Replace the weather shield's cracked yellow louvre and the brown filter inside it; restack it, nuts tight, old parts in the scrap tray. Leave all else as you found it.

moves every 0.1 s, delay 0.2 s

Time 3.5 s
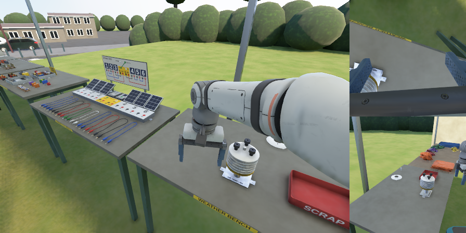C530 R523598348500600500401500516110e544520260 E509530

hold
B503500496
B512500486
B524499470
R502501503 B534499454
B542499441
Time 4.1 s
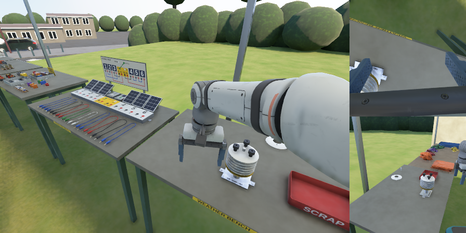C530 R523598348500600500401500516110e544520258 E509530

B546498430
B547497424
B543497425
B537496433
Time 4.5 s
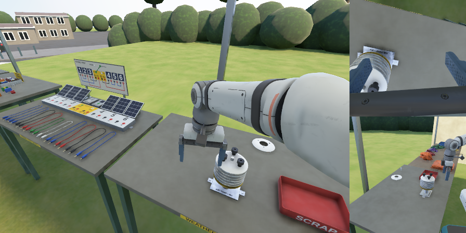C530 R523598348500600499401500516110e544520260 E509530

B528495448
B515494467
hold
R498499497
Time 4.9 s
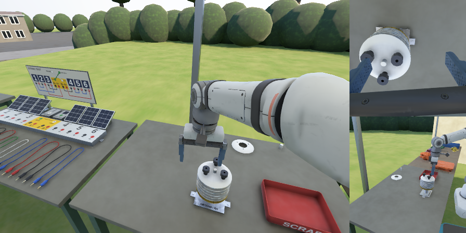C530 R523598347500600499401500516110e544520259 E509530

hold
hold
R500500500
hold
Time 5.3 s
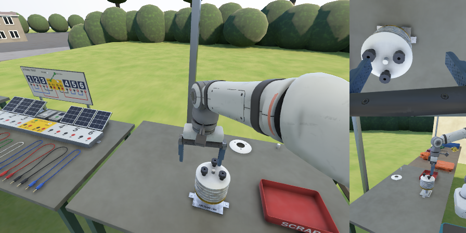C530 R523598348500600499401500516110e544520260 E509530

hold
hold
R500498500 B500500500
R500493500e500493500
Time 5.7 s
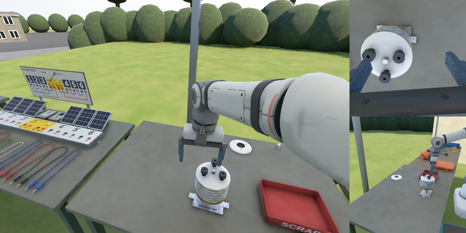C530 R523598348500600500401500516110e544520260 E509530

R500486500e500486500
R500479500e500480500
R500474499e500479499
R500474500e500478499
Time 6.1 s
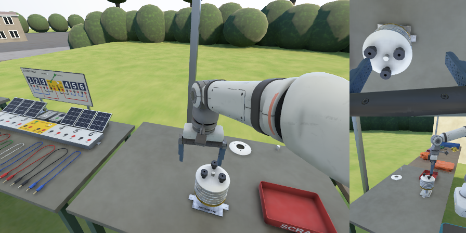C530 R523597348500600500401500516110e544521260 E509530

R500476500e500478500
R500478500e500478501
R500479500e500478501
R500479500e500478500
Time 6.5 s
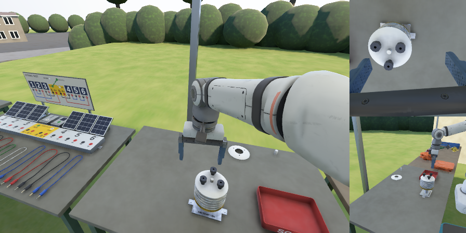C530 R523596348500600500401500516110e544520260 E509530

R500478500e500478500
R500478500e500478500
R500478500e500478500
R500479500e500478500
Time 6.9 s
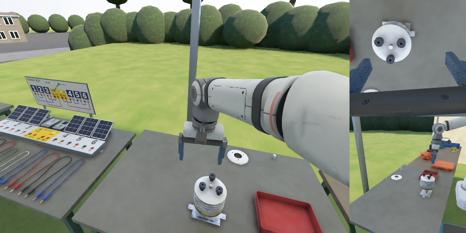C530 R523596348500600500401500516110e544520260 E509530

R500480500e500478501
R500486500e500479502
R500493500e500487501
hold
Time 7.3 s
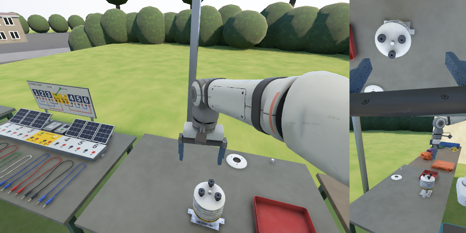C530 R523598348500600499401500516110e544521260 E509530

hold
hold
hold
hold
B500500496
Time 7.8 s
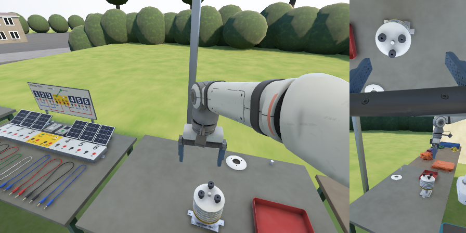C530 R523598348500600500401500516110e544520260 E509530

B500500486
B500500472
R501500500 B500500456
B499500441
R501499500 B499500427
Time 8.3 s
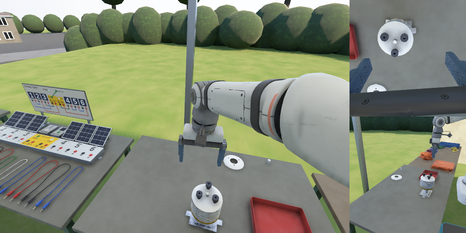C530 R523598348500600500401500516110e544520260 E509530

R501499500 B499499414
B500499404
R501501501 B500499394
B499499388
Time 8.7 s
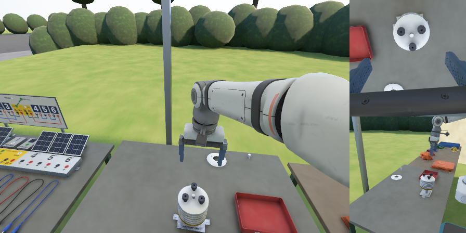C530 R523598348500600500401500516110e544520260 E509530

R500500500500501500500 B499499387
B499498383
B500497385
R502500501 B498498389
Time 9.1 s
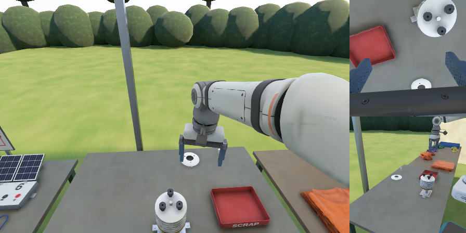C530 R523598348500600500401501516110e545520260 E509530

B498497396
B500494410
B500495418
R499500500 B499496429
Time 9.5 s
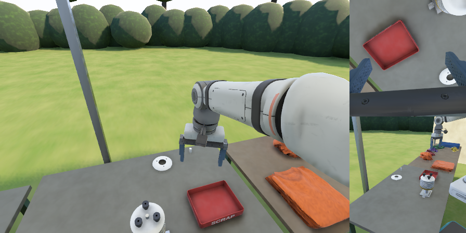C530 R523599348500600499401500516110e543520259 E509530

B500494446
R500500500500499500500 B501493462
B504493475
B512493485
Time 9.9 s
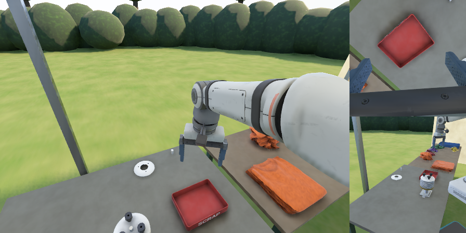C530 R523598348500600499401500516110e544520260 E509530

R499500501 B523493493
B534495504
B541497514
B544498517
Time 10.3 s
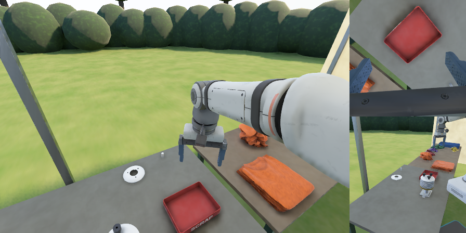C530 R523598348500600500401500516110e544520258 E509530

B542498517
B536498517
B526498517
B514498517
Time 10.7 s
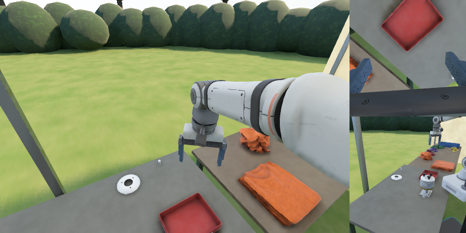C530 R523598347500600499401500516110e544520259 E509530

hold
hold
hold
hold
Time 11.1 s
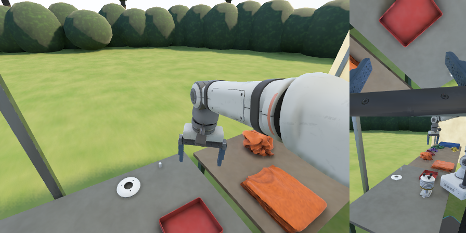C530 R523598348500600500401500516110e544520261 E509530

hold
hold
hold
hold
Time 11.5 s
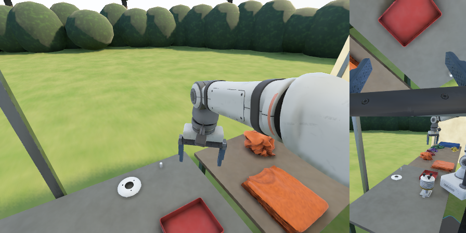C530 R523598348500600499401500516110e544520260 E509530

hold
B500500500 E507505
E528521
E561545
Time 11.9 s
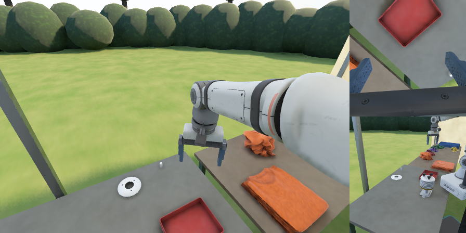C530 R524598347500600499401500517110e544520260 E510531

E595571
E619589
E628596
E619589
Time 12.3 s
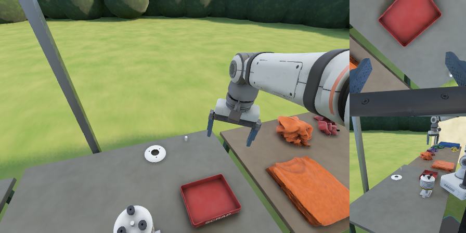C543 R559594337500600499411500546110e552515247 E527544

E594570
E558543
hold
hold
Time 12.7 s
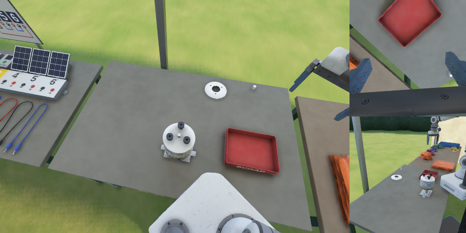C562 R598588308500600499439500579110e554510230 E552563

hold
hold
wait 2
R484496503500509500460
R467495507501518500460
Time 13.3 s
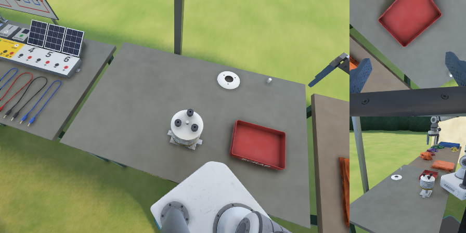C564 R601588305500600499442500581110e553510228 E554564

R451506510501526500460
R444519511500531500460
R440527512500534501460
R439528513500534501460
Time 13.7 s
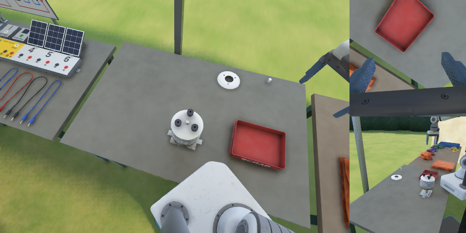C564 R587589308501600500467500594089e552510225 E554564

R439528512500534501460
R439528512500534501500
R439528512501534501500
R439528512501534501500
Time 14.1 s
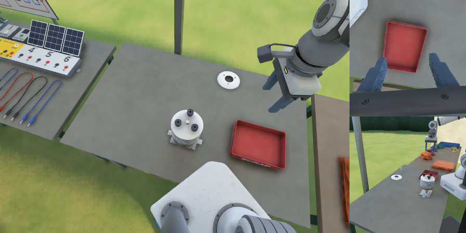C564 R559602314501600499520501598049e552510228 E554564

R439528512501534501500
R440529512500534501500
R443529512500531501500
R449529510500528501500
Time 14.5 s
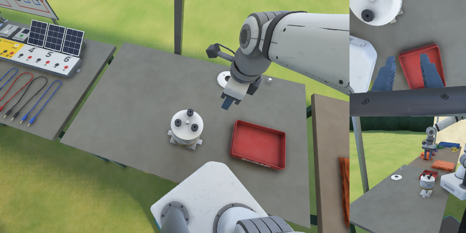C564 R534613318501600500564500577036e549511239 E554564

R464528507500520501500
R479525505501512501500
R491516503501505501500
R497506501500502501500
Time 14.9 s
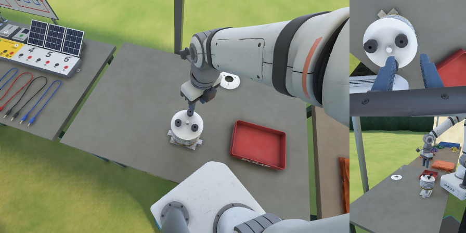C564 R519625321501600500584499555036e544513250 E554564

hold
R501500500
hold
hold
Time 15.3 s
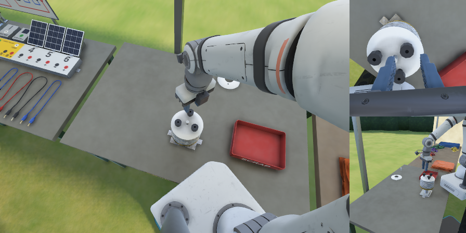C564 R518626322500600500585500553036e543513251 E554564

R499510500
R498520500500499500500
R498525500
R500523500
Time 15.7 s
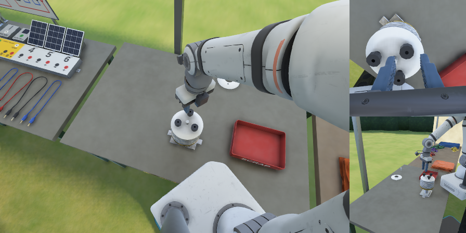C564 R517630322500600500584500554036e542514254 E554564

R501516499
R500508500
R500503500
hold
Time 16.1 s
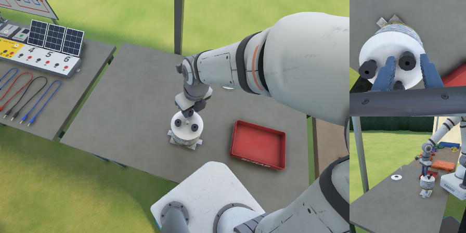C564 R517637322500600500584500554036e540516258 E554564

hold
R500499500500500500480
hold
hold
R500500500
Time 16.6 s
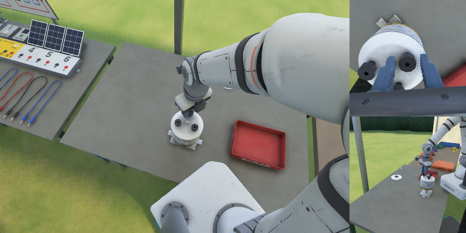C564 R517637322500600500584500554033e541516258 E554564

hold
hold
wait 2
R500500500500475500500
R500500500501450500500
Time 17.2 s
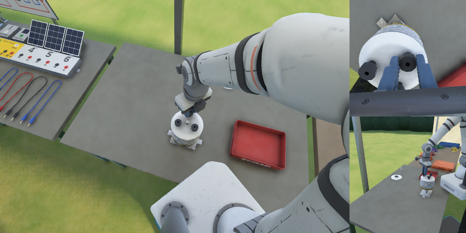C564 R517637322500600500584500554025e541516258 E554564

R500500500501438500500
R500500500501437500500
R500500500500437499500
R500500500501437499500
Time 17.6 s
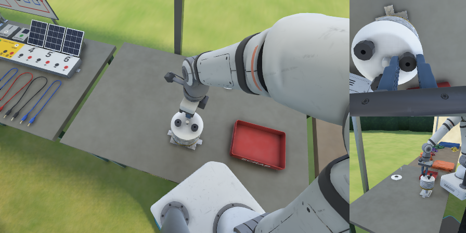C564 R517637322500600500522500598025e541516258 E554564

R500500500501437500500
R500500500501437500500
R500500500501437500500
R500500500501437500500
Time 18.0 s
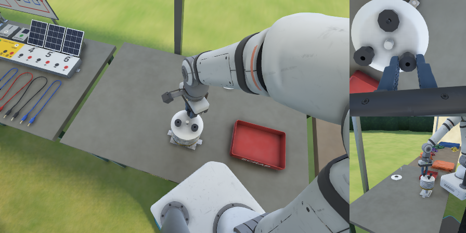C564 R517637322500600500437500578025e541516258 E554564

R500500500501437500500
R500500500501437500500
R500500500501437500500
R500500500500436500500
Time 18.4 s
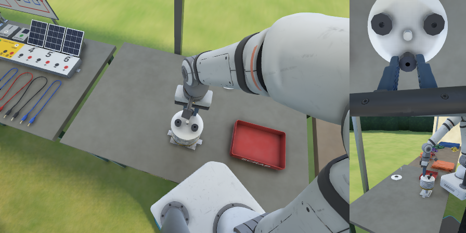C564 R517637322500600500400500500024e540516258 E554564

R500500500500436500500
R501500500500437500500
R501500500501437500500
R501500500501437500500
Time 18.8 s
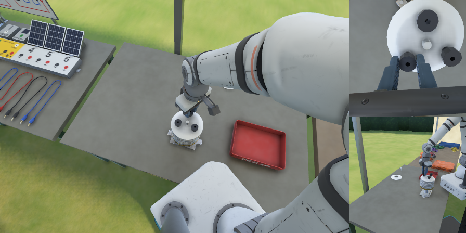C564 R517637322500600500447499415024e541516258 E554564

R501500500501437499500
R501500500501437499500
R501500500501437499500
R501500500501437500500
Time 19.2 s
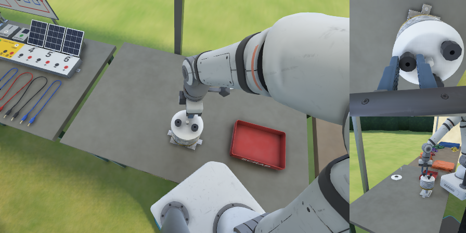C564 R517637322500600499534500406024e541516258 E554564

R501500500501436500500
R501500500501436500500
R501500500501437500500
R500500500501441500510
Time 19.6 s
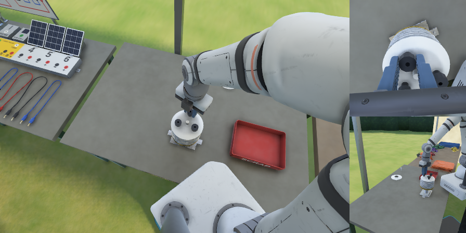C564 R517637322500600499591500458024e541516258 E554564

R500500500501462500507
R500500500501485500500
hold
hold
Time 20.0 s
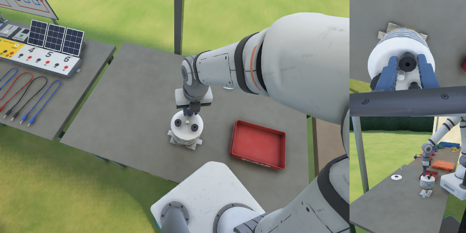C564 R517637322500600500599500513031e540516258 E554564

hold
R500500500500525500500
R500500500500550500500
R500500500500562501500
R500500500500562501500
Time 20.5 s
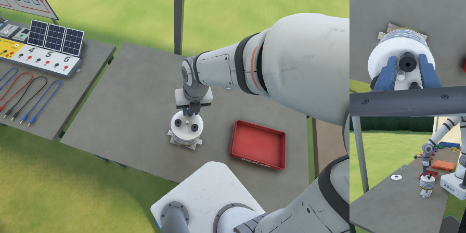C564 R517637322500600500599500490031e540516258 E554564

R501500500500563500500
R500500500499563500500
R500500500499563500500
R500500500500563500500
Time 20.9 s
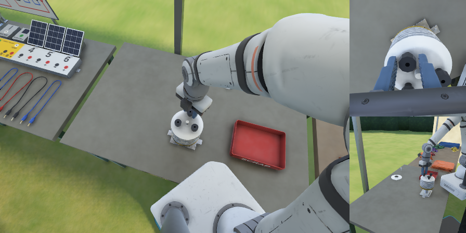C564 R517637322500600500555500416031e540516258 E554564

R500500500500563500500
R500499500500563501500
R500500500500563501500
R500500500500563500500
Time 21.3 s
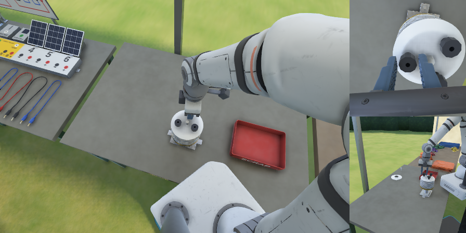C564 R517637322500600500469500405031e541516258 E554564

R500500500499563500500
R500500500500563500500
R500500500500563500500
R500499500500563501500
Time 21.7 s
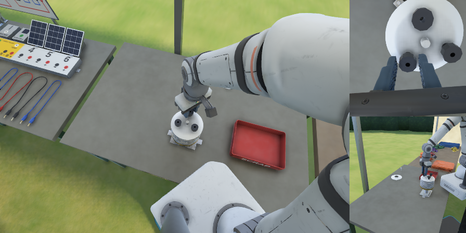C564 R517637322500600500406500465031e541516258 E554564

R500499500500564501500
R500500500500564501500
R500500500500563500500
R500500500499563500500
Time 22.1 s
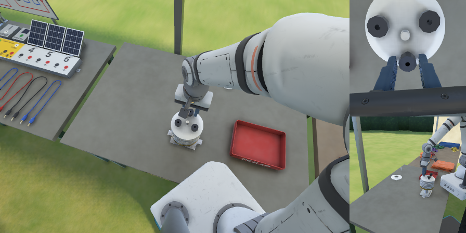C564 R517637322500600500415500552031e540515258 E554564

R500500500500563501500
R500500500500563501500
R500500500500563500500
R500500500500559500487
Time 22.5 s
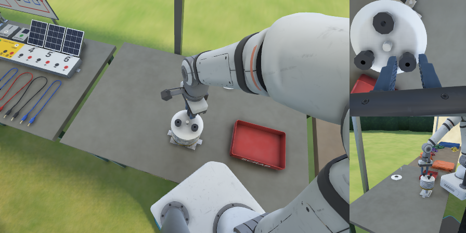C564 R517637322500600500488500599031e541516258 E554564

R500500500500538500500
R500499500500515500500
hold
hold
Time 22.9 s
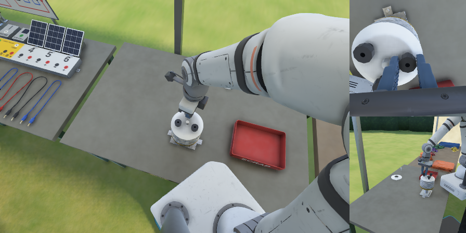C564 R517637322500600500552500585024e540516258 E554564

hold
R500499500500475500500
R500499500500450500500
R501499500500438500500
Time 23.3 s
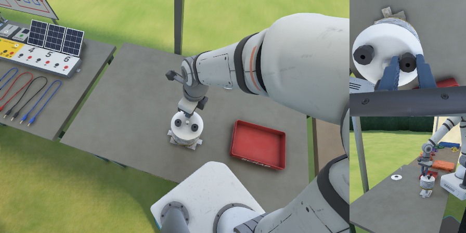C564 R517637322500600500542500591023e540516258 E554564

R501499500500437500500
R501499500500437500500
R501499501501437500500
R501499501501437500500
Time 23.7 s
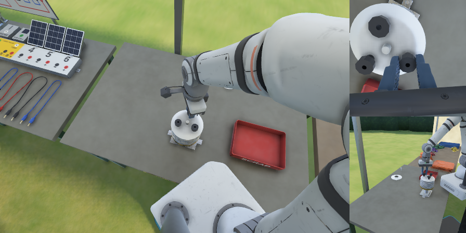C564 R517637322500600500456500590023e541516258 E554564

R500499501501437500500
R500499501501437500500
R500499501501437500500
R500499501501437500500
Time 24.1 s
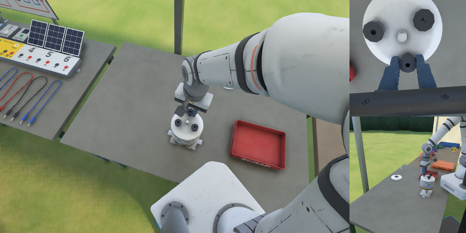C564 R517637322500600499401500511023e540516258 E554564

R500499501501437500500
R500499501501436500500
R500499501501436500500
R500499501501437500500
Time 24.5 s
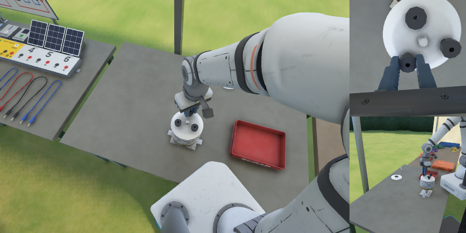C564 R517637322500600499430500429023e540516258 E554564

R500499501501437500500
R500499501501437500500
R500499501501437500500
R500499500501437500500
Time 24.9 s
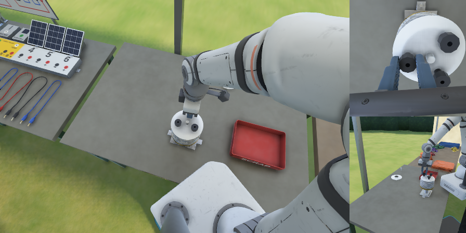C564 R517637322500600499501499400023e540516258 E554564

R500499500501437500500
R500499500501437500500
R500499500501437500500
R500499500501437500500
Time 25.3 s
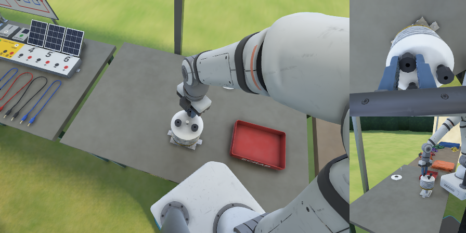C564 R517637322500600499579499438023e540516258 E554564

R500499500501441500510
R500499500501461500509
hold
hold
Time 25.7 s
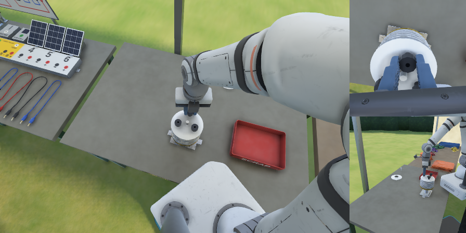C564 R517637322500600500599500510031e540516258 E554564

hold
hold
R500500500500525500500
R500500500499550501500
R500500500499562501500
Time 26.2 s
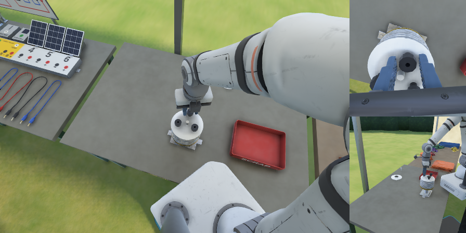C564 R517637322500600500600500490032e540515258 E554564

R500500500500562500500
R500500500500563500500
R500500500500563500500
R501500500500563500500
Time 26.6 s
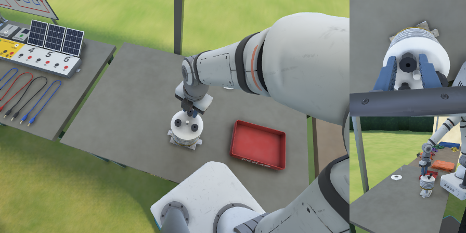C564 R517637322500600500564500423032e541516258 E554564

R500500500500563500500
R500500499500563501500
R500500499499563501500
R500499500499563501500
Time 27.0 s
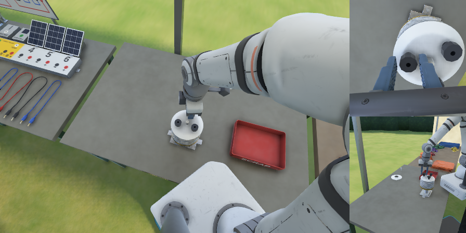C564 R517637322500600500480500402032e541515258 E554564

R500500501499563500500
R500500500500563500500
R500500500500563500500
R500499500500563500500
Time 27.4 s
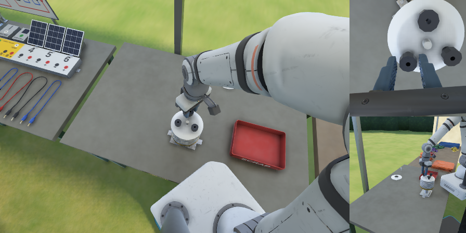C564 R517637322500600500406500465032e541516258 E554564

R500500500500563500500
R500500500500563501500
R500500499500563501500
R500499500499564501500
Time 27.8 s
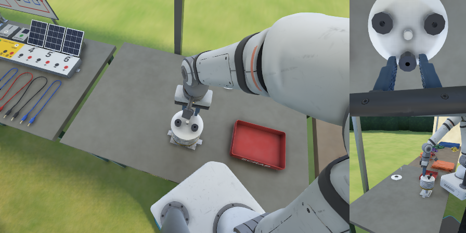C564 R517637322500600500414500552032e541515258 E554564

R500500500499563500500
R500500500500563500500
R500500500500563500500
R500499500500563500500
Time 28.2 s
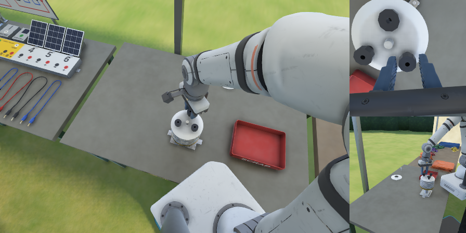C564 R517637322500600500487500599032e541516258 E554564

R500500500500559500486
R500500500500538500500
R500500500500515500500
R500500500500503500500
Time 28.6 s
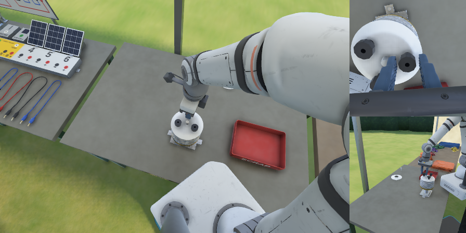C564 R517637322500600500550500587028e540516258 E554564

hold
hold
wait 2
R500500500500475500500
R500500500501450500500
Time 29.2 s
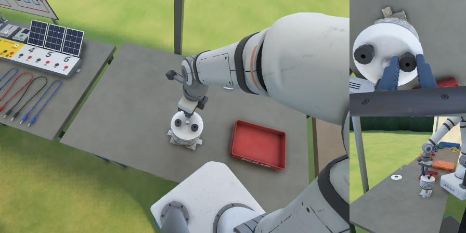C564 R517637322500600500553500585024e540516258 E554564

R500500500501438500500
R500500500500437500500
R500500500500437500500
R500500500500437500500
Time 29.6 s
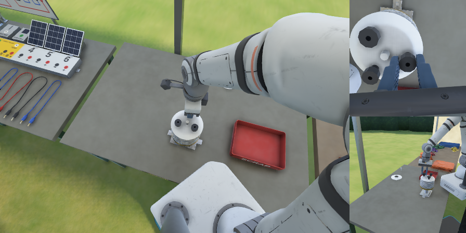C564 R517637322500600500477500597024e540516258 E554564

R500500500501437500500
R500500500501437500500
R500500500500436500500
R500500500500437500500
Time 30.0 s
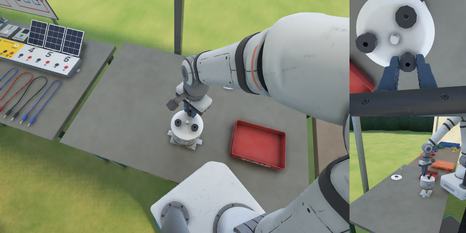C564 R517637322500600500410500543024e541515258 E554564

R500500500500437499500
R500500500501437499500
R500500500501437500500
R500500500500437500500
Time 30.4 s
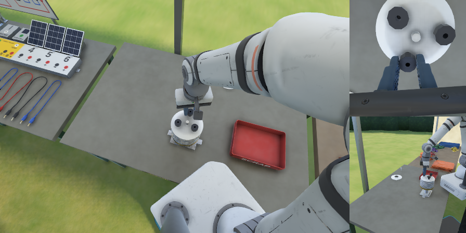C564 R517637322500600500406500466024e541515258 E554564

R500500500500436499500
R500500500501436499500
R500500500501437500500
R500500500501437500500
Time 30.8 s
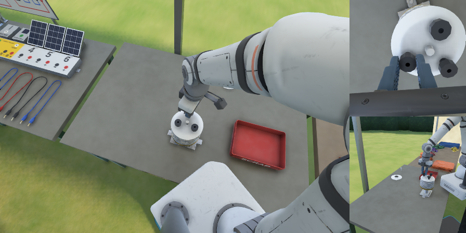C564 R517637322500600500479500402024e541516258 E554564

R500500500501437500500
R500500500501437500500
R500500500501437500500
R500500500501437500500
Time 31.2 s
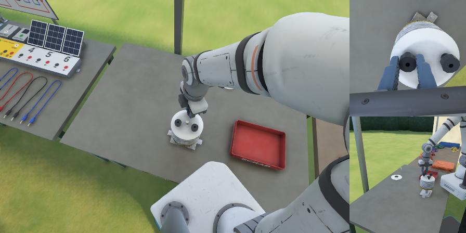C564 R517637322500600500554500416024e541515258 E554564

R500500500501437500500
R500500500500441500510
R500500500500462500508
R500500500500484500500
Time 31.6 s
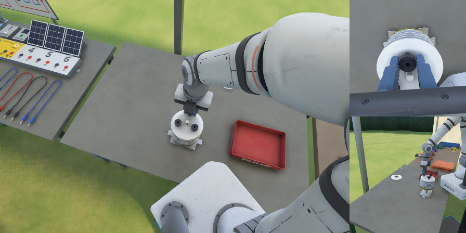C564 R517637322500600500599500489024e541515258 E554564

hold
hold
hold
R500500501500526500500
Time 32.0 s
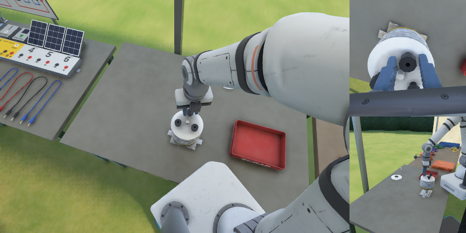C564 R517637322500600500599500513032e541515258 E554564

R500500500500551500500
R500500500500562500500
R500499500500562500500
R500499500500563500500
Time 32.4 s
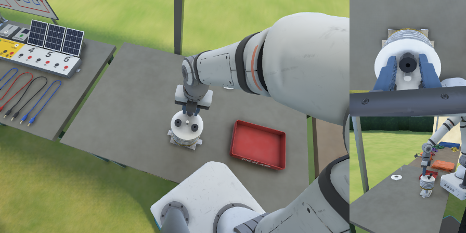C564 R517637322500600500591500458032e541515258 E554564

R500500500500563500500
R500500500500563501500
R500500500500563501500
R500500500499563500500
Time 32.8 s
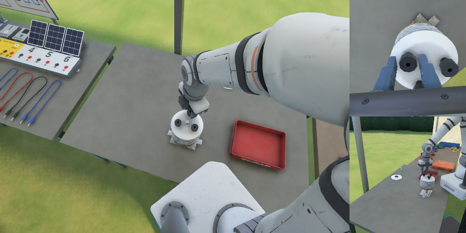C564 R517637322500600501513501401032e541515257 E554564

R500500500499563500500
R500500500500563500500
R500500500500564501500
R500500499500563501500
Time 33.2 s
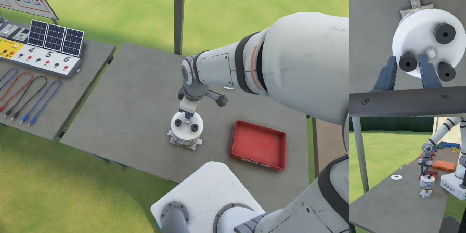C564 R517637322500600500439500421032e541515258 E554564

R500500500500563500500
R500499500499563500500
R500499500499563501500
R501500500500563501500
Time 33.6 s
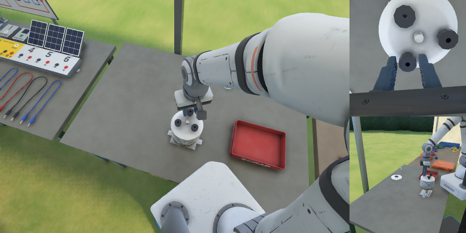C564 R517637322500600500400500498032e541515258 E554564

R500500500500563500500
R500500500500563500500
R500500500500563500500
R500500500500563501500
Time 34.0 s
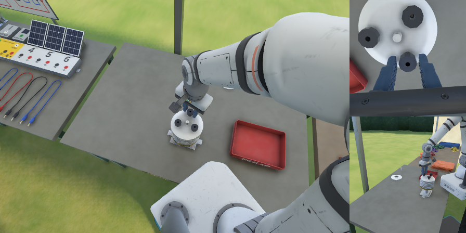C564 R517637322500600500445500584032e541515258 E554564

R500500500500563501500
R500500500500563500500
R500500500499559500486
R500500500500538500500
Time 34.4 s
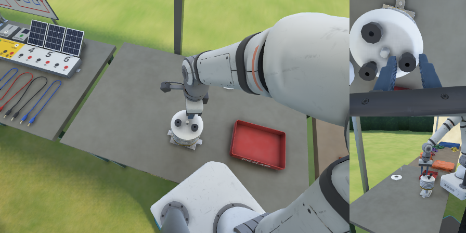C564 R517637322500600500531500595032e541515258 E554564

R500500500500516500500
hold
hold
hold
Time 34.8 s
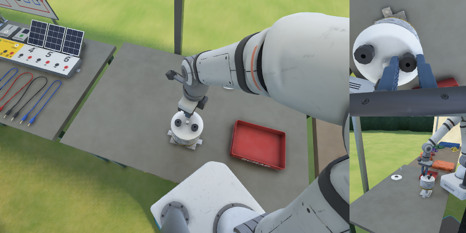C564 R517637322500600500553500585025e540516258 E554564

R500499500500475500500
R500499500500450500500
R500499500500438500500
R500499500501437500500
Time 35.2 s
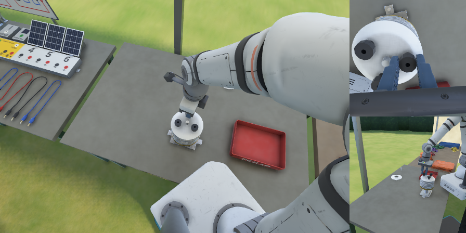C564 R517637322500600500511500599025e541515258 E554564

R500499501501437500500
R500499501501437500500
R500499501501437500500
R500499501501436500500
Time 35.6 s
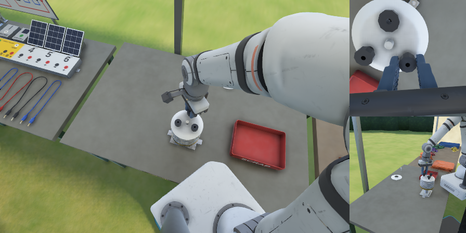C564 R517637322500600500429500570025e541516258 E554564

R500499501501436500500
R500499501501437500500
R500499501501437500500
R500499501501437500500
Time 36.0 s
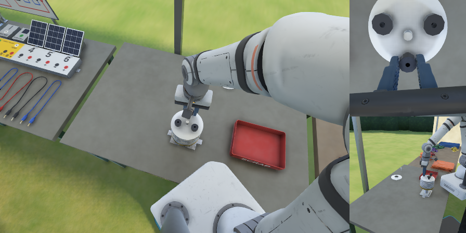C564 R517637322500600499400500499025e541516258 E554564

R500499501501437500500
R500499501501437500500
R500499501501437500500
R500499501501437500500
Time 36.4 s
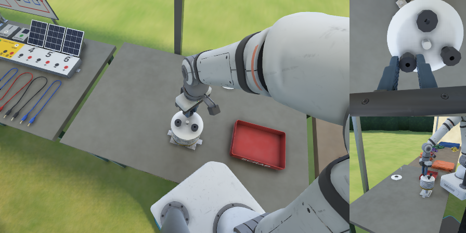C564 R517637322500600499447499415025e541516258 E554564

R500499501501437500500
R500499501501437500500
R500499501501436500500
R500499501501436500500
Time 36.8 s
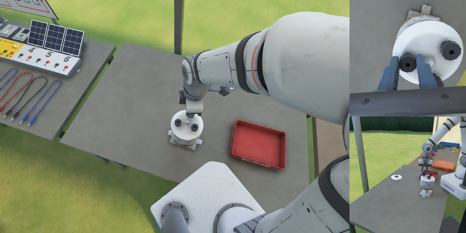C564 R517637322500600499523499403025e541516258 E554564

R500499500501437500500
R500499500501437500500
R500499500501437500500
R500499500501441500510
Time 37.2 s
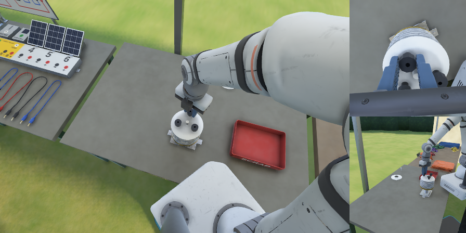C564 R517637322501600500591499458025e540515258 E554564

R500499500500462501507
R500499500500485501500
hold
R500500500
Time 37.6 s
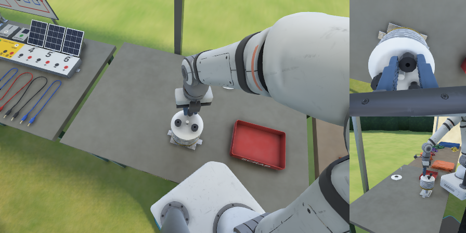C564 R517636322500600500599500513032e541515257 E554564

R500501500500500500500
hold
hold
hold
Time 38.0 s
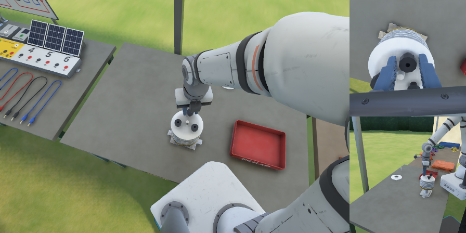C564 R517637322500600500599500513032e541515258 E554564

R500499500500525500500
R500499500500550500500
R500500500500562500500
R500500500500563500500
R500500500500563500500
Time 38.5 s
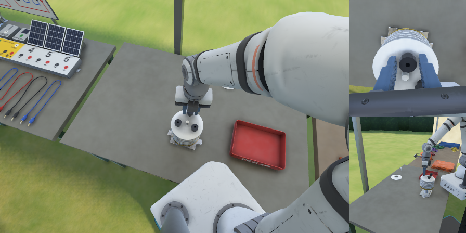C564 R517637322500600500595500469032e541515257 E554564

R500500500500563501500
R500500500499563501500
R500500500499563500500
R500500500499563500500
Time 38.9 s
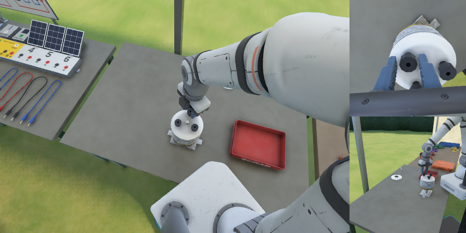C564 R517637322500600501535501406032e541515257 E554564

R500500500500563500500
R501499500500563500500
R500499500500563500500
R500500500500563501500
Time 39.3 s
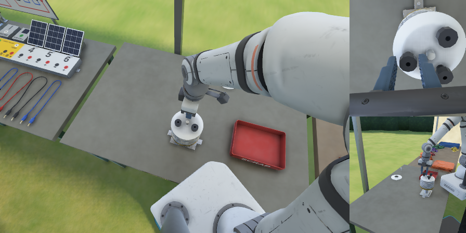C564 R517637322500600500448500414032e541515258 E554564

R500500500500563501500
R500500500500563500500
R500500500499563500500
R500500499500563501500
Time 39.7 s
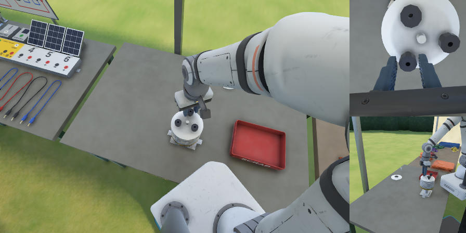C564 R517637322500600500401500487032e541515257 E554564

R500500500500564501500
R500499500500563500500
R500500500499563500500
R500500500500563500500
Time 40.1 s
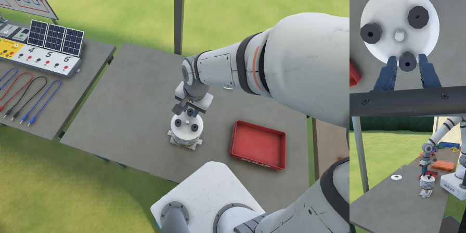C564 R517637322500600500436500577032e541515258 E554564

R500500500500563501500
R500500500500563501500
R500500500500559500487
R500500500500538500500
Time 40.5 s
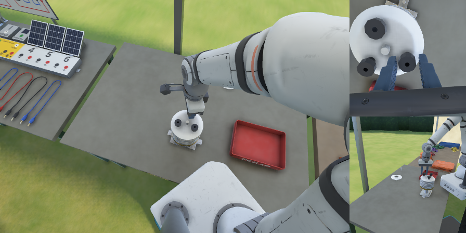C564 R517637322500600500510500600032e541515258 E554564

R500499500500515500500
R500499500500503500500
hold
hold
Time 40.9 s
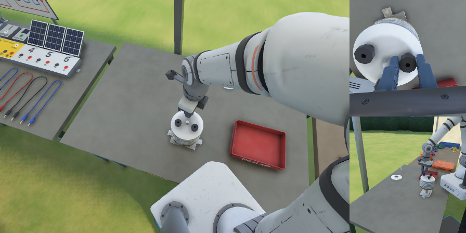C564 R517637322500600500552500585025e541515258 E554564

hold
hold
R501499500500475500500
R501499500500450500500
R501499500500438500500
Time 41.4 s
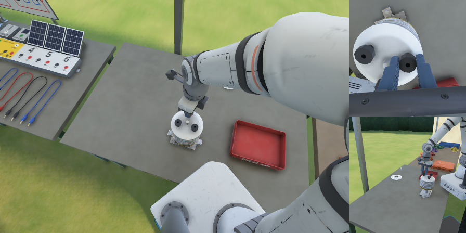C564 R517637322500600500542500591024e541515258 E554564

R501499500501437499500
R501499501501436499500
R501499501500436500500
R501499501500436500500
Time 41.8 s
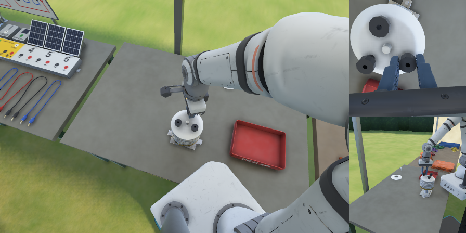C564 R517637322500600500457500590024e541515258 E554564

R501499501501436500500
R501499501501436499500
R500499501501436499500
R500499501501436500500
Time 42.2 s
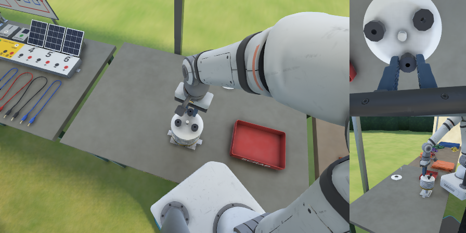C564 R517637322500600500401500511024e541515258 E554564

R500499501501437500500
R500499501501437500500
R500499501501436500500
R500499501501436500500
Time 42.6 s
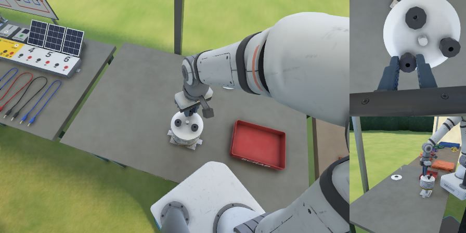C564 R517637322500600500422500437024e541515258 E554564

R500499501501437499500
R500499501501437499500
R500499501501437500500
R500499501501437500500
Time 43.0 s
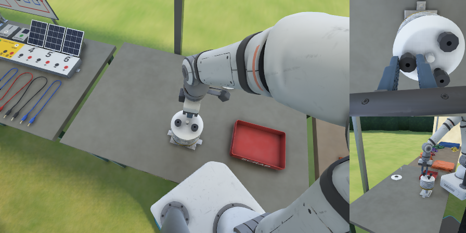C564 R517636322500600500512500401024e541515258 E554564

R500500500501437500500
R500500500500437499500
R500500500500437499500
R500500500500437500500
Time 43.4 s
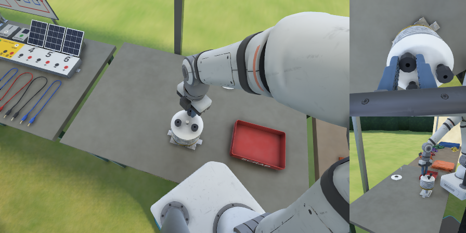C564 R517636322500600500579500438024e541515257 E554564

R500500500500441500500
R500498500500462500500
R500497500500485500500
hold
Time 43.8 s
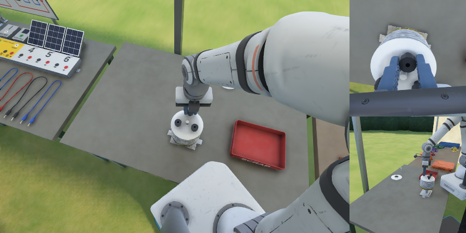C564 R517636322500600500599500510024e541515257 E554564

hold
R500500500500500500500
hold
R500496500
R500480500
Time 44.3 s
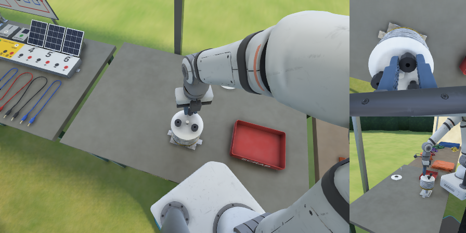C564 R517636322500600500599500513024e541515257 E554564

R501465500500503500500
R506465501500518500500
R512477503500536500500
R516493506500549500500
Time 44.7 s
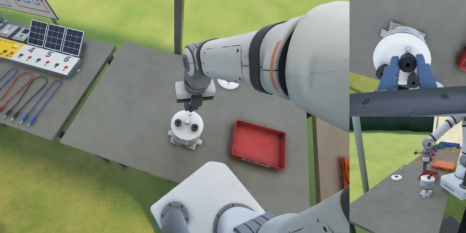C564 R519624322500600500600500496024e543513251 E554564

R518504507500555500500
R519511506500557500500
R519515506500558500500
R519520506500558500500
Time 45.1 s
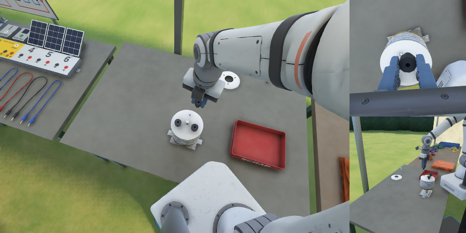C564 R525625325500600500575500434024e545513251 E554564

R519525507500558500500
R519529507500558500500
R519531506500558501500
R519532506500558501500
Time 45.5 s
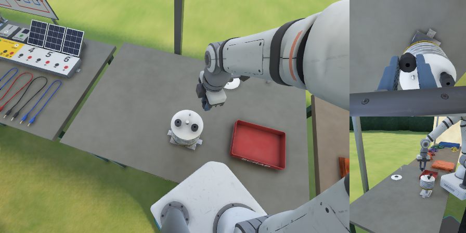C564 R534636327500600500492500400024e546515258 E554564

R519532507500557500500
R519534507500557500500
R519536506500557500500
R518542505500555500500
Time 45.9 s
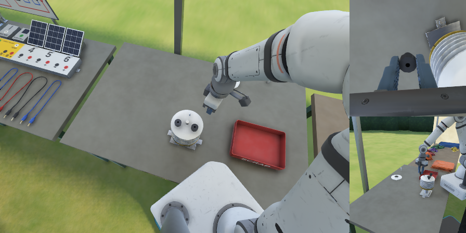C564 R541648330500600500428500430024e547520269 E554564

R516548505500549500500
R511552504500534500500
R506549502500518500500
R502535500500507500500
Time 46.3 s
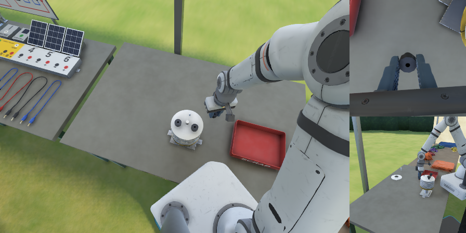C564 R547670332500600500400500493024e549529285 E554564

R500520500
R500507500
hold
hold
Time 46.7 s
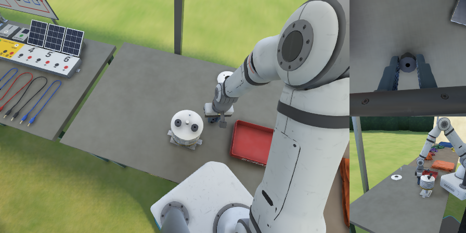C564 R548678332500600500400500496024e549535293 E554564

R500500499
hold
R500502500
R500504500
R500506500
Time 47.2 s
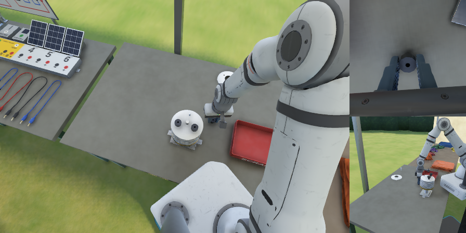C564 R548678332500600500400500496024e549535293 E554564

R500506500
R500500500
hold
hold
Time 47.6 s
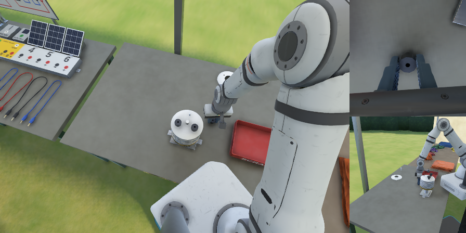C564 R548679332500600500400500496024e549536294 E554564

hold
hold
hold
R500500500500500500512
hold
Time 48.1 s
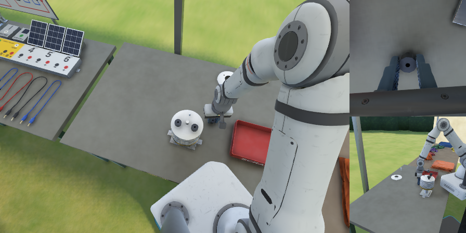C564 R548679332500600500400500496024e549536294 E554564

hold
hold
hold
hold
R500488500
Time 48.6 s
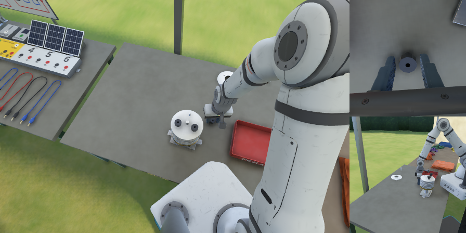C564 R548679332500600500400500496036e549536294 E554564

R499475500500501500500
R498459498500504500500
R495449497500508500500
R489443495500518500500
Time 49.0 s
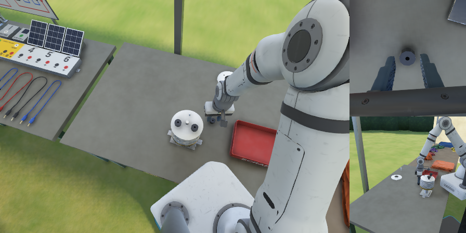C564 R547667332500600500400500500036e549530287 E554564

R483443492500528500500
R477445488500538500500
R473448487500544501500
R470453485500549501500
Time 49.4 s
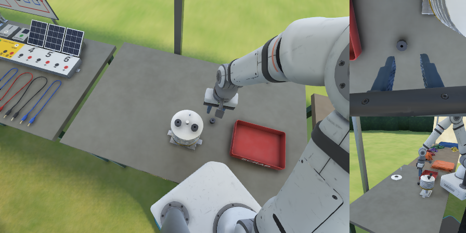C564 R541647329500600500406500534036e547519268 E554564

R469459485499552501500
R468471484499554501500
R467483484499555501500
R467492484499556501500
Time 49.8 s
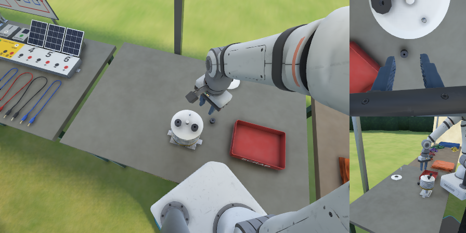C564 R527629322500600500461500592036e546513252 E554564

R467495484500556501500
R468497484500556501500
R468500484499554501500
R472508486499548501500
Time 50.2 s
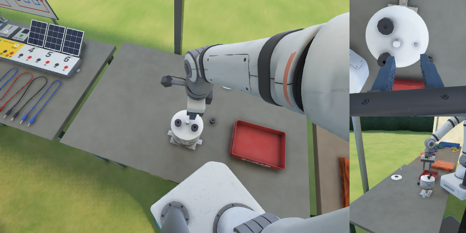C564 R513627315500600501538499592036e543512248 E554564

R478516489500538500500
R487521494500523500500
R495521498
R500516500
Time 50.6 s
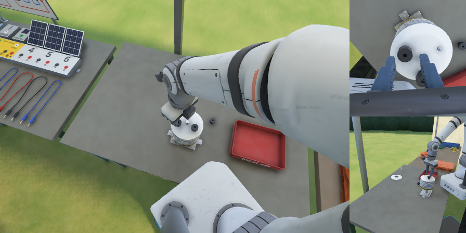C564 R506633311500600500574499567036e539513250 E554564

R501508501500500501480
hold
R500501500
hold
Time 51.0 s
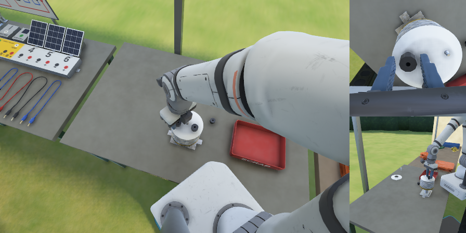C564 R506637311500600500575500566025e538514253 E554564

hold
hold
R500500500500499500492
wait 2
R500500500500475500500
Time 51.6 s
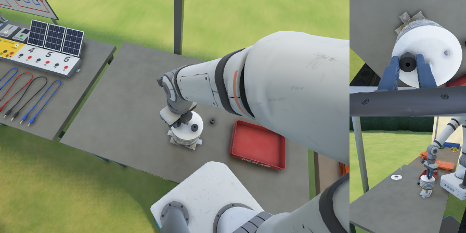C564 R506637311500600500575500566024e538514253 E554564

R500500500500450499500
R500500500501438499500
R500500500501437500500
R500500500501437500500
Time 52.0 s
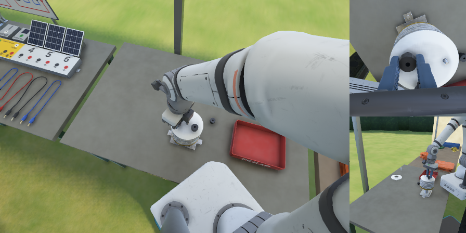C564 R506637311500600500539500592023e538514253 E554564

R500500500501437500500
R500500500501437500500
R500500500501437500500
R500500500501437500500
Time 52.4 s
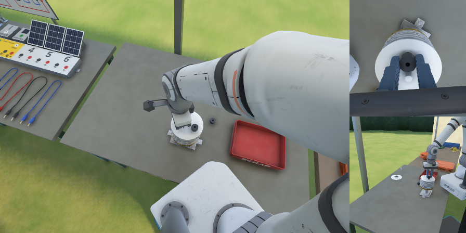C564 R506637311500600500453500588023e538514253 E554564

R500500500501437500500
R500500500501436500500
R500500500501436500500
R500500500501437500500
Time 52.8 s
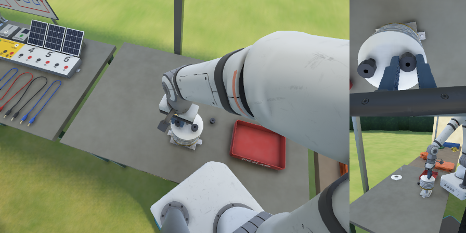C564 R506637311500600500400500507023e538514253 E554564

R500500500501437500500
R499500500501437500500
R499500500501437500500
R499500500501437500500
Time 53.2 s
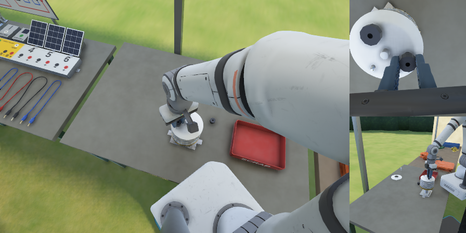C564 R506637311500600500433500426023e538514253 E554564

R499500500501437500500
R499500500501437500500
R499500500501437500500
R499500500501437500500
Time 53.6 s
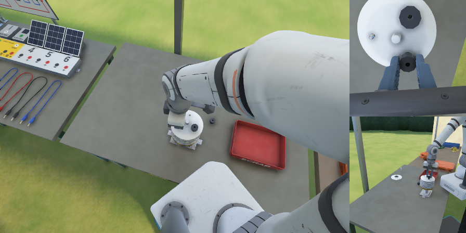C564 R506637311500600499504499400023e537514253 E554564

R499500500501436500500
R499500500501436500500
R499500500501437501500
R499500500501437501500
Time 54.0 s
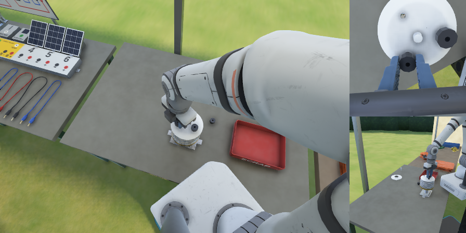C564 R506637311501600499581499442023e537514253 E554564

R499500500501441501510
R500500500501462501509
R500500500500485501500
hold
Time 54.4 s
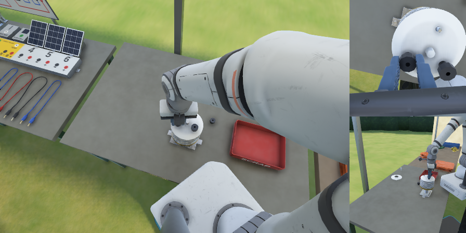C564 R506637311500600500597500525023e538514253 E554564

R500500500500500500500
hold
hold
hold
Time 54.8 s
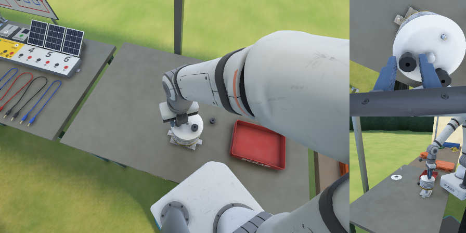C564 R506637311500600500596500528032e538514253 E554564

R500500500500525500500
R500500500500550500500
R500500500500562500500
R500500500500563500500
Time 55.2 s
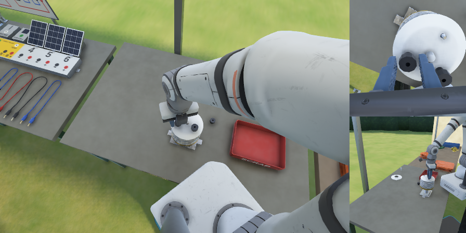C564 R506637311500600500600500505032e538514253 E554564

R500500500500563501500
R500500500500563501500
R500500500500563500500
R500500500499563500500
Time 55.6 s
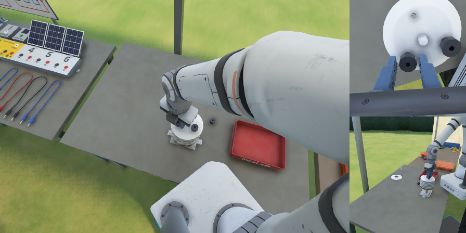C564 R506637311500600500558500418032e538514252 E554564

R500500500499563500500
R500500500500563500500
R500500500500563500500
R500499500500563501500
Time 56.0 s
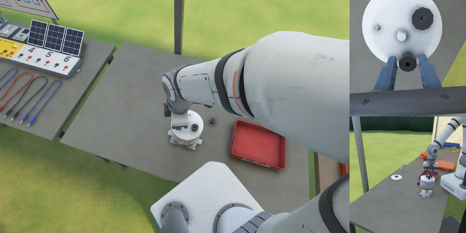C564 R506637311500600500472500404032e538514253 E554564

R500499500500563501500
R500500500500563500500
R500500500499563500500
R500500500499563501500
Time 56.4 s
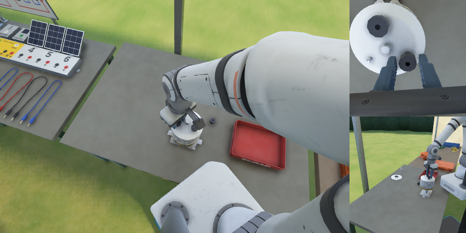C564 R506637311500600501408500462032e538514252 E554564

R501500500500563501500
R500500500500563500500
R500500500500563500500
R500500500500563500500
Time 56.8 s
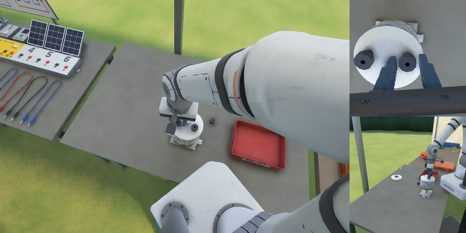C564 R506637311500600500408500538032e538514253 E554564

R500500500500563501500
R500500500500563501500
R500500500500564501500
R500499500499559500486
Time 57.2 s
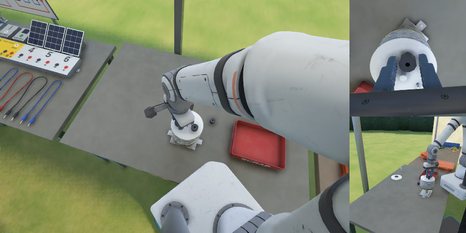C564 R506637311500600500483500599032e538514253 E554564

R500499500499538500500
R500500500500515500500
hold
hold
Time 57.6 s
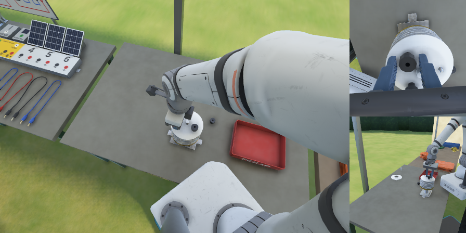C564 R506637311500600500539500592025e538514253 E554564

R500500500500500500500
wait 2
R500500500500475500500
R500500500501450500500
R500500500501438500500
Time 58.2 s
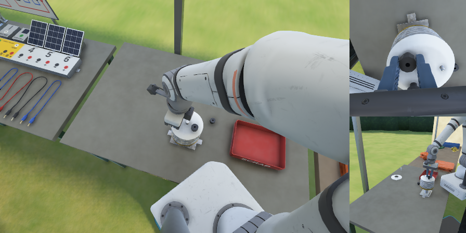C564 R506637311500600500528500596024e538514253 E554564

R500500500501437500500
R500500500501437500500
R500500501501437500500
R500500501501437500500
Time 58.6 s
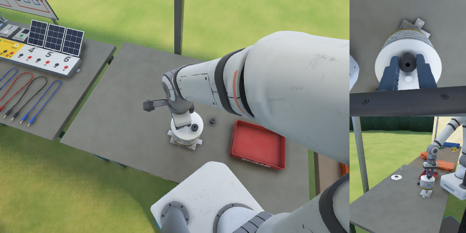C564 R506637311500600500443500582024e538514253 E554564

R500500501501437500500
R500500501501437500500
R500500501501437499500
R500500501501437499500
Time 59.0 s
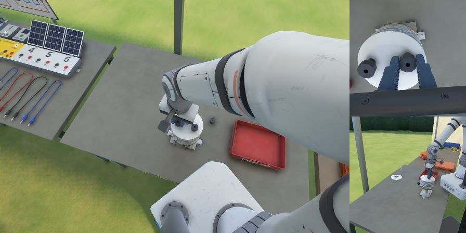C564 R506637311500600500400500507024e538514253 E554564

R500500501500437499500
R500500501500437500500
R500500501501436500500
R499500501501436500500
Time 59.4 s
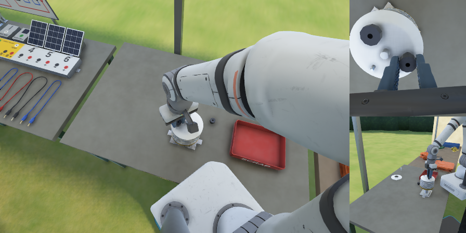C564 R506637311500600500424500434024e538514253 E554564

R499500501501437500500
R499500500501437500500
R499500500501437500500
R499500500501437500500
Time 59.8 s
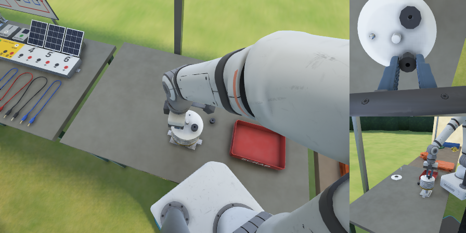C564 R506637311500600500504500400024e538514253 E554564

R499500500501437500500
R500500500501437500500
R500500500501437500500
R500500500500437500500
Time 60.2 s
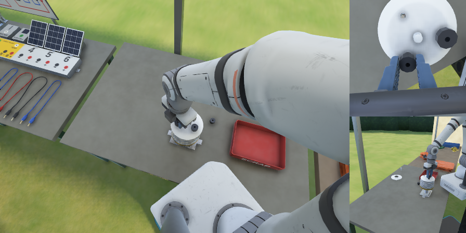C564 R506637311500600500587500451024e538514252 E554564

R500500500500441500510
R500500500500461500508
hold
hold
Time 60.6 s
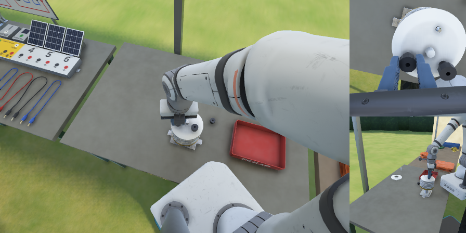C564 R506637311500600500598500521024e538514253 E554564

hold
hold
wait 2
R500500500500525500500
R500500500500549500500
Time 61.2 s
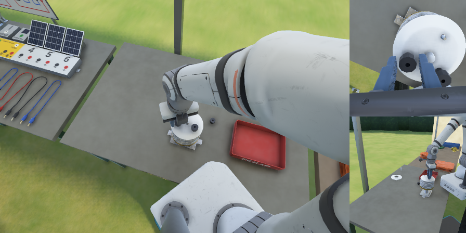C564 R506637311500600500596500527032e538514253 E554564

R500500500500562500500
R500499500500563500500
R500499500500563500500
R500500500500563500500
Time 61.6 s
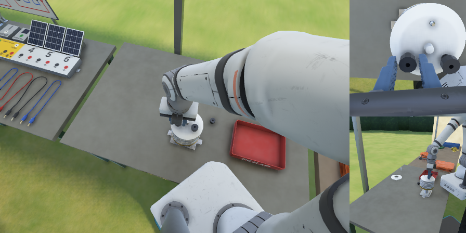C564 R506637311500600500592500461032e538514252 E554564

R500500500500563501500
R500500500500563501500
R500500500499563501500
R500500500499563500500
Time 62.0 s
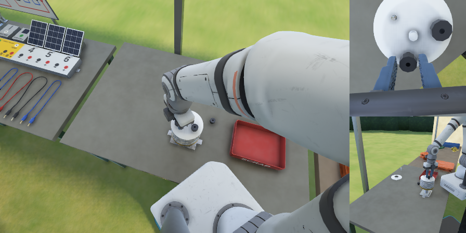C564 R506637311500600501517501401032e538514252 E554564

R500500500499563500500
R500500500500563500500
R500500500500563500500
R500500500500563500500
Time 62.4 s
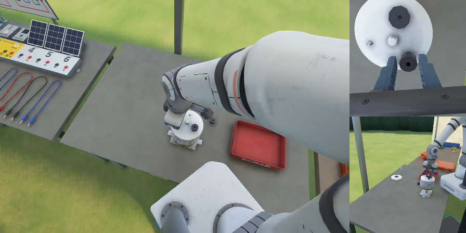C564 R506637311500600500433500426032e538514253 E554564

R500500500500563501500
R500500500500563501500
R500499500499563501500
R500500500499563500500
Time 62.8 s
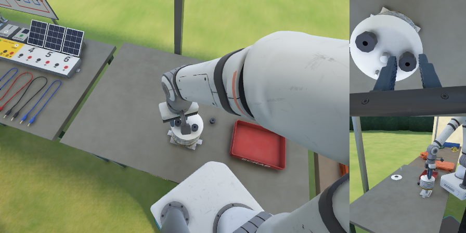C564 R506637312500600500400500506032e538514252 E554564

R500500500500563500500
R500500500500563500500
R500499500500563501500
R500500500500564501500
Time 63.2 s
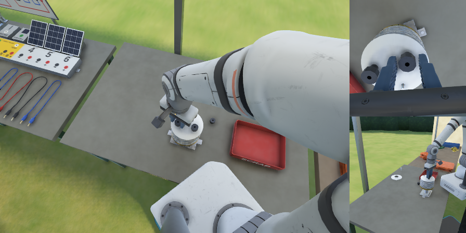C564 R506637311500600500442500582032e538514253 E554564

R500500500500563500500
R500500499500559500487
R500500500500538500500
R500500500500516500500
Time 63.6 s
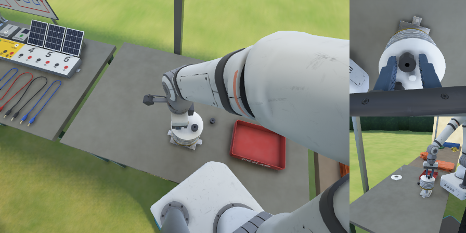C564 R506637312500600500517500599032e538514253 E554564

hold
hold
hold
hold
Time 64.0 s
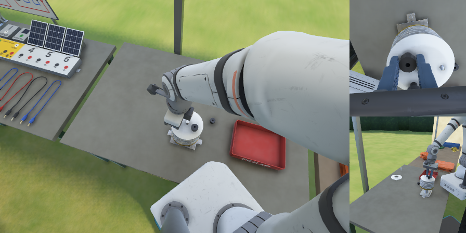C564 R506637311500600500540500592025e538514253 E554564

hold
R500499500500475500500
R500499500500450500500
R500499500500437500500
R500499500500437500500
R500499500500437500500
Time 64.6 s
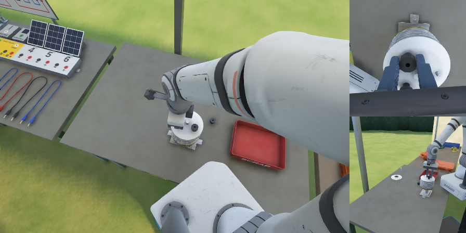C564 R506637311500600500496500600025e538514252 E554564

R500499501501437500500
R500499501501437500500
R500499501501437500500
R500499501501437500500
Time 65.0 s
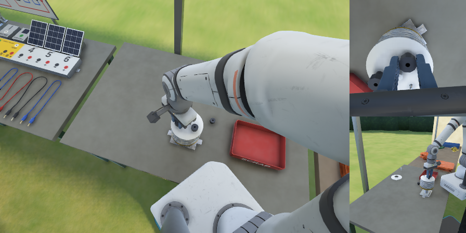C564 R506637311500600500413500550025e538514253 E554564

R500499501501437500500
R500499501501437500500
R500499501501436500500
R500499501501436500500
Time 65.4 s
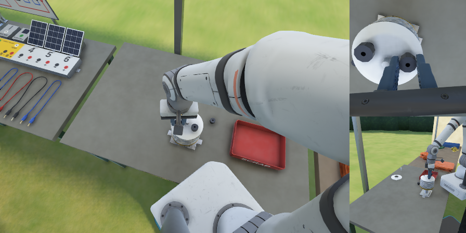C564 R506637311500600500407500463025e538514253 E554564

R500499501501437500500
R500499501501437500500
R500499501501437500500
R499499501501437500500
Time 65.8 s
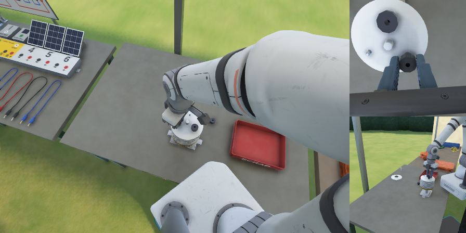C564 R506637311500600499461499408025e538514253 E554564

R499499501501437500500
R499499500502437500500
R499499500502437500500
R500499500501437500500
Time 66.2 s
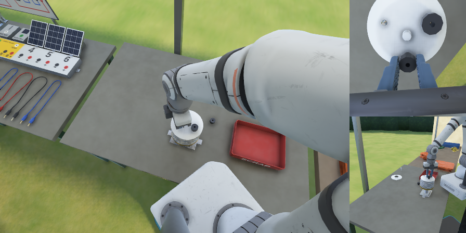C564 R506637311500600499557499418025e538514253 E554564

R500499500500436500500
R500499500500436500500
R500499500500441500510
R500499500500462500507
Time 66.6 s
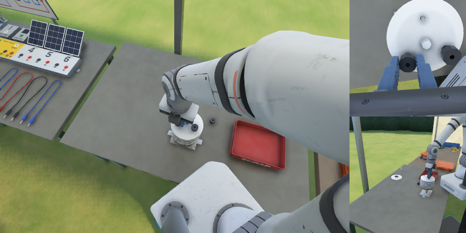C564 R506637311500600500598500483024e538514252 E554564

R500499500500485500500
hold
hold
hold
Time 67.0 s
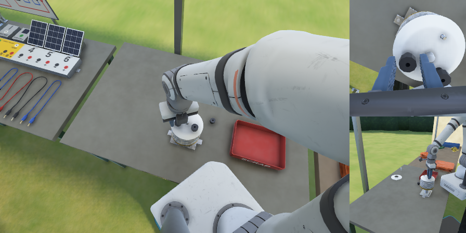C564 R506637311500600500596500527031e538514252 E554564

hold
hold
R500500500500525500500
R500500500500550500500
R500500500500562500500
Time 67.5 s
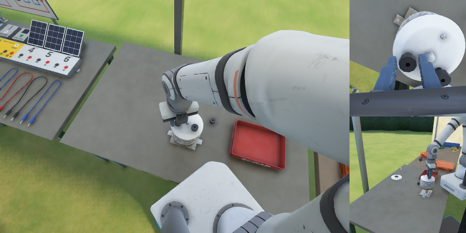C564 R506637311500600500599500515031e538514252 E554564

R500500500500562500500
R500500500500563501500
R500500500500563501500
R500500500500563500500
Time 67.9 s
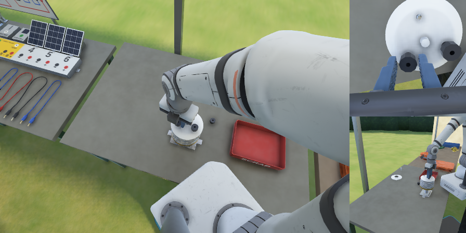C564 R506637311500600500566500425031e538514252 E554564

R500500500499563500500
R500500500499563500500
R501500500500563500500
R500500500500563500500
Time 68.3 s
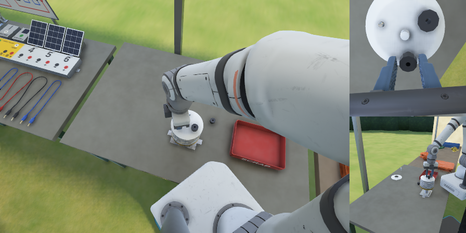C564 R506637311500600500483500401031e538514252 E554564

R500499500500563501500
R500499500500563501500
R500500500500563500500
R500500499499563500500
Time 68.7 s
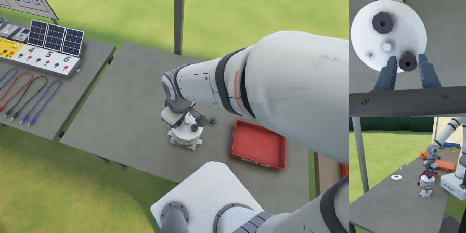C564 R506637311500600500412500452031e538514252 E554564

R500500500499563501500
R500500500500564501500
R500500500500563500500
R500500500500563500500
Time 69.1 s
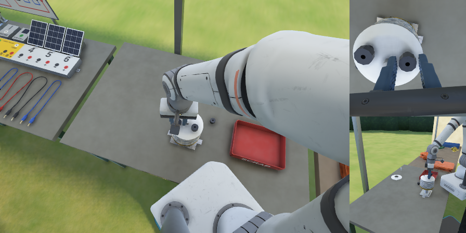C564 R506637311500600500408500539031e538514252 E554564

R500500500500563500500
R500500500500563501500
R500500500500563501500
R500500500499563501500
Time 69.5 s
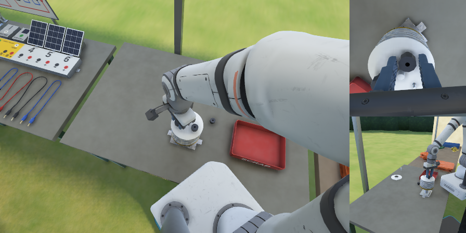C564 R506637311500600500473500596031e538514252 E554564

R500499500499559500487
R500499500500538500500
R500500500500515500500
R500500500500503500500
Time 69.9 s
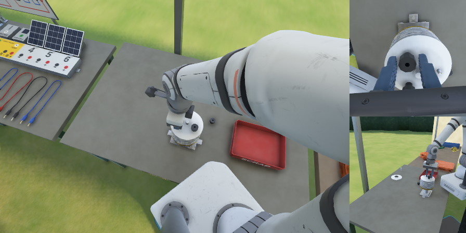C564 R506637311500600500537500593031e538514252 E554564

hold
hold
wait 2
R500500500500475500500
R500500500500450500500
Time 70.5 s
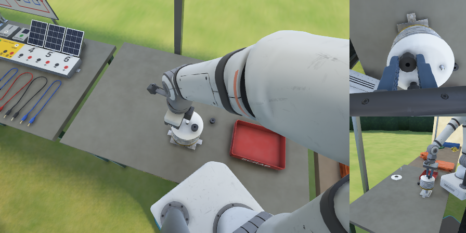C564 R506637311500600500539500592025e538514252 E554564

R500500500501438500500
R500500500501437500500
R500500501501437500500
R500500501501437500500
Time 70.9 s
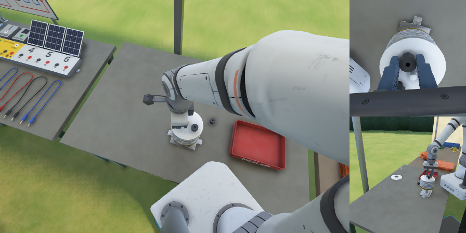C564 R506637311500600500463500593025e538514252 E554564

R500500501501437500500
R500500501501436500500
R500500501501436500500
R500500501501437500500
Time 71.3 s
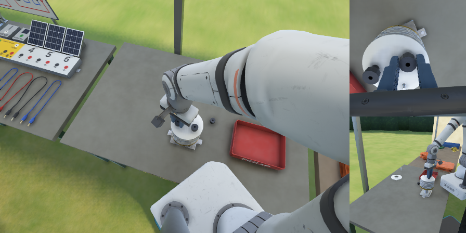C564 R506637311500600499408500540025e538514253 E554564

R500500501501437500500
R500500501501437500500
R500500501501437500500
R500500501501437500500
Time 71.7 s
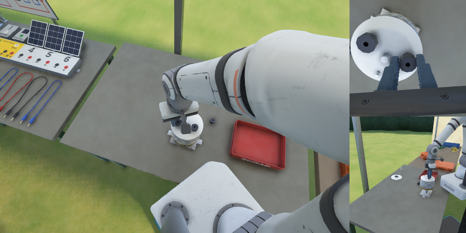C564 R506637311500600499412500453025e538514253 E554564

R500500501501437500500
R500500501501437500500
R499500501501437500500
R499500501501437500500
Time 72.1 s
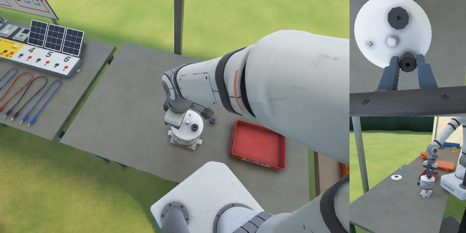C564 R506637311500600499482499402025e538514252 E554564

R499500500501436500500
R499500500501436500500
R500500500501437501500
R500500500501437501500
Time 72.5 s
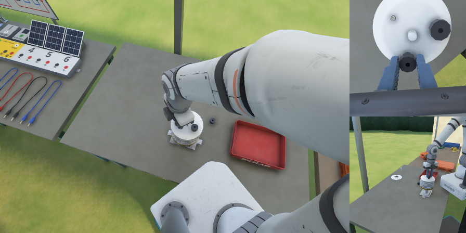C564 R506637311501600500574499433025e538514252 E554564

R500500500501437500500
R500500500501441500510
R500500500500462500507
R500500500500485500500
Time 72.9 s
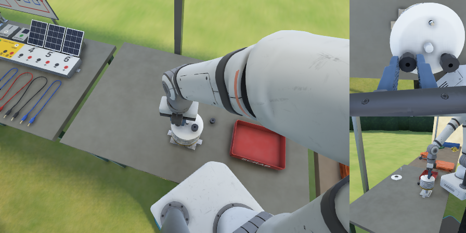C564 R506637311500600500600500504025e538514252 E554564

hold
hold
hold
R500500500500525500500
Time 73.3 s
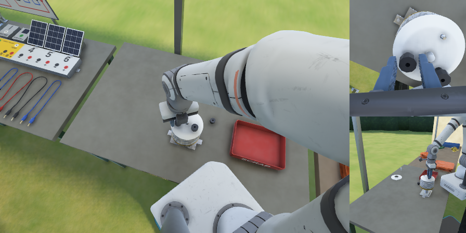C564 R506637311500600500596500527032e538514252 E554564

R500500500500550500500
R500500500500562501500
R500500500500562501500
R500500500500563500500
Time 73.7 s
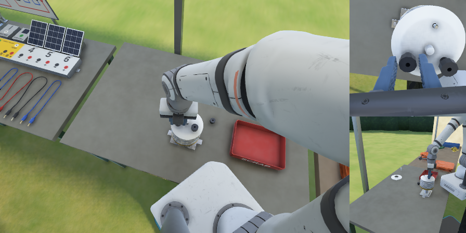C564 R506637311500600500592500462032e538514252 E554564

R500500500499563500500
R500500500499563500500
R500499500500563500500
R500499500500563500500
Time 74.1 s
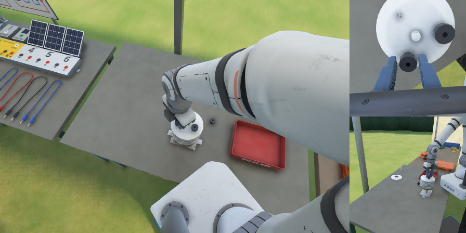C564 R506637311500600500538500408032e538514252 E554564

R500500500500563501500
R500500500500563501500
R500500500500563500500
R500500500499563500500
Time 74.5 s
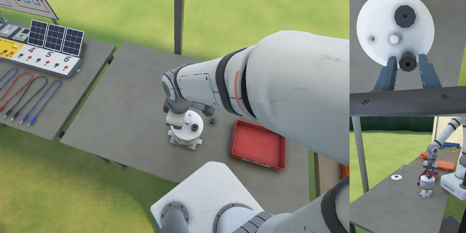C564 R506637311500600500452500413032e538514252 E554564

R500500500499563501500
R501500500500564501500
R500500500500563500500
R500500500500563500500
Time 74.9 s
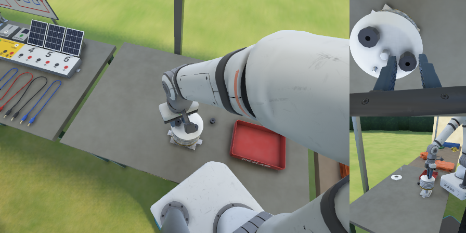C564 R506637311500600500400500495032e538514252 E554564

R500500500499563500500
R500499500500563501500
R500499500500563501500
R500500500500563500500
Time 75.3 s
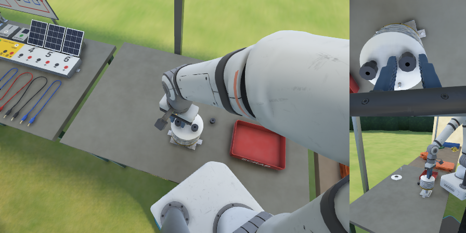C564 R506637311500600500426500567032e538514252 E554564

R500500500499563500500
R500500500500563501500
R500500500500559501487
R500500499500538500500
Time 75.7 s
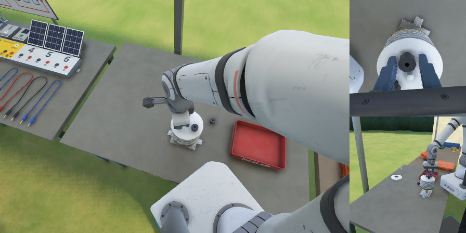C564 R506637311500600500517500599032e538514252 E554564

R500500500500516500500
R500500501500503500500
hold
hold
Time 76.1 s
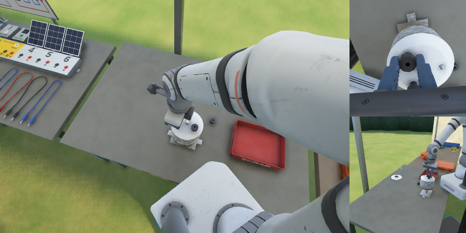C564 R506637311500600500540500592024e538514252 E554564

R500500501500475500500
R500500501500450500500
R500500501501437500500
R500500501501436500500
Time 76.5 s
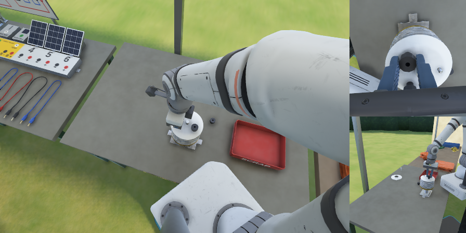C564 R506637311500600500497500600024e538514252 E554564

R500500501501436500500
R500500501501436499500
R500500501501436499500
R500500501501437500500
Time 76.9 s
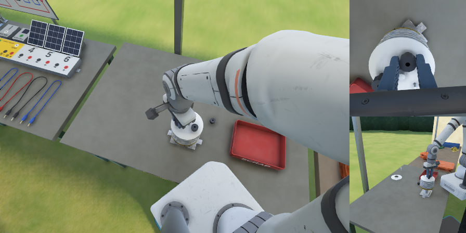C564 R506637311500600500426500568024e538514252 E554564

R500500500500437500500
R500500500501437500500
R500500500501437500500
R500500500500437500500
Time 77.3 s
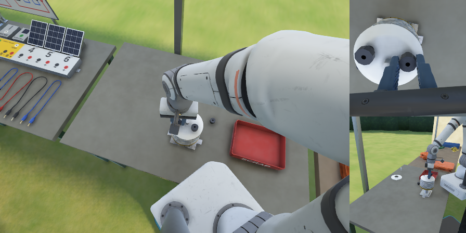C564 R506636311500600500401500484024e538514252 E554564

R500500500500437499500
R500500500501437499500
R500500500501437500500
R500500500500437500500
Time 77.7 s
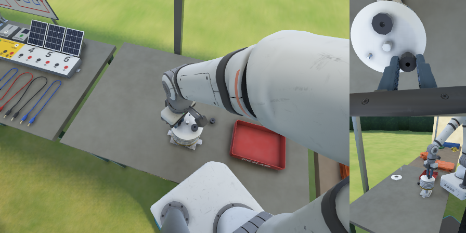C564 R506636311500600500460500408024e538514252 E554564

R500500501500437499500
R500500501501436499500
R500500500501436500500
R500500500501437500500
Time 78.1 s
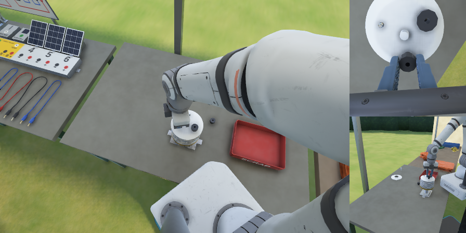C564 R506636311500600500537500407024e538514252 E554564

R500500500500437500500
R500500500500437500500
R500500501500437500500
R500499501501441500500
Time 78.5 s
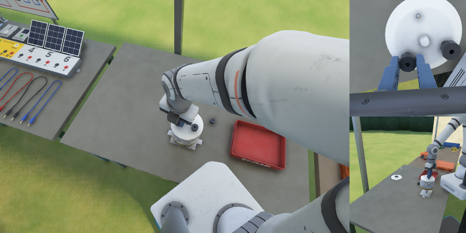C564 R506636311500600500596500472024e538514252 E554564

R500498500501462500500
R500497500501485500500
hold
hold
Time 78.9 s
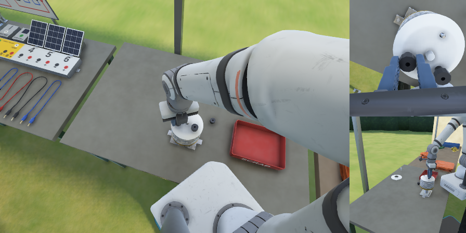C564 R506636311500600500596500527024e538514252 E554564

hold
R500480500
R502463500500503500500
R510462501500519500500
R520476503499537500500
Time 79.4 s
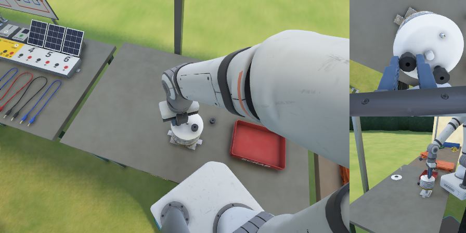C564 R506631311500600501596500527024e541512246 E554564

R527490507499550500500
R530499506500555500500
R531505505500557500500
R531507505500558500500
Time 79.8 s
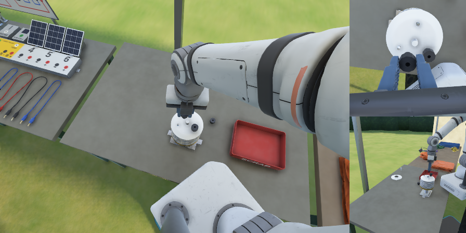C564 R516622313500600500593500463024e545511242 E554564

R531510506500558500500
R531513506500558500500
R531519506500558500500
R531526506499558500500
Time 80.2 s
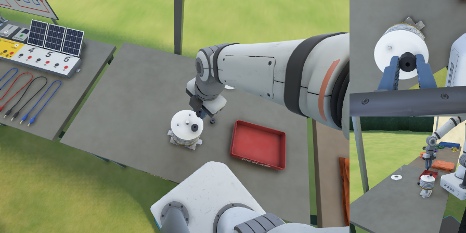C564 R527626315499600500545500411024e547511244 E554564

R531532505499558500500
R530536506500558500500
R530538505500558499500
R531538506500558499500
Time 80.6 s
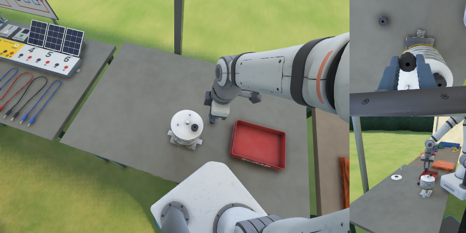C564 R540637317499600500464499407024e549514254 E554564

R531539505500558500500
R530540505500556500500
R526542505500548500500
R520544504500538500500
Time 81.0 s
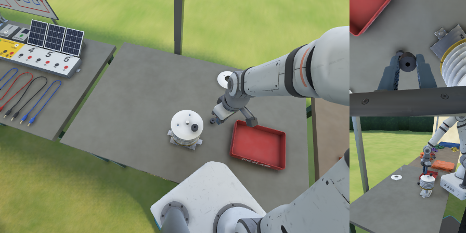C564 R554655320500600500404500472024e553519269 E554564

R511539502501522500500
R504532500
R500526499500501499500
R500523500
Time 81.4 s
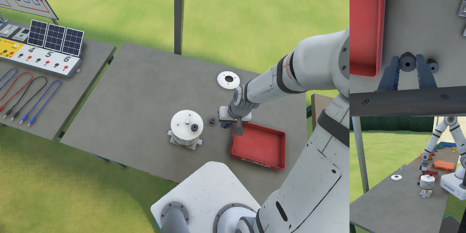C564 R559670321500600500400500508024e556528283 E554564

R500515501500500500500
R500508500
R500504499
R500504499500500500512
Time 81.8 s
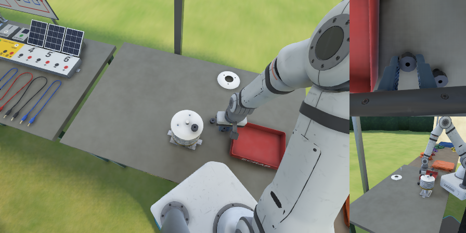C564 R559678321500600500400500508024e557532290 E554564

hold
hold
hold
hold
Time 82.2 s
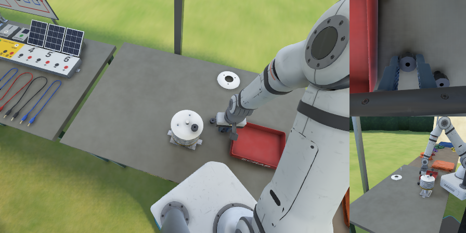C564 R559679321500600500400500508035e557533291 E554564

hold
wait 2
R500483500
R498466500500502500500
R492453497500514500500
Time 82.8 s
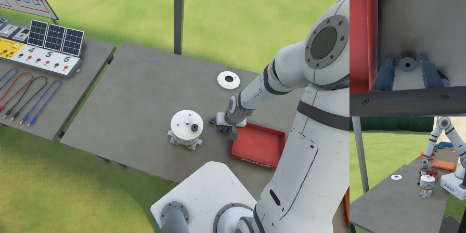C564 R559675321500600500400500508036e557532288 E554564

R484450494500529500500
R477451492500542500500
R472455489500550501500
R470458488500554501500
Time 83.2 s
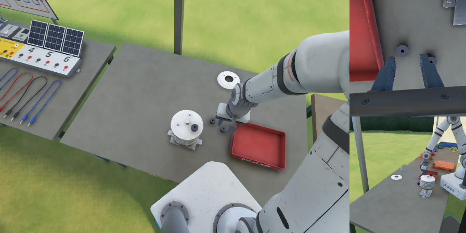C564 R552655318501600500414500551036e552520270 E554564

R470459489500555501500
R470459489499556501500
R470461489499556501500
R470467489500555501500
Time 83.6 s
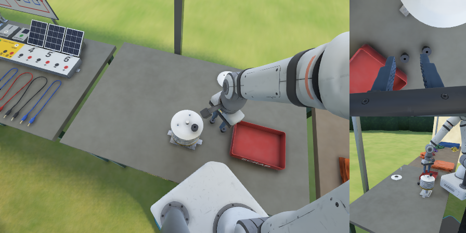C564 R540638314500600500475500597036e549513252 E554564

R470474489500555501500
R470482489500556501500
R471490490499554501500
R474503491499547501500
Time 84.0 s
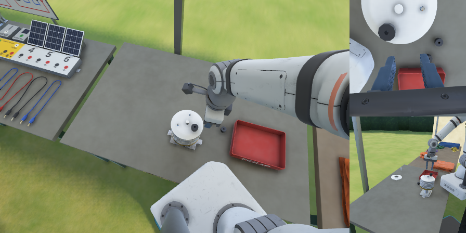C564 R527628309500600501551499586036e548511241 E554564

R480514492500537501500
R489521496500522500500
R496521499
R500516500
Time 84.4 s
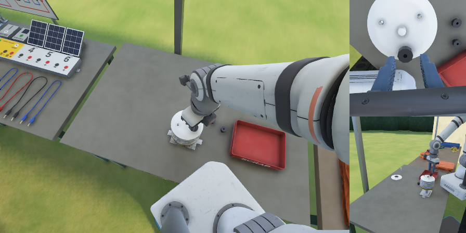C564 R521634307500600500583499556036e545511243 E554564

R501509500500500501480
hold
hold
hold
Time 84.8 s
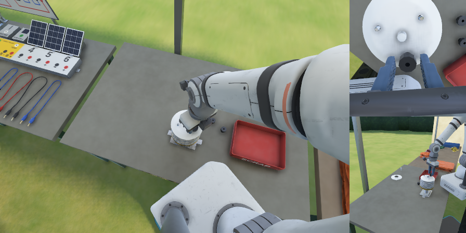C564 R521638307500600500583500556033e544512247 E554564

hold
hold
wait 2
R500500501500475499500
R500500501501450499500
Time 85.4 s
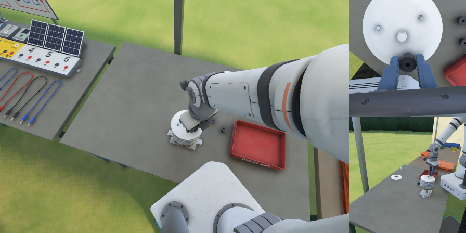C564 R521638307500600500583500556024e544512247 E554564

R500500501501437500500
R500500501501437500500
R500500501501437500500
R500500501501437500500
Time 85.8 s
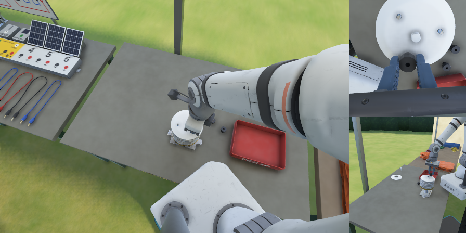C564 R521638307500600500519500598024e544512247 E554564

R500500501501436499500
R500500501501437499500
R500499501501437500500
R500499501501437500500
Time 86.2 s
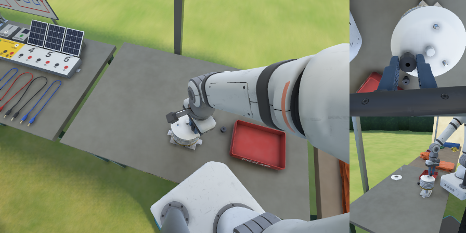C564 R521637307500600500427500569024e544512247 E554564

R500500501501437500500
R500500501501437500500
R500500501501437500500
R500500501501437500500
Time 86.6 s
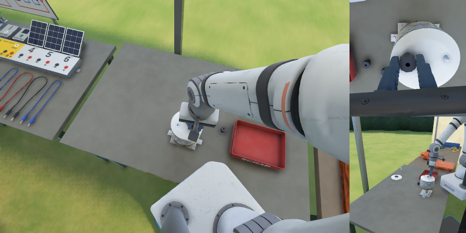C564 R521637307500600500400500497024e544512247 E554564

R500500501501437500500
R500499501501436500500
R500500501501436500500
R500500501501437500500
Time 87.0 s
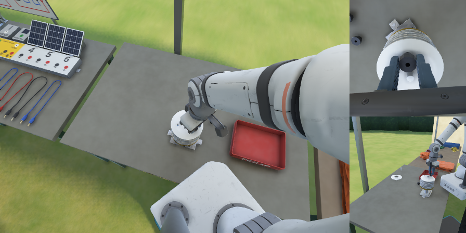C564 R521637306500600500450500413024e544512247 E554564

R500500501501437500500
R500500501501437500500
R500500501501437500500
R500500501501437500500
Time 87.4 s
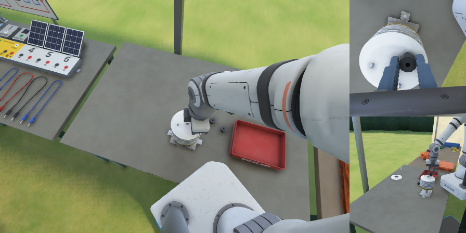C564 R521637307500600499536499407024e544512247 E554564

R500499501501437500500
R500499501501437500500
R500500501501437500500
R500500501501441500510
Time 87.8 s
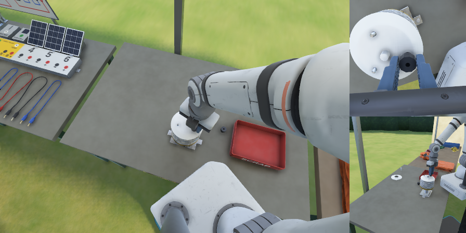C564 R521637307500600499591500459024e544512247 E554564

R500500501501461500507
hold
hold
R500499499
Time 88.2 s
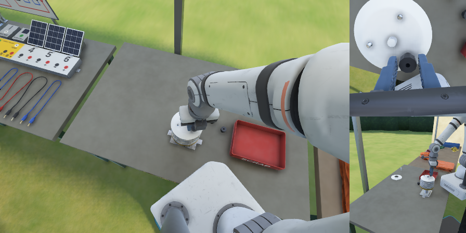C564 R521637307500600500599500515032e544512247 E554564

hold
hold
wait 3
R500500500500524500500
R500500500500549501500
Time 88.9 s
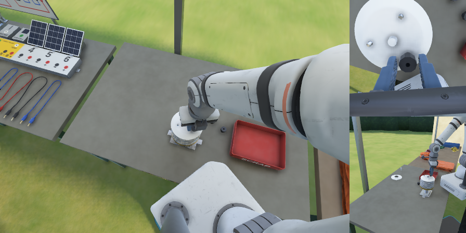C564 R521637307500600500599500515031e544512246 E554564

R500500500500562501500
R500500500500563500500
R500500500500563500500
R500500500500563500500
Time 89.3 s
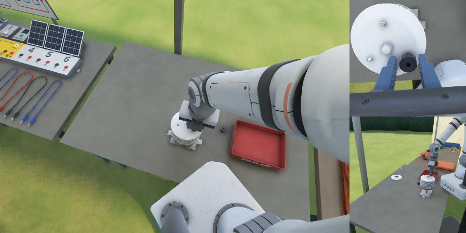C564 R521637307500600500587500450031e544512246 E554564

R500500500499563501500
R500500500499563501500
R500500500500563500500
R500500500500563500500
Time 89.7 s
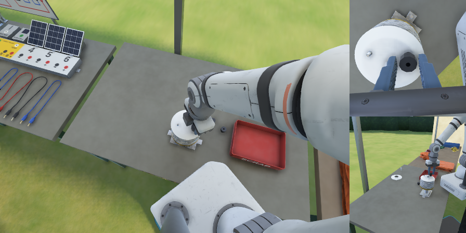C564 R521637307499600500504500400031e544512246 E554564

R500500500500563500500
R500500500499564501500
R500499500499563501500
R500499500500563500500
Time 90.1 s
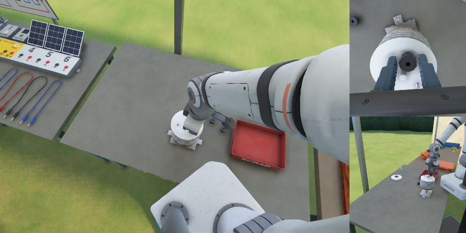C564 R521637307500600500424500434031e544512246 E554564

R500500500500563500500
R500500500500563500500
R501500500500563501500
R500500500500563501500
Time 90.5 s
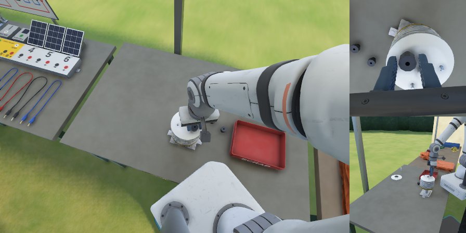C564 R521637307500600500402500518031e544512246 E554564

R500500499500563501500
R500500500499563500500
R500500500499563500500
R500500500500563500500
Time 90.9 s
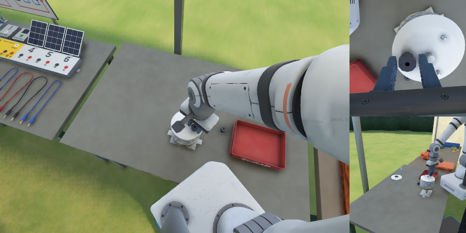C564 R521637307500600500453500588031e544512246 E554564

R500500500500563501500
R500499500500559501487
R500499500500539500500
hold
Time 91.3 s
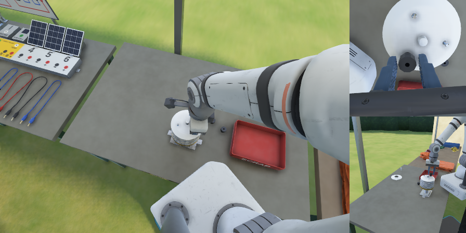C564 R521637307500600500529500596031e544512247 E554564

hold
hold
hold
hold
hold
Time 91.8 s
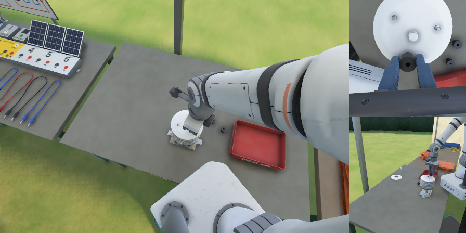C564 R521637307500600500550500587024e544512246 E554564

R500500500500475500500
R500500500500450500500
R500500500500438500500
R500500500500438500500
R500500501501437500500
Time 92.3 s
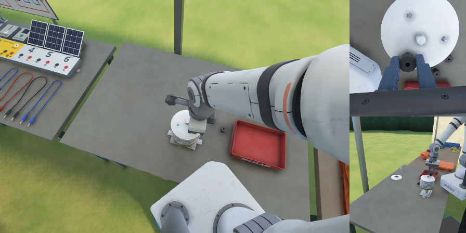C564 R521637306500600500497500600023e544512246 E554564

R500500501501437500500
R500500501501437500500
R500500501501437500500
R500500501501437500500
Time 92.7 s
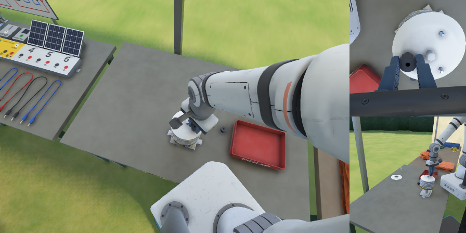C564 R521637306500600499420500560023e544512246 E554564

R500500501501437500500
R500500501501436500500
R500500501501436500500
R500500501501437500500
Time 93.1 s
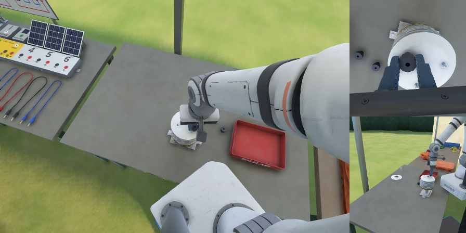C564 R521637306500600499403500475023e544512247 E554564

R500500501501437500500
R500500501501437500500
R500500501501437500500
R500500501501437500500
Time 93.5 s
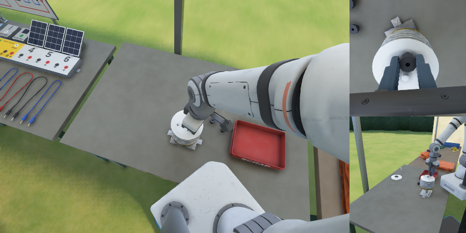C564 R521637307500600499470499405023e544512247 E554564

R500500501501437500500
R500500501501437500500
R500500501501436500500
R500500500501436500500
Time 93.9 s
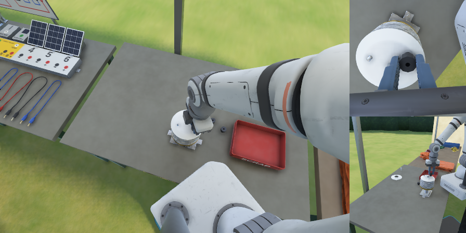C564 R521637307500600499556499417023e544512247 E554564

R500500500501437500500
R500500500501437500500
R500500500501441500510
R500500500501462500509
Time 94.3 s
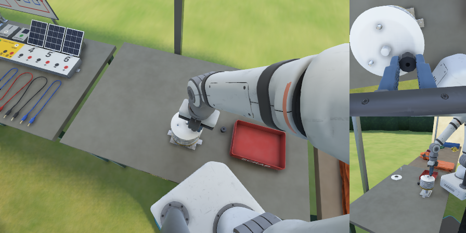C564 R521637307500600500598500481023e544512246 E554564

R500500500500485500500
hold
hold
hold
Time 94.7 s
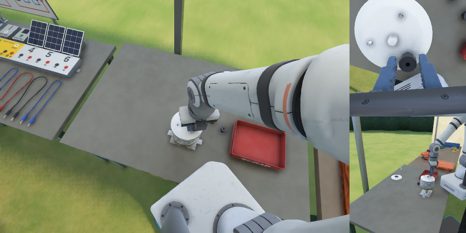C564 R521637307500600500599500515032e544512246 E554564

R500500500500525501500
R500500500500550501500
R500500500500562500500
R500500500500562500500
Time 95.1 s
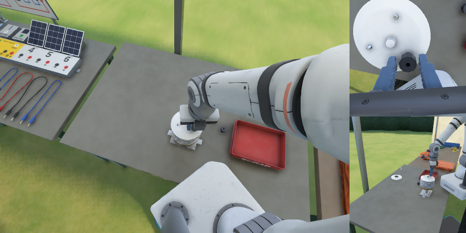C564 R521637307500600500598500481032e544512246 E554564

R500500500500563500500
R500500500500563500500
R500500500500563500500
R500500500500563501500
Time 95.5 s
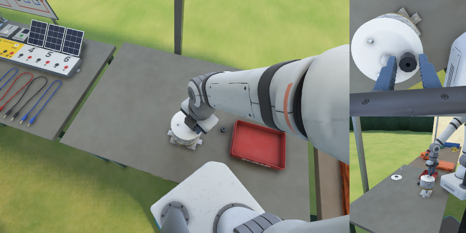C564 R521637307500600500537500407032e544512246 E554564

R500500500500563501500
R500499500499563500500
R500499500499563500500
R500500500500563500500
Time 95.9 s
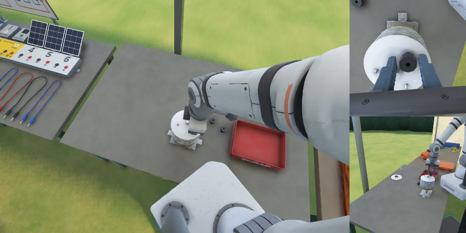C564 R521637307500600500461500408032e544512246 E554564

R500500500500563501500
R500500500500563501500
R500500500500564501500
R500500500500563500500
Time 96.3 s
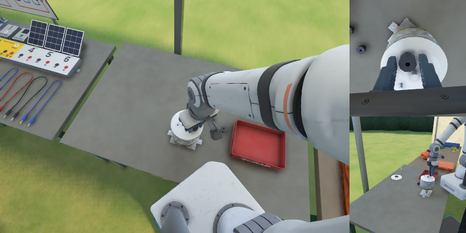C564 R521637307500600500401500484032e544512246 E554564

R500500500499563500500
R500500500499563501500
R500500500500563501500
R500499500500563500500
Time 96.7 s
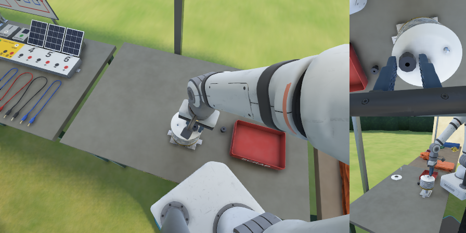C564 R521637307500600500426500568032e544512246 E554564

R500499500500563500500
R500500500500563500500
R500500500500563501500
R500500500500559501486
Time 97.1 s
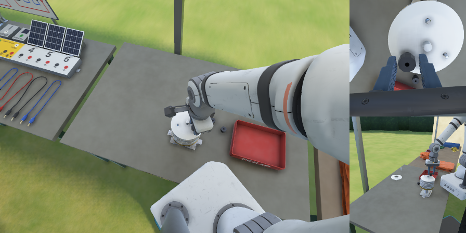C564 R521637307500600500496500600032e544512246 E554564

R500500500500539500500
hold
hold
hold
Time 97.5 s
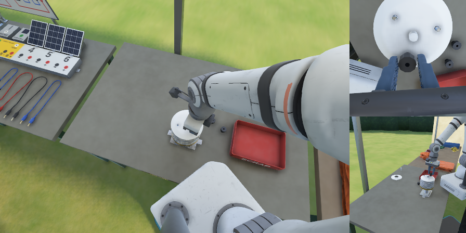C564 R521637307500600500550500586024e544512246 E554564

hold
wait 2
R500500501500475500500
R500500501500450500500
R500500501500438500500
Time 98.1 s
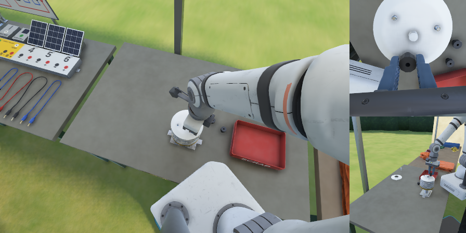C564 R521637307500600500530500596024e544512246 E554564

R500500501500437500500
R500500501500437500500
R500500501501436500500
R500500501501436499500
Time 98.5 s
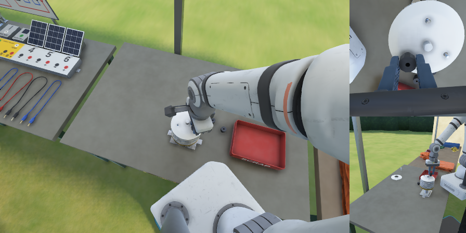C564 R521637307500600500445500583024e544512246 E554564

R500500501501436499500
R500500501500437500500
R500500501500437500500
R500500501501436500500
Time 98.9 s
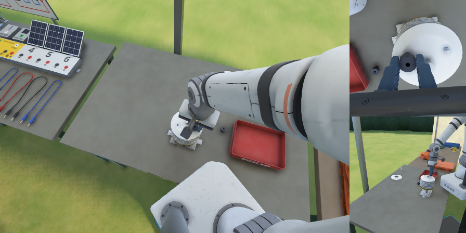C564 R521637307500600500400500509024e544512246 E554564

R500500501501436500500
R500500501501436499500
R500500501501437499500
R500500501501437499500
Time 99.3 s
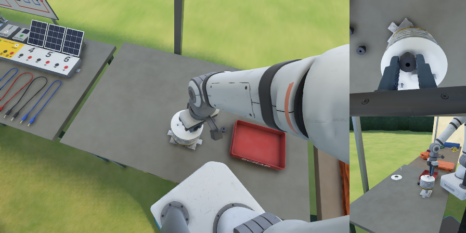C564 R521637307500600500432500427024e544512246 E554564

R500500501500437500500
R500500501501437500500
R500500501501437500500
R500500501501437499500
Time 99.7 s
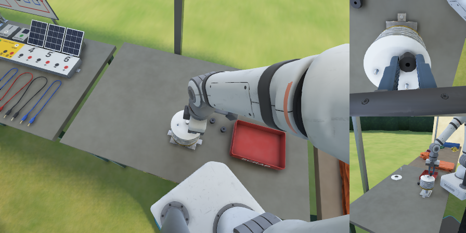C564 R521637307500600500503500400024e544512246 E554564

R500500501501436499500
R500500501501436500500
R500500500500437500500
R500500500500437500500
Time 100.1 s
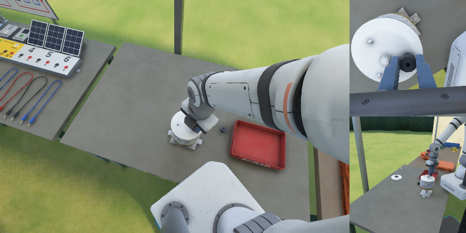C564 R521637307500600500587500450023e544512246 E554564

R500500500500441500510
R500500500500462500509
R500500500500485500500
hold
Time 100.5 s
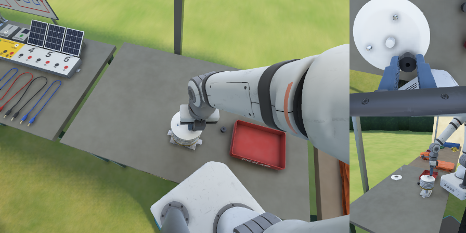C564 R521637307500600500599500513026e544512246 E554564

hold
hold
R500499500500525500500
R500499500500550500500
R500500500500562500500
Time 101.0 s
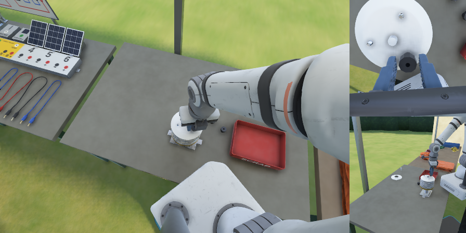C564 R521637307500600500599500513032e544512246 E554564

R500500500500563500500
R500500500500563500500
R500500500500563500500
R500500500500563501500
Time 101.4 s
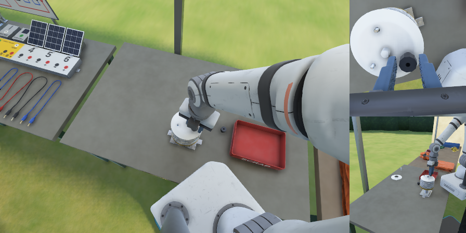C564 R521637307500600500574500432032e544512246 E554564

R500500500500563501500
R500500500500563500500
R500500500499563500500
R500500500499563501500
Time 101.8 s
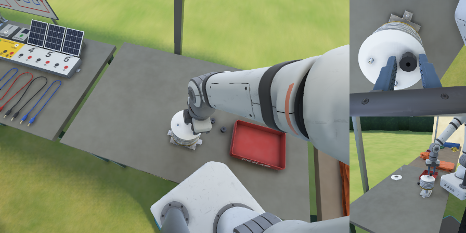C564 R521637307500600500493500400032e544512246 E554564

R501500500500563501500
R500500500500563500500
R500499500500563500500
R500500500499563500500
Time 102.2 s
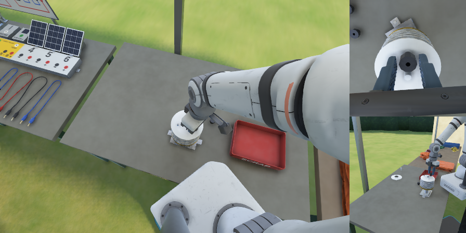C564 R521637307500600500412500453032e544512246 E554564

R500500500500563501500
R500500500500563501500
R500499500500563501500
R500500500499563500500
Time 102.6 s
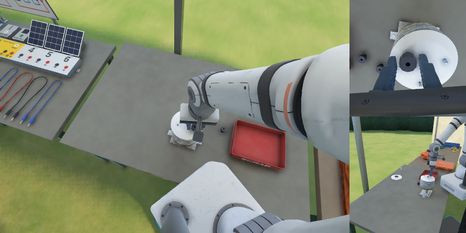C564 R521637307500600500404500529032e544512246 E554564

R500500500499563500500
R500500500500563500500
R500499500500563500500
R500500500500563501500
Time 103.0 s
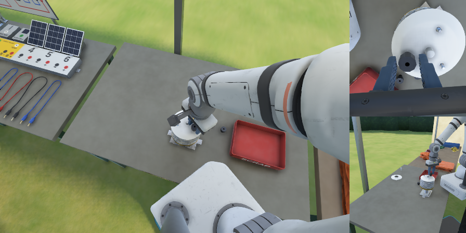C564 R521637307500600500474500596032e544512246 E554564

R500500500500559501486
R500500500500539500500
hold
hold
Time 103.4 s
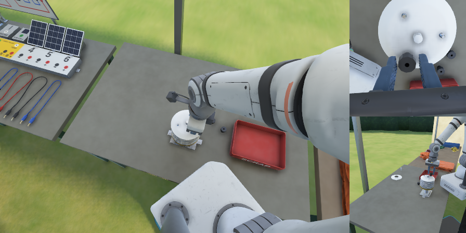C564 R521637306500600500545500589026e544512246 E554564

hold
hold
R500500501501475500500
R500500501501450500500
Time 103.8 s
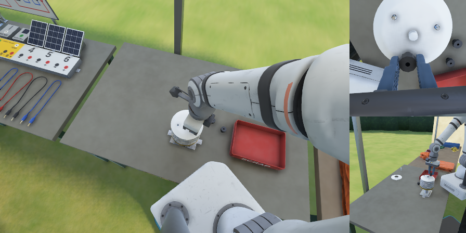C564 R521637307500600500550500586025e544512246 E554564

R500499501501437500500
R500499501501437500500
R500500501501437500500
R500500501501437500500
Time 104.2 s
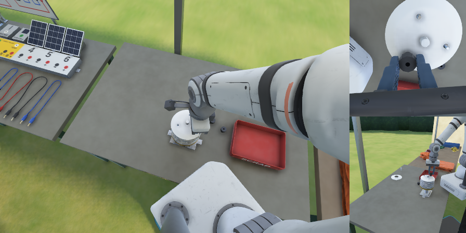C564 R521637306500600500475500597025e544512246 E554564

R500500501501437500500
R500500500501437500500
R500500500501437500500
R500499500501437500500
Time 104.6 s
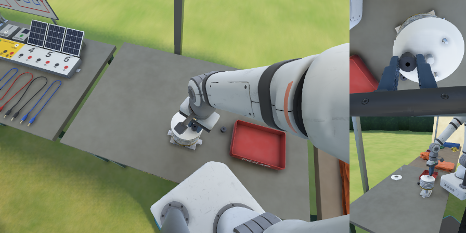C564 R521637307500600500405500530025e544512246 E554564

R500499500501437500500
R500499500501437500500
R500500500501436499500
R500500500501436499500
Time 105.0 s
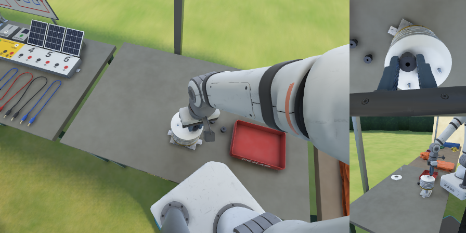C564 R521637307499600500417500444025e544512246 E554564

R500500500500437499500
R500499500500437499500
R500499501501437499500
R500499501501437500500
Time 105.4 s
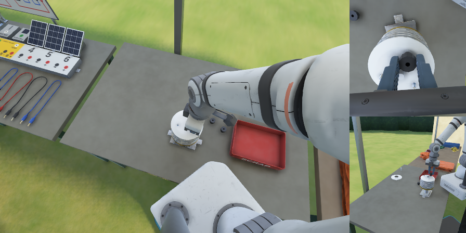C564 R521637306500600500492500400024e544512246 E554564

R500499501501437500500
R500499501501437500500
R500499501501437500500
R500499501501437500500
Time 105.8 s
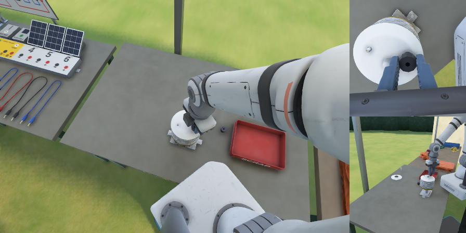C564 R521637306500600499573500432024e544512246 E554564

R500499501501437500500
R500499501501441500510
R500499501501461500507
hold
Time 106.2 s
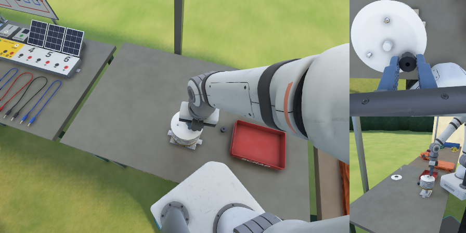C564 R521637306500600499600500501024e544512246 E554564

hold
hold
R500500500500500500500
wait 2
R500500499500525500500
R500500499500550501500
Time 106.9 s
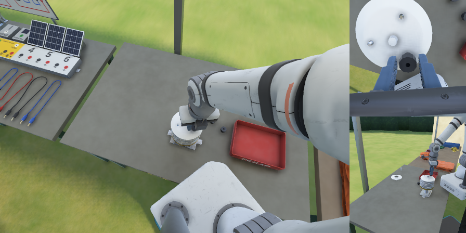C564 R521636307500600500599500515031e544512246 E554564

R500500500500562501500
R501500501500563500500
R500500500499563500500
R500500500500563500500
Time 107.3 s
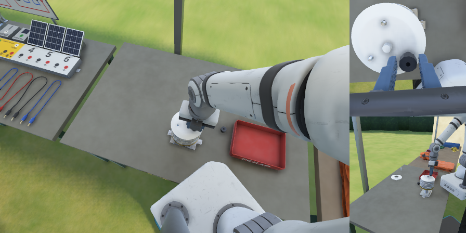C564 R521637307500600500587500451031e544512246 E554564

R500500500500563500500
R500500500500563501500
R500500500500563501500
R500500500499563500500
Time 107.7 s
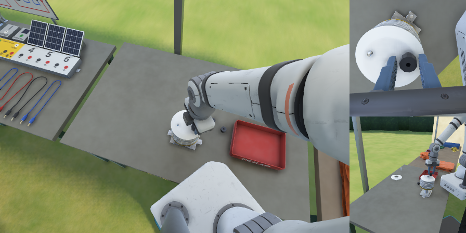C564 R521637307500600500504500400031e544512246 E554564

R500500500499563500500
R500500500500563501500
R500499500500563501500
R500499500500563500500
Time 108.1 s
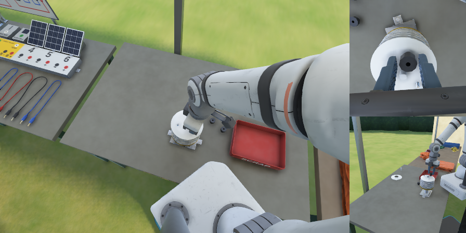C564 R521637307500600500432500426031e544512246 E554564

R500500500499563500500
R500500500500563500500
R500500500500563501500
R500500500500563501500
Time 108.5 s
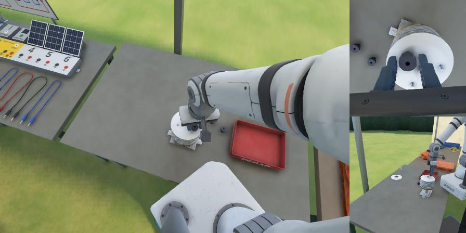C564 R521637307500600500400500507031e544512246 E554564

R500500500500564501500
R500500500500563500500
R500500499499563500500
R500500500499563501500
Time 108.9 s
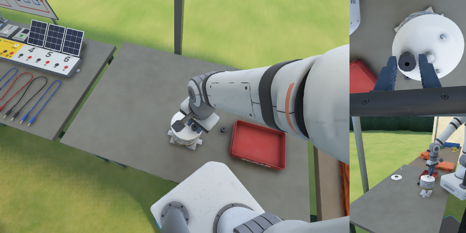C564 R521637307500600500444500583031e544512246 E554564

R500500500500563501500
R500499500500559500487
R500499500500538500500
R500500500500515500500
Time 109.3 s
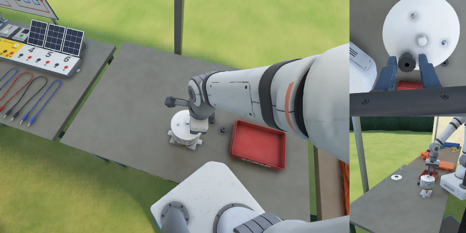C564 R521637307500600500529500596031e544512246 E554564

R500500500500503500500
R500500500
hold
hold
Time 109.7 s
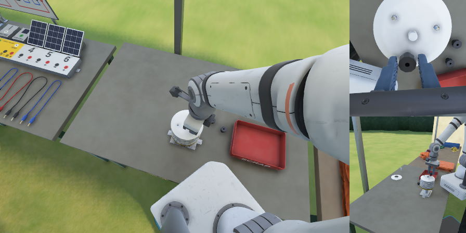C564 R521637307500600500550500586025e544512246 E554564

hold
R500500501500475500500
R500500501500450500500
R500500501501437500500
R500500501501436500500
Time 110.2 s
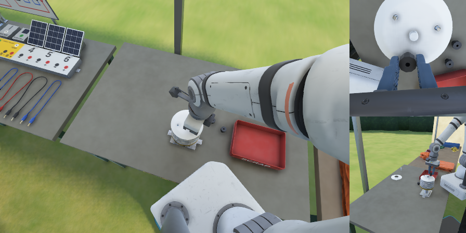C564 R521637307500600500530500595025e544512246 E554564

R500500501501436499500
R500500501501437499500
R500500501501437500500
R500500501501437500500
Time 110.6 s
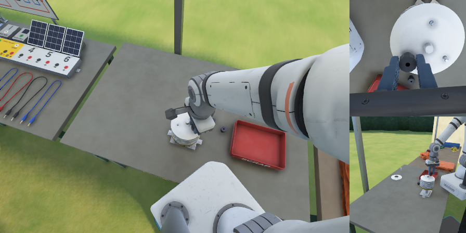C564 R521637307500600500444500583025e544512246 E554564

R500500501501436500500
R500500501501436500500
R500500501501437500500
R500500501501437500500
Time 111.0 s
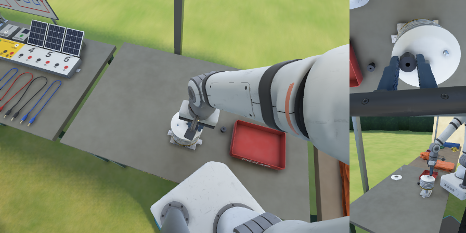C564 R521637307500600500400500508025e544512246 E554564

R500500501501437500500
R500500501501437500500
R500500501501437499500
R500500501501436499500
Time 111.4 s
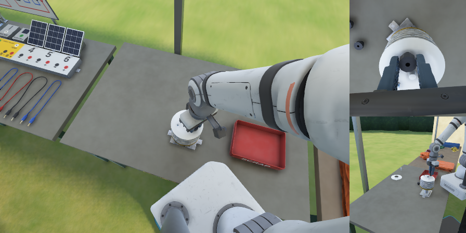C564 R521636307500600500440499420025e544512246 E554564

R500500501501436500500
R500500500501437500500
R500500500501437500500
R500500500501437499500
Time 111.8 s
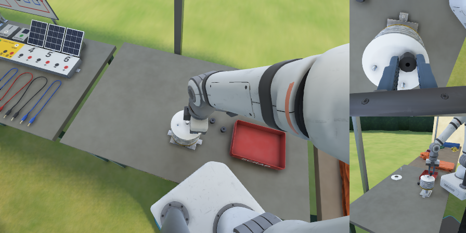C564 R521636307500600500515500401025e544512246 E554564

R500500500500437499500
R500500500500437500500
R500500500500437500500
R500499500501441500500
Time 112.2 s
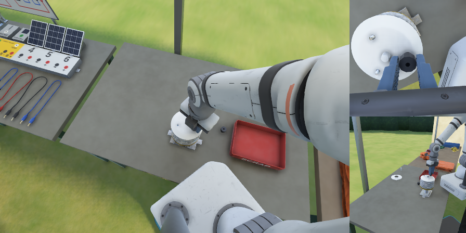C564 R521636307500600500587500450025e544512246 E554564

R500498500500462500500
R500497500500485500500
hold
hold
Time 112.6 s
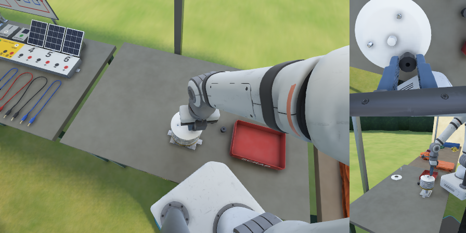C564 R521636307500600500599500514025e545512245 E554564

hold
R500487500
R501476501500503500500
R508475505500518500500
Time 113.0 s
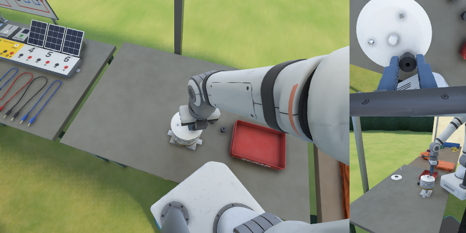C564 R521635306500600500599500515025e545512244 E554564

R516484511500535500500
R521497516500548500500
R523508517500553500500
R524515517500555500500
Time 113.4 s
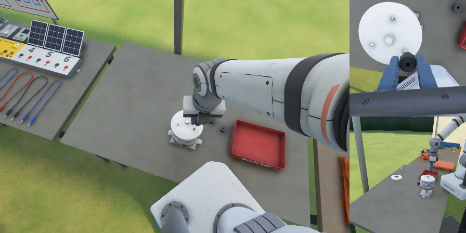C564 R526627310500600500596500472025e547511241 E554564

R524519518500556500500
R525522517500556500500
R524525517500556500500
R524528517500556500500
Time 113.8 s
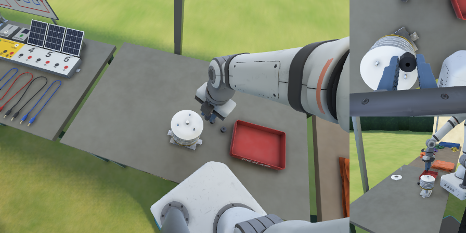C564 R534633317500600500556500417025e548513251 E554564

R524531517500556500500
R524532517500556500500
R524532517500556500500
R524532517500557500500
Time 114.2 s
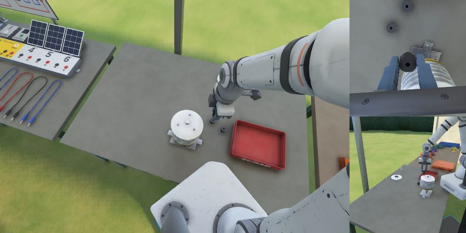C564 R544645324500600500480500402025e549518265 E554564

R524532517500557500500
R524533517500556500500
R524534516500554500500
R521538514500548500500
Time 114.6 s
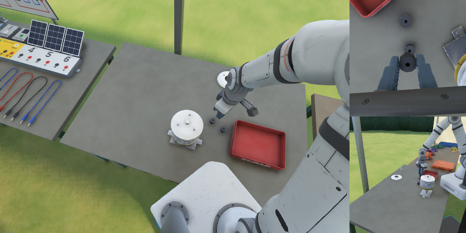C564 R555661332500600500410499456025e554525280 E554564

R516540512501538500500
R509533507501522499500
R503522502
R500511499500501500500
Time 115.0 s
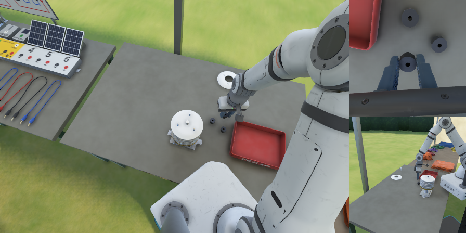C564 R562675336499600500400499507025e558535293 E554564

R499506499500500500511
hold
hold
hold
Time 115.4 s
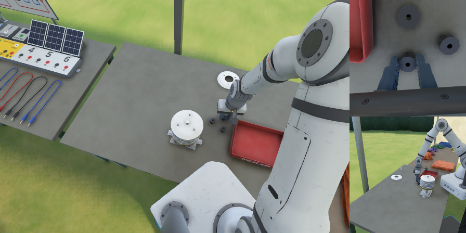C564 R562679336500600500400500510035e558538295 E554564

hold
hold
R500489500
R499475499500500500486
R492460495500501500500
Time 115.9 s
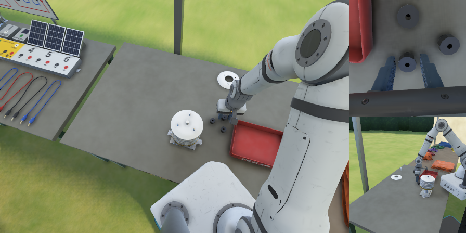C564 R562678336500600500400500510036e558537294 E554564

R482452491500502500500
R472449487500504500500
R465451483500505501500
R463452482499505501500
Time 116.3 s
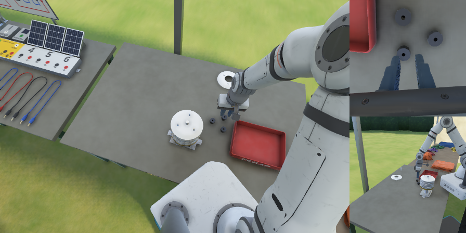C564 R557662334500600501401500512022e554525280 E554564

R462453482499504500500
R460455481500505500500
R457458479500506501500
R453466477499506501500
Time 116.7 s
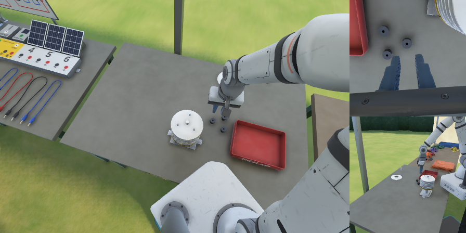C564 R540640326501600501402500520022e548516260 E554564

R450477476499506501500
R452493477499506500500
R459507480500505500500
R475520489500503501500
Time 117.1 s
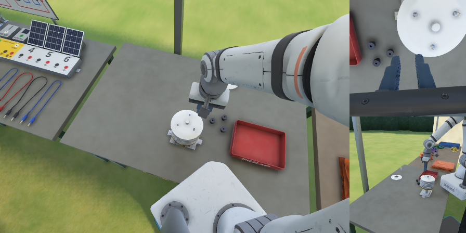C564 R521630316501600500404500528022e544513249 E554564

R490526497
R499522500
R501514500
R500507500
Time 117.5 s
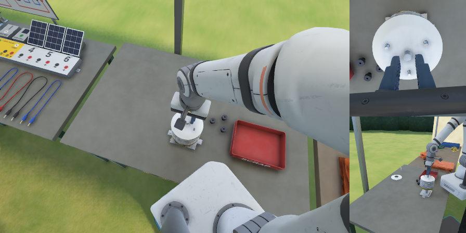C564 R515638313500600500405500531022e540514253 E554564

R500505500499500500486
hold
R500501500500500500500
hold
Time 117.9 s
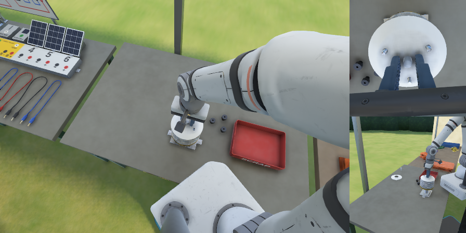C564 R515641313500600500405500531018e540515255 E554564

hold
hold
hold
hold
R500489500
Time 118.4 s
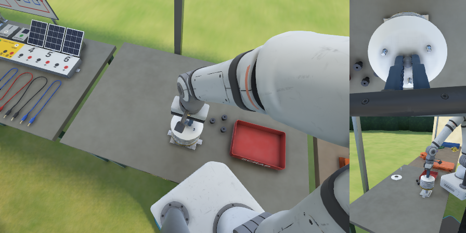C564 R515641313500600500405500531012e540515255 E554564

R500479500
R501473500
R498473501
R484476509500499500500
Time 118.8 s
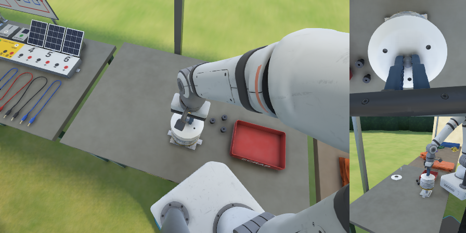C564 R515635313500600500405500531012e542513250 E554564

R468482516500498500500
R454495523499497500500
R448508526500497500500
R449521526500496500500
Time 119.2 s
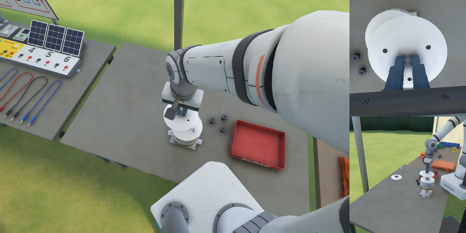C564 R503627319500600500404500528012e538514253 E554564

R452530524
R458539522500497501500
R462545520501497501500
R464548519501497501500
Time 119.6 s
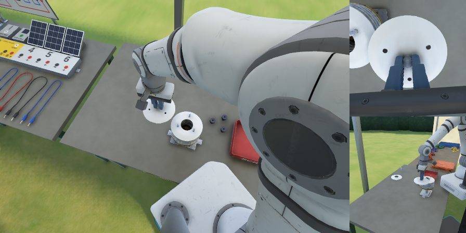C564 R484639329501600499403501524012e524523268 E554564

R464549518
R465549518500498501500
R467549518500497501500
R473549515
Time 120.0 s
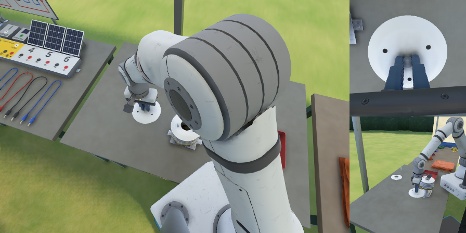C564 R467661338500600499402500520012e510538282 E554564

R480547510501499500500
R490536505
R497522502
R500511500
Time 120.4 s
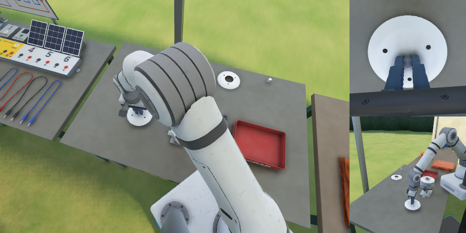C564 R460678341501600500402500519012e501552290 E554564

R500506500500500501510
R500503500
hold
hold
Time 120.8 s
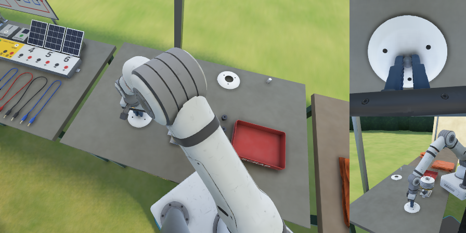C564 R460680341500600500402500519016e500554291 E554564

hold
hold
R501488500
R503474499500498500524
R511458492500491500500
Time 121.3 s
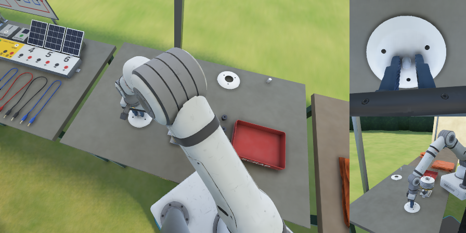C564 R460677341500600500402500518022e501553291 E554564

R522452483500482499500
R533450476500474499500
R540454471500468500500
R544456468500466500500
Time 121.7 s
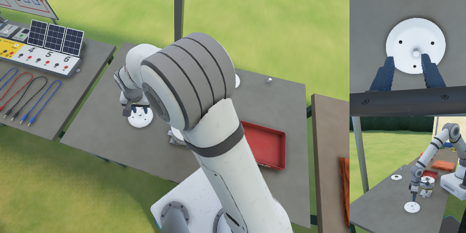C564 R468660336500600500400500496045e509538282 E554564

R544457467500465499500
R544457468500465499500
R545460467500464499500
R548467465499461499500
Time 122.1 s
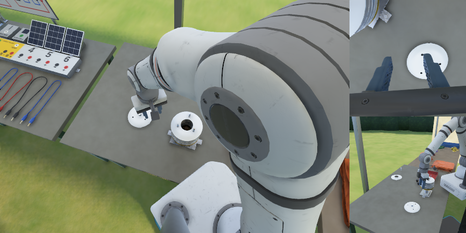C564 R486642322499600501414500449045e525522265 E554564

R550478463499459499500
R548495465500462499500
R541511470500468499500
R524524482500481499500
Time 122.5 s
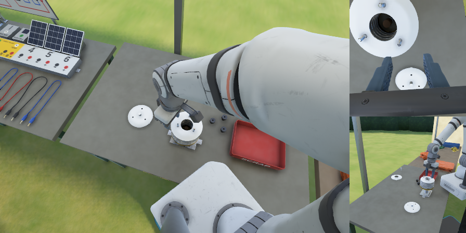C564 R505633308499600501453500412045e540513248 E554564

R509530494
R501533500499499499500
R500532500
R500532500500500500500
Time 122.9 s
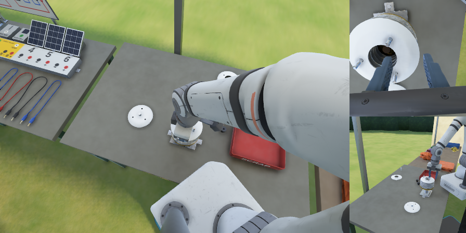C564 R512646303500600500469500405045e539514251 E554564

R500530500
R500522500
R500513500
R500507500
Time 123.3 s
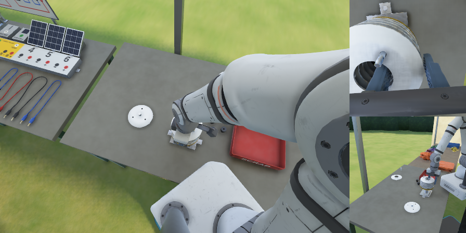C564 R512657303500600500469500405045e534518261 E554564

R500505500500500500488
hold
hold
hold
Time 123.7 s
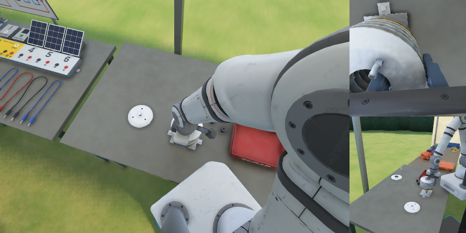C564 R512659303500600500469500405041e532519263 E554564

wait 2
R500484500500500500504
R500469500
R500459500
R500458499
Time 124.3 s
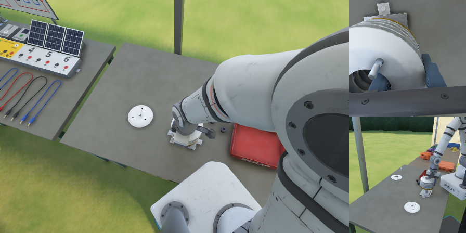C564 R512655303500600500469500405040e535516258 E554564

R500458500
R501460503
R506468518500501500500
R511478536500502500500
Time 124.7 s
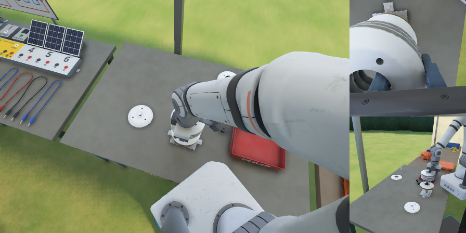C564 R512638303500600500469500405040e542512245 E554564

R516493551500504500500
R518506558501504500500
R518519557501504499500
R517528554501504499500
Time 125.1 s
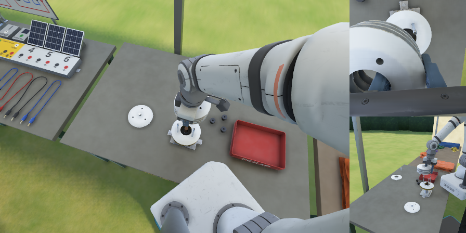C564 R517632322499600499465499406040e542514254 E554564

R515538549
R514545544501503500500
R513549540501503500500
R512550539501503500500
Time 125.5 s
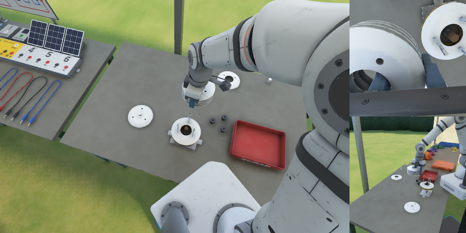C564 R523643340500600499461499408040e540524277 E554564

R512550539501503500500
R511550538501503500500
R509550532
R507547523501501499500
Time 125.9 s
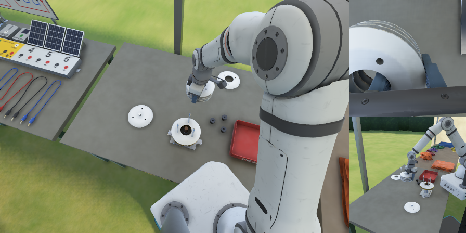C564 R528664356499600499457499410040e540539297 E554564

R504536512
R501523503
R499512500
R499507499501500500510
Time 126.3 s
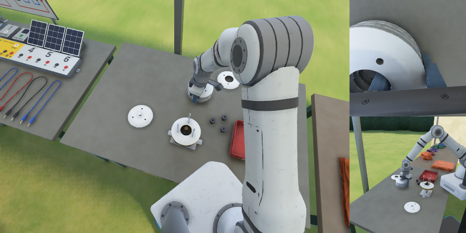C564 R531681364500600499456499410040e539551306 E554564

R499503500501500500505
hold
hold
hold
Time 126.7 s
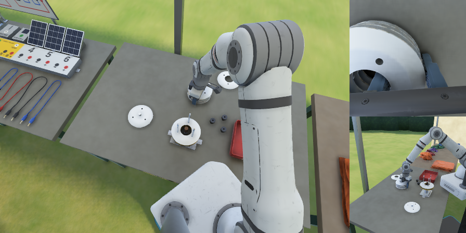C564 R530683365500600500456500410050e539552307 E554564

hold
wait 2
R501485500
R501470500
R500458500
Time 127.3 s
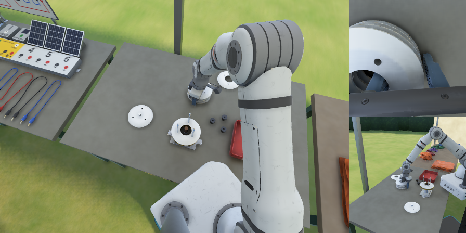C564 R530683364500600500456500410045e539551306 E554564

R499456497500502500479
R495452487499511500500
R491449473499521500500
R487449460500531501500
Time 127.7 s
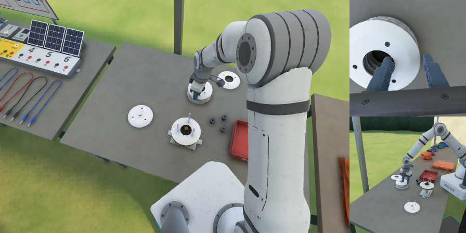C564 R530666364500600501454501411043e540540297 E554564

R485453452500538501500
R484456448499541500500
R484458447499542500500
R482464444499545501500
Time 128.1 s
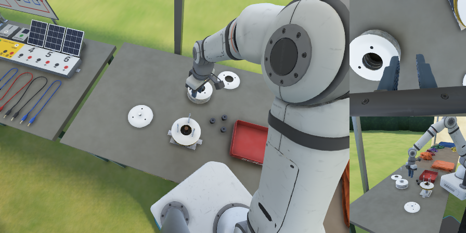C564 R525646347500600501419500442024e540524276 E554564

R482474440499548501500
R482493443499546500500
R484511451499539500500
R490527471499524501500
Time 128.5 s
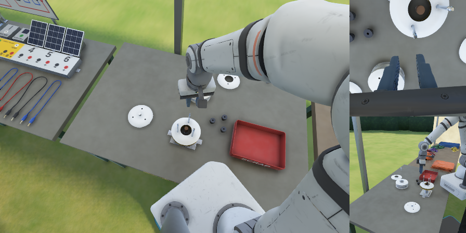C564 R518633324500600501400500502024e541514255 E554564

R496536489
R500541499499502500500
R500541500
R500532500
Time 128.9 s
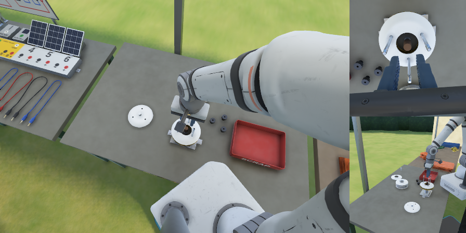C564 R514644313500600500405500531024e538516259 E554564

R500522500
R500512500
R500507500500500500484
hold
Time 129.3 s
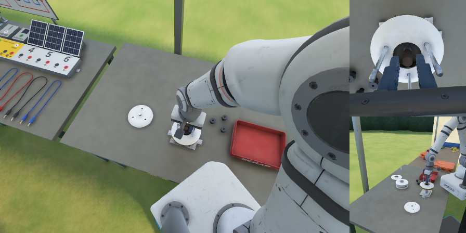C564 R514657313500600500405500531024e534520267 E554564

hold
hold
hold
hold
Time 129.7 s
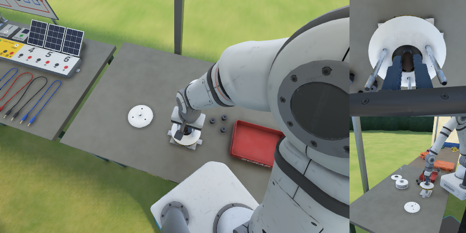C564 R515658313500600500405500531015e534521268 E554564

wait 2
R500494500
R500489500
R500484500
R500481500
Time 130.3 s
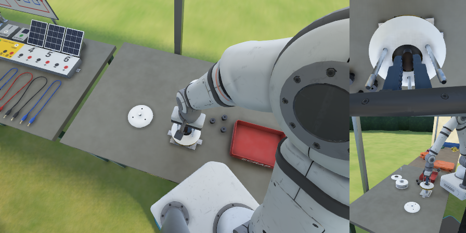C564 R515656313500600500405500531015e535520266 E554564

R500472500
R500466499
R500465499
R500467500
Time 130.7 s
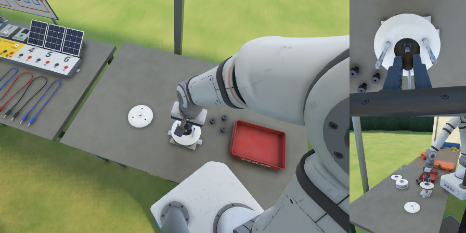C564 R515646313500600500405500531015e538516258 E554564

R500466501
R503466500500499500500
R518474501500493500500
R536488503500486500500
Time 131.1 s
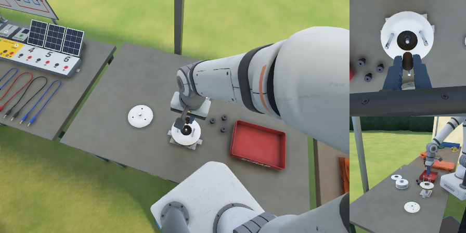C564 R516630313500600500405500530015e543513248 E554564

R550506505500481500500
R556521505500479500500
R558530505500478499500
R558533505500478499500
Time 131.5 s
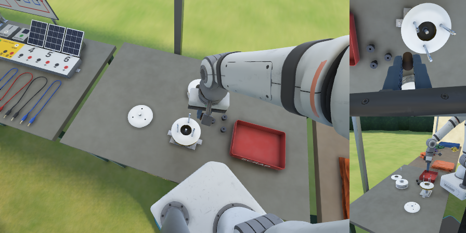C564 R533632315499600500400499507015e548512247 E554564

R558533505501478499500
R558532505501478499500
R558532505501478498500
R557533505500478498500
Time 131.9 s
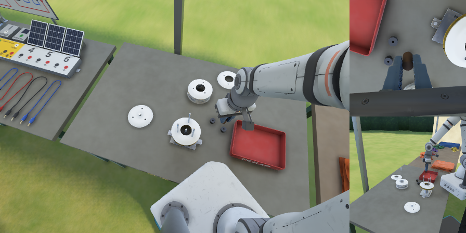C564 R559647317499600500404499472015e554515258 E554564

R552533504500480499500
R545532504500483499500
R532530503500488499500
R519527501500492499500
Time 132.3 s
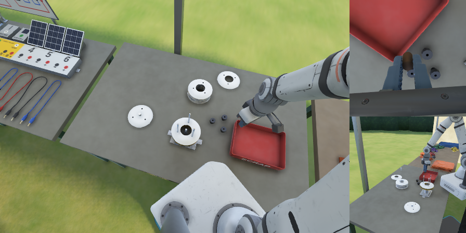C564 R577658318499600500413499450015e564521271 E554564

R508517501
hold
hold
hold
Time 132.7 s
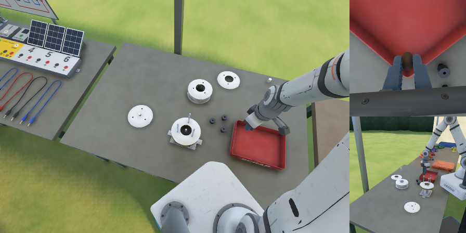C564 R582665319500600500417500444015e568525277 E554564

R500500500
hold
R500503500
R500508500
R500521500
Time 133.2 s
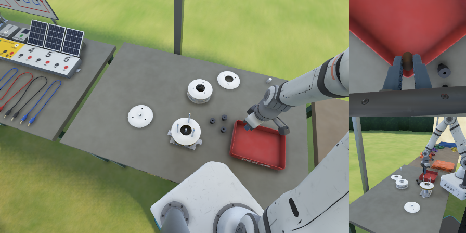C564 R582666319500600500417500444015e569525278 E554564

R500531500
R500528500
R500516500
R500507500
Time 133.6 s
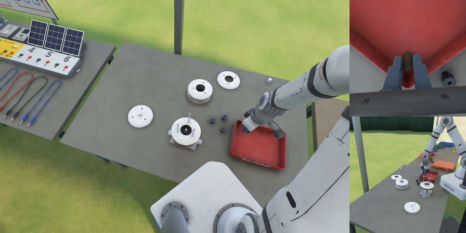C564 R582676319500600499417499444015e571531285 E554564

R500505499501500500513
hold
R500500500500500500500
hold
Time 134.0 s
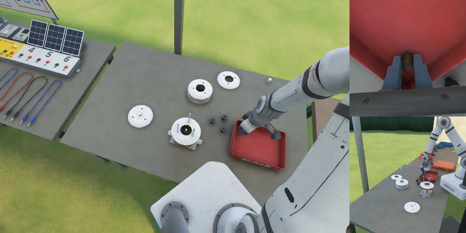C564 R582678319500600500417500444025e572533287 E554564

hold
R500500500
hold
hold
R500485500
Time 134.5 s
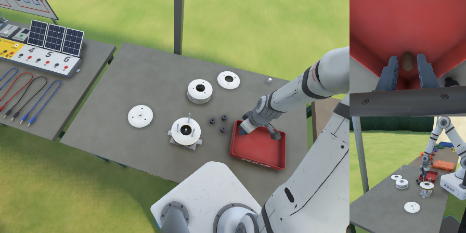C564 R582678319500600500417500444028e572533287 E554564

R498470499500499500518
R487459496500496500500
R473457494500493500500
R460460492500490500500
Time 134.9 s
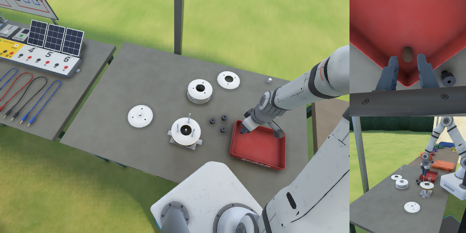C564 R579666318500600500419500441033e568526279 E554564

R451464489500487500500
R447467488499486500500
R447468489499486500500
R447469488500486501500
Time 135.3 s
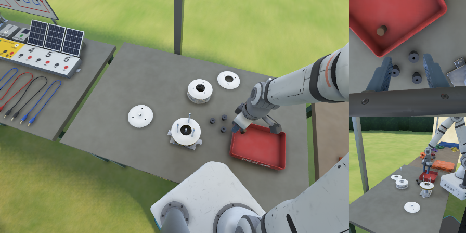C564 R559651314501600500431501428046e556517263 E554564

R447468488500486501500
R446469488500486501500
R445471489499485501500
R444476488499485501500
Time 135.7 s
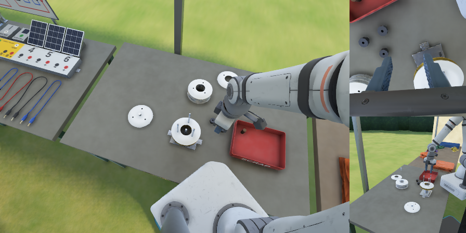C564 R540640310501600501445501417046e549512248 E554564

R443483488500485501500
R447498488500486501500
R456513491499488501500
R474527495499493501500
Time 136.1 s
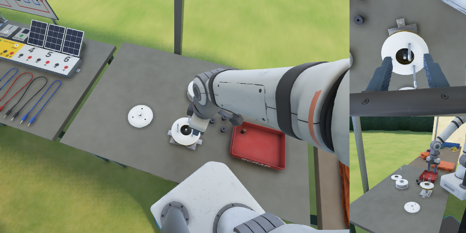C564 R516634304501600501465501406046e545511242 E554564

R490534499
R499537500
R500537501
R500537500
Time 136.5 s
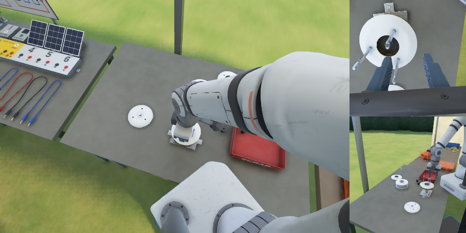C564 R512647303500600500469500405046e538514252 E554564

R500535500
R501527500
R501518500
R500509500
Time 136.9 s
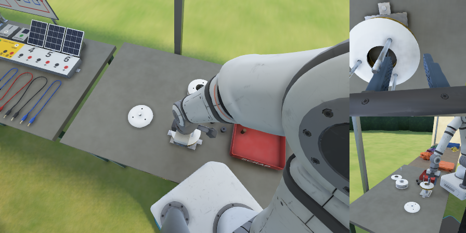C564 R512659303500600500469500405046e532519264 E554564

R500505500500500500488
hold
R500501500
hold
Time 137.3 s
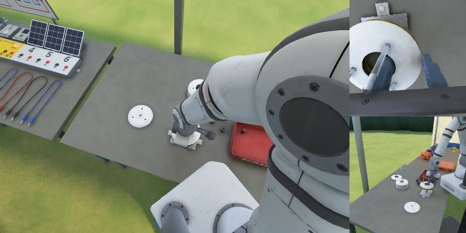C564 R512662303500600500469500405040e531521266 E554564

hold
hold
R500487500
R500474500
R500465499
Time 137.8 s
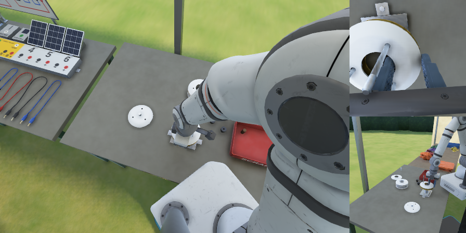C564 R512661303500600500469499405040e532520265 E554564

R500465500
R500465500
R501464500
R500464500
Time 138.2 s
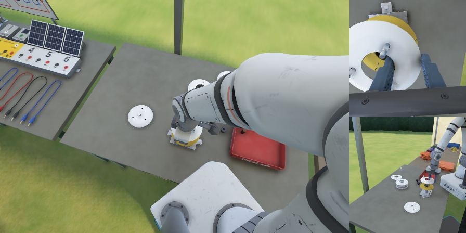C564 R512645303500600500469500405040e538514253 E554564

R499466503
R492473517
R485481534
R478496549
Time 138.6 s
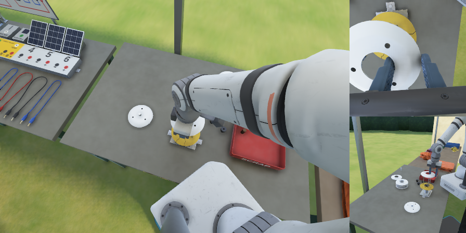C564 R509632308500600500469500405040e542512245 E554564

R475509555
R475522554501500500500
R477531550
R479539546
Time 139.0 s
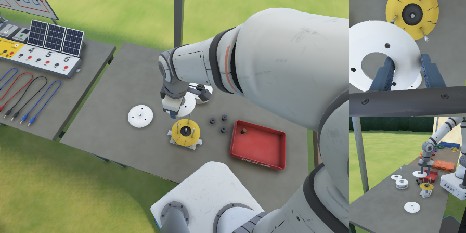C564 R501635326500600499469499405040e534518262 E554564

R480545543
R481548541
R481548540
R482548539
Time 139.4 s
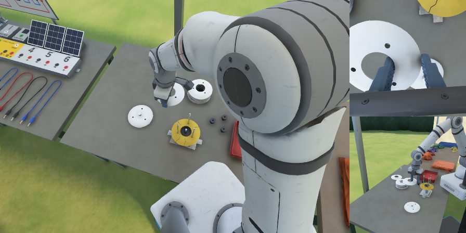C564 R492654347500600499469500405040e524532283 E554564

R483548538
R485549532
R489547523
R494536512
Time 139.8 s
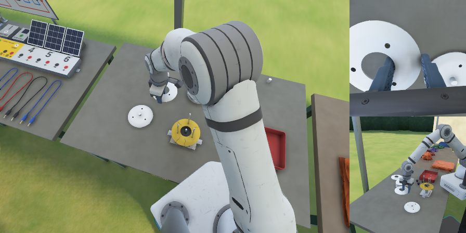C564 R485674361500600499469499405040e516551299 E554564

R498523504
R500512500
R500507499500499500510
R500502500500499500506
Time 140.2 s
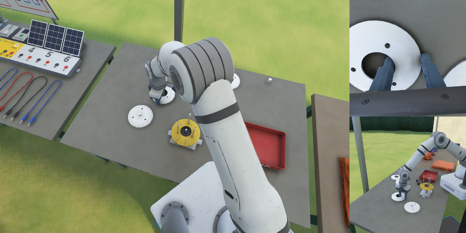C564 R484683363500600500469500405040e513559304 E554564

R500501499500500500500
hold
hold
hold
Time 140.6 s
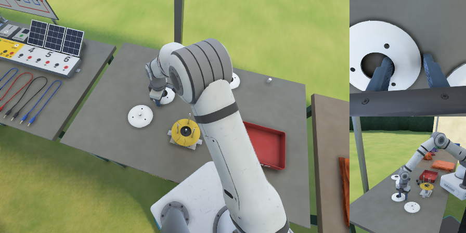C564 R484683363500600500469500405046e513559304 E554564

R500488500
R501474499
R504460490
R509455479
R514454469
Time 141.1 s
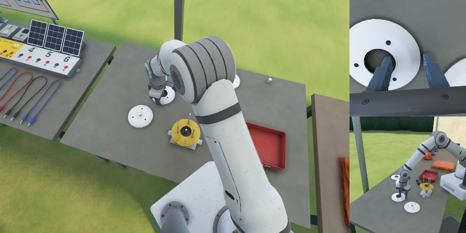C564 R485677363500600500469500405046e515553300 E554564

R518457462
R519459458
R519459457
R519459457
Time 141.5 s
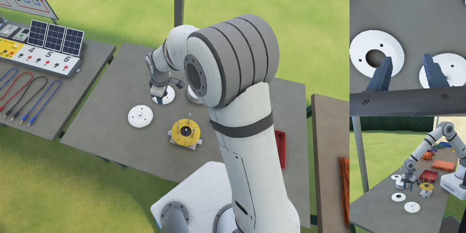C564 R492656347500600501469501405046e522535286 E554564

R520460457
R521462456
R521465455
R523473451
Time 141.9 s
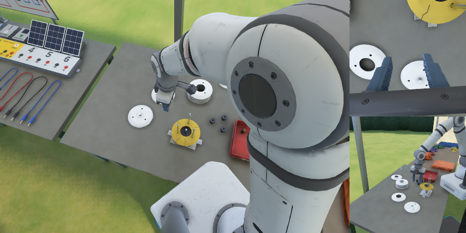C564 R500640329500600501469501405046e532520266 E554564

R524484448
R522500452
R518513461
R510525478
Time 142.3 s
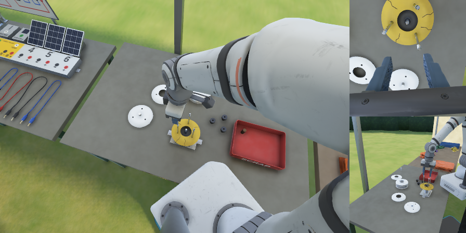C564 R508633311500600501469501405046e541513247 E554564

R503530492
R500533500
R500532501
R501532500
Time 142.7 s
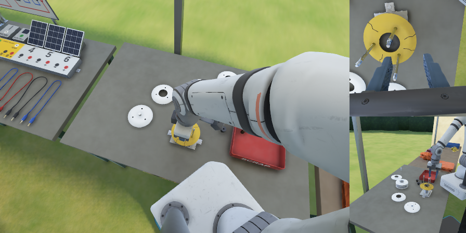C564 R512643303500600500469500405046e539514251 E554564

R500532500
R500532500
R500531500
R500523500
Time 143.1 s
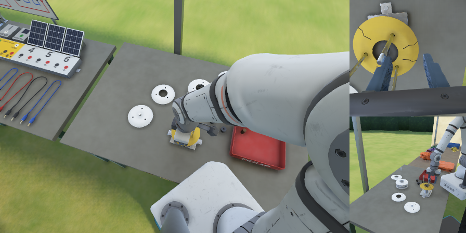C564 R512656303500600500469500405046e533519263 E554564

R500514500
R500507500
R500504500500500500488
R500502500
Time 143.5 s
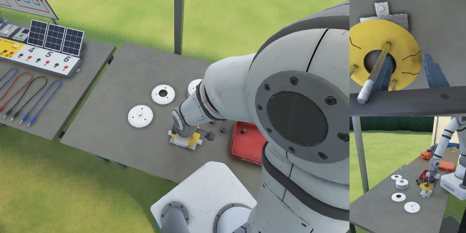C564 R512665303500600500469500405046e530522269 E554564

hold
hold
R500500500
hold
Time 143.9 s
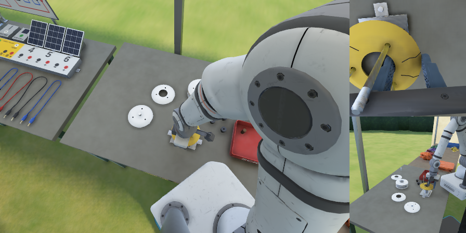C564 R512666303500600500470500405040e529522269 E554564

hold
R500485500
R500470500
R500461500
R500461500
R500461500
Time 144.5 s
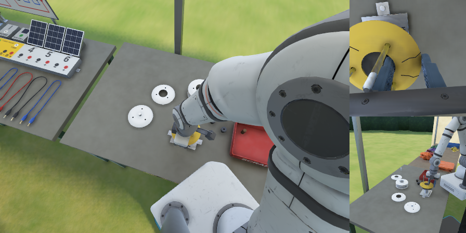C564 R511656303500600500470500405040e534518261 E554564

R500460499
R500460499
R503462501
R518469506500496500500
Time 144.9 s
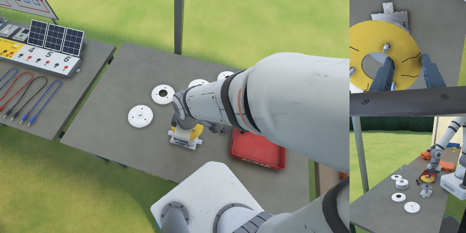C564 R511641303500600500469500405040e541513247 E554564

R536478512500491500500
R551493516500488500500
R558504518500487499500
R562512515500486499500
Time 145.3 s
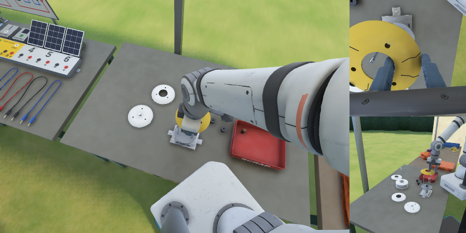C564 R521630306499600500477500403040e547511241 E554564

R563515510501485499500
R562521504501485499500
R560526499501486498500
R559529494500486498500
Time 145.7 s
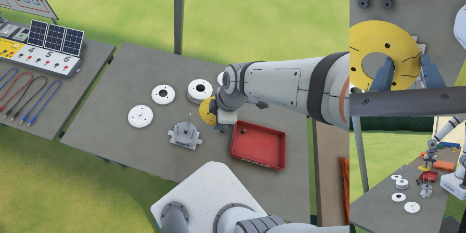C564 R549636311499600500500500400040e551512246 E554564

R558529490500486499500
R557529486500486499500
R556530483500486499500
R555530479500486499500
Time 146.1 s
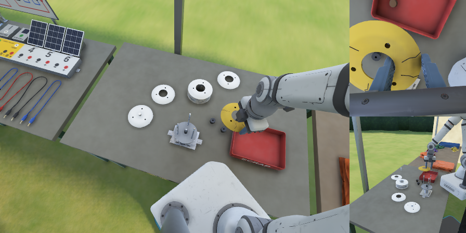C564 R570646309499600500517500401040e559514255 E554564

R553530475500487499500
R547530474500488498500
R540529476500489498500
R528528483500492499500
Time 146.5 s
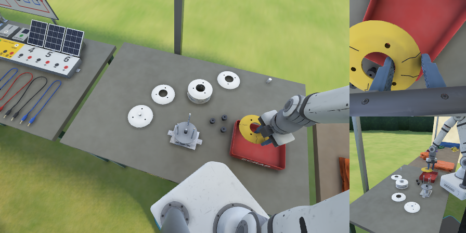C564 R593660299499600500537500407040e572518262 E554564

R517526490500495500500
R507517496
hold
R500500499
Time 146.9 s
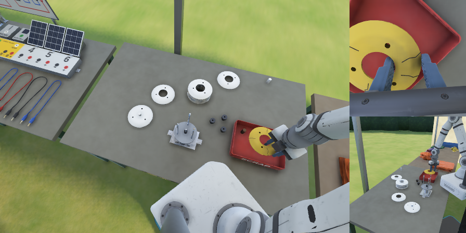C564 R601669294499600500545500410040e582524267 E554564

hold
hold
R500503501
R500507500
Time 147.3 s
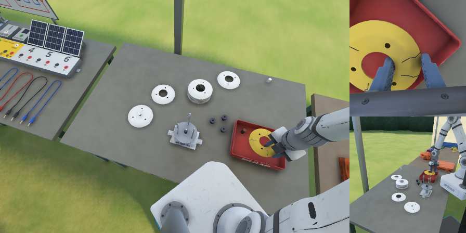C564 R602669294500600500545500411040e582524268 E554564

R500516500
R500523500
R500523500
R500519500
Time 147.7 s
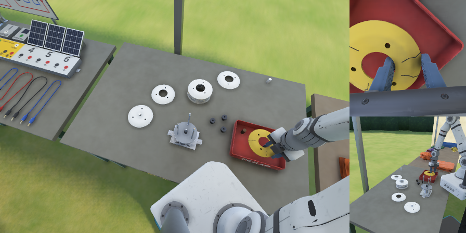C564 R602674294500600500545500410040e586528273 E554564

R500512500
R500507500
R500504500
R500504499500500500510
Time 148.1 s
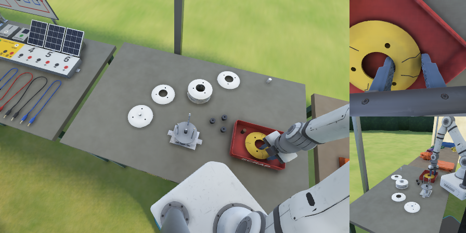C564 R602681294500600500545500411040e589532277 E554564

R500502500500500500506
hold
R500501500
hold
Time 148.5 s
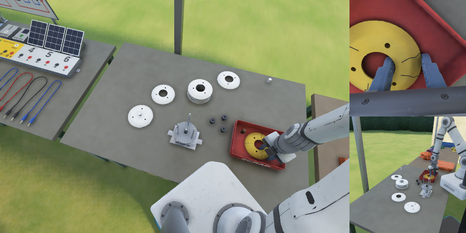C564 R602682294500600500545500411048e590533278 E554564

hold
hold
hold
R500478500
R499457503
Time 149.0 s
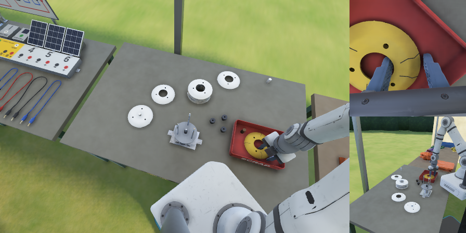C564 R602682294500600500545500411046e590533278 E554564

R496455519501498499500
R492469539500496500500
R491487558499495500500
R489497565500495500500
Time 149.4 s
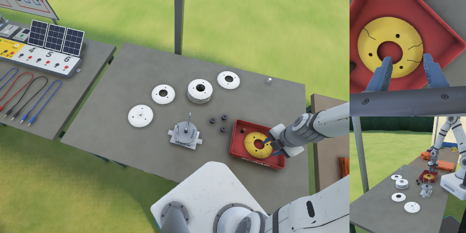C564 R600666304500600500548500412046e580524269 E554564

R488502566501494500500
R488503566501494501500
R488504567500494501500
R488504567500495500500
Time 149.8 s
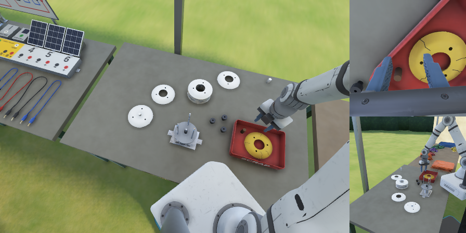C564 R595667331500600500555500416046e576530282 E554564

R488503566501495500500
R488503566501494500500
R488503566501494500500
R488504566501494500500
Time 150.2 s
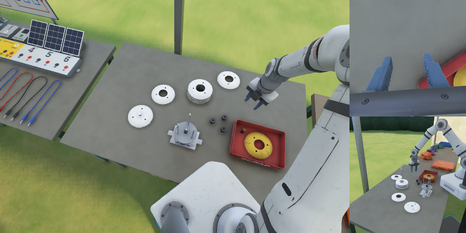C564 R590668359500600500562499421046e573541296 E554564

R489505563501495500500
R490507557500495500500
R493513542500496500500
R496518526
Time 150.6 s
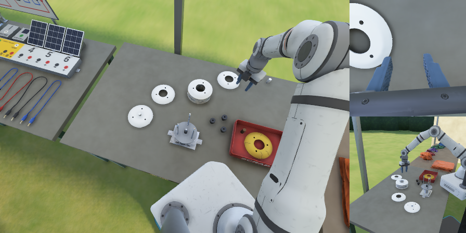C564 R586670384500600499567499426046e570556309 E554564

R499513512
hold
R500500500
hold
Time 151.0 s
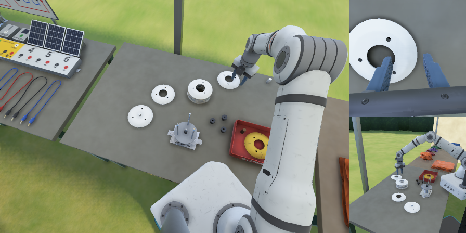C564 R585675389500600499568499427046e570564314 E554564

hold
hold
R498504500
R497509501
R498515501
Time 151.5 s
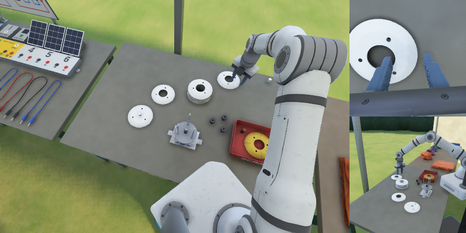C564 R585675389500600500568500427046e570564314 E554564

R499517501
R500513499
R500507499
R500504500
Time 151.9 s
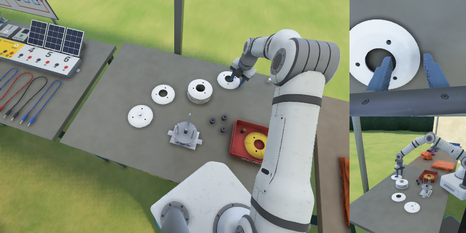C564 R585681389500600500568499427046e570568316 E554564

R500504500
hold
hold
R500500499500500500488
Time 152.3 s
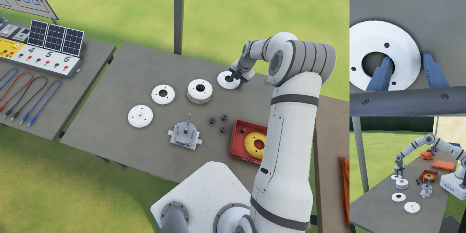C564 R585683389500600500568500427046e570569316 E554564

R500500500
hold
hold
hold
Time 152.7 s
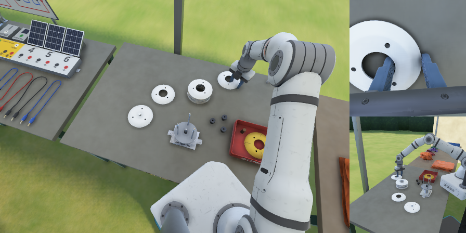C564 R585683389500600500568499427040e570569316 E554564

hold
R500492500
R498483498
R491469489501504501500
R482459478500508501500
R472458468500511500500
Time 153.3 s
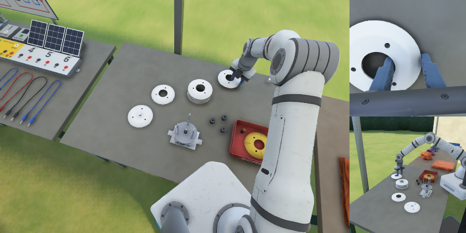C564 R583677387500600500566500425040e569563313 E554564

R466464461500514500500
R463469457499515500500
R462471455499516500500
R461473455499516500500
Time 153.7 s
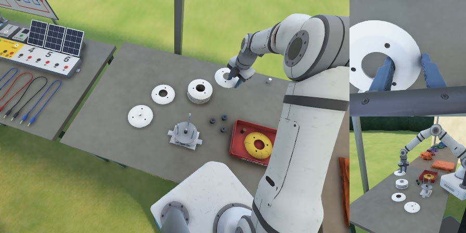C564 R571661372500600501552501414040e561544301 E554564

R461473455499516501500
R462472455499516501500
R462472455500516501500
R461473455500516500500
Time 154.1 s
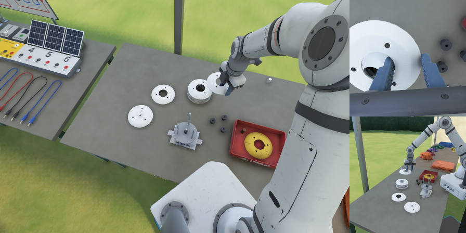C564 R555650354500600500531500405040e553529285 E554564

R461473455499516500500
R461473455499516501500
R461474455499516501500
R460478454499516501500
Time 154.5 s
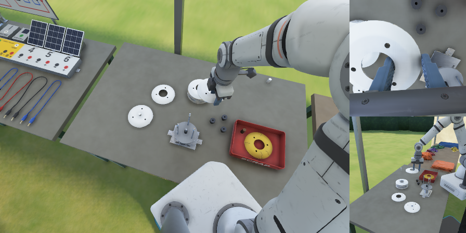C564 R537638333500600501506501400040e547518267 E554564

R459482453499517501500
R458487452499517501500
R459491453499517500500
R465503460499514500500
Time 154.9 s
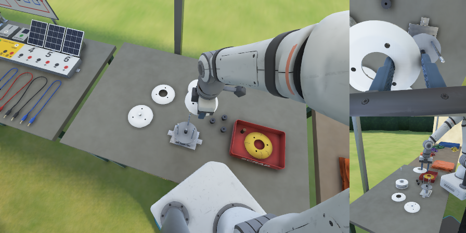C564 R523632316500600501485501401040e545513249 E554564

R474513471500511501500
R486516485
R494512495
R499506499499500500500
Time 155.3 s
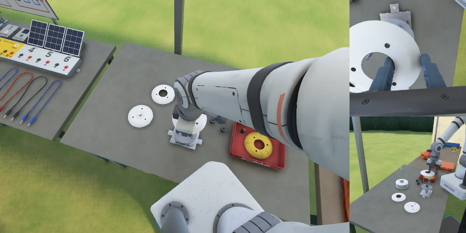C564 R512636303500600501469501405040e543512244 E554564

hold
hold
hold
R500501501
R500503501
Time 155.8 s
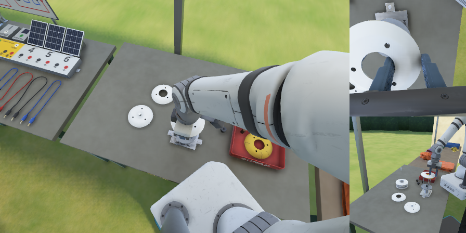C564 R512637303500600500469500405040e542512245 E554564

R500504500
R500505500
R500506500
R500506500
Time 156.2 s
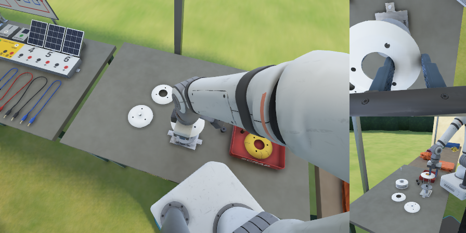C564 R512638303500600500469500405040e541512247 E554564

R500505500
R500503500
hold
R500500500
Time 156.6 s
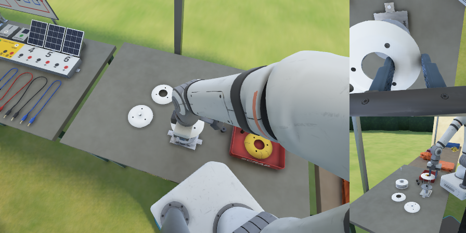C564 R512640303500600500470500405040e540513248 E554564

hold
R500502500
R500516500
R500534500
R500547500
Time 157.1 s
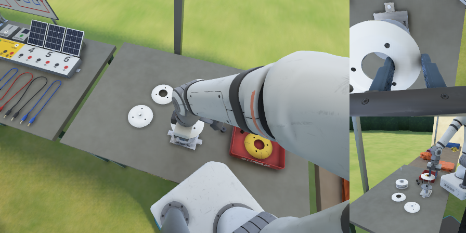C564 R511643303500600500470500405040e539514251 E554564

R500549500
R500539500
R500527500
R500515500
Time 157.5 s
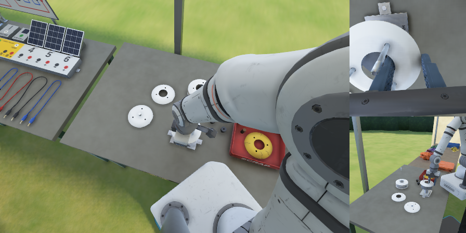C564 R512661303500600499470500405040e531520266 E554564

R500507500501500500510
R500502500500500500506
hold
hold
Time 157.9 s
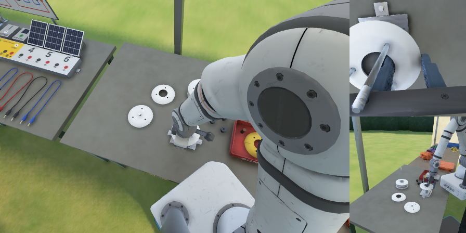C564 R511666303500600500470500405046e529522270 E554564

hold
hold
R501482500
R501464500
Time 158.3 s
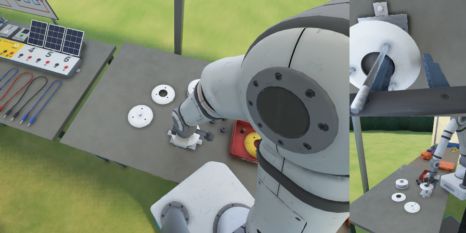C564 R511665303500600500470500405046e529522270 E554564

R501452500
R500451499
R499451500
R498452503
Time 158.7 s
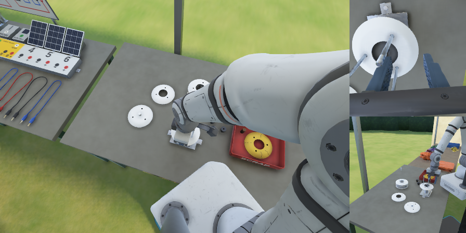C564 R512646303500600500469500405046e537515255 E554564

R492462518
R483477537
R477497551
R475513556500501500500
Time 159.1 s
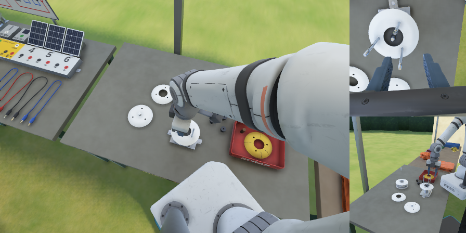C564 R507633313500600500470500405046e540513249 E554564

R476526554
R477536551
R478541548
R479543547
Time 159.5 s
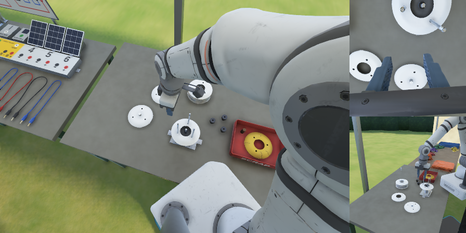C564 R497644335500600499469499405046e530522270 E554564

R479543547
R479543546
R481542542
R484540536
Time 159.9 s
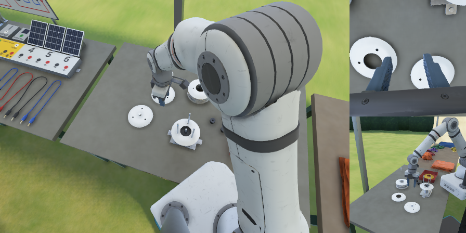C564 R490659352500600499469499405046e520539289 E554564

R489535525
R493530514
R497518506
hold
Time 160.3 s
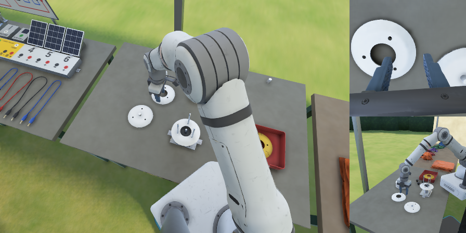C564 R485674363500600499469500405046e515553300 E554564

R500500500
R500500499
hold
R500505499
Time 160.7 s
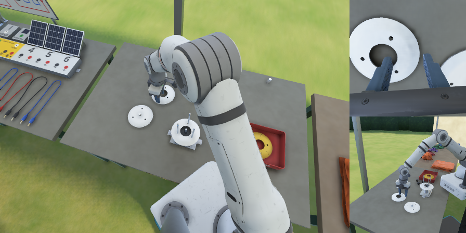C564 R484675363500600500469500405046e515554301 E554564

R500510499
R500515499
R500517500
R500513500
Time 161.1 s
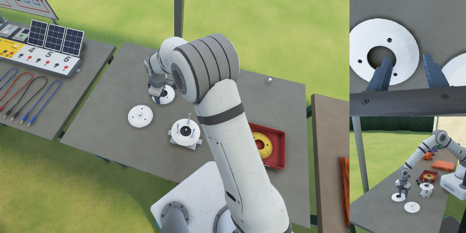C564 R484678363500600500469500405046e514556302 E554564

R500507500
R500504500
R500504500
hold
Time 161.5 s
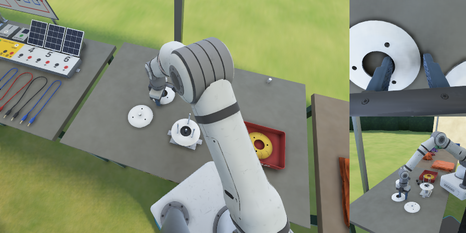C564 R484682363500600500469500405046e514559304 E554564

hold
R500499500500500500488
hold
hold
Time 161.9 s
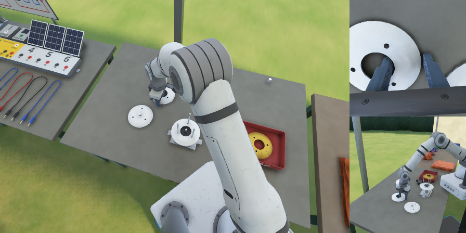C564 R484683363500600500469500405042e513559304 E554564

hold
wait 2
R500493500
R501483498
R505466490
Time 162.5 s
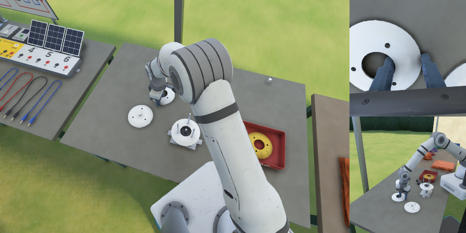C564 R484682363500600500469500405040e514559303 E554564

R509453480
R513447470
R517450463
R519452460
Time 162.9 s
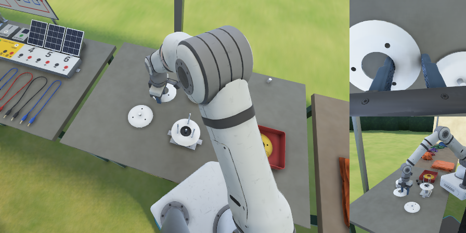C564 R488663354500600501469500405040e518544294 E554564

R519452459
R519452458
R519454458
R521459455499499500500
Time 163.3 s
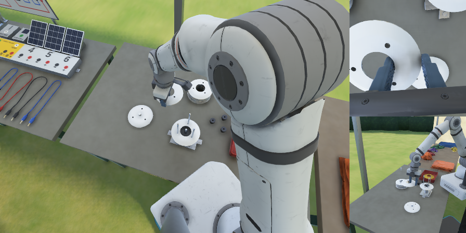C564 R495646339500600501469500405040e527527276 E554564

R523467450
R525478445
R525488444
R522502452
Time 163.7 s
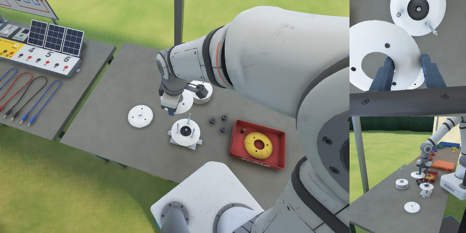C564 R504632319499600500469500405040e538515255 E554564

R517513464
R509516481
R503511494
R501506499
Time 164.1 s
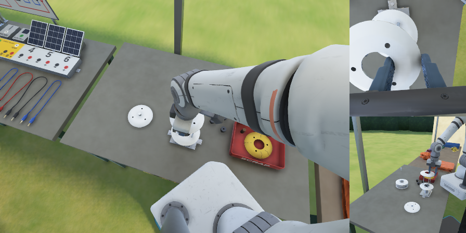C564 R511635303500600500469500405040e542512244 E554564

hold
R500500500
hold
hold
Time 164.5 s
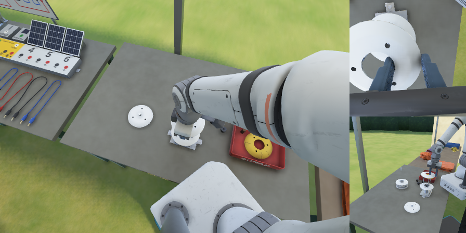C564 R512637303500600500469500405040e542512245 E554564

hold
R500501500
R500503500
R500504500
R500505500
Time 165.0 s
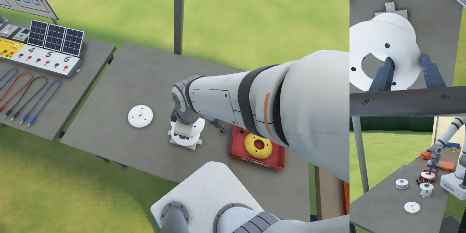C564 R512637303500600500470500405040e542512246 E554564

R500506500
R500506500
R500505500
R501503500
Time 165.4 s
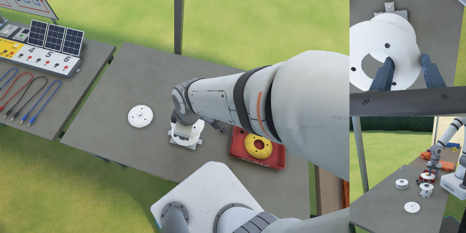C564 R512640303500600500470500405040e541513248 E554564

hold
hold
R500502500
R500515500
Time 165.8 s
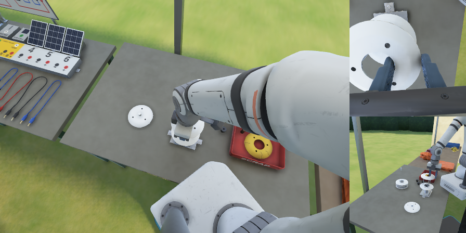C564 R512640303500600500470500405040e541513248 E554564

R500531500
R500542500
R500542500
R500532500501500500500
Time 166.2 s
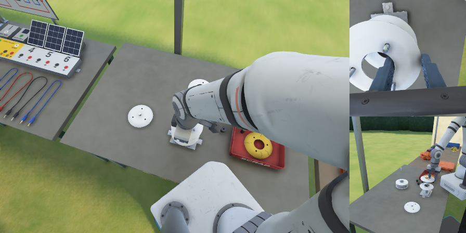C564 R512651303500600499470499405040e536516257 E554564

R500521500
R500511500
R500506500500499500510
R500502500500499500506
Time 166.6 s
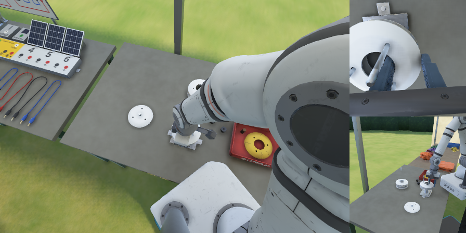C564 R512661303500600500470500405040e531520266 E554564

R500500500500500500500
hold
hold
R500500500
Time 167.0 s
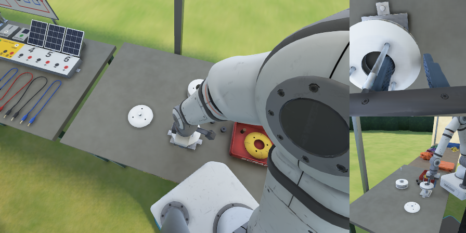C564 R512662303500600500470500405046e531520266 E554564

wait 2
R500485500
R500469500
R500458499
R500457499
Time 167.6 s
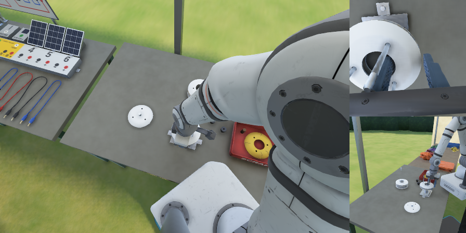C564 R512658303500600500470500405046e534518261 E554564

R500456500
R503457502500501500482
R518465513500506500500
R534477526500512500500
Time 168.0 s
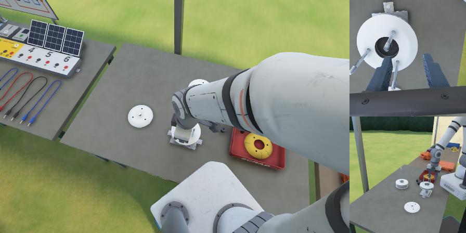C564 R512638303500600500470500405046e542512246 E554564

R547492536499517500500
R552503539499520500500
R555511540500520499500
R555515540500520499500
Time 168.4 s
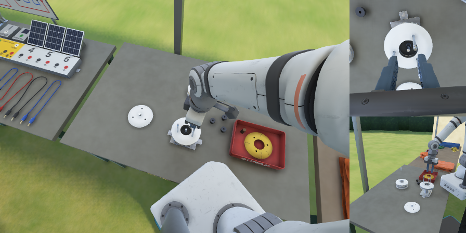C564 R526632314499600500453499412028e546513249 E554564

R555517540500520499500
R554518541501520499500
R554518541501520499500
R554518540501520499500
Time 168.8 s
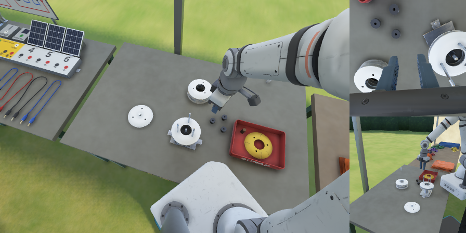C564 R548638330499600499430499429028e552517264 E554564

R555519540500520499500
R554519540500520499500
R554519540500520500500
R554518539501520500500
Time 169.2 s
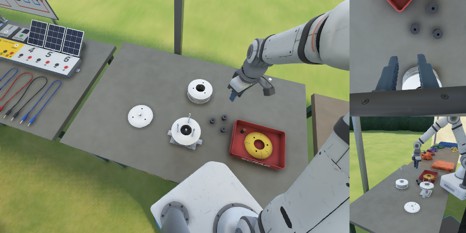C564 R573646349500600499411499454028e561526280 E554564

R554518540501520499500
R553519540501519499500
R553519540500519500500
R554519540500520500500
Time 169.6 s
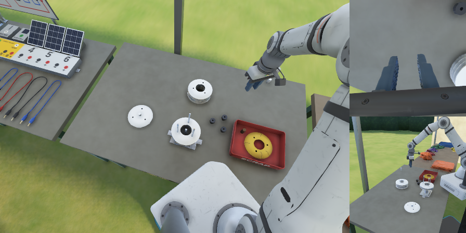C564 R595653365500600500402500481028e573539294 E554564

R554519540501520499500
R552519539501520499500
R550519537501519499500
R545521534500517500500
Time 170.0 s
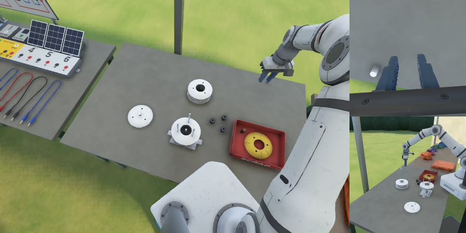C564 R614659379500600500400500505028e585558305 E554564

R533524525500512500500
R519525515501507500500
R508516507501504499500
R502506503
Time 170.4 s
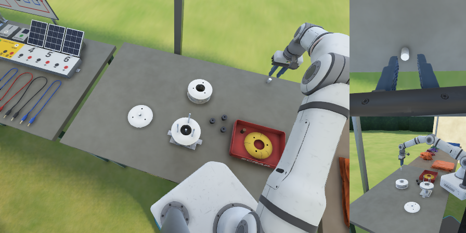C564 R630668391499600499403499526028e593580312 E554564

R499501501
hold
hold
hold
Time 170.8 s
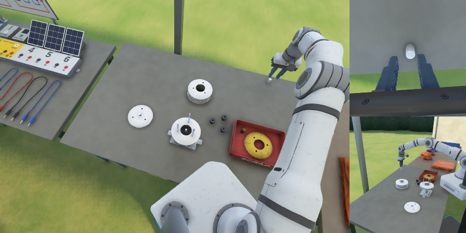C564 R632670392500600500404500528028e593582313 E554564

R498504500
R497509500
R497516500
R498518500
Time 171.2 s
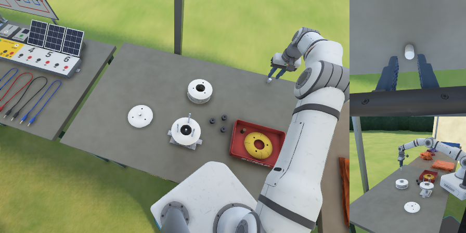C564 R631673392500600500404500528028e593582314 E554564

R500515500
R500508500
R500504500
R500503500
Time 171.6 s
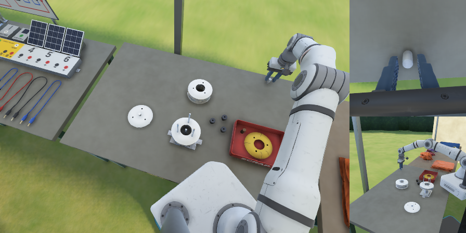C564 R631678392500600500404500528028e593586314 E554564

R500502500500500500483
hold
hold
hold
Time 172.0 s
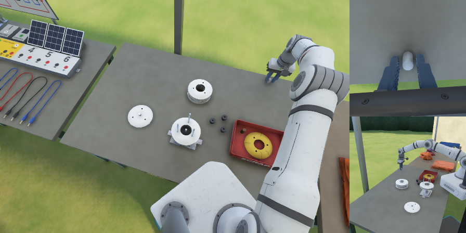C564 R631679393500600500404500528015e593586315 E554564

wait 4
R500493500
R497484498
R485472490
R470464479
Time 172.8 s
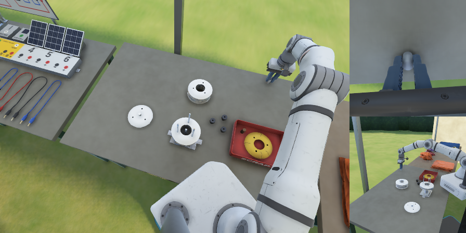C564 R630676392500600500404500528015e593584314 E554564

R456466470
R449473465
R446479464
R446479463
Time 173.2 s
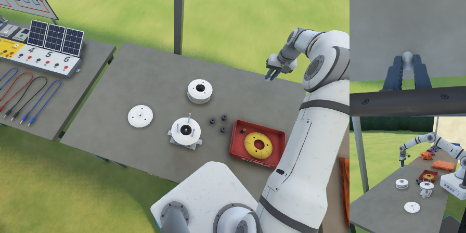C564 R617665383500600501404500528015e584559307 E554564

R446479463
R446479463499501501500
R445479463
R445479463
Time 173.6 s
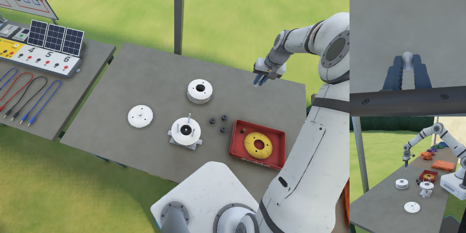C564 R593655366500600500404500529015e572540295 E554564

R445479464
R446479464
R446479464
R445479463500501500500
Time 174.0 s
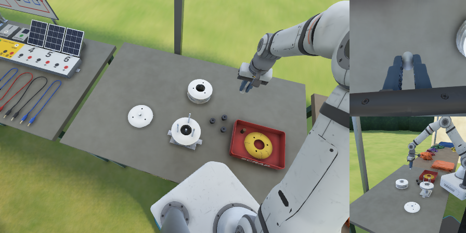C564 R570646351500600500404500529015e560527282 E554564

R445479463
R445479464
R445479464499500501500
R445479464
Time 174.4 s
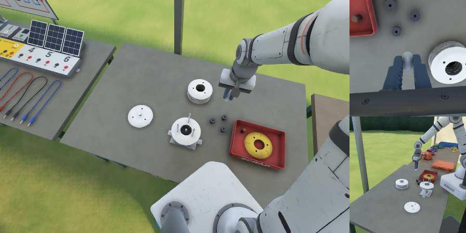C564 R551639337501600501405501530015e550518266 E554564

R445479464499501501500
R446482464
R450494467
R458508473
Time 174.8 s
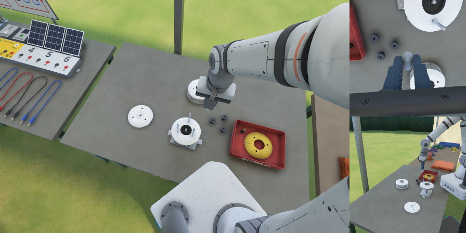C564 R529631322501600500405501531015e545513251 E554564

R474522485
R490530496
R499533500
R500533501
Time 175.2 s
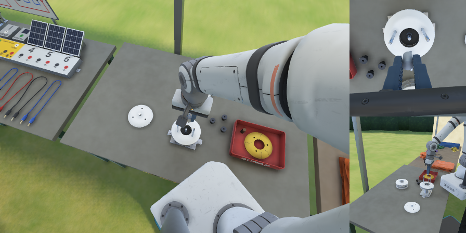C564 R515637313500600500405501531015e541514252 E554564

R499531500
R499527500
R500516501
hold
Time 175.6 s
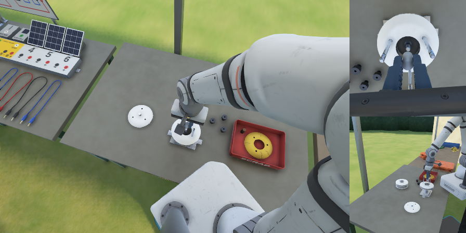C564 R515649313500600500405500531015e537517262 E554564

hold
hold
R500502500
R500506500
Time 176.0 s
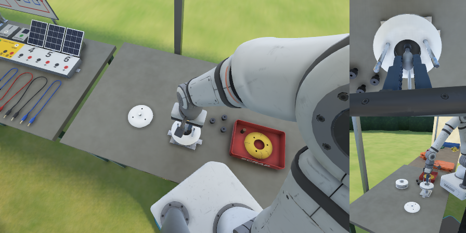C564 R515651313500600500405500531015e536518263 E554564

R500510499
R500513500
R500515500
R501515500
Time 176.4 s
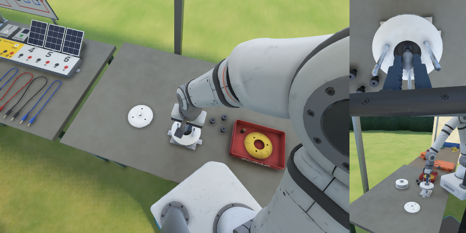C564 R514655313500600500405500531015e535519266 E554564

R500512500
hold
hold
R500501500
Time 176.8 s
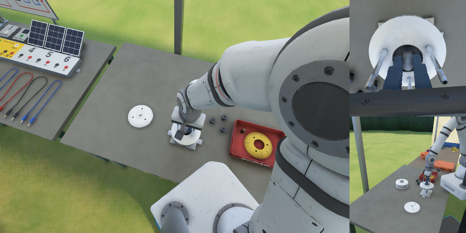C564 R515658313500600500405500531015e534521268 E554564

R500499500
R500498500
hold
hold
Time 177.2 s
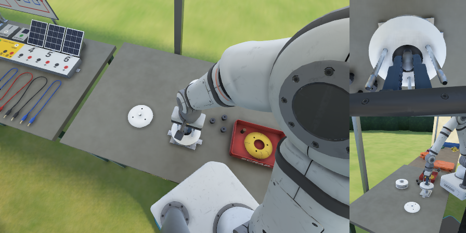C564 R515658313500600500405500531015e534521268 E554564

R500500500
hold
hold
hold
R500500500500500500510
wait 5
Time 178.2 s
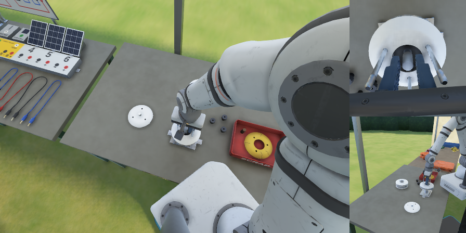C564 R515658313500600500405500531025e534521268 E554564

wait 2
R500479500
R500458500
R500446499
R501449502500498500521
R506461520500485500500
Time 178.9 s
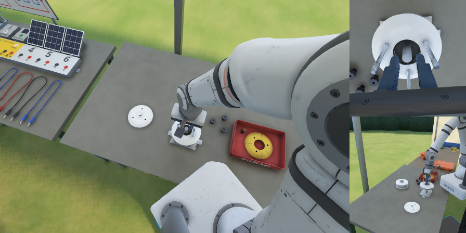C564 R515644313500600500405500531025e538516257 E554564

R512476537500471500500
R516496550500461500500
R517513556500457499500
R517526555500456499500
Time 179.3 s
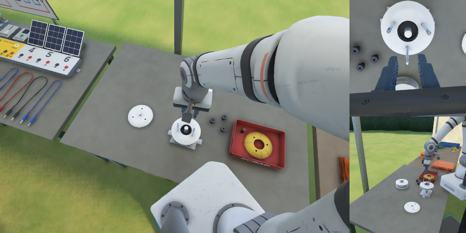C564 R518633323500600500400500504038e541515258 E554564

R516534552500458499500
R516538550501460500500
R515539549501461500500
R514538544501465500500
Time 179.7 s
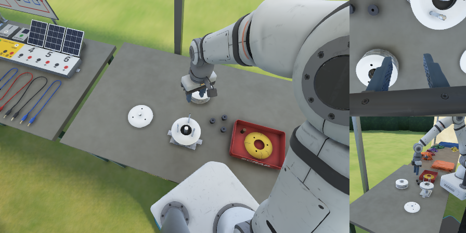C564 R524643345500600499416499446046e540526279 E554564

R512537537501470499500
R508533525501479500500
R504528515501488500500
R502517507501495500500
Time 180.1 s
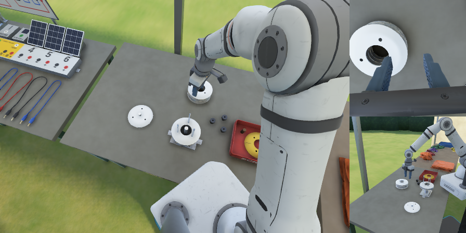C564 R530658362500600499449499414046e541538296 E554564

hold
hold
hold
hold
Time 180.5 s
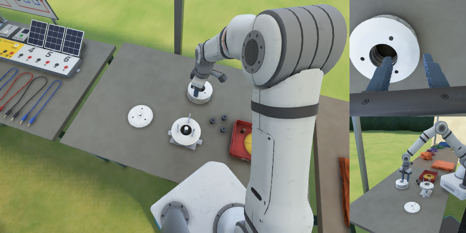C564 R531664365500600500455500411046e541541299 E554564

R499505499
R500511499
R500521499
R500528500
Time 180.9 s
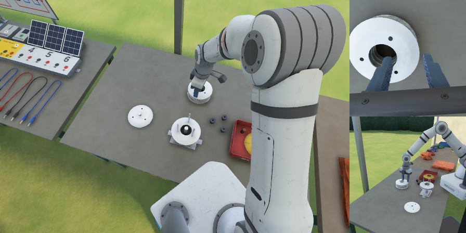C564 R531667364500600500455500411046e541542299 E554564

R500531500
R500530500
R500523500
R500515500
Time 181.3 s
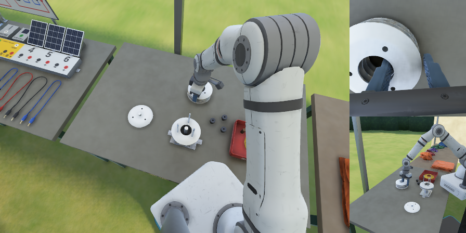C564 R531678364500600500455500411046e540549305 E554564

R500508500
R500504500
R500502500
hold
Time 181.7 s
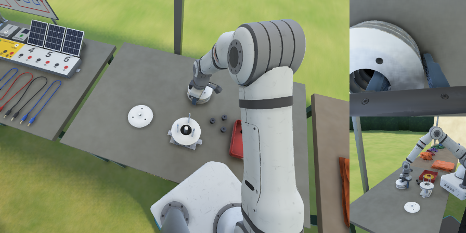C564 R530683364500600500455500411046e539552307 E554564

R500500499500500500488
hold
hold
hold
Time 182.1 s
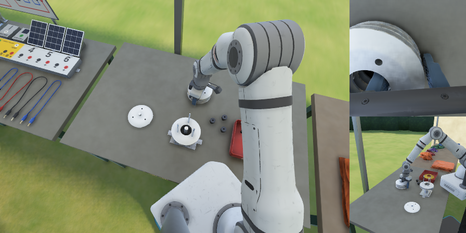C564 R530683364500600500455500411041e539552307 E554564

hold
hold
R500500500500500500504
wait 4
R500492500
R499483499
R497466491
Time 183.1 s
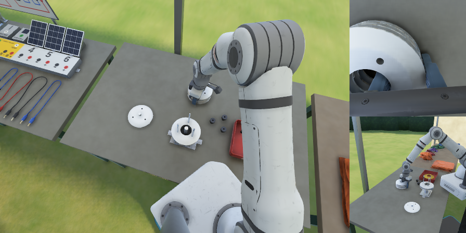C564 R530682364500600500455500411040e539551307 E554564

R494452481500499500500
R491445470500497500500
R489447463500497500500
R487450460500497500500
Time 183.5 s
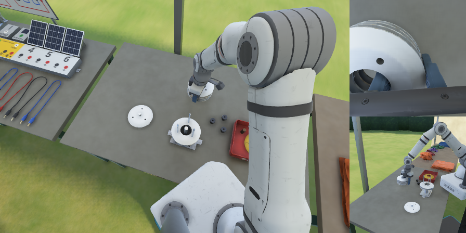C564 R528665357500600500457500410041e539538295 E554564

R487450460500497499500
R487450459500497500500
R487452457499497500500
R485460452499496500500
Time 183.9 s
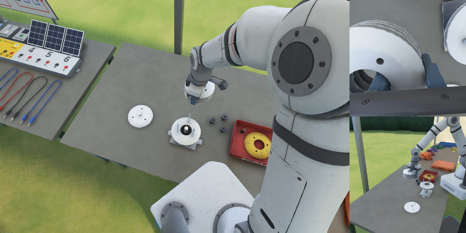C564 R523645341500600501461501408041e540523274 E554564

R483470447499495500500
R481480442500495500500
R481489441500496500500
R484502449499496500500
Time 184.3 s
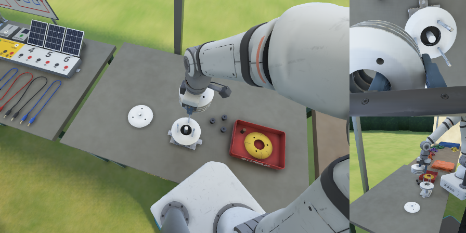C564 R516631317500600501467501406041e542514253 E554564

R488513462499497500500
R493516480
R497512492
R500506499
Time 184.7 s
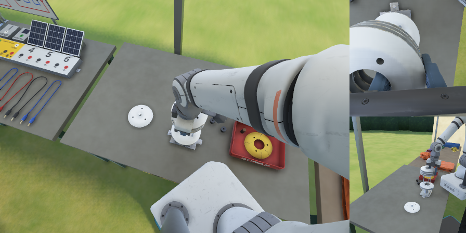C564 R512635304500600500470500405040e543512244 E554564

hold
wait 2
R500500500
R500503500
R500505500
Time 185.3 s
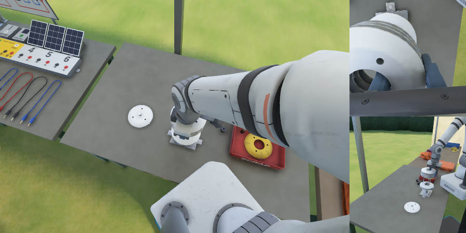C564 R512637303500600500470500405040e542512246 E554564

R500505500
R500505500
R500505500
R500505500
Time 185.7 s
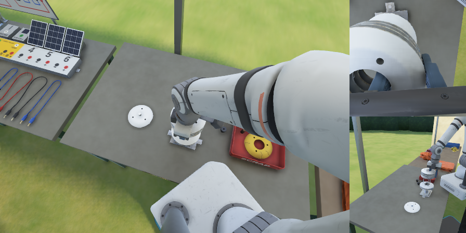C564 R512639303500600500470500405040e541513247 E554564

hold
hold
hold
R500507500
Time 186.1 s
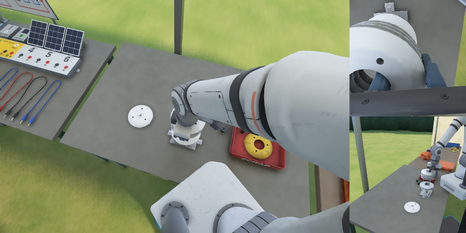C564 R512640303500600500470500405040e540513248 E554564

R500516500
R500521500
R500521500
R500522500
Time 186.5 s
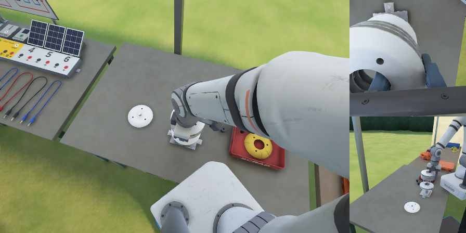C564 R511645303500600500470500405040e538514253 E554564

R500524500
R500522500
R500517500
R501510500
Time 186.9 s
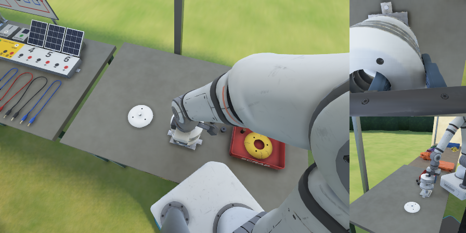C564 R511655303500600500470500405040e534518260 E554564

R501506500500500500510
R500502500500500500504
hold
hold
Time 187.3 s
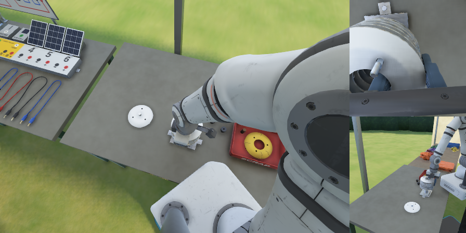C564 R511659303500600500470500405041e532519263 E554564

hold
hold
hold
R500487500
R500473500
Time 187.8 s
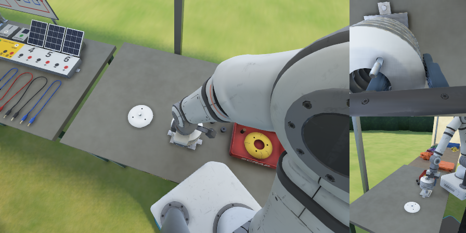C564 R511658303500600500470500405044e532519263 E554564

R501464499
R501463499
R500462501
R497463502500502500477
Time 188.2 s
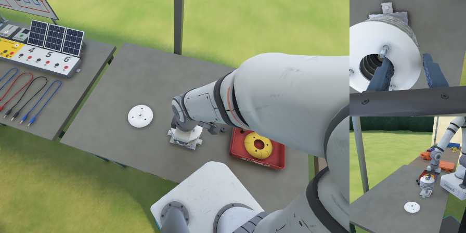C564 R512644303500600500470500405044e538514252 E554564

R484469511500513500500
R469479523500525500500
R457495532499534500500
R453510535499537501500
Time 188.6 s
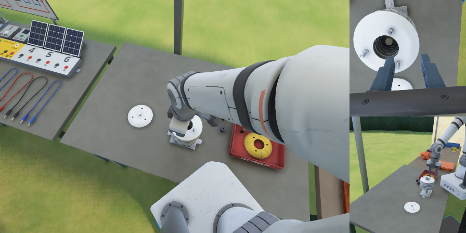C564 R503633310500600500448500414025e540513248 E554564

R454523534500537501500
R456532532500536500500
R458538530500535500500
R459539530501534501500
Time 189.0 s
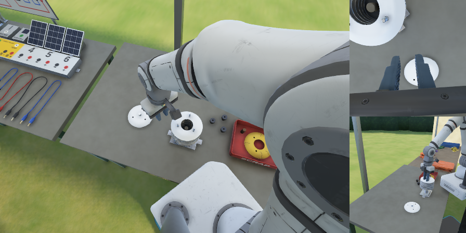C564 R487640322501600499416500446021e526521264 E554564

R460539530501533501500
R460539529500532501500
R464539527500529501500
R470537523501525501500
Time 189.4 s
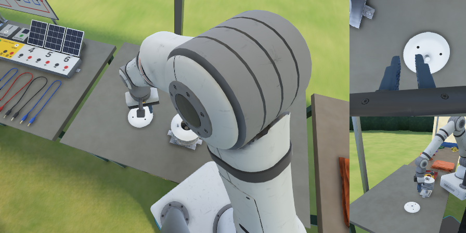C564 R468658335500600499400500496021e511535279 E554564

R480532515501518501500
R488527509501510501500
R495517504500504500500
R499506501500501500500
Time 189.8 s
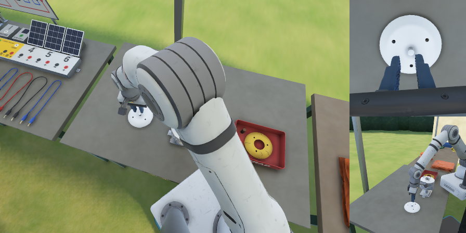C564 R460671341500600500402500518021e503548288 E554564

R500500500
hold
R500501500
R501505500
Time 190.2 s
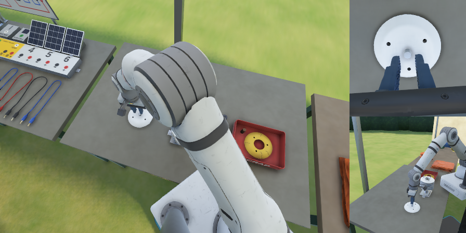C564 R460671341500600500402500518021e502549289 E554564

R501510500
R501515500
R500517500
R500513500
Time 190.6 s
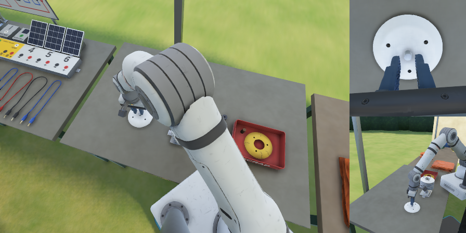C564 R460675341500600500402500518021e501551290 E554564

R500507500
R500504500
R500503500
R500502500
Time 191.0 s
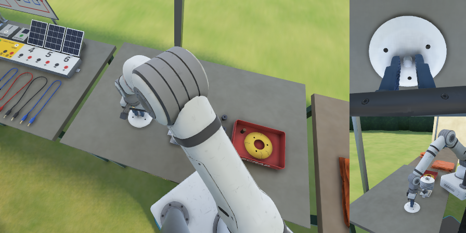C564 R460679341500600500402500518021e500553291 E554564

hold
R500500500500500500486
hold
hold
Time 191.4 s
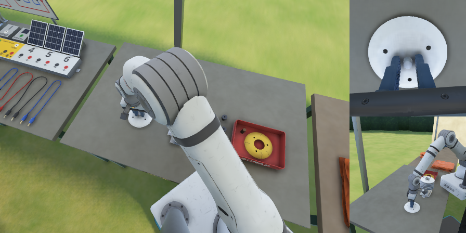C564 R460680341500600500402500518021e500554291 E554564

hold
hold
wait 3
R500492500
R502483499
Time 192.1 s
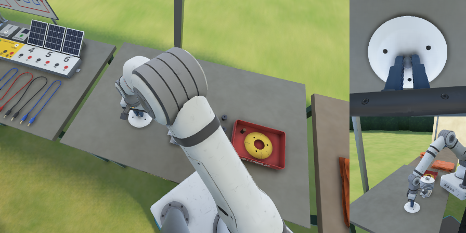C564 R460680341500600500402500518011e500554291 E554564

R509466496500501500500
R517454491
R526447487500502500500
R532449483500502500500
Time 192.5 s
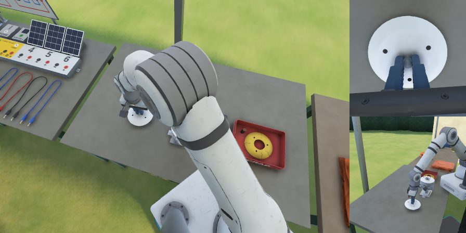C564 R464667339500600500402500519011e505545286 E554564

R535450482500503500500
R536450482
R537450482499502499500
R538453481499502499500
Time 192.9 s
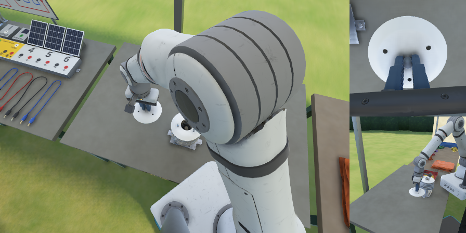C564 R477647332499600501403499522011e519528274 E554564

R542460478500503499500
R547469475500503500500
R552479473500504500500
R553488474499504499500
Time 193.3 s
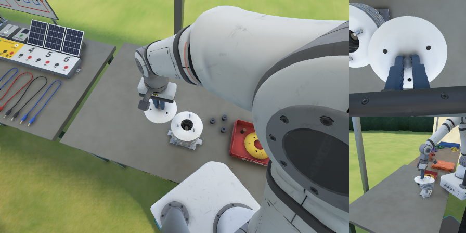C564 R494630323500600501403499526011e533517258 E554564

R546501478499503499500
R534512483
R519515491500501499500
R507512497
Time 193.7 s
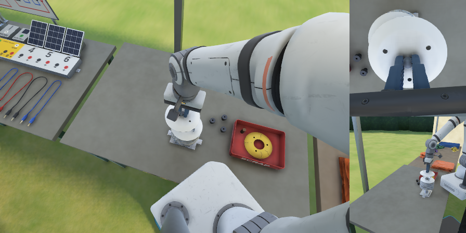C564 R514630313500600500405500530011e542513248 E554564

hold
hold
R500500500
hold
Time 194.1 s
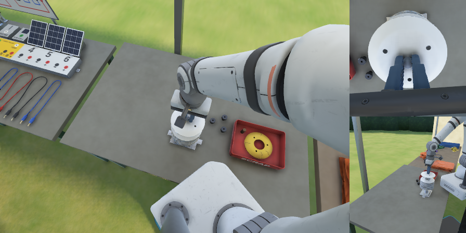C564 R515633313500600500405500530011e542513249 E554564

hold
R500502500
R500504500
R500506500
R500506500
R500506500
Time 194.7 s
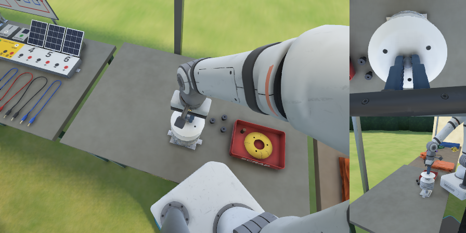C564 R515634313500600500405500530011e542513250 E554564

R500505500
R500506500
R500504500
hold
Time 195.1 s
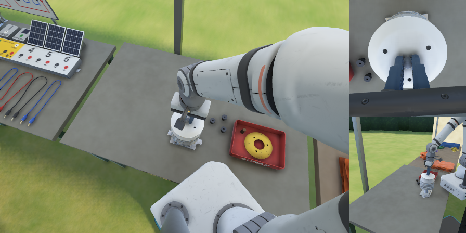C564 R515636313500600500405500530011e541514252 E554564

hold
R500506500
R500512500
R500511500
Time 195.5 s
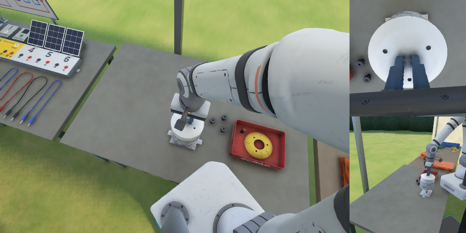C564 R515639313500600500405500530011e541514253 E554564

R500506500500500500510
R500502499
hold
R500500500
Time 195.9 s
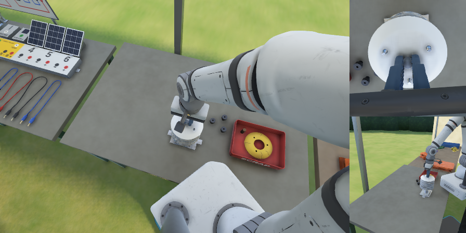C564 R515641313500600500405500530018e540515255 E554564

hold
hold
R500488500
R503477502500500500514
R519475509500499501500
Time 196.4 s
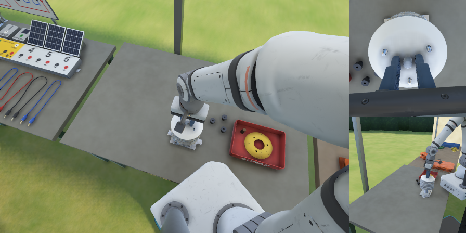C564 R515641313500600500405500530021e540514254 E554564

R537483518500497500500
R551499525500495500500
R556514527500495500500
R553531526500496499500
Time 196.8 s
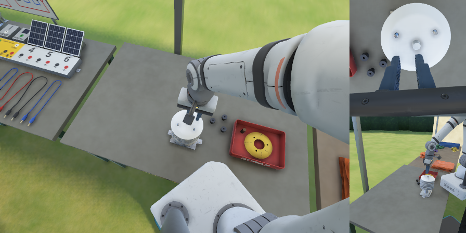C564 R527633319500600500404500527021e545513252 E554564

R548542524500496499500
R545548522500496499500
R543549520501496499500
R539549518501496499500
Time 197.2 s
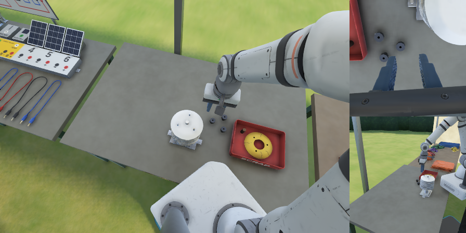C564 R545646328499600499402499522035e550519269 E554564

R533546516500497499500
R523540511500498499500
R513532506
R505518502501499500500
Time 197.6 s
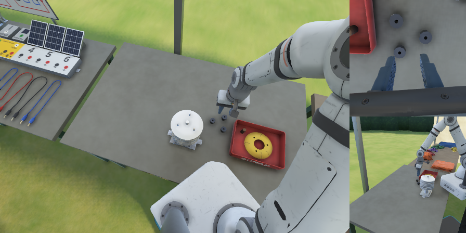C564 R560665335500600499402500517035e557530286 E554564

R502507501
hold
hold
R499504500
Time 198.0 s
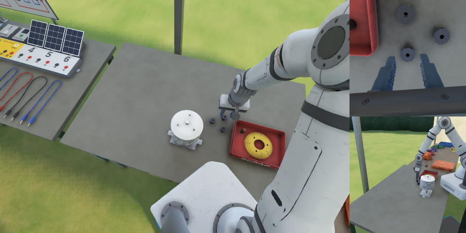C564 R563671336500600500401500516035e558533290 E554564

R499510500
R500516500
R500519500
R500515500
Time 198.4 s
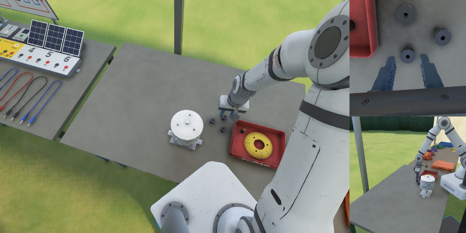C564 R562674336500600500401500516035e558535292 E554564

R500508500
hold
hold
R500500499500500500483
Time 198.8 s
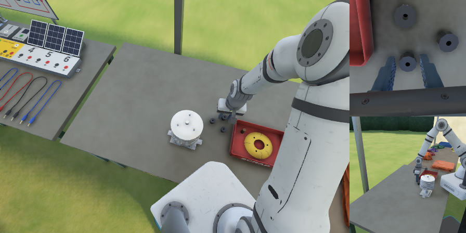C564 R562679336500600500401500516035e558537295 E554564

hold
R500500500
hold
hold
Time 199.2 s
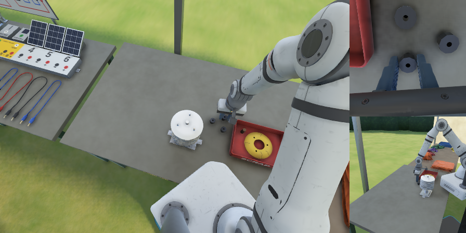C564 R562679336500600500401500516025e558537295 E554564

hold
R500492500
R499483499500497500500
R493468494500483500500
R485458489500466500500
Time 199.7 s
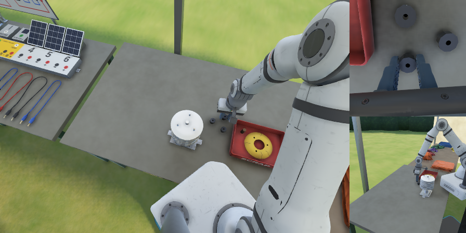C564 R562675336500600500401500512025e558535293 E554564

R479456486500453499500
R476461483500446499500
R476466483500443500500
R476467483499442500500
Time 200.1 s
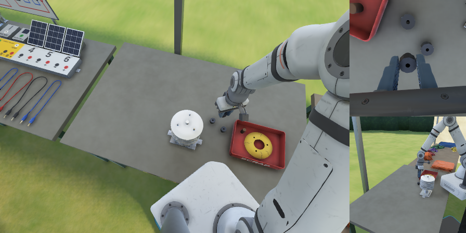C564 R554658330500600501415501447025e553524278 E554564

R475467483499442500500
R475467483500442500500
R475467483500442500500
R476467482500442500500
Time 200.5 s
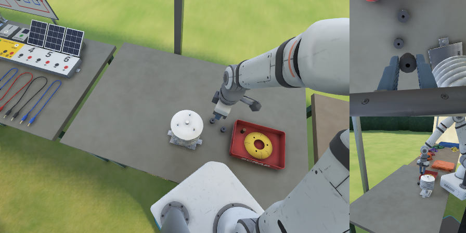C564 R544644323500600500482500402025e549517263 E554564

R476469483500442500500
R476472483500442500500
R475478483499442500500
R475483483499442500500
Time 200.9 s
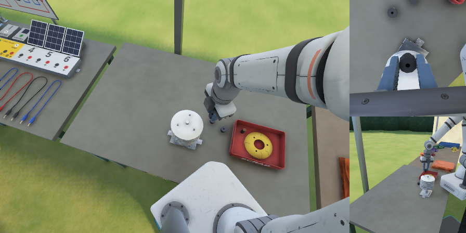C564 R533632316500600501561500420025e548512249 E554564

R475489483500442500500
R477493483500443500500
R480504485500452500500
R484513490500463501500
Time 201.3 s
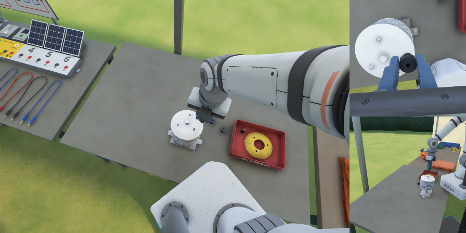C564 R524628309501600500599499489025e547511241 E554564

R491516495500479501500
R497512498500492500500
hold
R501502500
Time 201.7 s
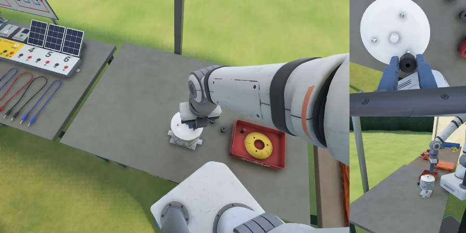C564 R520633307500600500599500515025e545511243 E554564

hold
hold
hold
R500501500
R500503500
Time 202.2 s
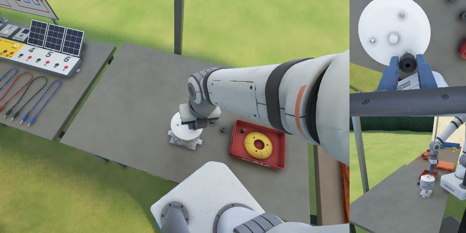C564 R521634307500600500599500515025e545512244 E554564

R500505500
R500505500
R500505500
R500506500
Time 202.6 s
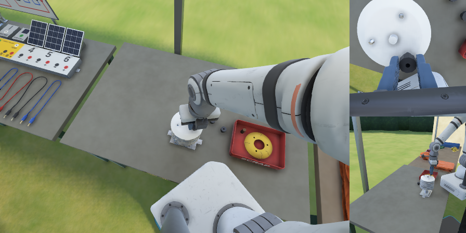C564 R521635307500600500599500515025e545512245 E554564

hold
R500502500
R500500500
hold
hold
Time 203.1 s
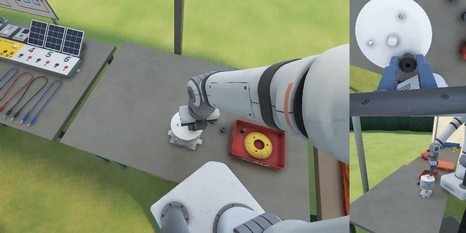C564 R521637307500600500599500515025e544512246 E554564

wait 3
R500500500500525500500
R500500500500550501500
R500500500500562501500
R499500500500563501500
R499500500500563501500
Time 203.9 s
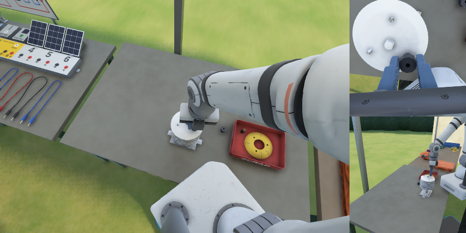C564 R521637307500600500596500471025e544512246 E554564

R499500500500563501500
R499500500500563501500
R499500501500563501500
R498500501500563501500
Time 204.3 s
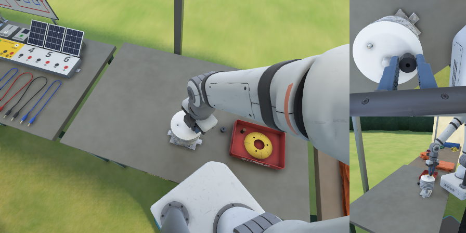C564 R521637307501600500537500407025e544512246 E554564

R498500501500563501500
R498500501500563501500
R499500502501564501500
R499500502501564501500
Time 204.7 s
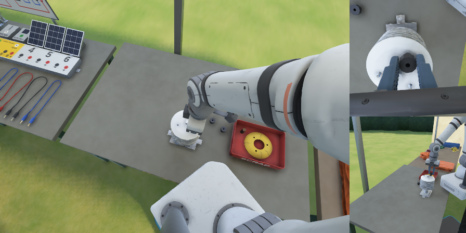C564 R521637306501600499441500419025e544512246 E554564

R499500502501563501500
R499500502500563501500
R499500502500563501500
R500500502501563501500
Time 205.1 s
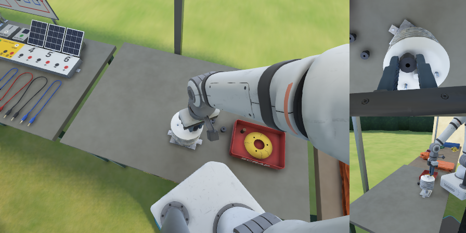C564 R521637306500600499400500496025e544512246 E554564

R500500502501563501500
R500500502500563501500
R500500502500564501500
R500500502500564500500
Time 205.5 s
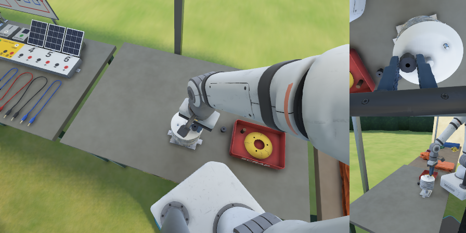C564 R521637306500600499434500575025e544512246 E554564

R501500502501563500500
R501500501501563500500
R501500501500563500500
R501500501500563500500
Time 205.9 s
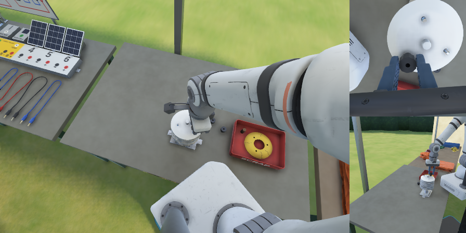C564 R521637307500600500518500598025e544512246 E554564

R501500501500559500510
R501500500500538500507
R500500500500516500500
R500500500
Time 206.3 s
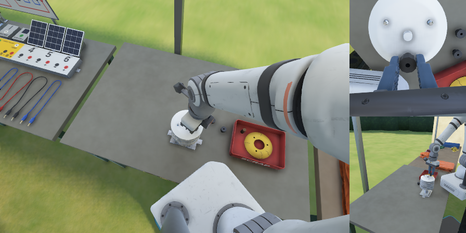C564 R521637307500600500581500558032e544512246 E554564

hold
hold
R500500500500475500500
R500500500501450500500
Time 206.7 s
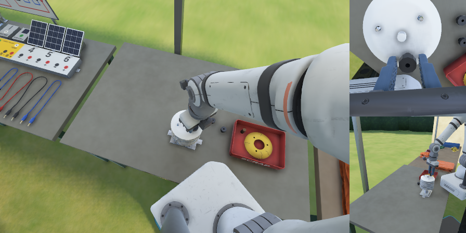C564 R521637307500600500583500556032e544512246 E554564

R500500500501438500500
R500500500500437500500
R500500500500437499500
R500500500500437499500
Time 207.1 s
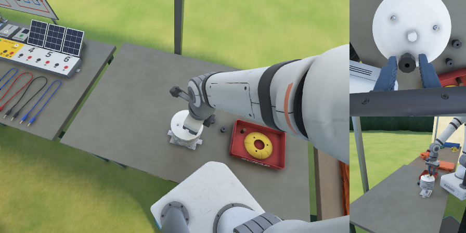C564 R521637307500600500520500598032e544512246 E554564

R500499500500437500500
R500499500500437500500
R500500500500437500500
R500500500500437500500
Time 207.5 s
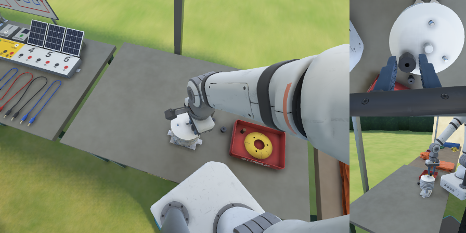C564 R521637307500600500436500577032e544512246 E554564

R500500500500437500500
R500500500500437500500
R500500500501437499500
R500500500501437499500
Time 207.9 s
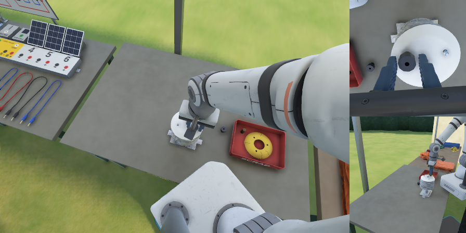C564 R520637307500600500400500497032e544512246 E554564

R500500500500437500500
R500500500500437500500
R500499500500437500500
R500499499501437499500
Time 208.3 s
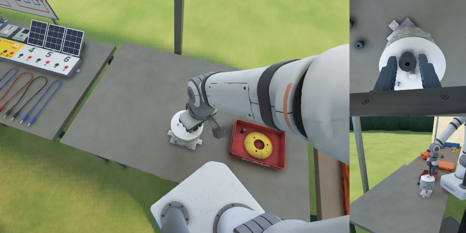C564 R520637307500600500440500420032e544512246 E554564

R500500500501437499500
R500500500500437500500
R501500500500438500500
R501500500500438500500
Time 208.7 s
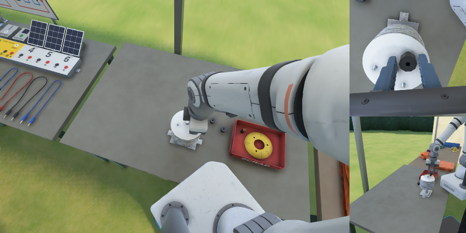C564 R520637307500600500514500401032e544512246 E554564

R500500500500437499500
R500500500500437499500
R500500500501437500500
R500499499500441500487
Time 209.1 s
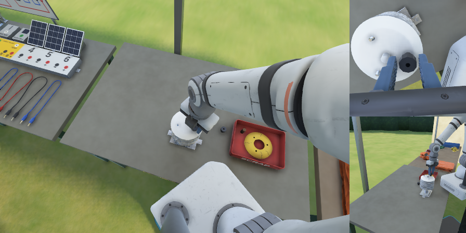C564 R521637307500600500586500448032e544512246 E554564

R500499500500462500500
R500500500500485500500
hold
hold
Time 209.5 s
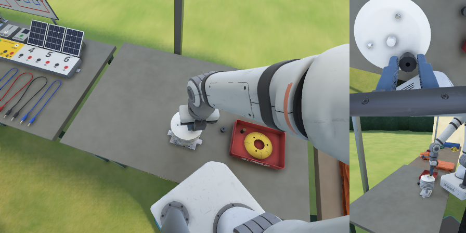C564 R521637307500600500599500513025e544512246 E554564

hold
R500500500500525500500
R500501500500550500500
R500501500500562501500
R500501500500562501500
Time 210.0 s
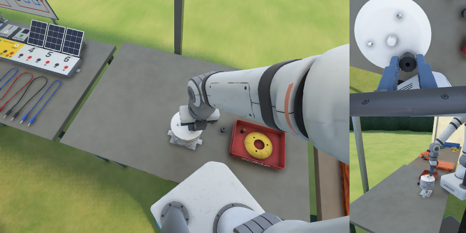C564 R521637307500600500598500480025e544512246 E554564

R500501500500563501500
R500501500500563500500
R500501501500563501500
R500501501500563501500
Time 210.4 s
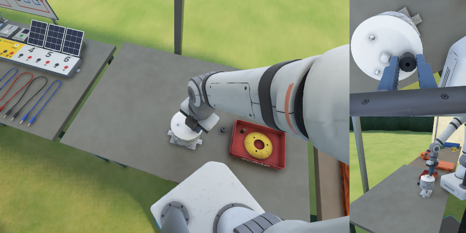C564 R521637307500600500555500417025e544512246 E554564

R500501501500563500500
R500501501500563500500
R500501501500563501500
R500501501500563501500
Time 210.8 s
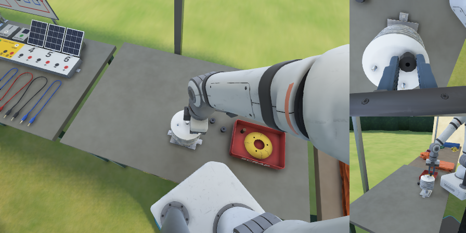C564 R521637307500600500470500405025e544512246 E554564

R500501501500563501500
R500501501499563501500
R500501501500563501500
R500501501500563501500
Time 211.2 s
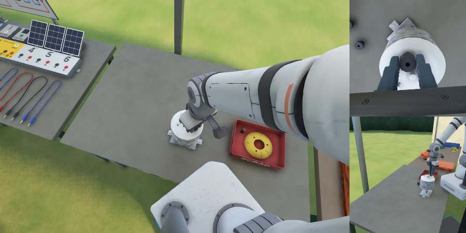C564 R521637307500600500407500464025e544512246 E554564

R500501501500563501500
R500501501500563501500
R500501501500563501500
R500501501500563501500
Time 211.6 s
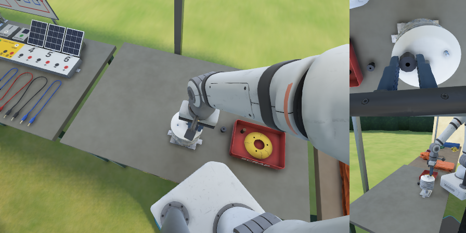C564 R521637307500600500420500560025e544512246 E554564

R500501501500563501500
R500501501500563500500
R500501501500563500500
R500501501500563500500
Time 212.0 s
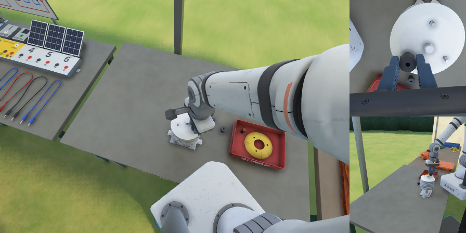C564 R521637307500600500485500599025e544512246 E554564

R500501501500563501500
R500501501500559501510
R500501501500538500507
R500501500500515500500
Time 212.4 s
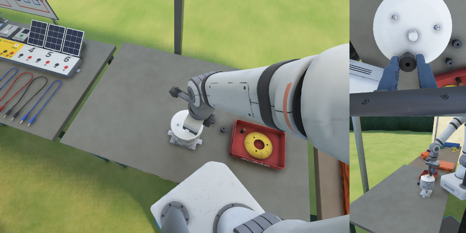C564 R521637307500600500568500574025e544512246 E554564

hold
hold
hold
hold
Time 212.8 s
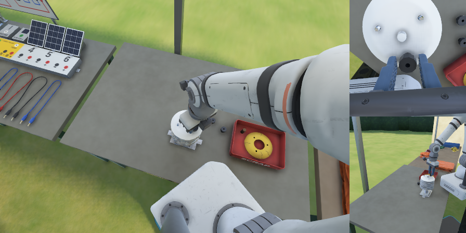C564 R521637307500600500583500556032e544512246 E554564

R500500501500475500500
R500500500500450500500
R500500500500438500500
R500499500500438500500
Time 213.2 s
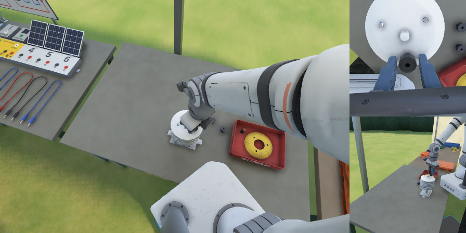C564 R521637307500600500550500586032e544512246 E554564

R500499500501437500500
R500500500501437500500
R500500500500437499500
R500500500500437499500
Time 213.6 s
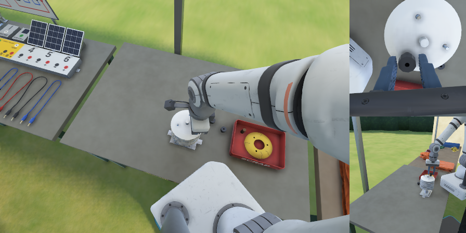C564 R521637307500600500464500593032e544512246 E554564

R500500500500437500500
R500500500500437500500
R500500500500437500500
R500500500500437500500
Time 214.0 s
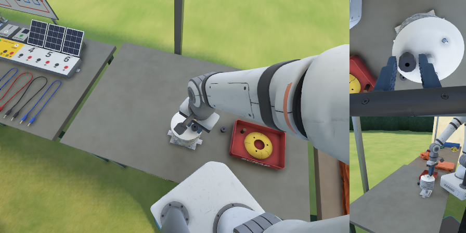C564 R521637307500600500405500530032e544512246 E554564

R500500500500437500500
R500499500501436499500
R500500500501436499500
R500500500500437500500
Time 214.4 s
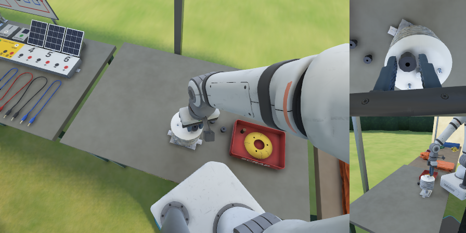C564 R520637307500600500411500454032e544512246 E554564

R501500500500438500500
R500499500500437500500
R500500500501437499500
R500500500501437499500
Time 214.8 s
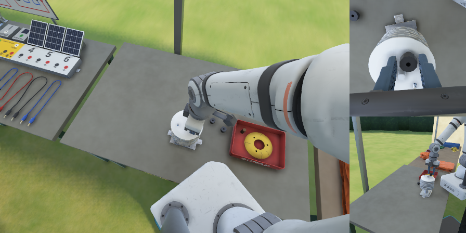C564 R521637307500600500492500400032e544512246 E554564

R500500500500437500500
R500499500500437500500
R500500500500437500500
R500500500500441500487
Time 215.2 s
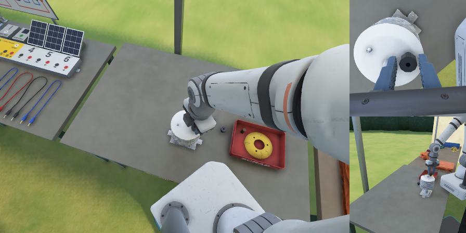C564 R521637307500600500565500424032e544512246 E554564

R500500500500462500500
R500500500501484500500
R500500500501497500500
hold
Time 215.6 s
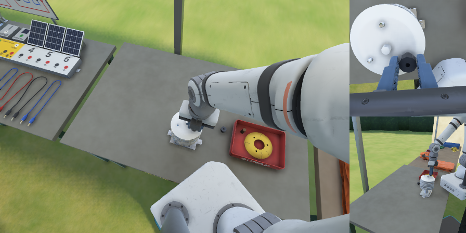C564 R521637307500600500596500471025e544512246 E554564

hold
R500500500500525500500
R500500500500550500500
R500500500500562500500
R499500500500563501500
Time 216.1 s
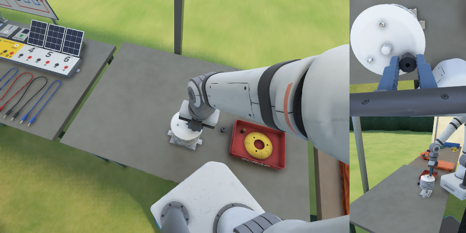C564 R521637307500600500581500441025e544512246 E554564

R499500500500563501500
R499500500500563501500
R499500501500563501500
R499500501500564501500
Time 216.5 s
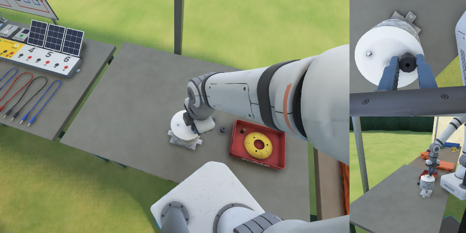C564 R521637306501600500504500400025e544512246 E554564

R499500501500564501500
R499500501500563501500
R499500501500563501500
R499500501500563501500
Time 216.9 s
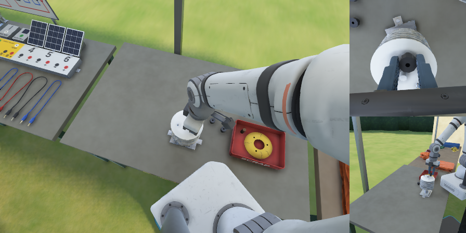C564 R521637306501600500424500435025e544512246 E554564

R500500501500563501500
R500500501500563501500
R500500501501563501500
R500500501501563501500
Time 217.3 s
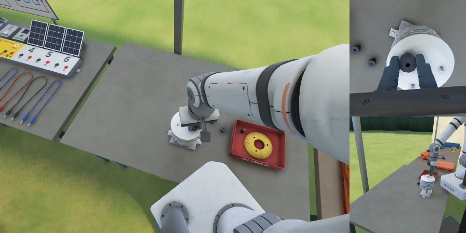C564 R521637306501600500400501507025e544512247 E554564

R500500501500563501500
R500500501500564501500
R500500501500564501500
R500500501500563501500
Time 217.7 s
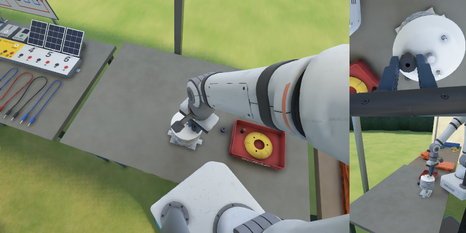C564 R521637306500600499443501582025e544512247 E554564

R500500501500563500500
R500500501500563500500
R500500501500563500500
R500500500500559500510
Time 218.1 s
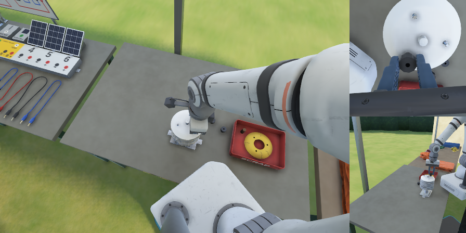C564 R520637307500600500540500592025e544512247 E554564

R500500500500538500507
R500500500500515500500
R500500500500503500500
hold
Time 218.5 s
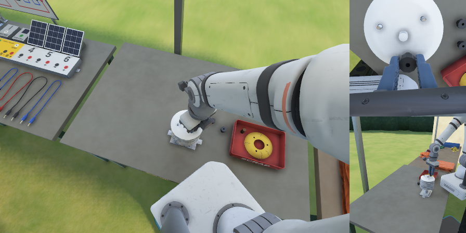C564 R521637307500600500582500557031e544512246 E554564

hold
R500500500500475500500
R500500500500450500500
R500500500501438500500
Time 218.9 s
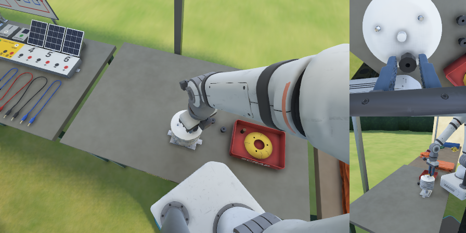C564 R521637307500600500582500558032e544512247 E554564

R500500500501437500500
R500500500500437500500
R500500500500437499500
R500500500500437499500
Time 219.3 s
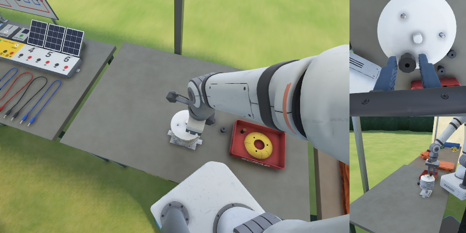C564 R520637307500600500497500600032e544512247 E554564

R500499500500436500500
R501499500500437500500
R501500500500437500500
R500500500500437500500
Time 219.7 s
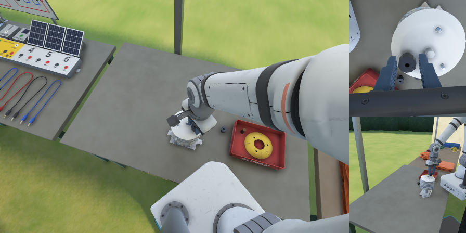C564 R521637307500600500427500568032e544512246 E554564

R499500500500437500500
R500500500501437499500
R500500500501437499500
R500499500500437500500
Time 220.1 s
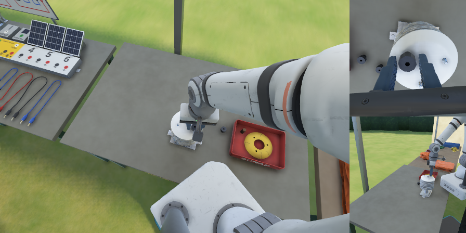C564 R521637307500600500401500486032e544512246 E554564

R500500500500437500500
R500500500500437500500
R500500500500437499500
R500499500501437499500
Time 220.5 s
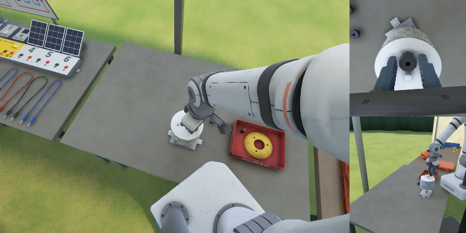C564 R521637307500600500449500414032e544512246 E554564

R500500500501437500500
R500500499500437500500
R501500500500437500500
R500500501500436500500
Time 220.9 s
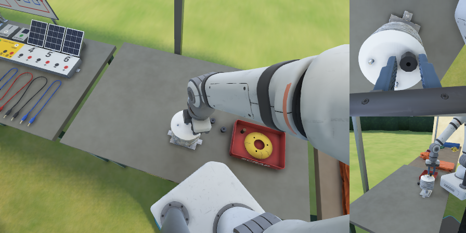C564 R520637307500600500536500407032e544512246 E554564

R500500500501441500487
R500500500501462500500
R500499500500485500500
hold
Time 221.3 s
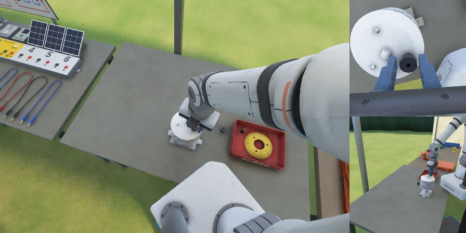C564 R521637307500600500595500468025e544512246 E554564

R500499500500500500500
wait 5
R500498500
hold
hold
R500498500500525500500
R500498500500550500500
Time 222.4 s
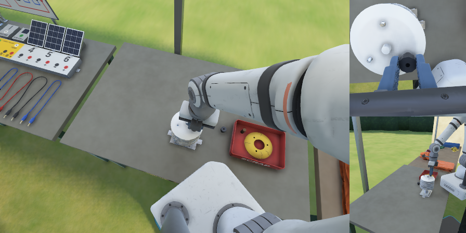C564 R521637306500600500596500470024e544512246 E554564

R500498500500562500500
R500498500500563500500
R500498500500563500500
R499498500500563501500
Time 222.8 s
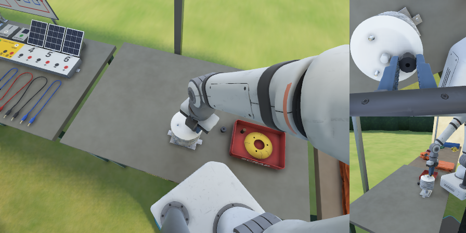C564 R521637306500600500547500412024e544512246 E554564

R499498501500563501500
R499498501500563501500
R499498501500563501500
R500499501500563501500
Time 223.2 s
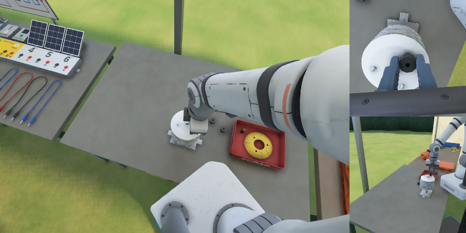C564 R521637306500600500471500404024e544512246 E554564

R500499501500563500500
R500499500500563500500
R500499500500564501500
R500499500500564501500
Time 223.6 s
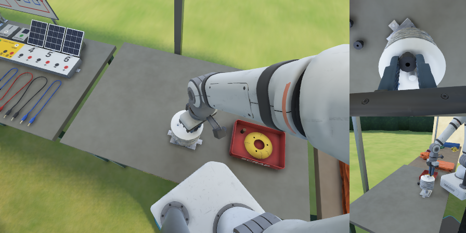C564 R521637307500600500404500473023e544512246 E554564

R500499500500563501500
R500499500500563501500
R500499500500563501500
R500499500500563501500
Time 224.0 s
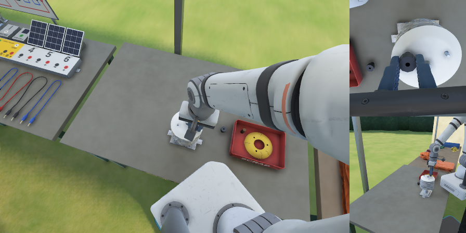C564 R521637307501600500413500550023e544512246 E554564

R499499500500563501500
R499499500500563501500
R499499501500563501500
R499499501500564501500
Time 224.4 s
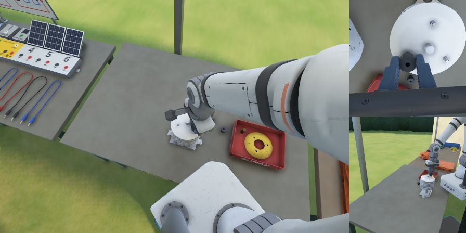C564 R521637306501600500496500600023e544512247 E554564

R499499501501564501500
R499499501501559501510
R499499501501538501509
hold
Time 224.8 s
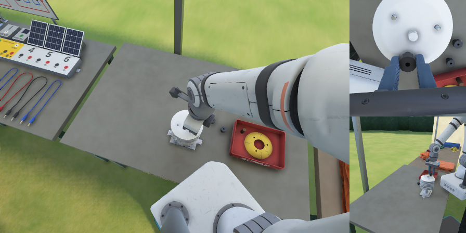C564 R521638306500600500568500574023e544512247 E554564

R500499501500503500500
R500499500500500500500
R500500500
hold
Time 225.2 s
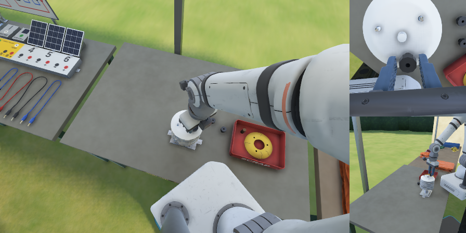C564 R521637307500600500583500556032e544512247 E554564

hold
hold
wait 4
R500500500500475500500
R500500500500450500500
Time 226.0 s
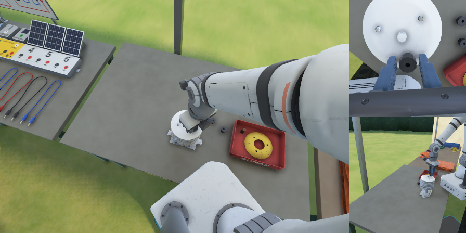C564 R521637307500600500583500556032e544512246 E554564

R500500500500438500500
R501500500500438500500
R501500500500437500500
R500500500501437500500
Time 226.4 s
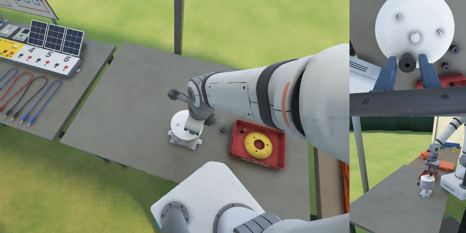C564 R521637307500600500519500598032e544512247 E554564

R500500500501437500500
R500500499500437499500
R500500499500437499500
R499500500500437500500
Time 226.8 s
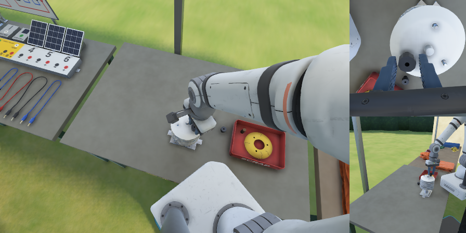C564 R521637307500600500427500569032e544512246 E554564

R500499500500437500500
R501499500500437500500
R500500500501437500500
R500500500501437500500
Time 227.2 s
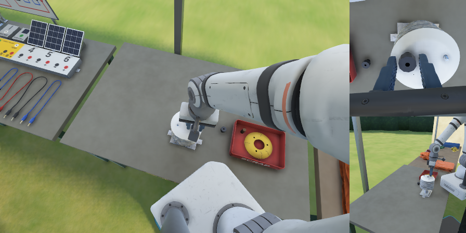C564 R521637307500600500401500486032e544512246 E554564

R500500500500437499500
R500500500500437499500
R500500500500437499500
R500499500501437500500
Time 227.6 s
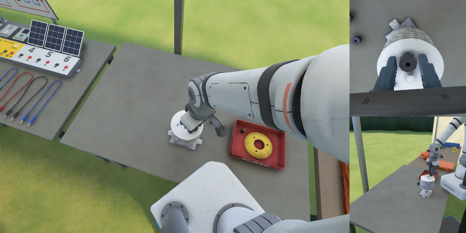C564 R521637307500600500440500420032e544512247 E554564

R500499500500437500500
R500500500500437500500
R500500500500436500500
R500500500501437500500
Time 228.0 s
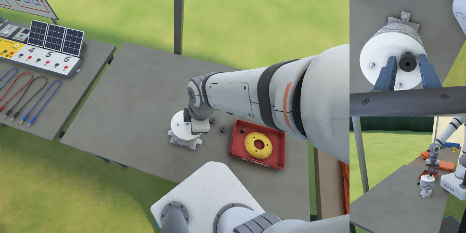C564 R521637307500600500525500403032e544512247 E554564

R500500500501437500500
R500500500501441499484
R500500500500462499500
R500500500500485500500
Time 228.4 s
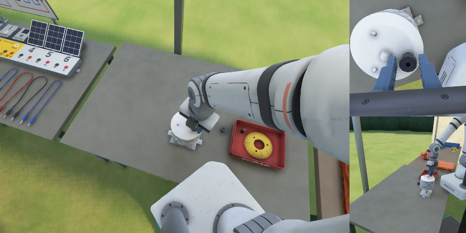C564 R521637307500600500594500465026e544512246 E554564

hold
hold
hold
R500500500500525500500
R500500500500550500500
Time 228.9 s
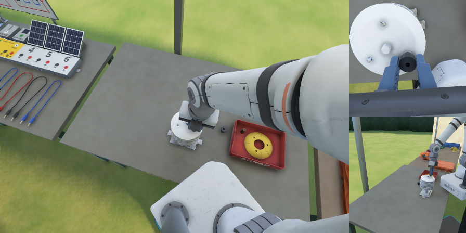C564 R521637307500600500596500470024e544512246 E554564

R500500500500562501500
R500500500500562501500
R500500500500563501500
R500500501500563500500
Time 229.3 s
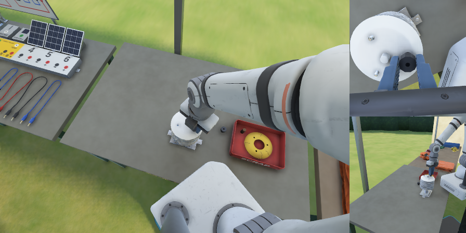C564 R521637306500600500557500418024e544512246 E554564

R500500501500563500500
R500500501500563500500
R500500501500563501500
R500500501500563501500
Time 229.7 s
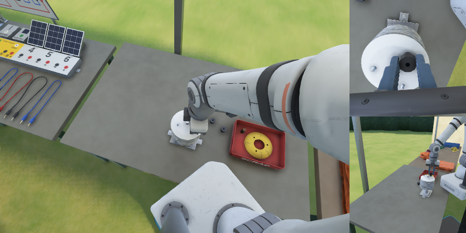C564 R521637307500600500471500404024e544512247 E554564

R500500501500564501500
R500500501500564501500
R500500501500563501500
R500500501500563501500
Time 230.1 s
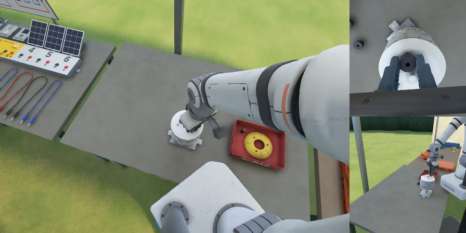C564 R521638307500600500407500463024e544512247 E554564

R500500501500563501500
R500500501500563501500
R500500501500563501500
R500500501500563501500
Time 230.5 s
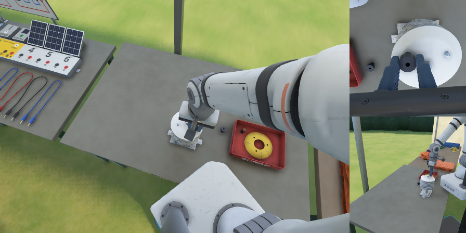C564 R521638307500600500413500550024e544512247 E554564

R500500500500495500500
hold
hold
hold
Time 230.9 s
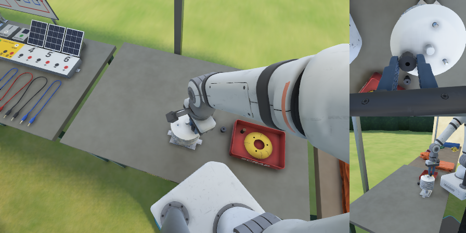C564 R521638307500600500432500574025e544512247 E554564

hold
R500500500500507500508
R500500500500515500500
R500500500500519500500
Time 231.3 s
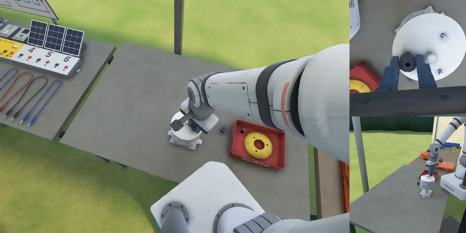C564 R521638307500600500431500572024e544512247 E554564

R500500500500518500500
R500500500500511500500
hold
hold
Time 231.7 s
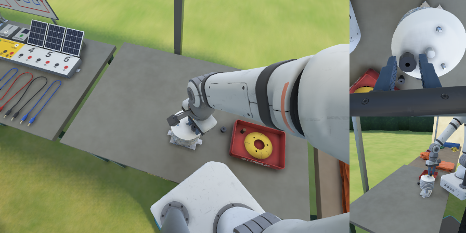C564 R521638307500600500451501587032e544512247 E554564

R500488500
R503478501501498500504
R521476507501487500500
R540485514500474500500
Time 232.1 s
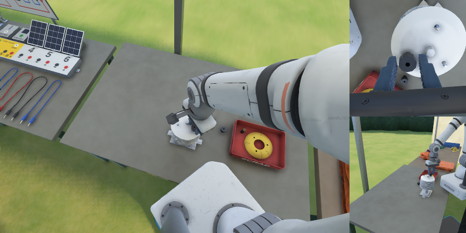C564 R521633307500600500450500587033e545511243 E554564

R551506520499466500500
R551529520500465499500
R546547517500468499500
R540556515500472499500
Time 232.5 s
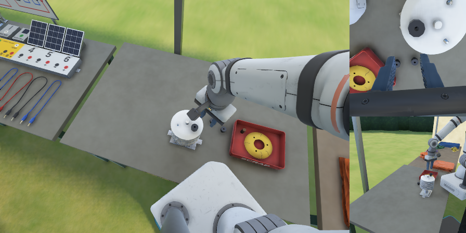C564 R539635314500600500419500559036e549512247 E554564

R537559513500474499500
R535560512501476499500
R528556509501481499500
R519548506500487499500
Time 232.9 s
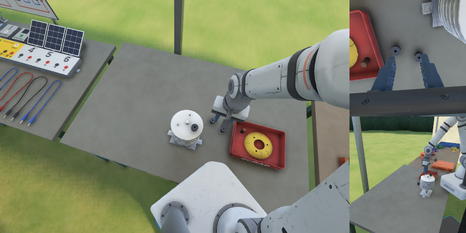C564 R553655319500600500404500529036e553520270 E554564

R509530503500493499500
R503513501
hold
hold
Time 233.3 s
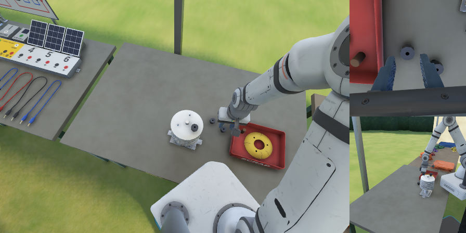C564 R559671321500600500401500513036e556528283 E554564

hold
R499505500
R499511499
R499517500
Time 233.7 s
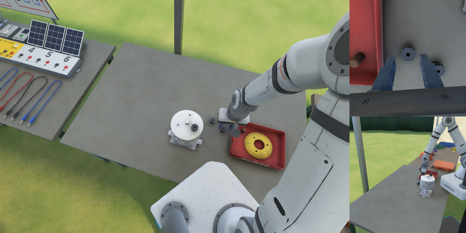C564 R559672321500600500401500513036e556528284 E554564

R500519500
R500514500
R500508500
hold
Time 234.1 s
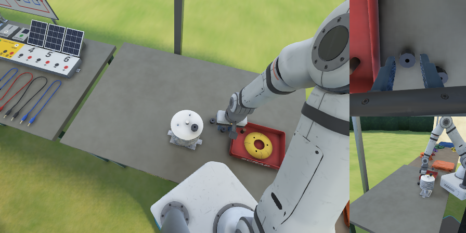C564 R559678321500600500401500513036e556532290 E554564

hold
hold
R500500500500500501483
hold
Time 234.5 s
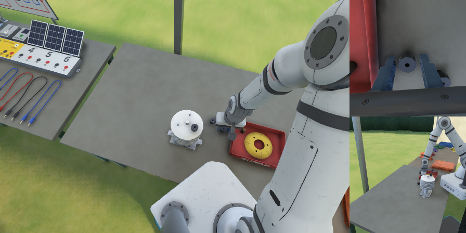C564 R559679321500600500401500513036e556533290 E554564

hold
hold
hold
hold
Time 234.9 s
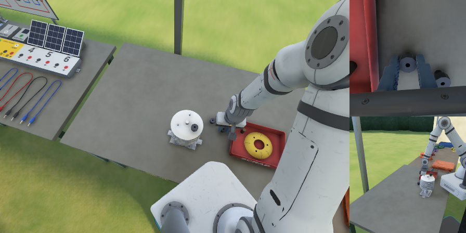C564 R559679321500600500401500513024e557533290 E554564

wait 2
R500489500
R500477500
R500469499
R499467499500497499500
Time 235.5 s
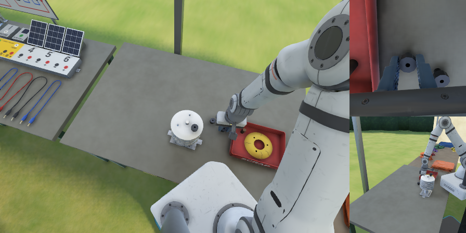C564 R559673321500600500401500513024e557530287 E554564

R491459499500483499500
R482451497500467500500
R474450495500453500500
R471454495499445500500
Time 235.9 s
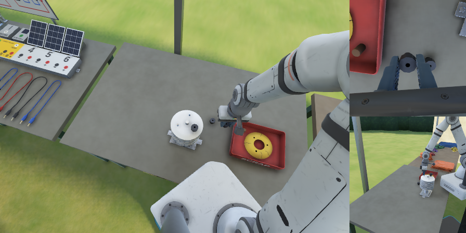C564 R554656320500600501402500482024e554521272 E554564

R469458496499441500500
R469459495500441500500
R469460494500441500500
R469462494500440500500
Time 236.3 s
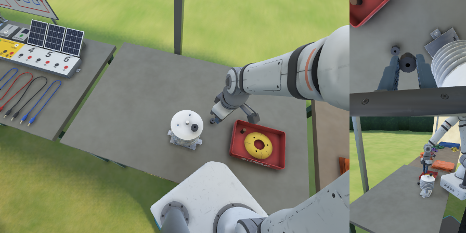C564 R543640318500600500439500421024e549514255 E554564

R468469495500440500500
R468477494500441500500
R469485495500441500500
R469490495500440500500
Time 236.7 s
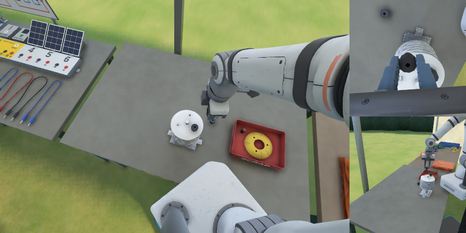C564 R529626316500600501529500404024e548512244 E554564

R469494495499440500500
R469496494500441500500
R469499494500441500500
R470501495500442500500
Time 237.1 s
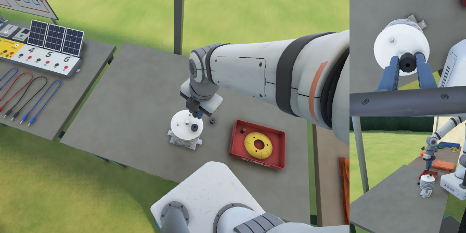C564 R518624314501600500587499450024e545511243 E554564

R474508496500449500500
R479516497500460501500
R488522497500477501500
R496523499
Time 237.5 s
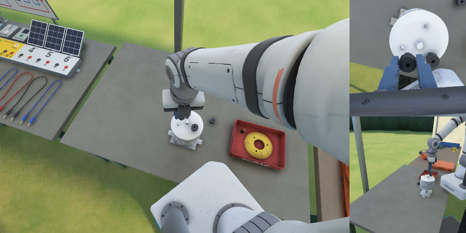C564 R506628312500600500597500524024e541512246 E554564

R500516500500499500500
hold
hold
hold
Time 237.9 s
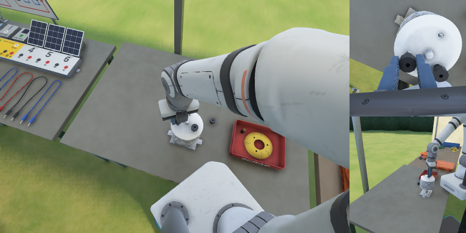C564 R506634312500600500596500527024e539514250 E554564

R500500500
R500502500
R500504500
R501505500
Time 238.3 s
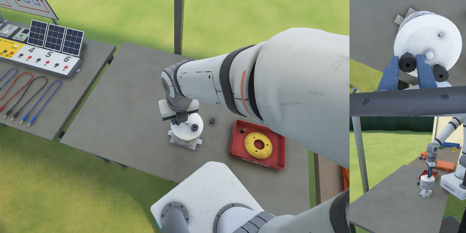C564 R506634312500600500596500527024e539514251 E554564

R501505500
R500505500
R500505500
hold
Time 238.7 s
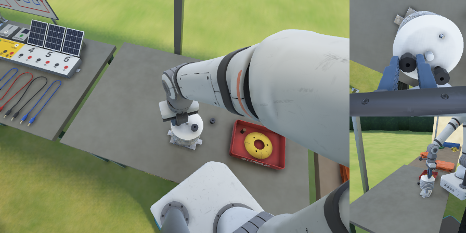C564 R506636312500600500596500527024e538514252 E554564

R500500500
hold
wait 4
R500500500500504500500
R500500500500525501500
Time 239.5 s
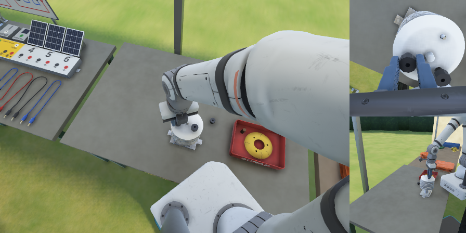C564 R506637311500600500596500527024e538514252 E554564

R500500500500548501500
R500500500500560501500
R500500500499562501500
R499500500499563501500
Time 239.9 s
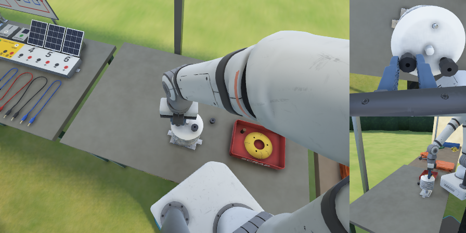C564 R506637311500600500592500462024e538514252 E554564

R499500500500563501500
R499500500500563500500
R499500500500563500500
R499500500500563501500
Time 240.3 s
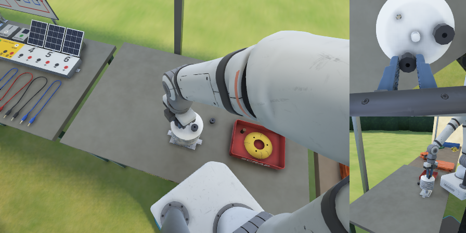C564 R506637311500600500527500404024e538514252 E554564

R499500501499563501500
R499500501499563501500
R499500501500563501500
R499500501500563501500
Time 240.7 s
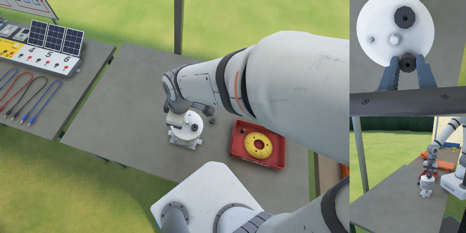C564 R506637311500600500442500419024e538514252 E554564

R499500501500563501500
R499500501499563501500
R499500501499563501500
R500500501500563501500
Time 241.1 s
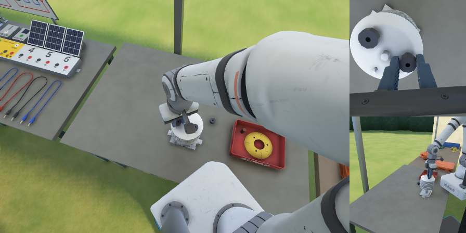C564 R506637311500600500401500483024e538514252 E554564

R500500501500563500500
R500500501500563501500
R500500501500564501500
R500500501500564500500
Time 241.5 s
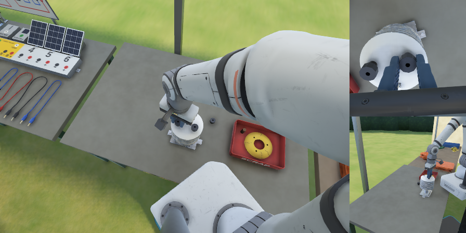C564 R506637311500600500433500575024e538514252 E554564

R500500501500563500500
R500500501500563500500
R500500501500563501500
R500500501500563501500
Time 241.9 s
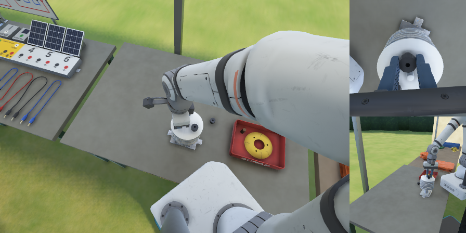C564 R506637311500600500506500600024e538514252 E554564

R500500501500559500510
R500500500499538500508
R500500500500516500500
R500500500500503500500
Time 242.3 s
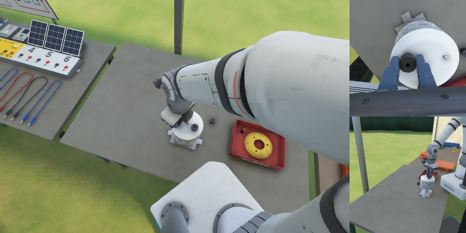C564 R506637311500600500573500568024e538514252 E554564

hold
hold
R500500500500475500500
R500500500500450500500
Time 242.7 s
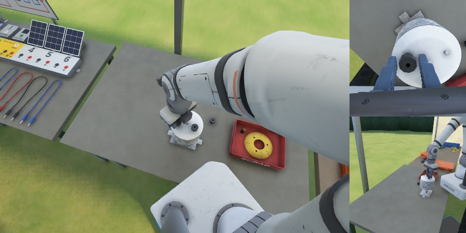C564 R506637311500600500575500566032e538514252 E554564

R500500500500438500500
R500500500500437500500
R500500500500437500500
R500500500501437500500
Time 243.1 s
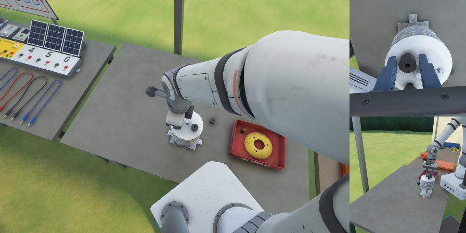C564 R506637311500600500496500600032e538514252 E554564

R500499500501437500500
R500499500500437500500
R500500500500437499500
R500500500500437499500
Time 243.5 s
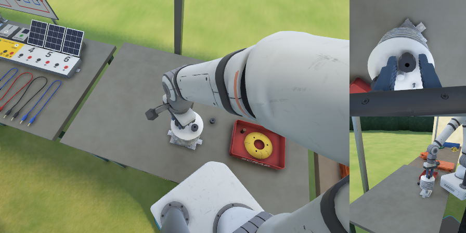C564 R506637312500600500419500559032e538514252 E554564

R500500500500437500500
R500500500500438500500
R501500500501438500500
R500500500501437500500
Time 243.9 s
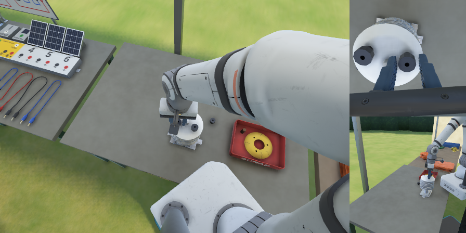C564 R506637311500600500403500475032e538514252 E554564

R500499500500437500500
R500500500500437499500
R500500500501437499500
R500500500501437500500
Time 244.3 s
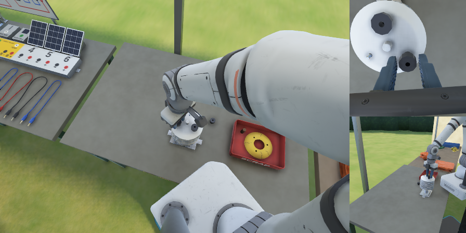C564 R506637311500600500460500409032e538514252 E554564

R500499500500437500500
R501500500500437499500
R500500500501437499500
R500500500500437500500
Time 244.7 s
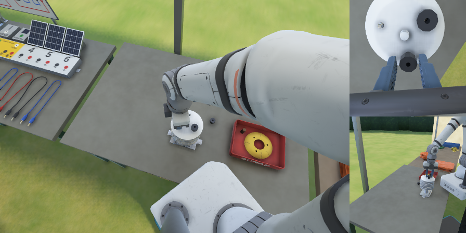C564 R506637311500600500546500411032e538514252 E554564

R500500500500437500500
R500500500500437500500
R500500500501437500500
R500499500501442500487
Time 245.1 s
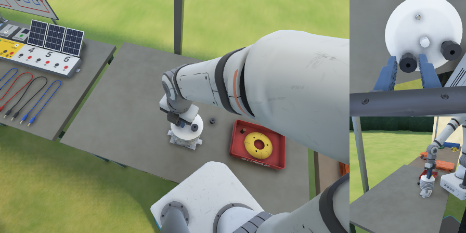C564 R506637311500600500598500481032e538514252 E554564

R500500500500462500500
R500500500
R500500500500497500500
hold
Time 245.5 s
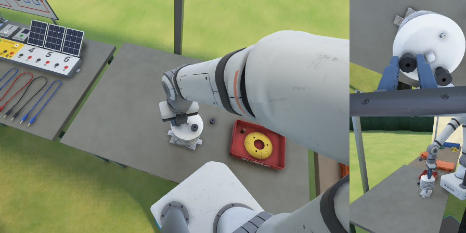C564 R506637312500600500597500525024e538514252 E554564

hold
R500500500500525500500
R500500500500550500500
R500500500500562500500
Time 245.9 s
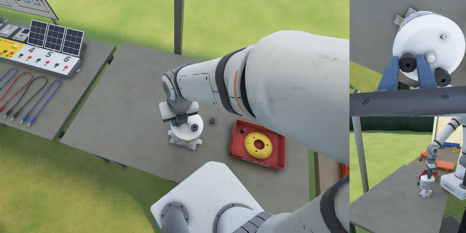C564 R506637312500600500600500504024e538514252 E554564

R500500500500563500500
R500500500500563501500
R499500500500563501500
R499500500499563501500
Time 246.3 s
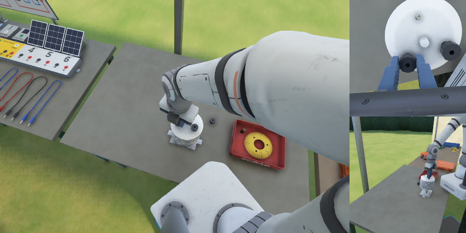C564 R506637311500600500574500432024e538514252 E554564

R499500500499563501500
R499500500500563501500
R499500501500563500500
R499500501500563500500
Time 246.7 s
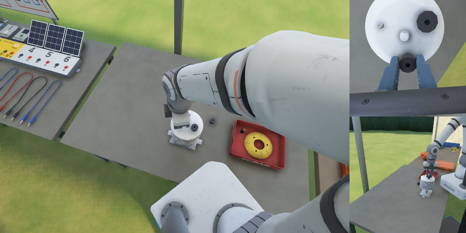C564 R506637311500600500493500400024e538514252 E554564

R499500501500563501500
R499501501500563501500
R499501501500563501500
R499501501500563501500
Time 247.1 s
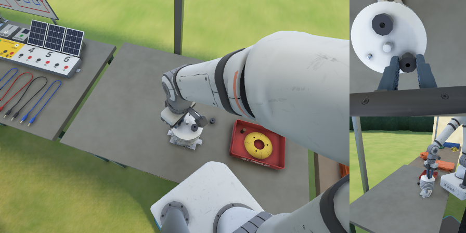C564 R506637311500600500412500452024e538514253 E554564

R500501501500563501500
R500501501500563501500
R500501500499563501500
R500501500499563501500
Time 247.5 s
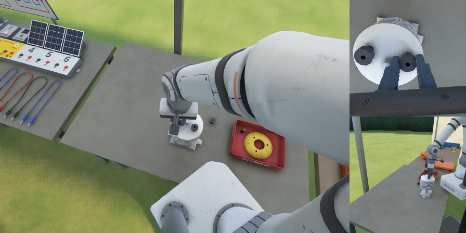C564 R506637312500600500404500528023e538514252 E554564

R500501500500563501500
R500501500500564501500
R500501501500564501500
R500501501500563501500
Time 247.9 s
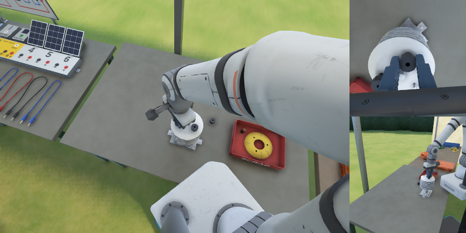C564 R506637311500600500463500593023e538514252 E554564

R500501501500563501500
R500501501500563501500
R500501501500559500510
R500501501500538500509
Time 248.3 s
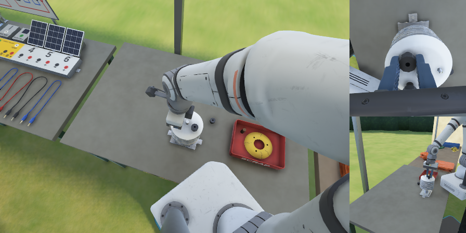C564 R506637311500600500558500581023e538514253 E554564

R500501501500515500500
hold
hold
hold
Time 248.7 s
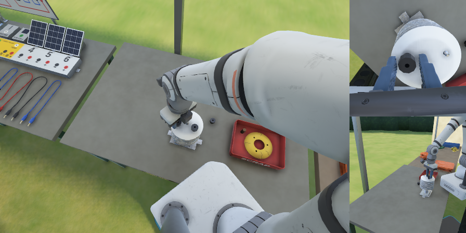C564 R506637312500600500575500566032e538514253 E554564

R500500500500475500500
R500500500500450500500
R500499500500438500500
R500499500500437500500
R500500500500437500500
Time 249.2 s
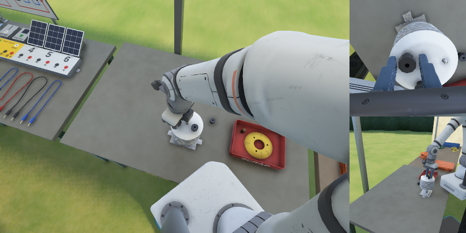C564 R506637312500600500539500592032e538514253 E554564

R500500500500437500500
R500500500500437500500
R500500500501437500500
R500500500501437500500
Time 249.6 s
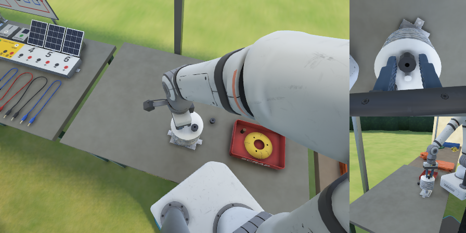C564 R506637312500600500453500588032e538514253 E554564

R500500500500437500500
R500500500500437499500
R500500500500437499500
R500499499500437500500
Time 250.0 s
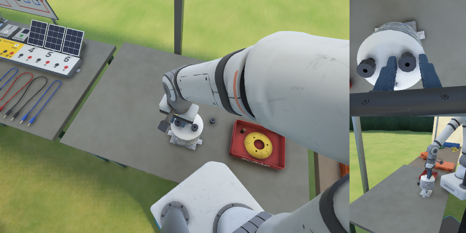C564 R506637312500600500402500518032e538514253 E554564

R500499500500437500500
R500500500501437500500
R500500500501437500500
R500500500500437499500
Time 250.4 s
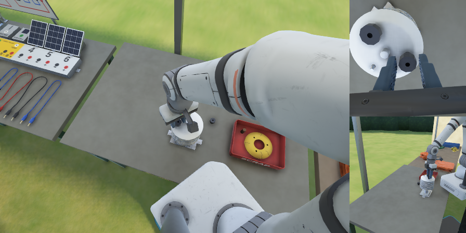C564 R506637312500600500425500434032e538514253 E554564

R500500500500437499500
R500500500500437500500
R500500500501437500500
R501500500501437500500
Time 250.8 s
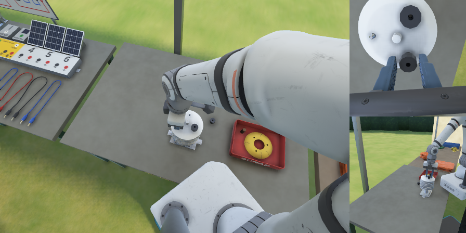C564 R506637311500600500515500401032e538514253 E554564

R500500500500437500500
R500500500500437499500
R500500500501441500486
R500499499501462500500
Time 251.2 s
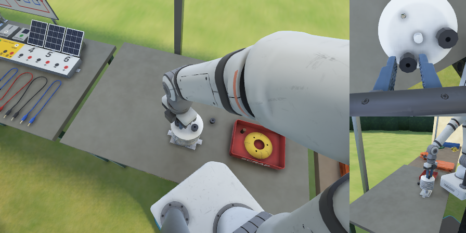C564 R506637311500600500581500441032e538514253 E554564

R500499500500485500500
hold
R500500500500500500500
hold
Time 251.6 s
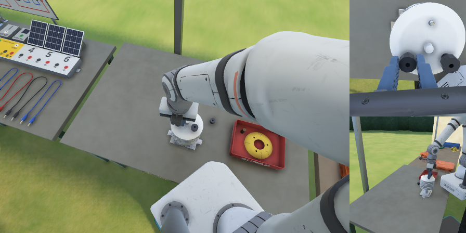C564 R506637311500600500598500482024e538514253 E554564

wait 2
R500500500500525500500
R500500500500550500500
R500500500500562500500
R500500500500563501500
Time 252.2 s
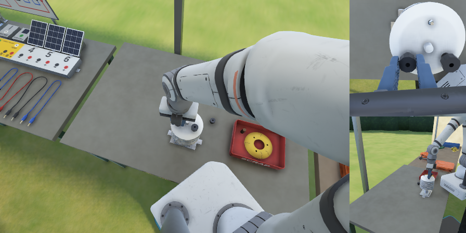C564 R506637311500600500592500461024e538514252 E554564

R500500500500563501500
R500500500500563501500
R500500500499563501500
R500500500499563501500
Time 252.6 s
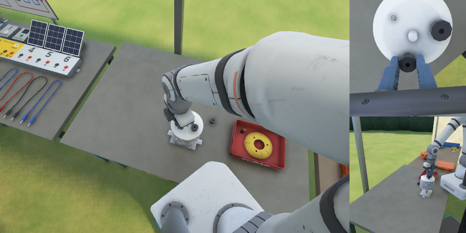C564 R506637311500600500527500404024e538514252 E554564

R500500500499563500500
R500500500499563500500
R500500501500563500500
R500500501500563501500
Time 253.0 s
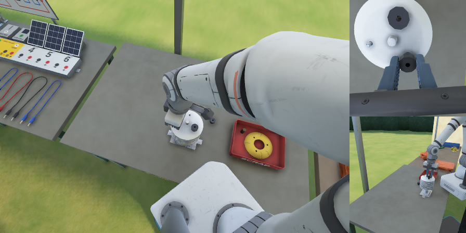C564 R506637311500600500433500426024e538514253 E554564

R500500501500563501500
R500500501500563501500
R500500501500563501500
R500500501500564501500
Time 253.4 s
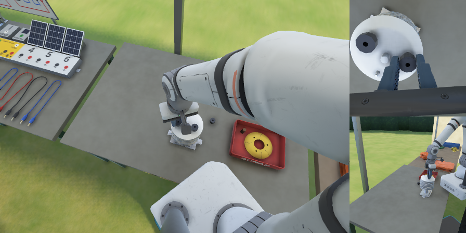C564 R506637311500600500400500506024e538514253 E554564

R500500501500564501500
R500500501500563501500
R500500501500563500500
R500500501500563500500
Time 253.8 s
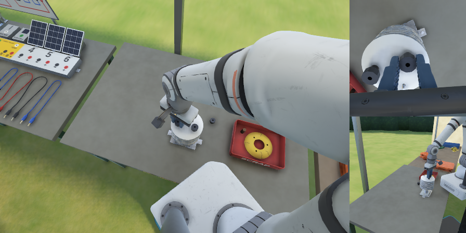C564 R506637311500600500443500582024e538514253 E554564

R500500500500563500500
R500500500500563501500
R500500500500563501500
R500500500500559500510
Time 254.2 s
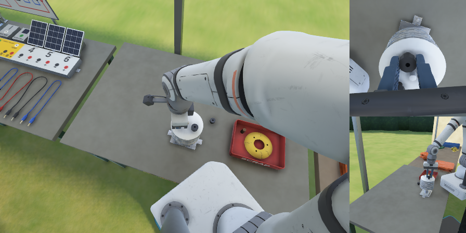C564 R506637311500600500517500598024e538514253 E554564

R500500500500538500508
R500500500500516500500
hold
hold
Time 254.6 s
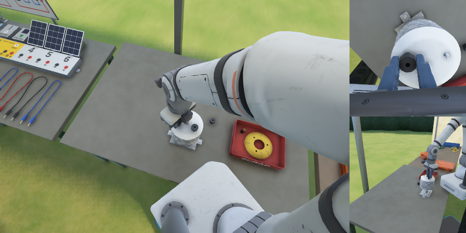C564 R506637311500600500575500566031e538514252 E554564

hold
R500500500500474500500
R500500500500450500500
R500500500500438500500
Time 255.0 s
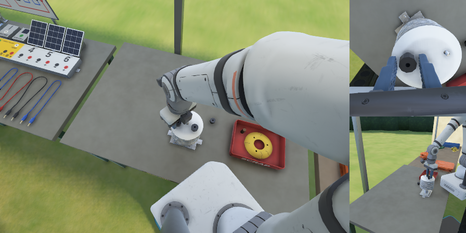C564 R506637311500600500574500567032e538514253 E554564

R500500500500437500500
R500500500500437500500
R500500500500437500500
R500500500500437500500
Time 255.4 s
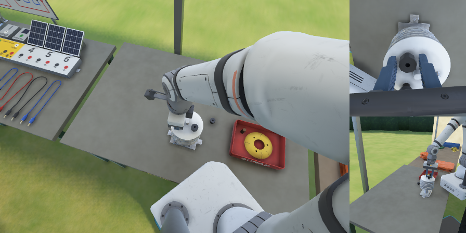C564 R506637311500600500485500599032e538514253 E554564

R500500500501437500500
R500499500501437500500
R500499500500437499500
R500500500500437499500
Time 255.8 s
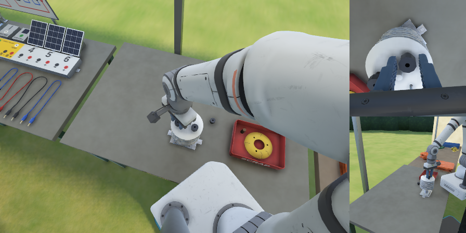C564 R506637311499600500413499550032e538514252 E554564

R500500500500437500500
R500500500500437500500
R500500500501437500500
R500500500501436500500
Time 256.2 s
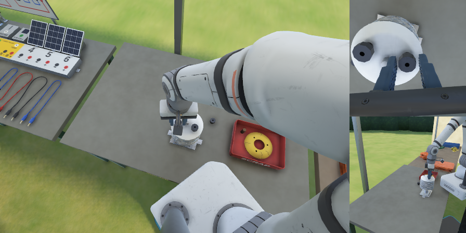C564 R506637311500600500403500474032e538514253 E554564

R500499500500437499500
R501499500500437499500
R500500500500437500500
R500500500501437500500
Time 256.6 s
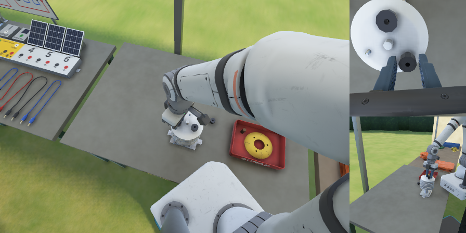C564 R506637311500600500460500408032e537514253 E554564

R500500500501437500500
R500500500500437500500
R500500500500437500500
R500500500501437500500
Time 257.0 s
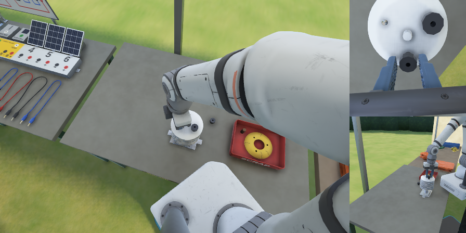C564 R506637311500600500557500418032e538514253 E554564

R500500500501441500486
R500500500500462499500
R500500500500484500500
R500500500500497500500
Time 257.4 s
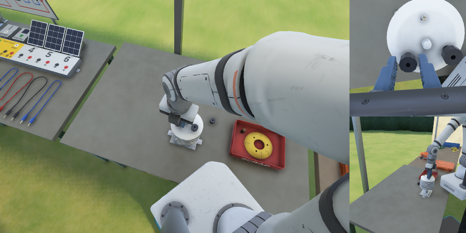C564 R506637311500600500597500477032e538514253 E554564

hold
hold
hold
hold
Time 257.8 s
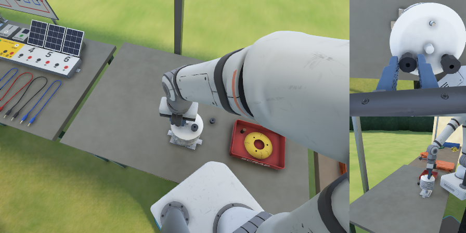C564 R506637311500600500598500483025e538514253 E554564

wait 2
R500500501500525500500
R500500501500550500500
R500500501500562500500
R500500501500563501500
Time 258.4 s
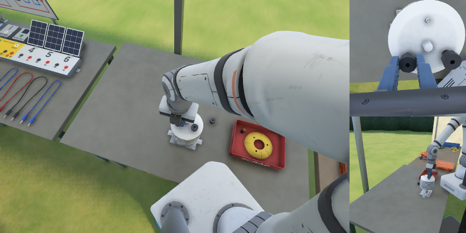C564 R506637311500600500587500451025e538514253 E554564

R500500501500563501500
R500500501500564501500
R500500501500564500500
R500500501500563500500
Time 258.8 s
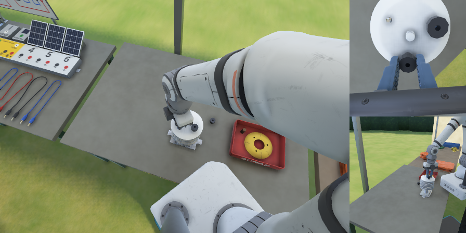C564 R506637311500600500517500401025e538514253 E554564

R500500501500563501500
R500500501500563501500
R500500501500564501500
R500500501499564501500
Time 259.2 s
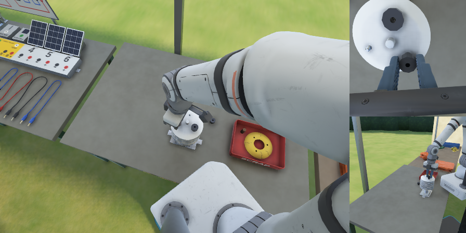C564 R506638311500600500425500433025e538514253 E554564

R500500501499563501500
R500500501500563501500
R500500501500564501500
R500500501500564501500
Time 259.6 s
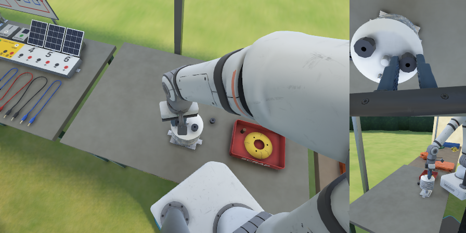C564 R506638311500600500400500506025e538514253 E554564

R500500501500563501500
R500500501500563501500
R500500501500563501500
R500500501500563500500
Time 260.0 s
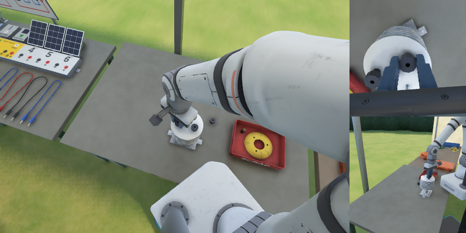C564 R506638311500600500443500582025e538514253 E554564

R500500501500563500500
R500500501500563500500
R500500501500563500500
R500500501500559501510
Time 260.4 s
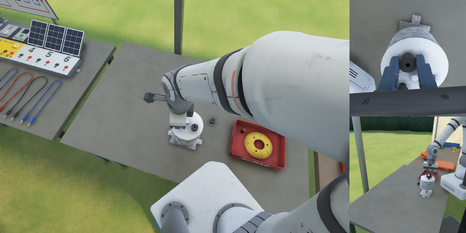C564 R506638311500600500528500596024e538514253 E554564

R500500501500538501507
R500500500500515500500
hold
R500500499500500500500
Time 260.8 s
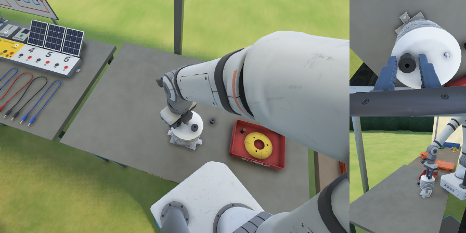C564 R506638312500600500575500566031e538514253 E554564

R500500500
hold
hold
R500500500500475500500
R500500500500450500500
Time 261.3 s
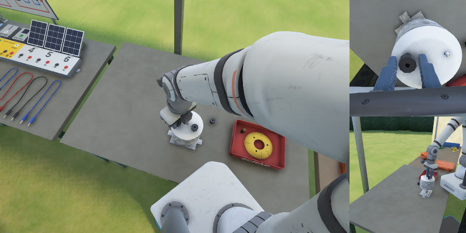C564 R506638311500600500575500566031e538514253 E554564

R500500500500438500500
R500499500501437500500
R500499500501437500500
R500500500500437499500
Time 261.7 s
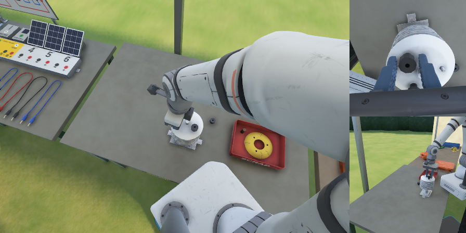C564 R506638311500600500518500598031e538514253 E554564

R500500500500437499500
R500500500500437500500
R500499500500437500500
R500500500500437500500
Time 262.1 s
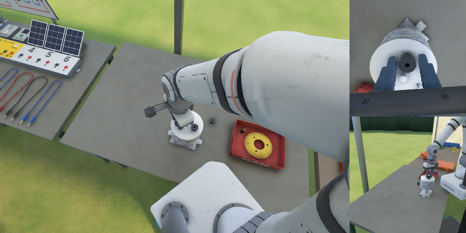C564 R506638311500600500434500575031e538514253 E554564

R500500500501437500500
R500500500501437500500
R501499500500437499500
R500500500500437499500
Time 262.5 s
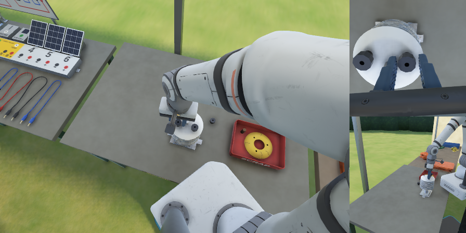C564 R506638311500600500400500496031e538514253 E554564

R500500500500437500500
R500500500500437500500
R500500500501437500500
R500500500501437500500
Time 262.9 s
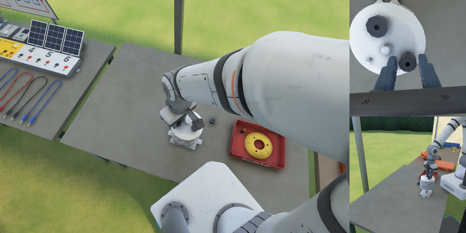C564 R506638311500600500441500419031e538514253 E554564

R500500500500437500500
R501500500500437499500
R500500500501437499500
R500499500501437500500
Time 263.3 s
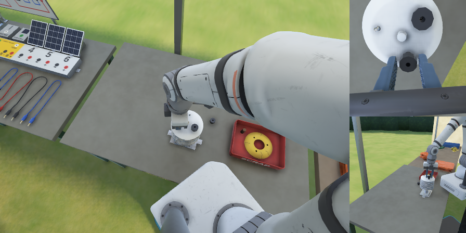C564 R506638312500600500537500407031e537515253 E554564

R500499499500437500500
R500500500500441500484
R500500500500461500500
R500500500
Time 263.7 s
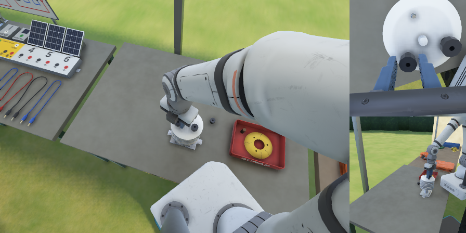C564 R506638311500600500595500469028e538514253 E554564

hold
hold
hold
R500500500500525500500
R500500500500550500500
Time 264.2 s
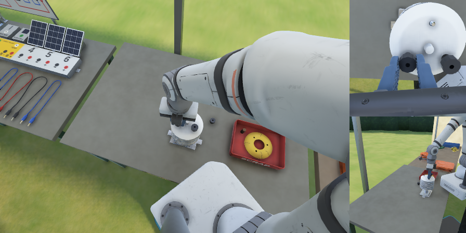C564 R506638311500600500598500482024e538514253 E554564

R500500500500562500500
R500500500500562500500
R500500501500563500500
R499500501500563501500
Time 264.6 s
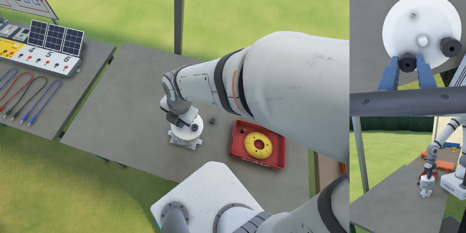C564 R506638311500600500558500418024e538514253 E554564

R499500501500563501500
R499500501500563501500
R499500501500564501500
R499500501500564501500
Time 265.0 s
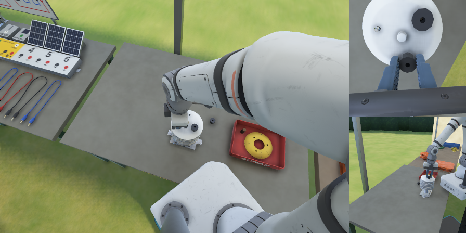C564 R506638311500600500483500401024e537514253 E554564

R499500501500563501500
R499500501500563501500
R500500501500563501500
R500500501500563501500
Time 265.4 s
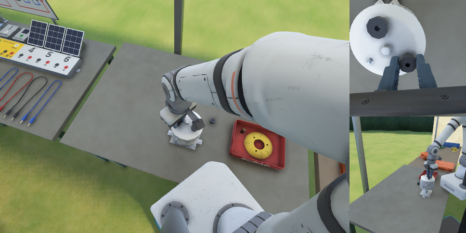C564 R506638311500600500412500452024e537514253 E554564

R500500501500563501500
R500500501500564501500
R500500500500564501500
R499500500500561501500
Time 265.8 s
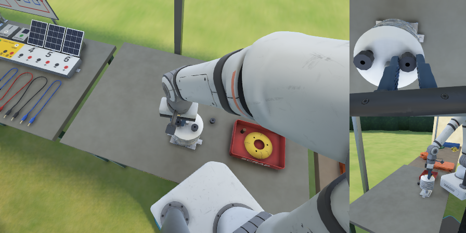C564 R506638312500600500413500548023e537514253 E554564

R500500500500492500500
hold
hold
R500500500500496500504
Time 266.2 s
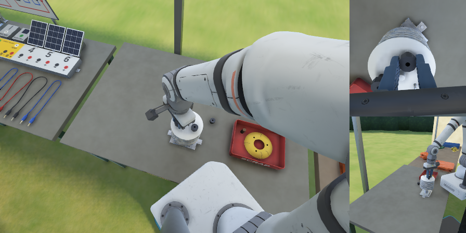C564 R506638311500600500427500568023e538514253 E554564

hold
R500500500500500500510
R500500500500506500509
R500500500500513500500
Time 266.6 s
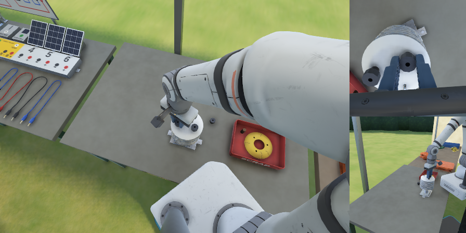C564 R506638311500600500421500562032e538514253 E554564

R500500500500517500500
R500500500500517500500
R500500500500512500500
hold
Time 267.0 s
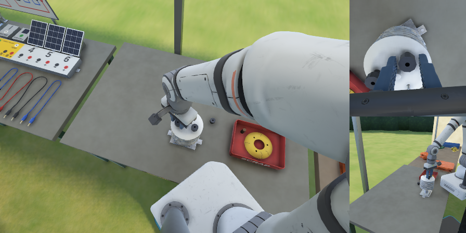C564 R506638311500600500434500575032e538514253 E554564

hold
R500488500
R503477501500498500504
R518473508500488500500
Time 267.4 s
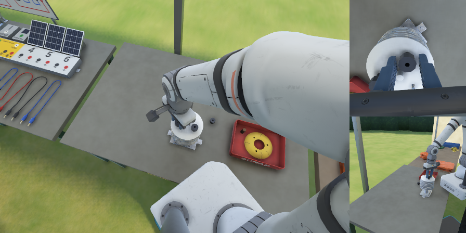C564 R506638311500600500440500580032e538514252 E554564

R535478517500477500500
R549490525500468500500
R555502528500464500500
R554516527500465499500
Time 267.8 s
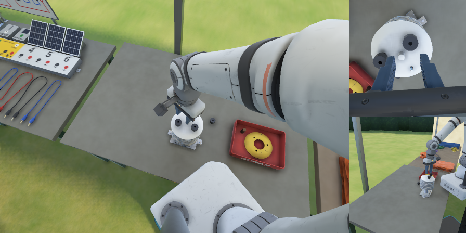C564 R518628318500600500420499560036e544513248 E554564

R549527525500468499500
R539542520500474499500
R531552515501479499500
R525557512501483499500
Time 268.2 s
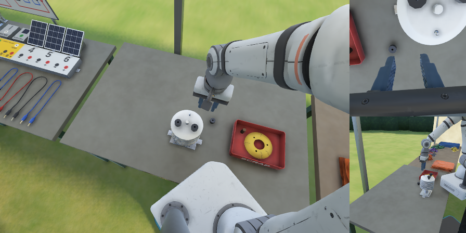C564 R536635327499600500403499522036e547516261 E554564

R521556510501486499500
R515548507500490499500
R509539504500494499500
R504532502
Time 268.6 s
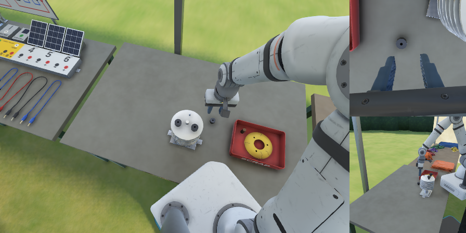C564 R546658331500600500400500500036e549525279 E554564

R502528500501499500500
R501517500
R501506500
R500500500500500500500
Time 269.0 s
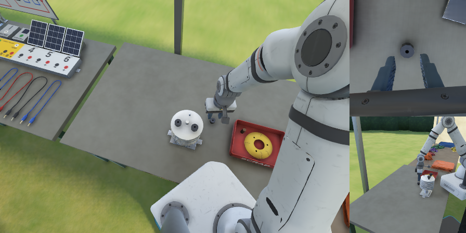C564 R548671332500600500400500495036e549531288 E554564

hold
R500501500
R500505500
R500510499
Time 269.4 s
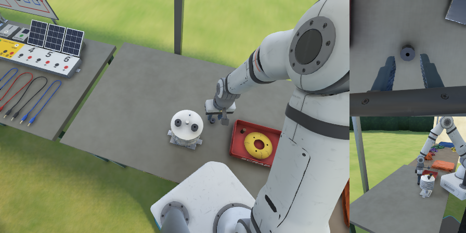C564 R548671332500600500400500495036e549531288 E554564

R500516500
R500519499
R500515500
R500508500
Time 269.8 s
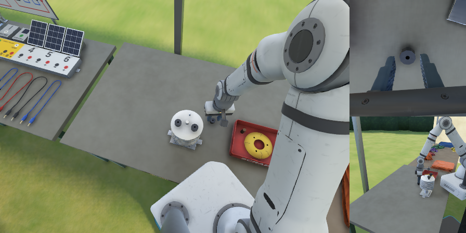C564 R548677332500600500400500495036e549535292 E554564

hold
hold
R500500500500500500482
hold
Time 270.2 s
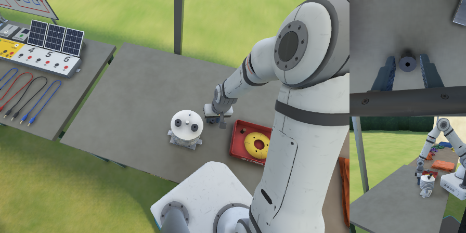C564 R548679332500600500400500495036e549536294 E554564

hold
hold
hold
hold
hold
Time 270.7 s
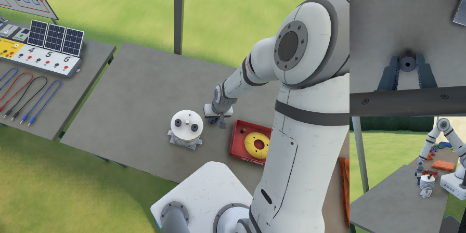C564 R548679332500600500400500495024e549536294 E554564

hold
R500492500
R500482500500499500500
R498464499500495500500
R496450498500488500500
R490444496500472500500
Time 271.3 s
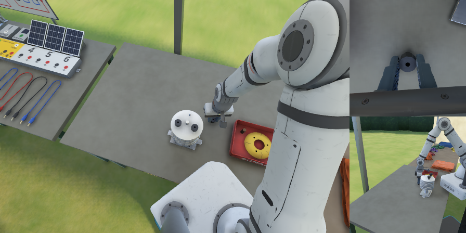C564 R548672332500600500400500493024e549531288 E554564

R485448495500456500500
R482456494499446499500
R481462494499443499500
R480466493500442500500
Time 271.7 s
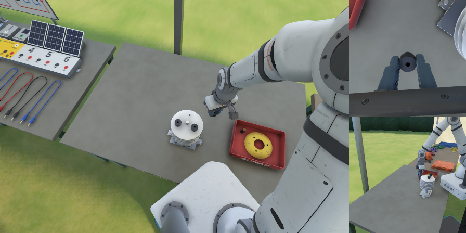C564 R543653331500600500413500450024e548521272 E554564

R481468493500442500500
R481469493500442500500
R481469494500441500500
R481471494500441500500
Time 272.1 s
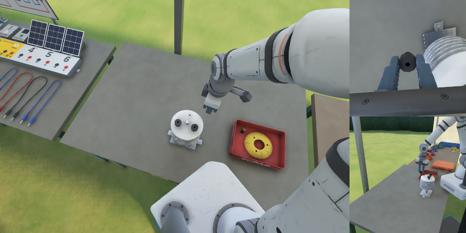C564 R535639328501600500478500402024e546516260 E554564

R481474493500442500500
R481480493499442500500
R481486494499442500500
R481491494500441500500
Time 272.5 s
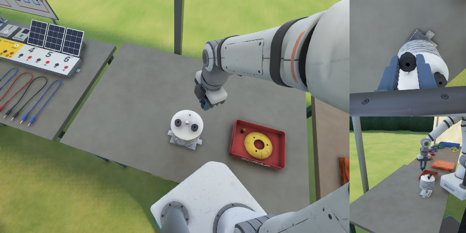C564 R528627325500600500558500418024e545513252 E554564

R481496493500443500500
R484505494500451500500
R487515496500462500500
R493523498500478501500
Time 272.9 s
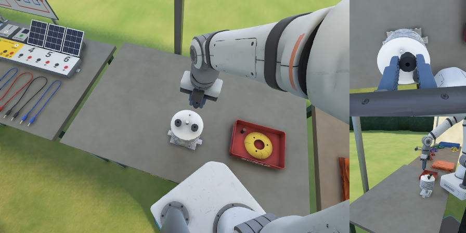C564 R519625322501600500600499493024e544513251 E554564

R498524499
R501515500
R501506500500500500500
R500500500
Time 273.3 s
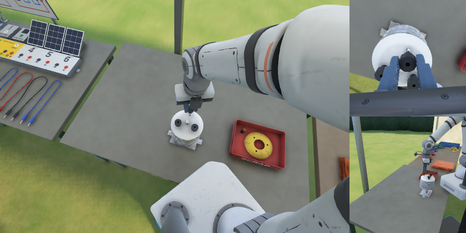C564 R517633322500600500599500513024e541515255 E554564

hold
hold
R500501500
R500503500
R500504500
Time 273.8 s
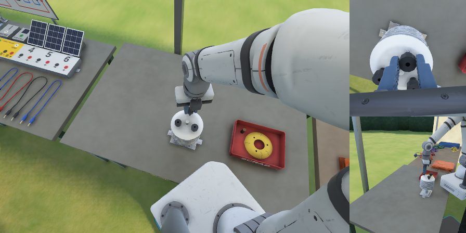C564 R517634322500600500599500513024e541515256 E554564

R500505500
R500506500
R500506500
R500504500
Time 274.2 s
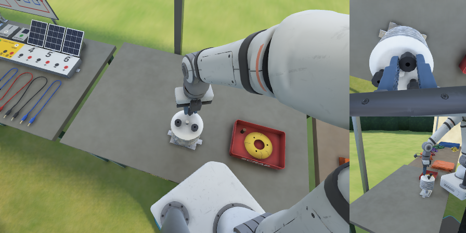C564 R517635322500600500599500513024e541515257 E554564

hold
hold
R500501500500525500500
R500501500500550500500
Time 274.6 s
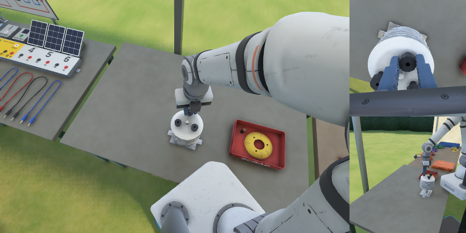C564 R517636322500600500599500511024e541515258 E554564

R500501500500562500500
R500501500500563500500
R500501500500564500500
R500501500500564500500
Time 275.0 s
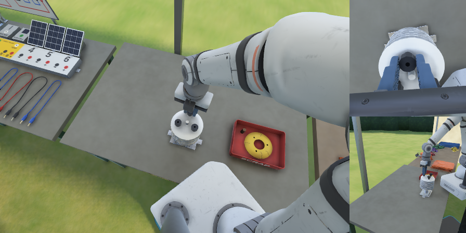C564 R517637322500600500573500431024e541515257 E554564

R500501500500564500500
R500501500500564501500
R500501500500564501500
R500501500500564500500
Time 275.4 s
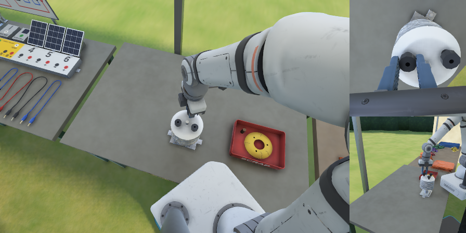C564 R517637322500600500503500400024e541515257 E554564

R500501500499564500500
R500501500499563501500
R500501500500563501500
R500501499500564500500
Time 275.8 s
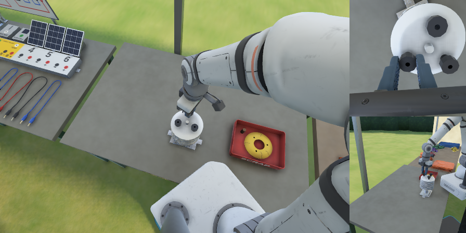C564 R517637322500600500417500445024e541515258 E554564

R500501499500564500500
R500501499500563501500
R500501499500563501500
R500500499500564501500
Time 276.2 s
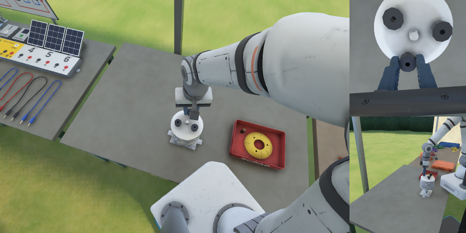C564 R517637322501600500402500520024e541515257 E554564

R500500499500564501500
R499500499500563501500
R499500500500563501500
R499500500500563501500
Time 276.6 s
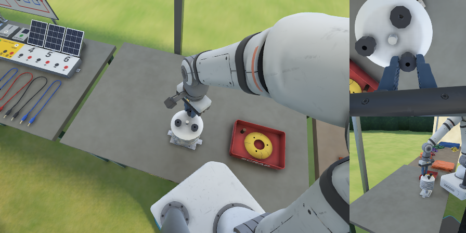C564 R517637322501600500455500589024e540515257 E554564

R499500500500563501500
R499500500500563501500
R499500500500563501500
R499500500500559500510
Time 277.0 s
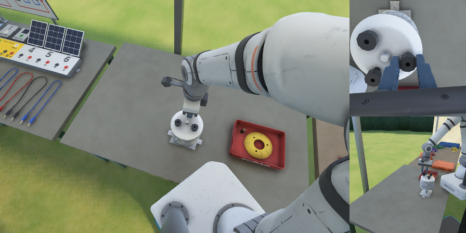C564 R517637322500600500542500591024e540515257 E554564

R499500500500539500508
hold
hold
hold
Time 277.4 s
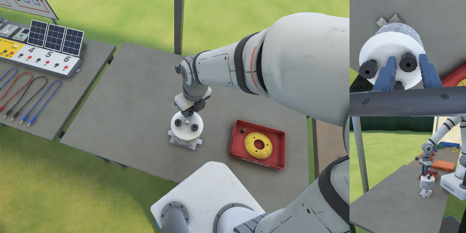C564 R517637322501600500584500554034e540515258 E554564

hold
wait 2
R501500500500475500500
R500500500500451500500
R500500500500439500500
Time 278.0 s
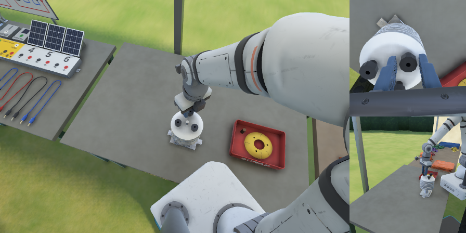C564 R517637322500600500583500557032e540515258 E554564

R500499500500437500500
R500500500500437500500
R500500500500437500500
R500500500500437500500
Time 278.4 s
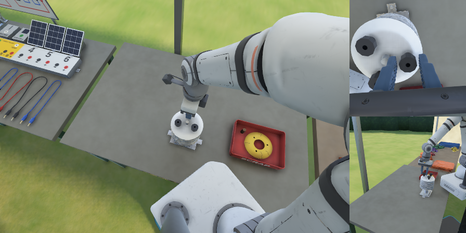C564 R517637322500600500499500600032e541515257 E554564

R500500500500437500500
R500499500500437500500
R500500500500437500500
R500500500501437500500
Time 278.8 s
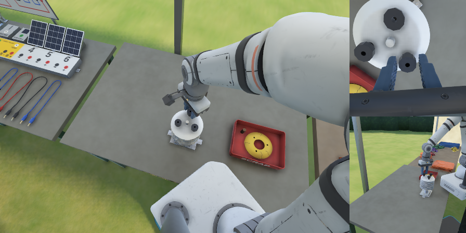C564 R517637322500600500422500562032e541515258 E554564

R500500500501437500500
R501499500500437499500
R501500500500437499500
R500500500500437500500
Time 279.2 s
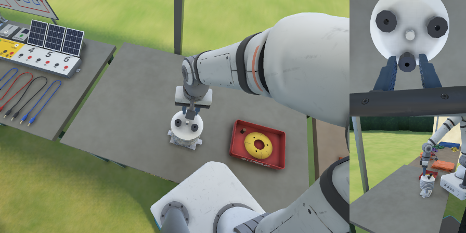C564 R517637322500600500401500488032e541515257 E554564

R500500500500437500500
R500500500500437500500
R500500500501437500500
R500500500501438500500
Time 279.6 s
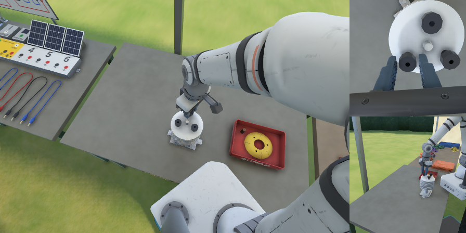C564 R517637322500600500447500415032e541515258 E554564

R500499500501438499500
R500500500500437499500
R500500500500437500500
R500500500500437500500
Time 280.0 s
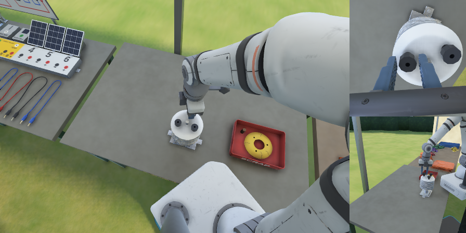C564 R517637322500600500533500405032e541515257 E554564

R500499500500437500500
R500500500500437500500
R500500500500441500486
R500500500501462500500
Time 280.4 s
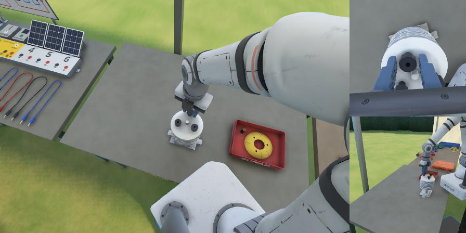C564 R517637322500600499597500477032e541515258 E554564

R500499500501485500500
hold
R500500500
hold
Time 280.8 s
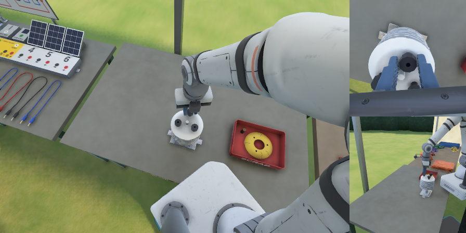C564 R517637322500600500599500511024e541515257 E554564

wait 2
R500500500500525500500
R500500500500550500500
R500500500499562500500
R500500500499562501500
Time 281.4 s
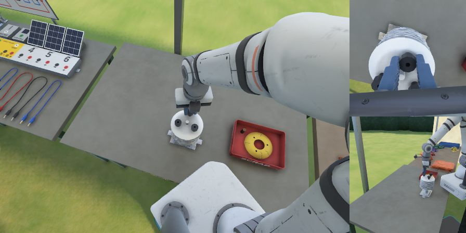C564 R517637322500600500597500478023e541515257 E554564

R500500500500563501500
R500500500500563500500
R499500500500563500500
R499500500500563500500
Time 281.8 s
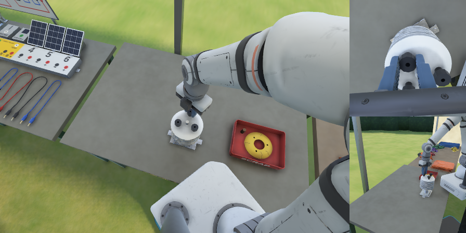C564 R517637322500600500554500416023e541515258 E554564

R499500500500563501500
R499500501500563501500
R499500501500563501500
R499500501500563500500
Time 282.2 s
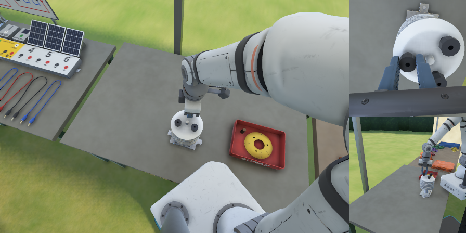C564 R517637322500600500468500405023e541515258 E554564

R499500501500563500500
R500500501500563501500
R500500501500563501500
R500500501500563501500
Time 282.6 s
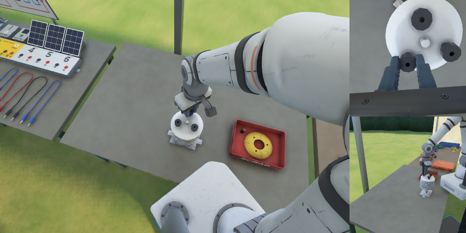C564 R517637322500600500403500477023e541515258 E554564

R500500501500563501500
R500500501500563501500
R500500501500563501500
R500500501500563501500
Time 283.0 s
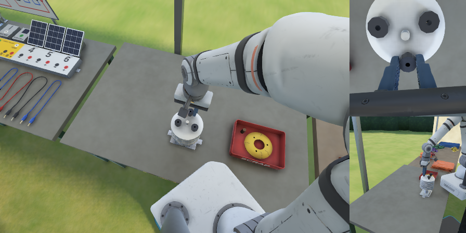C564 R517637322500600500421501562023e541516258 E554564

R500500501500563501500
R500500501500563500500
R500500501500563500500
R500500501500563500500
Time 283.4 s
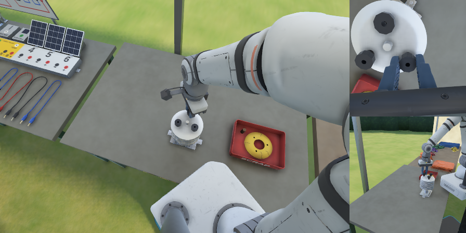C564 R517637322500600499499501600023e540516258 E554564

R500500500500563500500
R500500500500559500510
R500500500500538500509
R500500500500515500500
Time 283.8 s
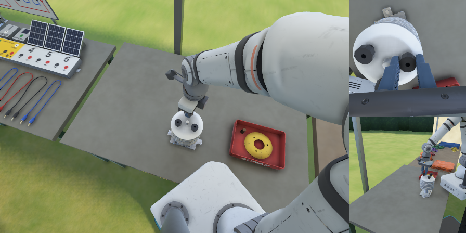C564 R517637322500600500570500572023e540516258 E554564

hold
hold
hold
R500500500500475500500
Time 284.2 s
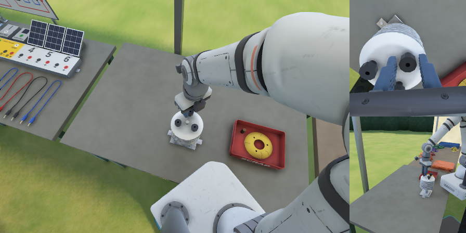C564 R517637322500600500584500554032e540516258 E554564

R500500500500450500500
R500500500500438500500
R500500500500437500500
R500500500501437500500
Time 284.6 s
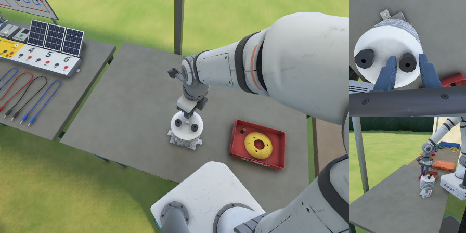C564 R517637322500600500543500590032e540516258 E554564

R500500500501437500500
R500500500500437500500
R500500500500437500500
R500500500500437500500
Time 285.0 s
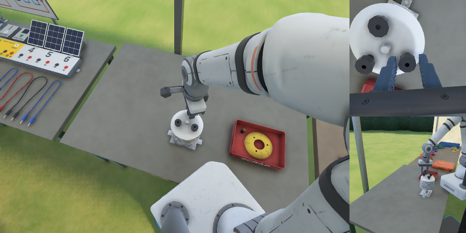C564 R517637322500600500456500590032e540516258 E554564

R501499499500437499500
R500499500500437499500
R500500500500437500500
R500500500500437500500
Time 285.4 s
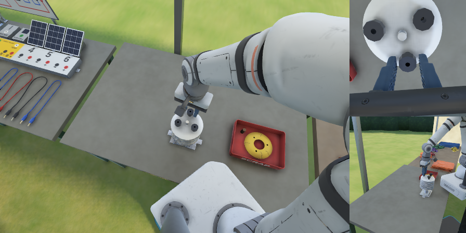C564 R517637322500600500402500522032e541515258 E554564

R500500500500437500500
R500500500500436500500
R500500500501437500500
R500500500501437500500
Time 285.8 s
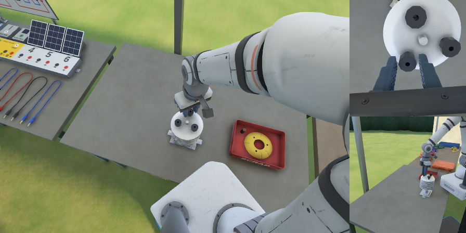C564 R517637322500600499430499428032e541516258 E554564

R500499500501437499500
R500500500500437499500
R500500500500437500500
R500500500500437500500
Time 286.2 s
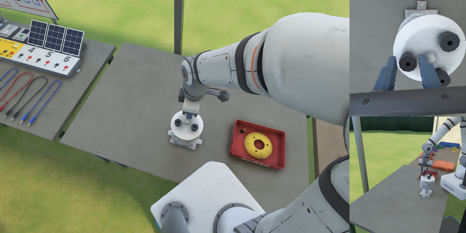C564 R517637322500600500512500401032e541515258 E554564

R500499500500437500500
R500500500500437500500
R500500500501441500486
R501500500501462500500
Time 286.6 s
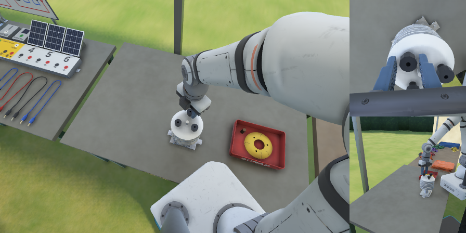C564 R517637322500600499585500447032e541516258 E554564

R500499500500484500500
R500500500500497500500
hold
hold
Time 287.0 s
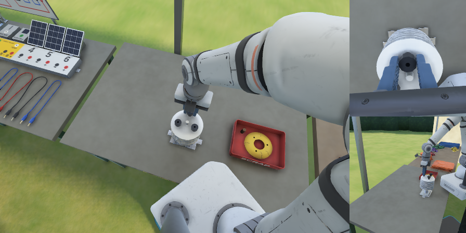C564 R517637322500600500595500469024e540516258 E554564

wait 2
R500500500500525500500
R500500500500550500500
R500500500500562500500
R500500500500563500500
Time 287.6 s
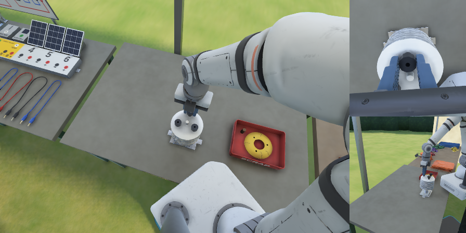C564 R517637322500600500586500448024e541515258 E554564

R500500500500563500500
R500500500500563501500
R499500500500563501500
R499500500500564501500
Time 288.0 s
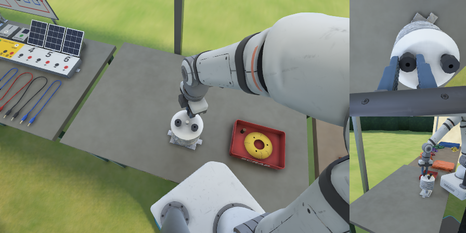C564 R517637322500600500502500400024e541515258 E554564

R499500501499563500500
R500500501499563501500
R500500501500563501500
R500500501500563501500
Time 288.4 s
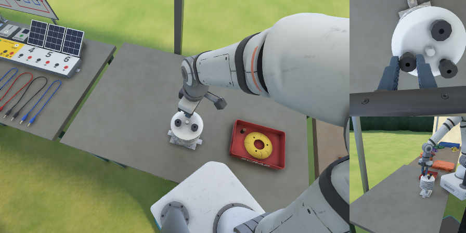C564 R517637322500600500423500436024e540516258 E554564

R500500501500563500500
R500500501500564500500
R500500501500564500500
R500500501500563500500
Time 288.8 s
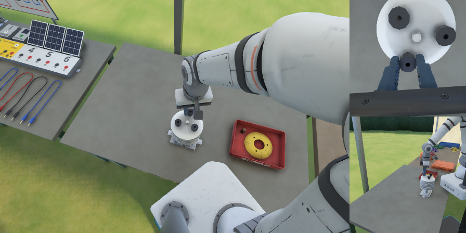C564 R517637322500600500402500521024e540516258 E554564

R500500501500563500500
R500500501500563500500
R500500501500563500500
R500500501500563501500
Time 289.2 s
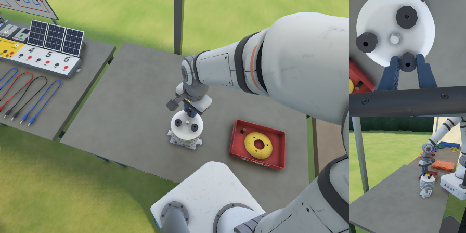C564 R517637322500600500455500589024e540516258 E554564

R500500501500563501500
R500500501500563500500
R500500500500563500500
R500500500500559500510
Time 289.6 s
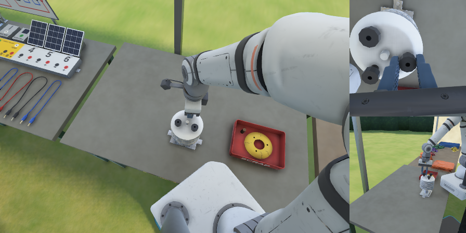C564 R517637322500600500531500595024e540516258 E554564

R500500500500539500508
hold
hold
R500500500
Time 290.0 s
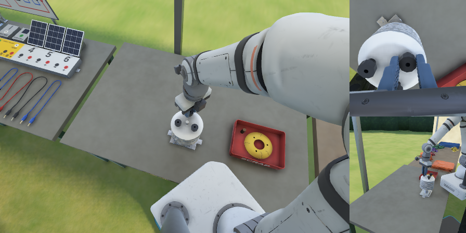C564 R517637322500600500584500554032e540516258 E554564

hold
hold
R500500500500475500500
R500500500500450500500
R500500500500438500500
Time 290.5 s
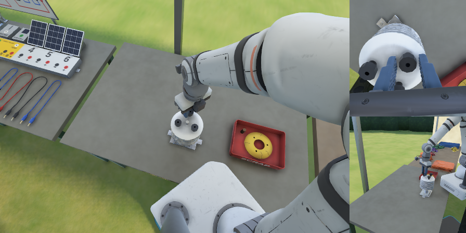C564 R517637322500600500570500572032e540516258 E554564

R500500500500438500500
R500500500500437500500
R500500500500437500500
R500499500500437500500
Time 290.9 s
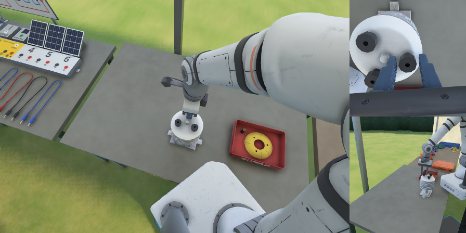C564 R517637322500600500488500599032e540516258 E554564

R500499500500437500500
R500500500501437500500
R500500500501437500500
R501500500500437500500
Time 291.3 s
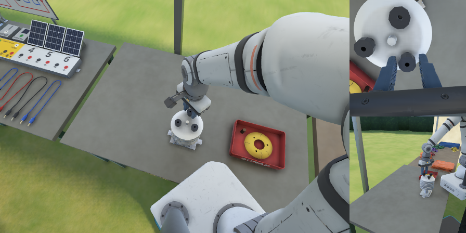C564 R517637322500600500421500562032e540516258 E554564

R501500500500437499500
R500500500500437499500
R499500499500437500500
R500500500500437500500
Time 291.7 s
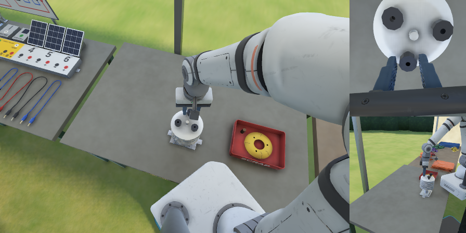C564 R517637322500600500403500477032e540516258 E554564

R501500500500437500500
R500499500501437499500
R500499500501437500500
R500500500500436500500
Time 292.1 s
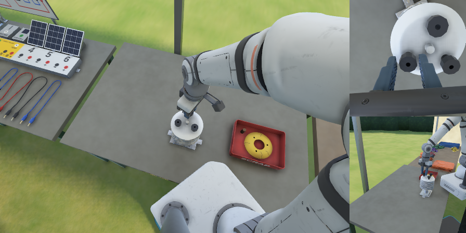C564 R517637322500600500468500405032e540516258 E554564

R500500500500437499500
R500500500500437499500
R500499500500437500500
R500500500500437500500
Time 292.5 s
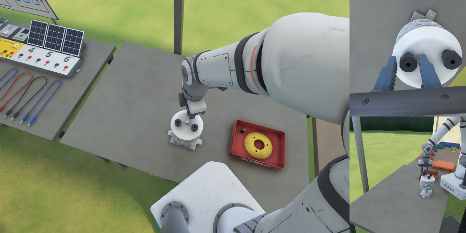C564 R517637322500600500544500410032e540516258 E554564

R500500500501441500486
R500500500501462500500
R500500500500485500500
R500500500
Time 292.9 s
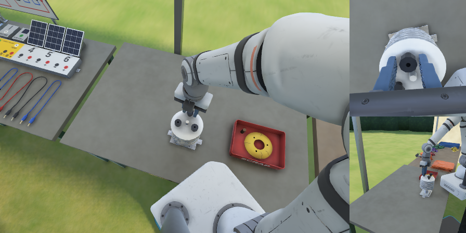C564 R517637322500600500595500468026e541515258 E554564

hold
R500500500500500500500
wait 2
R500500500500525500500
R500500500500550500500
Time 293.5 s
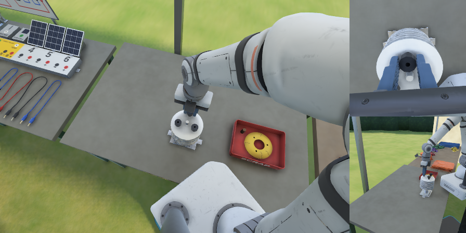C564 R517637322500600500594500466025e540516258 E554564

R500500500500562500500
R500500500500563501500
R500500500500563501500
R500500500500563501500
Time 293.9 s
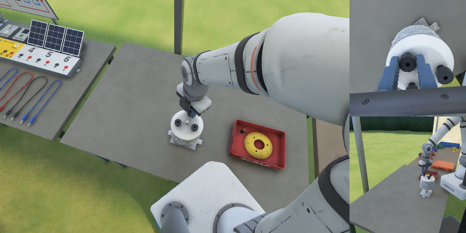C564 R517637322500600500535500406025e540516258 E554564

R500500500500563500500
R500500501500563501500
R500500501500563501500
R500500501500564501500
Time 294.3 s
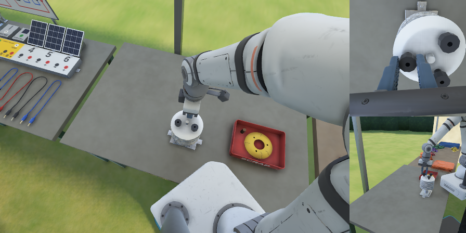C564 R517637322500600500459500409025e541516258 E554564

R500500501500564500500
R500500501499563501500
R500500501500563501500
R500500501500563501500
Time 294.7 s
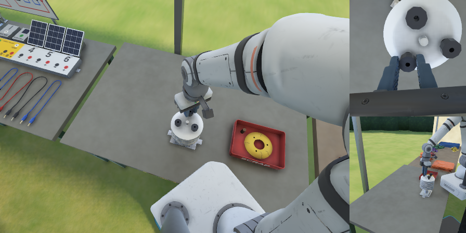C564 R517637322500600500403500476025e540516258 E554564

R500500501500563501500
R500500501500563501500
R500500501500563501500
R500500501500563501500
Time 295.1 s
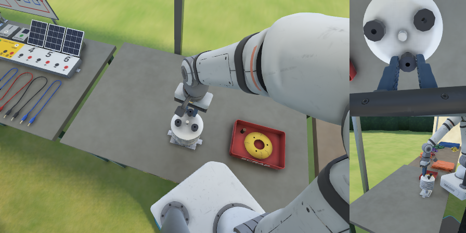C564 R517637322500600500421500561025e540516258 E554564

R500500501500563500500
R500501501500563500500
R500501501500563500500
R500501501500563500500
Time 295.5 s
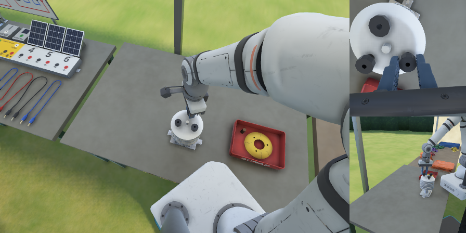C564 R517637322500600500509500600025e540516258 E554564

R500501500500563500500
R500501500500559500510
R500501500500539500507
hold
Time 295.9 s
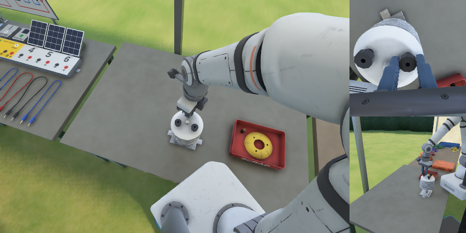C564 R517637322500600500581500559033e540516258 E554564

hold
R500499500
hold
hold
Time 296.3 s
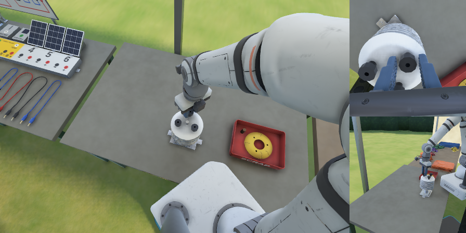C564 R517637322500600500584500554032e540516258 E554564

R500500500
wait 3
R500500500500476500500
R500500500500451500500
R500500500500438500500
R500500500500437500500
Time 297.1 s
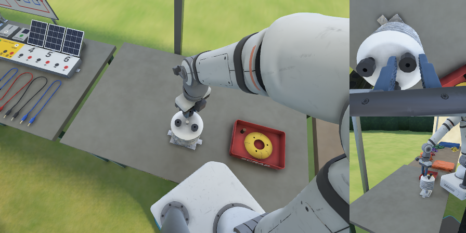C564 R517637322500600500562500579032e540516258 E554564

R500500500500437500500
R500500500500437500500
R500499500500437500500
R500499500500437500500
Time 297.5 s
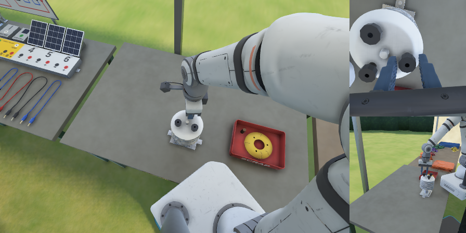C564 R517638322500600500466500594032e540516258 E554564

R500500500500437500500
R500500500500437500500
R500500500500437500500
R501500500500437500500
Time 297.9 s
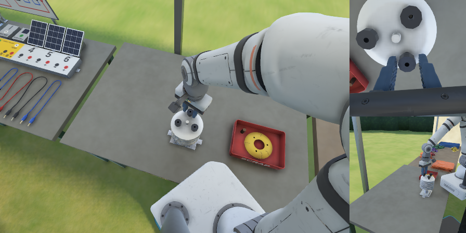C564 R517637322500600500405500533032e540516258 E554564

R501500500501437500500
R500500500501437500500
R500499499500436499500
R500500499500436499500
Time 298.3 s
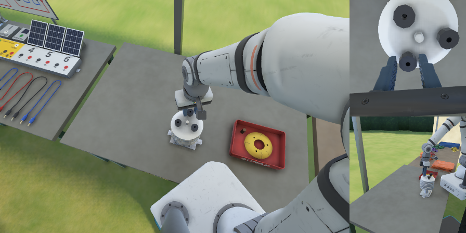C564 R517637322500600500416500446032e540516258 E554564

R500500500500437500500
R500500500500437500500
R500499500500437500500
R500500500501437500500
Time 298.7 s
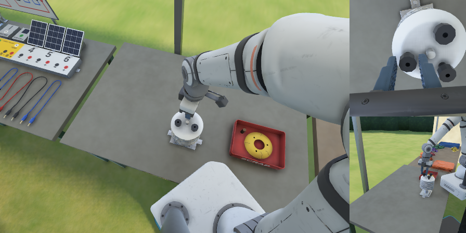C564 R517637322500600500490500400032e540516258 E554564

R500500500501437500500
R500500500501437499500
R500499500500437499500
R500500500500441500484
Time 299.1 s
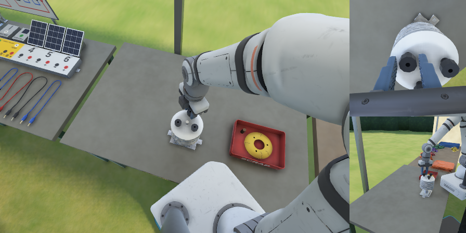C564 R517637322500600500572500430032e540516258 E554564

R500500500500462500500
R500500500500485500500
hold
hold
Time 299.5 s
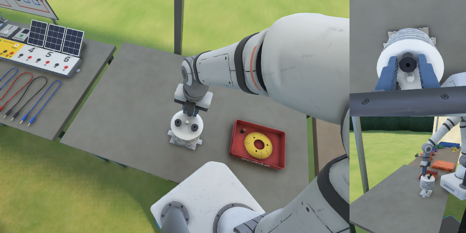C564 R517637322500600500595500469024e540516258 E554564

hold
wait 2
R500500500500525500500
R500500500500550500500
R500500500500562501500
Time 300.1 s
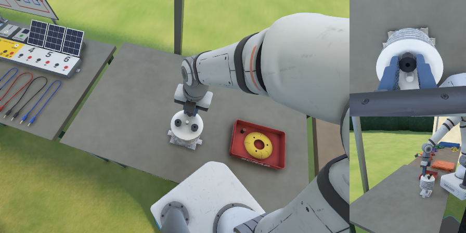C564 R517637322500600500590500457024e540516258 E554564

R500500500500563501500
R499500500500563501500
R499500500500563500500
R499500500500563500500
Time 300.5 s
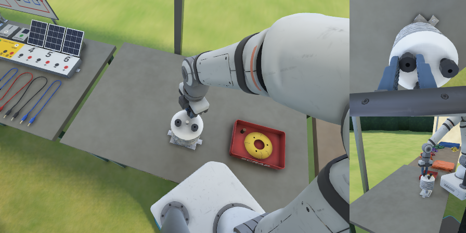C564 R517637322500600500524500403024e540516258 E554564

R499500501500563501500
R499500501500563501500
R499500501500563501500
R499500501500563500500
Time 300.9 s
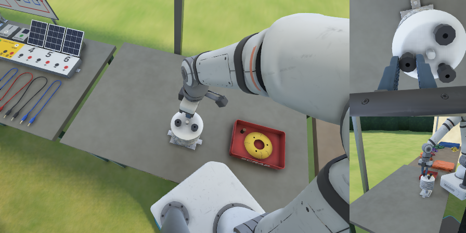C564 R517637322500600500439500421024e540516258 E554564

R500500501500563501500
R500500501500563501500
R500500501500564501500
R500500501500564501500
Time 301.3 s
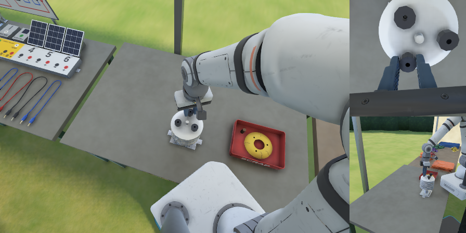C564 R517637322500600500400500498024e541516258 E554564

R500500500500563500500
R500500500500563500500
R499500500500561501500
R500500500500487500500
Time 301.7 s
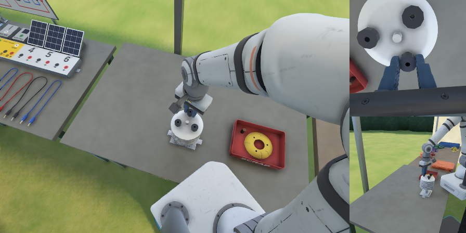C564 R517638322501600500436500576023e540516258 E554564

hold
hold
hold
R500500500500499500504
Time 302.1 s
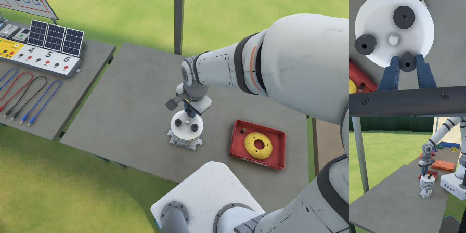C564 R517638322500600500428500569023e540516258 E554564

R500500500500501500510
R500500500500508500509
R500500500500514500500
R500500500500517500500
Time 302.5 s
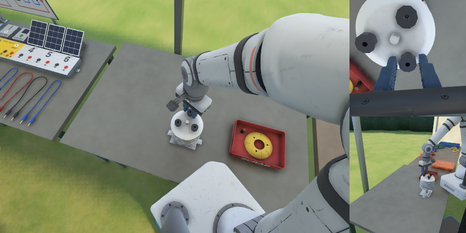C564 R517638322500600500431500572032e540516258 E554564

R500500500500517500500
R500500500500511500500
hold
hold
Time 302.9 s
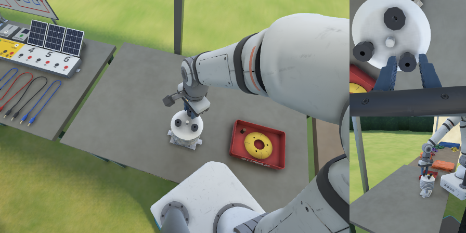C564 R517638322501600500448500585032e540516258 E554564

R500488500
R500474498500499500540
R501459490500497500540
R503451480500494500540
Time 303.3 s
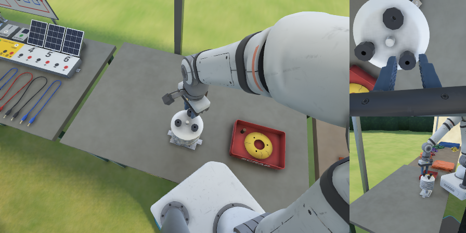C564 R517633321501600500448500585032e542514255 E554564

R505450466500490500540
R507455456500487500540
R506463456500487500540
R505473464499489500540
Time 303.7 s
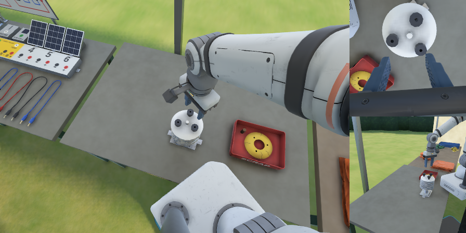C564 R519613309500600501437500578061e549510233 E554564

R503485479499494500540
hold
hold
hold
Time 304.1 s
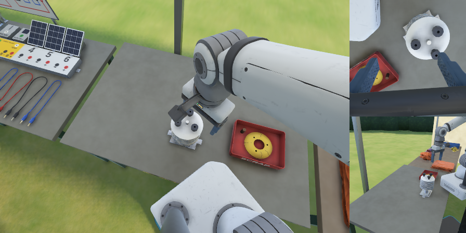C564 R521606299500600501430500571097e554510221 E554564

hold
hold
hold
hold
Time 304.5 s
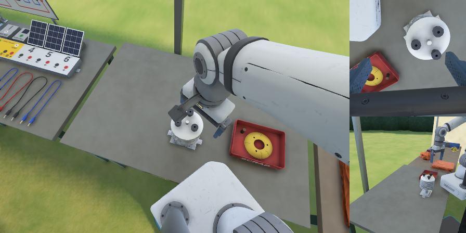C564 R521606299500600500430500571110e554510221 E554564

hold
hold
hold
hold
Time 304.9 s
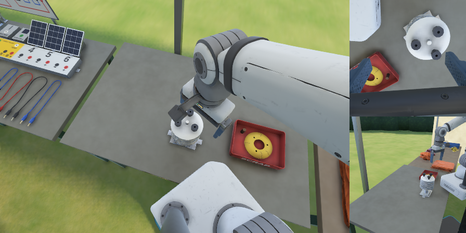C564 R521606299500600500430500571110e554510222 E554564

hold
hold
hold
hold
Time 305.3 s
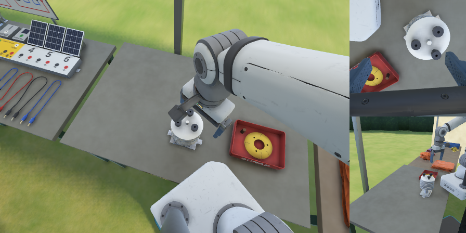C564 R521606299500600500430500571110e554510222 E554564

done
